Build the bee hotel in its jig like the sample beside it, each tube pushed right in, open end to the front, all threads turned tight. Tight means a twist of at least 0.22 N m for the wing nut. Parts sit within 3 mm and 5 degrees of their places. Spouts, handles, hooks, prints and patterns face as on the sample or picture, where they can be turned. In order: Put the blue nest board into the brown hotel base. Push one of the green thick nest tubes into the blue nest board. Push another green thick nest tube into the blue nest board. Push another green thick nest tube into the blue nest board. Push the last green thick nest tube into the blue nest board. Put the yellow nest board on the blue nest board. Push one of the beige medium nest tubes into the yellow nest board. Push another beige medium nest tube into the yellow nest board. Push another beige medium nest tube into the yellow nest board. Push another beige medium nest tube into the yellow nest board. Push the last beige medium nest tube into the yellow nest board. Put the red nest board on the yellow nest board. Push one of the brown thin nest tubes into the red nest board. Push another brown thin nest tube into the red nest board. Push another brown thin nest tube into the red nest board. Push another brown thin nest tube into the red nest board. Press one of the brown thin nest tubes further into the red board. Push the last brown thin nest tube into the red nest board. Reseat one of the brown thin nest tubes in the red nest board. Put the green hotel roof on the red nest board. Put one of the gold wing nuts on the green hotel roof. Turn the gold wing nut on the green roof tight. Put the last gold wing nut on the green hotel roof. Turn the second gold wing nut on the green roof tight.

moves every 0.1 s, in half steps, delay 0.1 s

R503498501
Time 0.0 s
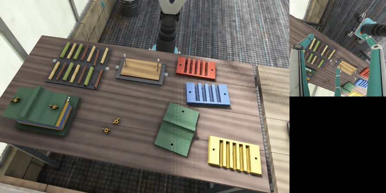C559 R438639484500600500599500488175t500404700i583548700m417548700e426581571

B503504498
B511514492
B520526485
B525532482
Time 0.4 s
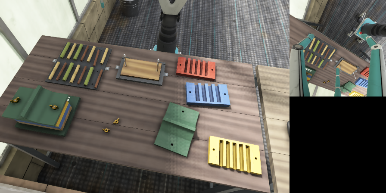C559 R439639482501600500599499486175t500404700i583548700m417548700e428580570

B523530484
R508494502 B515519490
hold
hold
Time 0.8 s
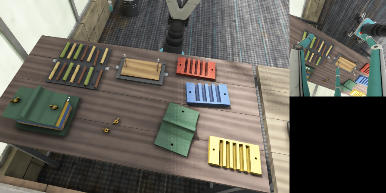C559 R451638476499600501598501482175t500404700i583548700m417548700e441580564

hold
hold
hold
hold
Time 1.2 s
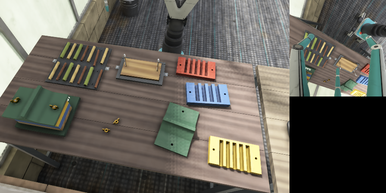C559 R445639477501600500598499483175t500404700i583548700m417548700e439582565

hold
hold
hold
hold
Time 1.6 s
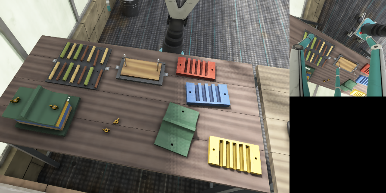C559 R448639477500600500598500483175t500404700i583548700m417548700e440581565

hold
hold
R502500499499496498500
R499502498498492496500
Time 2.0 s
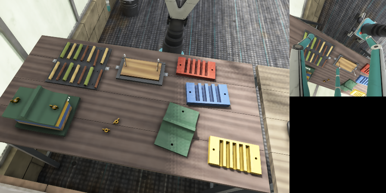C559 R447639477500600500598500483175t500404700i583548700m417548700e440581565

R497504495497486495500
R494508494496480493500
R493512490493474492500e469536497
R491514487493468490500e465542494
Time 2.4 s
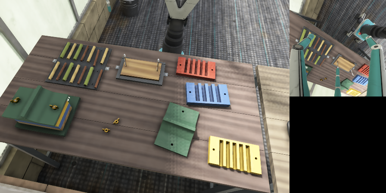C559 R447640476503600499599496491175t500404700i583548700m417548700e437583564

R488518482492462489500e459550491
R488522477488456486500e451560485
R488528473487450484500e447568481
R490532469484444483500
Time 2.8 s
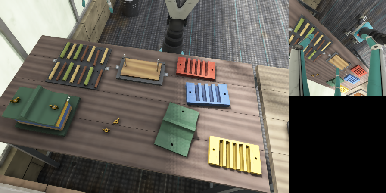C559 R445643472511599495599490512175t500404700i583548700m417548700e432590563

R492536464483438484500
R492540456480434484500
R496544450478428485500
R502546444475422484500
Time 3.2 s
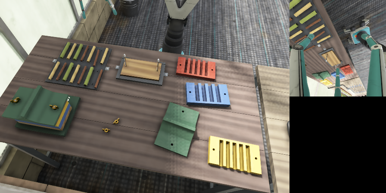C559 R444649466522597492588484545175t500404700i583548700m417548700e423602559

R510550438471418484500e445600436
R517552430468412483500e447604424
R527554424465408485500e452606412
R535556417463404486500e459600399
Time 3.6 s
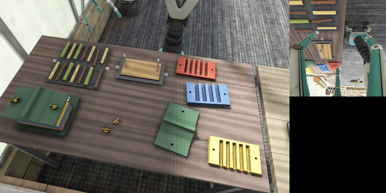C559 R446657456536593490557486581175t500404700i583548700m417548700e414617549

R547556411458402486500e467594393
R559554407457398487500e476590384
R571552405452394487500e485584372
R583550401450392488500e495578364
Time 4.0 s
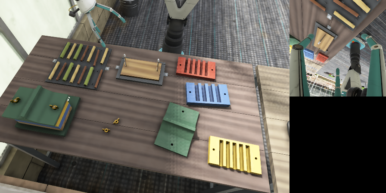C559 R453666442548588494507504600175t500404700i583548700m417548700e408634532

R593546400449390489500e505570358
R604542398447390490500e516564353
R616536399447392490500e526550347
R622528398447394490500e538542343
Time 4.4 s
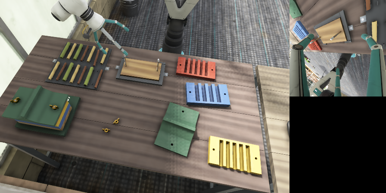C559 R468673427555583502451531582175t500404700i583548700m417548700e408646509

R628520397448398492500e550530341
R633514396451404493500e560516342
R636508399452408496500e571504346
R638502403454414500500e580492350
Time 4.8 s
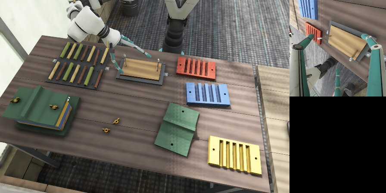C559 R488677411556582511420550534175t500404700i583548700m417548700e415651483

R641496408457418500500e589480357
R642490414459422504500e596468366
R642488421460424506500e603460374
R639486429462424509500e608452385
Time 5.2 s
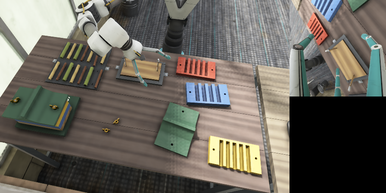C559 R509677397550585516416552484175t500404700i583548700m417548700e429649459

R637486438463426511500e612448396
R633486447466430514500e614442409
R628486456467432515500e614440420
R621486462470434516500e613440432
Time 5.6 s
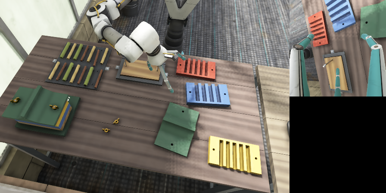C559 R530676387538591517429541443175t500404700i583548700m417548700e447641441

R614486468471438518500e612440442
R606486472473442517500e607442454
R600486478474444519500e603444463
R590486481478448519500e598446472
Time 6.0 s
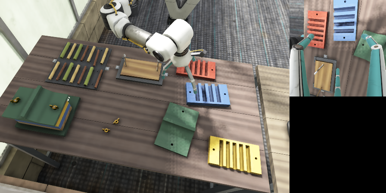C559 R546675381524596514450524417175t500404700i583548700m417548700e465631431

R583488485480452518500
R573488488482456517500
R565488490483462516500
R555490493485466515500e569464492
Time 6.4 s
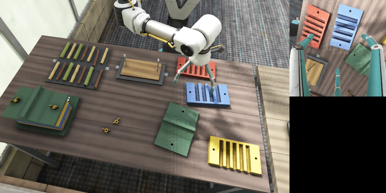C559 R558673378512599508472511405175t500404700i583548700m417548700e481623427

R549490494487470514500
R541492496489474513500
R533494498491480512500
R524494498493486508500
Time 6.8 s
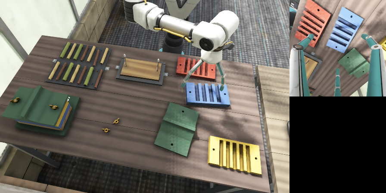C559 R565672376503600502488503401175t500404700i583548700m417548700e491617426

R518496499496490505500
hold
hold
hold
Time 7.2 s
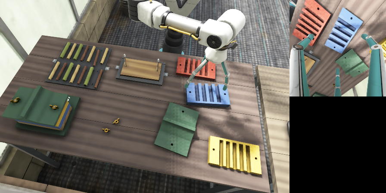C559 R567672376500600500493500400175t500404700i583548700m417548700e495616426

hold
hold
hold
R505496504
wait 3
R504498503
hold
hold
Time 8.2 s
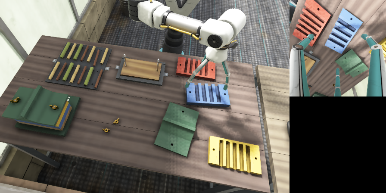C559 R568671376501600500493500400175t500404700i583548700m417548700e495615426

R504504500
R511536494
R524576485
R545606469
R561614458499500503500
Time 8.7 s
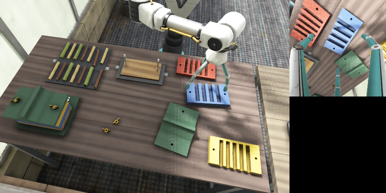C559 R569676375501600500493500400175t500404700i583548700m417548700e496618426

R559596461
R545570474
R525540487
hold
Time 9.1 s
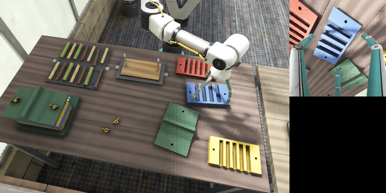C559 R577692369499600501493501400175t500404700i583548700m417548700e507626424

hold
hold
R503500501
hold
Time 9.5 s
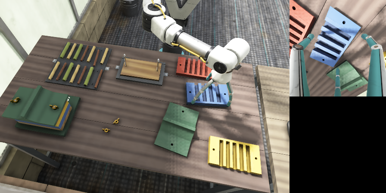C559 R578694368499600500493500400175t500404700i583548700m417548700e509627424

hold
R502506504
R501514506
R501534506
R501550506499500498500
R500550504
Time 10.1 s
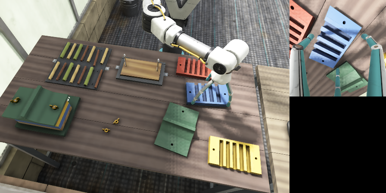C559 R579697369499600500493500400175t500404700i583548700m417548700e508628424

R502540504t500503500i498499500m502499500
Rt500505500i496498500m504498500
Rt500505500i496498500m504498500
Rt500505500i496498500m504498500
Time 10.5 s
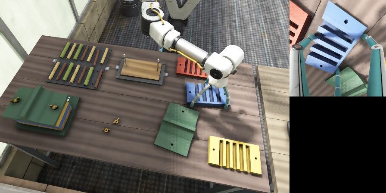C559 R579704369500600500493500400173t500407700i581547700m419547700e507632424

R501500502t500499500i496498500m504498500
Rt500499500i496498500m504498500
Ri497498500m503498500
Ri497498500m503498500
Ri497498500m503498500
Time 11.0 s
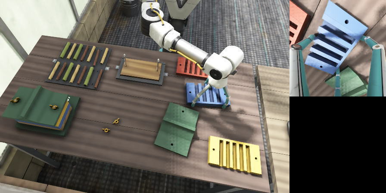C559 R579704369500600500493500400162t500408699i573542700m427543700e507633423

Ri497498500m503498500
Ri497498500m503498500
Ri501500500m503498500
Rm504497500
hold
Rt500503501i499499500m501499500
Rt500509503i490494502m507495502
Rt500516504i482490503m516490503
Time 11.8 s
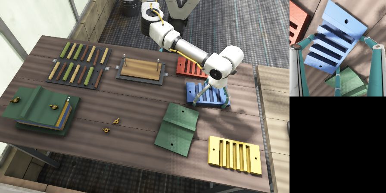C559 R579704369500600499493500400157t500408699i572542700m432540699e507633423

Rt500519504i480487503m520486503
Rt500519504i488487502m514486502
R501494502t500517504i495487501m507485501
R499482503i497485501m504484501
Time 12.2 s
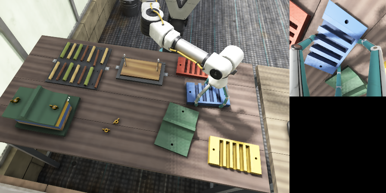C559 R579704369500600499493499400142t500410700i560540702m442540702e507632423

R491454512
R478422528i498485500m503483500
R453390555500502500500
R426370581503504501500t500518504i499485501m501484500
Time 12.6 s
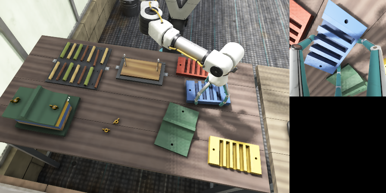C559 R577699370500600499493499400142t500409700i560539702m442538702e505630424

R401360603503506501500i500486501m500484500
R387364618503506501500t500519504i501486500
R381386628503508501500
R376416633503508501500e350464554
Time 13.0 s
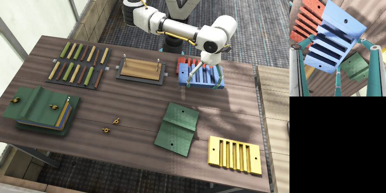C559 R564679384500600499491499400142t500408699i560538702m442537702e486619427

R376448633503508501500e357478559
R375472631503508501500
R378488632503508501500
R382496630
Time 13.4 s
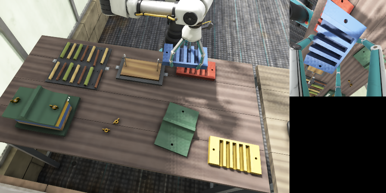C559 R544669403501600499487499401142t500408699i561537701m442537702e462614435

R391502618503506501500
R407508602504506503500
R437514573
R463516545t500521505i502486501m499485500
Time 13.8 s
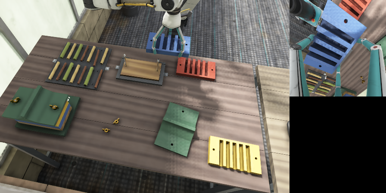C559 R526669422501600499483499401142t500408699i560537701m442537702e443617447

R483512523
hold
hold
hold
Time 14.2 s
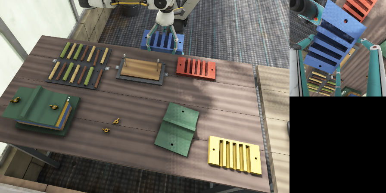C559 R521671427500600500482500402142t500408699i561537702m442537702e438619451

hold
R499498498
R489498492
R467496477e472508524
R443496462499500498500e463512536
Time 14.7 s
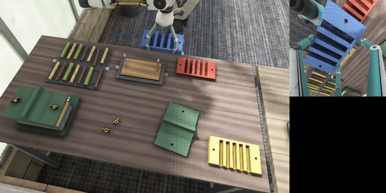C559 R520671427500600500482500402142t500408699i561537702m442537702e438619451

R420496445497500499500e451512549
R403496434t499522505i501487500m500485500
R397496431
R400498433497500499500
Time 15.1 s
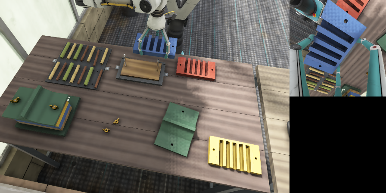C559 R509671419501600499482499402142t500408699i561537702m442537702e432620457

R420504445
R443510462
R468512479
R486512491
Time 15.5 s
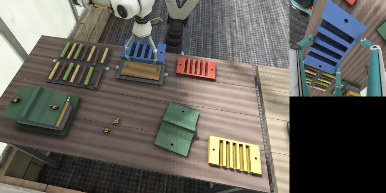C559 R495672410501600499482499402142t500408699i561537702m442537702e427623463

R496512497
R501512502
R503510501
R504508503
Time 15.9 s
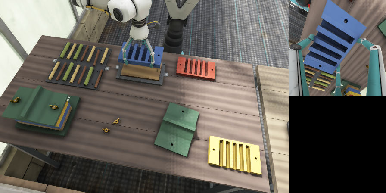C559 R493675408501600498482498402142t500408699i561537702m442537702e426625464

R504504503
R504502503
hold
hold
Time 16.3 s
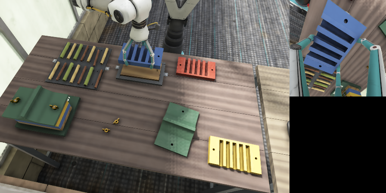C559 R493676408501600498482498402142t500408699i561537702m442537702e426625464

hold
R503498501
R503504501
R503518501
R504534503
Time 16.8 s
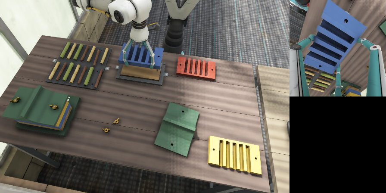C559 R493677408501600498482498402142t500408699i561537702m442537702e426625464

R502550504
R501562502
R501568502
R503570501e490526510
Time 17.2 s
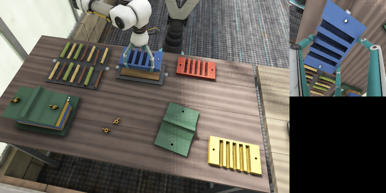C559 R493684408501600498482498402142t500408699i561537702m442537702e425629464

R503564501e491524509
R504556503
R502540504
R502526504t500517504i499493500m500489500
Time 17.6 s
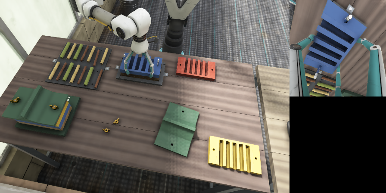C559 R493695408501600498482498402142t500408699i561537702m442537702e424633465

Rt500506502i500497500m500496500
R503504501t500499500i501500500m499500500
R503500501t500498500i502500500m499500500
Rt500499500i503500500m498500500
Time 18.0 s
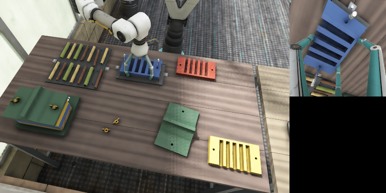C559 R493699408501600498482498402145t500406699i561539702m441538701e424634465

Rt500499500i503500500m497501500
Rt500498500i509503500m492504500
Rt500498501i519508499m481509499
Rt500500501i516508498m481508499
Ri509505498m487505499
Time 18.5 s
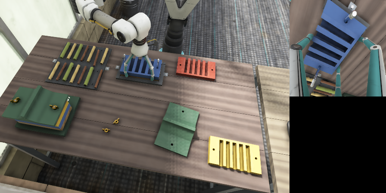C559 R493699408501600498482498402164t500402699i573543702m430543701e424634465

Ri503501499m495501499
hold
hold
R503490501
R503480501
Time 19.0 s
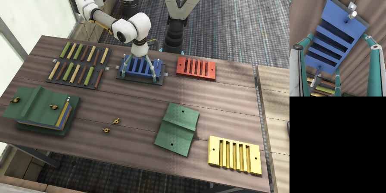C559 R493699408501600498482498402175t500403699i583548700m417548700e424634465

R501452502
R496424502498502501500t500503500i498499500m502499500
R477394503498512501500t500509500i494496500m507496500
R449378503500524500500t500512500i491495500m510495500
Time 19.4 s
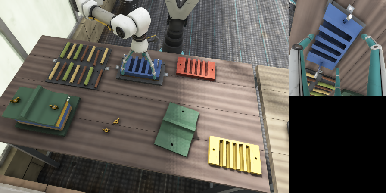C559 R493691408501600498482498402175t500406700i581547700m419547700e424632465

R404384504502544499500t500512500i491495499m509495499
R367404506502560499500t500512500i491495499m509495499e459470576
R337436509502574499500t500512500i491495500m509494500
R320462508502580499500t500512500i490494500m511494500
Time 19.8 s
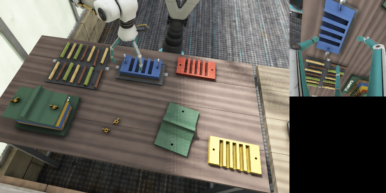C559 R478675408501600498459499409143t500423700i568539699m432539699e421626471

R316482509503584501500t500512500i490494500m511494500
R313492508501584502500t500512500i490494500m510494500
R313500508501586502500t500512500i490494500m511494500
R311508509501586502500t500512500i490494500m511494500e479510562
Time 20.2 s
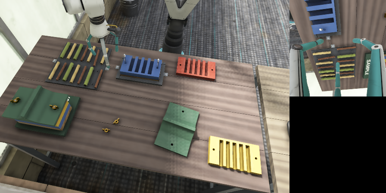C559 R452672409501600499427500432115t500438700i557533700m444532699e414627485

R311532509501586502500t500512500i490494500m511494500e483512552
R311560509501584502500t500512500i490494500m510494500e485518544
R316590509501582502500t500512500i490494500m510494500e488526541
R325608508501578502500t500512500i489494500m510494500
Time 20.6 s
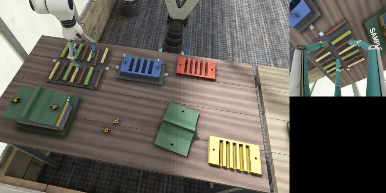C559 R419677410501600500403501477079t500456700i542524700m460523699e411629495

R350602508499568503500t500512500i489494500m510494500
R386582507499552503500t500511500i489494500m510494500
R429552507499534503500t500505500i490494500m509495500
R463526504t500503500i495497500m504497500
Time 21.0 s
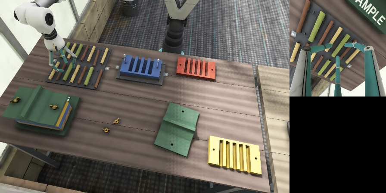C559 R397692410501600500401501510052t500470700i530517700m471517699e409633498

Rt500503499i498499499m502499499
Rt500501500i499499500m501499500
hold
hold
hold
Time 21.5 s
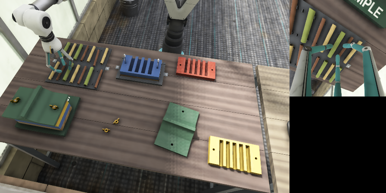C559 R392696410500600500402500518041t500473700i524513700m477513699e409634498

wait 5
R504502500
R504508500
R504524500
R505536502
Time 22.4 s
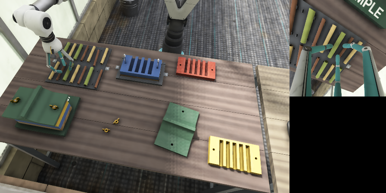C559 R392697410500600500402500518041t500473700i523513700m477513699e409634498

R504536503
R504528503t500503500i497499500m502499500
Rt500505500i495498500m504498500
Rt500505500i495498500m504498500
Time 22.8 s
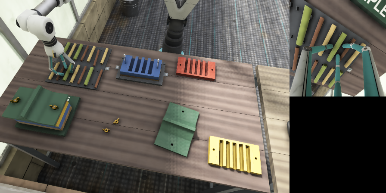C559 R392702410500600500402500518038t500475700i522513700m478513699e409636499

R503500501t500505500i496497500m504498500
Rt500501500i496497500m504498500
Ri496497500m504498500
Ri496498500m504498500
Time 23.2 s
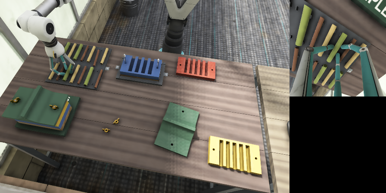C559 R392703410500600500402500518027t500478700i516509700m483510699e409636499

Ri496498500m504498500
Ri496498500m504498500
Ri496497500m504497500
Ri495497500m504497500
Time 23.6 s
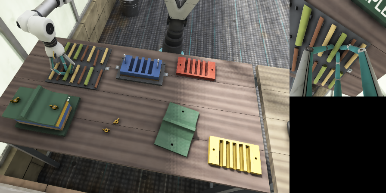C559 R392703410500600500402500518020t500478700i511507700m488507699e409636499

Ri501500500m504497500
Ri501500500m504497500
Rm504497500
Rm505497500
Rm505496500
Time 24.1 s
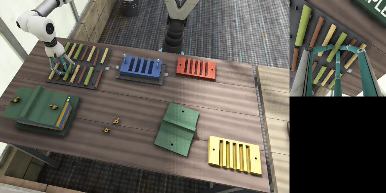C559 R392703410500600500402500518017t500477700i511506700m492506700e409636499

Rt500503499i497498499m503497498
Rt500508498i492495497m507494496
Rt500512497i487493495m512492494
Rt500513496i489493495m512491494
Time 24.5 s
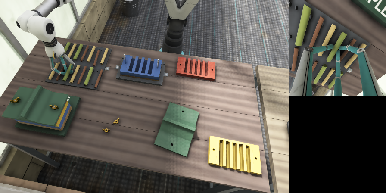C559 R392703410500600500402500518014t500477700i509505699m495505700e409636498

Ri491493496m511490494
R502494504
R502488504i491492496
R504480503
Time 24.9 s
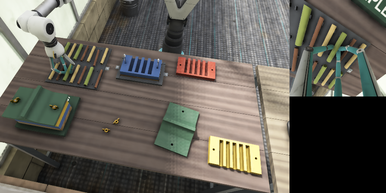C559 R392703410500600500402500518010t500479699i506505698m497505699e409636499

R505468502
R518444504
R540418506m509489495
R580390509
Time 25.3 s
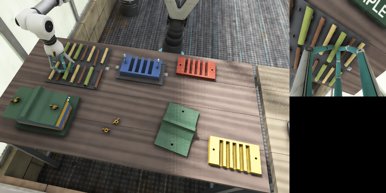C559 R393699410500600500402500518010t500479699i506505698m497505699e409635499

R619374515
R654378519
R674396524e504472491
R685428527i492492496m509489495
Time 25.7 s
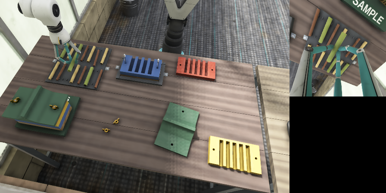C559 R408682412500600499402500518010t500478699i506504698m497504699e409631499

R690458527
R692480528
R691492526502500499500
R691496526e516490446
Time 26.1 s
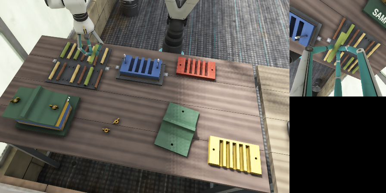C559 R437673416499600499402499518010t500478699i506504698m497504699e410628496

R687498526e522484436
R673506525
R648518522i493492496m508488495
R609542516
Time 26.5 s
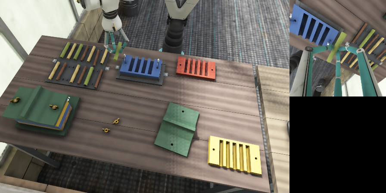C559 R463673419499600500402499518010t500478699i506504698m497504699e414626486

R567566511
R536574508
R516568505
R506546503
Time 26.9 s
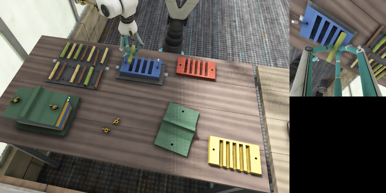C559 R480681422499600500402499518010t500478699i506504698m496504699e416628479

R504526503
Rt500513496i494493497
hold
hold
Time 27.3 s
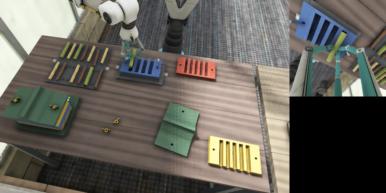C559 R480687422500600500402500518010t500478699i506504698m496504699e416630480

hold
R502500499504500500500
R502506499508502498500
R500516496517504498500
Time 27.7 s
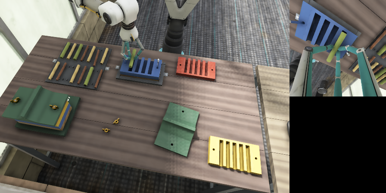C559 R480688422500600501402500518010t500478699i506504698m497504699e416630480

R499522494523504497500i495493497m507488495e510506476
R500522491523504497500
R499516489519504497500
R500508491511502499500
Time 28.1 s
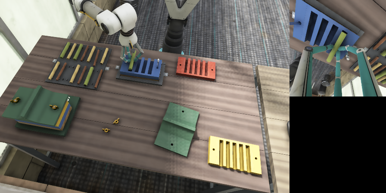C559 R480691421502599512402500520010t500478699i506504698m497503698e418631476

R500504491t500510497i496495498m505491497
Rt500503499i499498499m502497499
R502498495t500499500i501500500m499500500
R505496497t500499500i501501500m499501500
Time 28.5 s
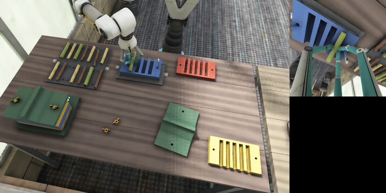C559 R480692420503599516402499521012t500477699i507504698m496504699e419632474

R508494498t500499500i502501500m498501500
R509486500t500498500i502501500m498501500
R507478501498500501500t500495500i507503500m494503500
R512470498492498502500t500494500i511506501m487506500
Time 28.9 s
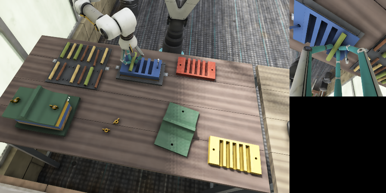C559 R481691419502599516402499521017t500474699i509505698m494505699e419632473

R519470497483496502500t500497500i510506501m487506500
R525476496475496504500t500501500
R527486495472496504500t500503500
R520492496t500504500i501501500
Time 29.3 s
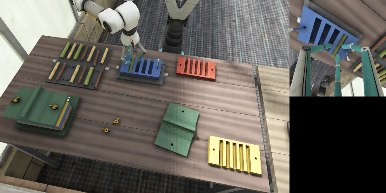C559 R483688418501600507402499519038t500471699i520512699m480512699e419630473

R513502495488498502500t500504500
R506520490t500503500
R501536486
R499540485
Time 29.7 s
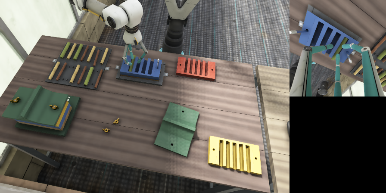C559 R485688417500600500402500518036t500475699i521512699m480512699e419630474

R500536487
R500522491
R503510496500500500500
Ri501500501m500500501
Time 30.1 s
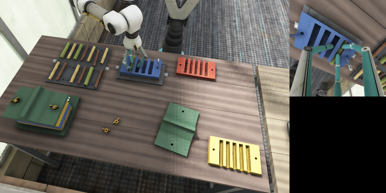C559 R484694414500600500402500518035t500475699i520512699m479512699e419632473

hold
Ri502501501
hold
Rt500499500i503502501m498501501
R501502502t500498500i505503502m497502502
R501496502t500498500i506503502m496503502
R501472502
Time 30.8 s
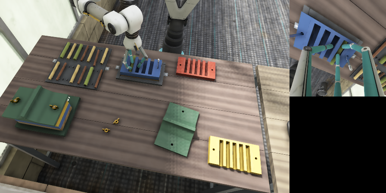C559 R484694414499600500402499518037t500474699i521512699m479512699e419632473

R501442502i506503501m495503501
R499408503i501501500m498501500e502462504
R498386505i498499499m501499499
R477392512
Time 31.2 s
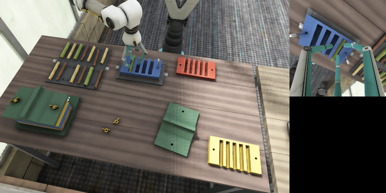C559 R484685414500600500402500518045t500473699i526515700m475515700e420629473

R447412524
R407440539
R372466553
R346482565
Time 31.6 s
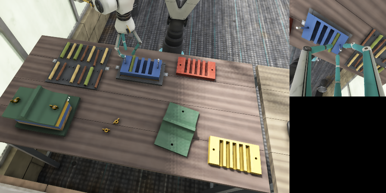C559 R475672417500600500402500518042t500473699i524514700m476514699e418624478

R334492571
R329498574
R328504573
R326522574
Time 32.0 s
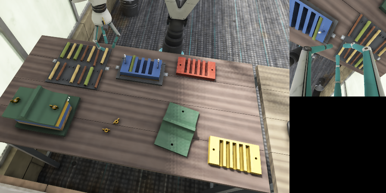C559 R448671427500600499402500518042t500473699i524514700m476514699e410628499

R326546574
R328576573
R330602572
R349608566
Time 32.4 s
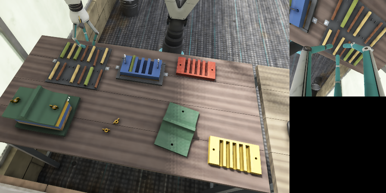C559 R424677437501600500402501518042t500473699i524514700m476514699e407634520

R374596557
R413568540
R449540523
hold
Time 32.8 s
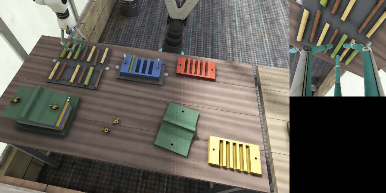C559 R401694446500600500402500518042t500473699i524514700m476514699e408636534

R494506506
hold
hold
hold
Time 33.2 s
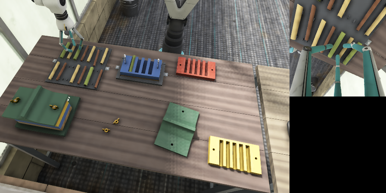C559 R399695447500600500402500518042t500473699i524514700m476514699e408636535

R503502501
R503510501
R503524501
R503536501
R503536501
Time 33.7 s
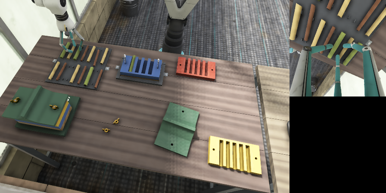C559 R399697447500600500402500518042t500473699i524514700m476514699e408637536

R503528501t500503500i498499500m502499500
Rt500505500i496497500m504498500
R503506501i496497500m504498500
Rt500505500i496498500m504498500
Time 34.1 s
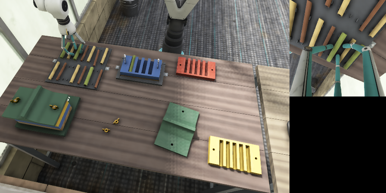C559 R399702447500600500402500518037t500476699i522513699m478513699e408637536

Rt500505500i495498500m504498500
Rt500499500i496498500m504497500
Rt500499500i496498500m504497500
Ri496497500m504498500
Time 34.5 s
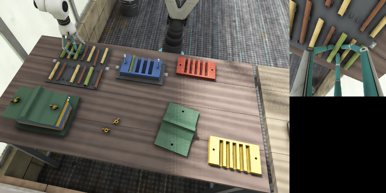C559 R399703447500600500402500518027t500479700i516510699m483510699e408637536

Ri496497500m504498500
Ri496498500m504498500
Ri496498500m504498500
Ri495497500m504497500
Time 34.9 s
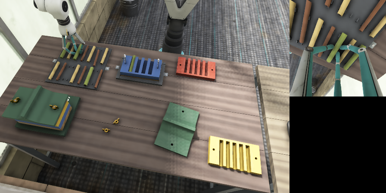C559 R399703447500600500402500518021t500478700i512507700m488507699e408637536

Ri500499500m504497500
Rm504497500
Rm505497500
Rm505496500
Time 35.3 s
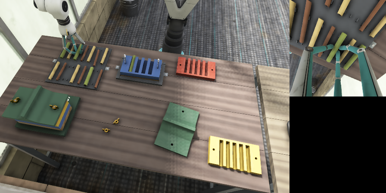C559 R399703447500600500402500518017t500477700i510506700m492505700e408637536

Rt500502499i499499499m502498499
Rt500507498i493496498m506495497
Rt500511497i489494496m510493495
Rt500513496i487492494m513491493
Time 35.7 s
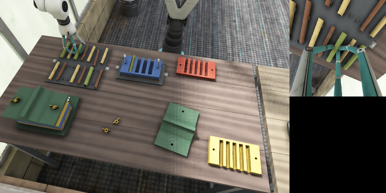C559 R399703447500600500402500518012t500478700i507505699m496505699e408637536

R504496503t500513496i491493495m512490494
R504494503m511490494
R504488503t500512497i492492496m510490495
R503480501
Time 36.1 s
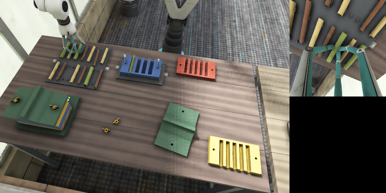C559 R399703447500600500402500518010t500479699i506505698m497505699e408637536

R504468500
R518446495
R537418489
R577390479m509489495
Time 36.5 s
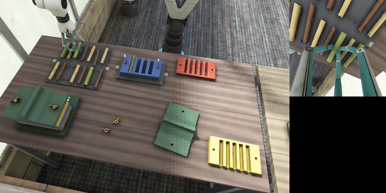C559 R400697447500600500402500518010t500478699i506504698m497504699e408637536

R615372465
R649364456e491480412
R668370450
R679394449
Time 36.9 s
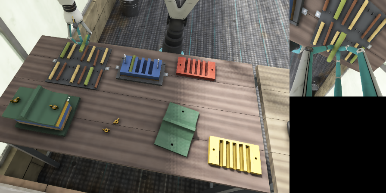C559 R418678441500600499402500518010t500478699i506504698m497504699e407635527

R683424447502498499500e505458379
R683458447i492492497m508488495
R683478447
R685496448
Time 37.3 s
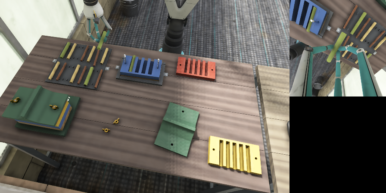C559 R446667432499600500401499517010t500478699i506504698m497504699e408629507

R683514447
R677544450e543488374
R663572453e545504385
R631594465e538516411
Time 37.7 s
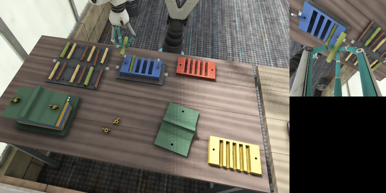C559 R474671424499600500401499517010t500478699i506504698m496504699e414625486

R593598475t500513496i494492496m508488495
R554580487
R528554496
R512528501
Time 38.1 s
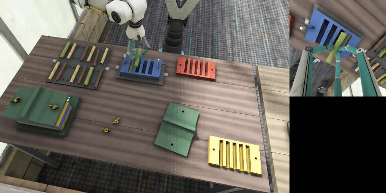C559 R488685420499600501401499517010t500478699i506503698m496503699e420627473

R505512502
hold
hold
hold
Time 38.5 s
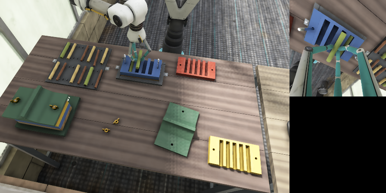C559 R489688420500600500401500517010t500478699i506503698m496503699e420629472

Ri495493497m507488495
hold
R503498501
R502502499504500500500
R501510497512502498500
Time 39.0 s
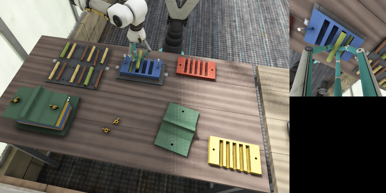C559 R489688419500600500401500517010t500478699i506503698m496503699e420629472

R500520496521502498500
R498524492525504496500
R500522491521504498500
R499514489515502499500
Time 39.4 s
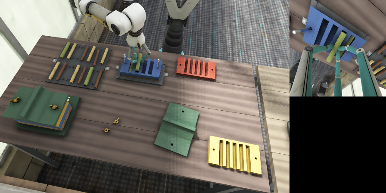C559 R489691419502599511402500518010t500478699i506503698m496503699e421631470

R500506491
R501502493t500507498i498496499m503494498
R500500496t500501500i500500501m500500501
R503498496t500499500i501500500m499500500
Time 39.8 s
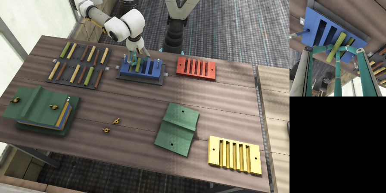C559 R488692418502599516402499519011t500477699i506504698m496504699e423632467

R507496496t500498500i502500500m499500500
R510492497t500498500i502501499m499500499
R509482500t500498500i503501500m498501499
R512474501496500500500t500494500i512506501m489505500
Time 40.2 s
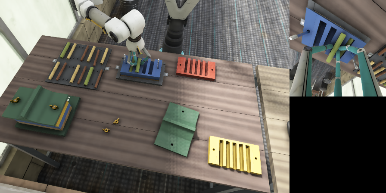C559 R489692417502599516402499519016t500475700i508505698m494506699e423632466

R518468499488498502500t500496500i515508501m482508500
R523472497479498502500t500499500i510506501
R527480495472496504500t500503500i503502500m495503500
R525490496475496504500t500504500m501500500
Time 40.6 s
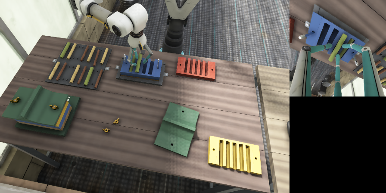C559 R491688416501600509402500518041t500471700i522513699m477513699e424630466

Rt500504500
R510510493m501498500
R502528487e498510501
R500540484e496514502
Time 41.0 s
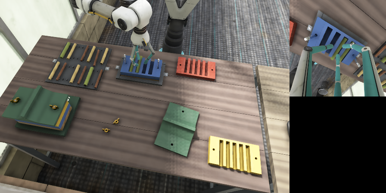C559 R493688415500600500401500517037t500475700i522513699m479513699e423629466

R499540485
R501530488
hold
hold
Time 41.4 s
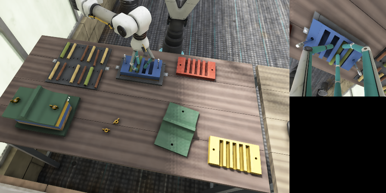C559 R493694412500600500401500517037t500476700i521513699m478512699e424631466

Rm501500501
hold
Ri501499501
hold
R502508499
R502512499i501499502
R502514499m502500502
hold
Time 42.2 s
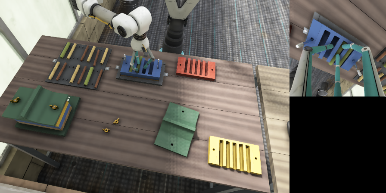C559 R493694412499600500401499517036t500476700i520512699m478512699e424631466

R502516499
R500516496
R500516491m503500501
R499516489i502500501
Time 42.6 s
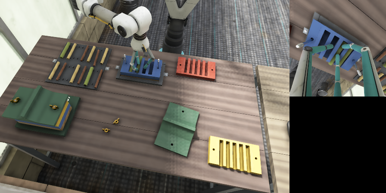C559 R493694412499600500401499517036t500476700i520512699m478512699e424631465

R500516487i503500501
R500516487i505500501m506500501
Ri506500502m508500501
R500516491i507500502m510500501
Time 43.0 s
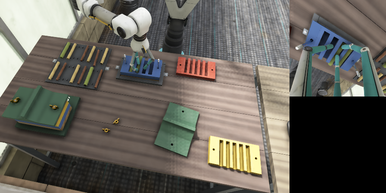C559 R493694411499600501401499517037t500476700i518512699m474512700e425631464

Rm511500500
R500516496i507500502m508501501
Ri508500502m505501501
hold
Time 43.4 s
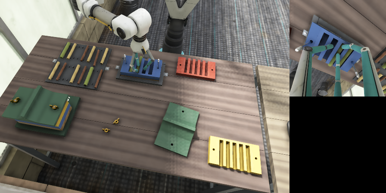C559 R493694409499600500401499517032t500476700i519512699m482512699e425631464

Rm499501501
Ri508501502m497502501
Ri509501502m496502502
R500510500t500498500i512503502m493503502
R500504500m491504503
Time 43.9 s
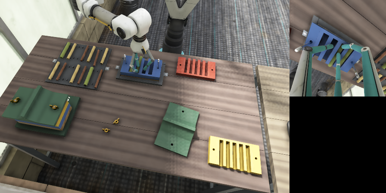C559 R493694409499600500401499517031t500475700i519511698m485512698e425631464

R493484504499506498500t500498500i513504503m489504503
R481452510499518498500m489504503
R451414522500542500500m490503502
R417380536500572500500i500501500m499499499
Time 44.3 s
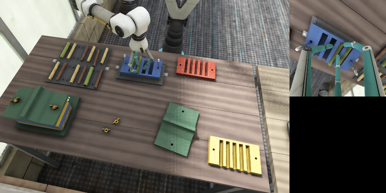C559 R491691409500600500402500522048t500473700i531515701m474515701e424630465

R383368549500598500500i493499499m503498499e454456595
R359368558500618500500i492498499m503498499
R345386566500630500500i495499499m502499499
R339416569500636500500
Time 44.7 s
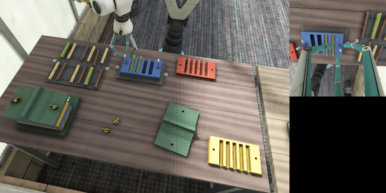C559 R472671416500600499426500568043t500473700i525514700m476514700e417624478

R338448567503638501500
R338472567503640501500
R337490565503640501500
R337500568501640502500
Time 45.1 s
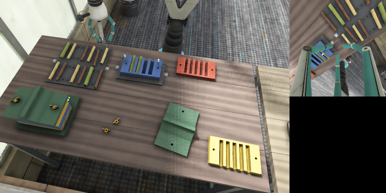C559 R446663426501600500492500600041t500473700i524514700m477513699e410624497

R337518568501640502500
R337544568501640502500
R337576568501638502500
R337606568501638502500
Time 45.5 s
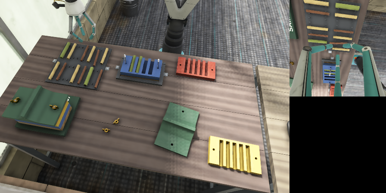C559 R420666436501600500564499577041t500473700i524514700m477513699e407630514

R340622566501636502500
R346628565501632502500
R367614556501614502500
R398590546502588504500
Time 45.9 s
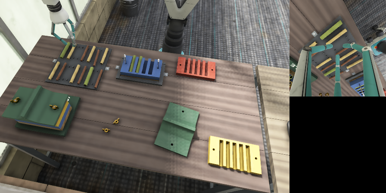C559 R395685446502600500599498515041t500473700i524514700m477513699e407636530

R433558532500558504500
R464530517499532503500
hold
hold
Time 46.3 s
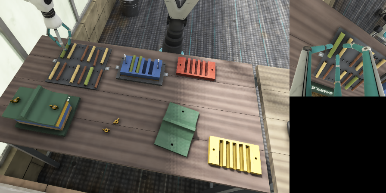C559 R383695450501600500598499482041t500473700i524514700m477513699e408637535

hold
hold
R504502500
R506510499
R507524496500498500500
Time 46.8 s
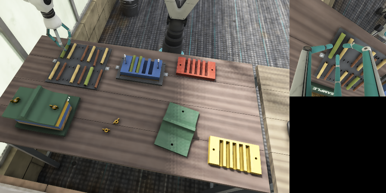C559 R383696450501600500598500481041t500473700i524514700m477513699e408637535

R507536496
R505536497
R504528500t500503500i497498500m502499500
R503516501t500505500i495497500m504498500
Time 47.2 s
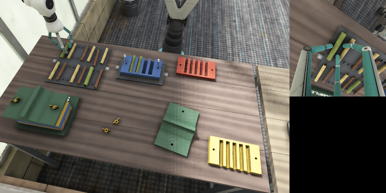C559 R384701450501600500598499482041t500473700i524514700m477513699e408637535

Rt500505500i495497500m504498500
Rt500505500i495497500m504498500
Rt500501500i495497500m504498500
Rt500499500i495497500m504498500
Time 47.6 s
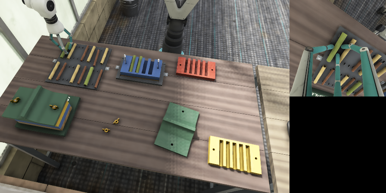C559 R384703450501600500598499482029t500478700i517510700m482510699e408637536

Ri495497500m504498500
Ri495497500m504498500
Ri495497500m504498500
Ri495497500m504498500
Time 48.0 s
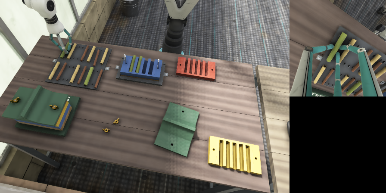C559 R384703450501600500598499482022t500477700i511506700m487508699e408637536

Ri499500499m504498500
Rm504498500
Rm504497500
Rm504497500
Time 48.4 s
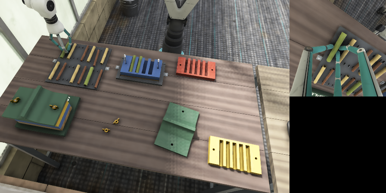C559 R384703450501600500598499482017t500476700i509506699m491506700e408637536

Ri501500501m504497500
Rm505497500
Rt500505499i497498499m503497498
Rt500509497i491495496m508494495
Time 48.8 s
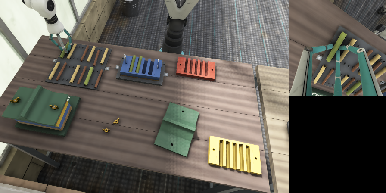C559 R384703450501600500598499482016t500476700i510506700m495504700e408637536

Rt500513496i487492494m512492493
Rm512491494
Ri491493496m511491495
R503494501i490493496
R503488501m510491495
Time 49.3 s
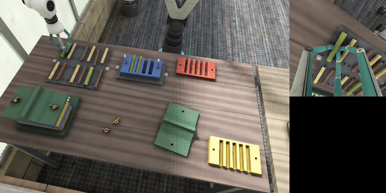C559 R384703450501600500598499482010t500478699i506504698m497504698e408637536

R503480501
R505468502
R517446498
R539418492
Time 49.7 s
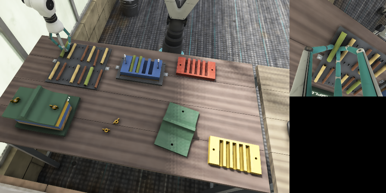C559 R384701450501600500598499482010t500478699i506504698m497504698e408637536

R578390481
R617372469
R649370460
R670382456
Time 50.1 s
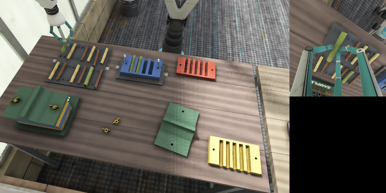C559 R393686447501600500598499482010t500478699i506504698m497504698e408636533

R680412455
R684442453e496480416
R686468452e502480410
R686484454e505476404
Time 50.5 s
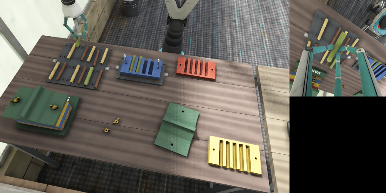C559 R420671440500600500598500482010t500478699i506504698m497504698e407633521

R686492454
R686496454
R686498452
R686500454
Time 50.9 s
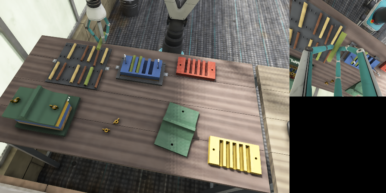C559 R449669432500600500598500482010t500478699i506504698m497504698e409629503

R686504454e549478360
R688514453500498500500e558464364
R686540454e567466368
R680568455
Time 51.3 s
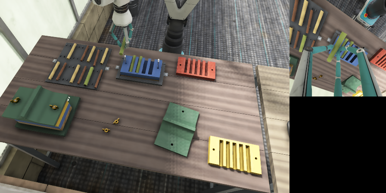C559 R478670424500600500598500482010t500478699i506504698m497504698e416625480

R660586459
R634588466
R595566478
R558540489
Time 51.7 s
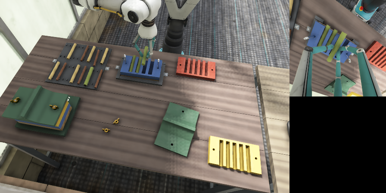C559 R504682417499600501599501483010t500478699i506504698m497504698e429623460

R528518496m509490495
hold
R504500500499500498500
R503498501
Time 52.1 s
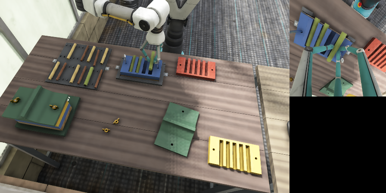C559 R511687416500600501599501483010t500478699i506504698m497504698e433625455

hold
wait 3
R501498502
hold
hold
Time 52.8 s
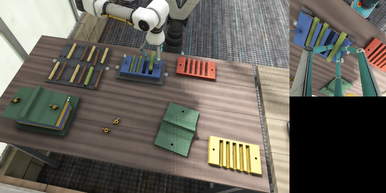C559 R511687416500600500599500483010t500478699i506504698m497504698e432625455

R503502501503500501500
R502508499508502498500
R502518495517502498500
R501526488523504497500
R500524487523502497500
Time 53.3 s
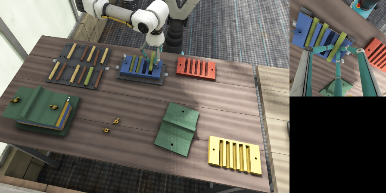C559 R511689415501600504598500482010t500478699i506504698m497504698e433626455

R500518487519502497500
R501510488
R501504493t500509498i493495497m507493497
R502500495t500503499i498498499m502498499
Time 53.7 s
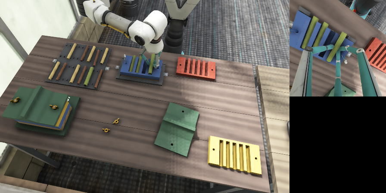C559 R511692414503599514598500481010t500478699i506504698m497504698e435629452

R500498496t500499500i501500500m499500500
R498498496t500499500i501500500m499500500
R496496500t500498500i501501500m498500500
R496488502t500498500i501501500m498501500
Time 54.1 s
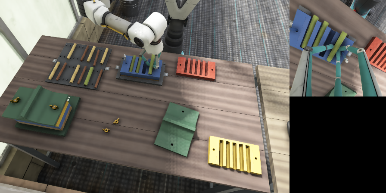C559 R510692413503599516598500481014t500476699i508505698m496505699e435630452

R497478504498500501500t500495500i506503500m492503500
R493470504492500502500t500495500i512506500m485506500
R485470506483498502500t500498500i511505501m485506500
R479476507475498504500t500501500m492504501
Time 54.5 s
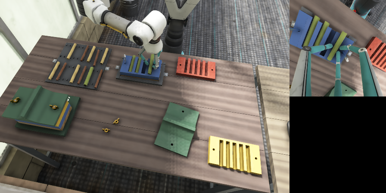C559 R509690413503599515598500481028t500471699i514509699m487509699e435629452

R477484508475496504500t500503500
R483494507481498503500t500504500
R492502502i501500500
R496520493
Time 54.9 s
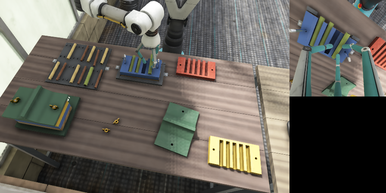C559 R506687413501600502598500483037t500474699i520513699m479513700e430626457

R497536486498500501500e498512501
R498542483
R499538485
R501526490m499499500
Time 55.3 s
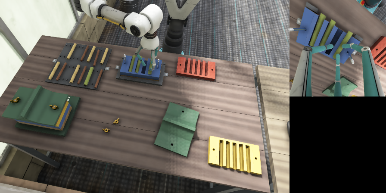C559 R505692411500600500598500483036t500475699i521512699m479513700e430628458

hold
hold
Ri499502501m497501501
hold
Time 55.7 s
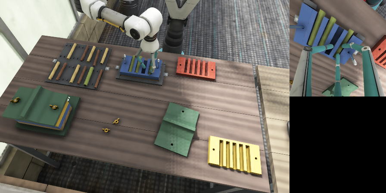C559 R505694410501600500599499483035t500475699i522511699m481511698e430628458

Rm496501501
R500508500t500498500i501504502m493503502
R500502500i501505502
R497490499499498503500m492504502
R490462499499488503500i501505502m492503502
R478430498498474501500i501504501
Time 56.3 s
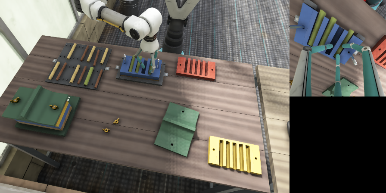C559 R504694410501600500599499483039t500474699i523513699m478513699e430628458

R452402499500444500500i501500500m500499500
R426396497500416500500i500498499m503499499
R400414495500390500500m504499499
R385440494500374500500i500498499
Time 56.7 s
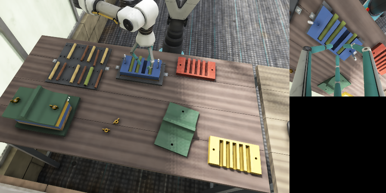C559 R498682409500600500600500507043t500473699i523515700m474514700e428624461

R378466493500364500500e457508564
R375482492499360503500e461510562
R375492492499360503500e464512560
R375496492499360503500e469514556
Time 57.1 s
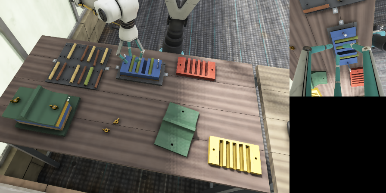C559 R479674407501600500572499570041t500473699i523513699m476514700e421625471

R375496492500360500500e470514557
R375498492498358501500
R375502492498358501500
R375508492498358501500
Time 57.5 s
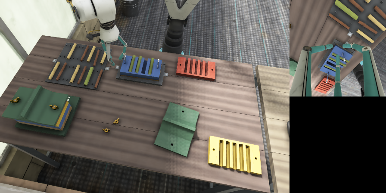C559 R462674406500600501514499599041t500473699i523513699m476514700e416627479

R375532492498358501500
R375558492499360503500
R380586492499364503500
R387600493499374503500e487530534
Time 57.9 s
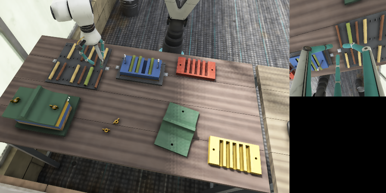C559 R439678404501600500434500575041t500473699i523513699m476514700e413630486

R411590496498398501500
R436570498498426501500
R466540500498456501500
hold
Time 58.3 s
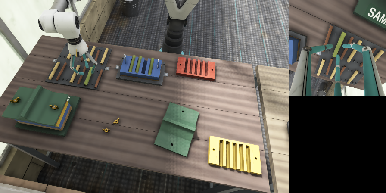C559 R423693403501600500403500526041t500473699i523513699m476514700e411634490

hold
R501500502
R501498502
hold
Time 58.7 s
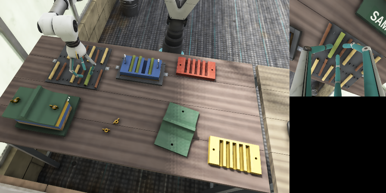C559 R421696402500600500401500517041t500473699i523513699m476514700e411635491

hold
R504502503
R504510503
R504524503
R504536503
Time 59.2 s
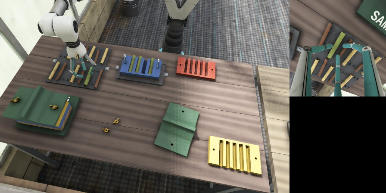C559 R421697402500600500401500517041t500473699i523513699m476514700e411635491

R504536503
R504528503t500502500i498499500m502498500
R504516503500498500500t500505500i496498500m504497500
Ri496498500m504497500
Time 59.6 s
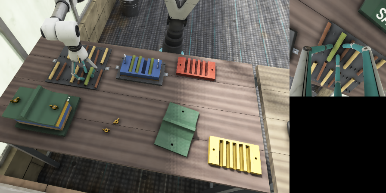C559 R422702403500600500401500517040t500474699i523513699m477513699e411637492

Rt500505500i496498500m504498500
R501498502t500505500i496498500m504498500
Rt500499500i496498500m504498500
Rt500499500i496498500m504498500
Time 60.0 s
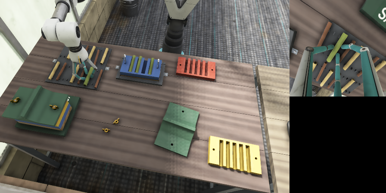C559 R422703403500600500401500516027t500479700i517510699m483510699e411637492

R501498502i496498500m504498500
Ri496498500m504498500
Ri496498500m504498500
Ri496498500m504498500
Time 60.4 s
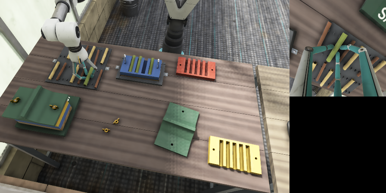C559 R422703403500600500401500516021t500478700i512507699m488507699e411637492

Ri496497500m504498500
Ri496497500m504497500
Ri496497500m499500500
Ri496497500
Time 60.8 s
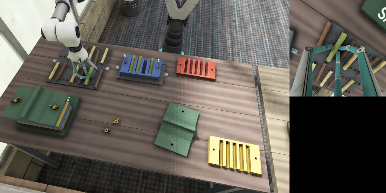C559 R421703403500600500401500516016t500477700i508506700m491506700e411637492

Ri495496500
hold
Rt500505499i496496498m505497499
Rt500509497i491494495m510494496
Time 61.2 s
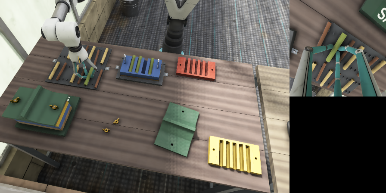C559 R421703403500600500401500516016t500476700i505505700m489506700e411637492

Rt500513496i487491493m514492494
Rt500513496m511493495
R503494501m510493496
R503488501i490490495
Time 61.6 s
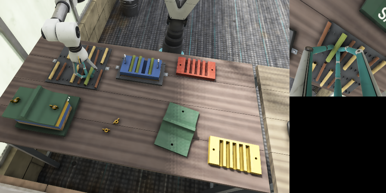C559 R422703403500600500401500516010t500479699i503505699m494505698e411637492

R503480501t500511497
R504468503500502500500
R514444504500512500500
R526418506500528500500
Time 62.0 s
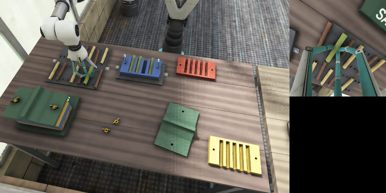C559 R422700403500600500401500516010t500479699i503505699m494505698e411637491

R553390510500556500500
R578372515501586502500
R601372518501610502500e512456475
R616382521501626502500e513460470
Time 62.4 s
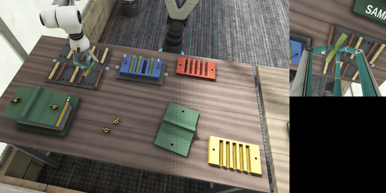C559 R430684404500600500411500546010t500479699i503505699m494505698e412633490

R622412523500634500500i491489495m510493495e513470470
R624442524502638499500e513478470
R624468524502640499500
R624484524500642500500
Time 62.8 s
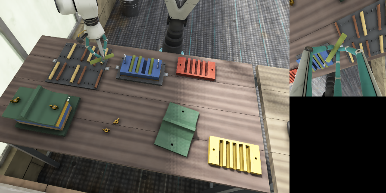C559 R448671407500600500463500593010t500478699i503504699m494504698e414627485

R625494526500642500500
R624498524500642500500
R624498524501642497500e521488459
R626502523499642498500e523484458
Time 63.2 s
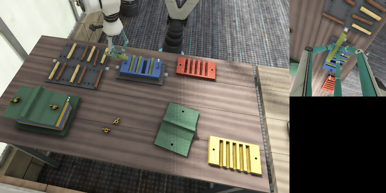C559 R467670411499600500537500593010t500478699i503504699m494504698e417625479

R626518523499642498500
R624538524500640500500
R620566524502636499500
R612586522501626497500
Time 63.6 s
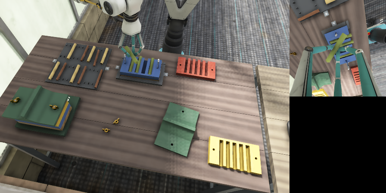C559 R487673414499600500591501542010t500478699i503504699m494504698e421622471

R589584518499602498500
R565568515499574498500e517518473
R540540510499546498500e509512486
Re501506497
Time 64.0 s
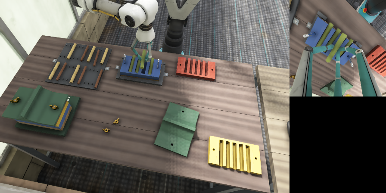C559 R499685417499600500600501493010t500478699i503504699m494504698e426625464

hold
hold
hold
hold
R502502499504498500500
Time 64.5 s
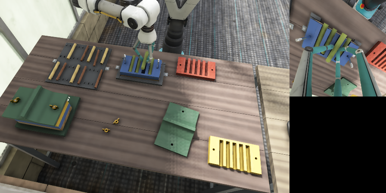C559 R502688417500600500598500482010t500478699i503504699m494504698e426625463

R502508499510498497500
R502518495520498496500i492488495
R501524493527496495500
R501524490527496495500
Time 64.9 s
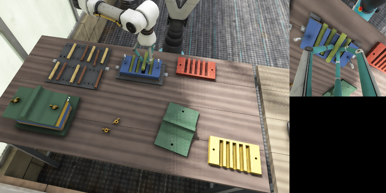C559 R502689417502600506599499483010t500478699i504504699m494504698e427627462

R501518488520496496500
R501510490512498498500
R500502491t500509498i493492496m507495497
R502500495t500503499i498497499m502498499
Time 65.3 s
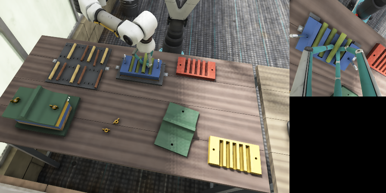C559 R501692416504598518599499485010t500478699i504504699m494504698e429629458

R502498495t500499500i501500500m499500500
R499498498t500499500i501500500m499501500
R497494499t500499500i501501500m498501500
R496486502t500498500i502501500m498501500
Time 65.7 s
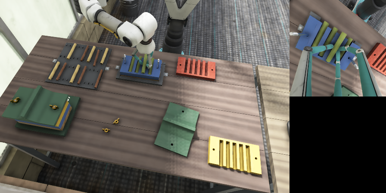C559 R501692415504598518599499485014t500476699i505505699m493505698e430630458

R496478502498500501500t500495500i506503500m493503501
R492470502490502503500t500494500i512506500m488506501
R484470504480502504500t500497500i513506500m489505501
R478476505473504505500t500501500
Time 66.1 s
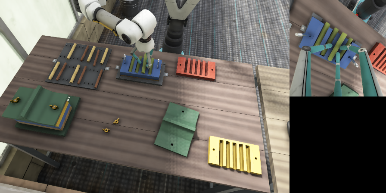C559 R500690415503599516599499485032t500470700i515510699m483510699e429629458

R476486506472504506500t500503500
R484494504478504505500t500504500
R491500500t500504500
R498518492
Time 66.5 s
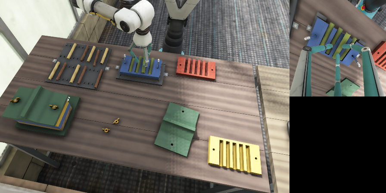C559 R496688415501600502599500483037t500474700i521513699m480512699e425627464

R499536485i500499500
R498542483
R497540486m498501501e496512502
R495530491i498493499m497500501e498510501
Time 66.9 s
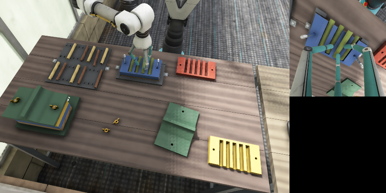C559 R496692412500600500598500482038t500476700i523518700m481513699e425628465

Ri498492499e497504504
Ri496491500m497499501
Ri496490500m497499501
Ri495490500m497498501
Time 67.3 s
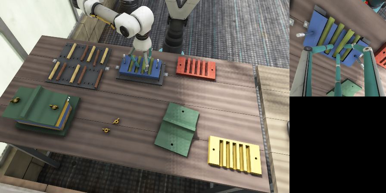C559 R496693412501600500598499483039t500476700i524517699m480513699e425628465

Ri494489500m496498501
Ri494488500
Ri493487500
Rm496499502
Ri493486499
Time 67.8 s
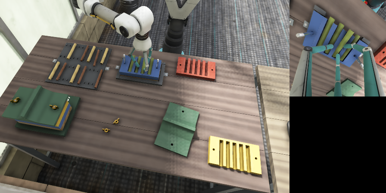C559 R497693412502600500598498483039t500476700i524516699m480512699e425629465

Ri492486499
Ri492485499m496499501
Ri491484498
R493508499
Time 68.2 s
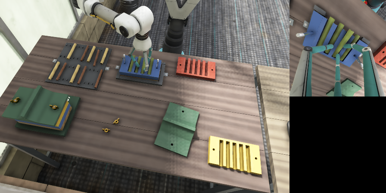C559 R497693412502600500598498482038t500476700i523516700m479512700e425629465

R493498499i491483498
R493480499
R493458499i490482497
R494452501m501501499
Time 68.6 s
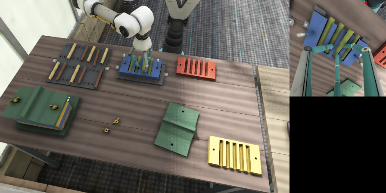C559 R496692412501600501598499482040t500476700i523516701m476511700e425628465

R496460502i490481494m503501499
R497480504i492482494
R502496504i503506501
R503502510i507514503
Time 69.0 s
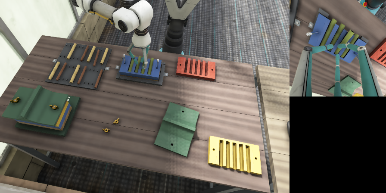C559 R495687411500600500598500482029t500476700i513497696m478512700e425626465

R503504519i507513503
R502502521
R503500519
R503504510
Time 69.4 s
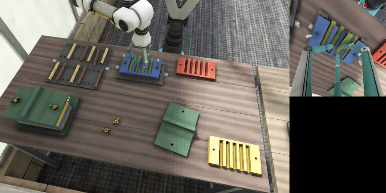C559 R495687413500600500598500482036t500476700i520511699m478512700e424626465

R503512501
R501528490
R499544482i501501500
R498546480
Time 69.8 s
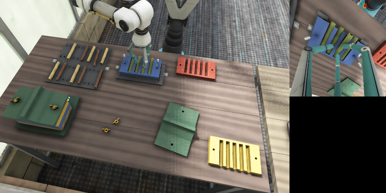C559 R495689414500600500598500482036t500476700i520511699m478512700e424627466

hold
hold
Ri499501501
hold
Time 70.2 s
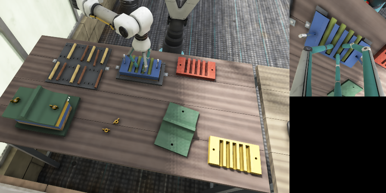C559 R495694412500600500598500482036t500475700i522512699m480512699e425629465

hold
Rm498501501
Rt500501500i498501501
R500508500
R500500500m497501502
R500484500t500496500i502504501m493503502
R500452500t500489500i508507502m486507502
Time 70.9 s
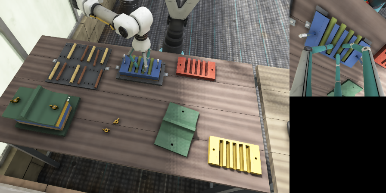C559 R495694411501600500598500483036t500475700i522512699m480512699e425629465

R501416502t500485500i514509500m480510500
R504386503t500484500i515508499m485509499e507450501
R504380503t500484500i515507499m488507499e511446499
R504400503t500484500i514507500m490507500
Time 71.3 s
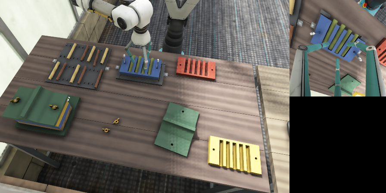C559 R495681411500600500598500482077t500456700i538523700m459523700e425625465

R504428503t500484500i514507500m488507500
R502458504t500484500i514508500m486508500
Rt500484500i515508500m485508500
Rt500484500i515509500m485509500
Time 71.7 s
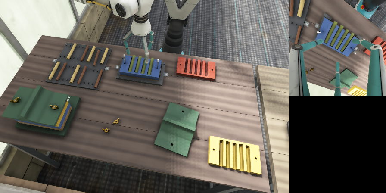C559 R495671411500600500598500482119t500434700i556533700m443533700e427619464

R503496501t500484500i515508500m486508500
Rt500484499i514508499m486508499
Rt500484499i514508499m486508499
Rt500489500
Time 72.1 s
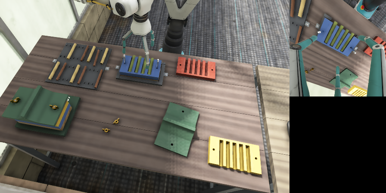C559 R495670411500600500598500482164t500412699i576544700m424544700e427618464

B501500505
B503499514
B506498526
B509497537
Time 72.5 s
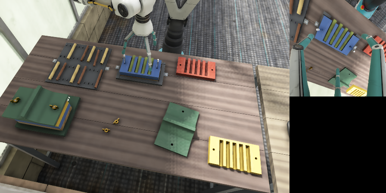C559 R498670409500600500599500485175t500403700i583548699m417548699e428618461

B512496547
B515495557
B516495565
B517495570
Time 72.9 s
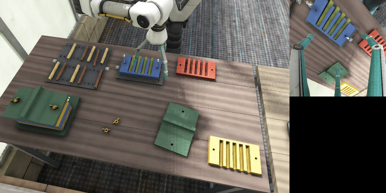C559 R511670398500600500600500498175t500403700i583548699m417548699e436618440

B519495575
B520495578
B520494578
B519494577
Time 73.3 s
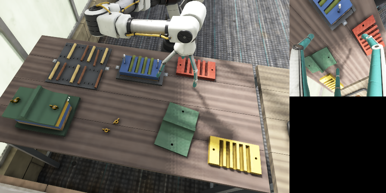C559 R538670384500600500598500520175t500403700i583548699m417548699e456618408

B518494574
B517495569
B515496562
B513496554
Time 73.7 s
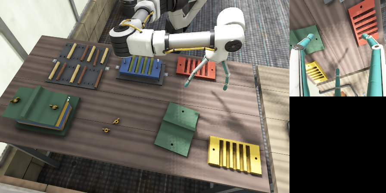C559 R570670375500600500590500543175t500403700i583548699m417548699e481618381

B511496545
B509497535
B506498523
B502499511
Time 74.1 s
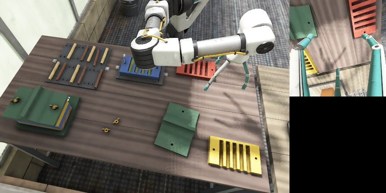C559 R586670374500600500584500554175t500403700i583548699m417548699e500618367

hold
hold
hold
hold
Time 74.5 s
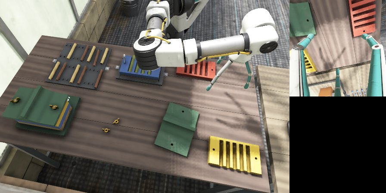C559 R588670374500600500583500555175t500403700i583548699m417548699e503618366

hold
R502498495500498500500
R503498480500494500500
R509498445500482500500
R514498408500470500500
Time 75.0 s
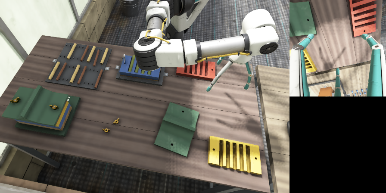C559 R589670373500600500583500556175t500403700i583548699m417548699e503619366

R520498369500458500500
R525500341500450500500
R526512325497444499500
R526532318497442499500
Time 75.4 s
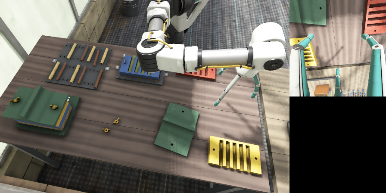C559 R592670355500600501570499571175t500403700i583548699m417548699e506620365

R525564316497442499500
R525590316497442499500
R523608328496446500500
R520606348495452498500
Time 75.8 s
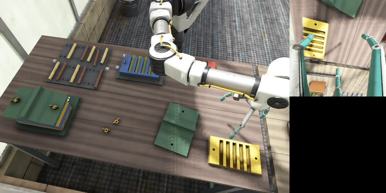C559 R596678326500600502545498589175t500403700i583548699m417548699e518624363

R514584388495464498500
R509554429495476498500
R503528464
hold
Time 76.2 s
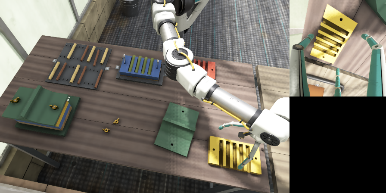C559 R599692307500600502526498597175t500403700i583548699m417548699e531629363

R501502497
hold
hold
hold
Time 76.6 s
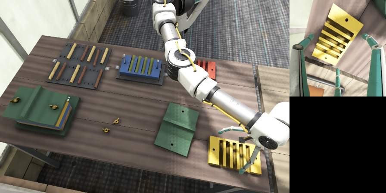C559 R599694303500600500522500598175t500403700i583548699m417548699e532630363

R502504504
R503514505500498500500
R504534507
R504550507498498501500
R504550507
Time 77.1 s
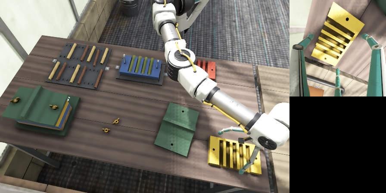C559 R600696304501600500522500598175t500403700i583548699m417548699e532631363

R503540505t500503500i497498500m503498500
R500522504500500500500t500505500i495497500m505497500
Ri495497500m505497500
Rt500504500i495497500m505497500
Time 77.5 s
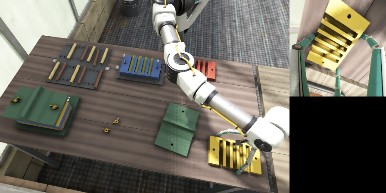C559 R600704304500600500521500598172t500407700i580546699m420546699e531634363

Rt500505500i495497500m505497500
Rt500499500i495498500m505498500
Rt500498500i495497500m505498500
Ri495497500m505497500
Ri495497500m504497500
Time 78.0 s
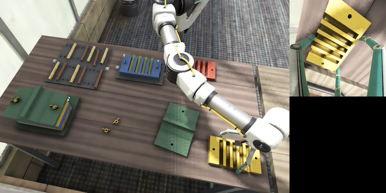C559 R600704304500600500521500598158t500408699i571542699m429542699e531635363

Ri495497500m500499500
Ri495496500
Ri495496500
Rt500502501i499498501m502498501
Rt500509503i492494502m510494502
Rt500516503i484489502m518489502
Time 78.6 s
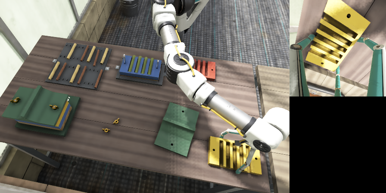C559 R600704304500600500521500598153t500407699i565539699m431540700e531635363

Rt500520504i479485502m520487502
Rt500520504i485485501m512487501
R500490504t500517504i492484501m505486501
R500480504498498501500i495483500m503485501
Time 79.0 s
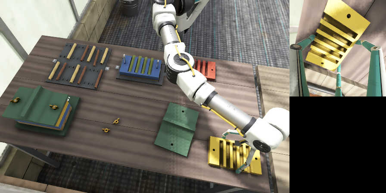C559 R600704304500600500521500598138t500409699i555538701m443539701e532635363

R500452513498490501500t500518504i495483500m503485501
R501420527498480501500i496483500
R500390555500456500500i497483500m502486500
R500368580500434500500i498483500m501485500e465438503
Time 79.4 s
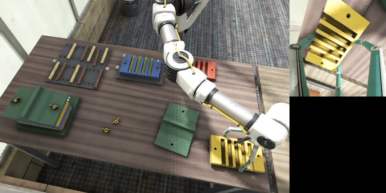C559 R600699305500600500517500599138t500408699i555537701m442537701e531632363

R501366602500412500500
R499372616500400500500i499483500m499486500
R499404624501394502500
R499434625501392502500
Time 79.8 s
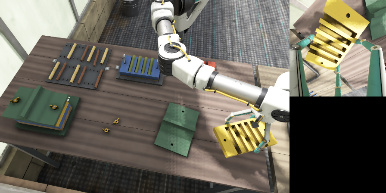C559 R600677321501600499469501595139t500407698i555536701m442536701e523623363

R499462625501390502500
R499480625500390500500
R498490626500390500500
R498494626500390500500t500521505i499484500m499486500
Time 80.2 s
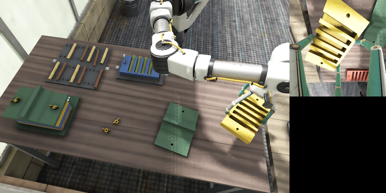C559 R600671340500600499421501561139t500407698i555536701m442536701e517620364

R498496626501392502500
R499496625501392502500
R499496625503392501500e493506499
R501496624503390501500e496490502
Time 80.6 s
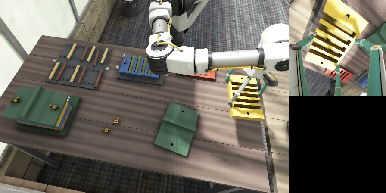C559 R599671359500600499400500506139t500407699i556535701m441536701e513621364

R499496625502390499500e497482504
R499496625500390500500e504484503
R500498627500390500500t500522505e512492501
R499498625501390502500e524500498
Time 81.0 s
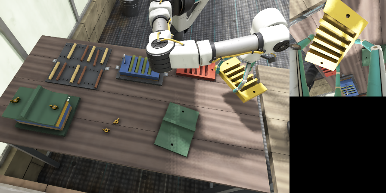C559 R599671379501600499414500448139t500407699i556535701m441536701e514619364

R499498625503390501500e530506497
R499498625503392501500e538504498
R499496625503392501500
R499496625500392500500
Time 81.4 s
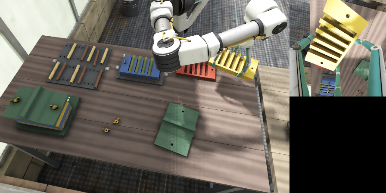C559 R599671396500600500452500412139t500407699i556536701m441536701e519619364

R499496625500390500500
R499496625500390500500e559478509
R500496623503392501500t500520505i487489500m514491501e564474513
R500496618503396501500e568476516
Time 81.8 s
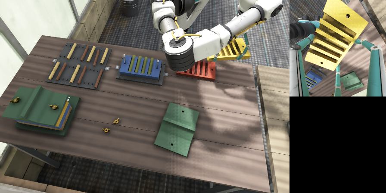C559 R599671417500600499517499401139t500407699i555536701m441536701e529618365

R500498605503408501500
R500498584502426499500i493487501m507486501
R499498557500450500500i495486501m504485501
R498498535500472500500
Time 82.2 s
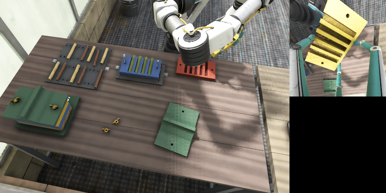C559 R599671433500600500561500421134t500408699i551536701m446538701e541614367

Rm504484500
R500496509503496501500
Ri497486500m504484500
hold
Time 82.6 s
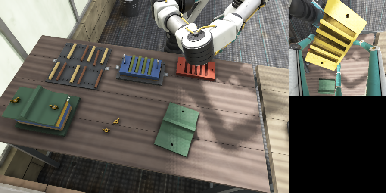C559 R598671436500600500568500426134t500408699i550536701m445537701e544614368

R501498502
Ri499486500m503484501
hold
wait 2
R501498502i500486500m502484500
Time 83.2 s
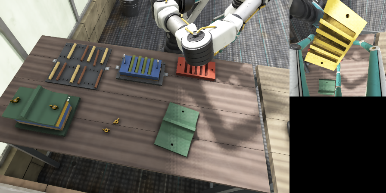C559 R599671436500600501568501426134t500407699i550535701m445536702e544615368

hold
Ri501486500m501484500
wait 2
Ri502485500 B500500498
B500500491
B500500480
B500500469
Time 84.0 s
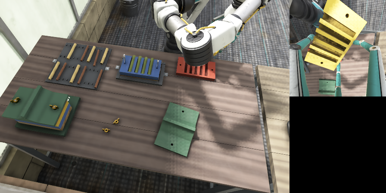C559 R598671435500600501567501426134t500407699i551535701m445536702e543615368

B500499460
B500499451
B500499443
B500500436
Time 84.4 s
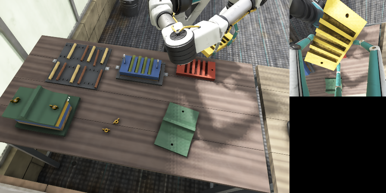C559 R590671430500600501558501418134t500407699i551535701m445536702e527615370

B500500430
B499500425
B499499422
B500499420
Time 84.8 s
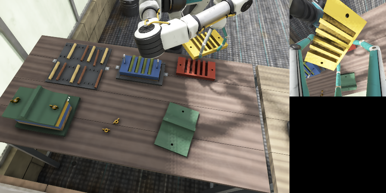C559 R574671424500600501540501408134t500407699i551535701m445536702e500615378

B500499420
B500499421
B500499423
B500499427
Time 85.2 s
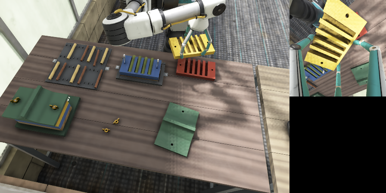C559 R554671421500600501517501401134t500407699i551535701m445536702e472615394

B500500432
B500500439
B500500447
B499499455
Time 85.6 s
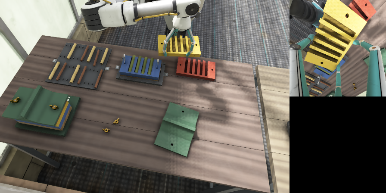C559 R537671422501600501496501400134t500407699i551535701m445536702e451615412

B499499464
B500500474
B500500485
hold
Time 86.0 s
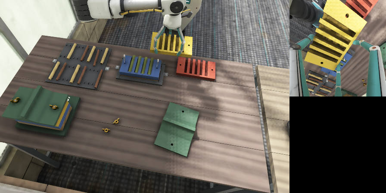C559 R528671424501600501485501401134t500407699i551535701m445536702e442615424

hold
hold
hold
R497496499
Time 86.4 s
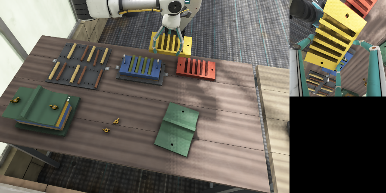C559 R528671424500600501484501401134t500407699i551535701m445536702e441615425

R486496496
R463498486497500499500
R437498475495502498500
R409498465495502498500
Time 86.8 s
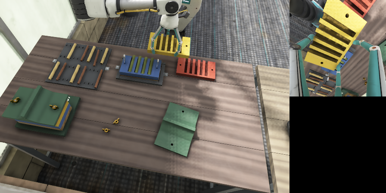C559 R524671423501600500484500401134t500407699i551535701m445536702e439616427

R390496460493502499500
R378496455493504499500e402532601
R377498453492504498500
R383498456492504498500
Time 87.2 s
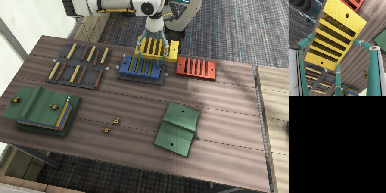C559 R507671416502600496482497402134t500407699i551535701m445536702e425621438

R396500463493502499500
R424504473
R452506483
R476506490
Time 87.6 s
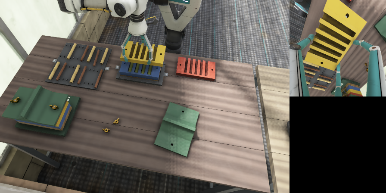C559 R491672409503600493481494402134t500407699i551535701m445536702e415625452

R491506496
R500508500498500501500
R503510501t500522505i502485499m500485500
R503510501
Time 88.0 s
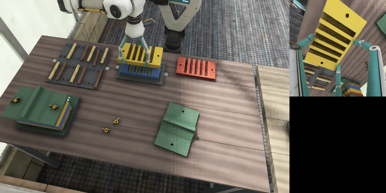C559 R489674408503600492481493402134t500407699i551535701m445536702e413626454

R503508501
hold
hold
hold
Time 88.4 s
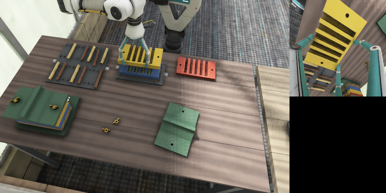C559 R489675408502600492481492402134t500407698i551534701m445536702e413627454

hold
R503500501
R503506501
R504518503
R504534503
R504548503
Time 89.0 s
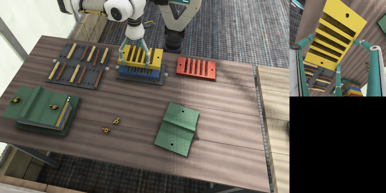C559 R489677408502600492481492402134t500406698i551534701m445536702e413628454

R503558501
R503560501
R503554501e490526515
R504540503e491518514
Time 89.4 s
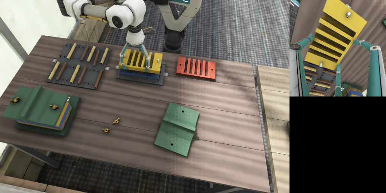C559 R489685408502600492481493402134t500406698i551534701m445536702e412633455

R504526503t500517504i501490500m502493500
R504512503t500505502i500496500m500496500
Rt500499500i501500500m499500500
Rt500499500i501500500m498500500
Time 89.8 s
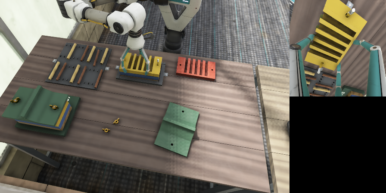C559 R489691408503600492481493402135t500406698i552535701m446537702e412635456

Rt500499500i502501500m497500500
Rt500499500i503501500m497500500
Rt500498501i508503500m491503500
Ri519507499m479509499
Rt500501501i525511499m478510498
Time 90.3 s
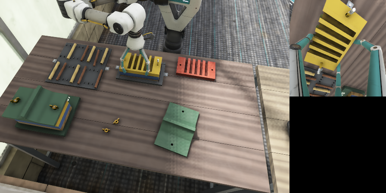C559 R489691408503600492481493402144t500402698i556537701m441538702e412635456

Ri520509499m485507498
Ri511505499
Ri503501500m497500500
Rt500501501
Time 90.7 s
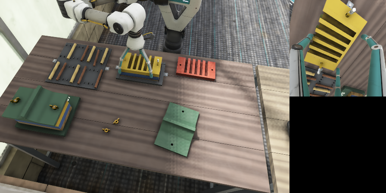C559 R489691408503600492481493402175t500403699i583549700m418549700e412635456

Rm499500500
Rt500502501
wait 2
R503488501
R503476501
R501458502
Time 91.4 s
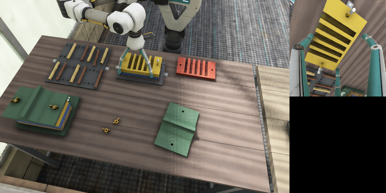C559 R489691408503600492481493402175t500403700i583549700m416548700e412635456

R497446504500504500500t500501500i498498500m503499500
R480450513502516499500t500500499i493495500m507496500
R454466525504532498500t500499500i491494500m510494500
R416482546505556497500t500499500i491495499m509495499
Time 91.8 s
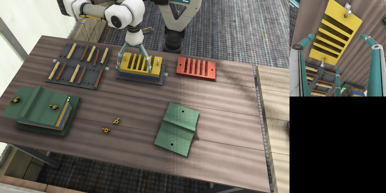C559 R488684409503600492477493403170t500404699i577545700m422545700e411632456

R381490562505576497500i491495499m509495499e447502649
R355494576505594497500i491495500m509494500
R342496583507602496500i489494500m510494500
R338498587507608496500i489494500m511494500
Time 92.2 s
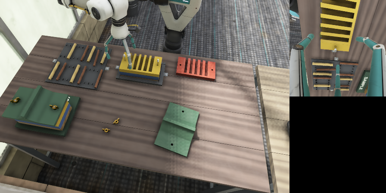C559 R469682418502600494440496420152t500404700i565538700m435537700e404632475

R336502588508608498500i490494500m510494500
R336512588507608501500i490494500m511494500
R337528586507606501500i489494500m511494500
R349552579507600501500i490494500m510494500
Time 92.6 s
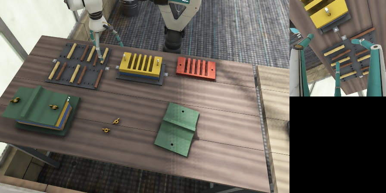C559 R442683432501600497406500467130t500404700i551529699m449529699e401634505

R366570572505588502500i490494500m510494500
R404564554504564503500i490494500m510494500
R438548536502542504500i490494500m510494500
Ri490494500m510494500
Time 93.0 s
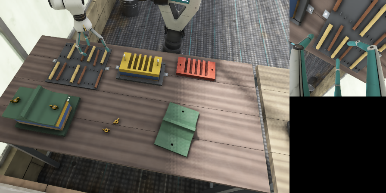C559 R422693442501600500401501512109t500404700i538522699m463522699e405636527

R489512508i490494500m510494500
R497502504i490494500m510494500
Rt500504501i497498499m503498499
Rt500517504i486492496m514492496
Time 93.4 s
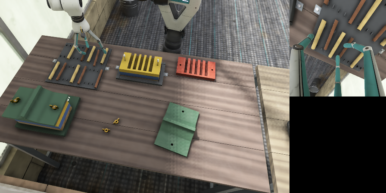C559 R419696444500600500402500518090t500404700i525514699m475514699e406636531

Rt500504499i497498500m503498500
Rt500503498i499499502m501499502
Rt500505497i503502502m497502502
R504496500t500511500
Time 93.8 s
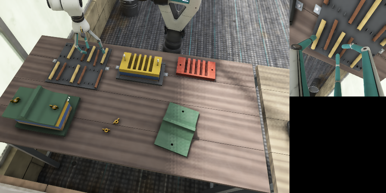C559 R419696444500600500402500518077t500413700i521512699m479512699e406636531

Rt500512500
Rt500512500
R503496501t500511500
Rt500512500
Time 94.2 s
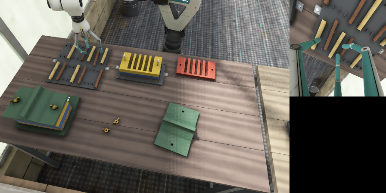C559 R419696443500600500402500518066t500430699i521512699m479512699e406636530

Rt500512500
Rt500512500
Rt500512500
Rt500512500
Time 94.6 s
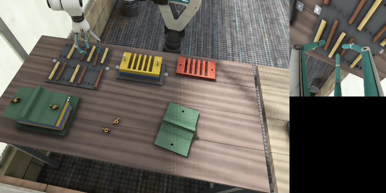C559 R419696443500600500402500518055t500446700i521512699m479512699e406636530

Rt500512500
Rt500512500
Rt500512500
Rt500512500
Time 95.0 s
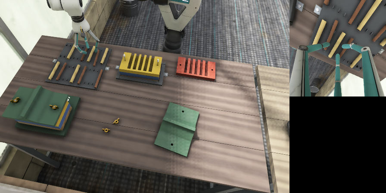C559 R419696443500600500402500518045t500461700i521512699m479512699e406636530

Ri498499500m501499500
Rt500512497i483490495m517490495
Rt500502500i501500500m499500500
Rt500504499i499499499m501499499
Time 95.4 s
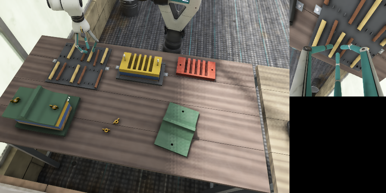C559 R419696443500600500402500518020t500477698i511506697m489506697e406636530

Rt500499501i509505502m491505502
Rt500500501
hold
R503498501
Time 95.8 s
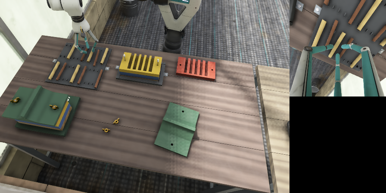C559 R419696443500600500402500518034t500476700i520511699m480511699e406636530

R503502501
R503512501
R503526501
R503538501
R503536501
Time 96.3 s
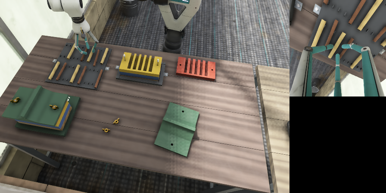C559 R419697443500600500402500518034t500476700i520511699m480511699e406636531

R503528501t500504500i498499501m502499501
R503514501500500500500t500505500i497498501m503498501
R503506501t500505500i496498500m504498500
Rt500505500i495497500m505497500
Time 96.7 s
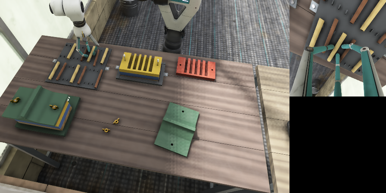C559 R419702443500600500402500518031t500479700i519511700m481511700e406636531

Rt500501500i495497500m505497500
Ri495498500m505498500
Ri495497500m505497500
Ri495497500m505497500
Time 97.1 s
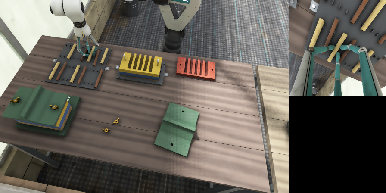C559 R419703443500600500402500518020t500481700i513507700m487507700e406636531

R503500501i495497500m501499500
Ri495497500
Ri499499500
Rt500506498i495496498m507496498
Rt500510497i491493496m512493496
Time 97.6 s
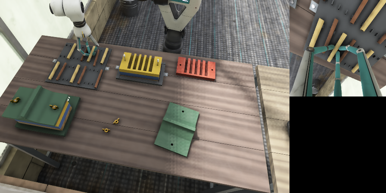C559 R419703443500600500402500518015t500480700i508506700m489506700e406636531

Rt500513496i487491494m514491494
Ri490491495m508491496
R503494501
R503490501i490492495m510492495
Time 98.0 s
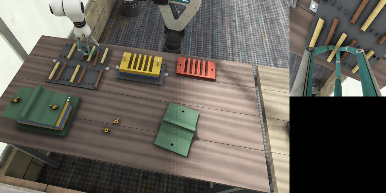C559 R419703443500600500402500518009t500482699i505505699m495505698e406636531

R503480501
R506468499
R519442497
R541416487
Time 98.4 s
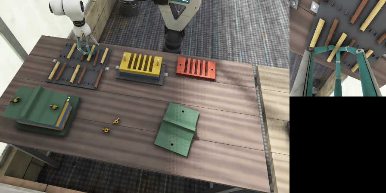C559 R419701443500600500402500518008t500482699i505505698m495505698e406636531

R580388471
R616372458
R649372447e472476351
R666384442
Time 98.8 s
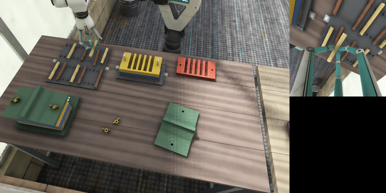C559 R429686440500600500402500518008t500482699i505505698m495505698e403636521

R676414439
R678446438
R673482441e523464324
R659510446
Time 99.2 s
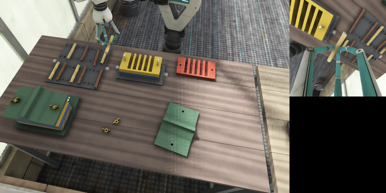C559 R455671430499600500402499518008t500482699i504505698m496505698e401630492

R626540459
R589560472
R551560486
R527546495
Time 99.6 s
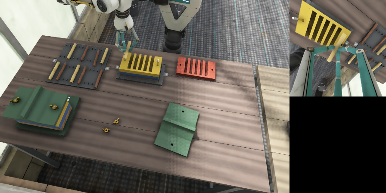C559 R476675422499600500402499518008t500482699i504505698m496505698e407627469

R512526501
hold
hold
R503500501
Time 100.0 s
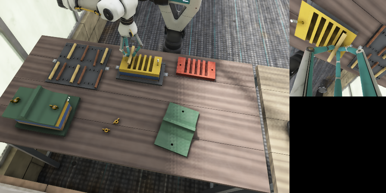C559 R479681422500600500402500518008t500482699i504505698m496505698e407630467

hold
hold
R502502499502500499500
R501506497504500500500
R502516495511500499500
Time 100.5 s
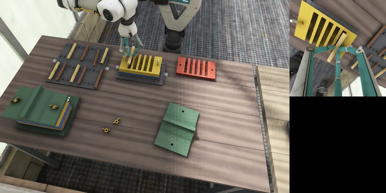C559 R479682422500600500402500518008t500482699i504505698m496505698e407630467

R502524492515500499500
R501524490515500499500m508492496
R501518490512500498500
R501510490
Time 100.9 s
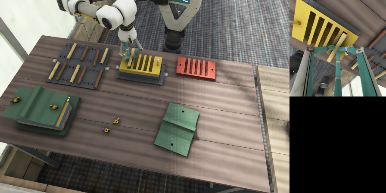C559 R479685421501600507402500518008t500482699i504505698m496505698e408632465

R501502490t500509498i492494497m507494497
Rt500503499i497498499m502498499
R502498495t500499500i501500500m499500500
R504496498t500499500i501500500m499500500
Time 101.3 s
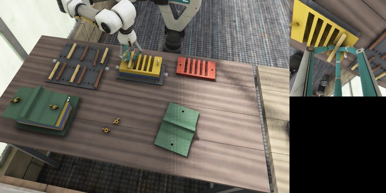C559 R479687419502599510402500518009t500481700i504505699m495505698e408633463

R504494498t500499500i502501500m499501500
R504488500t500498500i502501500m498501500
R504480500t500495500i507503500m493503500
R511474499494500501500t500494499i512505500m489505500
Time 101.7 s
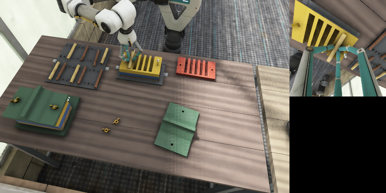C559 R479686419502599510402500518015t500478700i507507699m492507699e409633462

R519472497489500501500t500497500m490504501
R525478496484500504500t500501500i506502501
R526486493484500504500t500503501
R519494494488500502500t500503500
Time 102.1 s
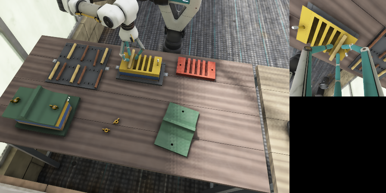C559 R482682418501600504402500518033t500475699i519511699m482511699e409631461

R513502495m499500500
R504518491
R501534486
R499538482e495514507
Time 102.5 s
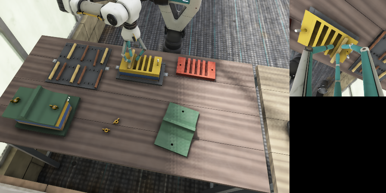C559 R483683416500600500402500518032t500477700i519511700m481511699e410630460

R499536485e499516503
R500528491i502501501e497510506
Ri506501502
Ri507502502
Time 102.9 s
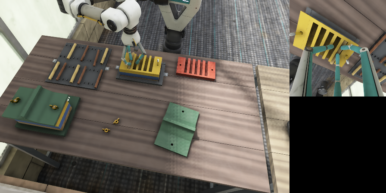C559 R483687414500600500402500518029t500477699i514510698m480511699e410632460

Ri507502502m501501501
Ri506502502
Ri506502502
Rt500498501
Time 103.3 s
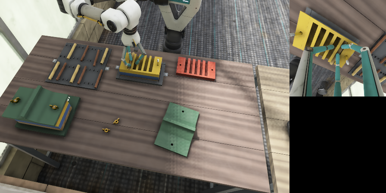C559 R483688414500600500402500518030t500479699i519510699m481511699e410632460

Ri505503502m499502502
Ri505503502
Rt500496501i505504503m497502502
R502504499i505505502m496503501
R502496499t500495500
R500472500m495503502
R499440503i504504502
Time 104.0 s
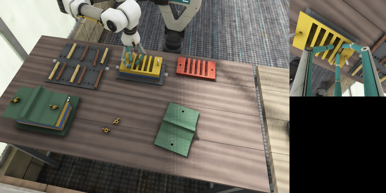C559 R483688414500600500402500518036t500477699i522512700m480513700e410632460

R483406502i500501500m500499500
R461386499t500502500i497498499m502498499e492442536
R418394496i496497498e482448567
R378414493m501499499e473454597
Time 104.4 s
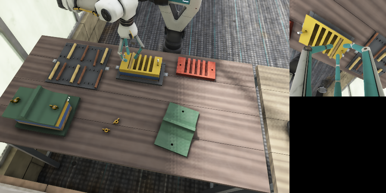C559 R479674413500600500402500518038t500475699i523514700m479513700e410627461

R346446492e469480610
R324474490e470500609
R316510488
R313542490
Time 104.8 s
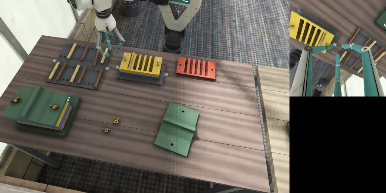C559 R455666411501600500402501518035t500476699i521512699m479512700e405622476

R313580490
R313608490
R320622490
R331624491
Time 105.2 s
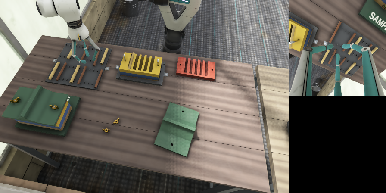C559 R425678409502600501402501518035t500476699i521512699m479512700e402628490

R365602494
R405572497
R447540499e499504512
Re500498504
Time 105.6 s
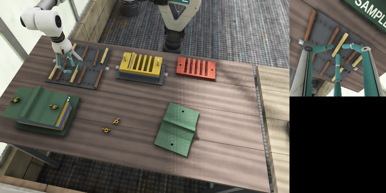C559 R404694407501600501402501518035t500476699i521512699m479512700e401634495

hold
hold
hold
hold
R503502501
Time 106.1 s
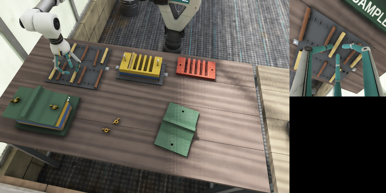C559 R402696407500600500402500518035t500476699i521512699m479512700e401634496

R504510500
R504526500
R504538500
R503538501
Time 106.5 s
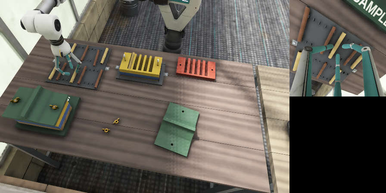C559 R402698407500600500402500518035t500476699i521512699m479512700e401634496

R503528501t500503500i498499500m502499500
R503514501t500505500i496498500m504498500
R503506501t500505500i496498500m504498500
Rt500505500i496498500m504498500
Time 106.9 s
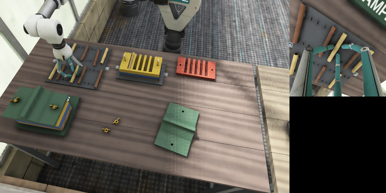C559 R403703407500600500402500518029t500480699i518511699m482510699e401635496

Rt500505500i496498500m504497500
Rt500500499i496498500m504497500
Rt500499500i496497500m504498500
Ri496497500m501500500
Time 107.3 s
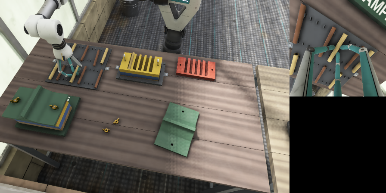C559 R403703407500600500402500518021t500482699i513508699m486508699e401635496

Ri496497500m500501500
Ri496497500
Rt500503499i498499499m503498499
Rt500507497i494496497m508495497
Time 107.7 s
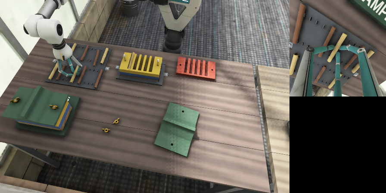C559 R402703407500600500402500518018t500481700i510506700m487508699e401635496

Rt500511496i490493495m513492495
Rt500511497i490491496
Rt500511497i493491497m505493498
R503494501i492493496m507493497
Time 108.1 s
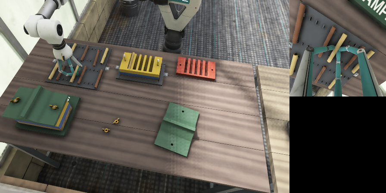C559 R402703407500600500402500518009t500483699i505506698m495506697e401635496

R503490501
R503480501
R505468502
R518444504
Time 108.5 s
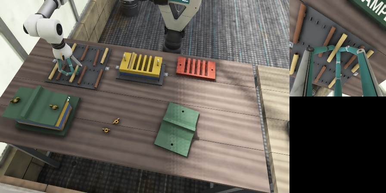C559 R402702407500600500402500518009t500483699i504506697m495506697e401635496

R540418506
R579390512
R619370518
R656358523
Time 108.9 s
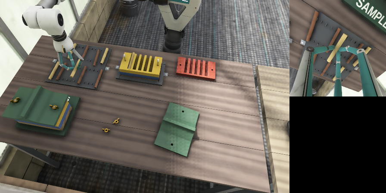C559 R409689408500600500402500518009t500483699i504506697m495506697e401633496

R674358527e508454455
R684372530e511450444
R687394531e515448435
R690438532e517460430
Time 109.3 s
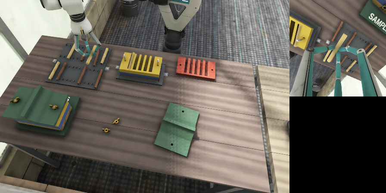C559 R436668412500600499402500518009t500483699i504506697m495506697e402626489

R690484532e520470423
R689536530e521486421
R682574529e524498414
R660594527
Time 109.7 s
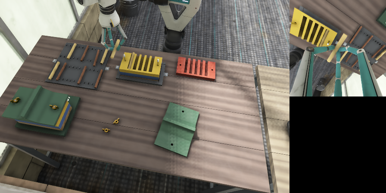C559 R465666416499600500402499518009t500483699i504506697m495506697e405620477

R631594524
R588572516
R551544511499500498500
hold
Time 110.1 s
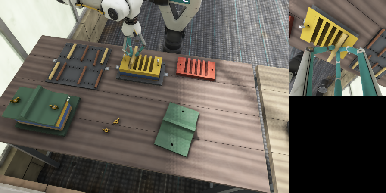C559 R485680419499600500402499518009t500483699i504506697m495506697e410621464

R511508503
hold
hold
R503498501
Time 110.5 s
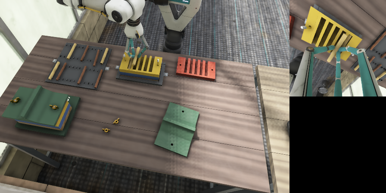C559 R486682420500600500402500518009t500483699i504506697m495506697e410622462

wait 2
R502502499504500498500
R504506498508500498500
R503516494517498498500
R503524489525498496500
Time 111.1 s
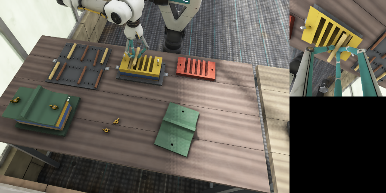C559 R486683420501600502402500518009t500483699i504506697m495506697e410623461

R502524487525498496500
R501518488519498497500
R501510490511500499500
R502502492t500508498i495494498m505495498
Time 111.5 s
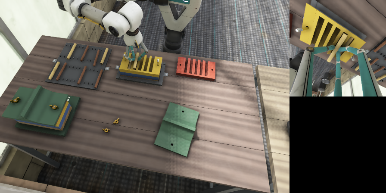C559 R486686418503599515401500517009t500483699i504506697m495506697e412626457

R501500493t500503499i498498499m502498499
R502498495t500499500i501500500m499500500
Rt500499500i501501500m499500500
R504494498t500498500i502501500m499501500
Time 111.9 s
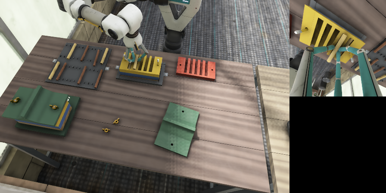C559 R486686417503599516401500517012t500481699i505507698m493507698e412626456

R504488500t500498500i502501500m498501500
R504480500t500495500i507503500m494503500
R512474501492500502500t500497500i511504501m490504501
R518472499481500503500
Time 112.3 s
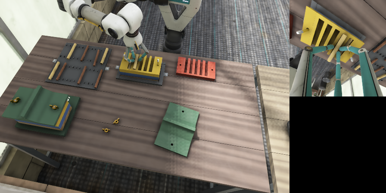C559 R487685417503599516401500517022t500477699i510509698m489509698e413626455

R524478498475502504500t500502500i506501501m494501501e499474512
R526486497473502505500i503500501m497500501e496476514
R520494496480502504500t500501501i502500501e499486507
R512502496
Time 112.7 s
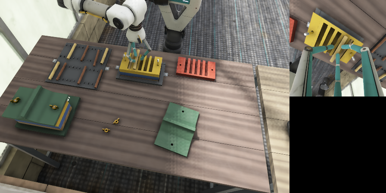C559 R489682416500600503402500518031t500478699i518511699m481511699e413622456

R504518491
R501534486
R500540484
R499536485
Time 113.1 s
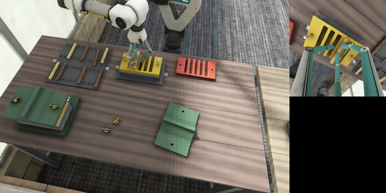C559 R490684414500600500402500518032t500478700i519511699m481511699e413622456

R500524491
Ri501500500
Rm500501501
Rt500498500
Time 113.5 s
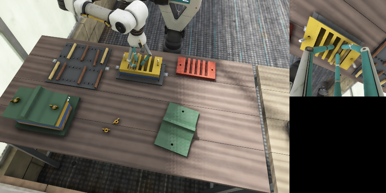C559 R490688413500600500402500518030t500479700i518511699m480510699e413624455

hold
Ri503501501m501502501
Rt500496500i504502501m499503501
R502500499i505502502m499503502
R500488500m499504502
R488460504t500496501i506502502
R468430513
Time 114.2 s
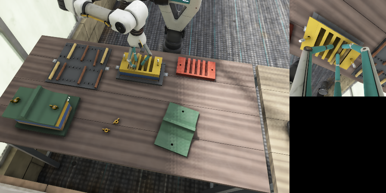C559 R490687412500600500402500518036t500476699i521512700m479513700e413624455

R431404528t500500501i499500499m500499499
R392396545t500502500m500498499e454484620
R359414555i498499499e448496653
R339438564
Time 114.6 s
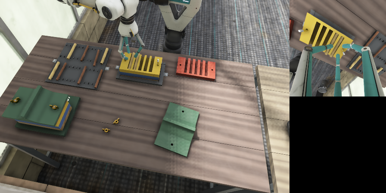C559 R478674416500600500402500518036t500475700i522512700m479512700e409621464

R330466569i499500500
R327484571
R326494569
R326502569
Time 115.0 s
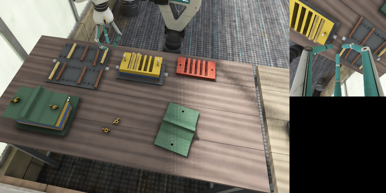C559 R454668425501600499402501518035t500476700i521512699m479512700e402625491

R327518571
R326540569
R324574570
R326602569
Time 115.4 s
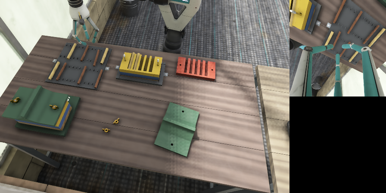C559 R423672436501600500402501518035t500476700i521512699m479512700e402632514

R336616566e526532607
R352614562e525526584
R387588547e517518557
R425560534e510514535
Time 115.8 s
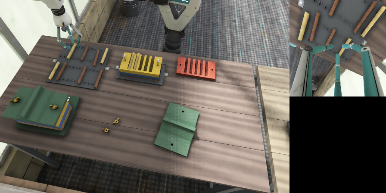C559 R397690446501600500402501518035t500476700i521512699m479512700e406637531

R460532519
hold
hold
hold
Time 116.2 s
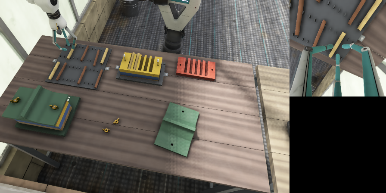C559 R390696449500600500402500518035t500476700i521512699m479512700e407639535

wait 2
R504502500
R504510500
R504524500
R503536501
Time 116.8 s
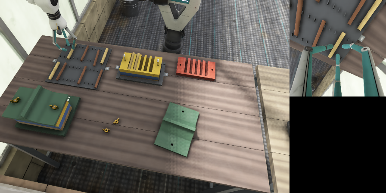C559 R390696449500600500402500518035t500476700i521512699m479512700e407639535

R503536501
R503528501t500503500i498499500m503498500
R503516501t500506500i496497500m505497500
R503506501
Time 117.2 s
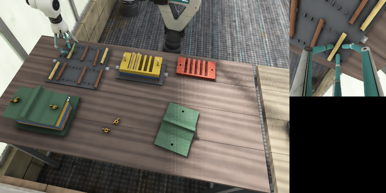C559 R390702449500600500402500518034t500477700i520512699m480512700e408639536

Rt500506500i496498500m505497500
Rt500501500i496498500m505497500
Ri496498500m505497500
Ri496498500m505497500
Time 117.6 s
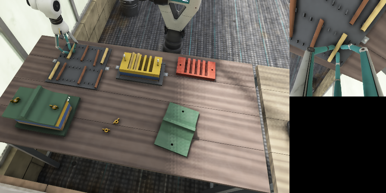C559 R390703449500600500402500518021t500482700i515509699m486508700e408639536

Ri496498500m505497500
Ri496497500m505497500
Ri496497500m501499500
Ri496497500
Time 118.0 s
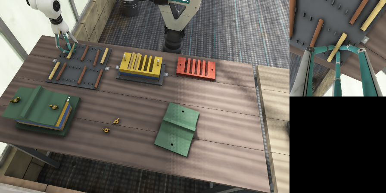C559 R390703449500600500402500518016t500481700i510506700m490506700e408639536

Ri495497500
Ri495496500
Ri495496500
Rt500503499i497497499m503498499
Rt500508498i493495497m508495497
Rt500512496i488492494m513492495
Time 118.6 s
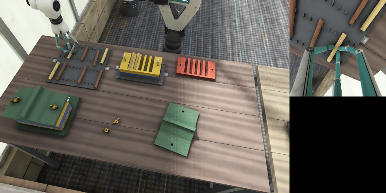C559 R390703449500600500402500518013t500480700i506505700m491506700e408639536

Rt500514496i487491494m512492495
Rt500513496i488490494m510492495
R503496501i489490494
R503492501
R503482501
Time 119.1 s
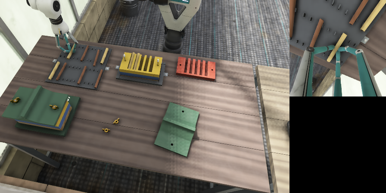C559 R390703449500600500402500518008t500481699i504504699m494505699e408639536

R504468500
R519444497
R538418491
R577390479i490489494
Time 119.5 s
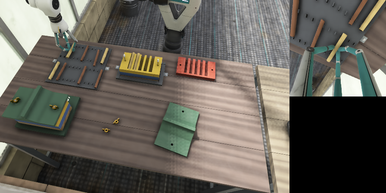C559 R390699449500600500402500518008t500481699i503504699m494504699e407639536

R616372467
R649370456
R669382452
R680412450
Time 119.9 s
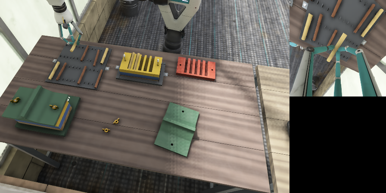C559 R402684445500600499402500518008t500481699i503504699m494504699e405636529

R683442451e479466393
R685470450i491489494m509491495e483464389
R684484449e491462378
R685494448e499458364
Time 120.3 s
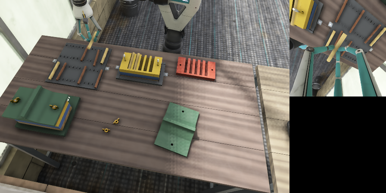C559 R433670436499600500402499518008t500481699i504504699m495504698e402631511

R685498448i491489495m508492496e509456352
R686504449
R685514450
R677534452
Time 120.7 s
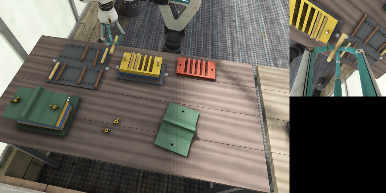C559 R461670427499600500402499518008t500481699i504504699m495504698e403623487

R663556457e550484353
R628562467e544496388
R591554478e533506423
R552536490
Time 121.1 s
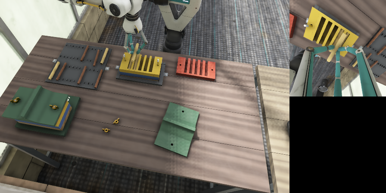C559 R487677420499600500402499518008t500481699i504504699m495504698e411619461

R525518496
Ri491488495m507492497
hold
hold
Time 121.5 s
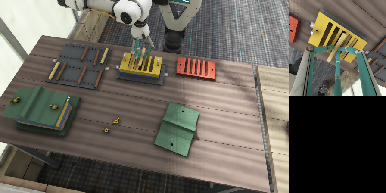C559 R493682419500600500402500518008t500481699i504504699m495504698e414620455

R503502501502500499500
R502506499506500499500
R502516495514500497500
R500524491521498498500
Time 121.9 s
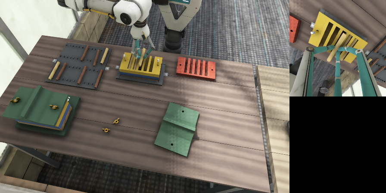C559 R493682419500600501402500518008t500481699i504504699m494504699e414621455

R501524488523498497500
R501518488517498498500
R501510490
R500504491504500500500t500510497i494491496m505494497
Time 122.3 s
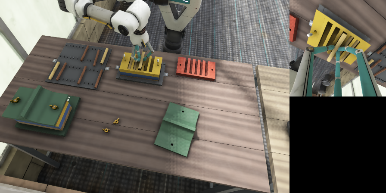C559 R493686418502599512401500517008t500481699i504504699m494504699e415624451

Rt500503499i498497499m502498499
R502498495t500499500i501500500m499500500
R505498497t500499500i501501500m499501500
R506494499t500499500i502501500m499501500
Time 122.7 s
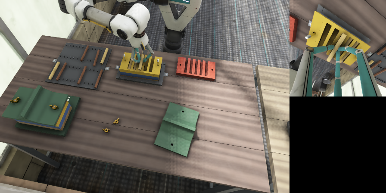C559 R493686416502599514401500517010t500479700i504504699m493504699e416625450

R506488499t500498500i502501500m498501500
R506480499t500495500i507503500m494503500
R511474499491500500500t500494500i513506500m489506500
R519472497483500502500t500497500
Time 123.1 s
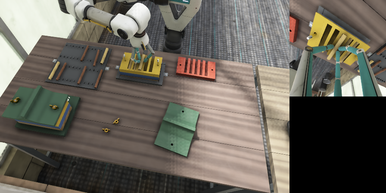C559 R493685416502599514401500517018t500476700i508506699m490506699e416624450

R523478497477500503500t500501500
R526486497477502503500t500503500
R520494496481502503500t500504500
R512502496
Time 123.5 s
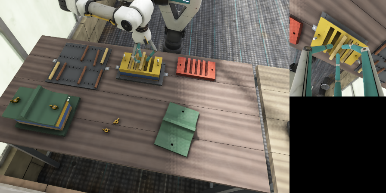C559 R496682415501600504402500517034t500475700i519512699m481511699e417621450

R504518491
R501534486e495514503
R500540484
R500534484
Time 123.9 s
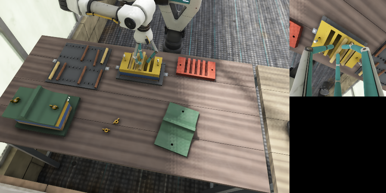C559 R497684413500600500402500518032t500477700i519512699m481511699e417621449

R501526490i503500502m500500501
Ri506500503
R501512497i507501503
Ri506502502
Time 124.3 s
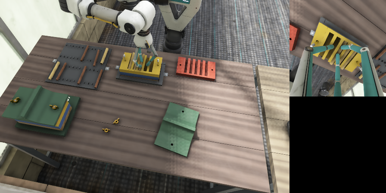C559 R497688411500600499402500518029t500479699i516510698m481511699e417622449

Ri506502502
Rm498501502
Rt500497500m498502502
Ri505503502m497503502
Ri504503502
Rt500498501m496503502
hold
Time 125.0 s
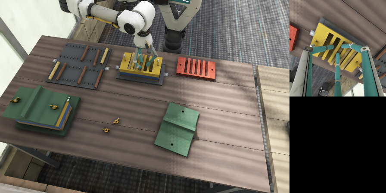C559 R497688411500600499402500518030t500479699i520510699m482510699e417622449

Rt500497501i504504502m495503502
Rt500497501
Ri503504502
hold
Rt500496501m495503502
hold
Rm495504502
hold
Ri503505502m494504502
Rt500495502i502505502m494504503
R501508502t500493502i504505502m493505503
R501500502i504506502
R499488503t500493501m493505502
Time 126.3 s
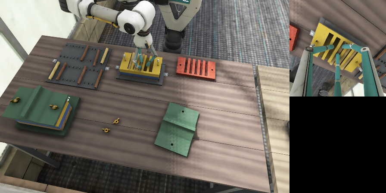C559 R497688411500600499402500518034t500478700i520513700m480512700e417622449

R489460508i504502501
R468430520m496502501
R431410540t500501499i500499499m501499499
R394414557t500504499i497497498m504497498
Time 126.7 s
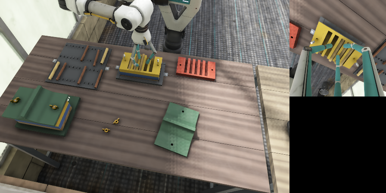C559 R494681412500600499402500518046t500471701i524516701m474516702e416621451

R364444571t500504499m505497498e433512661
R344482582i498498499e435534687
R337530586e445556705
R336570588e463570713
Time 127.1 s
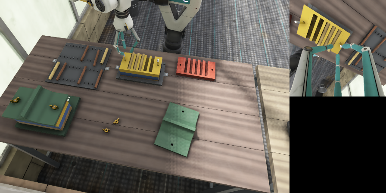C559 R472674422501600499402501518036t500476699i521513699m479512699e406621473

R342600586
R355610581
R385594564
R418570546
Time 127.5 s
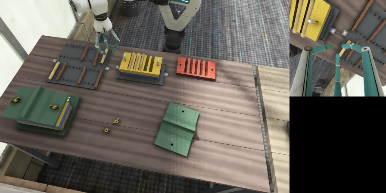C559 R447688435501600499402501518036t500476699i521512699m479512699e401632506

R453540527
hold
R494506506501500502500
hold
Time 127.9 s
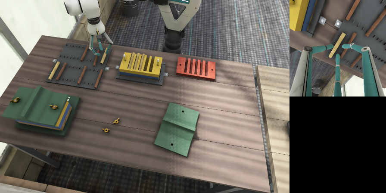C559 R439695440500600499402500518036t500476699i521512699m479512699e403636520

hold
hold
R503502501
R503510501
R503526501
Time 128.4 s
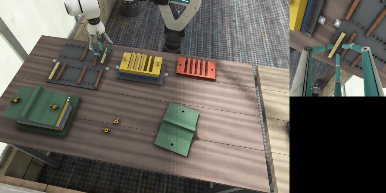C559 R439696440500600500402500518036t500476699i521512699m479512699e403636520

R504536503
R504536503
R504528503t500503500i498499500m502499500
R503516501t500505500i496498500m504497500
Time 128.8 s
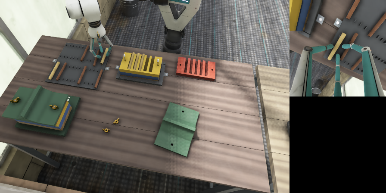C559 R439701440500600500402500518036t500476699i521512699m479512699e403637520

Rt500505500i496498500m504497500
R503502501t500505500i496498500m504498500
Rt500501500i496498500m504498500
Ri497497500m504498500
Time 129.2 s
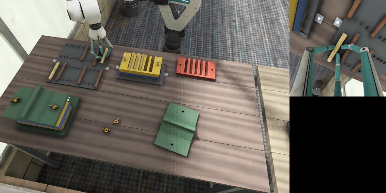C559 R439703440500600500402500518026t500481700i516510699m483509699e403637521

Rt500499500i497497500m504498500
Ri496498500m504498500
Ri496498500m504498500
Ri496498500m504498500
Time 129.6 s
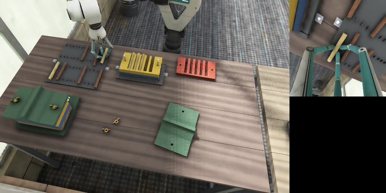C559 R439703440500600500402500518020t500481700i513507699m487507699e403637521

Ri496497500m504497500
Ri501500500m504497500
Rm504497500
Rm504497500
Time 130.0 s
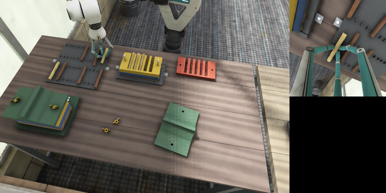C559 R439703440500600500402500518015t500480700i509506700m491506700e403637521

Rt500503499i496498499m503498499
Rt500508498i491494497m507495497
Rt500512496i486492494m511492494
Rt500513496i490493496m510491495
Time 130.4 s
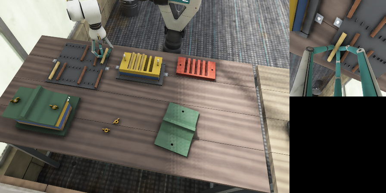C559 R439703440500600500402500518010t500481699i506505698m495505699e403637521

R503498501
R503494501t500511497i492493497m509491496
R503490501
R503482501i493492496m508490495
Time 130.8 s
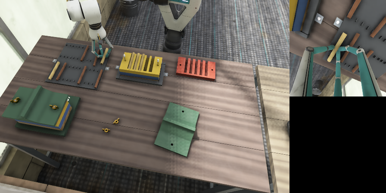C559 R439703440500600500402500518008t500481699i505504698m496504699e403637521

R504470500500502500500
R512446498500512500500
R524420494500526500500
R546394484500554500500m507490496
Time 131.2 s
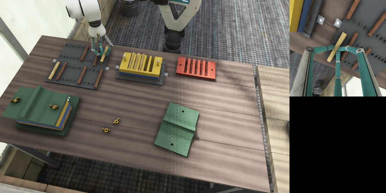C559 R439698439500600500402500521008t500481699i505504698m496504698e403637520

R570380478500584500500e489466417
R590390469500610500500e491456396
R605412466501626502500i494492497m507489496
R611444465503636501500
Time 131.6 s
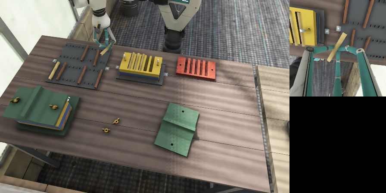C559 R450681436500600499421500561008t500481699i505504698m496504698e401632508

R613468464502640499500i490494496m511493495
R613486464500640500500e516460387
R613494464500640500500e520458394
R613496464500642500500e530454391
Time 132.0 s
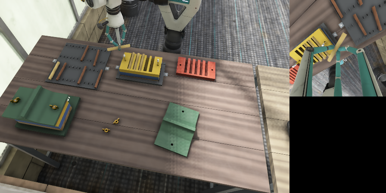C559 R465676431500600500474500597008t500481699i505504698m496504698e402625488

R613498464500642500500e534452395
R613498464500642500500
R613498464498642501500m510491495
R613498466499642498500
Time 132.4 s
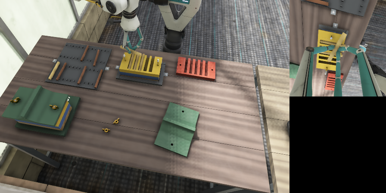C559 R484676424499600501556500583008t500481699i505504698m496504698e408616469

R613500464497640499500e562446409
R608506464499636498500e565448417
R601514468500626500500
R580526475500602500500
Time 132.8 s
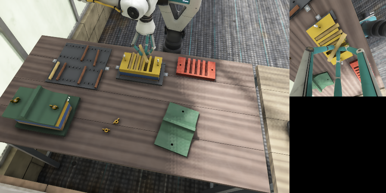C559 R502676418500600500597500523008t500481699i505504698m496504698e419607453

R557536483499572498500
R534530491499542498500
R517518498499522498500
hold
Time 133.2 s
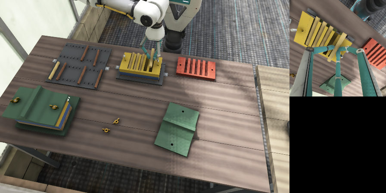C559 R510681416500600501599500484008t500481699i505504698m496504698e427604444

hold
R503498501
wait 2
R502502499502500499500m510490495
R504506498506500499500
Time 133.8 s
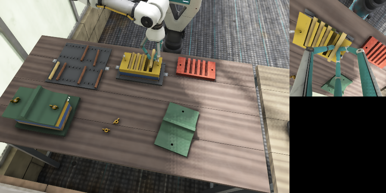C559 R511682415500600501598500482008t500481699i505504698m496504698e427604444

R502516495512500498500
R502524492517500498500m511492495
R501524490517500498500
R501520488514502497500
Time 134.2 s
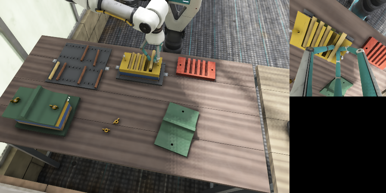C559 R511684415502600507598500482008t500481699i505504698m496504698e427606442

R501512490
R500504491t500509498i493495497m508494497
R502500495t500503499i497498499m503498499
R502498495t500499500i501500500m499500500
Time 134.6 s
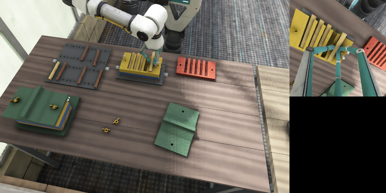C559 R510687413503599512598499481009t500481699i505505698m496505699e427609440

R501498497t500499500i501500500m499500500
R499494498t500498500i501501500m498501500
R498488501t500498500i502501500m498501500
R499480503t500495500i507503500m493503500
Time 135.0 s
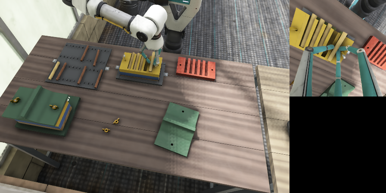C559 R510686413503599512598499481014t500478699i507506699m494506699e427609440

R493474504495498503500i511505500m487505500
R486472503487498505500t500498500i509504501
R481478503482498505500t500502500
R480486504480498504500t500503500
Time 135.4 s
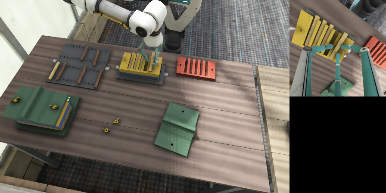C559 R508683413502600508598500482032t500474699i518511699m482511699e427608442

R486494503i501500500
R491502500
R496518493496500500500
R499534485
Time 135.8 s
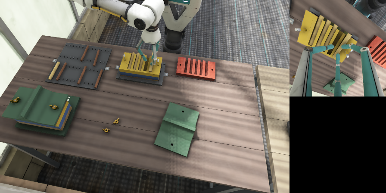C559 R506682412500600501598500482032t500477699i519511699m481511699e424606446

R498540483i501501500
R499538485
Ri500501501m499500501
R502514495i500501501
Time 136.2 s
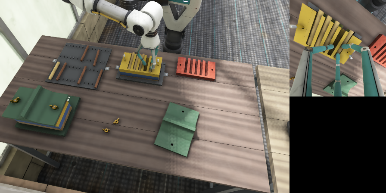C559 R505688410501600500598499482032t500478699i520511699m481511699e424609445

hold
R502508499i500502501
Rm497502501
Rm496502502
Ri501503502m495502502
hold
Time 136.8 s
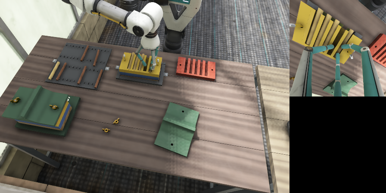C559 R505688409501600500598499482030t500477699i519510699m483510698e424610445

Rm495503502
Rm494503502
hold
Ri503503502m494503503
Rm494503503
Ri503503503
Rt500499500i505503502m493503502
R501502502m493503502
R500494500i506504502m493503502
R488468504e492484518
R472438506i505502502
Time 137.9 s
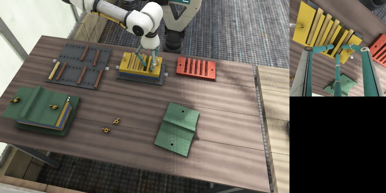C559 R505688409501600500598499482036t500477699i520513700m478513700e424609445

R435414510i500499500m501500500
R395408516i497497498m504498498
R357426521m505498498
R332450525e424534646
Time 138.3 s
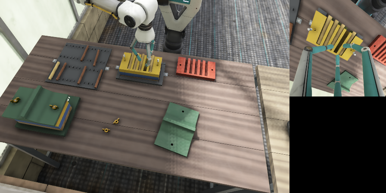C559 R499679410501600500598499482040t500477699i524514701m475514701e419606454

R320474529e432546648
R317488528
R315496527
R315498527
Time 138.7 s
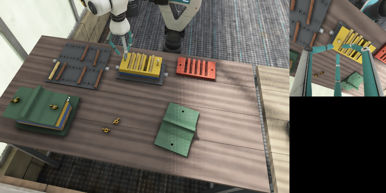C559 R469671413501600500598499482035t500477699i521512700m479512699e407612476

R315498527
R315498527
R315502527e492540591
R315508527e495532575
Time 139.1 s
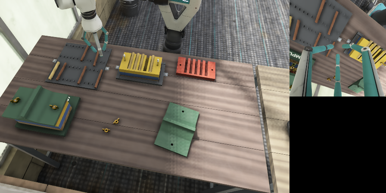C559 R439671417502600500598498482035t500477699i521512700m479512699e402621495

R315528527e498532567
R315554527500502504500
R316586526
R321608526
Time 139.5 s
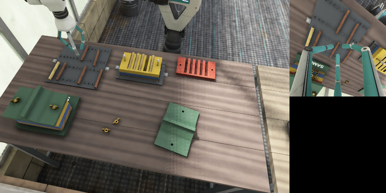C559 R410675420502600500598498482035t500477699i521512700m479512699e402627506

R344606523
R374592520
R419562514499500503500
R456534508
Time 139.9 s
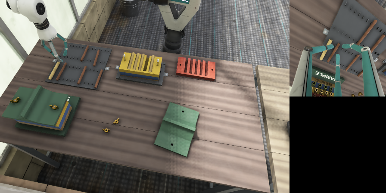C559 R384691424501600501598499481035t500476699i521512700m479512699e401632510

hold
hold
R501498502
hold
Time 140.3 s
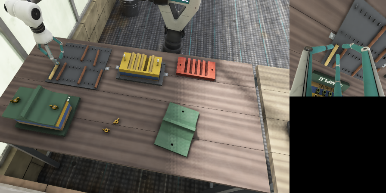C559 R378696425501600500598499481035t500477699i521512700m479512699e401633511

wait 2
R501496490
R499496478
R497498452
R495498432500498500500e497478431
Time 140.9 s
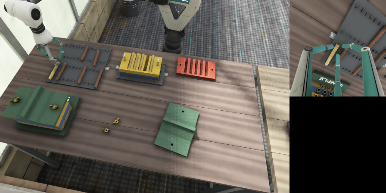C559 R378696424500600500598500481035t500477699i521512700m479512699e401632509

R497502431
R497510445
R499524469
R500536487
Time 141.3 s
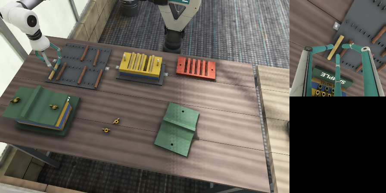C559 R377696414501600501598500482035t500477699i521512700m479512699e401629500

R501536497
R503528501t500503500i497499500m502499500
Rt500505500i496498500m504498500
R503506501t500505500i496498500m504498500
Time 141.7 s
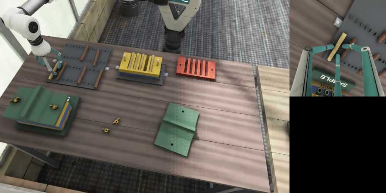C559 R376702412500600500598500482034t500477699i520512699m479512699e401630498

Rt500505500i496497500m504498500
Rt500499500i496497500m504497500
Rt500499500i496497500m504497500
Ri496498500m504498500
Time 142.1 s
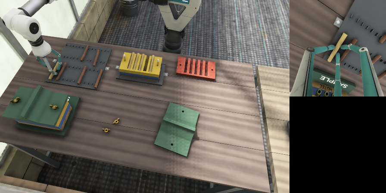C559 R376703412500600500598500482023t500481700i515508699m485509699e401631498

Ri496498500m504498500
Ri496498500m504498500
Ri496498500m504498500
Ri501500500m504497500
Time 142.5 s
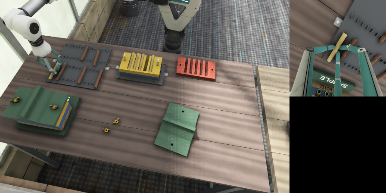C559 R376703412500600500598500482017t500480700i511506700m489506699e401631498

Ri501500500m504497500
Rm504497500
Rm504497500
Rt500503499i497499499m502498499
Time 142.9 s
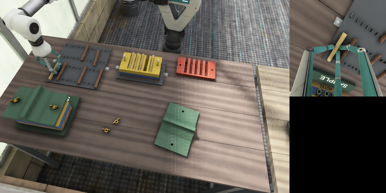C559 R376703411500600500598500482015t500479700i511506700m493505700e401631498

Rt500508498i492496497m506495497
Rt500512496i487493495m511492494
Rt500512496i490493495m512491494
Ri492493497m511490495
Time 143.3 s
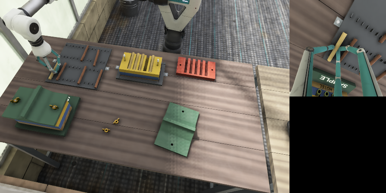C559 R376703411500600500598500482009t500481699i506505698m496505699e401631498

R504494503i493493497m510490495
R504490503
R503480501
R505468502
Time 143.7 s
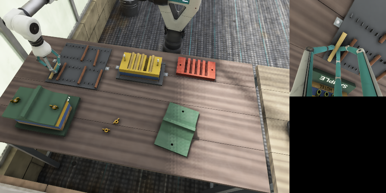C559 R376703412500600500598500482008t500481699i506505698m496504699e401631498

R519444501t500511497i493492496m509489495
R540418503
R579390503
R621372505
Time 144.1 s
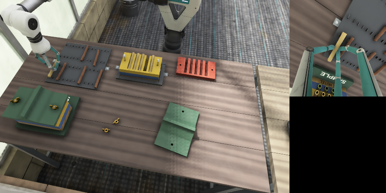C559 R378696412500600500598500482008t500481699i506504698m496504699e401629498

R656370507i493493497m508489495
R677380507e506468494
R686412508e505470488
R691442508e505472479
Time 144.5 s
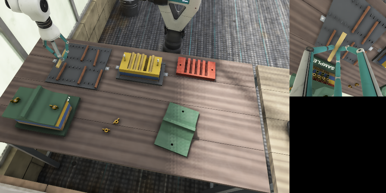C559 R399677412500600500598500482008t500481699i506504698m496504699e402625499

R694470509e504476470
R694486509i494493497m508488495e507478458
R694494509e510472447
R694498509
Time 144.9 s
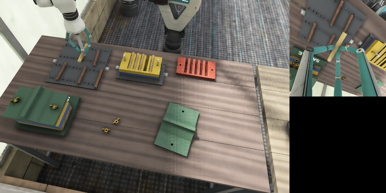C559 R429670413499600500598501482008t500481699i506504698m496504699e402620495

R695498508
R695498508
R694500509i495493497m507488495e535454397
R694506509e547450386
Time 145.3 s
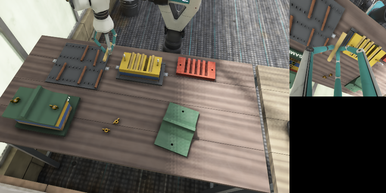C559 R459670415499600500598501482008t500481699i506504698m496503699e405614482

R689524509e557456378
R682546509e562466375
R652562509
R618566509i496493498
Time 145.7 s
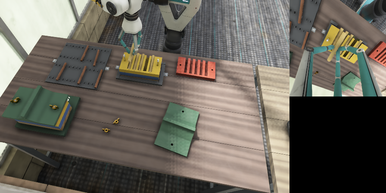C559 R488673416499600500598501482008t500480699i506503698m496503698e414606462

R575548507
R540526506
hold
R505502502
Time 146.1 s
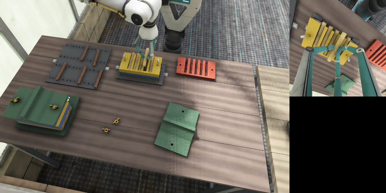C559 R503681417500600500598501482008t500480699i506503698m496503698e422605450

hold
hold
hold
hold
R502502499504500500500t500513496i496492497m506489496
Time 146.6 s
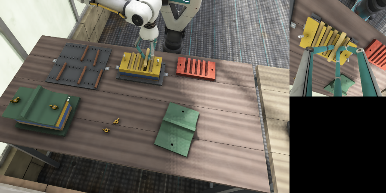C559 R504682417500600500598500482008t500480699i506503698m496503698e422605450

R503506496508500498500
R502516492517502498500
R502524487523502497500
R501524486523504497500
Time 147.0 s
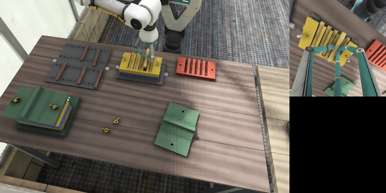C559 R503683416501600506598500482008t500480699i506503698m496503698e422607449

R501520486519502497500
R501510488
R501504493t500510497i498494498m505492497
R501500493t500503499i499498499m502497499
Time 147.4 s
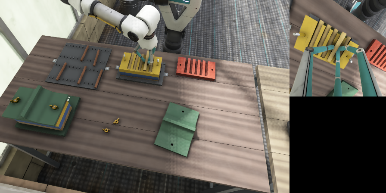C559 R503686415503599515598500481008t500480699i506503698m496503698e423610445

Rt500499500i501500500m499500500
R499498498t500499500i501501500m498501500
R497494499t500499500i501501500
R498488501t500498500i502501500m497501500
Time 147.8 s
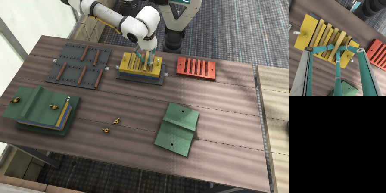C559 R503687414503599516598500481012t500478699i508504698m495504698e423611445

R498480501t500495500i506504500m493503500
R495474503492500502500t500495500i510506501m487506501
R487472505483498502500t500498500
R481478508475498504500t500501500i505503501
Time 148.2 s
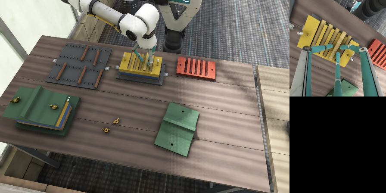C559 R502684414503599515598500481026t500473699i514508698m487508699e423610446

R480486509473496505500t500503500
R485494506480498504500t500504500
R492502502
R496518493
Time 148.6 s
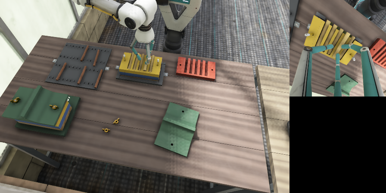C559 R499682414501600501598499482032t500477699i519511699m481511699e419608452

R499534485
R499540482e501514490
R501534486e501512493
R500526491m497501501
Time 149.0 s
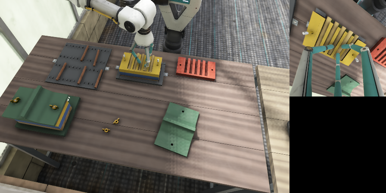C559 R498686412501600500598499482029t500477699i519511699m484510698e419609452

Ri501501500m494502502
Rm494502502
Rm494502502
Ri501502502
Ri502502502m494503503
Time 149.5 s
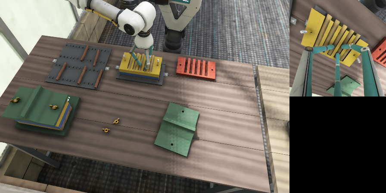C559 R498688411501600500598499482029t500478699i519510698m483509698e419610451

Rm494502503
Ri503503503m495502503
hold
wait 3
Ri504502502m496502502
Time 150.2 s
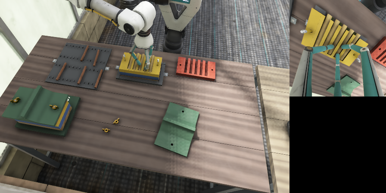C559 R498688411501600500598499482032t500478699i518511699m480511700e419610451

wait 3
Ri505503502
Rm497502502
hold
hold
Ri505502501
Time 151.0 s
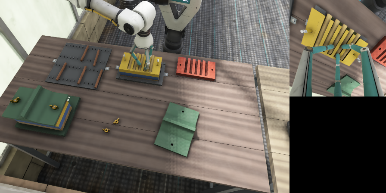C559 R498688410501600500598499482032t500478699i519511700m480511700e419610451

hold
hold
hold
hold
Ri503500501
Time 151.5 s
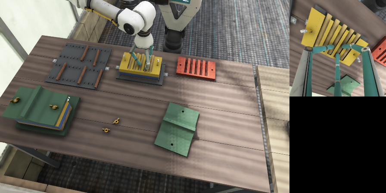C559 R498688410501600499598499482034t500478699i521513699m480512700e419610451

Ri502500501m497501501
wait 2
Ri502499502
hold
Ri501499502m498501502
hold
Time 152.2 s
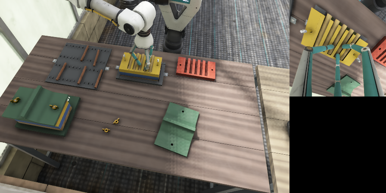C559 R498688410501600500598499482034t500478699i520512699m480512699e419610451

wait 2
Ri502499501
hold
Ri501499501
Ri501498501
Rm497501501
hold
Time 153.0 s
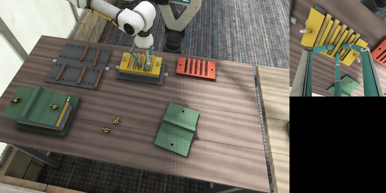C559 R498688411501600500598499482033t500478699i520512700m481512700e419610451

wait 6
Ri501498501
hold
hold
Rm499501501
hold
hold
hold
hold
hold
Rm498501501
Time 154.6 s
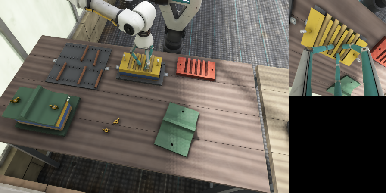C559 R498688411501600500598499482032t500478699i520511699m481511699e419610451

hold
hold
Ri500497501
hold
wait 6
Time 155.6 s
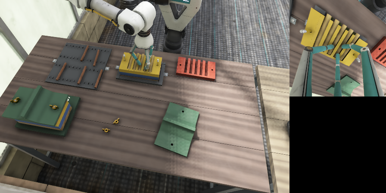C559 R498688411501600500598499482032t500478699i519511699m481511699e419610451

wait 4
R500502500
R501490502499498503500
R505462502499488503500
R515432503499472503500t500497500i503500500m496503501
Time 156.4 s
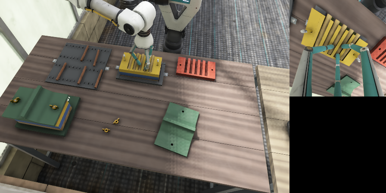C559 R498687411501600500598499483033t500478699i520509700m479512700e419610451

R531410503501444502500t500492500i507506499m493504499
R548410504501416502500t500487500i511509499m490506499
R560432502501390502500t500485500i514510499m488507499
R569458501500374500500t500484500i515509500m486508500e537496451
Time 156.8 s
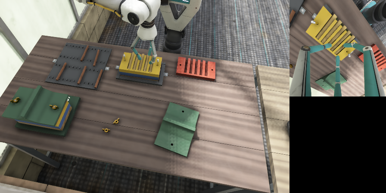C559 R502675411500600500599500514055t500466699i529516699m471517700e422605449

R572478502500366500500t500484500i515509500m486508500e538506443
R572490502500362500500t500483500i515509500m485508500e540514444
R572496502500360500500t500483500i514509500m485508500
R573498501500360500500t500484500i514508500m485509500
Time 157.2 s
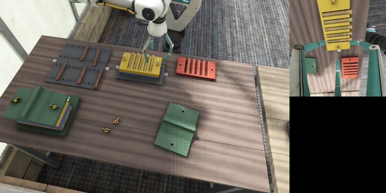C559 R513671411500600500565500576100t500443700i549528700m452528700e429605441

R574500503500360500500t500484500i514508500m485509500
R574500503500360500500t500484500i515508500m486509500
R574500503500360500500t500484500i515509500m486508500
R573498504500360500500t500484500i515508500m486508500e556524447
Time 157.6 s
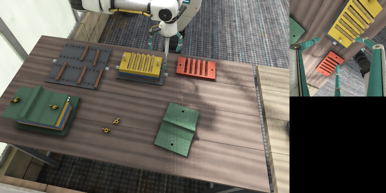C559 R524671411500600500495500600145t500421700i568539700m432540700e438608430

R573498504500360500500t500486500i513508500m487507500
R573498504500360500500t500491500
R573498504500360500500m497502500
R573498501500360500500
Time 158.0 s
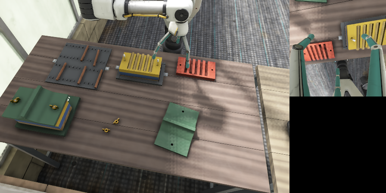C559 R535671412499600500428500569175t500404700i584549700m417548700e448612422

R574500503502360499500e561510465
R573500501502360499500e560496472
R573504504500360500500e558502473
R573514504499360498500e561522469
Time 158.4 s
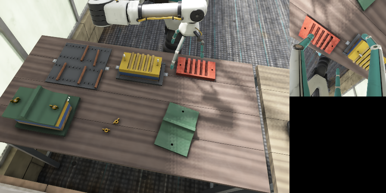C559 R547671412500600500400500500175t500403700i584549700m417548700e459614415

R572538502499360498500e562544467
R572566502500362500500
R570592503500366500500
R567606502500374500500
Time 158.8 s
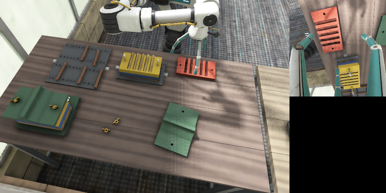C559 R557678412500600500427500431175t500403700i584549700m417548700e469618410

R554596503499396498500
R540574503499424498500
R524544503499454498500
R513522502
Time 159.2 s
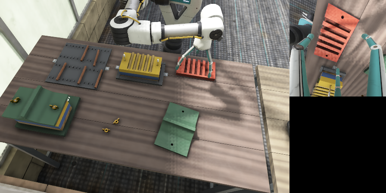C559 R565692412500600500473500404175t500403700i584549700m417548700e477629406

hold
hold
hold
hold
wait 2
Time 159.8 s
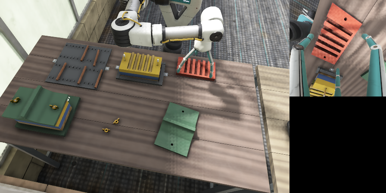C559 R566694412500600500480500402175t500403700i584549700m417548700e478631406

R501500502
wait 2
R502508504
R502518504
R503536505
R503552505501498502500
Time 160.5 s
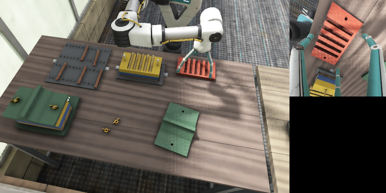C559 R566696413501600500480500402175t500403700i584549700m417548700e478632406

R502552504
R504540503t500503500i497498500m502498500
R503524501t500505500i495497500m504497500
hold
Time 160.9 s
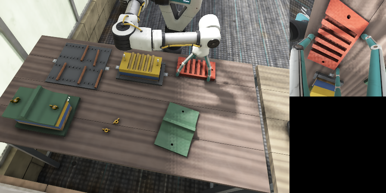C559 R566703413500600500480500402175t500406700i581547700m418547700e478636406

Rt500504500i497498500m503498500
Rt500504500i497498500m503498500
Rt500504500i497498500m503498500
Rt500499500i497498499m503499499
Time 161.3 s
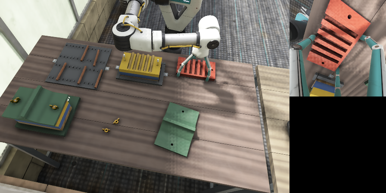C559 R566704413500600500481500402164t500411700i576544700m423544700e478637406

Ri497498499m503499499
Ri496498500m504498500
Ri495497500m505497500
Ri500499500m505497500
Rm505497500
Rt500505501i494496501m504497501
Rt500512503i484491503m511492503
Rt500518504i478487503m518487503
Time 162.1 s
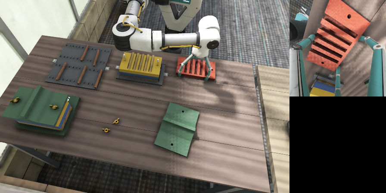C559 R566704413500600500480500402156t500409700i571541699m432541699e478637406

Rt500519504i485487503m517486503
R501498502t500522503i492486501m512485501
R501492502t500519503i496485500m507484500
R499482503i496483500m505483500
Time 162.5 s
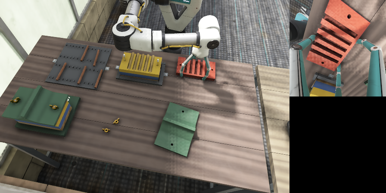C559 R566704413500600500480500402141t500411700i559540701m441540701e478636406

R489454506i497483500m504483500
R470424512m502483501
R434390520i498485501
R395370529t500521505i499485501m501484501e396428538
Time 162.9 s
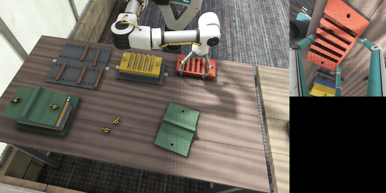C559 R564699414500600500480500402141t500409698i559537701m441538701e477634406

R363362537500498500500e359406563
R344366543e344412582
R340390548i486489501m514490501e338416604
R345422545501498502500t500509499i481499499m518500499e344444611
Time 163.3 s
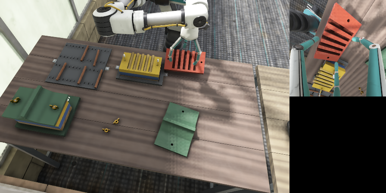C559 R546679418500600500481500402121t500427703i559525702m441524702e458621414

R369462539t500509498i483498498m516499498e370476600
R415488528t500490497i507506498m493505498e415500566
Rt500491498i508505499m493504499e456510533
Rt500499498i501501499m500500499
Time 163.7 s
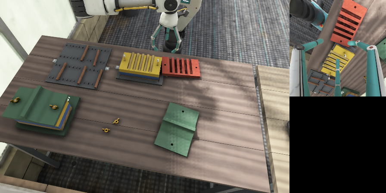C559 R525670424501600499482500402092t500437702i540523701m459524701e437614429

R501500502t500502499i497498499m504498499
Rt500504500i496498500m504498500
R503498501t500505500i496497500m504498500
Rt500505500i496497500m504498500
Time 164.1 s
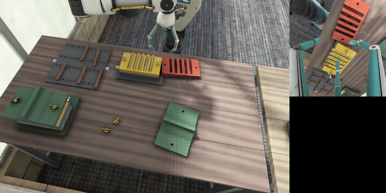C559 R522670425500600500482500402103t500430700i545526699m455526699e435615430

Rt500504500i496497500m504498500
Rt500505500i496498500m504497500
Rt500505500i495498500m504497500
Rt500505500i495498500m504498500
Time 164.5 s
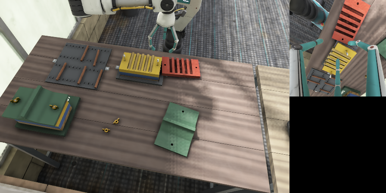C559 R522670425500600500482500402091t500437700i540523700m460523700e435615430

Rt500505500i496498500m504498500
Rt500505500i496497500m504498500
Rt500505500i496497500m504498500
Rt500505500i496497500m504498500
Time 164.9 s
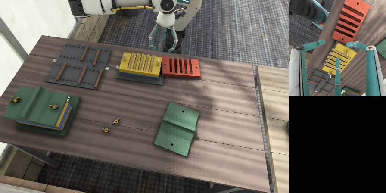C559 R521670425500600500482500402078t500444700i535520700m465520700e435615430

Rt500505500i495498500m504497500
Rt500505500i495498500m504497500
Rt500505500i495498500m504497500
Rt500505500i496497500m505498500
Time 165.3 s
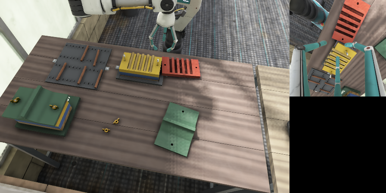C559 R521670425500600500482500402066t500451700i529517700m470517700e435615430

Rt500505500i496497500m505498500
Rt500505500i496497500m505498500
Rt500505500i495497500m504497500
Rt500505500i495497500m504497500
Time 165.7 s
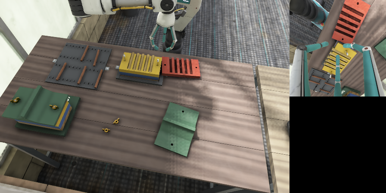C559 R521670425500600500482500402052t500457700i524514700m476514700e435615430

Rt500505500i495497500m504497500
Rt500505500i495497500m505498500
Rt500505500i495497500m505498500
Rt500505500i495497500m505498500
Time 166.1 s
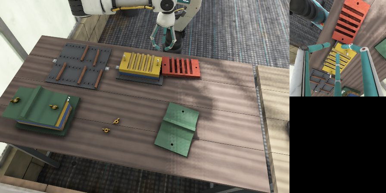C559 R521670425500600500482500402039t500464700i517510700m482510700e435615430

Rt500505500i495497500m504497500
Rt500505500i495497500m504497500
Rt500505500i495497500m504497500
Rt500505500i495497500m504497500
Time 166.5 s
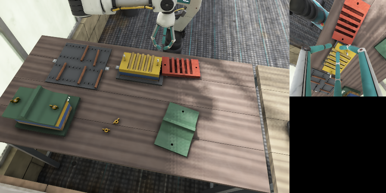C559 R521670425500600500482500402025t500471700i511506700m487507700e435615430

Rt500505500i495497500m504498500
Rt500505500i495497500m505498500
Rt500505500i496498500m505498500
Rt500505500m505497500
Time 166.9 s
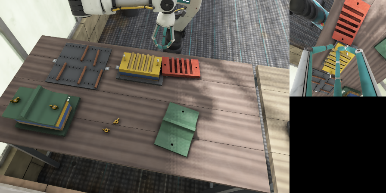C559 R521670425500600500482500402011t500477700i504502700m493504700e435615430

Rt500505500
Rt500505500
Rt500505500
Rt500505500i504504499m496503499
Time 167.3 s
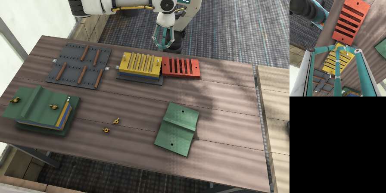C559 R521670425500600500482500402005t500484700i505501700m495503701e435615430

R505498502t500498500i509507499m492506499
R509498500t500491500i513509499m487508499
R524498494498498501500t500485500i515509500m485508500
R540498485499494503500t500484500i515509500m485508500
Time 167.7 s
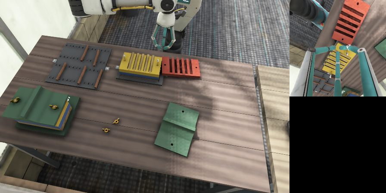C559 R522670425500600500482500402014t500486700i511506699m489507700e436615430

R558498478500492504500t500484500i515508500m485508500
R572498473500490504500t500484500i515508500m485509500
R581498470501490506500t500484500i515508500m485509500
R585498468499490507500t500484500i515509500m485509500
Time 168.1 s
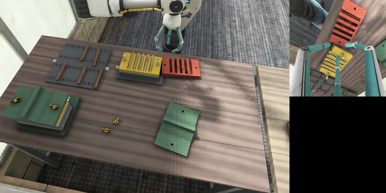C559 R529670422498600500485500401064t500461700i533519699m467519700e444613424

R585500468499490507500t500484500i515509500m486508500e586480458
R585500468498490505500t500483500i515509500m486508500
R580504471500490504500t500483500i515509500m485509500
R573512472500490504500t500484500i515508500m485509500
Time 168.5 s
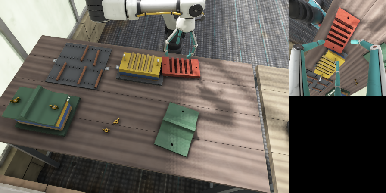C559 R542670416494600500491500400109t500439700i553530700m448530700e458610416

R557524479t500484500i514508500m485509500
R540536485t500484500i514508500m486508500
R522544495t500484500i514508500m486508500
R511550499t500488500i511507500m489506500
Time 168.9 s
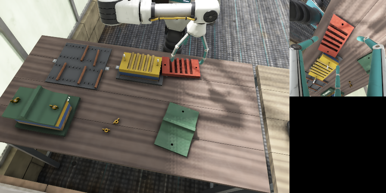C559 R551673413492600500495500400155t500416700i572542700m427542700e469610412

R505552502
R503552501
R503554501
R503554501
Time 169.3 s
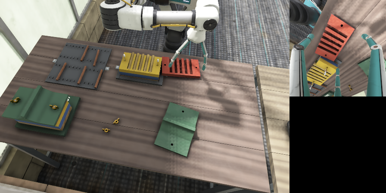C559 R552681412492600500495500400175t500404700i584549700m416548700e470615411

R503550501
R504546503
R504534503
R501522502
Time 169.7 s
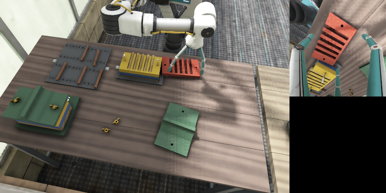C559 R552690412492600500495500400175t500404700i584549700m416548700e469620410

R501512502
hold
hold
hold
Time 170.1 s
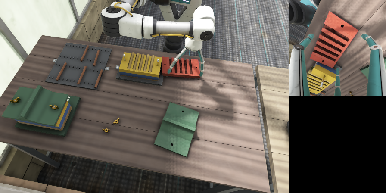C559 R552693412492600500495500400175t500404700i584549700m416548700e469621409

R503506501500498500500
R504516503
R504534503
R504550503
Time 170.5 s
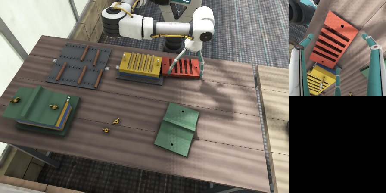C559 R552694412492600500496500400175t500404700i584549700m416548700e469622409

R504550503
R501540502
hold
R503510501
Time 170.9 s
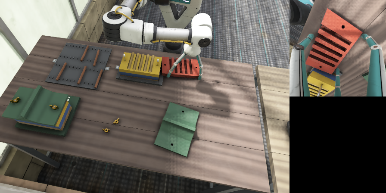C559 R552702412492600500496500400175t500404700i584549700m416548700e470626409

hold
Rt500503500i497498500m503499500
Rt500505500i496497500m505497500
hold
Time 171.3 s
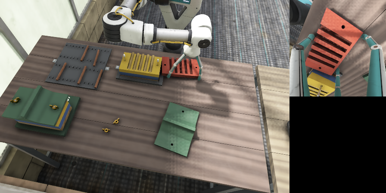C559 R552703412492600500496500400175t500406700i581547700m419547700e470627408

Rt500503499i497498499m503498499
Rt500504499i497498499m503498499
Rt500504500i496498500m503498500
Rt500501500i495497500m504498500
Ri495497500m505497500
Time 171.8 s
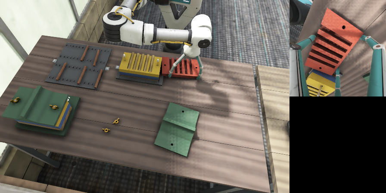C559 R552703412492600500496500400162t500411699i575544699m425544700e470627408

Ri495497500m499500500
Rt500506501i496497501m503498501
Rt500514503i489493503m513492503
Rt500520504i481487504m522487504
Rt500521504i481485503m519485503
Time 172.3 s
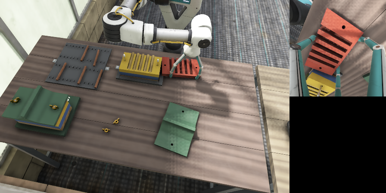C559 R552703412492600500496500400151t500413699i567542700m433542701e470627408

R504494500t500522504i488484502m510485502
R509488500t500520504i492483502m503485501e503486501
R515476499i494482502m503484501e513482500
R523464497
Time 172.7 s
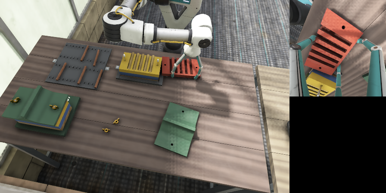C559 R553702412493600500496500400144t500412699i561541702m439540702e470626408

R523448497i496482501m502485501
R520432498i497482501m501485501
R512408501t500522504i498481501m500485501
R504388503
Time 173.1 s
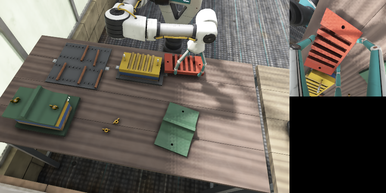C559 R556694411493600500496500400144t500411699i562540702m438539702e473622408

R490380507i499482500m499485500
R474386514500502500500
R440414528500508496500
R408442540499512494500
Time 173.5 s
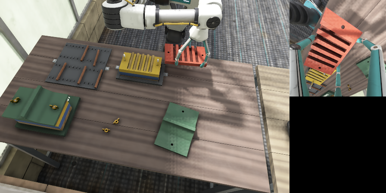C559 R554676413493600500496500400144t500411699i562539701m438539702e472613410

R380468551500516491500e361502562
R369484557500518491500
R385494553501516493500
R409498542500514496500
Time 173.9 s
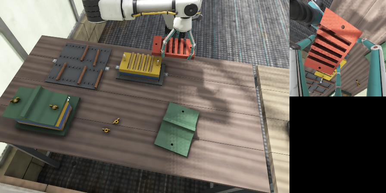C559 R538671419498600499489499401144t500411699i562539701m438539702e453612419

R446498527
R475498513
Rt501524505
hold
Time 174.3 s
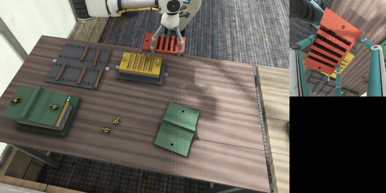C559 R526671424500600499483499402144t500411699i562539701m438539702e440615426

hold
R497498499
R487496493
R464496481
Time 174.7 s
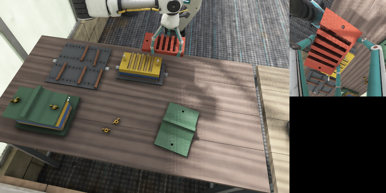C559 R526671424500600499483499402144t500411699i562539701m438539702e440615426

R440496469
R414498455t501525505i498483501e423510569
R396498447498500501500e417500586
R390498444e419502589
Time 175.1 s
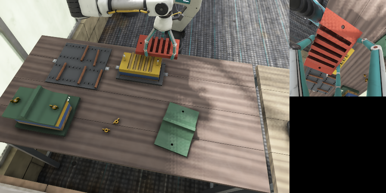C559 R516671418500600500482500402144t500411699i562539701m438539702e433617431

R394498446496500502500
R414504455
R439512467
R467514481
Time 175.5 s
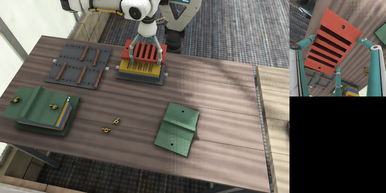C559 R500672410500600498483498402144t500411699i562539702m438539702e422618444

R486512491
R496512497
R500512500
R503512501
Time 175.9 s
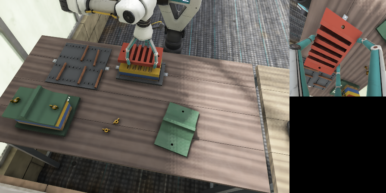C559 R497675408499600498483498402144t500411699i562539702m438539702e419620446

R503510501
hold
hold
hold
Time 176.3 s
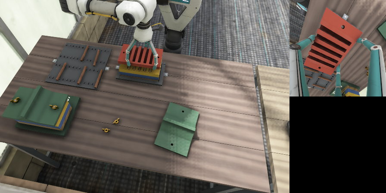C559 R497676408499600498483498402144t500411699i562539702m438539702e419621446

hold
R504500503
R504506503
R504520503
R503534501
R503542501
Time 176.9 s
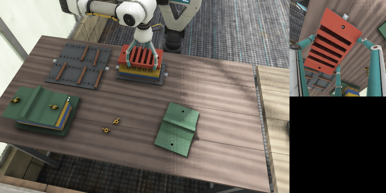C559 R497677408499600498483498402144t500411699i562539702m438539702e419622446

R503546501
R503536501
R503524501t501519504i498488501m499490501
R503512501t500506501i500496500m500496500
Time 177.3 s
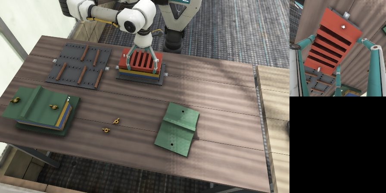C559 R497685408499600498482498402144t500411699i562539702m438539702e418626446

Rt500499500i501500500m499500500
Rt500499500m499500500
Rt500499500i502500500m498501500
Rt500499500i503501500m497501500
Rt500495501i509503500m491503500
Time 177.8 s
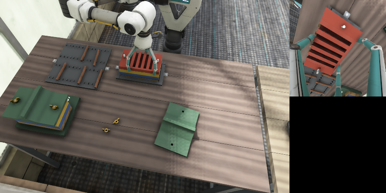C559 R497687408499600498483498402149t500408698i563541701m437540702e418627446

Rt500494501i519508499m483507499
Rt500497501i515506499m485506499
Rt500501500i508503498m491504498
Ri502500499
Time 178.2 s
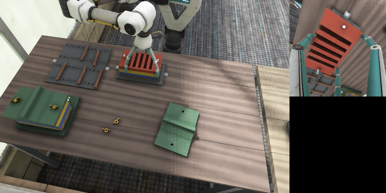C559 R497687408499600498483498402175t500402699i582548701m419547701e418627446

Rt500501500
hold
Rm499500500
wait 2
R504490503
R500478504500502500500
R489452508500508500500e489476522
R468430517500520500500t500503500i498499500m502498500e479468541
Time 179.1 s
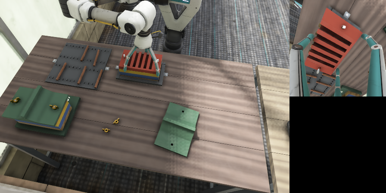C559 R497686408499600498482498402175t500404699i583548700m417548700e418626446

R432422534500544500500t500509500i493496500m507496500e460468578
R396428552500566500500t500512500i490494500m510495500e441480618
R363450567502586499500t500512500i491494499m509495499e430498656
R346474576501598497500t500512500i491495499m509495499
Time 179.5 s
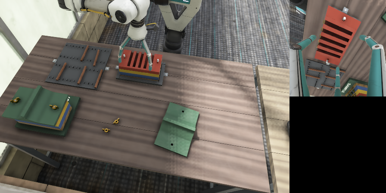C559 R488675412499600498464498407161t500413699i575544700m424544700e413621456

R336500579501606497500t500512500i490494500m509494500
R333526581502608499500t500512500i489494500m510494500
R331560582503608501500t500512500i489494500m511494500
R333590583503606501500t500512500i489494500m510494500
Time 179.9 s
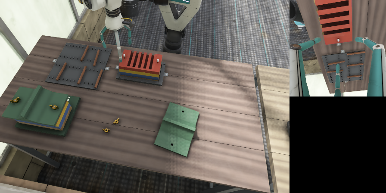C559 R463674423500600498421499439130t500430699i562536699m437536700e403626485

R346606576503600501500t500512500i489494500m511494500
R363604570503590501500t500512500i489494500m511494500
R399582552501566502500t500512500i489494500m510494500
R433554536501544502500t500512500i489494500m510494500
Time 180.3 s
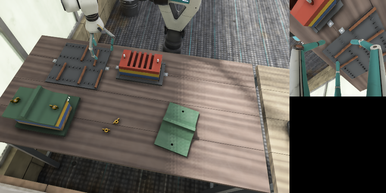C559 R437689435501600500400501490098t500446699i548528699m451528699e402635514

R468528520t500512500i490494500m510494500
Rt500512500i490494500m510494500
Rt500512500i490494500m510494500
Rt500512500i490494500m510494500
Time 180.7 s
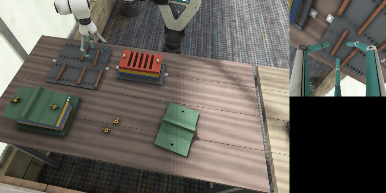C559 R428696439500600500400500509066t500463700i534520699m464521699e404636523

Rt500512500i490494500m510494500
Rt500505500i490494500m510494500
Rt500504500i496498500m504498500
Ri497498500m504498500
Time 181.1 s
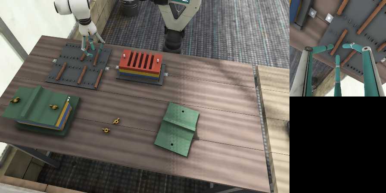C559 R428696439500600500400500510037t500477700i521512699m477513699e404637523

Rt500504499i497498499m504498499
R504496500t500509498i489493497m512493497
Rt500501500i499500500m501499500
Rt500496501i503502501
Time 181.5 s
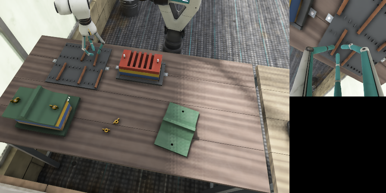C559 R428696439500600500400500509023t500483698i515509698m484509698e404636523

hold
Ri502501501
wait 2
R502502499
R502510499
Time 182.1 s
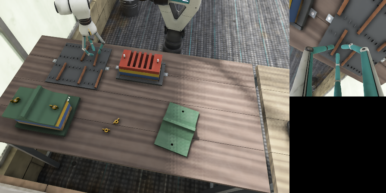C559 R429696439500600500400500509029t500479699i518511700m482510699e403636523

R502526499
R503538501
R503536501
R503528501t500503500i497498500m502499500
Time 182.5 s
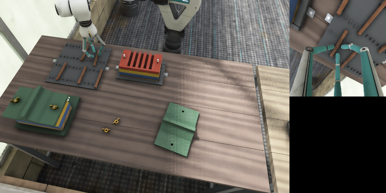C559 R428699439500600500400500509029t500479699i518511700m482510699e403637523

R503516501t500505500i496497500m504498500
Rt500505500i496497500
Rt500505500i496497500m504498500
Rt500505500i496498500m504498500
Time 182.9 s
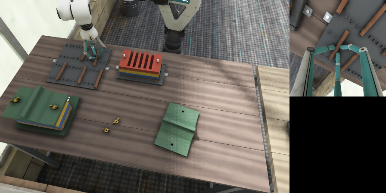C559 R428703439500600500400500509021t500484699i515508699m485509699e404637524

Rt500501500i496498500
Rt500499500i501500500m504497500
Ri501500500m504497500
Rm504497500
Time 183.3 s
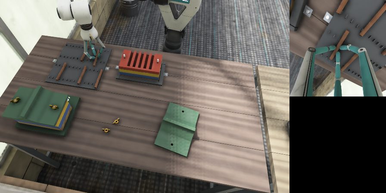C559 R428703439500600500400500509016t500485700i512507700m489508700e404637524

Rt500501500i499499500m501499500
Rt500506498i493496498m505496498
Rt500510497i488493496m509493496
Rt500513496i488492495m512492495
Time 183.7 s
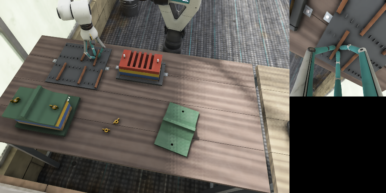C559 R428703439500600500400500509014t500485700i511507699m491506699e404637524

R501496502t500511497i494493497m508492496
R501492502t500512496i496492497m507491496
R501482502
R504470500i492493496m509492496
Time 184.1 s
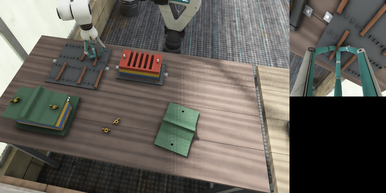C559 R428703439500600500400500509007t500486699i506506698m495506698e404637524

R518444495
R539420488500502500500
R577390474500504500500
R613374462501506502500
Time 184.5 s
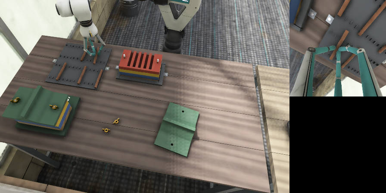C559 R429698439500600500400500510007t500486699i506506697m496506698e403636522

R646372451501506502500e485448351
R666386445501506502500e498436328
R675418444500508500500e514430324
R674452447500508500500e528438328
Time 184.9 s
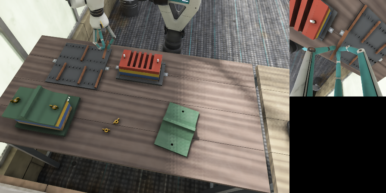C559 R450677431500600500401500513007t500486699i506506697m496506698e401630500

R652494454500508500500
R622522461
R582530476499504498500
R545524487
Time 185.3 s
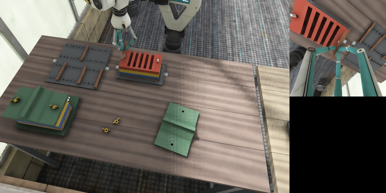C559 R472673424499600500401499516007t500486699i506506697m496506698e406621474

R520514496
hold
Rm508491496
hold
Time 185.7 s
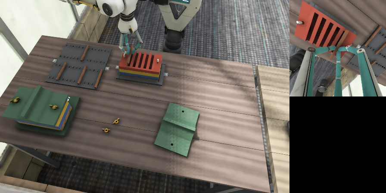C559 R480677421500600500402500518007t500486699i506506697m496506698e408622468

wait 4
R504498503
hold
hold
R503500505502500499500
R504506507
R504516512504500500500
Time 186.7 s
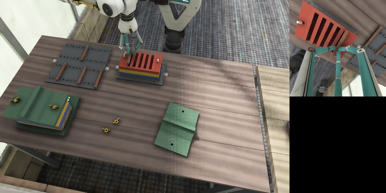C559 R480677422500600500402500518007t500486699i506506697m496506698e408622468

R506524515
R507524512
R504518507503502501500
R503508501m507490496
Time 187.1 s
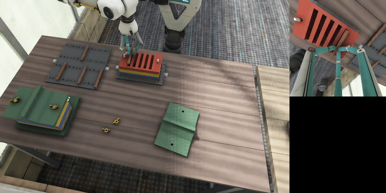C559 R480680423500600502402500518007t500486699i506506697m496506698e407624469

R503504496t500509497i494495497m505492497
R502500495t500503499i498498499m502498499
Rt500499500i501500500m500501500
R503496496t500499500i501501500m499501500
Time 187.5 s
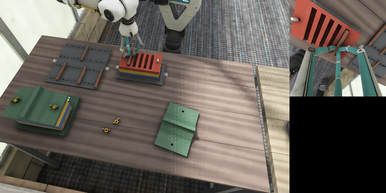C559 R480682423500600503402499518008t500485699i506506697m495506698e407624468

R504494498t500499500i502501500m498501500
R503488501t500498500i502501500m498501500
R504480500t500495500i506503500m493503500
R509476491i508503501m491503501
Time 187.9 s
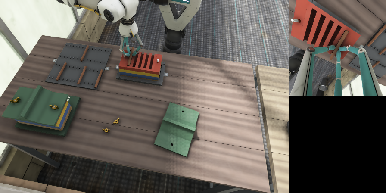C559 R480681423500600503402499518013t500483699i508507698m493508698e407624468

R515474481497498499500t500499500m492502501
R517480473496498500500i504501501m495501501
R518488470i503500501
R514496476496500500500
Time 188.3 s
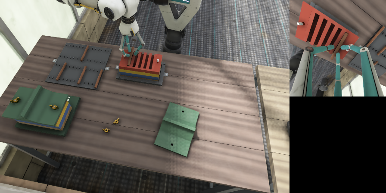C559 R482678420500600502402500518026t500480699i516510699m484510699e409622465

R509502484m499500500e503498496
R504518486e499502503
R500530484e498512501
R499536482
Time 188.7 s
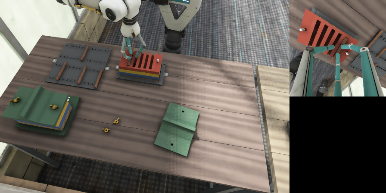C559 R483678417500600500402500518028t500480699i517510699m483511699e410622463

R499534485
R500524491
Ri504501502
Ri504501502m500500501
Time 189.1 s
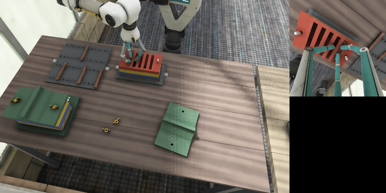C559 R482683414500600500402500518026t500480699i515509698m482510699e410624462

Ri504502502
R502508499i505502502
Rm501500502
Ri506502502
hold
Ri506502502
Rt500499500i506502502
R502504499
R502496499i505503502m500501501
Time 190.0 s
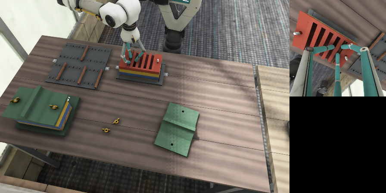C559 R482683414500600500402500518028t500480699i518510699m482510699e410624462

R502474499i505503502
R500446500
R486426496i500500501
R466424491i497498498
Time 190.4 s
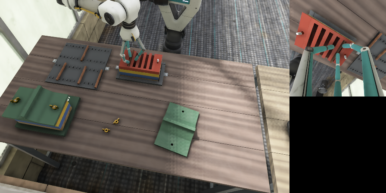C559 R482679414500600500402500518032t500479699i522513701m482511700e410623462

R427454478i496498498m500500499
R386496466e473518567
R352546457e468542579
R333588452e468552583
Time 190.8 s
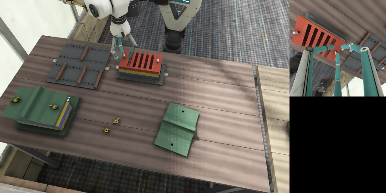C559 R470673410501600500402501518030t500479699i519511699m482511699e408621467

R334610453e474556573
R345616457e481550558
R377596466
R415566478
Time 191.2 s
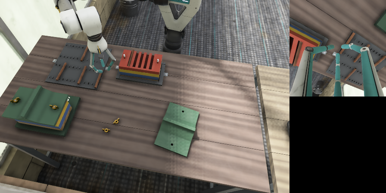C559 R444689402501600501402501518030t500479699i519511699m482511699e404629478

R453536489
R479516495
hold
hold
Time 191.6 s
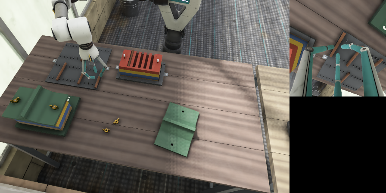C559 R436696400500600500402500518030t500479699i519511699m482511699e403632481

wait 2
R504504500
R504510500500498500500
R504526500
R504536500
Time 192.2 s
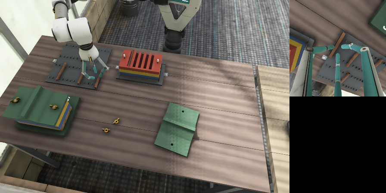C559 R436697399500600500402500518030t500479699i519511699m482511699e403633481

R503536501
R503528501t500502500i498499500m502499500
R503516501t500504500i496498500m504498500
Rt500504500i496498500m504498500
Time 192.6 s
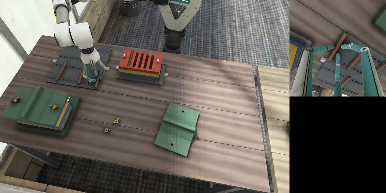C559 R436702399500600500401500517029t500479699i519511699m482511699e403635481

Rt500504500i496498500m504498500
Rt500504500i496498500m503498500
Rt500505500i496498500m503498500
Rt500499500i497498500m503498500
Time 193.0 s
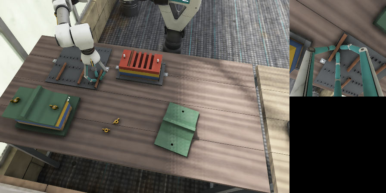C559 R436703399500600500401500517018t500484700i514508699m487508699e403635482

Ri497498501m503498501
Ri497497500m499500500
Ri496497500
Ri495497500
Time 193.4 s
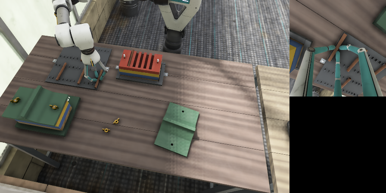C559 R436703399500600500401500517016t500483700i511506700m489507699e403635482

Rt500501500i499499500m500499500
Rt500506498i496497498m506496498
Rt500511496i492494496m512493496
Rt500512496i489492495m512493496
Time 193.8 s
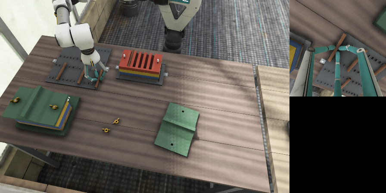C559 R436703399500600500401500517013t500483700i508505699m489506699e403635482

R502496504m507494497
R504490503i491493496m507493497
R503482501
R505468502500502500500
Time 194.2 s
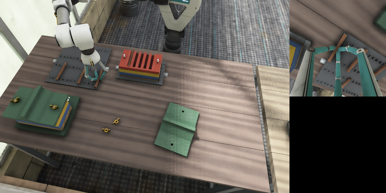C559 R436703399500600500401500517007t500485699i505505698m495505697e403635482

R513444502501512502500
R523418506501526502500
R549392510501556502500
R572374516500584500500e509454475
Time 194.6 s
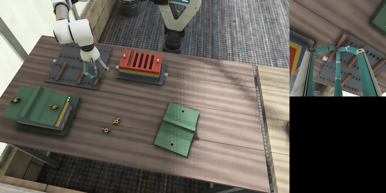C559 R437696400500600500402500522007t500485699i504505698m495505698e403633481

R594374522500610500500e512448468
R606386524500626500500e515446465
R614416527500634500500e518454458
R616446526500638500500e518460458
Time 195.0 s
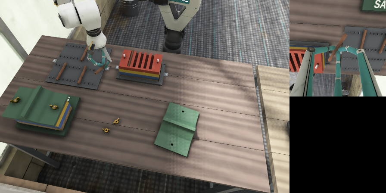C559 R450678402500600500426500567007t500485699i504505697m495505698e405625476

R616472526502640499500
R614486527502642499500i493492497
R614494527502642499500
R614496527500642500500e526468452
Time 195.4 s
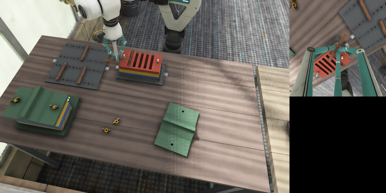C559 R467671406500600500491500600007t500485699i504505698m495505698e408619468

R617498528500642500500e531462449
R616498526500642500500e536454449
R617498528502642499500e541452446
R614500527499640498500e548446449
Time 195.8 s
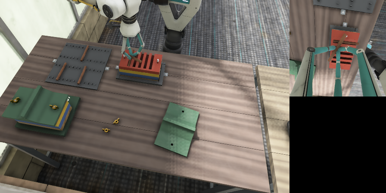C559 R485671410500600500563500578007t500485699i504505698m495505698e414612459

R612506526499636498500
R605514525499626498500
R584528521501602497500i493491496
R559536513502574499500
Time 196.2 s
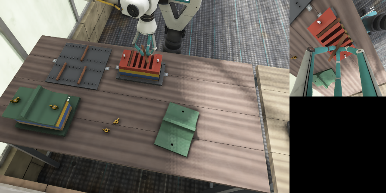C559 R503672414500600500599500516007t500485699i504505698m495505698e422603450

R534528509502544499500
hold
hold
R504502503
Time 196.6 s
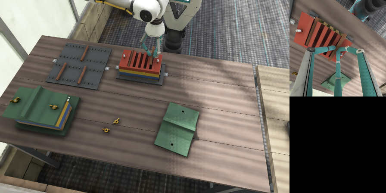C559 R510676416500600501599500484006t500485699i504505698m495505698e427602445

hold
hold
R502502499
R504506498504502498500
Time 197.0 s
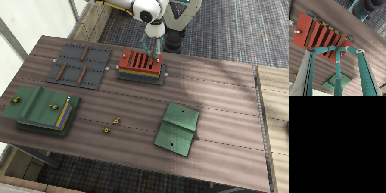C559 R510677416500600501598500483006t500485699i504505698m495505698e427602445

R502516495508502498500
R501524493512502498500
R501524490512502498500
R501520490511502499500
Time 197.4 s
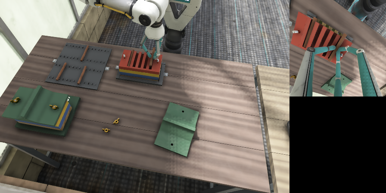C559 R510679416501600504598499482006t500485699i504505698m495505698e427604444

R501510490
R501504493t500508498i495493497m505495497
R501500493t500503499i498498499m502498499
Rt500499500i501500500m499500500
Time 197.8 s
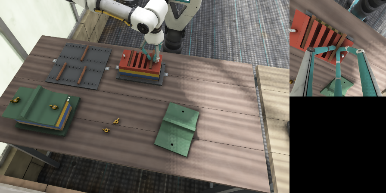C559 R510682414502600509598500481007t500485699i504505698m495505697e427606442

Rt500499500i501501500m499501500
R502494499t500499500i502501500m498501500
R503488501t500498500i502501500m498501500
R501480502t500495499i506503500m494503500
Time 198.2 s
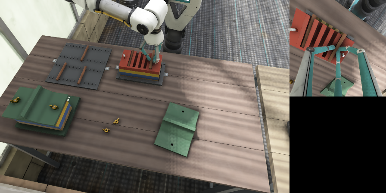C559 R510682413502600509598500481011t500482699i506506698m493506698e427606442

R494476501496498500500t500496500i509504501m492503501
R488474502490498503500t500498500i508503501m492503501
R482480501486498503500t500501501i506501501m495501501
R480488502486498503500
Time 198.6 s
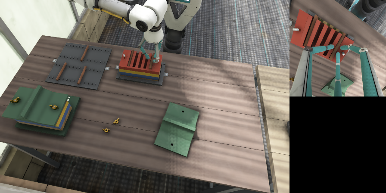C559 R509679413502600507598500482025t500478699i514510699m485509698e426605444

R487496500
R492502498494500501500
R498518492
R499532485m499501501e497510499
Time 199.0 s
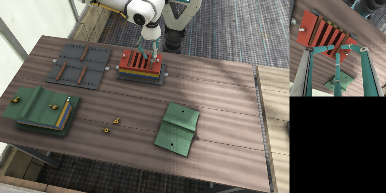C559 R506678413501600501598499482027t500479700i517510699m483510699e424604447

R499538485e495516496
R499532485
R500526491
R498524496m493503505
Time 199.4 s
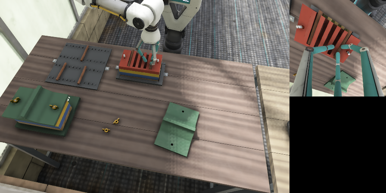C559 R506681410501600499598499482024t500479700i518510699m488508696e424605446

Ri499501501m491504506
Rm489505506
Ri498502501m487505507
Rm485506508
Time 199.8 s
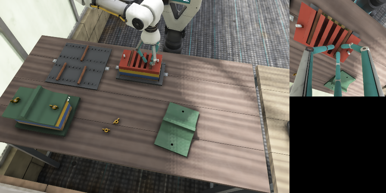C559 R506681410501600499598498482024t500479700i519509699m489507695e424606447

Ri497502502m484507508
R500520500m482507509
R500518500m481508509
R500516500i497502501m480508509
R500514500m478509509
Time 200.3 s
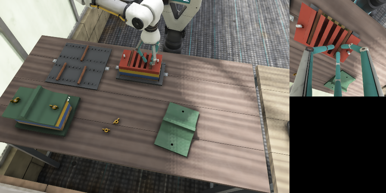C559 R506681410501600499598498482024t500479700i518510700m489508697e424606447

R500514504i497502500m477509508
R501514506m475510508
R501516506i501499500m475510508
R503516505i502498499m475510507
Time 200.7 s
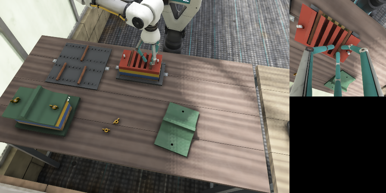C559 R505681410501600499598499482024t500479700i515512700m487508698e424605447

Rm475510507
hold
Rm476511507
hold
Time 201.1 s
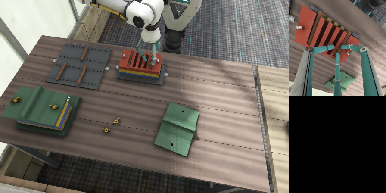C559 R506680411501600499598499482026t500479700i517510699m484508699e424605447

Rm475511506
Rm475512506
hold
hold
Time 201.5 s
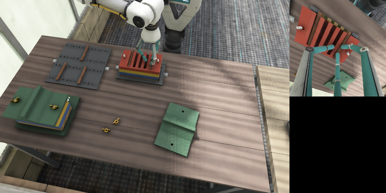C559 R506680411501600499598499482027t500479700i517510699m483509699e424605447

R500516500
R501516502m475512506
R500514504
R503514505
R503514505m477511506
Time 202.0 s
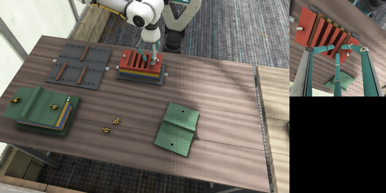C559 R506680412501600498598499482029t500479700i517510699m482510699e424605447

Rm479511506
hold
Rm482511506
Rm483511506
hold
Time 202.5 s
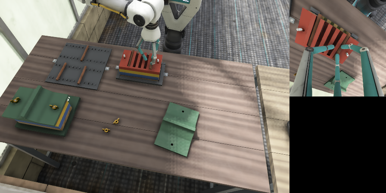C559 R506680412501600498598499482030t500479700i517510699m479511700e424605447

Rm484510506
Rm485510505
hold
R502514499m486510505
Rm487510505
R501510502m487509505
R502508504m488509505
R502506504
Rm489508504
Rm491507504
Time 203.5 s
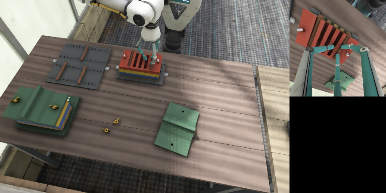C559 R506680413501600498598499482031t500479700i517510699m478512701e424604448

Rm492507503
Rm493506503
hold
Rm494506502
Rm495505502
Rm496505502
Rm496504502
R503506501m497504502
R504504503m498504501
R504502503
R504500503m499503501
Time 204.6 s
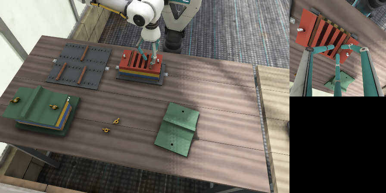C559 R506680412501600499598499482031t500479700i517510699m479512701e424604447

R504498503
Rm500502501
Rm501502500
Rm502500500
hold
Rm502498499
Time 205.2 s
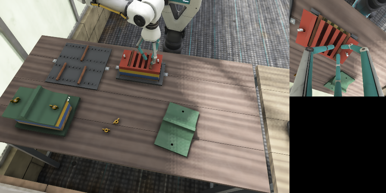C559 R506680413501600500598499482031t500479700i517510699m480514701e424604447

hold
Rm501498499
hold
R503496501m500499500
R503490501
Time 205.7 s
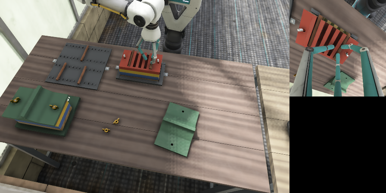C559 R506680413500600500598500482029t500479700i517510699m482511700e424604447

R503486489500516500500
R505484475500534500500
R506488465500546500500e512482496
R506494465501548502500e526434511
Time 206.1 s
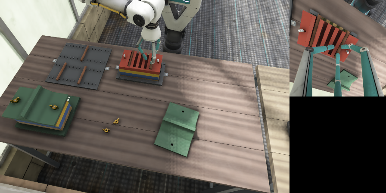C559 R506678411501600500597499476029t500479700i517510699m482511700e425603447

R507496467500546500500e549382532
R506498469498544501500e569350547
R503496469498544501500e584350550
R500498470498538501500e579380541
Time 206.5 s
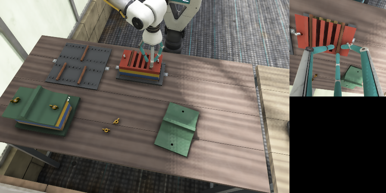C559 R507678406500600501588500452029t500479700i517510699m482511700e432589450

R499498473498532501500e564416529
R499508482e543450516
R500522491499512498500e524478503
R501526497e512494496
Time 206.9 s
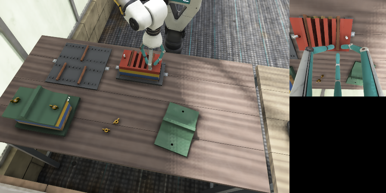C559 R507678401500600500577500437029t500479700i517510699m482511700e443572455

R501524502
R502514504
R504506507
R504500512e503494505
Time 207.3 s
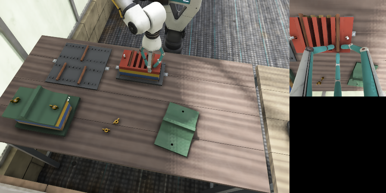C559 R507682401501600500576500435029t500479700i517510699m482511700e445571454

R506500515e505490509
R505500513
R504500512
Rm502499499
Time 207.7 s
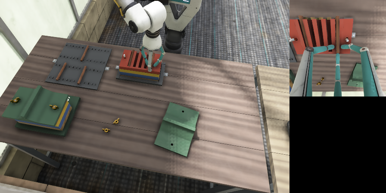C559 R507682403500600500576500435029t500480699i517510699m481511700e446569455

hold
Rm503498499
Rm504497499
Ri501500500
Rm505496498
hold
Rm506495498
R503498505
R504498507m507495498
R503498510t500499500m507494498
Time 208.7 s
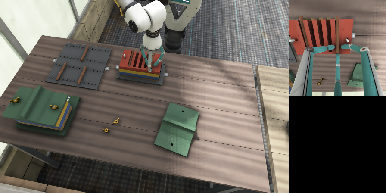C559 R507682403501600500576500435030t500480699i518510699m480512700e446569456

Rm508494497
R502500508t500499500m509494497
Rm509493497
Rm510493497
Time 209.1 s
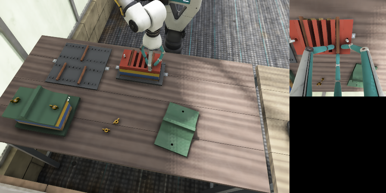C559 R507682404501600500576499435030t500479699i518510699m480512700e446569456

hold
Rm511492497
hold
R501498506
R501496506t500500501m512491496
R502496508
R503496510m512490496
R504496512e503494505
Rm496503501e505494504
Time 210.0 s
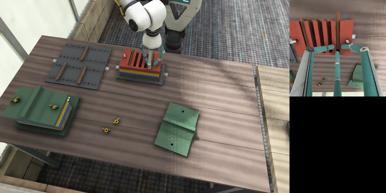C559 R507682405501600500576500435021t500480700i518510699m491504697e446569457

Rt500500499m492506502
Rm492506502
hold
Rm498502501
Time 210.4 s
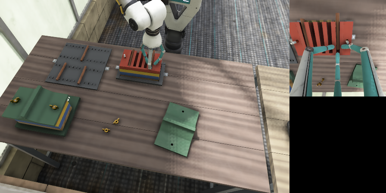C559 R507682405501600500576500435027t500480699i518510699m484509699e447568457

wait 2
R504490503
R502480504498498501500
R503474510498492501500
R502472521500480500500
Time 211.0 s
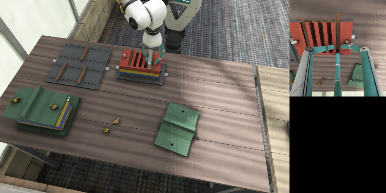C559 R507680406500600500577500436028t500480699i518510699m482510699e447567458

R503480544500456500500e451530515
R504488566500434500500e436544516
R504494575500424500500e425562509
R504496571501428502500e435556506
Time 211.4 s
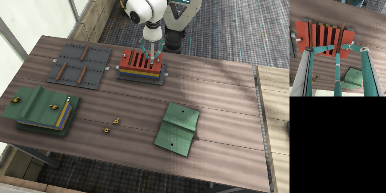C559 R507678412501600500590499456028t500480699i518510699m482510699e442570461

R504496550501448502500
R502498529501470502500
R503506510500486500500
R501516497
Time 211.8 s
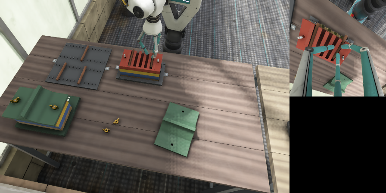C559 R507677420500600500598500481028t500480699i518510699m482510699e434576461

R501530488
R499540482
R499534482
R501522486
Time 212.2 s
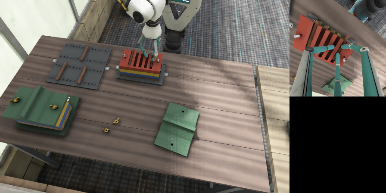C559 R507682418501600500599499484028t500480699i518510699m482510699e434578459

R499510489
R498510488
R498510483i499502501
R497510481i498502502m496501502
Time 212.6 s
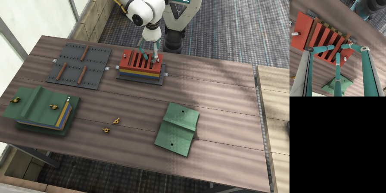C559 R507683416501600500599499484027t500480699i520509698m486509698e434579457

R496510480m495502502
R497510481m494502503
R497510481i502503503
R498512483m493503503
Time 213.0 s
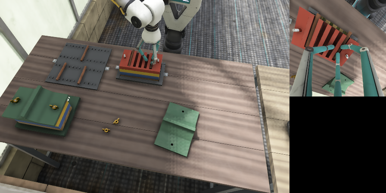C559 R506683413501600500599499484025t500480699i516509698m485509698e434580456

R499512485
Rm492503503
Ri499504502m492503503
hold
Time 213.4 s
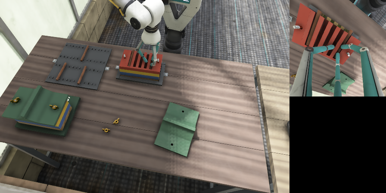C559 R506683411501600500599499483026t500480699i517509699m484509699e434580455

R500512500i502504503m493504503
hold
Ri504503503m493504503
Rm493504503
Ri505503503
Rm493505502
Ri506503502
hold
Ri507503502
Ri507503503m494504503
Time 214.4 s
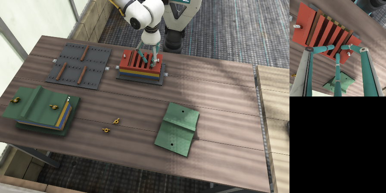C559 R506683411501600499599499483028t500480699i516511699m482511699e434580455

hold
hold
Ri508502503
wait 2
R499514503i508502503m494503503
Ri509502503
R497516499
R498516496
R496516493
R497516490i508502503
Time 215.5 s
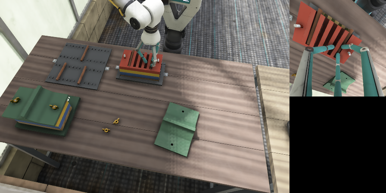C559 R506683410501600499599499483028t500480699i518511699m483511699e434581455

R496516488m492503503
R496516488
Ri503502503m490503503
R497516495i501502503
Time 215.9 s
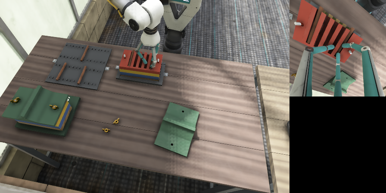C559 R506683408502600500599498483031t500480699i524511700m484511700e434581454

Ri499501502m490502502
Ri498501502m491502502
Ri496501502
Ri495501501
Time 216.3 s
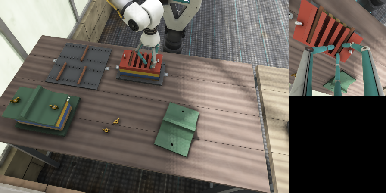C559 R505683408502600500599498483034t500480699i524511700m480511700e434581454

Ri494501501m495502502
Ri493501501
Ri492501501m497501502
R499512498t500503499i491498498m505498499
R499504498t500507498i487495496m512495497
R490486499t500499501i496500500m503500500
R477462503
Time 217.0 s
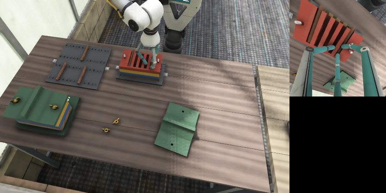C559 R505683408502600500599498483025t500483698i516509698m482510698e434581454

R446448504m496502502
R407456500i502501500e432534568
R365474498m499500500e410564582
R337488497e398594589
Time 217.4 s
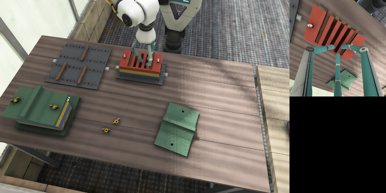C559 R498677407501600499599499483028t500480700i517510700m482511700e429582461

R322496498e404600595
R315498498501502502500e422590595
R313502499e438582591
R313510499e448584580
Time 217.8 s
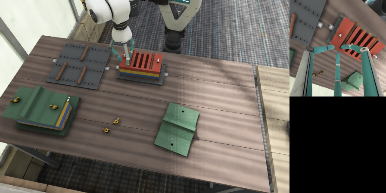C559 R471676406502600499599498483029t500479700i518511699m482511700e414596475

R313530499e455588572
R312558497e463582566
R322582498
R336596500
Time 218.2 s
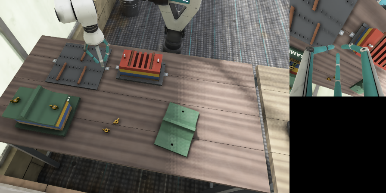C559 R441680405502600500599498483029t500479700i518511699m482511700e406609488

R370588500e482564526
R410566501
R448538501499502503500
hold
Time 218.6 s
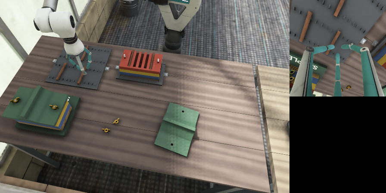C559 R418694405501600500598499483029t500479700i518511699m482511700e403619493

hold
hold
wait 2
R503504501
R504512500
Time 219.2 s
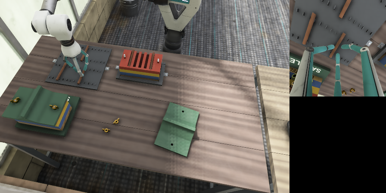C559 R415696405501600500598499482029t500479700i518511699m482511700e403620493

R504526500
R504538500
R503536501
R504528503t500504500i498498500m503498500
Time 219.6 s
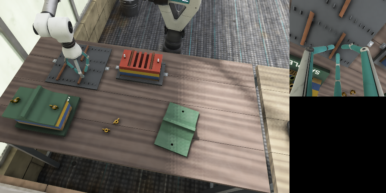C559 R415700405501600500598499482029t500479700i518511699m482511700e402621493

R504516503t500506500i496497500m505497500
Rt500506500i496497500m505497500
Rt500506500i496498500m505497500
Rt500501500i496498500m505497500
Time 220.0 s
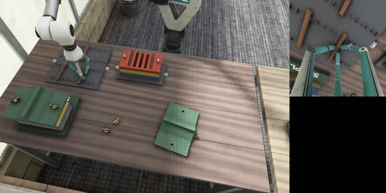C559 R415703405500600500598500482020t500484700i515508699m486508700e402622493

Ri496498500m505497500
Ri496497500m505497499
Ri496497500m505497500
Ri500499500m505497500
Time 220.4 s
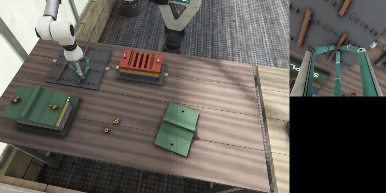C559 R415703405500600500598500482014t500484700i510506700m491506700e402622493

Rm505496500
R501504502t500502499i499499499m501498499
Rt500507498i493496497m506496497
Rt500511496i488493495m510493495
Rt500513496i487491495m513490494
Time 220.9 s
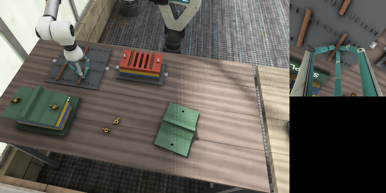C559 R415703405500600500598500482010t500484700i508505699m494505699e402622493

Ri490492496
R504498503i489492495m510490495
R504494503
R504484503
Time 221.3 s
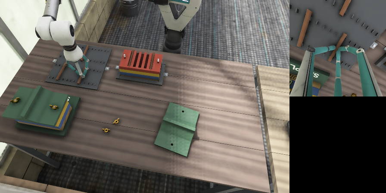C559 R415703405500600500598500482006t500485699i505505698m496505699e402622493

R505470502
R520444503
R540418506
R581390511e508464493
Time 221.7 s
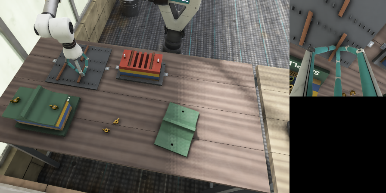C559 R416698405501600500598499482006t500485699i505505698m496504699e402622493

R619372515e511450487
R655372521501498502500e515444474
R675386526m509489495e520438462
R685418527e521442455
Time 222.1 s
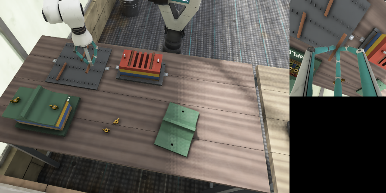C559 R434679407500600499598500482006t500484699i505505698m496504699e404615491

R688448528e525442446
R691472529e533444430
R691488529e540442422
R691494529e548440413
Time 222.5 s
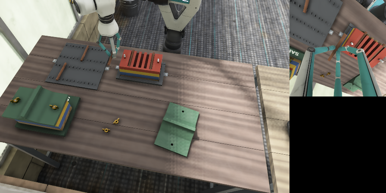C559 R464671411499600500598501483006t500484699i505504698m496504699e409604482

R688500528e558440405
R674514527e561450403
R651528523e559460411
R610534518
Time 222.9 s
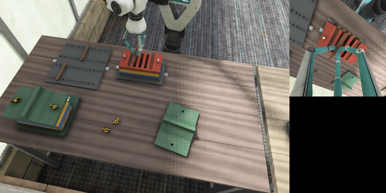C559 R492672415499600500598501483006t500484699i505504698m496504699e418594467

R570530512
R536520508
hold
hold
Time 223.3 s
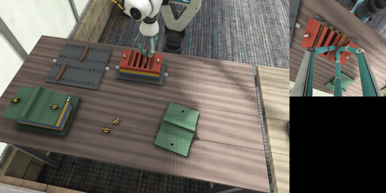C559 R503676417499600500598501483006t500484699i505504698m496504699e426590457

R503500501499500498500m508489495
hold
R503498501
hold
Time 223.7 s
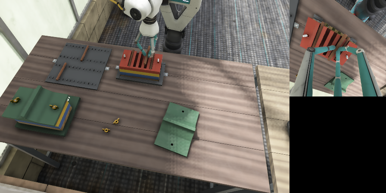C559 R504677417500600500598500483006t500484699i504504698m495504699e425590457

R503502501
R503506501503498501500
R504516498506498499500
R503524496508498498500
R502524495508498498500
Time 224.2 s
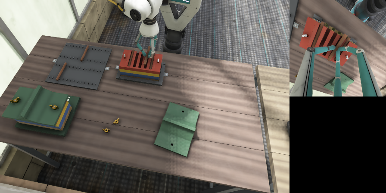C559 R504678417500600501599500483006t500484699i504504698m495504699e425591456

R501518493
R502510492
R502504492t500510497i492494497m507491497
R501500493t500503499i497498499m502497499
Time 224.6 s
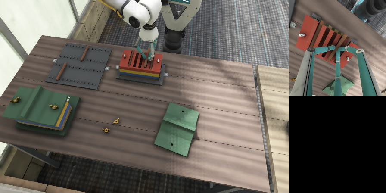C559 R504681416501600504599499484006t500484699i504504698m495504699e425593454

Rt500499500i501500500m499500500
Rt500499500i501500500m499500500
R500496500t500499500i501501500m498501500
R500488500t500498500i502501500m498501500
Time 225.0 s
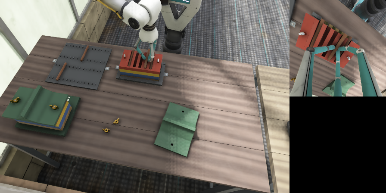C559 R503682415501600505599499484010t500482700i506505699m494505699e425594453

R500482500t500495500i507504500m493503500
R496476500498500501500t500495500i510504501m490505500
R488474499495500503500t500498500
R481480499492502502500t500502500i505502501
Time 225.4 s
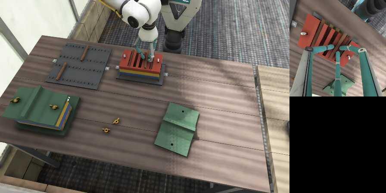C559 R503680415501600504599499484023t500477700i512509699m487508699e425593454

R480488497492502502500t500503500i502501500
R486496499494502501500m499500500
R494502497
R497516490
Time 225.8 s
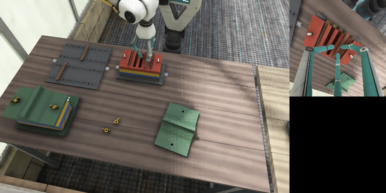C559 R500678414501600501599500483028t500479700i517510699m483510699e423593458

R499532485
R498538483
R499534485i501500500
R500524491
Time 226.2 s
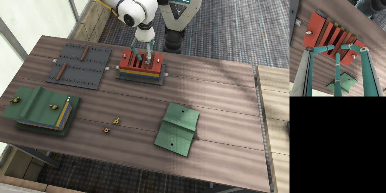C559 R499681412501600500599499483027t500479700i517510699m484510698e423595456

Rm495501502
Ri500501501
Ri501502502m495502502
hold
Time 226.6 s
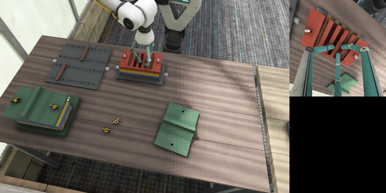C559 R499683411501600500599499483025t500479700i516509698m485509698e423596455

Rm495502503
Ri503503503m495503503
Ri504502503m495502503
Ri504502503
Ri505502503
Rm495502502
Ri506502502
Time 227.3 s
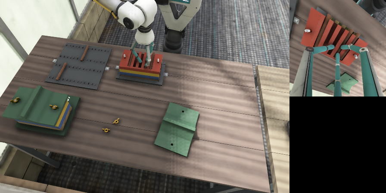C559 R499683411501600499599499483027t500479700i516510699m482510700e423596455

hold
Ri506503502
Ri506503502
Ri507503502
Rm497503502
hold
hold
Ri507502503
hold
Rm497502502
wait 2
Ri508503503
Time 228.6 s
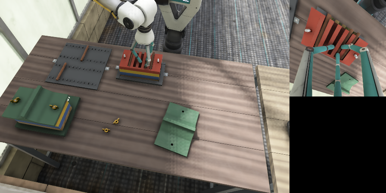C559 R499683411501600499599499483028t500479700i517510699m482510700e423596456

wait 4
Ri508503502
hold
R502508504
R502500504
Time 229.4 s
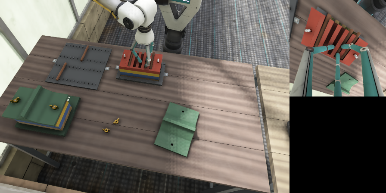C559 R499683411501600499599499483030t500479700i520511700m482510700e423596456

R496484505
R482458510m497502501e489490531
R459438520i501501501m499500500e475492559
R420436537i495498499m502499499e449510598
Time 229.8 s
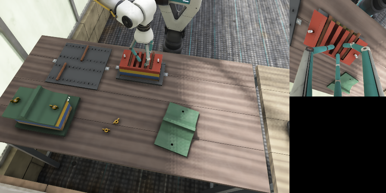C559 R497680411500600500599500483036t500479700i525513701m479512701e422595457

R383452552i494498498m502498499e431536628
R353472564i495498498m502499499e421564652
R338488570m501499499e425584663
R332494572e435598667
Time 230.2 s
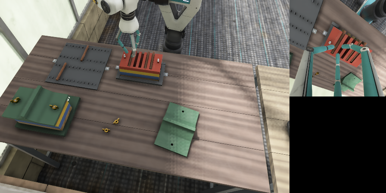C559 R478672419501600499599499483030t500479700i519511700m481511700e413598475

R331502573e451606663
R329512574
R329530574502502504500
R326560574
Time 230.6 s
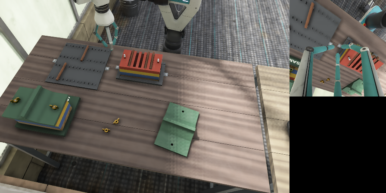C559 R451673429501600499599499483029t500479700i519511699m482510699e404614501

R330588572
R338606570
R359604563
R394584548
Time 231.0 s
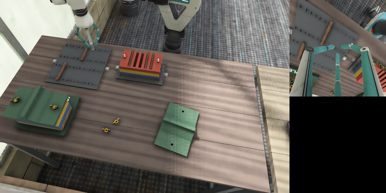C559 R424686440501600499598499482029t500479700i519511699m482510699e403634522

R431556533
R466530516
R486512508
hold
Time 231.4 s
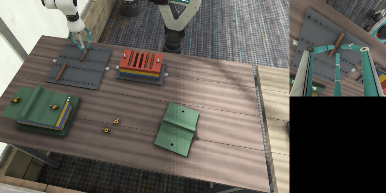C559 R413695445501600500598499482029t500479700i518511699m482510699e406643531

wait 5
R502496499
hold
hold
hold
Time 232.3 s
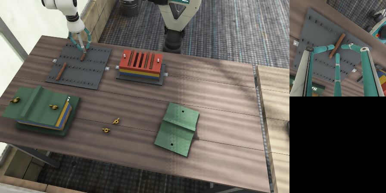C559 R412696445500600500598500482029t500479700i518511699m482510699e406643532

R504504500
R504510498
R504526498
R504536498e504512507
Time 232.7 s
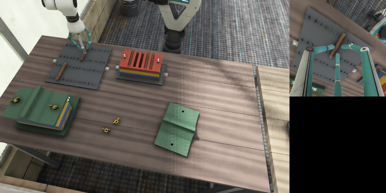C559 R412697445500600500598500482029t500479700i518511699m482510699e406643531

R503538501
R503528501t500503500i498499500m502499500
R503516501t500505500i496498500m504498500
Rt500505500i496498500m504498500
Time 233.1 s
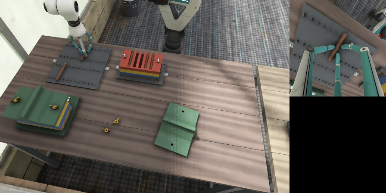C559 R412703445500600500598500482026t500481700i517510699m483510699e406644532

Rt500505500i496498500m504498500
Rt500501500i496498500m504498500
Ri496498500m504498500
Ri496498500m504497500
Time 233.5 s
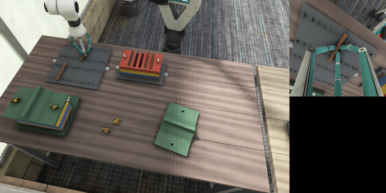C559 R412703445499600500598501482018t500484700i513508699m487508699e406644532

Ri496497500m504497500
Ri496497500m499500500
Ri496497500
Ri496497500
Rt500504499i497497499m505497499
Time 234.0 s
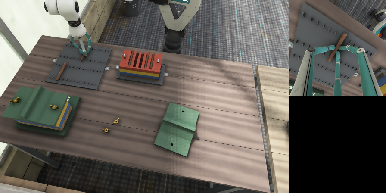C559 R413703444500600500598500482014t500483700i508505700m489506699e406644532

Rt500509497i492495496m511494496
Rt500513495i488492494m515492494
Rt500512496i490491495m509493496
R503496501i490492495m509492496
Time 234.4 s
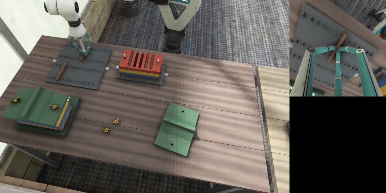C559 R412703444500600500598500482007t500485699i505505698m495505698e406644532

R503492501
R503484501
R507470501
R519444497
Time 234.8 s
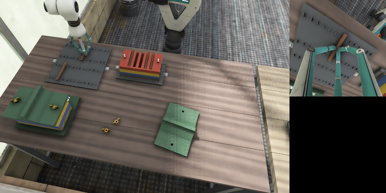C559 R412702444500600500598500482007t500485699i504505698m495505698e406644532

R538418491
R576390477
R614374463
R648372454
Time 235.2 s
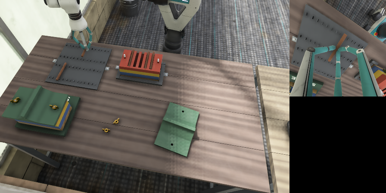C559 R417692443500600500598500482007t500485699i504505698m495505698e405641529

R669386447e486390389
R678416447e496386379
R683446447e508384375
R684472446501500497500e519392367
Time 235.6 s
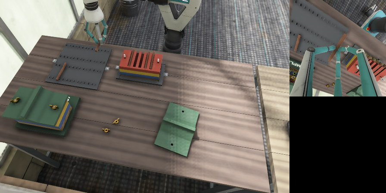C559 R445673434499600500598501482007t500485699i504505698m495505698e402624511

R684488446e533396359
R686496445
R683502447i491491496
R667516451
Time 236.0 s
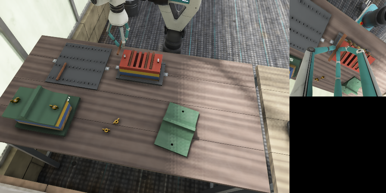C559 R473670425499600500598501482007t500485699i504505698m495505698e407605488

R644530459498498496500e564452374
R602536470
R565530481
R532520492
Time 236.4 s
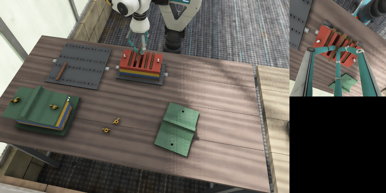C559 R494675419499600500599501483007t500485699i504505698m495505698e418595466

R514510497499500498500
hold
hold
hold
R503502501502500499500
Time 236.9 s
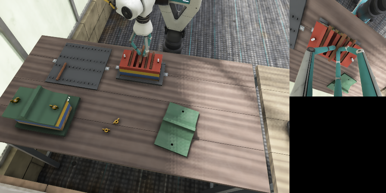C559 R497677418500600500599500483007t500485699i504505698m495505698e420594462

R502506499506500499500
R501516497512500498500
R501524493519500497500
R500524491519500497500
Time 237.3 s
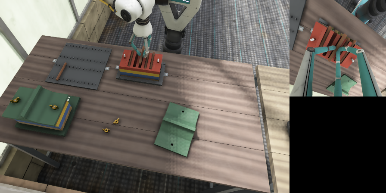C559 R497678418501600504599500483007t500485699i504505698m495505698e420595461

R501520490
R501510493508500498500
R501504493t500508498i493493497m507494497
R501500493t500503499i498497499m502498499
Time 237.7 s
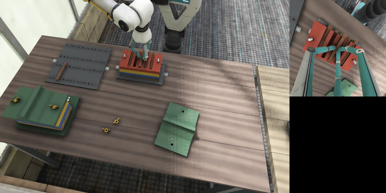C559 R497681417502599511599499483007t500485699i504505698m495505698e421598457

Rt500499500i501500500m499500500
Rt500499500i501501500m499501500
R502494499t500499500i501501500m498501500
R502488499t500498500i502501500m498501500
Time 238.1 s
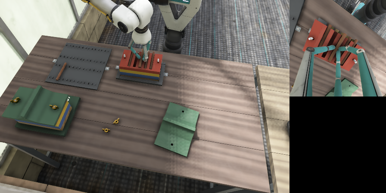C559 R496682416503599512599499483011t500483699i506506699m494506698e421599456

R502480499498500501500t500495500i506503500m493503500
R496476502493500504500t500495500i509504500m491504501
R489474501487500505500t500498500i508503500
R483480502482500505500t500501500m496501501
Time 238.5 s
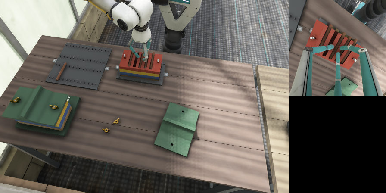C559 R496680416502599511599499483022t500478699i512509699m487509698e421598457

R480486502481500503500t500502500i503500500
R485496501486500503500m498500500
R493502499m499500500
R498518492
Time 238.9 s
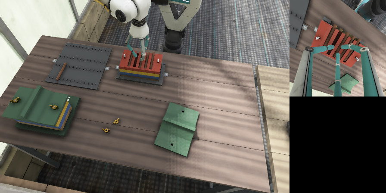C559 R492677415500600501599500483028t500479699i517510699m483510699e419597462

R499532485
R498538483e497514490
R499532485
R502520492
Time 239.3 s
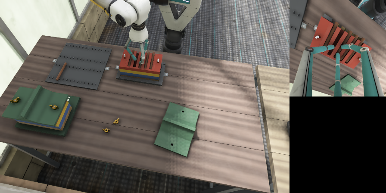C559 R492681413500600500599500483028t500479699i518510699m483510699e418598461

R503510496i500500501
Rm498501501
Ri499502502m498502502
Rm497502502
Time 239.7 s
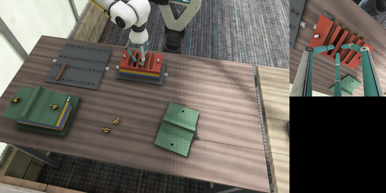C559 R492683412500600500599500483027t500479699i519509698m484509698e419598461

hold
R500506500i498503502m496503502
R500496500
R503482501
R514470504m496503501
R529460512m499500500
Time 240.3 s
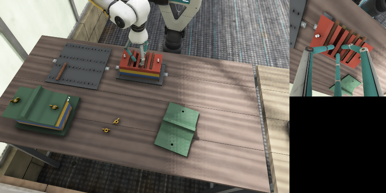C559 R492682412500600500599500483030t500479699i517512701m481511700e419598461

R559466525i501499499m501499499
R583478535m502498499
R584490534i501499499
R567496527
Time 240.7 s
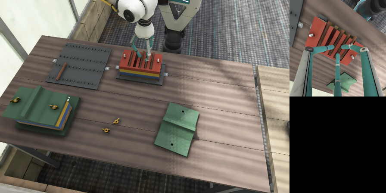C559 R500677416500600500599500483029t500479699i518511700m482511699e422594458

R541500517
R520504507
R507518496
R501532486
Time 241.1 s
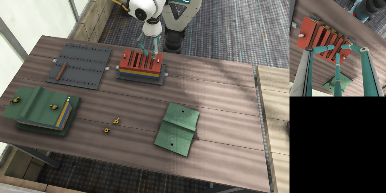C559 R507678418500600500599500483029t500479699i518511699m482510699e427591454

R499538482e496514488
R499532482e497512490
R500520487
R499510489
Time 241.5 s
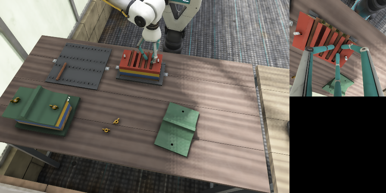C559 R506683415500600500599500483028t500479699i518510699m483510699e427593451

R498508488
R498508483m498501501
R498508483i499501501
R499508485m497502502
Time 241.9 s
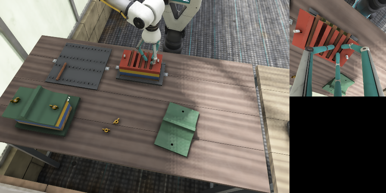C559 R506683414500600500599500483027t500479699i519510698m485509698e427593451

Ri499501502m496502502
Rm495502502
Ri499502502
Rm494502502
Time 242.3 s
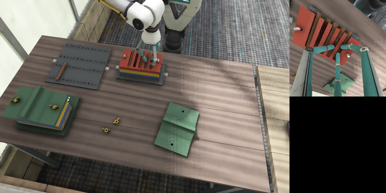C559 R506683412501600500599499483026t500479699i517509699m485509698e428594450

Rm494502503
Ri503503503m494503503
Ri504503503
Ri505503503
R500508500i506503502
R500504500i507503502
R501498502m494504503
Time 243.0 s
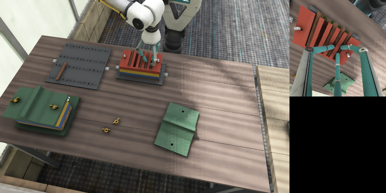C559 R506683412501600500599499483025t500479699i514509699m483509699e428594450

R502488504i507503503
R504482507i507503502
R506482524m495502501
R511484546i498499499m502498499
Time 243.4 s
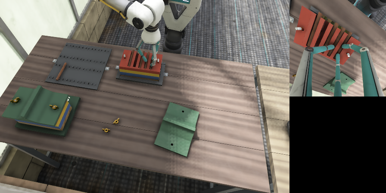C559 R506682412500600500599500483034t500479699i521513702m478513702e428593451

R518490579i496497498m504497498
R522494600m504498498
R521498602i498499499
R518500588
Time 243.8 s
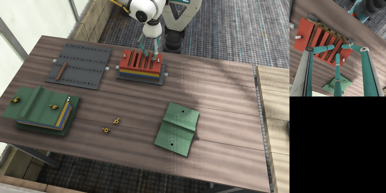C559 R507680421500600500599500483030t500479699i519511700m481511700e427591454

R512506560m501500500e493494517
R508510532
R506512515
R504510507
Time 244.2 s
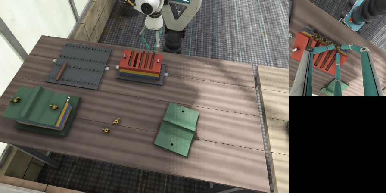C559 R509681432500600499599500483029t500479699i518511700m482511700e426589456

R504508507
R504506507
R504506507
R504504507
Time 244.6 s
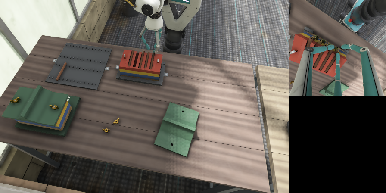C559 R510682434500600500599500483029t500479699i518511700m482511700e427589456

hold
hold
R504500503m499500500
hold
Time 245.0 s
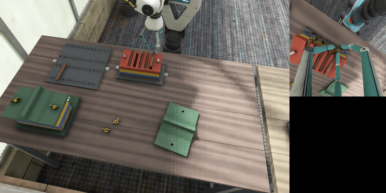C559 R510683434500600500599500483029t500479699i518511700m483510700e427589456

hold
hold
hold
R503500501
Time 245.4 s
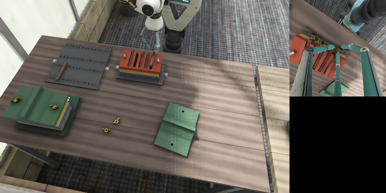C559 R510683435500600500599500483029t500479699i518511700m482510699e427589456

hold
Rm499500500
hold
hold
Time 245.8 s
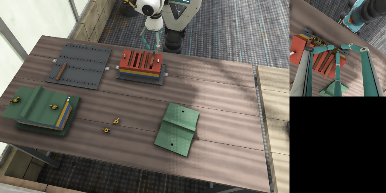C559 R510683435500600500599500483028t500479699i518511700m483510699e427590456

hold
hold
hold
R503498501
R502496499
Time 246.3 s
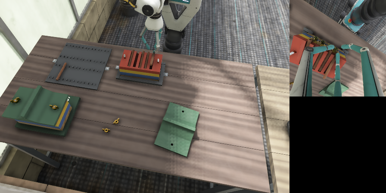C559 R510683434500600500599500483028t500479699i518511700m483510699e427590456

R501496497
R503494496m498501501
R503494496
R504492498
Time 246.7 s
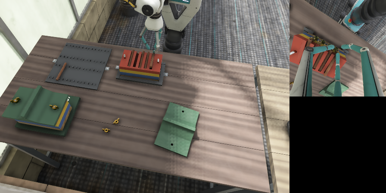C559 R510683434500600500599500483028t500479699i518511700m483510699e427590456

R502490499
R503490501
R503490501m501500500
hold
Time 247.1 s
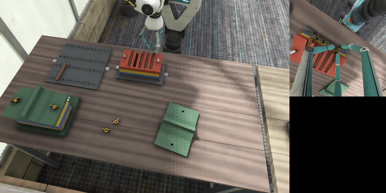C559 R510682434500600500599500483030t500479699i518511700m481511700e427589456

hold
hold
hold
R494490501
R478478498
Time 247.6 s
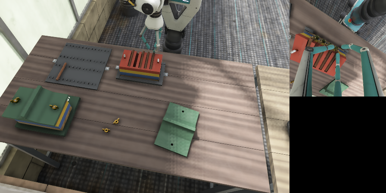C559 R510681434500600500599500483029t500479699i518511700m482511700e427589456

R445458491
R407446484
R368452478
R341466475e415576637
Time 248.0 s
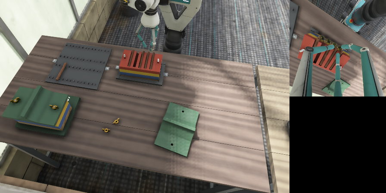C559 R503676432500600500599500483029t500479699i518511700m482511700e421592464

R324482472
R318492471
R316496470499502503500
R316500470
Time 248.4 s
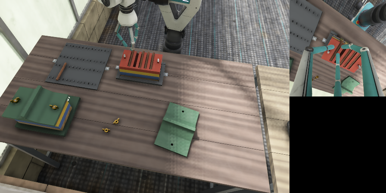C559 R476672427501600500599499483029t500479699i518511700m482511700e408604484

R314500471e478562585
R314500471
R313500469
R315506468
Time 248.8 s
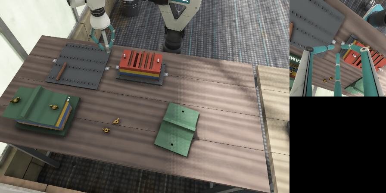C559 R451672423501600500598499482029t500479699i518511700m482511700e403615498

R315526468499502503500
R315550468
R315582468e496526497
R320604470e496522488
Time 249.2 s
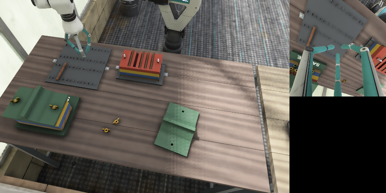C559 R418676417502600500598498482029t500479699i518511700m482511700e402621503

R343606474
R372590478
R417560486
R454534491
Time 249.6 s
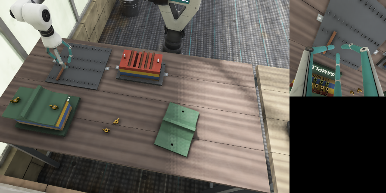C559 R392692412502600500598498481029t500479699i518511700m482511700e402624501

hold
hold
hold
hold
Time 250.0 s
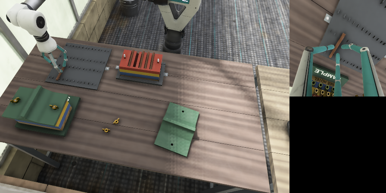C559 R386696411501600500598499481029t500479699i518511700m482511700e402625500

hold
hold
hold
R503494501
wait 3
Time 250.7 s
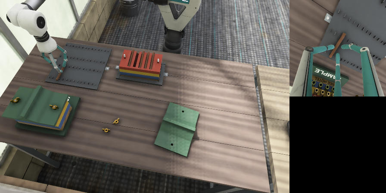C559 R386696411500600499598500481029t500479699i518511700m482511700e402625500

hold
R504502500
R504510500
R505526502
R505536502
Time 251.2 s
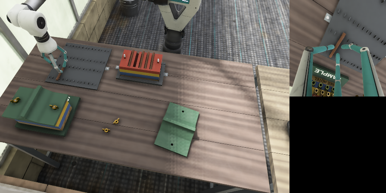C559 R386697411500600499598500481029t500479699i518511700m482511700e402625500

R504536503
R503528501500502500500t500502500i498498500m503498499
Rt500504500i496497500m505497499
Rt500504500i496497500m505497500
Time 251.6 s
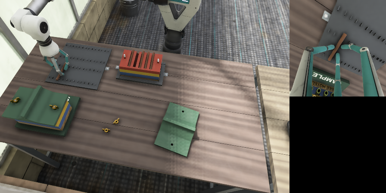C559 R386703411500600500598500481026t500481699i517510700m484510699e401626500

Rt500504500i496498500m504498500
Rt500499500i496498500m504498500
Rt500499500i496498500m504497500
Ri496498500m504497500
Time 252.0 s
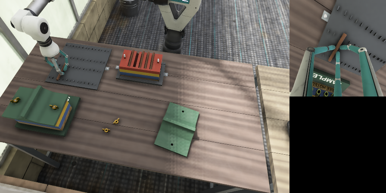C559 R386703411500600500598500481017t500483699i512507699m489507699e401627499

Ri496498500m504497500
Ri496498500m504497500
Ri496498500m504497500
Ri496498500m504497500
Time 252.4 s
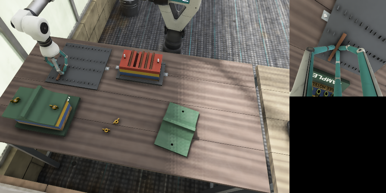C559 R386703411500600499598500481011t500482699i508505699m493504699e401627499

Ri496497500m499500500
Ri500499500m501499500
Rt500506498i495497497m506496497
Rt500510497i491494496m512493495
Rt500512496i487492494m514491494
hold
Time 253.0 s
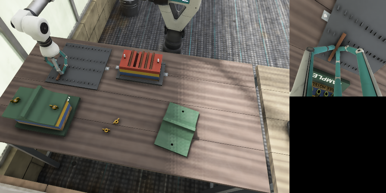C559 R386703411500600499598500481007t500482699i505504699m495504699e401627499

R503496501
R501492502t500510497
R503482501
R505470502
R518444504
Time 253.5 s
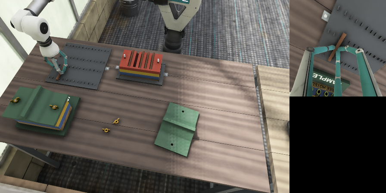C559 R386703411500600500598500481006t500483699i504503699m496503699e401627499

R540418506
R581390506e506472506
R621372510500498500500e506462503
R657372513
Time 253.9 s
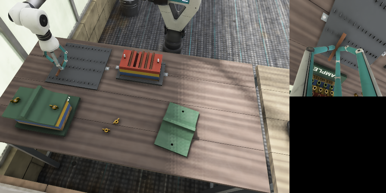C559 R391692411500600499598500481006t500483699i504503699m496503699e402624501

R677384516
R687414517
R689446518502498499500
R691472517e510464463
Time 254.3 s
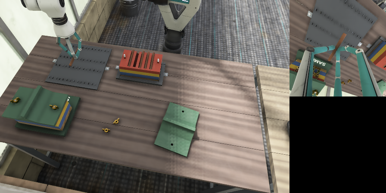C559 R416674413500600499598500481006t500483699i504503699m496503699e403618500

R691488517
R694494518
R694498518
R694500518501498497500e531444415
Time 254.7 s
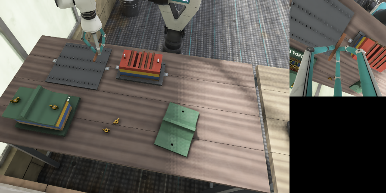C559 R446671415499600499598501482006t500483699i504503699m496503699e405612493

R689502518e539438408
R675514517
R653526515
R612532510
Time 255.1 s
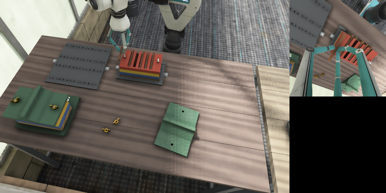C559 R472671418499600500599501483006t500483699i504503699m496503699e411601478

R572530507
R537522505
hold
hold
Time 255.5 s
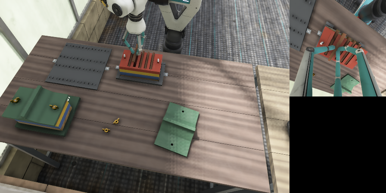C559 R489676419500600500599500483006t500483699i504503699m496503699e416598468

hold
hold
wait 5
R502502499503500501500
R502508499504500500500
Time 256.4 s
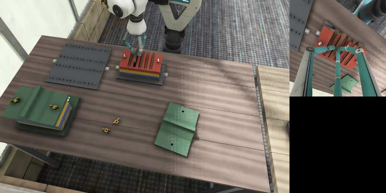C559 R490677420500600500599499483006t500483699i504503699m496503699e415598468

R503518496509500500500
R503524494511502499500
R501524490511502499500
R501518490508502498500
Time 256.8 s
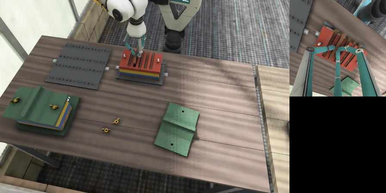C559 R490679419501600504599500483006t500483699i504503699m496503699e416599465

R501510490
R501502490t500508498i491494496m509494496
Rt500503500i497498499m503498499
R502498495t500499500i501500500m499500500
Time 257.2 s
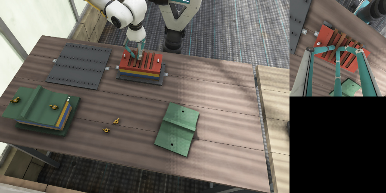C559 R490682418502600507598500482006t500483699i504503699m496503699e416601463

R501498497500500500500t500499500i501501500m499501500
R499496498t500499500i501501500m498501500
Rt500498500i501501500m498501500
Rt500494500i506503500m493503500
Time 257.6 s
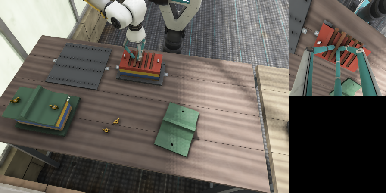C559 R489682417502600507598500482010t500481699i507505699m494505699e416601463

Ri510505500m489505500
Rt500498500
Rt500501500i505503500
Rt500503500
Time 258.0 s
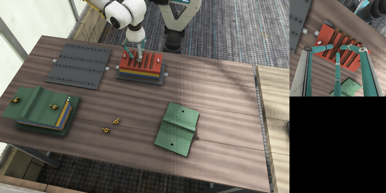C559 R489681417502600507598499482028t500475699i515509699m484509699e416601463

Rt500504500
R501490502
R501482502
R495476498496500502500
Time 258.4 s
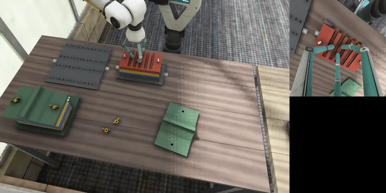C559 R489681417502600507598500482028t500480699i517510699m483510699e416601463

R489474497492498502500e492492527
R481480494488498502500
R478488494488498502500
R485496494490498503500
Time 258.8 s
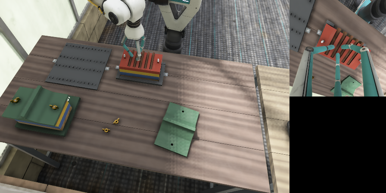C559 R487678416501600504598500482027t500480699i517510699m483510699e416599466

R493502495
R497518490
R499532485
R498538483
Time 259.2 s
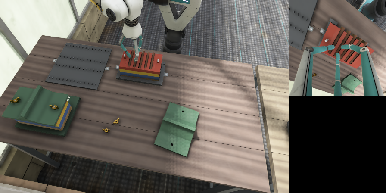C559 R485678415500600500599500483027t500480699i517510699m483510699e415600468

R499532485
R502520492
R503510496
Ri500501501m499501501
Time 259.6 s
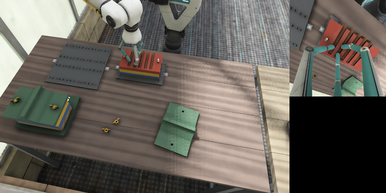C559 R485683412500600500599500483027t500480699i518509699m483509698e415602466

Rm498502502
Ri499502502
Rm497503502
hold
R502504499i499503502m496504502
R502498499
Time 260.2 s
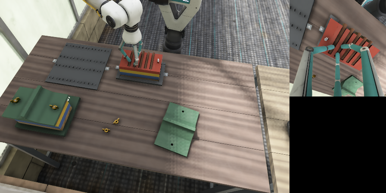C559 R485683412500600500599500483026t500480699i518509699m484509699e415602466

R502490499
R504482503498498501500t500502500i497501501m500501501
R516482517498488501500i495498499m503497499
R530484534498476501500t500512496i483489493m518489493
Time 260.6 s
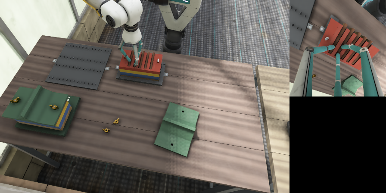C559 R485682412500600500599500484029t500480699i517511700m481512700e415602466

R551490561500456500500t500523491i471482486m530482486e504490503
R569494581500440500500t500499501i501500501m499501501
R579496591500434500500i510507505m491507505
R575498589500436500500t500492504i509506504
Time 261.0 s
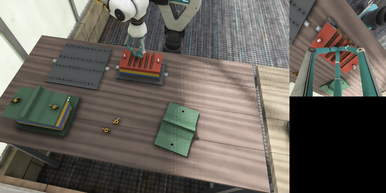C559 R492680421500600499600500507005t500489697i507503697m493504696e416600466

R557500567500452500500
R538504545502468499500
R520508525502482499500m499500500
R511512512
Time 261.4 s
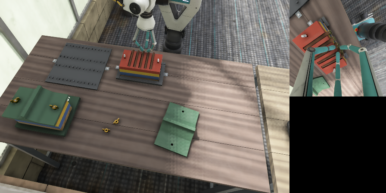C559 R500681431500600499595500533019t500484700i513508699m487508699e418598462

R506512506
R504510507
R504506507
R504504507
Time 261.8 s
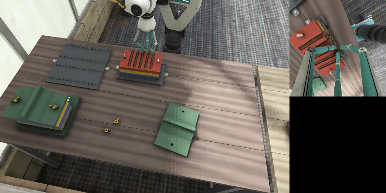C559 R501683433500600500594500535019t500484700i513508699m486508699e418598461

hold
hold
hold
Rm500501501
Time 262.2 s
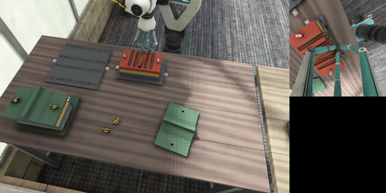C559 R501683433501600500594500535019t500484700i513508699m486507699e418599461

hold
R502500499
hold
R501500497
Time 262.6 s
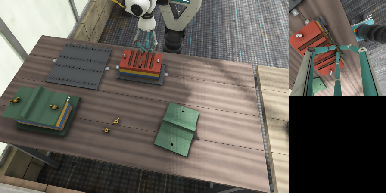C559 R501683433501600500594500535018t500484700i513508699m487507699e418599461

R501500497m499501501
R501500497
R503498496
hold
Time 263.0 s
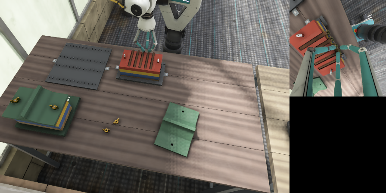C559 R501683433501600500594500535018t500484699i513508699m488508699e418599461

R502496499m498500501
R502494499m498500501
hold
R503492501m499500500
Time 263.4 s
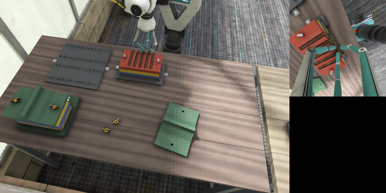C559 R501682432501600500594500535019t500484700i513508699m486508700e418599461

Rm500500499
Rm501500499
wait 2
R509498500
R515498499
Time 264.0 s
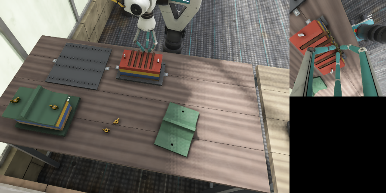C559 R501682432501600500594500535019t500484700i513508699m486508700e418598461

R530498497e517484482
R539500497e528480471
R539500497e523484472
R532502496
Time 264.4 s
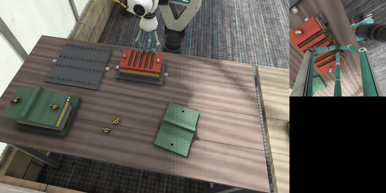C559 R504682432500600500594500535019t500484700i513508699m486508700e421596458

R521502500
R511504503
R506504506
R504504507
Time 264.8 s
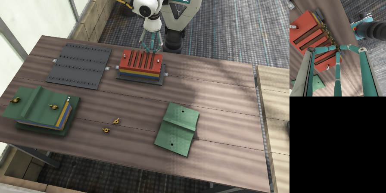C559 R508682431500600500594500535019t500484700i513508699m486508700e424595455

R504504507
hold
hold
hold
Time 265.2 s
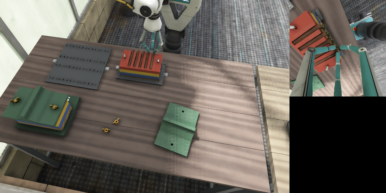C559 R508683432500600500594500535019t500485699i513508699m486508699e424595455

hold
R503500501
R502498499
R502492499
R501486497t500496500i503502500m497501500
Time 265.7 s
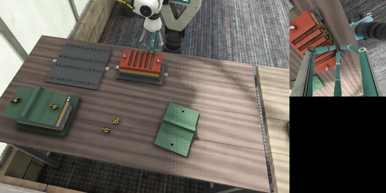C559 R508683432500600500594500535018t500485699i513508699m486508699e424595455

R503482496500502500500t500494500i504503500m495502500
R502480492500506500500t500496500m496502500
R499486473500518500500t500499500i502501500
R496490450501534502500
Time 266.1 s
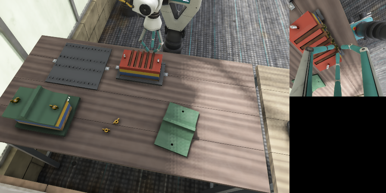C559 R508681431501600500594500534028t500479700i517510699m482510699e424594455

R491496421501552502500
R488498402500564500500
R489498399498566501500e516494483
R489500413498558501500
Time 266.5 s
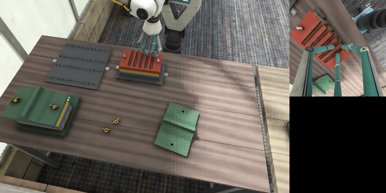C559 R507680421500600500599500512029t500479699i518510699m482510700e426594453

R494502439498542501500
R497508465
R499516485
R502522495
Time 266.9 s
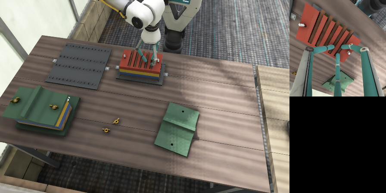C559 R505680410500600500599500485029t500479699i518510699m482510700e428593450

R503518501
R505510504
R504504512
R504504520m500500501
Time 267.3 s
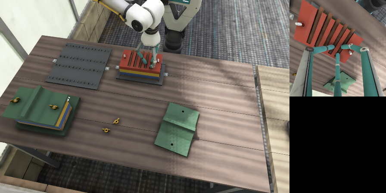C559 R505683409500600500599500484028t500480699i517510699m482510699e428594450

R506504528
R507504535i502501501m501501501
R508504536
R507504537
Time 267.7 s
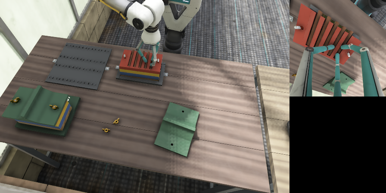C559 R506683412500600499599499484027t500480699i516510699m481509699e427593451

R508504536i503501502m502502501
R506504533
R506504524i504501502
R504504516m499501501
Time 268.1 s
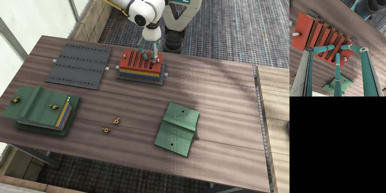C559 R507683417500600499599499484026t500480699i515510699m484510699e427593452

R503504510i506502502
hold
Ri506502502m498501501
R502504504
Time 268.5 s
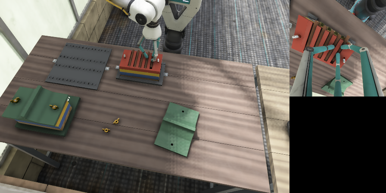C559 R507683419500600499599499484026t500480699i516509699m484510699e427593453

Ri506502502
Rm497501501
Ri506503502
R502500504
R501494502i507503502
R502490499m496501501
R501488493m498500501
R498488476i501501501m501499500
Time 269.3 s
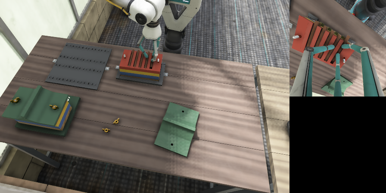C559 R507682419500600500599500484032t500480699i521512701m481511700e427593453

R495492457i496499499m502499499
R492496443i495498498e505504488
R492498439500502500500e506506485
R492502452
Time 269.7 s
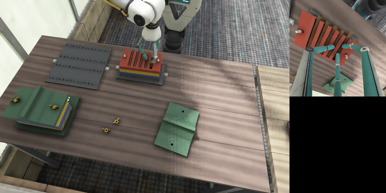C559 R506681413500600500599500484030t500480699i519511700m482510700e427593451

R497508470
R499514485
R502518495
R503514501
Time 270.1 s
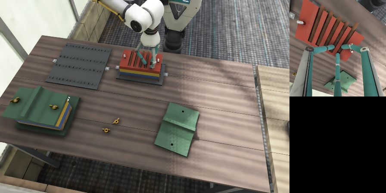C559 R505682407500600500599500483029t500480699i518511699m482510699e428594449

R503510505
R502508512
R504508520i501501502
R506508528i502501503
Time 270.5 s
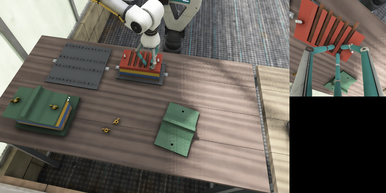C559 R505683407500600500599500483026t500480699i516509698m482510699e428594449

R507508535t500499501i505501503
R508508539i507502503
R508508539t500499501i508503503
R507508535i508504504m502499500
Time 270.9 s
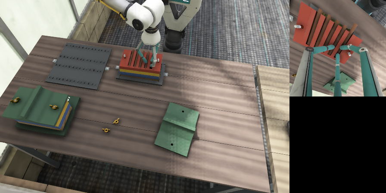C559 R506683411500600499599500483026t500480699i513508698m481511700e428593450

R506508528i509505504m503499500
hold
Rt500499500i510506503m505498499
Rm505498499
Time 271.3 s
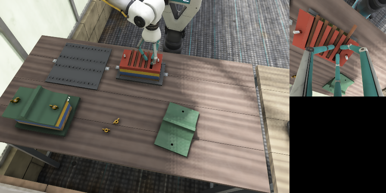C559 R506683415501600499599499483027t500480700i515508699m480511700e427593452

Ri510506503m505498499
Ri510507504m506498499
hold
Rt500498500m506497499
Ri510508504m507497499
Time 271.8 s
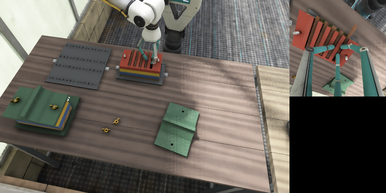C559 R506683415501600499599499483028t500480700i517508699m480511700e427593452

hold
R502508504i510509504
R500508500m508497498
R501506497i511509504m508496498
R500502496t500499501i510509504
R501496497i509510504
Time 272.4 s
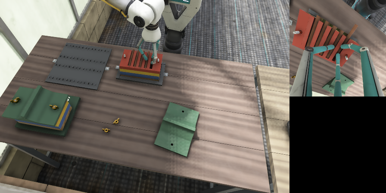C559 R506683415501600500599499483029t500479699i518509699m483511700e427593452

R503488501i503505502m502498500
R505484509t500501500i500503501m496501501
R512484523i498499500m496502501
R521488552i496497499
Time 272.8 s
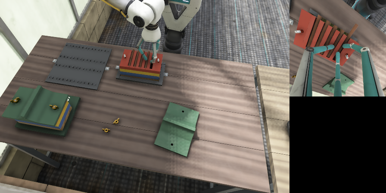C559 R506682415500600500599500483029t500479700i522514702m487508699e427593452

R534492579i496496498e504478516
R540496599m499500500
R542498602
R533498582
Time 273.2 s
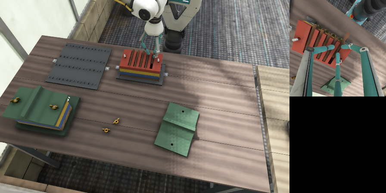C559 R510680424500600500599500483026t500480700i518510700m484509699e428589453

R523500556
R513498529
hold
hold
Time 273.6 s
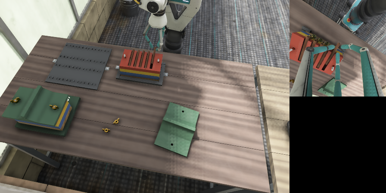C559 R514680435500600499599500483027t500480700i517510700m483509699e430586454

hold
hold
R504504503
R503510501
R503520501
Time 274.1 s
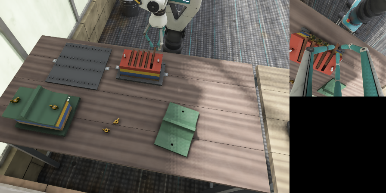C559 R514681436500600500599500483027t500480700i517510700m483509699e430586454

R503530501
R503528501e501506493
R504522503e501500497
R503512501
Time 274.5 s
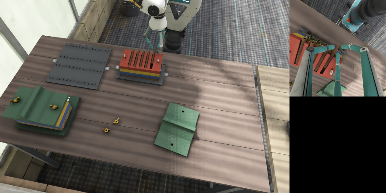C559 R514685436500600500599500483027t500480700i517510700m483509699e431587452

R501506502
hold
Rt500504500i497499500m502499500
Rt500506500i495497500m504498500
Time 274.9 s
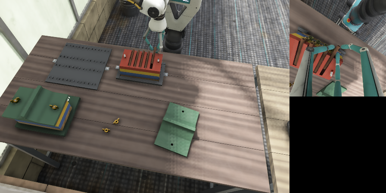C559 R514686436500600500599500483026t500481700i517510700m483509699e431587452

Rt500506500
Rt500506500i496497500m504498500
Rt500501499i500499500m504498500
Rt500503499i498498499m501499500
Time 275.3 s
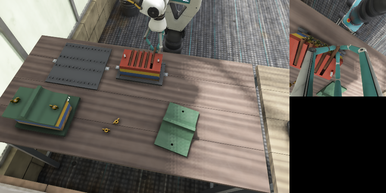C559 R514686436500600500599500483017t500486701i513508700m488508700e431587452

Rt500508497i493495497m504496498
Rt500512496i488492495m509493496
Rt500514495i487491495m512492495
R505496502i493491497m509492496
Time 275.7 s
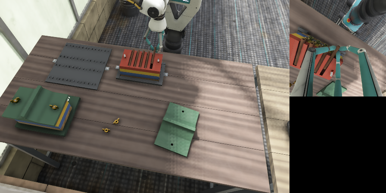C559 R514686436500600500599500483009t500487699i506507698m493507698e431587452

R505490502t500513496i498491498m504491497
R503480501i499491498
R503468501i499491498m503491498
R502462499
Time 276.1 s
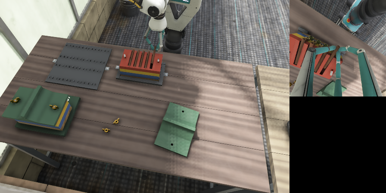C559 R514685436500600500599500483007t500486700i505506697m494506697e431586452

R502460495i499490498m502491497
R498466480
R495476466t500514495i500490498
R494486460i493493496m507494497
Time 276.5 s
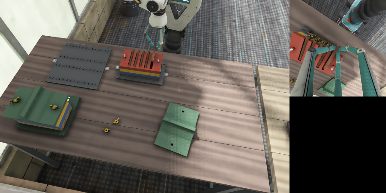C559 R514679434500600500599500483007t500486700i506506697m494506697e430585455

R495494462
R497496474
hold
hold
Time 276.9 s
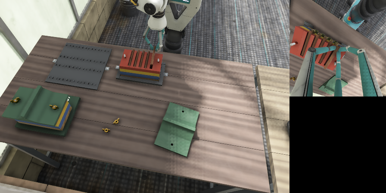C559 R513678428500600500599500483007t500487699i505507697m495507697e430586454

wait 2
R502500499
R501500497504500500500
R499504494508500498500
R497506490512500498500
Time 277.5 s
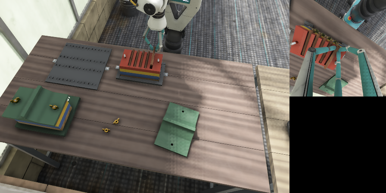C559 R513678428500600500599500483007t500487699i505507697m495507697e430587454

R499506489512500498500
R501504493
R502504495
R502504499
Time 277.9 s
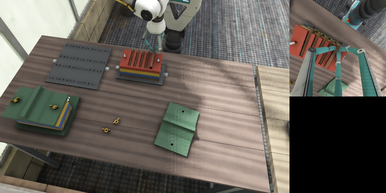C559 R512679427502600507599500483007t500487699i505507697m495507697e429589452

R501508502
R503510501
R503512501
R503510501
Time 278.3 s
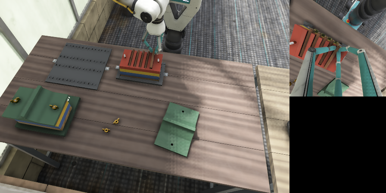C559 R512680426502600507599500483007t500487699i505507697m495507697e429590451

hold
hold
hold
hold
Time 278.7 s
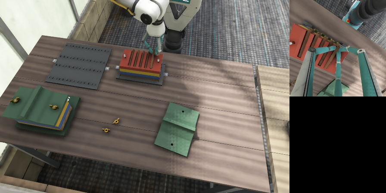C559 R512682426502600507599500483007t500487699i505507697m495507697e429591450

R503498501502500499500t500506498i497496498m503496498
Rt500499500i500500501m500500501
R502498499i501500500m499500500
Rt500499500i501501500m499501500
Rt500499499i502501499m498501499
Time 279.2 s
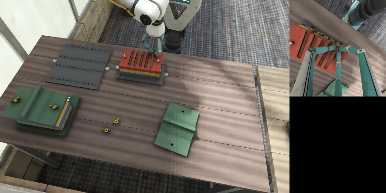C559 R512682426502600508599499483010t500485700i506508698m494508698e429591450

Rt500498500i503501500m497501500
Rt500495500i508502501m493502501
Ri508502502m493502502
Ri507501502m494501502
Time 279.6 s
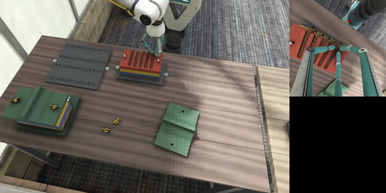C559 R512682426502600508599499483020t500481699i512509698m488509698e429591450

Rm496500501
Ri502500500
R505496502m498500500
Ri501500500
hold
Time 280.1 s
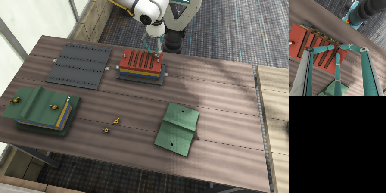C559 R512682426502600508599499483027t500479699i517510699m483510699e429591450

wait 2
R504496503498500501500
R503494510
R500494530495500503500e492488523
R497494549492500502500e486484537
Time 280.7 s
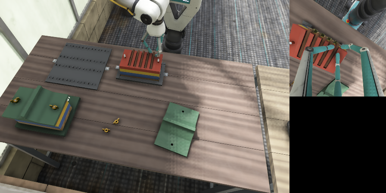C559 R512681426502600508599500483028t500479699i517510699m483510699e429591450

R496496564488500502500
R495498566488500502500
R497500554
R498504535
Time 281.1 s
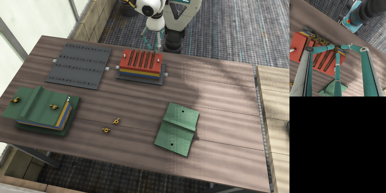C559 R511681434501600502599500483028t500479699i517510699m483510699e428587456

R501510518498500501500
R501516506
R503514501
R503510496
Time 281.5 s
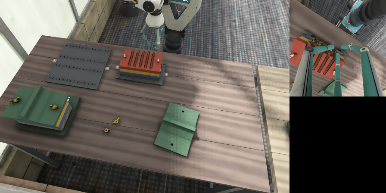C559 R511682438500600500599500483028t500479699i517510699m483510699e427587458

R501504490
R500502487
R499502485
R500502487
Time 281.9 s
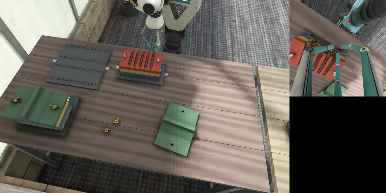C559 R510684437500600500599500483028t500479699i517510699m483510699e427588457

hold
R501500493m497501501
hold
Rm495501502
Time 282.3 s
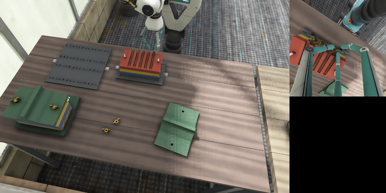C559 R510684435500600500599500483026t500479699i517510699m486510698e427588456

Rm493501502
Rm492501502
Rm491501502
Rm490502503
Rm489502503
R504502498m489502503
R503502496m488502503
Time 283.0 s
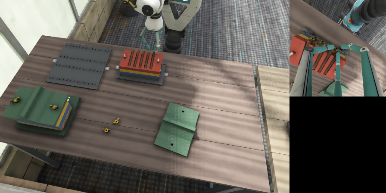C559 R510684435500600500599500483025t500479699i517510699m486509699e427588456

R502504495m487503503
R501504493
Rm486503503
Rm484504504
R504500503m483504504
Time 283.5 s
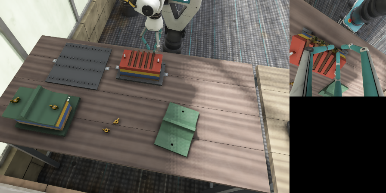C559 R510684435500600500599500483025t500479699i517510699m487509698e427589456

R505496509m481504505
R504494512m481504505
R505492509m482505504
R503490501m484504503
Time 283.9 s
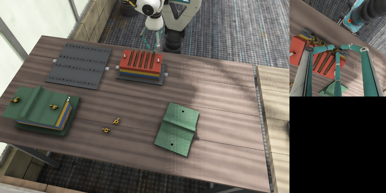C559 R510684436500600500599500483028t500479699i517510699m483510700e427588456

R502490495
R501492488m489502502
R499496485m491502501
R500498487m494502501
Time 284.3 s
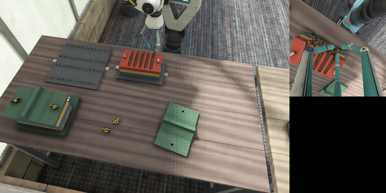C559 R510682436500600500599500483032t500479699i517510699m475511701e427588457

R501500493m500501500
R502502499m502500500
R504502503m504500500
Rm506499499
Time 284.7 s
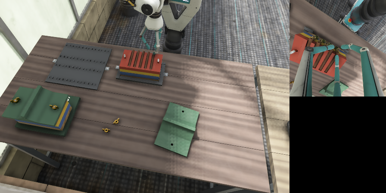C559 R510682434500600500599500483034t500479699i517510699m473512701e427588457

R503502505m507499499
Rm507499499
Rm505499499
R503500501m504499499
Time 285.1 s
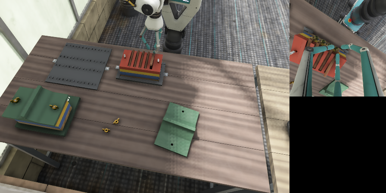C559 R510683434500600500599500483029t500479699i517510699m480511700e427588457

hold
Rm501500500
hold
hold
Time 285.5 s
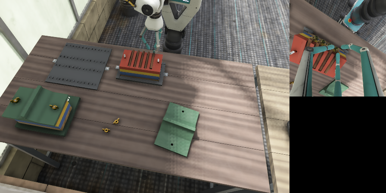C559 R510683434500600500599500483027t500479699i517510699m483510699e427588456

Rm499500500
hold
R504498498
R503498496m499500501
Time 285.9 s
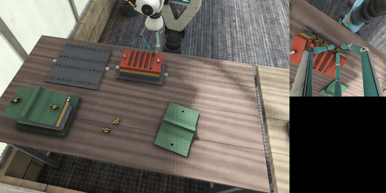C559 R510683434500600500599500483028t500479699i517510699m483510699e427588456

R502498495
R502498495
R502496495
R501494497
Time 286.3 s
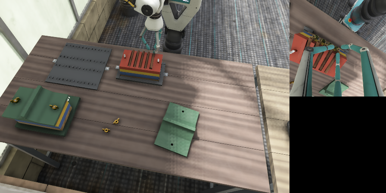C559 R510683433500600500599500483028t500479699i517510699m483510700e427589456

R502490499
R502490499
R503490501
R503492501
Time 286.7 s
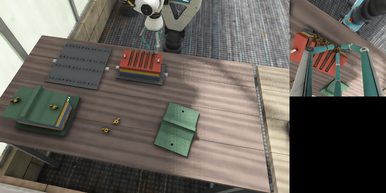C559 R509682433500600500599500483028t500479699i517510699m482510700e427588457

hold
hold
hold
R505498509
R507498517
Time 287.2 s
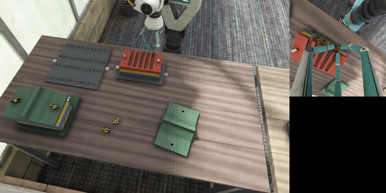C559 R509681433500600500599500483028t500479699i517510699m482510700e427588457

R509500525
R509502529
R507508526
R507514517
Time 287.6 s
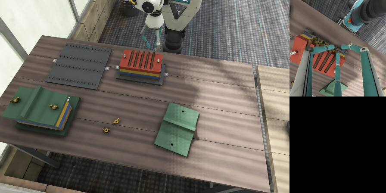C559 R510681436500600500599500483028t500479699i517510699m482510700e427588457

R504514507
R503510501
R502506495
R500502491
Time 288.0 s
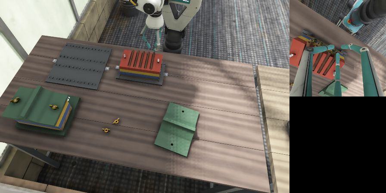C559 R511683437500600500599500483028t500479699i517510699m482510700e427588456

R501500488
R501498488e497500506
R502498495e497500506
R503498501m499500500
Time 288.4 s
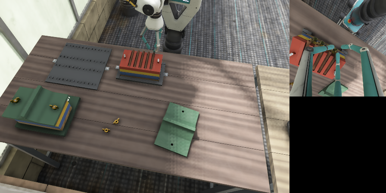C559 R510684436500600500599500483027t500479699i517510699m483510700e427588456

R505498509m498501500
R505498513
R504498512
hold
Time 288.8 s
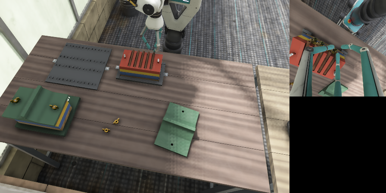C559 R510684437500600500599500483028t500479699i517510699m482511700e427588457

hold
hold
R504490503
R504478503
R503454501
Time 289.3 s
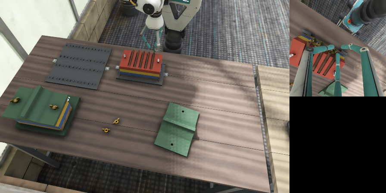C559 R510684437500600500599500483028t500479699i517510699m482511700e427587457

R504436495500498500500t500497500i503502500m497501500
R509436475500490500500t500491500i508505500m493504500
R514448447500480500500t500487500i512507500m488506500
R522468406500466500500t500485500i514508500m486508500
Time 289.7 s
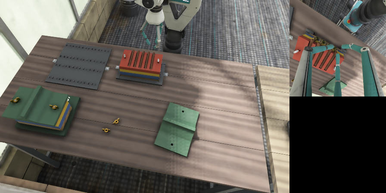C559 R511676436500600500599500484036t500475699i521512699m479512700e427586460

R529482368501454502500t500484500i515508500m485509500e538514427
R536492340498446501500t500484500i515509500m485509500
R539496324498440501500t500483500i515509500m485509500
R541498319498438501500t500484500i515509500m485508500
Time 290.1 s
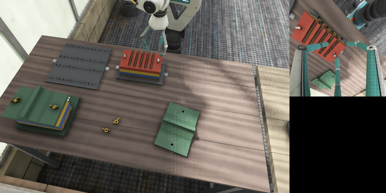C559 R514672418500600501600500506079t500454700i540523699m460523700e433587450

R539500315498436501500t500484500i515508500m486508500
R541500314497436499500t500484500i515508500m486508500
R541500314497436499500t500483500i515508500m486509500
R541498314497436499500t500484500i514509500m485509500e597542411
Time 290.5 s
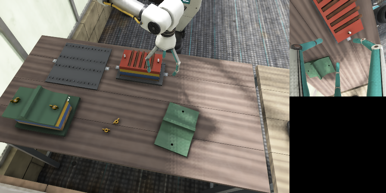C559 R521672389500600501592499539124t500431700i559534700m441534700e444593433

R541498314497436499500t500484500i514508500m485508500
R541498314496436500500t500484500i514508500m486508500
R540500317496436500500
R537500332496442500500
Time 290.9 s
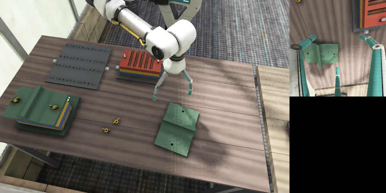C559 R527672360501600502573498568171t500408700i580546700m420546700e461600419

R533498350496448500500m499500500
R528498371496454502500
R523498392496462502500
R522498418496470502500
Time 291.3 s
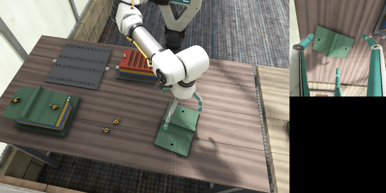C559 R532672335501600502550498587175t500403700i584548700m416548700e484608409

R514500449
R507508476496490500500
R502530492
R500556500
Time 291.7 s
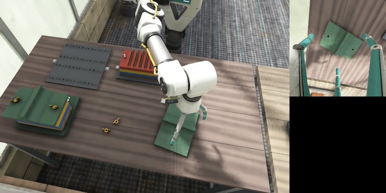C559 R535672324500600501538499592175t500403700i584548700m416548700e503616407

R502584504
R502594504
R502582504
R502562504
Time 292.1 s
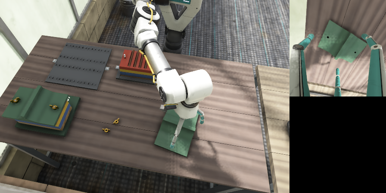C559 R535683323500600500538500593175t500403700i584548700m416548700e498619406

hold
hold
R502504504
hold
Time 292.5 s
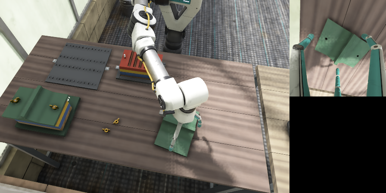C559 R535691323501600500538500593175t500403700i584548700m416548700e496623405

hold
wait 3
R501498506
hold
hold
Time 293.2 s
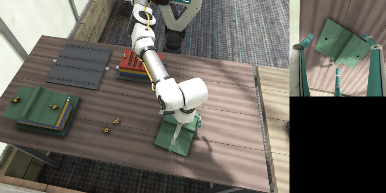C559 R535692323501600500538500593175t500403700i584548700m416548700e496623405

hold
hold
R502502504
R502510504
R505528504
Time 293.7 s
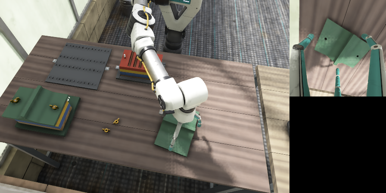C559 R535692324501600500538500593175t500403700i584548700m416548700e495622405

R505546504
R505560504501498502500
R503564505
R502552504
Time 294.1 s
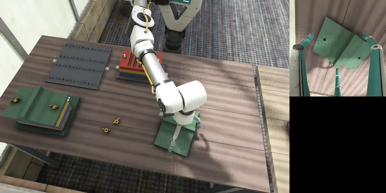C559 R535698324501600500538500593175t500403700i584548700m416548700e494625405

R502534504t500503500i498499500m503499500
Rt500505500i496498500m504498500
Rm501500500
R502502504t500499500i496498500m499501500
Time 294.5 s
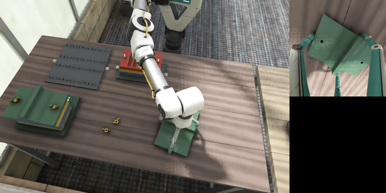C559 R535705324500600500537500593175t500406699i581547700m418547700e494629404

Rt500506502i493496503m508496503
Rt500513504i486492505m518490505
R504498503t500519505i479489506m524486506
R502492504t500518504m523488505
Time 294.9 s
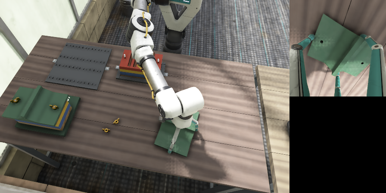C559 R535705324500600500537500593172t500407700i580545700m419546700e494629404

R501482506500502500500i477490505m522490505
R491454514500506500500t500515503
R479420529500516500500t500513503i478491505m522491505
R453388557500532500500
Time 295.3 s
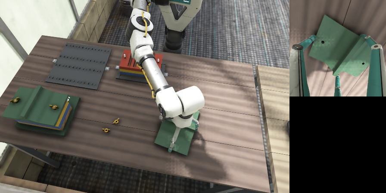C559 R535703324500600500538500593168t500411701i579544700m420544700e493628404

R428368586502548499500e372398544
R405364610502562499500e347394562
R391372627502572499500e341400579
R387400636502576499500e342422590
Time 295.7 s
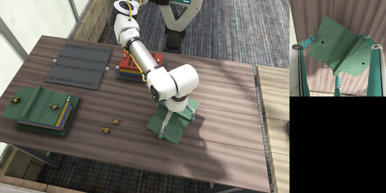C559 R525685334500600499557501582168t500411701i579545700m420544700e475613410

R384432638502578499500i477492505m523492505
R385460637504580498500
R385482637504580498500
R384492635504580498500e370484618
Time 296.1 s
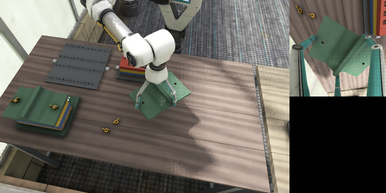C559 R507672355500600498585501552168t500411701i579545700m420545700e449601425

R384496635504580498500e383484625
R390496632503578501500t500512503m524493506e393494626
R398496623502572499500e405502624
R418498601503558501500e425508604
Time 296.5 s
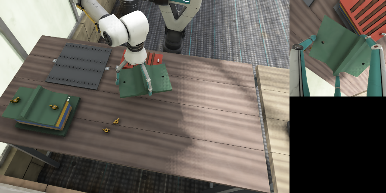C559 R488672376500600499599500512168t500412701i579545700m420545700e430598444

R440498573502542499500i476492505e449508578
R466498543503526501500
R486496521
hold
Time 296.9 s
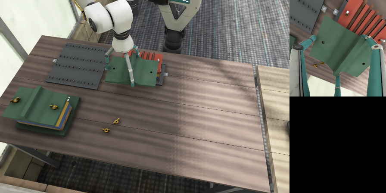C559 R476672389500600499599500484168t500412701i579546700m420546700e420598458

Rt500510502i475492505
hold
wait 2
R504496503499500498500t500509502i475492505m525493505
R503496501
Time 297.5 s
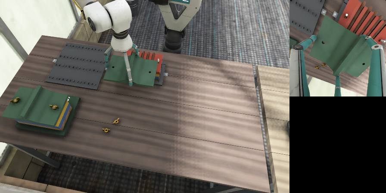C559 R475672390499600500598501482168t500412701i579546700m420546700e420598459

hold
hold
R506496506
R510496515t500508502i474493506m525493506
R520494541
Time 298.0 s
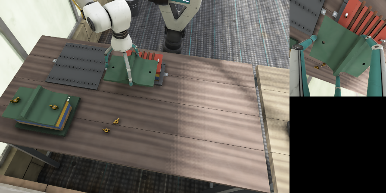C559 R476672390500600500598500482168t500413701i579546700m420546700e419598459

R532494567501500502500
R543494593
R550496609502498504500
R549500608t500506502m526493506e490490537
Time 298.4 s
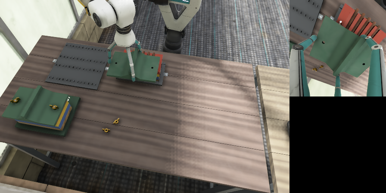C559 R479672398499600500598501482168t500413701i579546700m420546700e418598462

R543502597i473493506
R532508571501500502500
R521512543t500506501
R512514523m527494505
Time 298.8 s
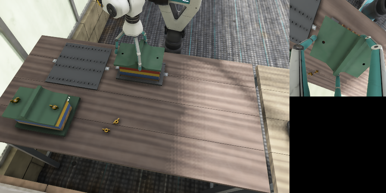C559 R486673414498600500598502483168t500413701i579546700m420546700e417596467

R507510510t500505501
R505510504
R503512501m527494506
R503510501
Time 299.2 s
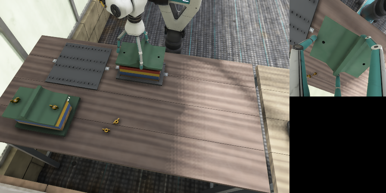C559 R487675416497600500598503483168t500413701i579546700m420546700e417596467

R503506501
hold
hold
hold
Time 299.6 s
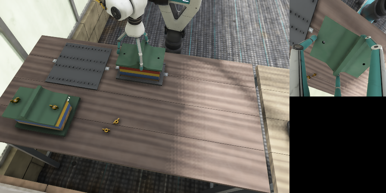C559 R487677416497600500598503483168t500413701i579546700m420547700e417597467

R503500501
R503506501
R503516501
R504524503
R502522504t500504501
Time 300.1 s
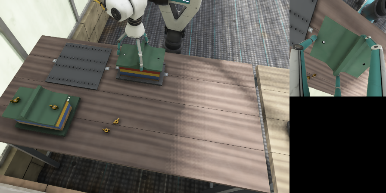C559 R487678416497600500598503483168t500413701i579546700m420547700e416597466

R502518504t500503501i480494505m520495505
R503510501t500501500i493498502m507498502
Rt500499500i501500500m499500500
Ri501501500m499501500
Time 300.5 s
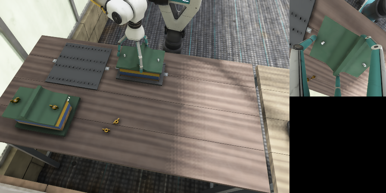C559 R487682417497600501598503483169t500412701i580546700m420546700e416599466

Rt500499500m499501500
Rt500499501
Ri499500501m501500501
hold
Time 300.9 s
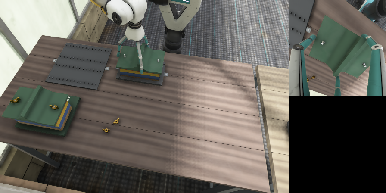C559 R487682416498600500598503483175t500409701i582548700m417548699e416599466

hold
Ri498500501
Rm502500501
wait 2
R503490501i497499501m503499501
R503478501
R503452501m503499501
R503426501t500497498i501500500m500500499
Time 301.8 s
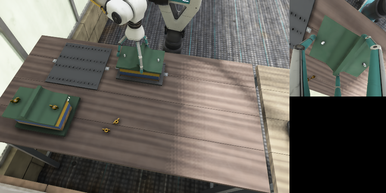C559 R487681416498600500598502483175t500409702i582548700m418548700e416599466

R502412499501498502500t500503498i502501499m499500499
R501412493500490500500t500508498m498501499e510470518
R494432472500470500500t500511499e508484502
R486456444500446500500t500512500
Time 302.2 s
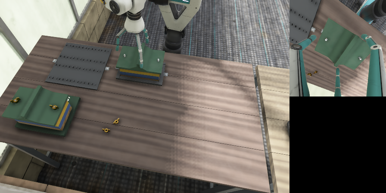C559 R487671416497600500599503483174t500411700i583548700m418548700e417595468

R476478409502416499500t500513500
R469490380502390499500t500513500
R464496362502374499500t500512500e520532428
R463498356502364499500t500513500
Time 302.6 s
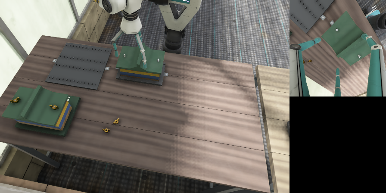C559 R483664404498600500598502522162t500430699i583549700m417548699e419596463

R462502354502362499500t500512500
R461512353500360500500t500512500
R460536354499360498500t500512500
R460564354499360498500t500512500e538558416
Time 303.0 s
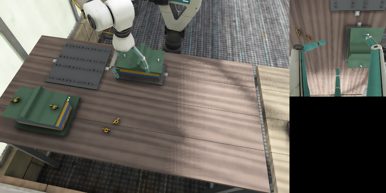C559 R477665381499600501558499582151t500447699i583549700m417548699e424601450

R459596352497358499500t500512500e542568414
R461620353497360499500t500512500e550578412
R462628359497366499500t500512500e555584416
R466624370497376499500t500512500
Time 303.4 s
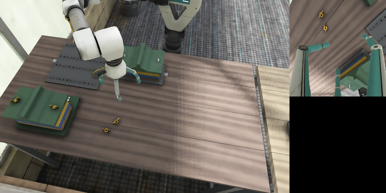C559 R471677357500600502486498599140t500463699i583549700m417548699e431611436

R473600399496402500500t500505499i489493503m511493503
R483572430496430500500t500516495i469482506m531482506
R491538462496460502500t500502500i499499499m502499499
R496516484496480502500t500498502i505503496m495503496
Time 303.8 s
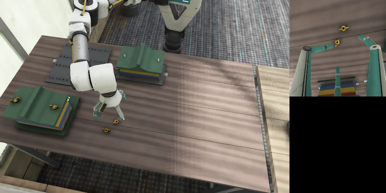C559 R466694339501600502434499575109t500478698i569540703m431540703e440622425

Ri505503496m495503496
Ri494496499m507496499
Ri491495499m510494499
R503498501i491495500m510494500
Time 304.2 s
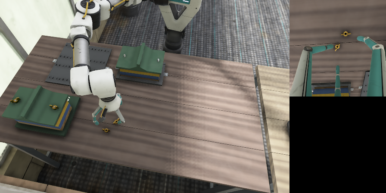C559 R465697337500600500428500569110t500476699i569540700m431540700e441623423

Ri491495500m510494500
Ri490494500m511494500
Ri491494500m510494500
Ri490494500m510494500
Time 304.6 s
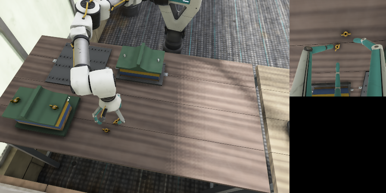C559 R465697337500600500428500569090t500476699i557533700m445532699e441623423

Ri490494500m511494500
Ri490495500m510494500
Ri490494500m510494500
Ri490494500m510494500
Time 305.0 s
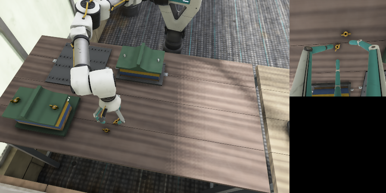C559 R465697337500600500428500569069t500476699i544525700m459524699e441623423

Ri490494500m510494500
R504500503i489494500m510494500
R504504503500502500500i489494500m510494500
R504514503500504500500i490495500m504498500
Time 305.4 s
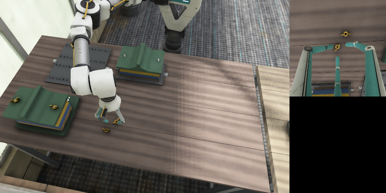C559 R465697337500600500428500569049t500476699i531518700m471516700e441623423

R504530503500506500500i495497500m504498500
R504542503500506500500t500507498i492495497m509495497
R504540503t500499500i499499500m502499500
R504528503t500502501i498499501m501500501
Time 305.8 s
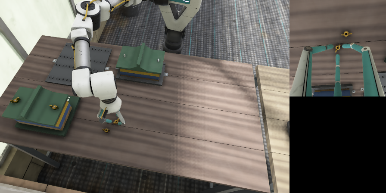C559 R466701337500600500430500571034t500478699i521512699m480512699e440625423

R504514503t500502501i498499501m501499501
Rt500505500i496498500m504498500
Rt500506500i495497500m504498500
Rt500505500i496498500m504498500
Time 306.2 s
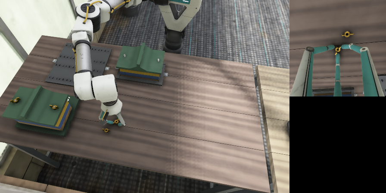C559 R466705337500600500430500572027t500481700i517510700m483510699e440627423

Rt500505500i496497500m504498500
Rt500505500i495497500m504498500
Rt500501500m504497500
Ri500500499m504497500
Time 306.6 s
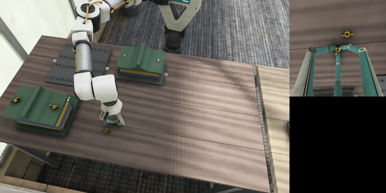C559 R466705337500600500430500572017t500486700i513508700m487508699e440627423

Rt500500499i501500499m504496500
Rt500504499i496498499m502498499
Rt500508497i490494497m506496497
Rt500512496i485491495m510494495
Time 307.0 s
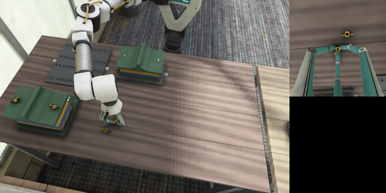C559 R466705337500600500430500572015t500486700i513508700m490506700e440627423

Rm511494496
Ri487490495m511494496
R501494502
R501488502m512494496
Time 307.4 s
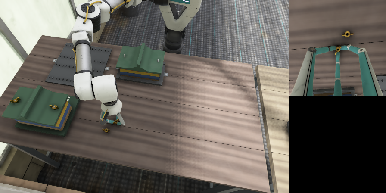C559 R466705337500600500430500572012t500488699i511508700m490506699e440627423

R503478501i486489494m512494495
R503464505500496500500t500511497
R504440516500486500500m512494495
R506412536500468500500
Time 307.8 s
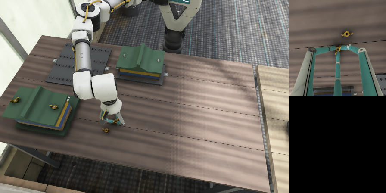C559 R466703337500600500430500572012t500488699i512507700m491506699e440626423

R509384568500440500500t500511496
R513368600500410500500
R514364627500386500500
R514372640500372500500e432448589
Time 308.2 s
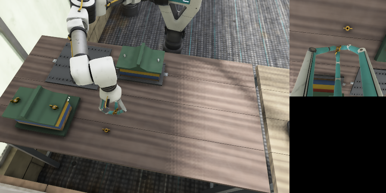C559 R467687345500600500414500550012t500488699i512507700m491506699e435619429

R516398648502364499500e435460590
R517428650503362501500
R518460652503360501500
R517480650503360501500
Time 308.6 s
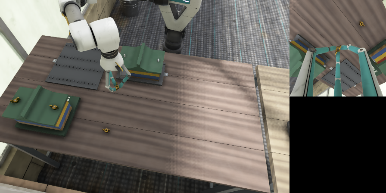C559 R468670367500600499402500482012t500488699i512507700m491506699e424611444

R516490653503360501500
R518496652503360501500i486488494m512495496e448524585
R517498650503360501500e452524587
R518500647503364501500e457524585
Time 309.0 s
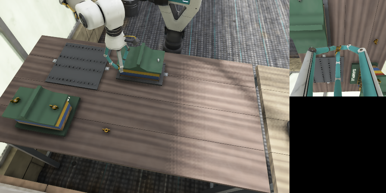C559 R470668391499600499441499419012t500488699i512507700m491506699e414613457

R516500635504374500500e462528577
R514500615504392500500e470524566
R510498581504422500500
R508498553502452499500
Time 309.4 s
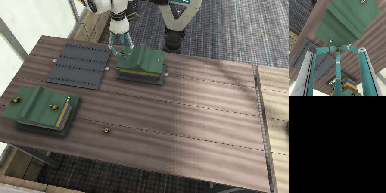C559 R472668412500600499507499400012t500488699i513507700m492507699e408617469

hold
Rt501511497i484489494m511494496
hold
hold
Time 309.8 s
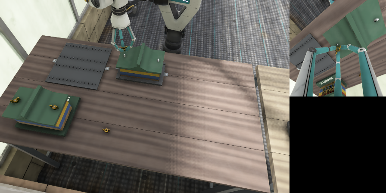C559 R473668419500600500527500404012t500488699i513507700m492507699e407618473

hold
R503504501
R501510502
R500526500t501511496i484490493m510493496
R498538501
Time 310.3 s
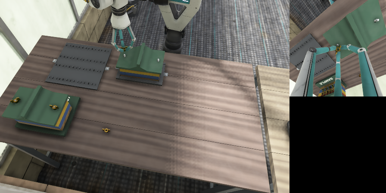C559 R473668419500600500527500404012t500488699i513507700m491507699e407618473

R500540500
R501534502
R503526501
R503522501
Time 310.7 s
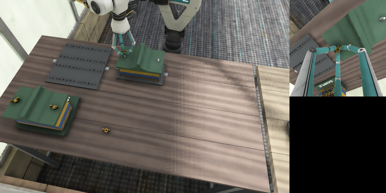C559 R472675419500600500527500404012t500488699i512507700m491506699e406621474

R503516501
R503510501t501510497i484489493m510495496
hold
R503502501
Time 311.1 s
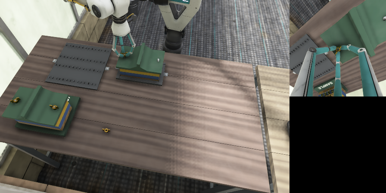C559 R472678419500600500527500404012t500488699i512507700m491506699e406622474

hold
hold
R501500502501522502500
R501500502501550502500e499494507
R502500504500590500500
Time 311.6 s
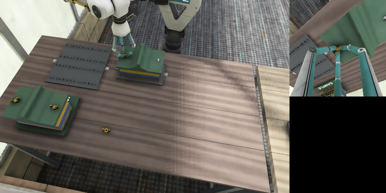C559 R472678419500600500525500403012t500488699i512507700m491506699e406623474

R502500504500622500500
R504500503500644500500e499488512
R504500503500656500500
R505500504500660500500
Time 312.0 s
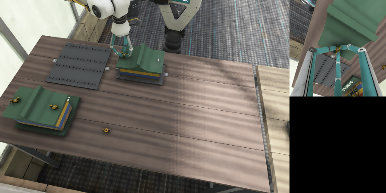C559 R472678419500600500470500404012t500488699i513506700m492507699e406621475

R506500503500660500500e498490513
R505500502500660500500
R505500502500660500500
R505500502500660500500e499486507
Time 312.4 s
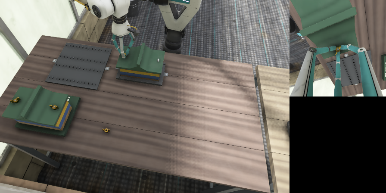C559 R473678419500600500413500450012t500488699i512506700m491507699e406619476

R505500502500660500500t501511496m509493496
R504500500500660500500
R504500500500660500500
R504500498500660500500e501486511
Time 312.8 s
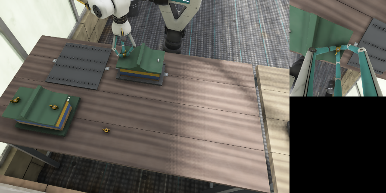C559 R473678419500600500410500544012t500488699i512507700m491507699e406616476

R504500498500660500500
R504500498500660500500
R504500498500660500500e503482510
R502500499500660500500
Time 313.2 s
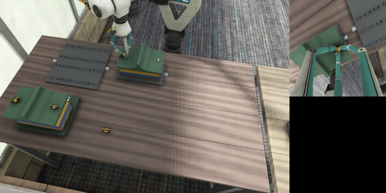C559 R473678419500600500474500597012t500488699i512507699m491507699e407614477

R502500499500658500500
R502500499500658500500
R500500500500660500500e503486510
R500500500500660500500
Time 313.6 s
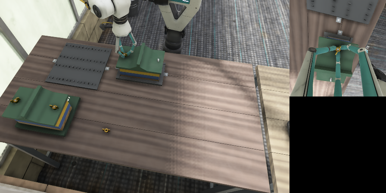C559 R473678419500600500547500588012t500488699i512507699m491507699e407611478

R501500502500660500500
R501500502500660500500e500486513
R501500502500654500500t501508497i487492495m507495497
R501500502500624500500t500503499i496497498m502498499
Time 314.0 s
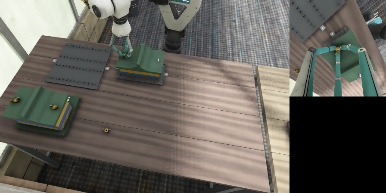C559 R473678418500600500598500522012t500488699i512507699m491507699e408609478

R501500502500586500500t500499500i501500500m499500500
R501500502500550500500t500499500i501501500m499501500
Rt500499500i501501500m498500500
Rt500498500i501502500m497500500
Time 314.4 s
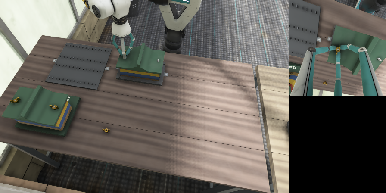C559 R473678418500600500591500459015t500486699i514507700m490508699e408607479

R503498501t500495500i503503500m494501500
Rt500496500i503502500m493501500
Ri502501500m493500501
R503494501m495499501
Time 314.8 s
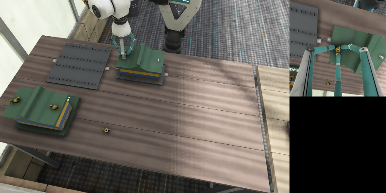C559 R473679418500600500588500452025t500481699i517510700m485511699e408607479

R504478503
R504462503500494500500m500499500
R503460501500472500500m502500500e502490508
R503468501500444500500e499496507
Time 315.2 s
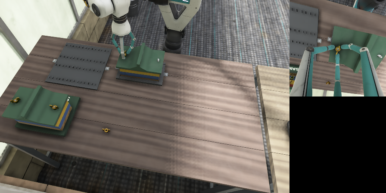C559 R473676419500600500588500453028t500481699i517510700m481510700e408606479

R503482501500408500500e498508501
R503490501500380500500m501500500e495518498
R504496500500362500500e494520497
R504498500500354500500
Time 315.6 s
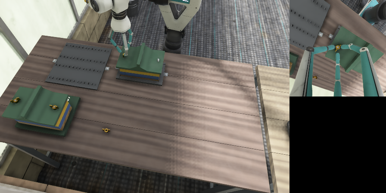C559 R473673418500600500600500492027t500481699i517510700m483510700e409606479

R507498501500350500500
R506498503500348500500
R506498503500348500500e495520496
R506496503498348501500
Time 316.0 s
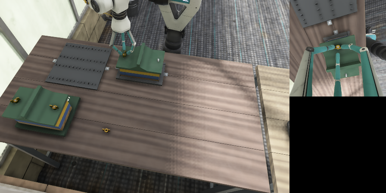C559 R473673418500600500575500566027t500481699i517510700m483510700e408609478

R506496506498348501500
R504498507498348501500e496522500
R502498508500348500500e496518502
R501498506500348500500
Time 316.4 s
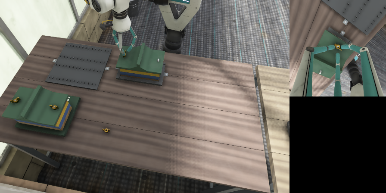C559 R474672419500600500503500600027t500481699i517510700m483510700e407612477

R499498507500348500500
R498498505500350500500
R496498505500350500500e492522507
R496498505500348500500
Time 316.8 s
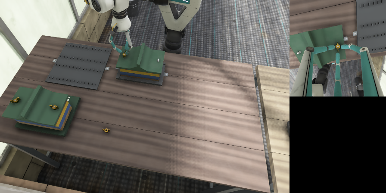C559 R473673420500600500429500570027t500481699i517510700m483510700e407615476

R495498503500348500500
R494498501500348500500e494520506
R494498497500348500500
R494498494500348500500
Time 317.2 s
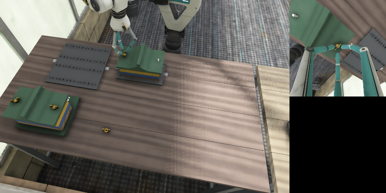C559 R472673420500600500400500496027t500481699i517510700m483510700e406617476

R496498493500348500500e496518500
R498498492500352500500e497514499
R500496491500372500500
R502498495500398500500
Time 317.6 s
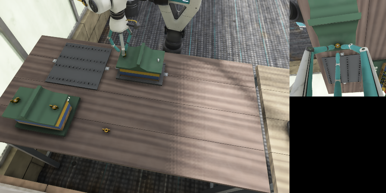C559 R471673419500600500434500425027t500481699i517510700m483510700e406620475

R503510496500434500500
R504520498
R503526501
R503524501
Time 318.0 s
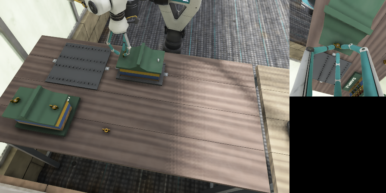C559 R471673418500600500472501404027t500481699i517510700m483510700e406621474

R503516501
R503508501
hold
hold
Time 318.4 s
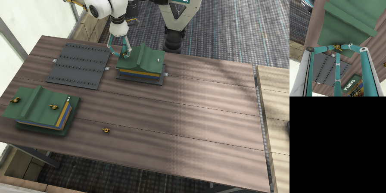C559 R471677418500600501475501403027t500481699i517510700m483510700e405623474

hold
R502498504498528501500
R503498505498562501500e497492515
R503498510500602500500
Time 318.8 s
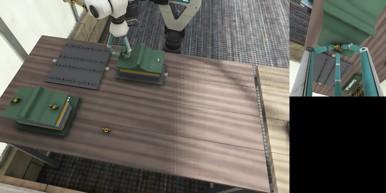C559 R471677418500600500469500405027t500481699i517510700m483510700e405623475

R504498512500632500500
R507498512500650500500
R511498512500660500500e497492515
R513498511500664500500i499500500e499486514
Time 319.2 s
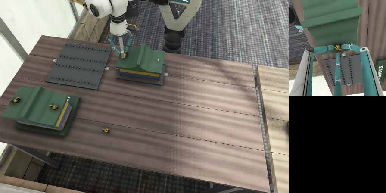C559 R471678420500600500416500446027t500481699i518510700m483510700e405621476

R514496509500664500500i499499500e502484508
R515496506500664500500e503482505
R515498503500664500500e502486504
R515498499500666500500e502486504
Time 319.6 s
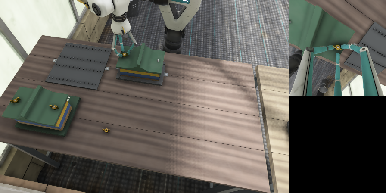C559 R472677421500600500405500531027t500481699i518510700m483510700e406619477

R514498497500666500500t500499500e504486503
R513498495500666500500i498500499e504486500
R512498493500666500500i499500500e506484499
R510498490500664500500e503484501
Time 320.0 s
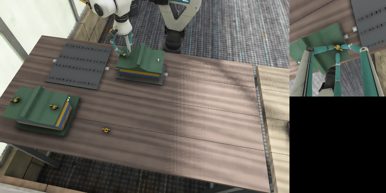C559 R474678421500600500455500589027t500481699i517509700m483510700e406616476

R508498489500664500500i499500500e506484499
R505498488500664500500e502486504
R502498487500666500500e504486503
R499498489500666500500i498500499e505486504
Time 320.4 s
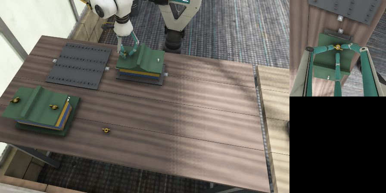C559 R475678419500600500550500586027t500480699i518510700m483510700e408612475

R497498490500666500500i497500499e501484511
R495498491500664500500t500500501e501488511
R493498495500662500500e503490510
R494498497500644500500e500490513
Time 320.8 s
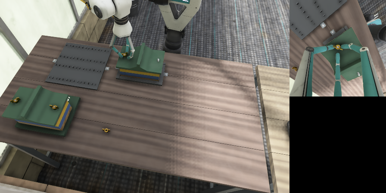C559 R474678417500600500599500515028t500480700i518510700m483510700e408609476

R495498498500622500500i496500499
R497498499500582500500
Ri496501499
Rt500501499
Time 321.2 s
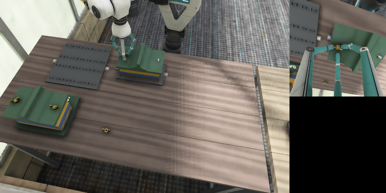C559 R473678416500600500589500455027t500480700i518509699m483510700e409608477

hold
hold
hold
R503496501500496500500
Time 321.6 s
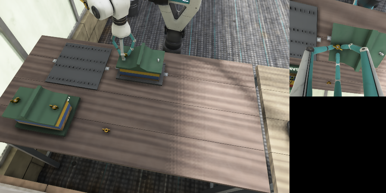C559 R473678416500600500587500451026t500481699i517509699m483510700e409607477

R505488502500472500500
R508480502500442500500
R511472503500406500500
R512470505500378500500i498500500e499504498
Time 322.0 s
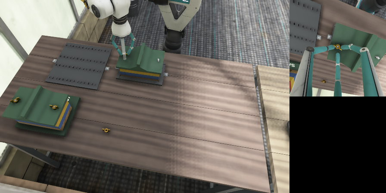C559 R473676416500600500594500467026t500481699i515511699m483510700e409608477

R510476506500360500500i501499501e497508499
R509484509498352501500i502499501e498510501
R506492511498350501500i502499500
R503496510500348500500
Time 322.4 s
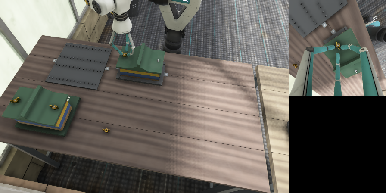C559 R475673417500600500592500539026t500481699i516510700m483510700e409608476

R502498508500348500500i501500500
R502498508500346500500e494524501
R501498506500346500500e495518503
R501496506498346501500
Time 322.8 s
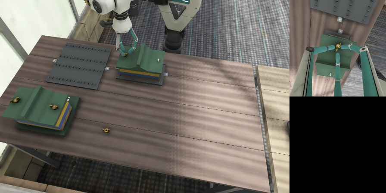C559 R475673418501600500534500594026t500481699i517509699m483510700e408612475

R500498504498346501500
R500498504500346500500
R500498504500348500500e492522502
R502498504500348500500
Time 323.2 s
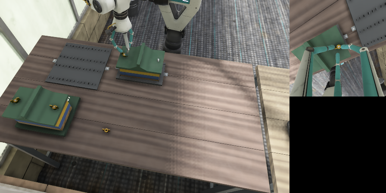C559 R474673419500600500453500588026t500481699i517509699m483510700e407614475

R502498504500348500500
R502498504500346500500e496520500
R504498503500346500500
R503498505500346500500
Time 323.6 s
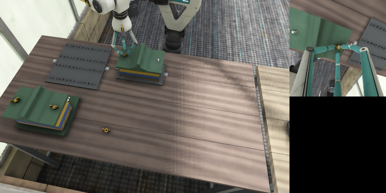C559 R474673419500600500403500526026t500481699i517509699m483510700e407617474

R503498505500346500500e495518503
R501498506500346500500
R501498506500348500500
R499498507500348500500e495518507
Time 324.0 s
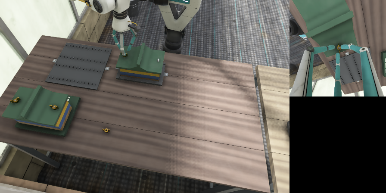C559 R474673420500600500411500455026t500481699i517509699m483510700e406620473

R498498508500348500500
R498496508500350500500
R497498506500370500500
R496500502500396500500e496512509
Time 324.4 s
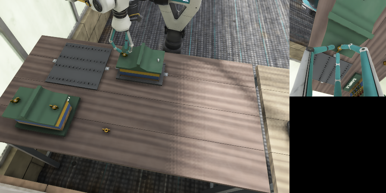C559 R473673421500600500482500402026t500481699i517509699m483510700e406622473

R498510501500432500500
R500518500
R501524502
R503524501
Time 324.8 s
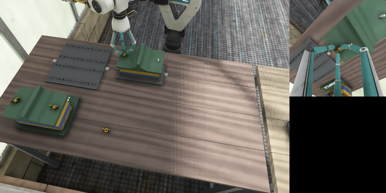C559 R472675421500600500519500402026t500481699i517509699m483510700e406624474

R504516503
hold
R503502501
hold
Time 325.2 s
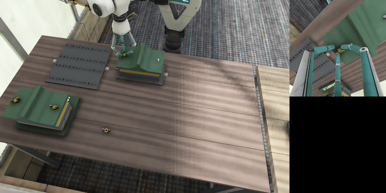C559 R473677421500600500520500402026t500481699i517509699m483510700e405625474

hold
R505498502500530500500
R508498502500562500500
R512498501500602500500
R512498498500630500500e503488501
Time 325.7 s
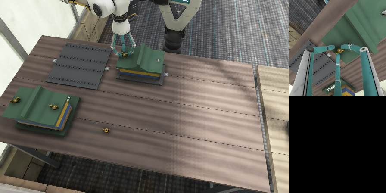C559 R473678421500600500508500400026t500481699i517509699m483510700e405625474

R514498497501650502500e502484499
R512498493500658500500i499502500m501498499e504482500
R511498492500662500500i499503500e504482500
R509498491500662500500
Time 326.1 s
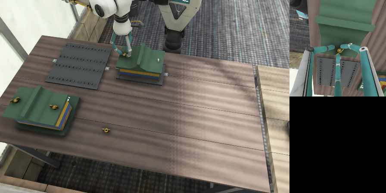C559 R474678420500600501438500421027t500481699i517508699m483511700e406623473

R506498490500664500500i499504500m501498499
R505498488500664500500
R501498488498664501500m501498500e501486506
R499498489501664502500i499503500m501498500e501484506
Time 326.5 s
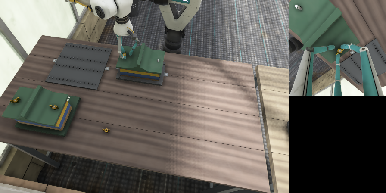C559 R475678419501600501400501497027t500481699i517509699m483510699e407621472

R495498491501664502500m502497500e499484512
R493498492500664500500e499488514
R493498495498664501500e496492518
R492498498498664501500i499502501e496492518
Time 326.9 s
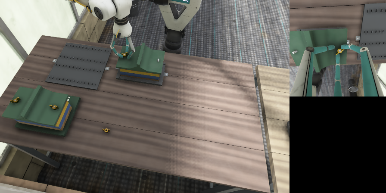C559 R474678417500600501434500576027t500481699i517510699m483510700e407618473

R490498499500664500500
R489498501500664500500
R491498505500664500500e499492523
R492498507500662500500e495490525
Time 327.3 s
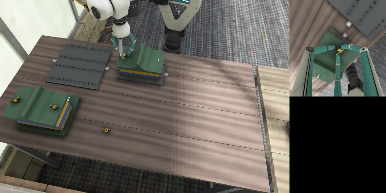C559 R473678416500600500506500600026t500481699i517510700m483510700e407616475

R494498510501662502500e497484524
R495498512500664500500i499501499m501497499
R498498513500664500500
R500498513500660500500i499501499
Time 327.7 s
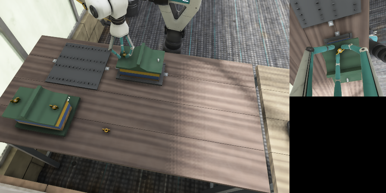C559 R471678418500600500587500550026t500481699i517510700m483510700e406614478

R502498512500644500500e500492516
R506496511500620500500e500490513
R504496507500582500500i499500500
hold
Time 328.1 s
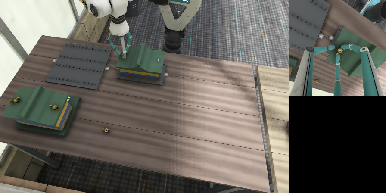C559 R471678419500600499596500473026t500481699i517510699m484509699e406612480

hold
hold
hold
hold
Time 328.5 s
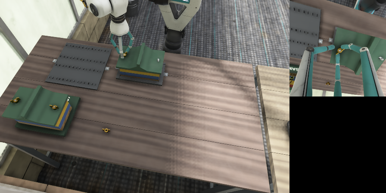C559 R471678420500600500589500455026t500481699i517510699m483509699e407612480

R502490499500472500500m501498499
R501480497500442500500
R502472495500404500500
R502468492500378500500m500499500e502504492
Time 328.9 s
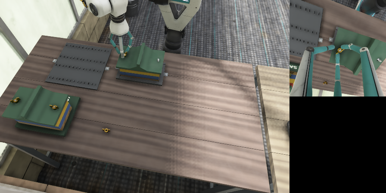C559 R471677419500600500594500465025t500481699i517510699m484509699e407612480

R506476490500360500500m499501501e501504490
R507484492501352502500i500499500m499502501e500510487
R509492495500348500500e500510491
R510496497498346501500
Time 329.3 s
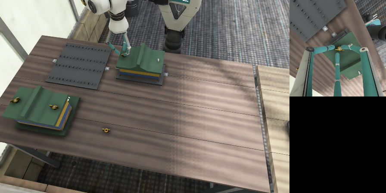C559 R471673418500600500594500533026t500481699i516510699m483509699e407612478

R511498499500346500500
R509498500500346500500
R509498500500346500500e496518493
R507498501500346500500e495516496
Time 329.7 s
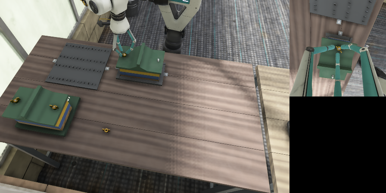C559 R472673417500600500549500587026t500481699i516510699m483509699e407614476

R507496501498346501500
R506498503500346500500
R505498502500346500500e496518497
R504498503500348500500
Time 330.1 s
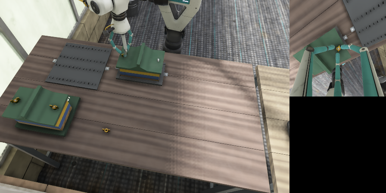C559 R473673417500600500458500591026t500481699i516509699m483509699e407616474

R505498502500348500500
R504498500500346500500e496520497
R504498500500346500500
R506496499500346500500
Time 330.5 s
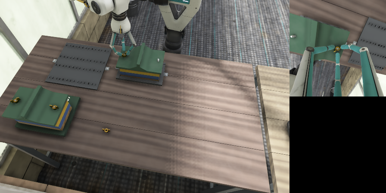C559 R473673417500600500405500531026t500481699i516509699m483509699e407619473

R507498501500346500500e498516496
R508498498500346500500
R509498500500346500500
R510498501500346500500e499518494
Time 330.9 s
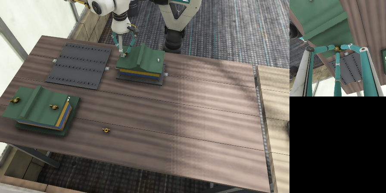C559 R473673417500600500413500450026t500481699i516509699m483509699e407621471

R511498503500348500500e498516496
R512498505500352500500e500514496
R510498506500370500500e499514498
R508500507500396500500e497510504
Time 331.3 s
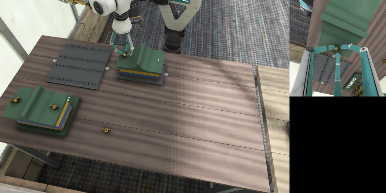C559 R474673417500600500468500405026t500481699i516509699m483509699e407623469

R506508506500432500500e497512506
R505518504
R504524503
R501524502
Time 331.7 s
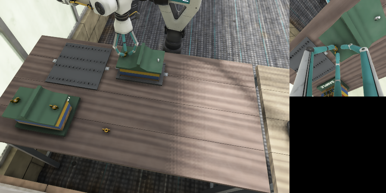C559 R475674418500600500523500403026t500481699i516509699m483509699e407625469

R501518502
hold
hold
hold
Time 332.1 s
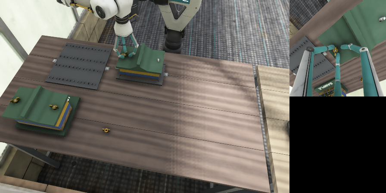C559 R475678418500600500525500403026t500481699i516509699m483509699e407626469

hold
R504498498500530500500
R502498495500562500500
R499496494500602500500
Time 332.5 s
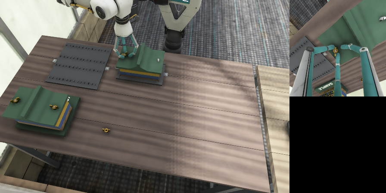C559 R475678418500600500522500402026t500481699i516509699m483509699e407626469

R496496493500630500500e499492510
R494498494500650500500e497488515
R493498495500658500500e496488518
R490498499500662500500e497488520
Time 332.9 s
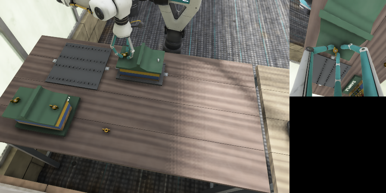C559 R474678417500600500461500408026t500480700i516509699m484510699e407625470

R490498499500664500500e497488520
R490498503500664500500m499498500
R491498505500664500500t500502500
R491496509500664500500
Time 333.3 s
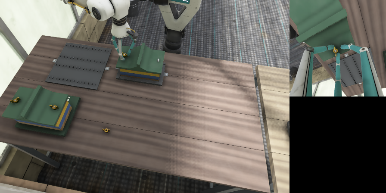C559 R472678416500600500404500471026t500480700i516510699m484511700e406623472

R494498510501666502500m499498500e494492523
R495498512501666502500e494490526
R498498513501664502500m498498500e496488522
R503498514500664500500t500502499e496492522
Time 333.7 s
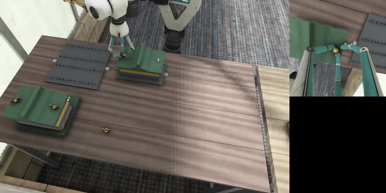C559 R471678418500600500417500556026t500480700i516510699m484510700e406621475

R505498513500664500500e497490520
R508498514500664500500m499498500e498492517
R509498513500664500500e498488517
R512498509500664500500
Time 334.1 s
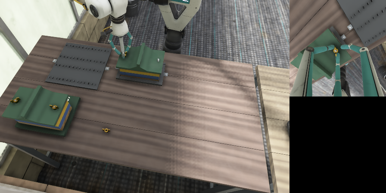C559 R471678420501600500491500600026t500481699i516510699m483510699e405619477

R514498509501666502500
R516498505501666502500
R517498502500664500500t500501500m498498500
R516498500500664500500
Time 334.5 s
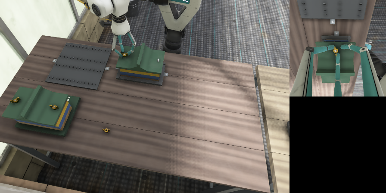C559 R472678421500600500572500570026t500481699i516510699m483510699e406617478

R514498497500662500500e505480502
R513498495500646500500e505476502
R511496494500620500500
R508496498500580500500
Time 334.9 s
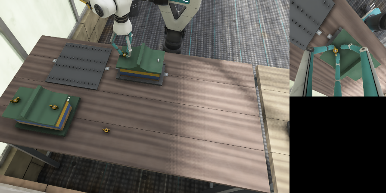C559 R474678421500600500600500491026t500480700i516510699m483509699e407614477

R504498500500544500500
hold
R503498501
Rt500502499
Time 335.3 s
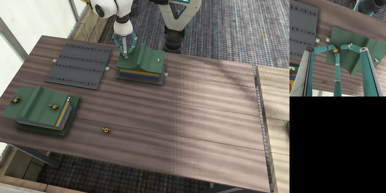C559 R475678420500600500591500458026t500480700i516509699m483509699e407612476

hold
R503496501500496500500
R502490504500474500500
R500480504500444500500m500500501
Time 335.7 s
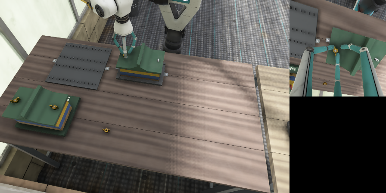C559 R475678420500600500591500458026t500481699i516509699m483509699e407612476

R497472506500406500500
R495468507500378500500m501501500e497508511
R494476506500360500500t500499500e496512509
R494484501500352500500e492512511
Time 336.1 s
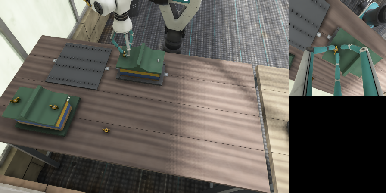C559 R474675421500600500600500497025t500482699i516509699m482509700e407613477

R495492498500348500500t500499501
R495496498498346501500
R496498497500346500500
R498498496500346500500e496518500
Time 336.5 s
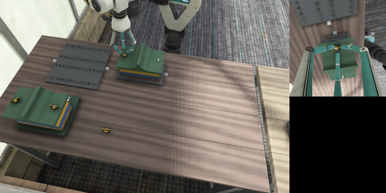C559 R473673421500600500578500562026t500481699i516509699m483510700e406615477

R498498496500346500500
R501498497498346501500
R501498497498346501500
R501498497498346501500e497516499
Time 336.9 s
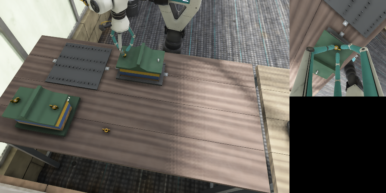C559 R472673420500600500496500600026t500481700i516509699m483510700e406618476

R502498499500346500500
R502496499500346500500
R503498501500346500500
R502498499500346500500e497516499
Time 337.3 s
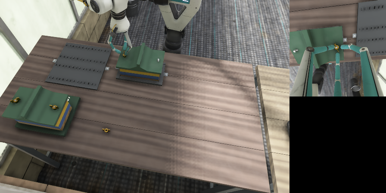C559 R472673419500600500423500564026t500481700i516509699m483510700e406620475

R500498500500346500500
R499496498500346500500
R499496498500346500500
R501498497500348500500e497518499
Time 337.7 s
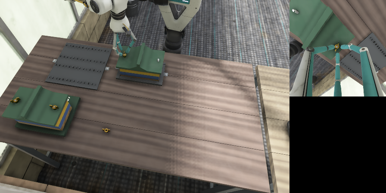C559 R471673419500600500401500486026t500481700i516509699m483510700e406623474

R500498496500348500500
R500498496500346500500e498512501
R502498495500346500500
R502498492500350500500
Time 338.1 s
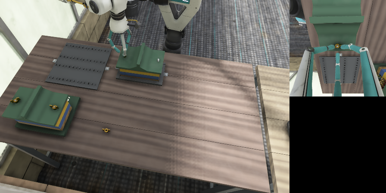C559 R471673418500600500443500418026t500481700i516509699m483510700e406625472

R503498494500370500500
R504500495500396500500
R505510497498432501500e497512504
R504518500e498508508
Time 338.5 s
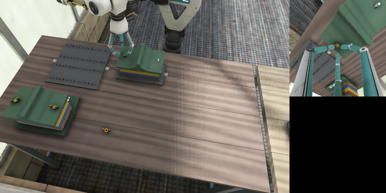C559 R471673417500600500506500400026t500481700i516509699m483510700e406627471

R504524500
R503524501
R503518501
hold
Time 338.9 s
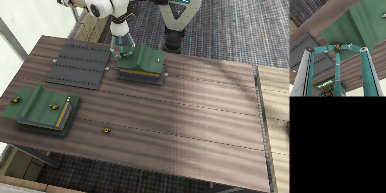C559 R471677417500600500528500404026t500481700i516509699m483510700e406628471

R503502501500500500500
hold
hold
R502496504500528500500
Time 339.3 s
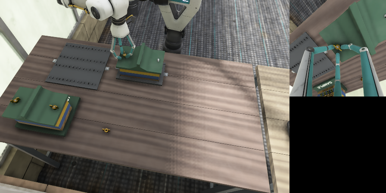C559 R471678417500600500528500404026t500481700i516509699m483510700e406629471

R501496506500558500500
R499498510500596500500
R499498510500622500500e495492521
R499498512500640500500e495492521
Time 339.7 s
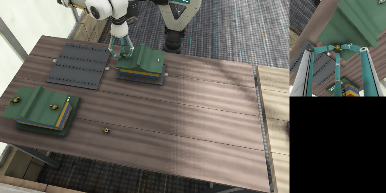C559 R471678418500600500496500400026t500481700i517509700m483510700e405629472

R502498512500648500500e497488520
R505498513500652500500e498490517
R507498512500654500500i499501500e498488517
R510498510500654500500t500500499e497488515
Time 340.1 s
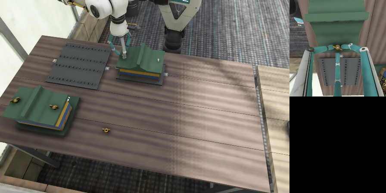C559 R471678419500600500433500425027t500480700i518509700m483510700e405627474

R512498509500654500500
R513498507500654500500i499500500
R515496506500654500500
R515496503500654500500e502486504
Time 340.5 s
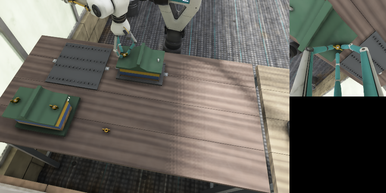C559 R472678421500600500400500499027t500481699i517510700m483510700e405625475

R514498501500654500500
R515498499500654500500
R514498497500654500500t500500501
R512498493500654500500i498499500e503484501
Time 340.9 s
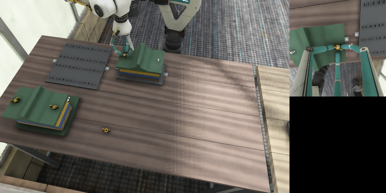C559 R474678421500600500440500580027t500481699i518510700m483510700e406622474

R510498493500654500500i497499499
R509498491500654500500
R506498490500654500500
R503498489500654500500e502486504
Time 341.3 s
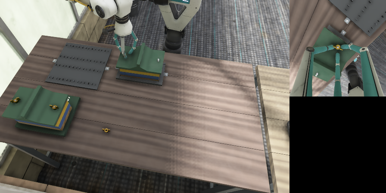C559 R475678420500600500508500600027t500481700i517510700m483510700e406620473

R501498490500654500500e504486503
R499498489500654500500e501488506
R497498490500652500500e501488506
R495498491500652500500e498486513
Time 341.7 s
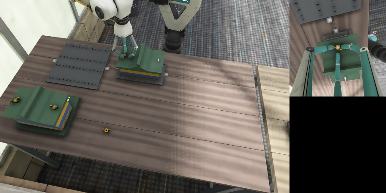C559 R475678418500600500585500553027t500480700i517510700m483510700e407617473

R494498494500650500500i497499499
R494498497500636500500
R495496498500614500500t500500499i496500499
R497498499500576500500
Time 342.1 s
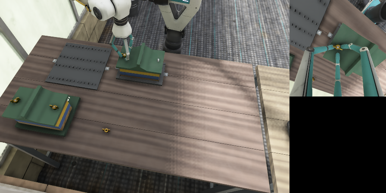C559 R474678416500600500598500478027t500480700i518509700m483510700e407615474

Ri496500499
hold
Ri495500499
hold
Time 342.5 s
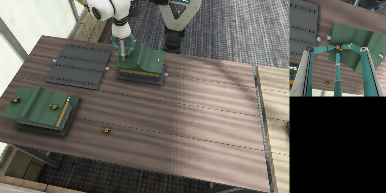C559 R473679416500600500589500455027t500480699i518509699m483510700e407615475

hold
R505488502500474500500
R508480502500442500500i495501499
R511470503500404500500t500501501e503502496
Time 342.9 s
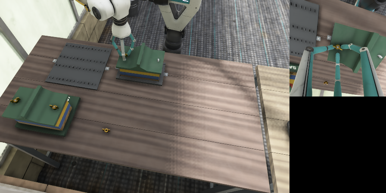C559 R473678416500600500592500460026t500480699i517510699m483510700e407615475

R512468505501376502500e500498496
R511474508500358500500e499504498
R512486509500350500500i503499501e498512496
R508494511500348500500e496518500
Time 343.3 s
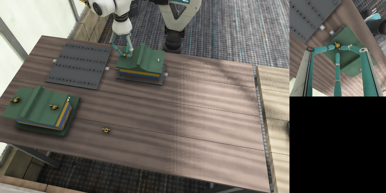C559 R474674417500600500599500514024t500481700i513510699m483510700e408614473

R507498512498346501500t500499500i503500501e494520506
R505496513498346501500
R503496514500346500500i501500500
R500498513500346500500
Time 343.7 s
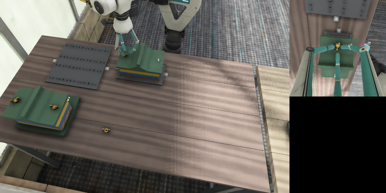C559 R475673419500600500548500588026t500480700i516510700m483510700e407617473

R498498513500346500500e494520510
R495498512500346500500
R494498510500346500500
R492498507500346500500
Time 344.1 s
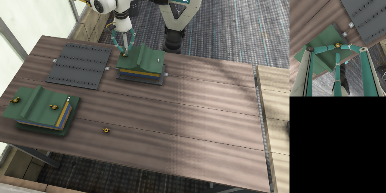C559 R475673420500600500477500597026t500480700i517510700m483510700e406620473

R490498503500350500500e494520510
R492498502500368500500e493514513
R495500503500394500500e495510512
R498508501500432500500
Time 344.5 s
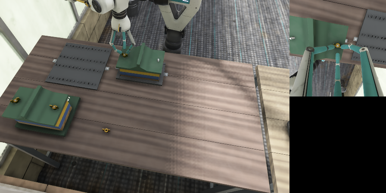C559 R473674421500600500410500545026t500480700i517510700m483510700e406622474

R501518502
R503524501
R503524501
R503516501500498500500
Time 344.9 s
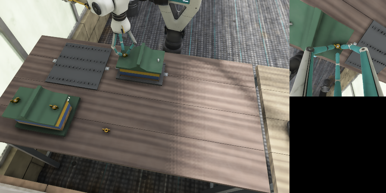C559 R472676421500600501403500524026t500480700i517510700m483510700e405624474

hold
hold
R503500501
hold
hold
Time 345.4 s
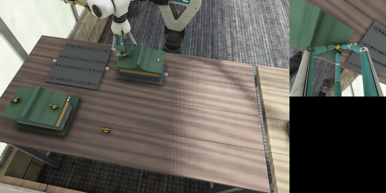C559 R472678421500600501403500523026t500480700i517510700m483510700e405625475

hold
R505498502498526501500
R508498502498554501500
R508498502500576500500
R510498501500588500500
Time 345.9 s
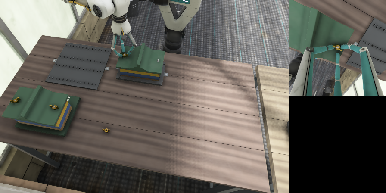C559 R473678421500600500406500534026t500480700i517510700m483510700e405625475

R511498499500598500500
R511498499500604500500e502488504
R510498497500610500500
R509496495500614500500t500500499i497501500
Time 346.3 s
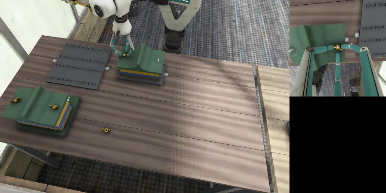C559 R474678421500600500434500575027t500481700i519509700m483510700e405624474

R508498493500614500500i497501499
R507498492500614500500i496501499
R505496493500608500500i495501499
R503496494501600502500i494501499e500486504
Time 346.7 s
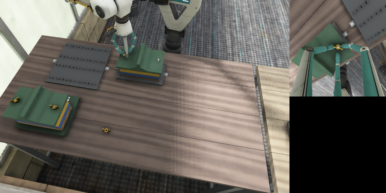C559 R475679420501600500488500599028t500481699i520509700m483510700e406622473

R502496495499588503500i492501499
R501496497499576503500i490502499
R499498498500562500500t500499501i488502498
R500496500500550500500t500498501i486503498
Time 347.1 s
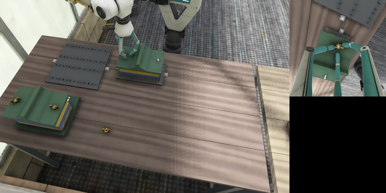C559 R476678419500600500537500593030t500482699i524509701m483510700e407620472

R498498501500534500500i484503497
Ri482503497
Ri481504496
R498498505t500497501i479504496
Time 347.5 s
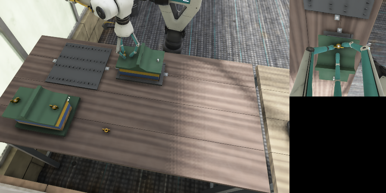C559 R476678418500600500555500583030t500482699i525508701m483510700e407619472

Ri478504495
Rt500496501i477504495
Ri475504495
Ri474504494
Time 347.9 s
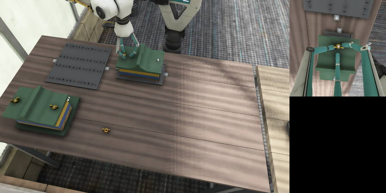C559 R476678418500600500556500583029t500482699i524509701m483510700e407619473

R499498507500476500500t500496501i474504494
R499498512500432500500i473504493
R497494515500392500500t500496501i473504493
R499488514500370500500t500496500i475503493e496512509
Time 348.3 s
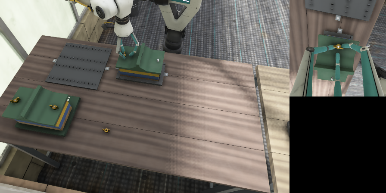C559 R475678419500600500546500589028t500481700i519510700m483510700e406620473

R499476512500372500500e499502507
R502464508500390500500t500499500i485501495
R504456507500418500500t500502500i492498497
R504452503500444500500t500503500i499495499
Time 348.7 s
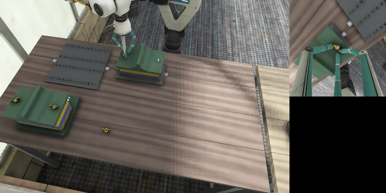C559 R474676421501600500481500598027t500477700i500517696m483510700e406621474

R501458502501468502500i515496505
R501472502i518497505
Rt500501500i515498504
R504494503500498500500
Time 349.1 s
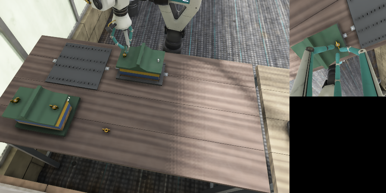C559 R474670421500600500459500591022t500480700i506511697m483510700e407619473

hold
hold
R501498493500496500500t500497500i503502500m498501500
R498498479500490500500t500495500i505503500m496503500
R490498444500476500500
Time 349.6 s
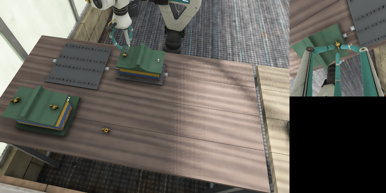C559 R474669421500600500457500590027t500480700i517510700m482510700e407619473

R484496407500460500500
R473498367498442501500e523506433
R468498340498430501500e531504419
R465498326498424501500e542498409
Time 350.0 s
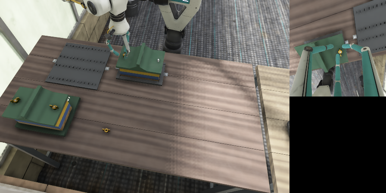C559 R472669408501600501441500581036t500476700i521512700m479512700e409620466

R464498319498422501500
R462504316498420501500
R461514314498418501500
R461540314496418502500
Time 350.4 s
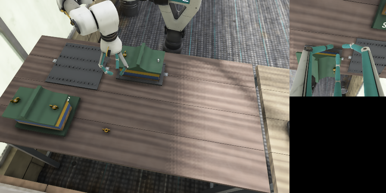C559 R466669380501600501414500550036t500476700i521512700m479513700e417619450

R462570316496418502500
R462600316496420502500
R463618322496422502500
R468614344496432502500
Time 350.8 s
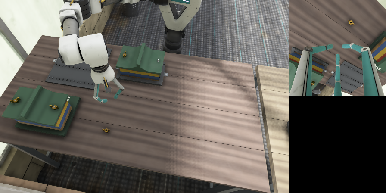C559 R460678351501600502400501508036t500476700i521512700m479513700e430623432

R473598374496444502500
R483566418496462502500
R491538455495476503500
R497514481
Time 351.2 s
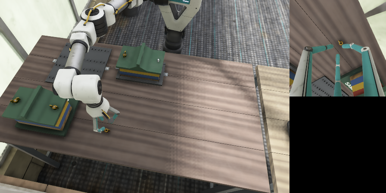C559 R455695329501600502403501476036t500476700i521512700m479513700e449630417

R499504494
hold
hold
R504498503500500500500
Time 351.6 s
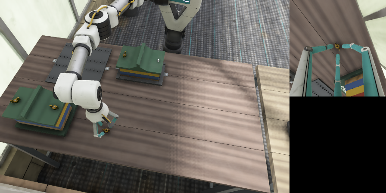C559 R454697326500600500404500471036t500476700i521512700m479513700e451630416

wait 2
R504504503500496500500
R505512504500492500500
R505528504500488500500
R505540504500486500500
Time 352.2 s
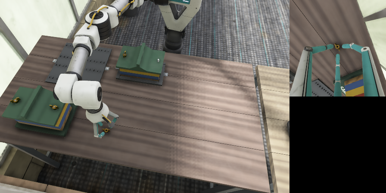C559 R455698326500600500405500469036t500476700i521512700m479513700e451631416

R504538503
R504530503t500504500i497498500m503498500
Rt500506500i495497500m505497500
Rt500506500i495497500m505497500
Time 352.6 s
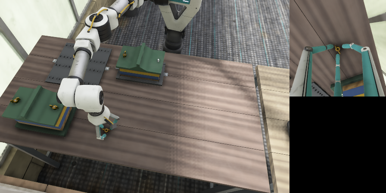C559 R455704326500600501407500464034t500477700i521512700m480512700e451634416

R502500504t500506500i495497500m505497500
Rt500506500i495497500m505497500
Rt500506500i495497500m505497500
Rt500506500i495497500m505497500
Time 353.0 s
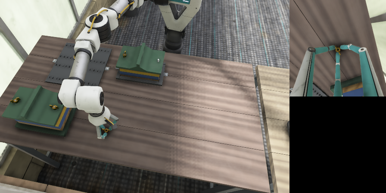C559 R455705326500600500407500464018t500486700i514508700m486508700e450635416

Rt500501499i499499499m505497499
Rt500504498i494496498m505497498
Rt500509496i489493495m510494495
Rt500513496i484491494m514492494
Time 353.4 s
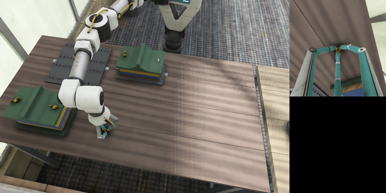C559 R455705326500600500407500464015t500487700i513507700m489507700e450635416

hold
Rm515491494
R504494503
R504490503i485492494
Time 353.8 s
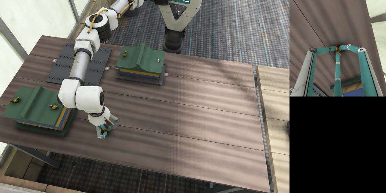C559 R455705326500600500407500464012t500489699i512507699m489507700e450635416

R504480503
R505468504500498500500
R511444517500490500500
R524420532500480500500
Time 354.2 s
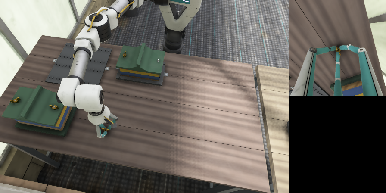C559 R455703326500600500407500463012t500489699i512507699m489507700e450634416

R549390565500460500500
R573370597500438500500
R594364627500420500500
R606368645500408500500e431444567
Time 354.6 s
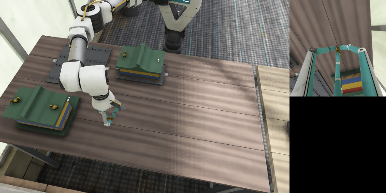C559 R462686336500600500418500443012t500489699i512507699m489507700e443627421

R610392654502402499500
R614420657503398501500e454456554
R615454658503398501500t500510496i485493494e460466549
R615478658503398501500e467478540
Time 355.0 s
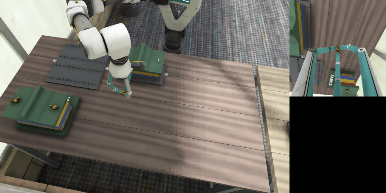C559 R479669359500600499458499409012t500489699i512507699m489507700e432618431

R615492658504398500500e478492526
R617496657504398500500e487500514
R617498657504398500500e496504502
R616498656504400498500e507504492
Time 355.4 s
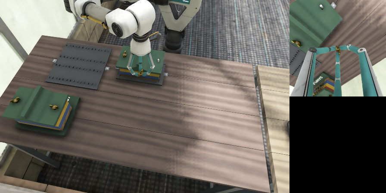C559 R494668381499600499504499400012t500489699i511507699m489507700e428615437

R607500644504406498500e514504483
R594500627504418498500
R570500592502440499500
R546498559502460499500
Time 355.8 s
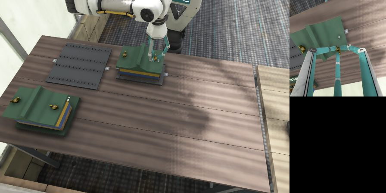C559 R512668406500600499557499418012t500489699i511507699m489507700e431614435

Rt500510497m516492493
R512498514
hold
hold
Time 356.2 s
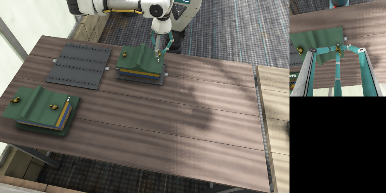C559 R516668411500600500567500426012t500489699i512507699m489507699e433615432

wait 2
R501504502
R501512502
R501528502
R501540502
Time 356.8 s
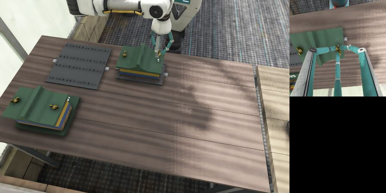C559 R516669411500600500567500426012t500489699i512507699m489507699e433615432

R501542502
R502534504
R503526501
R504522503
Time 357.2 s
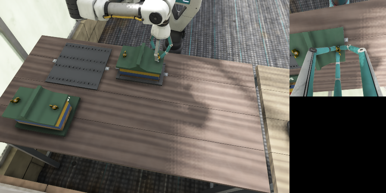C559 R516675411500600500567500426012t500489699i512507699m489507699e432619432

R503518501
R503512501
R503506501
hold
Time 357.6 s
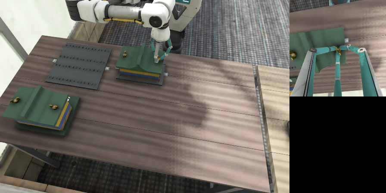C559 R516678411500600500567500426012t500489699i512507699m489507699e431621432

hold
R503500501500524500500e495494507
R504500503500552500500
R504500503500592500500
R505500502500622500500e495476512
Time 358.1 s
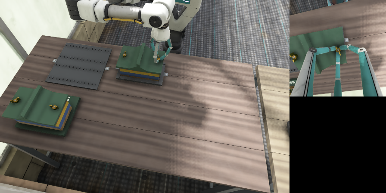C559 R516678411500600500559500419012t500489699i512506699m489507699e431620432

R505500502500642500500
R505500502500654500500t500509497i484494494e499466514
R507500501500658500500
R506500499500660500500e499466514
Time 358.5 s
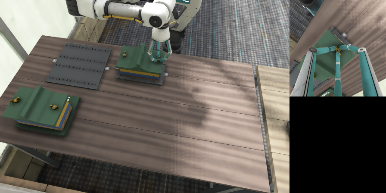C559 R516678411500600500494500400012t500489699i512506699m489507699e431615433

R506500499500660500500
R504500500500660500500e498464517
R504500498500660500500
R504500498500658500500e499462519
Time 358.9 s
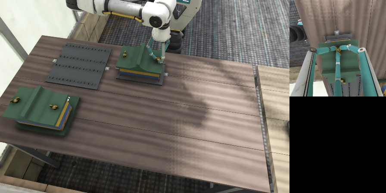C559 R517678411500600500427500432012t500489699i512507699m489507699e432609435

R504500498500658500500i483495494
R502500499500660500500
R502500499500660500500e499460523
R502500499500660500500
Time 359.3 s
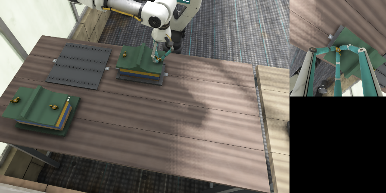C559 R517678411500600500402500521012t500489699i512507699m489507699e433603438

R500500500500660500500
R500500500500660500500e508458523
R501500502500660500500
R501500502500660500500
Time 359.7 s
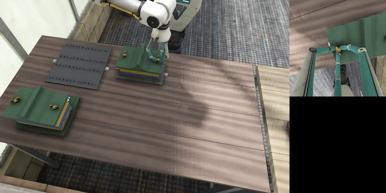C559 R517678411501600500453500588012t500489699i512507699m489507699e433597441

R501500502500658500500e515454524
R501500502501658502500
R502500504501660502500
R502500504500660500500e519452526
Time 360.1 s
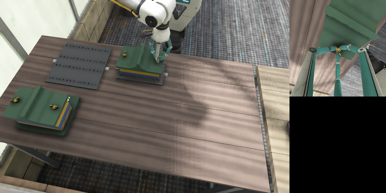C559 R516678410501600500536500593012t500489699i512507699m489507699e436589444

R502500504500660500500
R502500504500654500500t500507498i487496496m511493496
R504500503500624500500t500502500i496499499m504498499e521458523
R504500503500586500500t500499500i501500500m500501500
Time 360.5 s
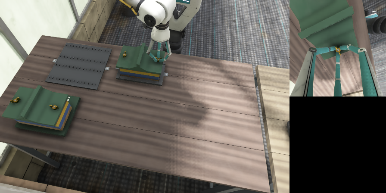C559 R516678411500600500594500534013t500489699i512507699m489507699e439581448

R504500503500550500500i501501500m499501500
Rt500499500i501501500m498501500
Rt500498500i501501500m498501500
Rt500494500i503502500m496502500
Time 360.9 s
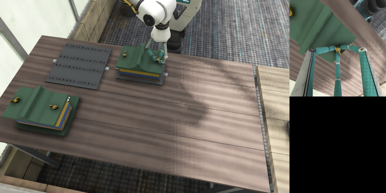C559 R516679411500600500600500497017t500487699i514508700m488508699e442576450

Rt500493500
Rt500494500
R501494502m499500500
R503478501t500499500
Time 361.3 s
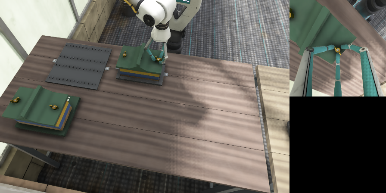C559 R516679411500600500600500495027t500479699i517510700m484510699e442576450

R503462501500494500500t500502500
R503460501500472500500
R503468501500442500500
R502482499500408500500
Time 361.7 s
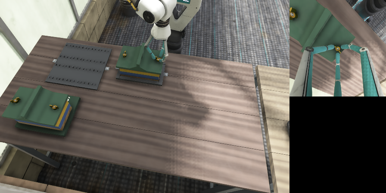C559 R516675411500600500600500499026t500480699i517510700m484510699e441576452

R502490499500380500500e473544480
R502496499498362501500e474548478
R504498498498354501500
R504498498498350501500
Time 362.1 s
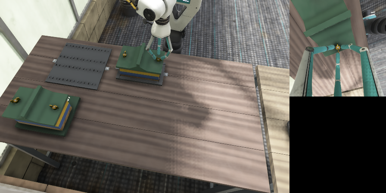C559 R516673411501600500585499553026t500480699i517510700m484510699e438581449

R505498497500350500500
R505498497500350500500e482550476
R506498499500350500500
R506498499500348500500
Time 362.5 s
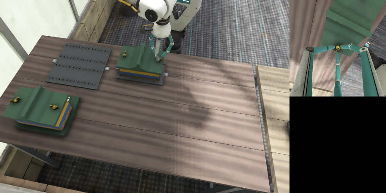C559 R516673410501600500520500598026t500480699i517510700m484510699e435590445

R507498501498348501500
R508498502498348501500e489544479
R509498504498350501500
R510498506500350500500
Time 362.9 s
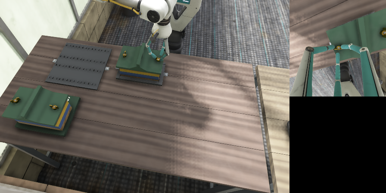C559 R517672410500600500442500581026t500480699i517510700m484510699e434597441

R508500507500350500500e492544481
R506500506500348500500e494542481
R505498509500348500500e494540485
R503498510500348500500e491544487
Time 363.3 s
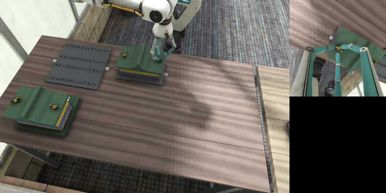C559 R518673411500600500401500514026t500480699i517510700m484510699e433603437

R501498511500350500500e493542488
R499498510500350500500
R497498511500350500500
R496498509500348500500e491546491
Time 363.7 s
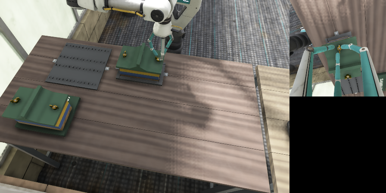C559 R518672412500600500422500437026t500480699i517510700m484510699e433609435

R493498508500352500500e491538496
R494498506498372501500
R495500503498398501500
R498510501500434500500
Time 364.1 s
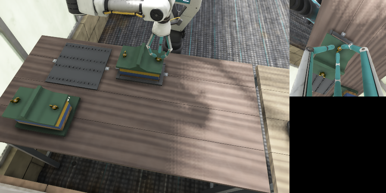C559 R517672413500600500490500400026t500480699i517510700m484510699e432615433

R501520502501464502500
R503526501
R503524501
R503518501
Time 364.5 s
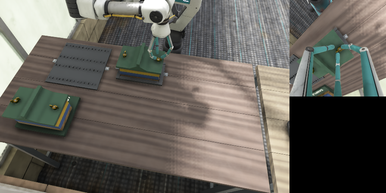C559 R516675413500600500519500402026t500480699i517510700m484510699e431618432

hold
hold
hold
hold
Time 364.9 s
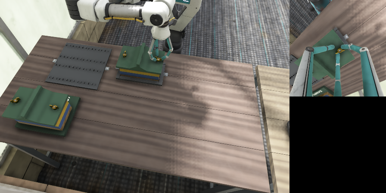C559 R516677413500600500519500402026t500480699i517510700m484510699e431620432

R505498502500530500500
R507498501500562500500
R512498501500602500500e499476507
R513498500500630500500e500468509
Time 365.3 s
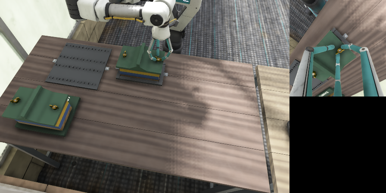C559 R516677413500600500501500400026t500480699i517510700m484510699e431619432

R514498497500648500500e499462512
R513498495500658500500m500498500
R511498492498662501500i499502500
R509498491500664500500
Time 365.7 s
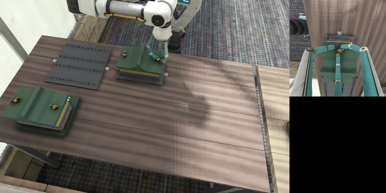C559 R518678413500600501430500429027t500480699i518508700m483511700e433613433

R506498490500664500500m501497500e503462514
R503498489500662500500
R501498488498662501500i498503500m501497500
R499498489498662501500
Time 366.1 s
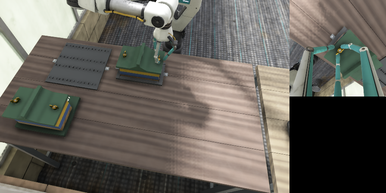C559 R519678411500600501400500509027t500480699i518509700m483511700e434608434

R495498491498664501500m500497499e499460523
R493498492500664500500e500460525
R493498495500664500500e496456530
R491498496500664500500
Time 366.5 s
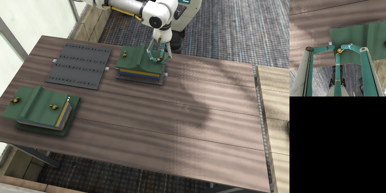C559 R518678409500600500443500582027t500480699i517510700m483510699e434601437

R491498500500664500500
R490498503500664500500m501497500
R491498505500662500500e502456533
R492498507500662500500
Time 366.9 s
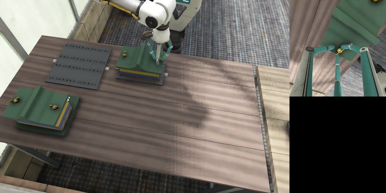C559 R516678409500600500528500596026t500480699i517510700m483509700e434595441

R494498510500662500500
R495498512500660500500
R497498511501644502500m501499499
R499498510501620502500e513460525
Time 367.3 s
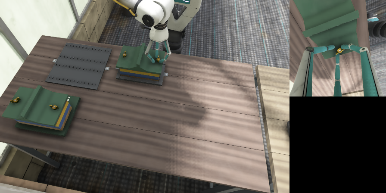C559 R514678410501600500591500541026t500480699i517510700m483509700e435587447

R501498506501580502500e510470518
R502498504500544500500
Ri499501500
hold
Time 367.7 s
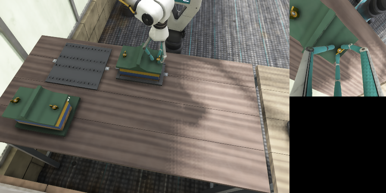C559 R514678411500600500600500500027t500480699i517510700m483510699e438582449

hold
Rm501498500
R503496501500496500500
R503490501500474500500
R504482498500444500500
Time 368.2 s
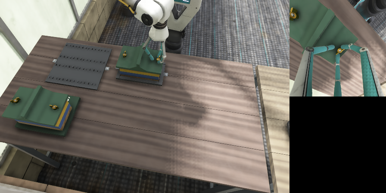C559 R514678411500600500600500498027t500480699i517510700m483510700e437581450

R503474494500406500500i499500499
R506468490498378501500m501500500
R509476491498360501500i500499500m500501500
R511484494500352500500i501500501e487544475
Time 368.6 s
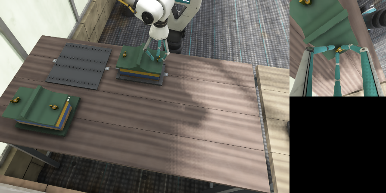C559 R514674410500600500592500538025t500480699i516510699m484508699e436585448

R511492499500348500500m499501500e488546474
R512496501500346500500i501500500e489544476
R510498501500346500500
R510498501500346500500
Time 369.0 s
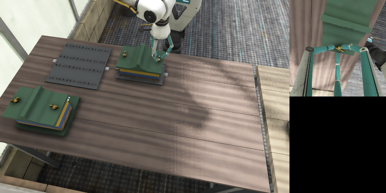C559 R515673409500600500536500593026t500480699i517510700m483509699e434592444

R508498502500346500500
R506498503498346501500e493546479
R506498503498346501500
R506498503500346500500e492540481
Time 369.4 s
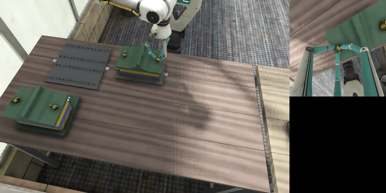C559 R516673409500600500455500589027t500480699i517510699m483509699e433599440

R506500503500346500500
R504498503500348500500
R504498503500348500500e496542484
R504498503500346500500
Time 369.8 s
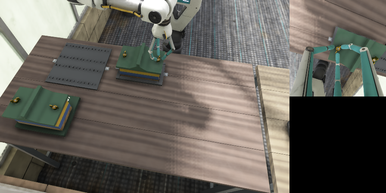C559 R517673410500600500404500527027t500480699i517510699m483509699e433605436

R505498502500346500500
R507498501500346500500e499540485
R507498501500346500500
R508498502500346500500
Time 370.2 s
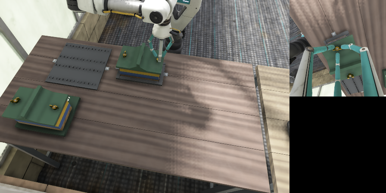C559 R517673410500600500415500447027t500480699i517510699m483509699e433612433

R508500502500346500500e503538485
R509500504500346500500
R508498507500346500500e502514495
R509498509498350501500e500502500
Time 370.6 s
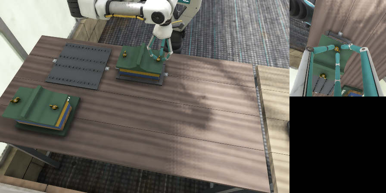C559 R518673410500600500482500402027t500480699i517510699m483509699e434617431

R507498508498370501500e501498502
R505500509500396500500
R503510505500434500500
R502520504500464500500
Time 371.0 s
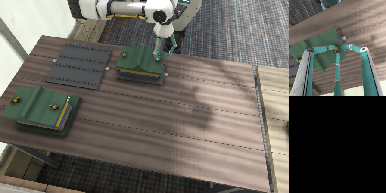C559 R519673411500600500552500415027t500480699i517510699m483509699e434618430

R502524504
R504524503
R503516501
hold
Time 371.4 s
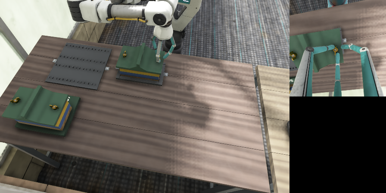C559 R519676411500600500565500424027t500480699i517510699m483509699e434620430

hold
hold
hold
hold
R502498499500528500500
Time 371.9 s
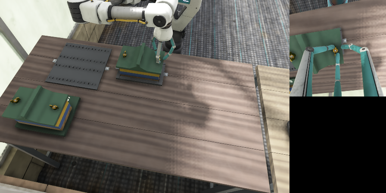C559 R519678411500600500565500424027t500480699i517510699m483509699e434621430

R503498496500558500500
R502498495500596500500e494482510
R501500493501622502500
R500498491500640500500e494470515
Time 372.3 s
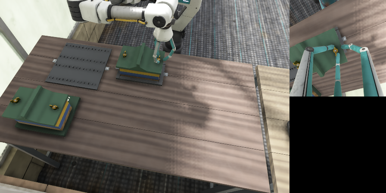C559 R519678411500600500537500407027t500480700i517510699m483510699e434620430

R497498490500648500500e492468518
R495498491500650500500t500501500
R493498495500652500500
R492498498500652500500m499498500
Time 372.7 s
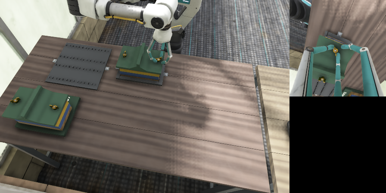C559 R518678409500600500460500408027t500480700i517510699m484511699e433615432

R490498499500652500500t500502500e490470524
R491498500500652500500e486466528
R491498505500652500500m499498500
R492498507498652501500m499498500
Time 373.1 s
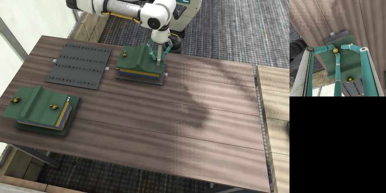C559 R516678409500600501406501466027t500480700i517510699m483510699e432610435

R493498508498652501500
R494498510500654500500t500502499
R497498511500654500500m499498500e494466526
R499500512500654500500m499497500e498460526
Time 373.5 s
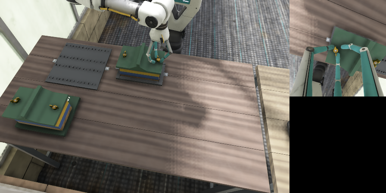C559 R514678410500600500411500546026t500481700i517510699m483510699e431605438

R500498513500652500500e504458525
R505498513500652500500e504456525
R507498512500652500500e508456523
R508498511500652500500e511456521
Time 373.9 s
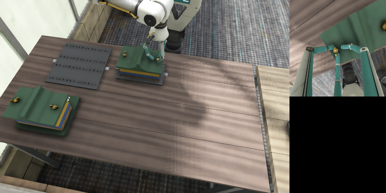C559 R514678411500600500474500597026t500481699i517510699m483510700e431598442

R510498510500652500500e513456520
R512498509500652500500t500501500e517456518
R513498507500654500500e519452519
R514498504500654500500m498498500e524450519
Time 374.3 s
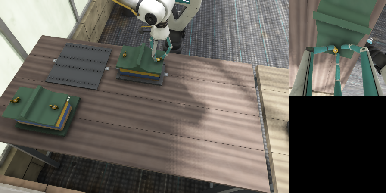C559 R515678413500600500553500585026t500481700i517510699m483509700e434590445

R514498501500650500500e527452517
R513498500500634500500e525456516
R511498499500612500500m499499500e522464515
R508498498500574500500
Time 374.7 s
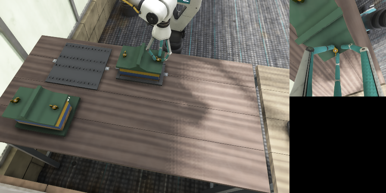C559 R517678413500600500597500523026t500480700i517510699m483509699e438582448

R504498500500542500500
hold
Rm499500500
hold
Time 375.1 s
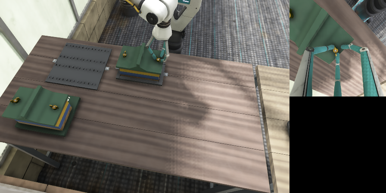C559 R517678413500600500600500498026t500481700i517510699m483509699e441579449

hold
R501490502500472500500
R499482503500442500500
R496472505500404500500
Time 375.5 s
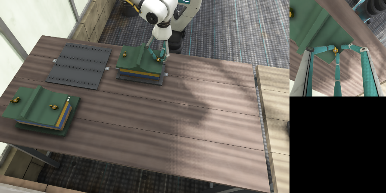C559 R517678413500600500600500501027t500481700i517510699m483509699e441579449

R493470504500376500500m501500500e466540496
R492476502500360500500t500499500m501501500e466546491
R492486498500352500500e469552485
R495492496500348500500e473554480
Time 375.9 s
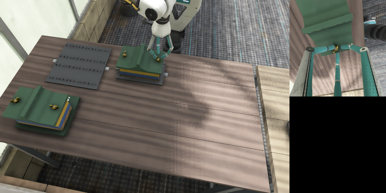C559 R516673413500600500577500564026t500481699i517510699m483510699e436584448

R497496495500346500500e479556477
R499498494498346501500
R500498496498348501500
R500498496500348500500e485548481
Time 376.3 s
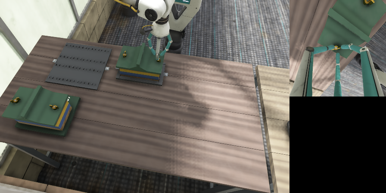C559 R515673412500600500505500600026t500481699i517510699m483510699e433592445

R503498496500348500500
R503498496500346500500
R504498498500346500500
R502498499500346500500e492544481
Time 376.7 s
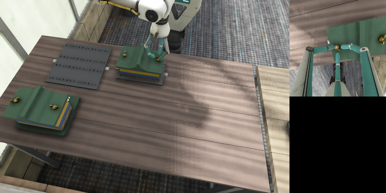C559 R515673411500600500430500571026t500481699i517510699m483510699e431600441

R502498499500346500500
R502498499498346501500
R502498499498346501500e494544485
R502500499500348500500
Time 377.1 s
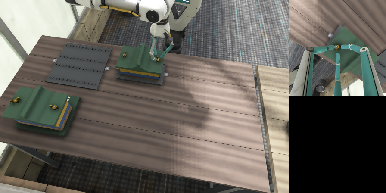C559 R515673411500600500400500496026t500481699i517510699m483510699e431606438

R502500499500348500500e496538488
R501498497500348500500
R502498495500346500500
R502498495500346500500e499536489
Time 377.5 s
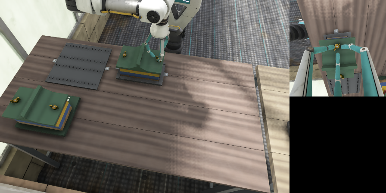C559 R515673411500600500435500424026t500481699i517510699m483510699e431612435

R503498494500346500500
R504498495500346500500e501528490
R506498494500350500500e501506497
R506498494498370501500e502500499
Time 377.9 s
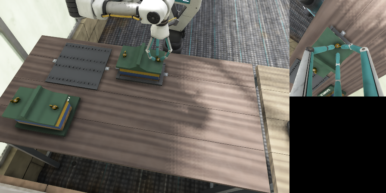C559 R515673409500600500513500401026t500481699i517510699m483510699e431618433

R507500496498396501500e502502499
R506510499498432501500
R504520500
R503526501
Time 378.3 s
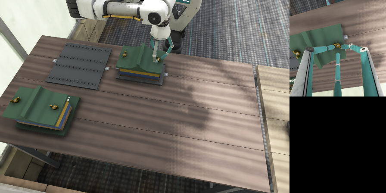C559 R515674409500600500562500422026t500481699i517510699m483510699e432618432

R503524501
R503516501
hold
hold
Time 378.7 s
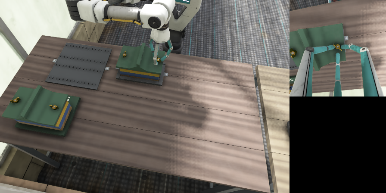C559 R515677408500600500565500424026t500481699i517510699m483510699e432620432

hold
hold
R501500502500528500500
R498500505500558500500
R497498506500596500500e488484516
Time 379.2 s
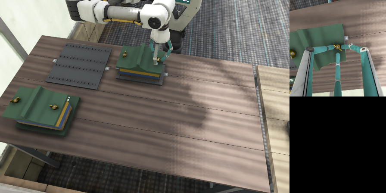C559 R515678409500600500563500422026t500481699i517510699m483510699e432621432

R496498509500624500500
R497498511500642500500
R498498513500650500500i498499500e488474520
R499498512500652500500e489468522
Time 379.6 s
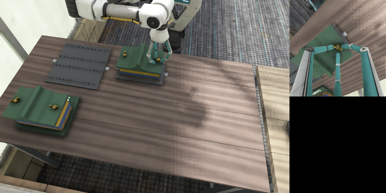C559 R514678410500600500509500400027t500481699i518510700m483510699e430618434

R502498512500652500500e491468521
R505498513500654500500e493468520
R507498512500654500500e498466517
R508498511500654500500i498500499e496466518
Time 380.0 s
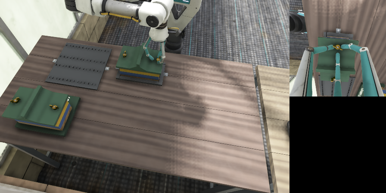C559 R514678411500600500433500425027t500480699i518510700m483510699e430612436

R512498509500654500500e503462514
R513498507500654500500e503462514
R515498506500654500500i498500500e506458515
R514498504500654500500
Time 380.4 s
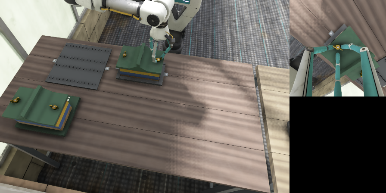C559 R515678413500600500401500489027t500481699i517510699m483510699e431606438

R514498501500654500500
R515498499500654500500e509460513
R513498495500654500500i497499499e516460512
R512498493500654500500e513456516
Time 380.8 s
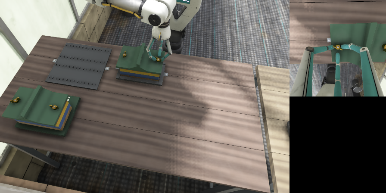C559 R517678413500600500432500573027t500481699i518510700m483510699e433599440

R510498493500654500500e516456517
R509498491500654500500e517454518
R506498490500654500500
R503498489500654500500i496500499
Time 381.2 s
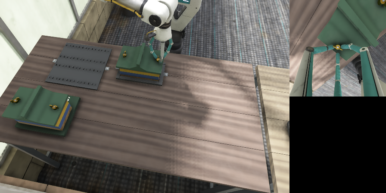C559 R518678412501600500508500600027t500480699i518510700m483510699e436591442

R501498490500656500500
R499498489500656500500e520452525
R497498490501652502500
R496498493501636502500
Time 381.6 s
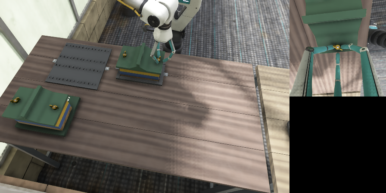C559 R518678410501600500573500569027t500480699i517510699m483510699e439584445

R497498495500612500500
R498498496500576500500
hold
hold
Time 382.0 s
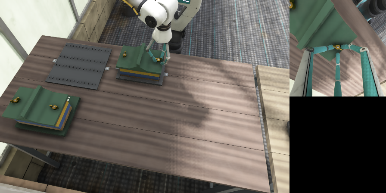C559 R518678409500600500600500505026t500480699i517510699m483510699e443578448

hold
hold
hold
R504490503498472501500
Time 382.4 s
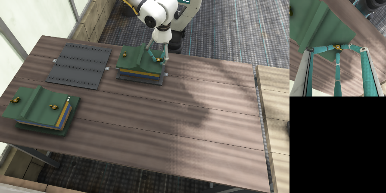C559 R517678409500600500600500493026t500480699i517510699m483510699e443577448

R506480503498442501500t500501501
R508472507500404500500
R509468509500378500500t500500499e475536488
R507476510500360500500t500499499i501500500e474542485
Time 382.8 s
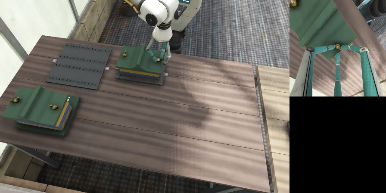C559 R518676409500600500599500517025t500481700i515510699m483510699e442579448

R505484509500352500500i502500501e473546483
R503492510500348500500i502500501e473550480
R500498509500348500500e475554479
R499498507500348500500i501500500e476552481
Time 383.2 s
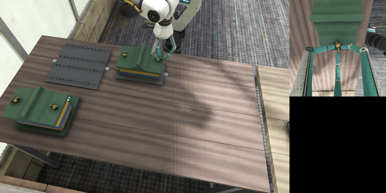C559 R518673410500600500559500581026t500480699i516510700m483510699e438585445

R499498507498346501500
R498498505500346500500
R498498505500346500500
R499500503500348500500e482552483
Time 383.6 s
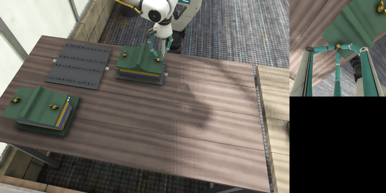C559 R518673411500600500490500599026t500480699i517510700m483510699e435593442

R499498503500348500500
R501498502498348501500
R501498502498346501500e490544482
R501500502500346500500
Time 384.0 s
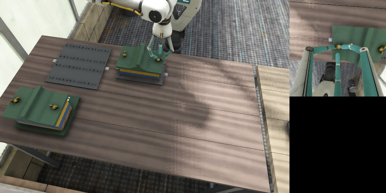C559 R517673412500600500420500560027t500480699i517510700m483510699e433601438

R502498504500346500500e491544487
R503498505500346500500
R501498506500348500500e494538489
R501498506500348500500
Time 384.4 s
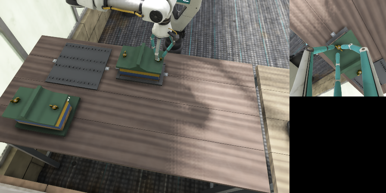C559 R517673412500600500404500471027t500480699i517510700m483510699e432608436

R498498505500348500500
R498498505500346500500e493544490
R496500505500346500500
R496498505498346501500e493538495
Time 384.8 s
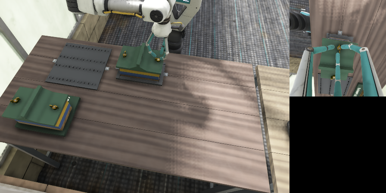C559 R517673413500600500456500410027t500480699i517510700m483510699e432614434

R495498503498350501500
R495498503498370501500
R496500500501396502500
R497510499501434502500
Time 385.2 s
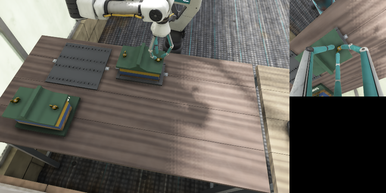C559 R516673413500600500534499406027t500480699i517510700m483510699e431619432

R500520500501464502500
R501526502
R503524501e491512505
R503516501
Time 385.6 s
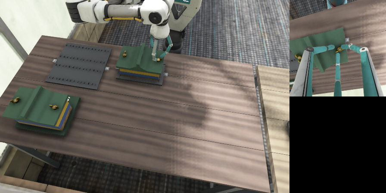C559 R515676413500600500560500420027t500480699i517510700m483510699e431623431

hold
hold
R504500503
hold
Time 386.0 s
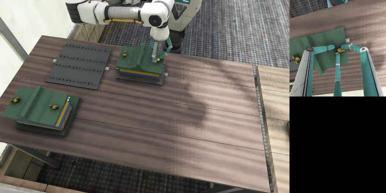C559 R515678413500600500560500420027t500480699i517510700m483510699e431624432

hold
hold
R505498502500530500500
R506498503500562500500
R511498503500602500500
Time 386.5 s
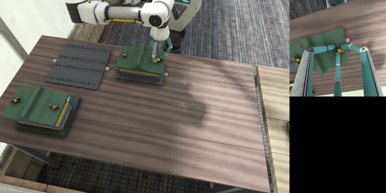C559 R515678413500600500558500418027t500480699i517510700m483510699e431623432

R513498502500630500500e498474508
R514498501500648500500m500499500e500466509
R515498499500658500500e500466509
R514498497498662501500i499502500m501498500e504466507
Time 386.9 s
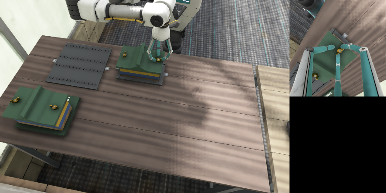C559 R517678413500600500489500401027t500480699i518508699m483511700e432620432

R513498495498664501500e500466509
R511498492500664500500i499503500m501497499e503466510
R509498491500664500500e500462513
R506498490500664500500m501497499
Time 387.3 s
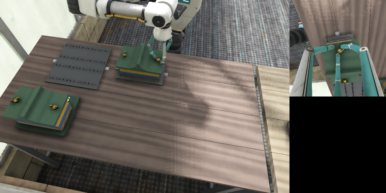C559 R518678412500600500417500445027t500480699i518509699m483511700e433614433

R503498489498664501500i499503500
R501498490498664501500i498503500m501497500
R499498489498664501500e497464520
R497498490500664500500e496462522
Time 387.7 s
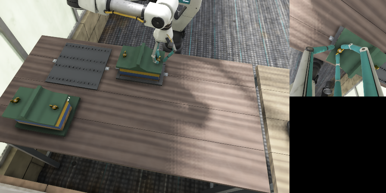C559 R518678410500600500405500530027t500480699i517510700m483510700e434608434

R493498492500662500500e497462524
R493498495500662500500m501497499e494464526
R491498496500664500500i499501500e493462529
R490498499498664501500
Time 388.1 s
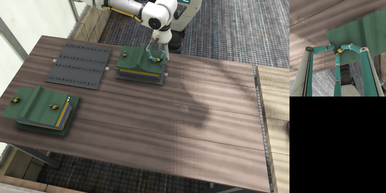C559 R517678409500600500452500588027t500480699i517510700m483510700e434601437

R490498503498664501500
R491498505500664500500
R492498507500664500500i498501500e501458531
R493498508500664500500m501498500e505452534
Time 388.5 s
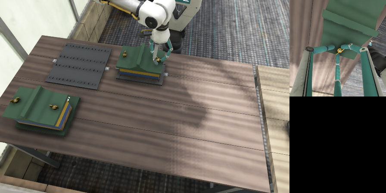C559 R515678409500600500538500593027t500480699i517510700m483509699e434595442

R495498512500660500500
R498498513500644500500
R499498510500620500500i498501499
R501498506500580500500
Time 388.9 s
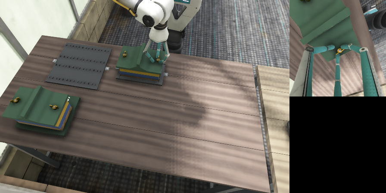C559 R514678410500600500597500524026t500480699i517510700m483509700e435587446

hold
R504498503500518500500i499501500m501498499
R503498501
hold
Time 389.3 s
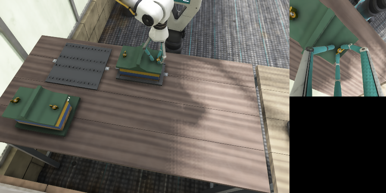C559 R514678411500600500600500498026t500480699i517510699m483509700e436585448

hold
R502490499500474500500
R503482496500442500500
R503472494500404500500e487524493
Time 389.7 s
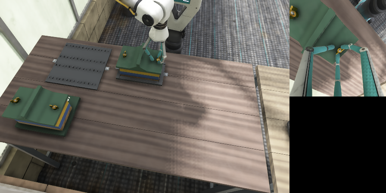C559 R514678411500600500600500504026t500480699i516510699m483509699e436585448

R507468492500378500500m501500500e489528488
R509474491500360500500i501500500m500501500
R511484492500352500500i501499500
R511494494500348500500m499501500
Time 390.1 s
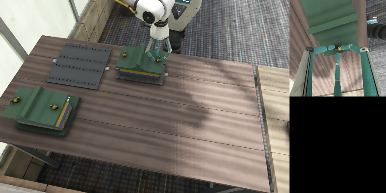C559 R515674409501600500578500563026t500480699i516510699m484509699e434588446

R513498495498348501500e494546472
R515498499498348501500e496544472
R516498500498348501500e499542473
R514498504500348500500e498542476
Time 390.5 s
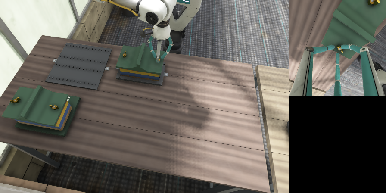C559 R516673408500600500507500600026t500480699i517510699m483509699e434596441

R515498506500348500500e495542478
R511498508500348500500e493542479
R512498509500348500500e497540481
R508498511500346500500
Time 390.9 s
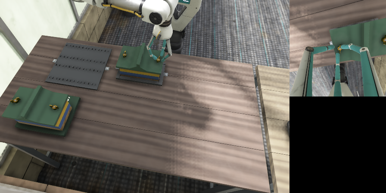C559 R518673409500600500431500573026t500480699i517510699m483509699e434602437

R507498512500350500500
R507498512500370500500
R505500509500396500500
R503510505500434500500
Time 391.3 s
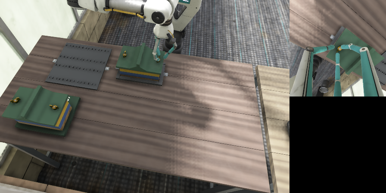C559 R519673411500600500400500504026t500480699i517510699m483509699e434608434

R503520505500464500500
R502526504
R503524501
R503518501
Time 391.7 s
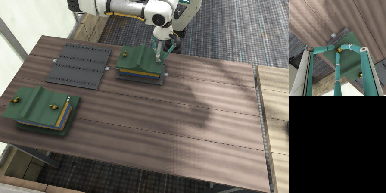C559 R519676411500600500402500482026t500480699i517510699m483509699e433612433

hold
hold
hold
hold
hold
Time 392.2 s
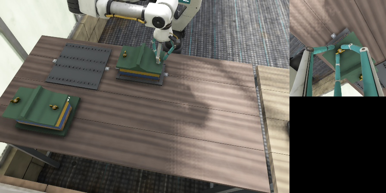C559 R519678411500600500402500482026t500480699i517510699m483509699e433613432

R502498499500524500500e498488508
R503498496500548500500
R503498496500568500500
R503498496500578500500
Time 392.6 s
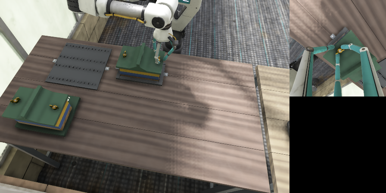C559 R519678411500600500400500496027t500480699i517510699m483510699e433611433

R502498495500586500500
R501498493498592501500m500498500
R499498494498598501500
R499498494500602500500i499502500m501497500e497474515
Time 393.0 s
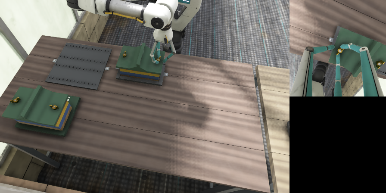C559 R518678410500600500409500541027t500480699i518508699m483512699e433609434

R497498495500604500500i499503500
R495498496500604500500i498504500m501496500
R496498497500602500500m501495500
R495498498500600500500i497506500m502493499
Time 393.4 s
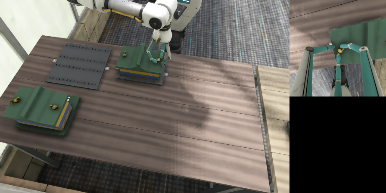C559 R518678409501600500445500583028t500480699i518506699m482514700e433605436

R497498499500592500500i497507501m502492499
R498498501500584500500i497509501m502491499
R498498501501572502500i497510501m502490499e496480514
R498498501501562502500i497511500m502488498
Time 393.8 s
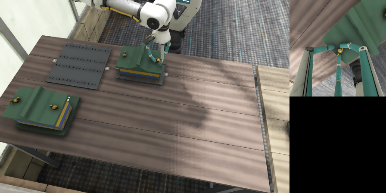C559 R516678408501600500490500600028t500480699i518504699m482515700e433602438

R501498502500552500500i497513500m502487498
R501498502498544501500m503485497
R501498502498530501500i496515500m503484497
Ri496516501m503483497
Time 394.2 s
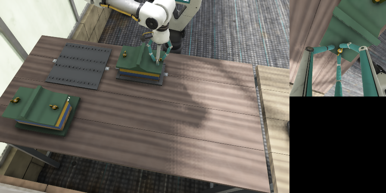C559 R516678409501600500518500598028t500480699i518503699m482516700e433599440

Ri496517501m503482497
R504498500500504500500i496518501m503480496
Ri496519501m503479496
Ri496521501m504478496
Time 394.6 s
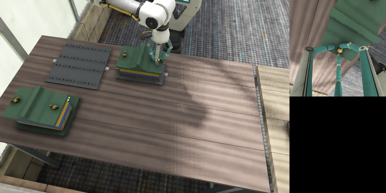C559 R516678409500600500522500598028t500480699i518504699m482515700e433598440

Ri496522501m504478496
Ri495523500m504477495
R507498501500470500500i495524500m504476495
R510498501500428500500m504476495
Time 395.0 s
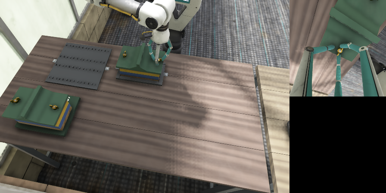C559 R516678409500600500521500598028t500480699i518505699m482514700e433599440

R515494503500388500500i494524500m505476495e497528486
R516488505500368500500i494523500m505477495e500530484
R516476505500374500500m506480495e501520488
R513464507498392501500
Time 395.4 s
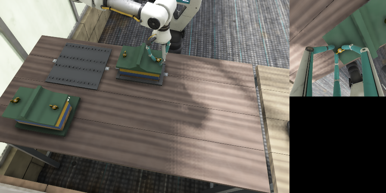C559 R517678408501600500466500594029t500480699i516517700m481497698e433602438

R507456510500420500500i494513498m501509501
R505452509500446500500i495501499m496517504
R504460503500470500500i499491500m496517504
Ri502485500
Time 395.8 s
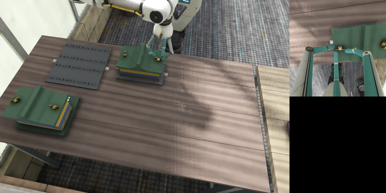C559 R518671409501600500430500571032t500480699i512529699m484504698e434603437

Ri504486500
Ri504488500
hold
hold
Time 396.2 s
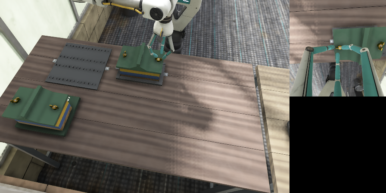C559 R518669409501600500427500568026t500480699i517511699m483509700e434602437

R506498503500494500500t500496500i504502500m496503500
R512498509500484500500t500490500i509505500m491506500
R527498520500458500500t500486500i513507500m487508500
R544498531501430502500t500488500i511506500m490506500
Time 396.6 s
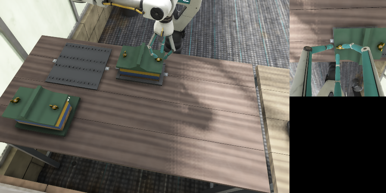C559 R519669410501600500424500565041t500473699i523513699m477513700e434602437

R561498542501400502500t500494500
R574498549500380500500m498501500e550514450
R581498554500368500500e556516447
R583498557500364500500e561520444
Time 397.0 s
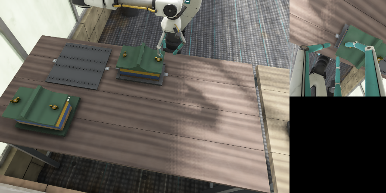C559 R528669416500600500402500517060t500464699i532518699m469518700e440604431

R584498559500362500500e567522443
R584500559500362500500e572526443
R583504557500362500500e581530443
R581512557502364499500e584536445
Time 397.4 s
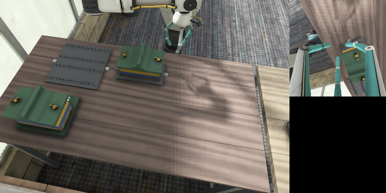C559 R541669425500600500416500446060t500464699i532518699m469518700e452606421

R574532553502376499500e577546449
R565550544502392499500
R548550533500424500500
R529538521500452500500
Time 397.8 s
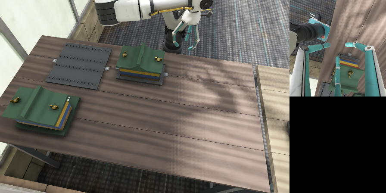C559 R552675433500600500467500406060t500464699i532518699m469518700e465611413

R516520512
hold
hold
hold
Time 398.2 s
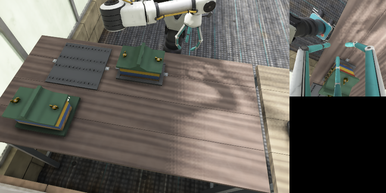C559 R554678435500600500481500402060t500464699i532518699m469518700e470615411

hold
hold
hold
hold
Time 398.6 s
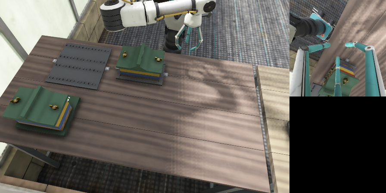C559 R554678435500600500481500402060t500464699i532518699m469518700e470615410

hold
hold
hold
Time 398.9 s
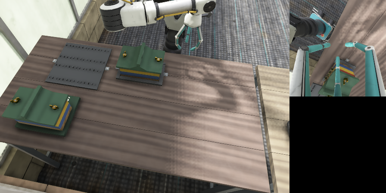C559 R554678435500600500481500402060t500464699i532518699m469518700e470615410

R503500501
done
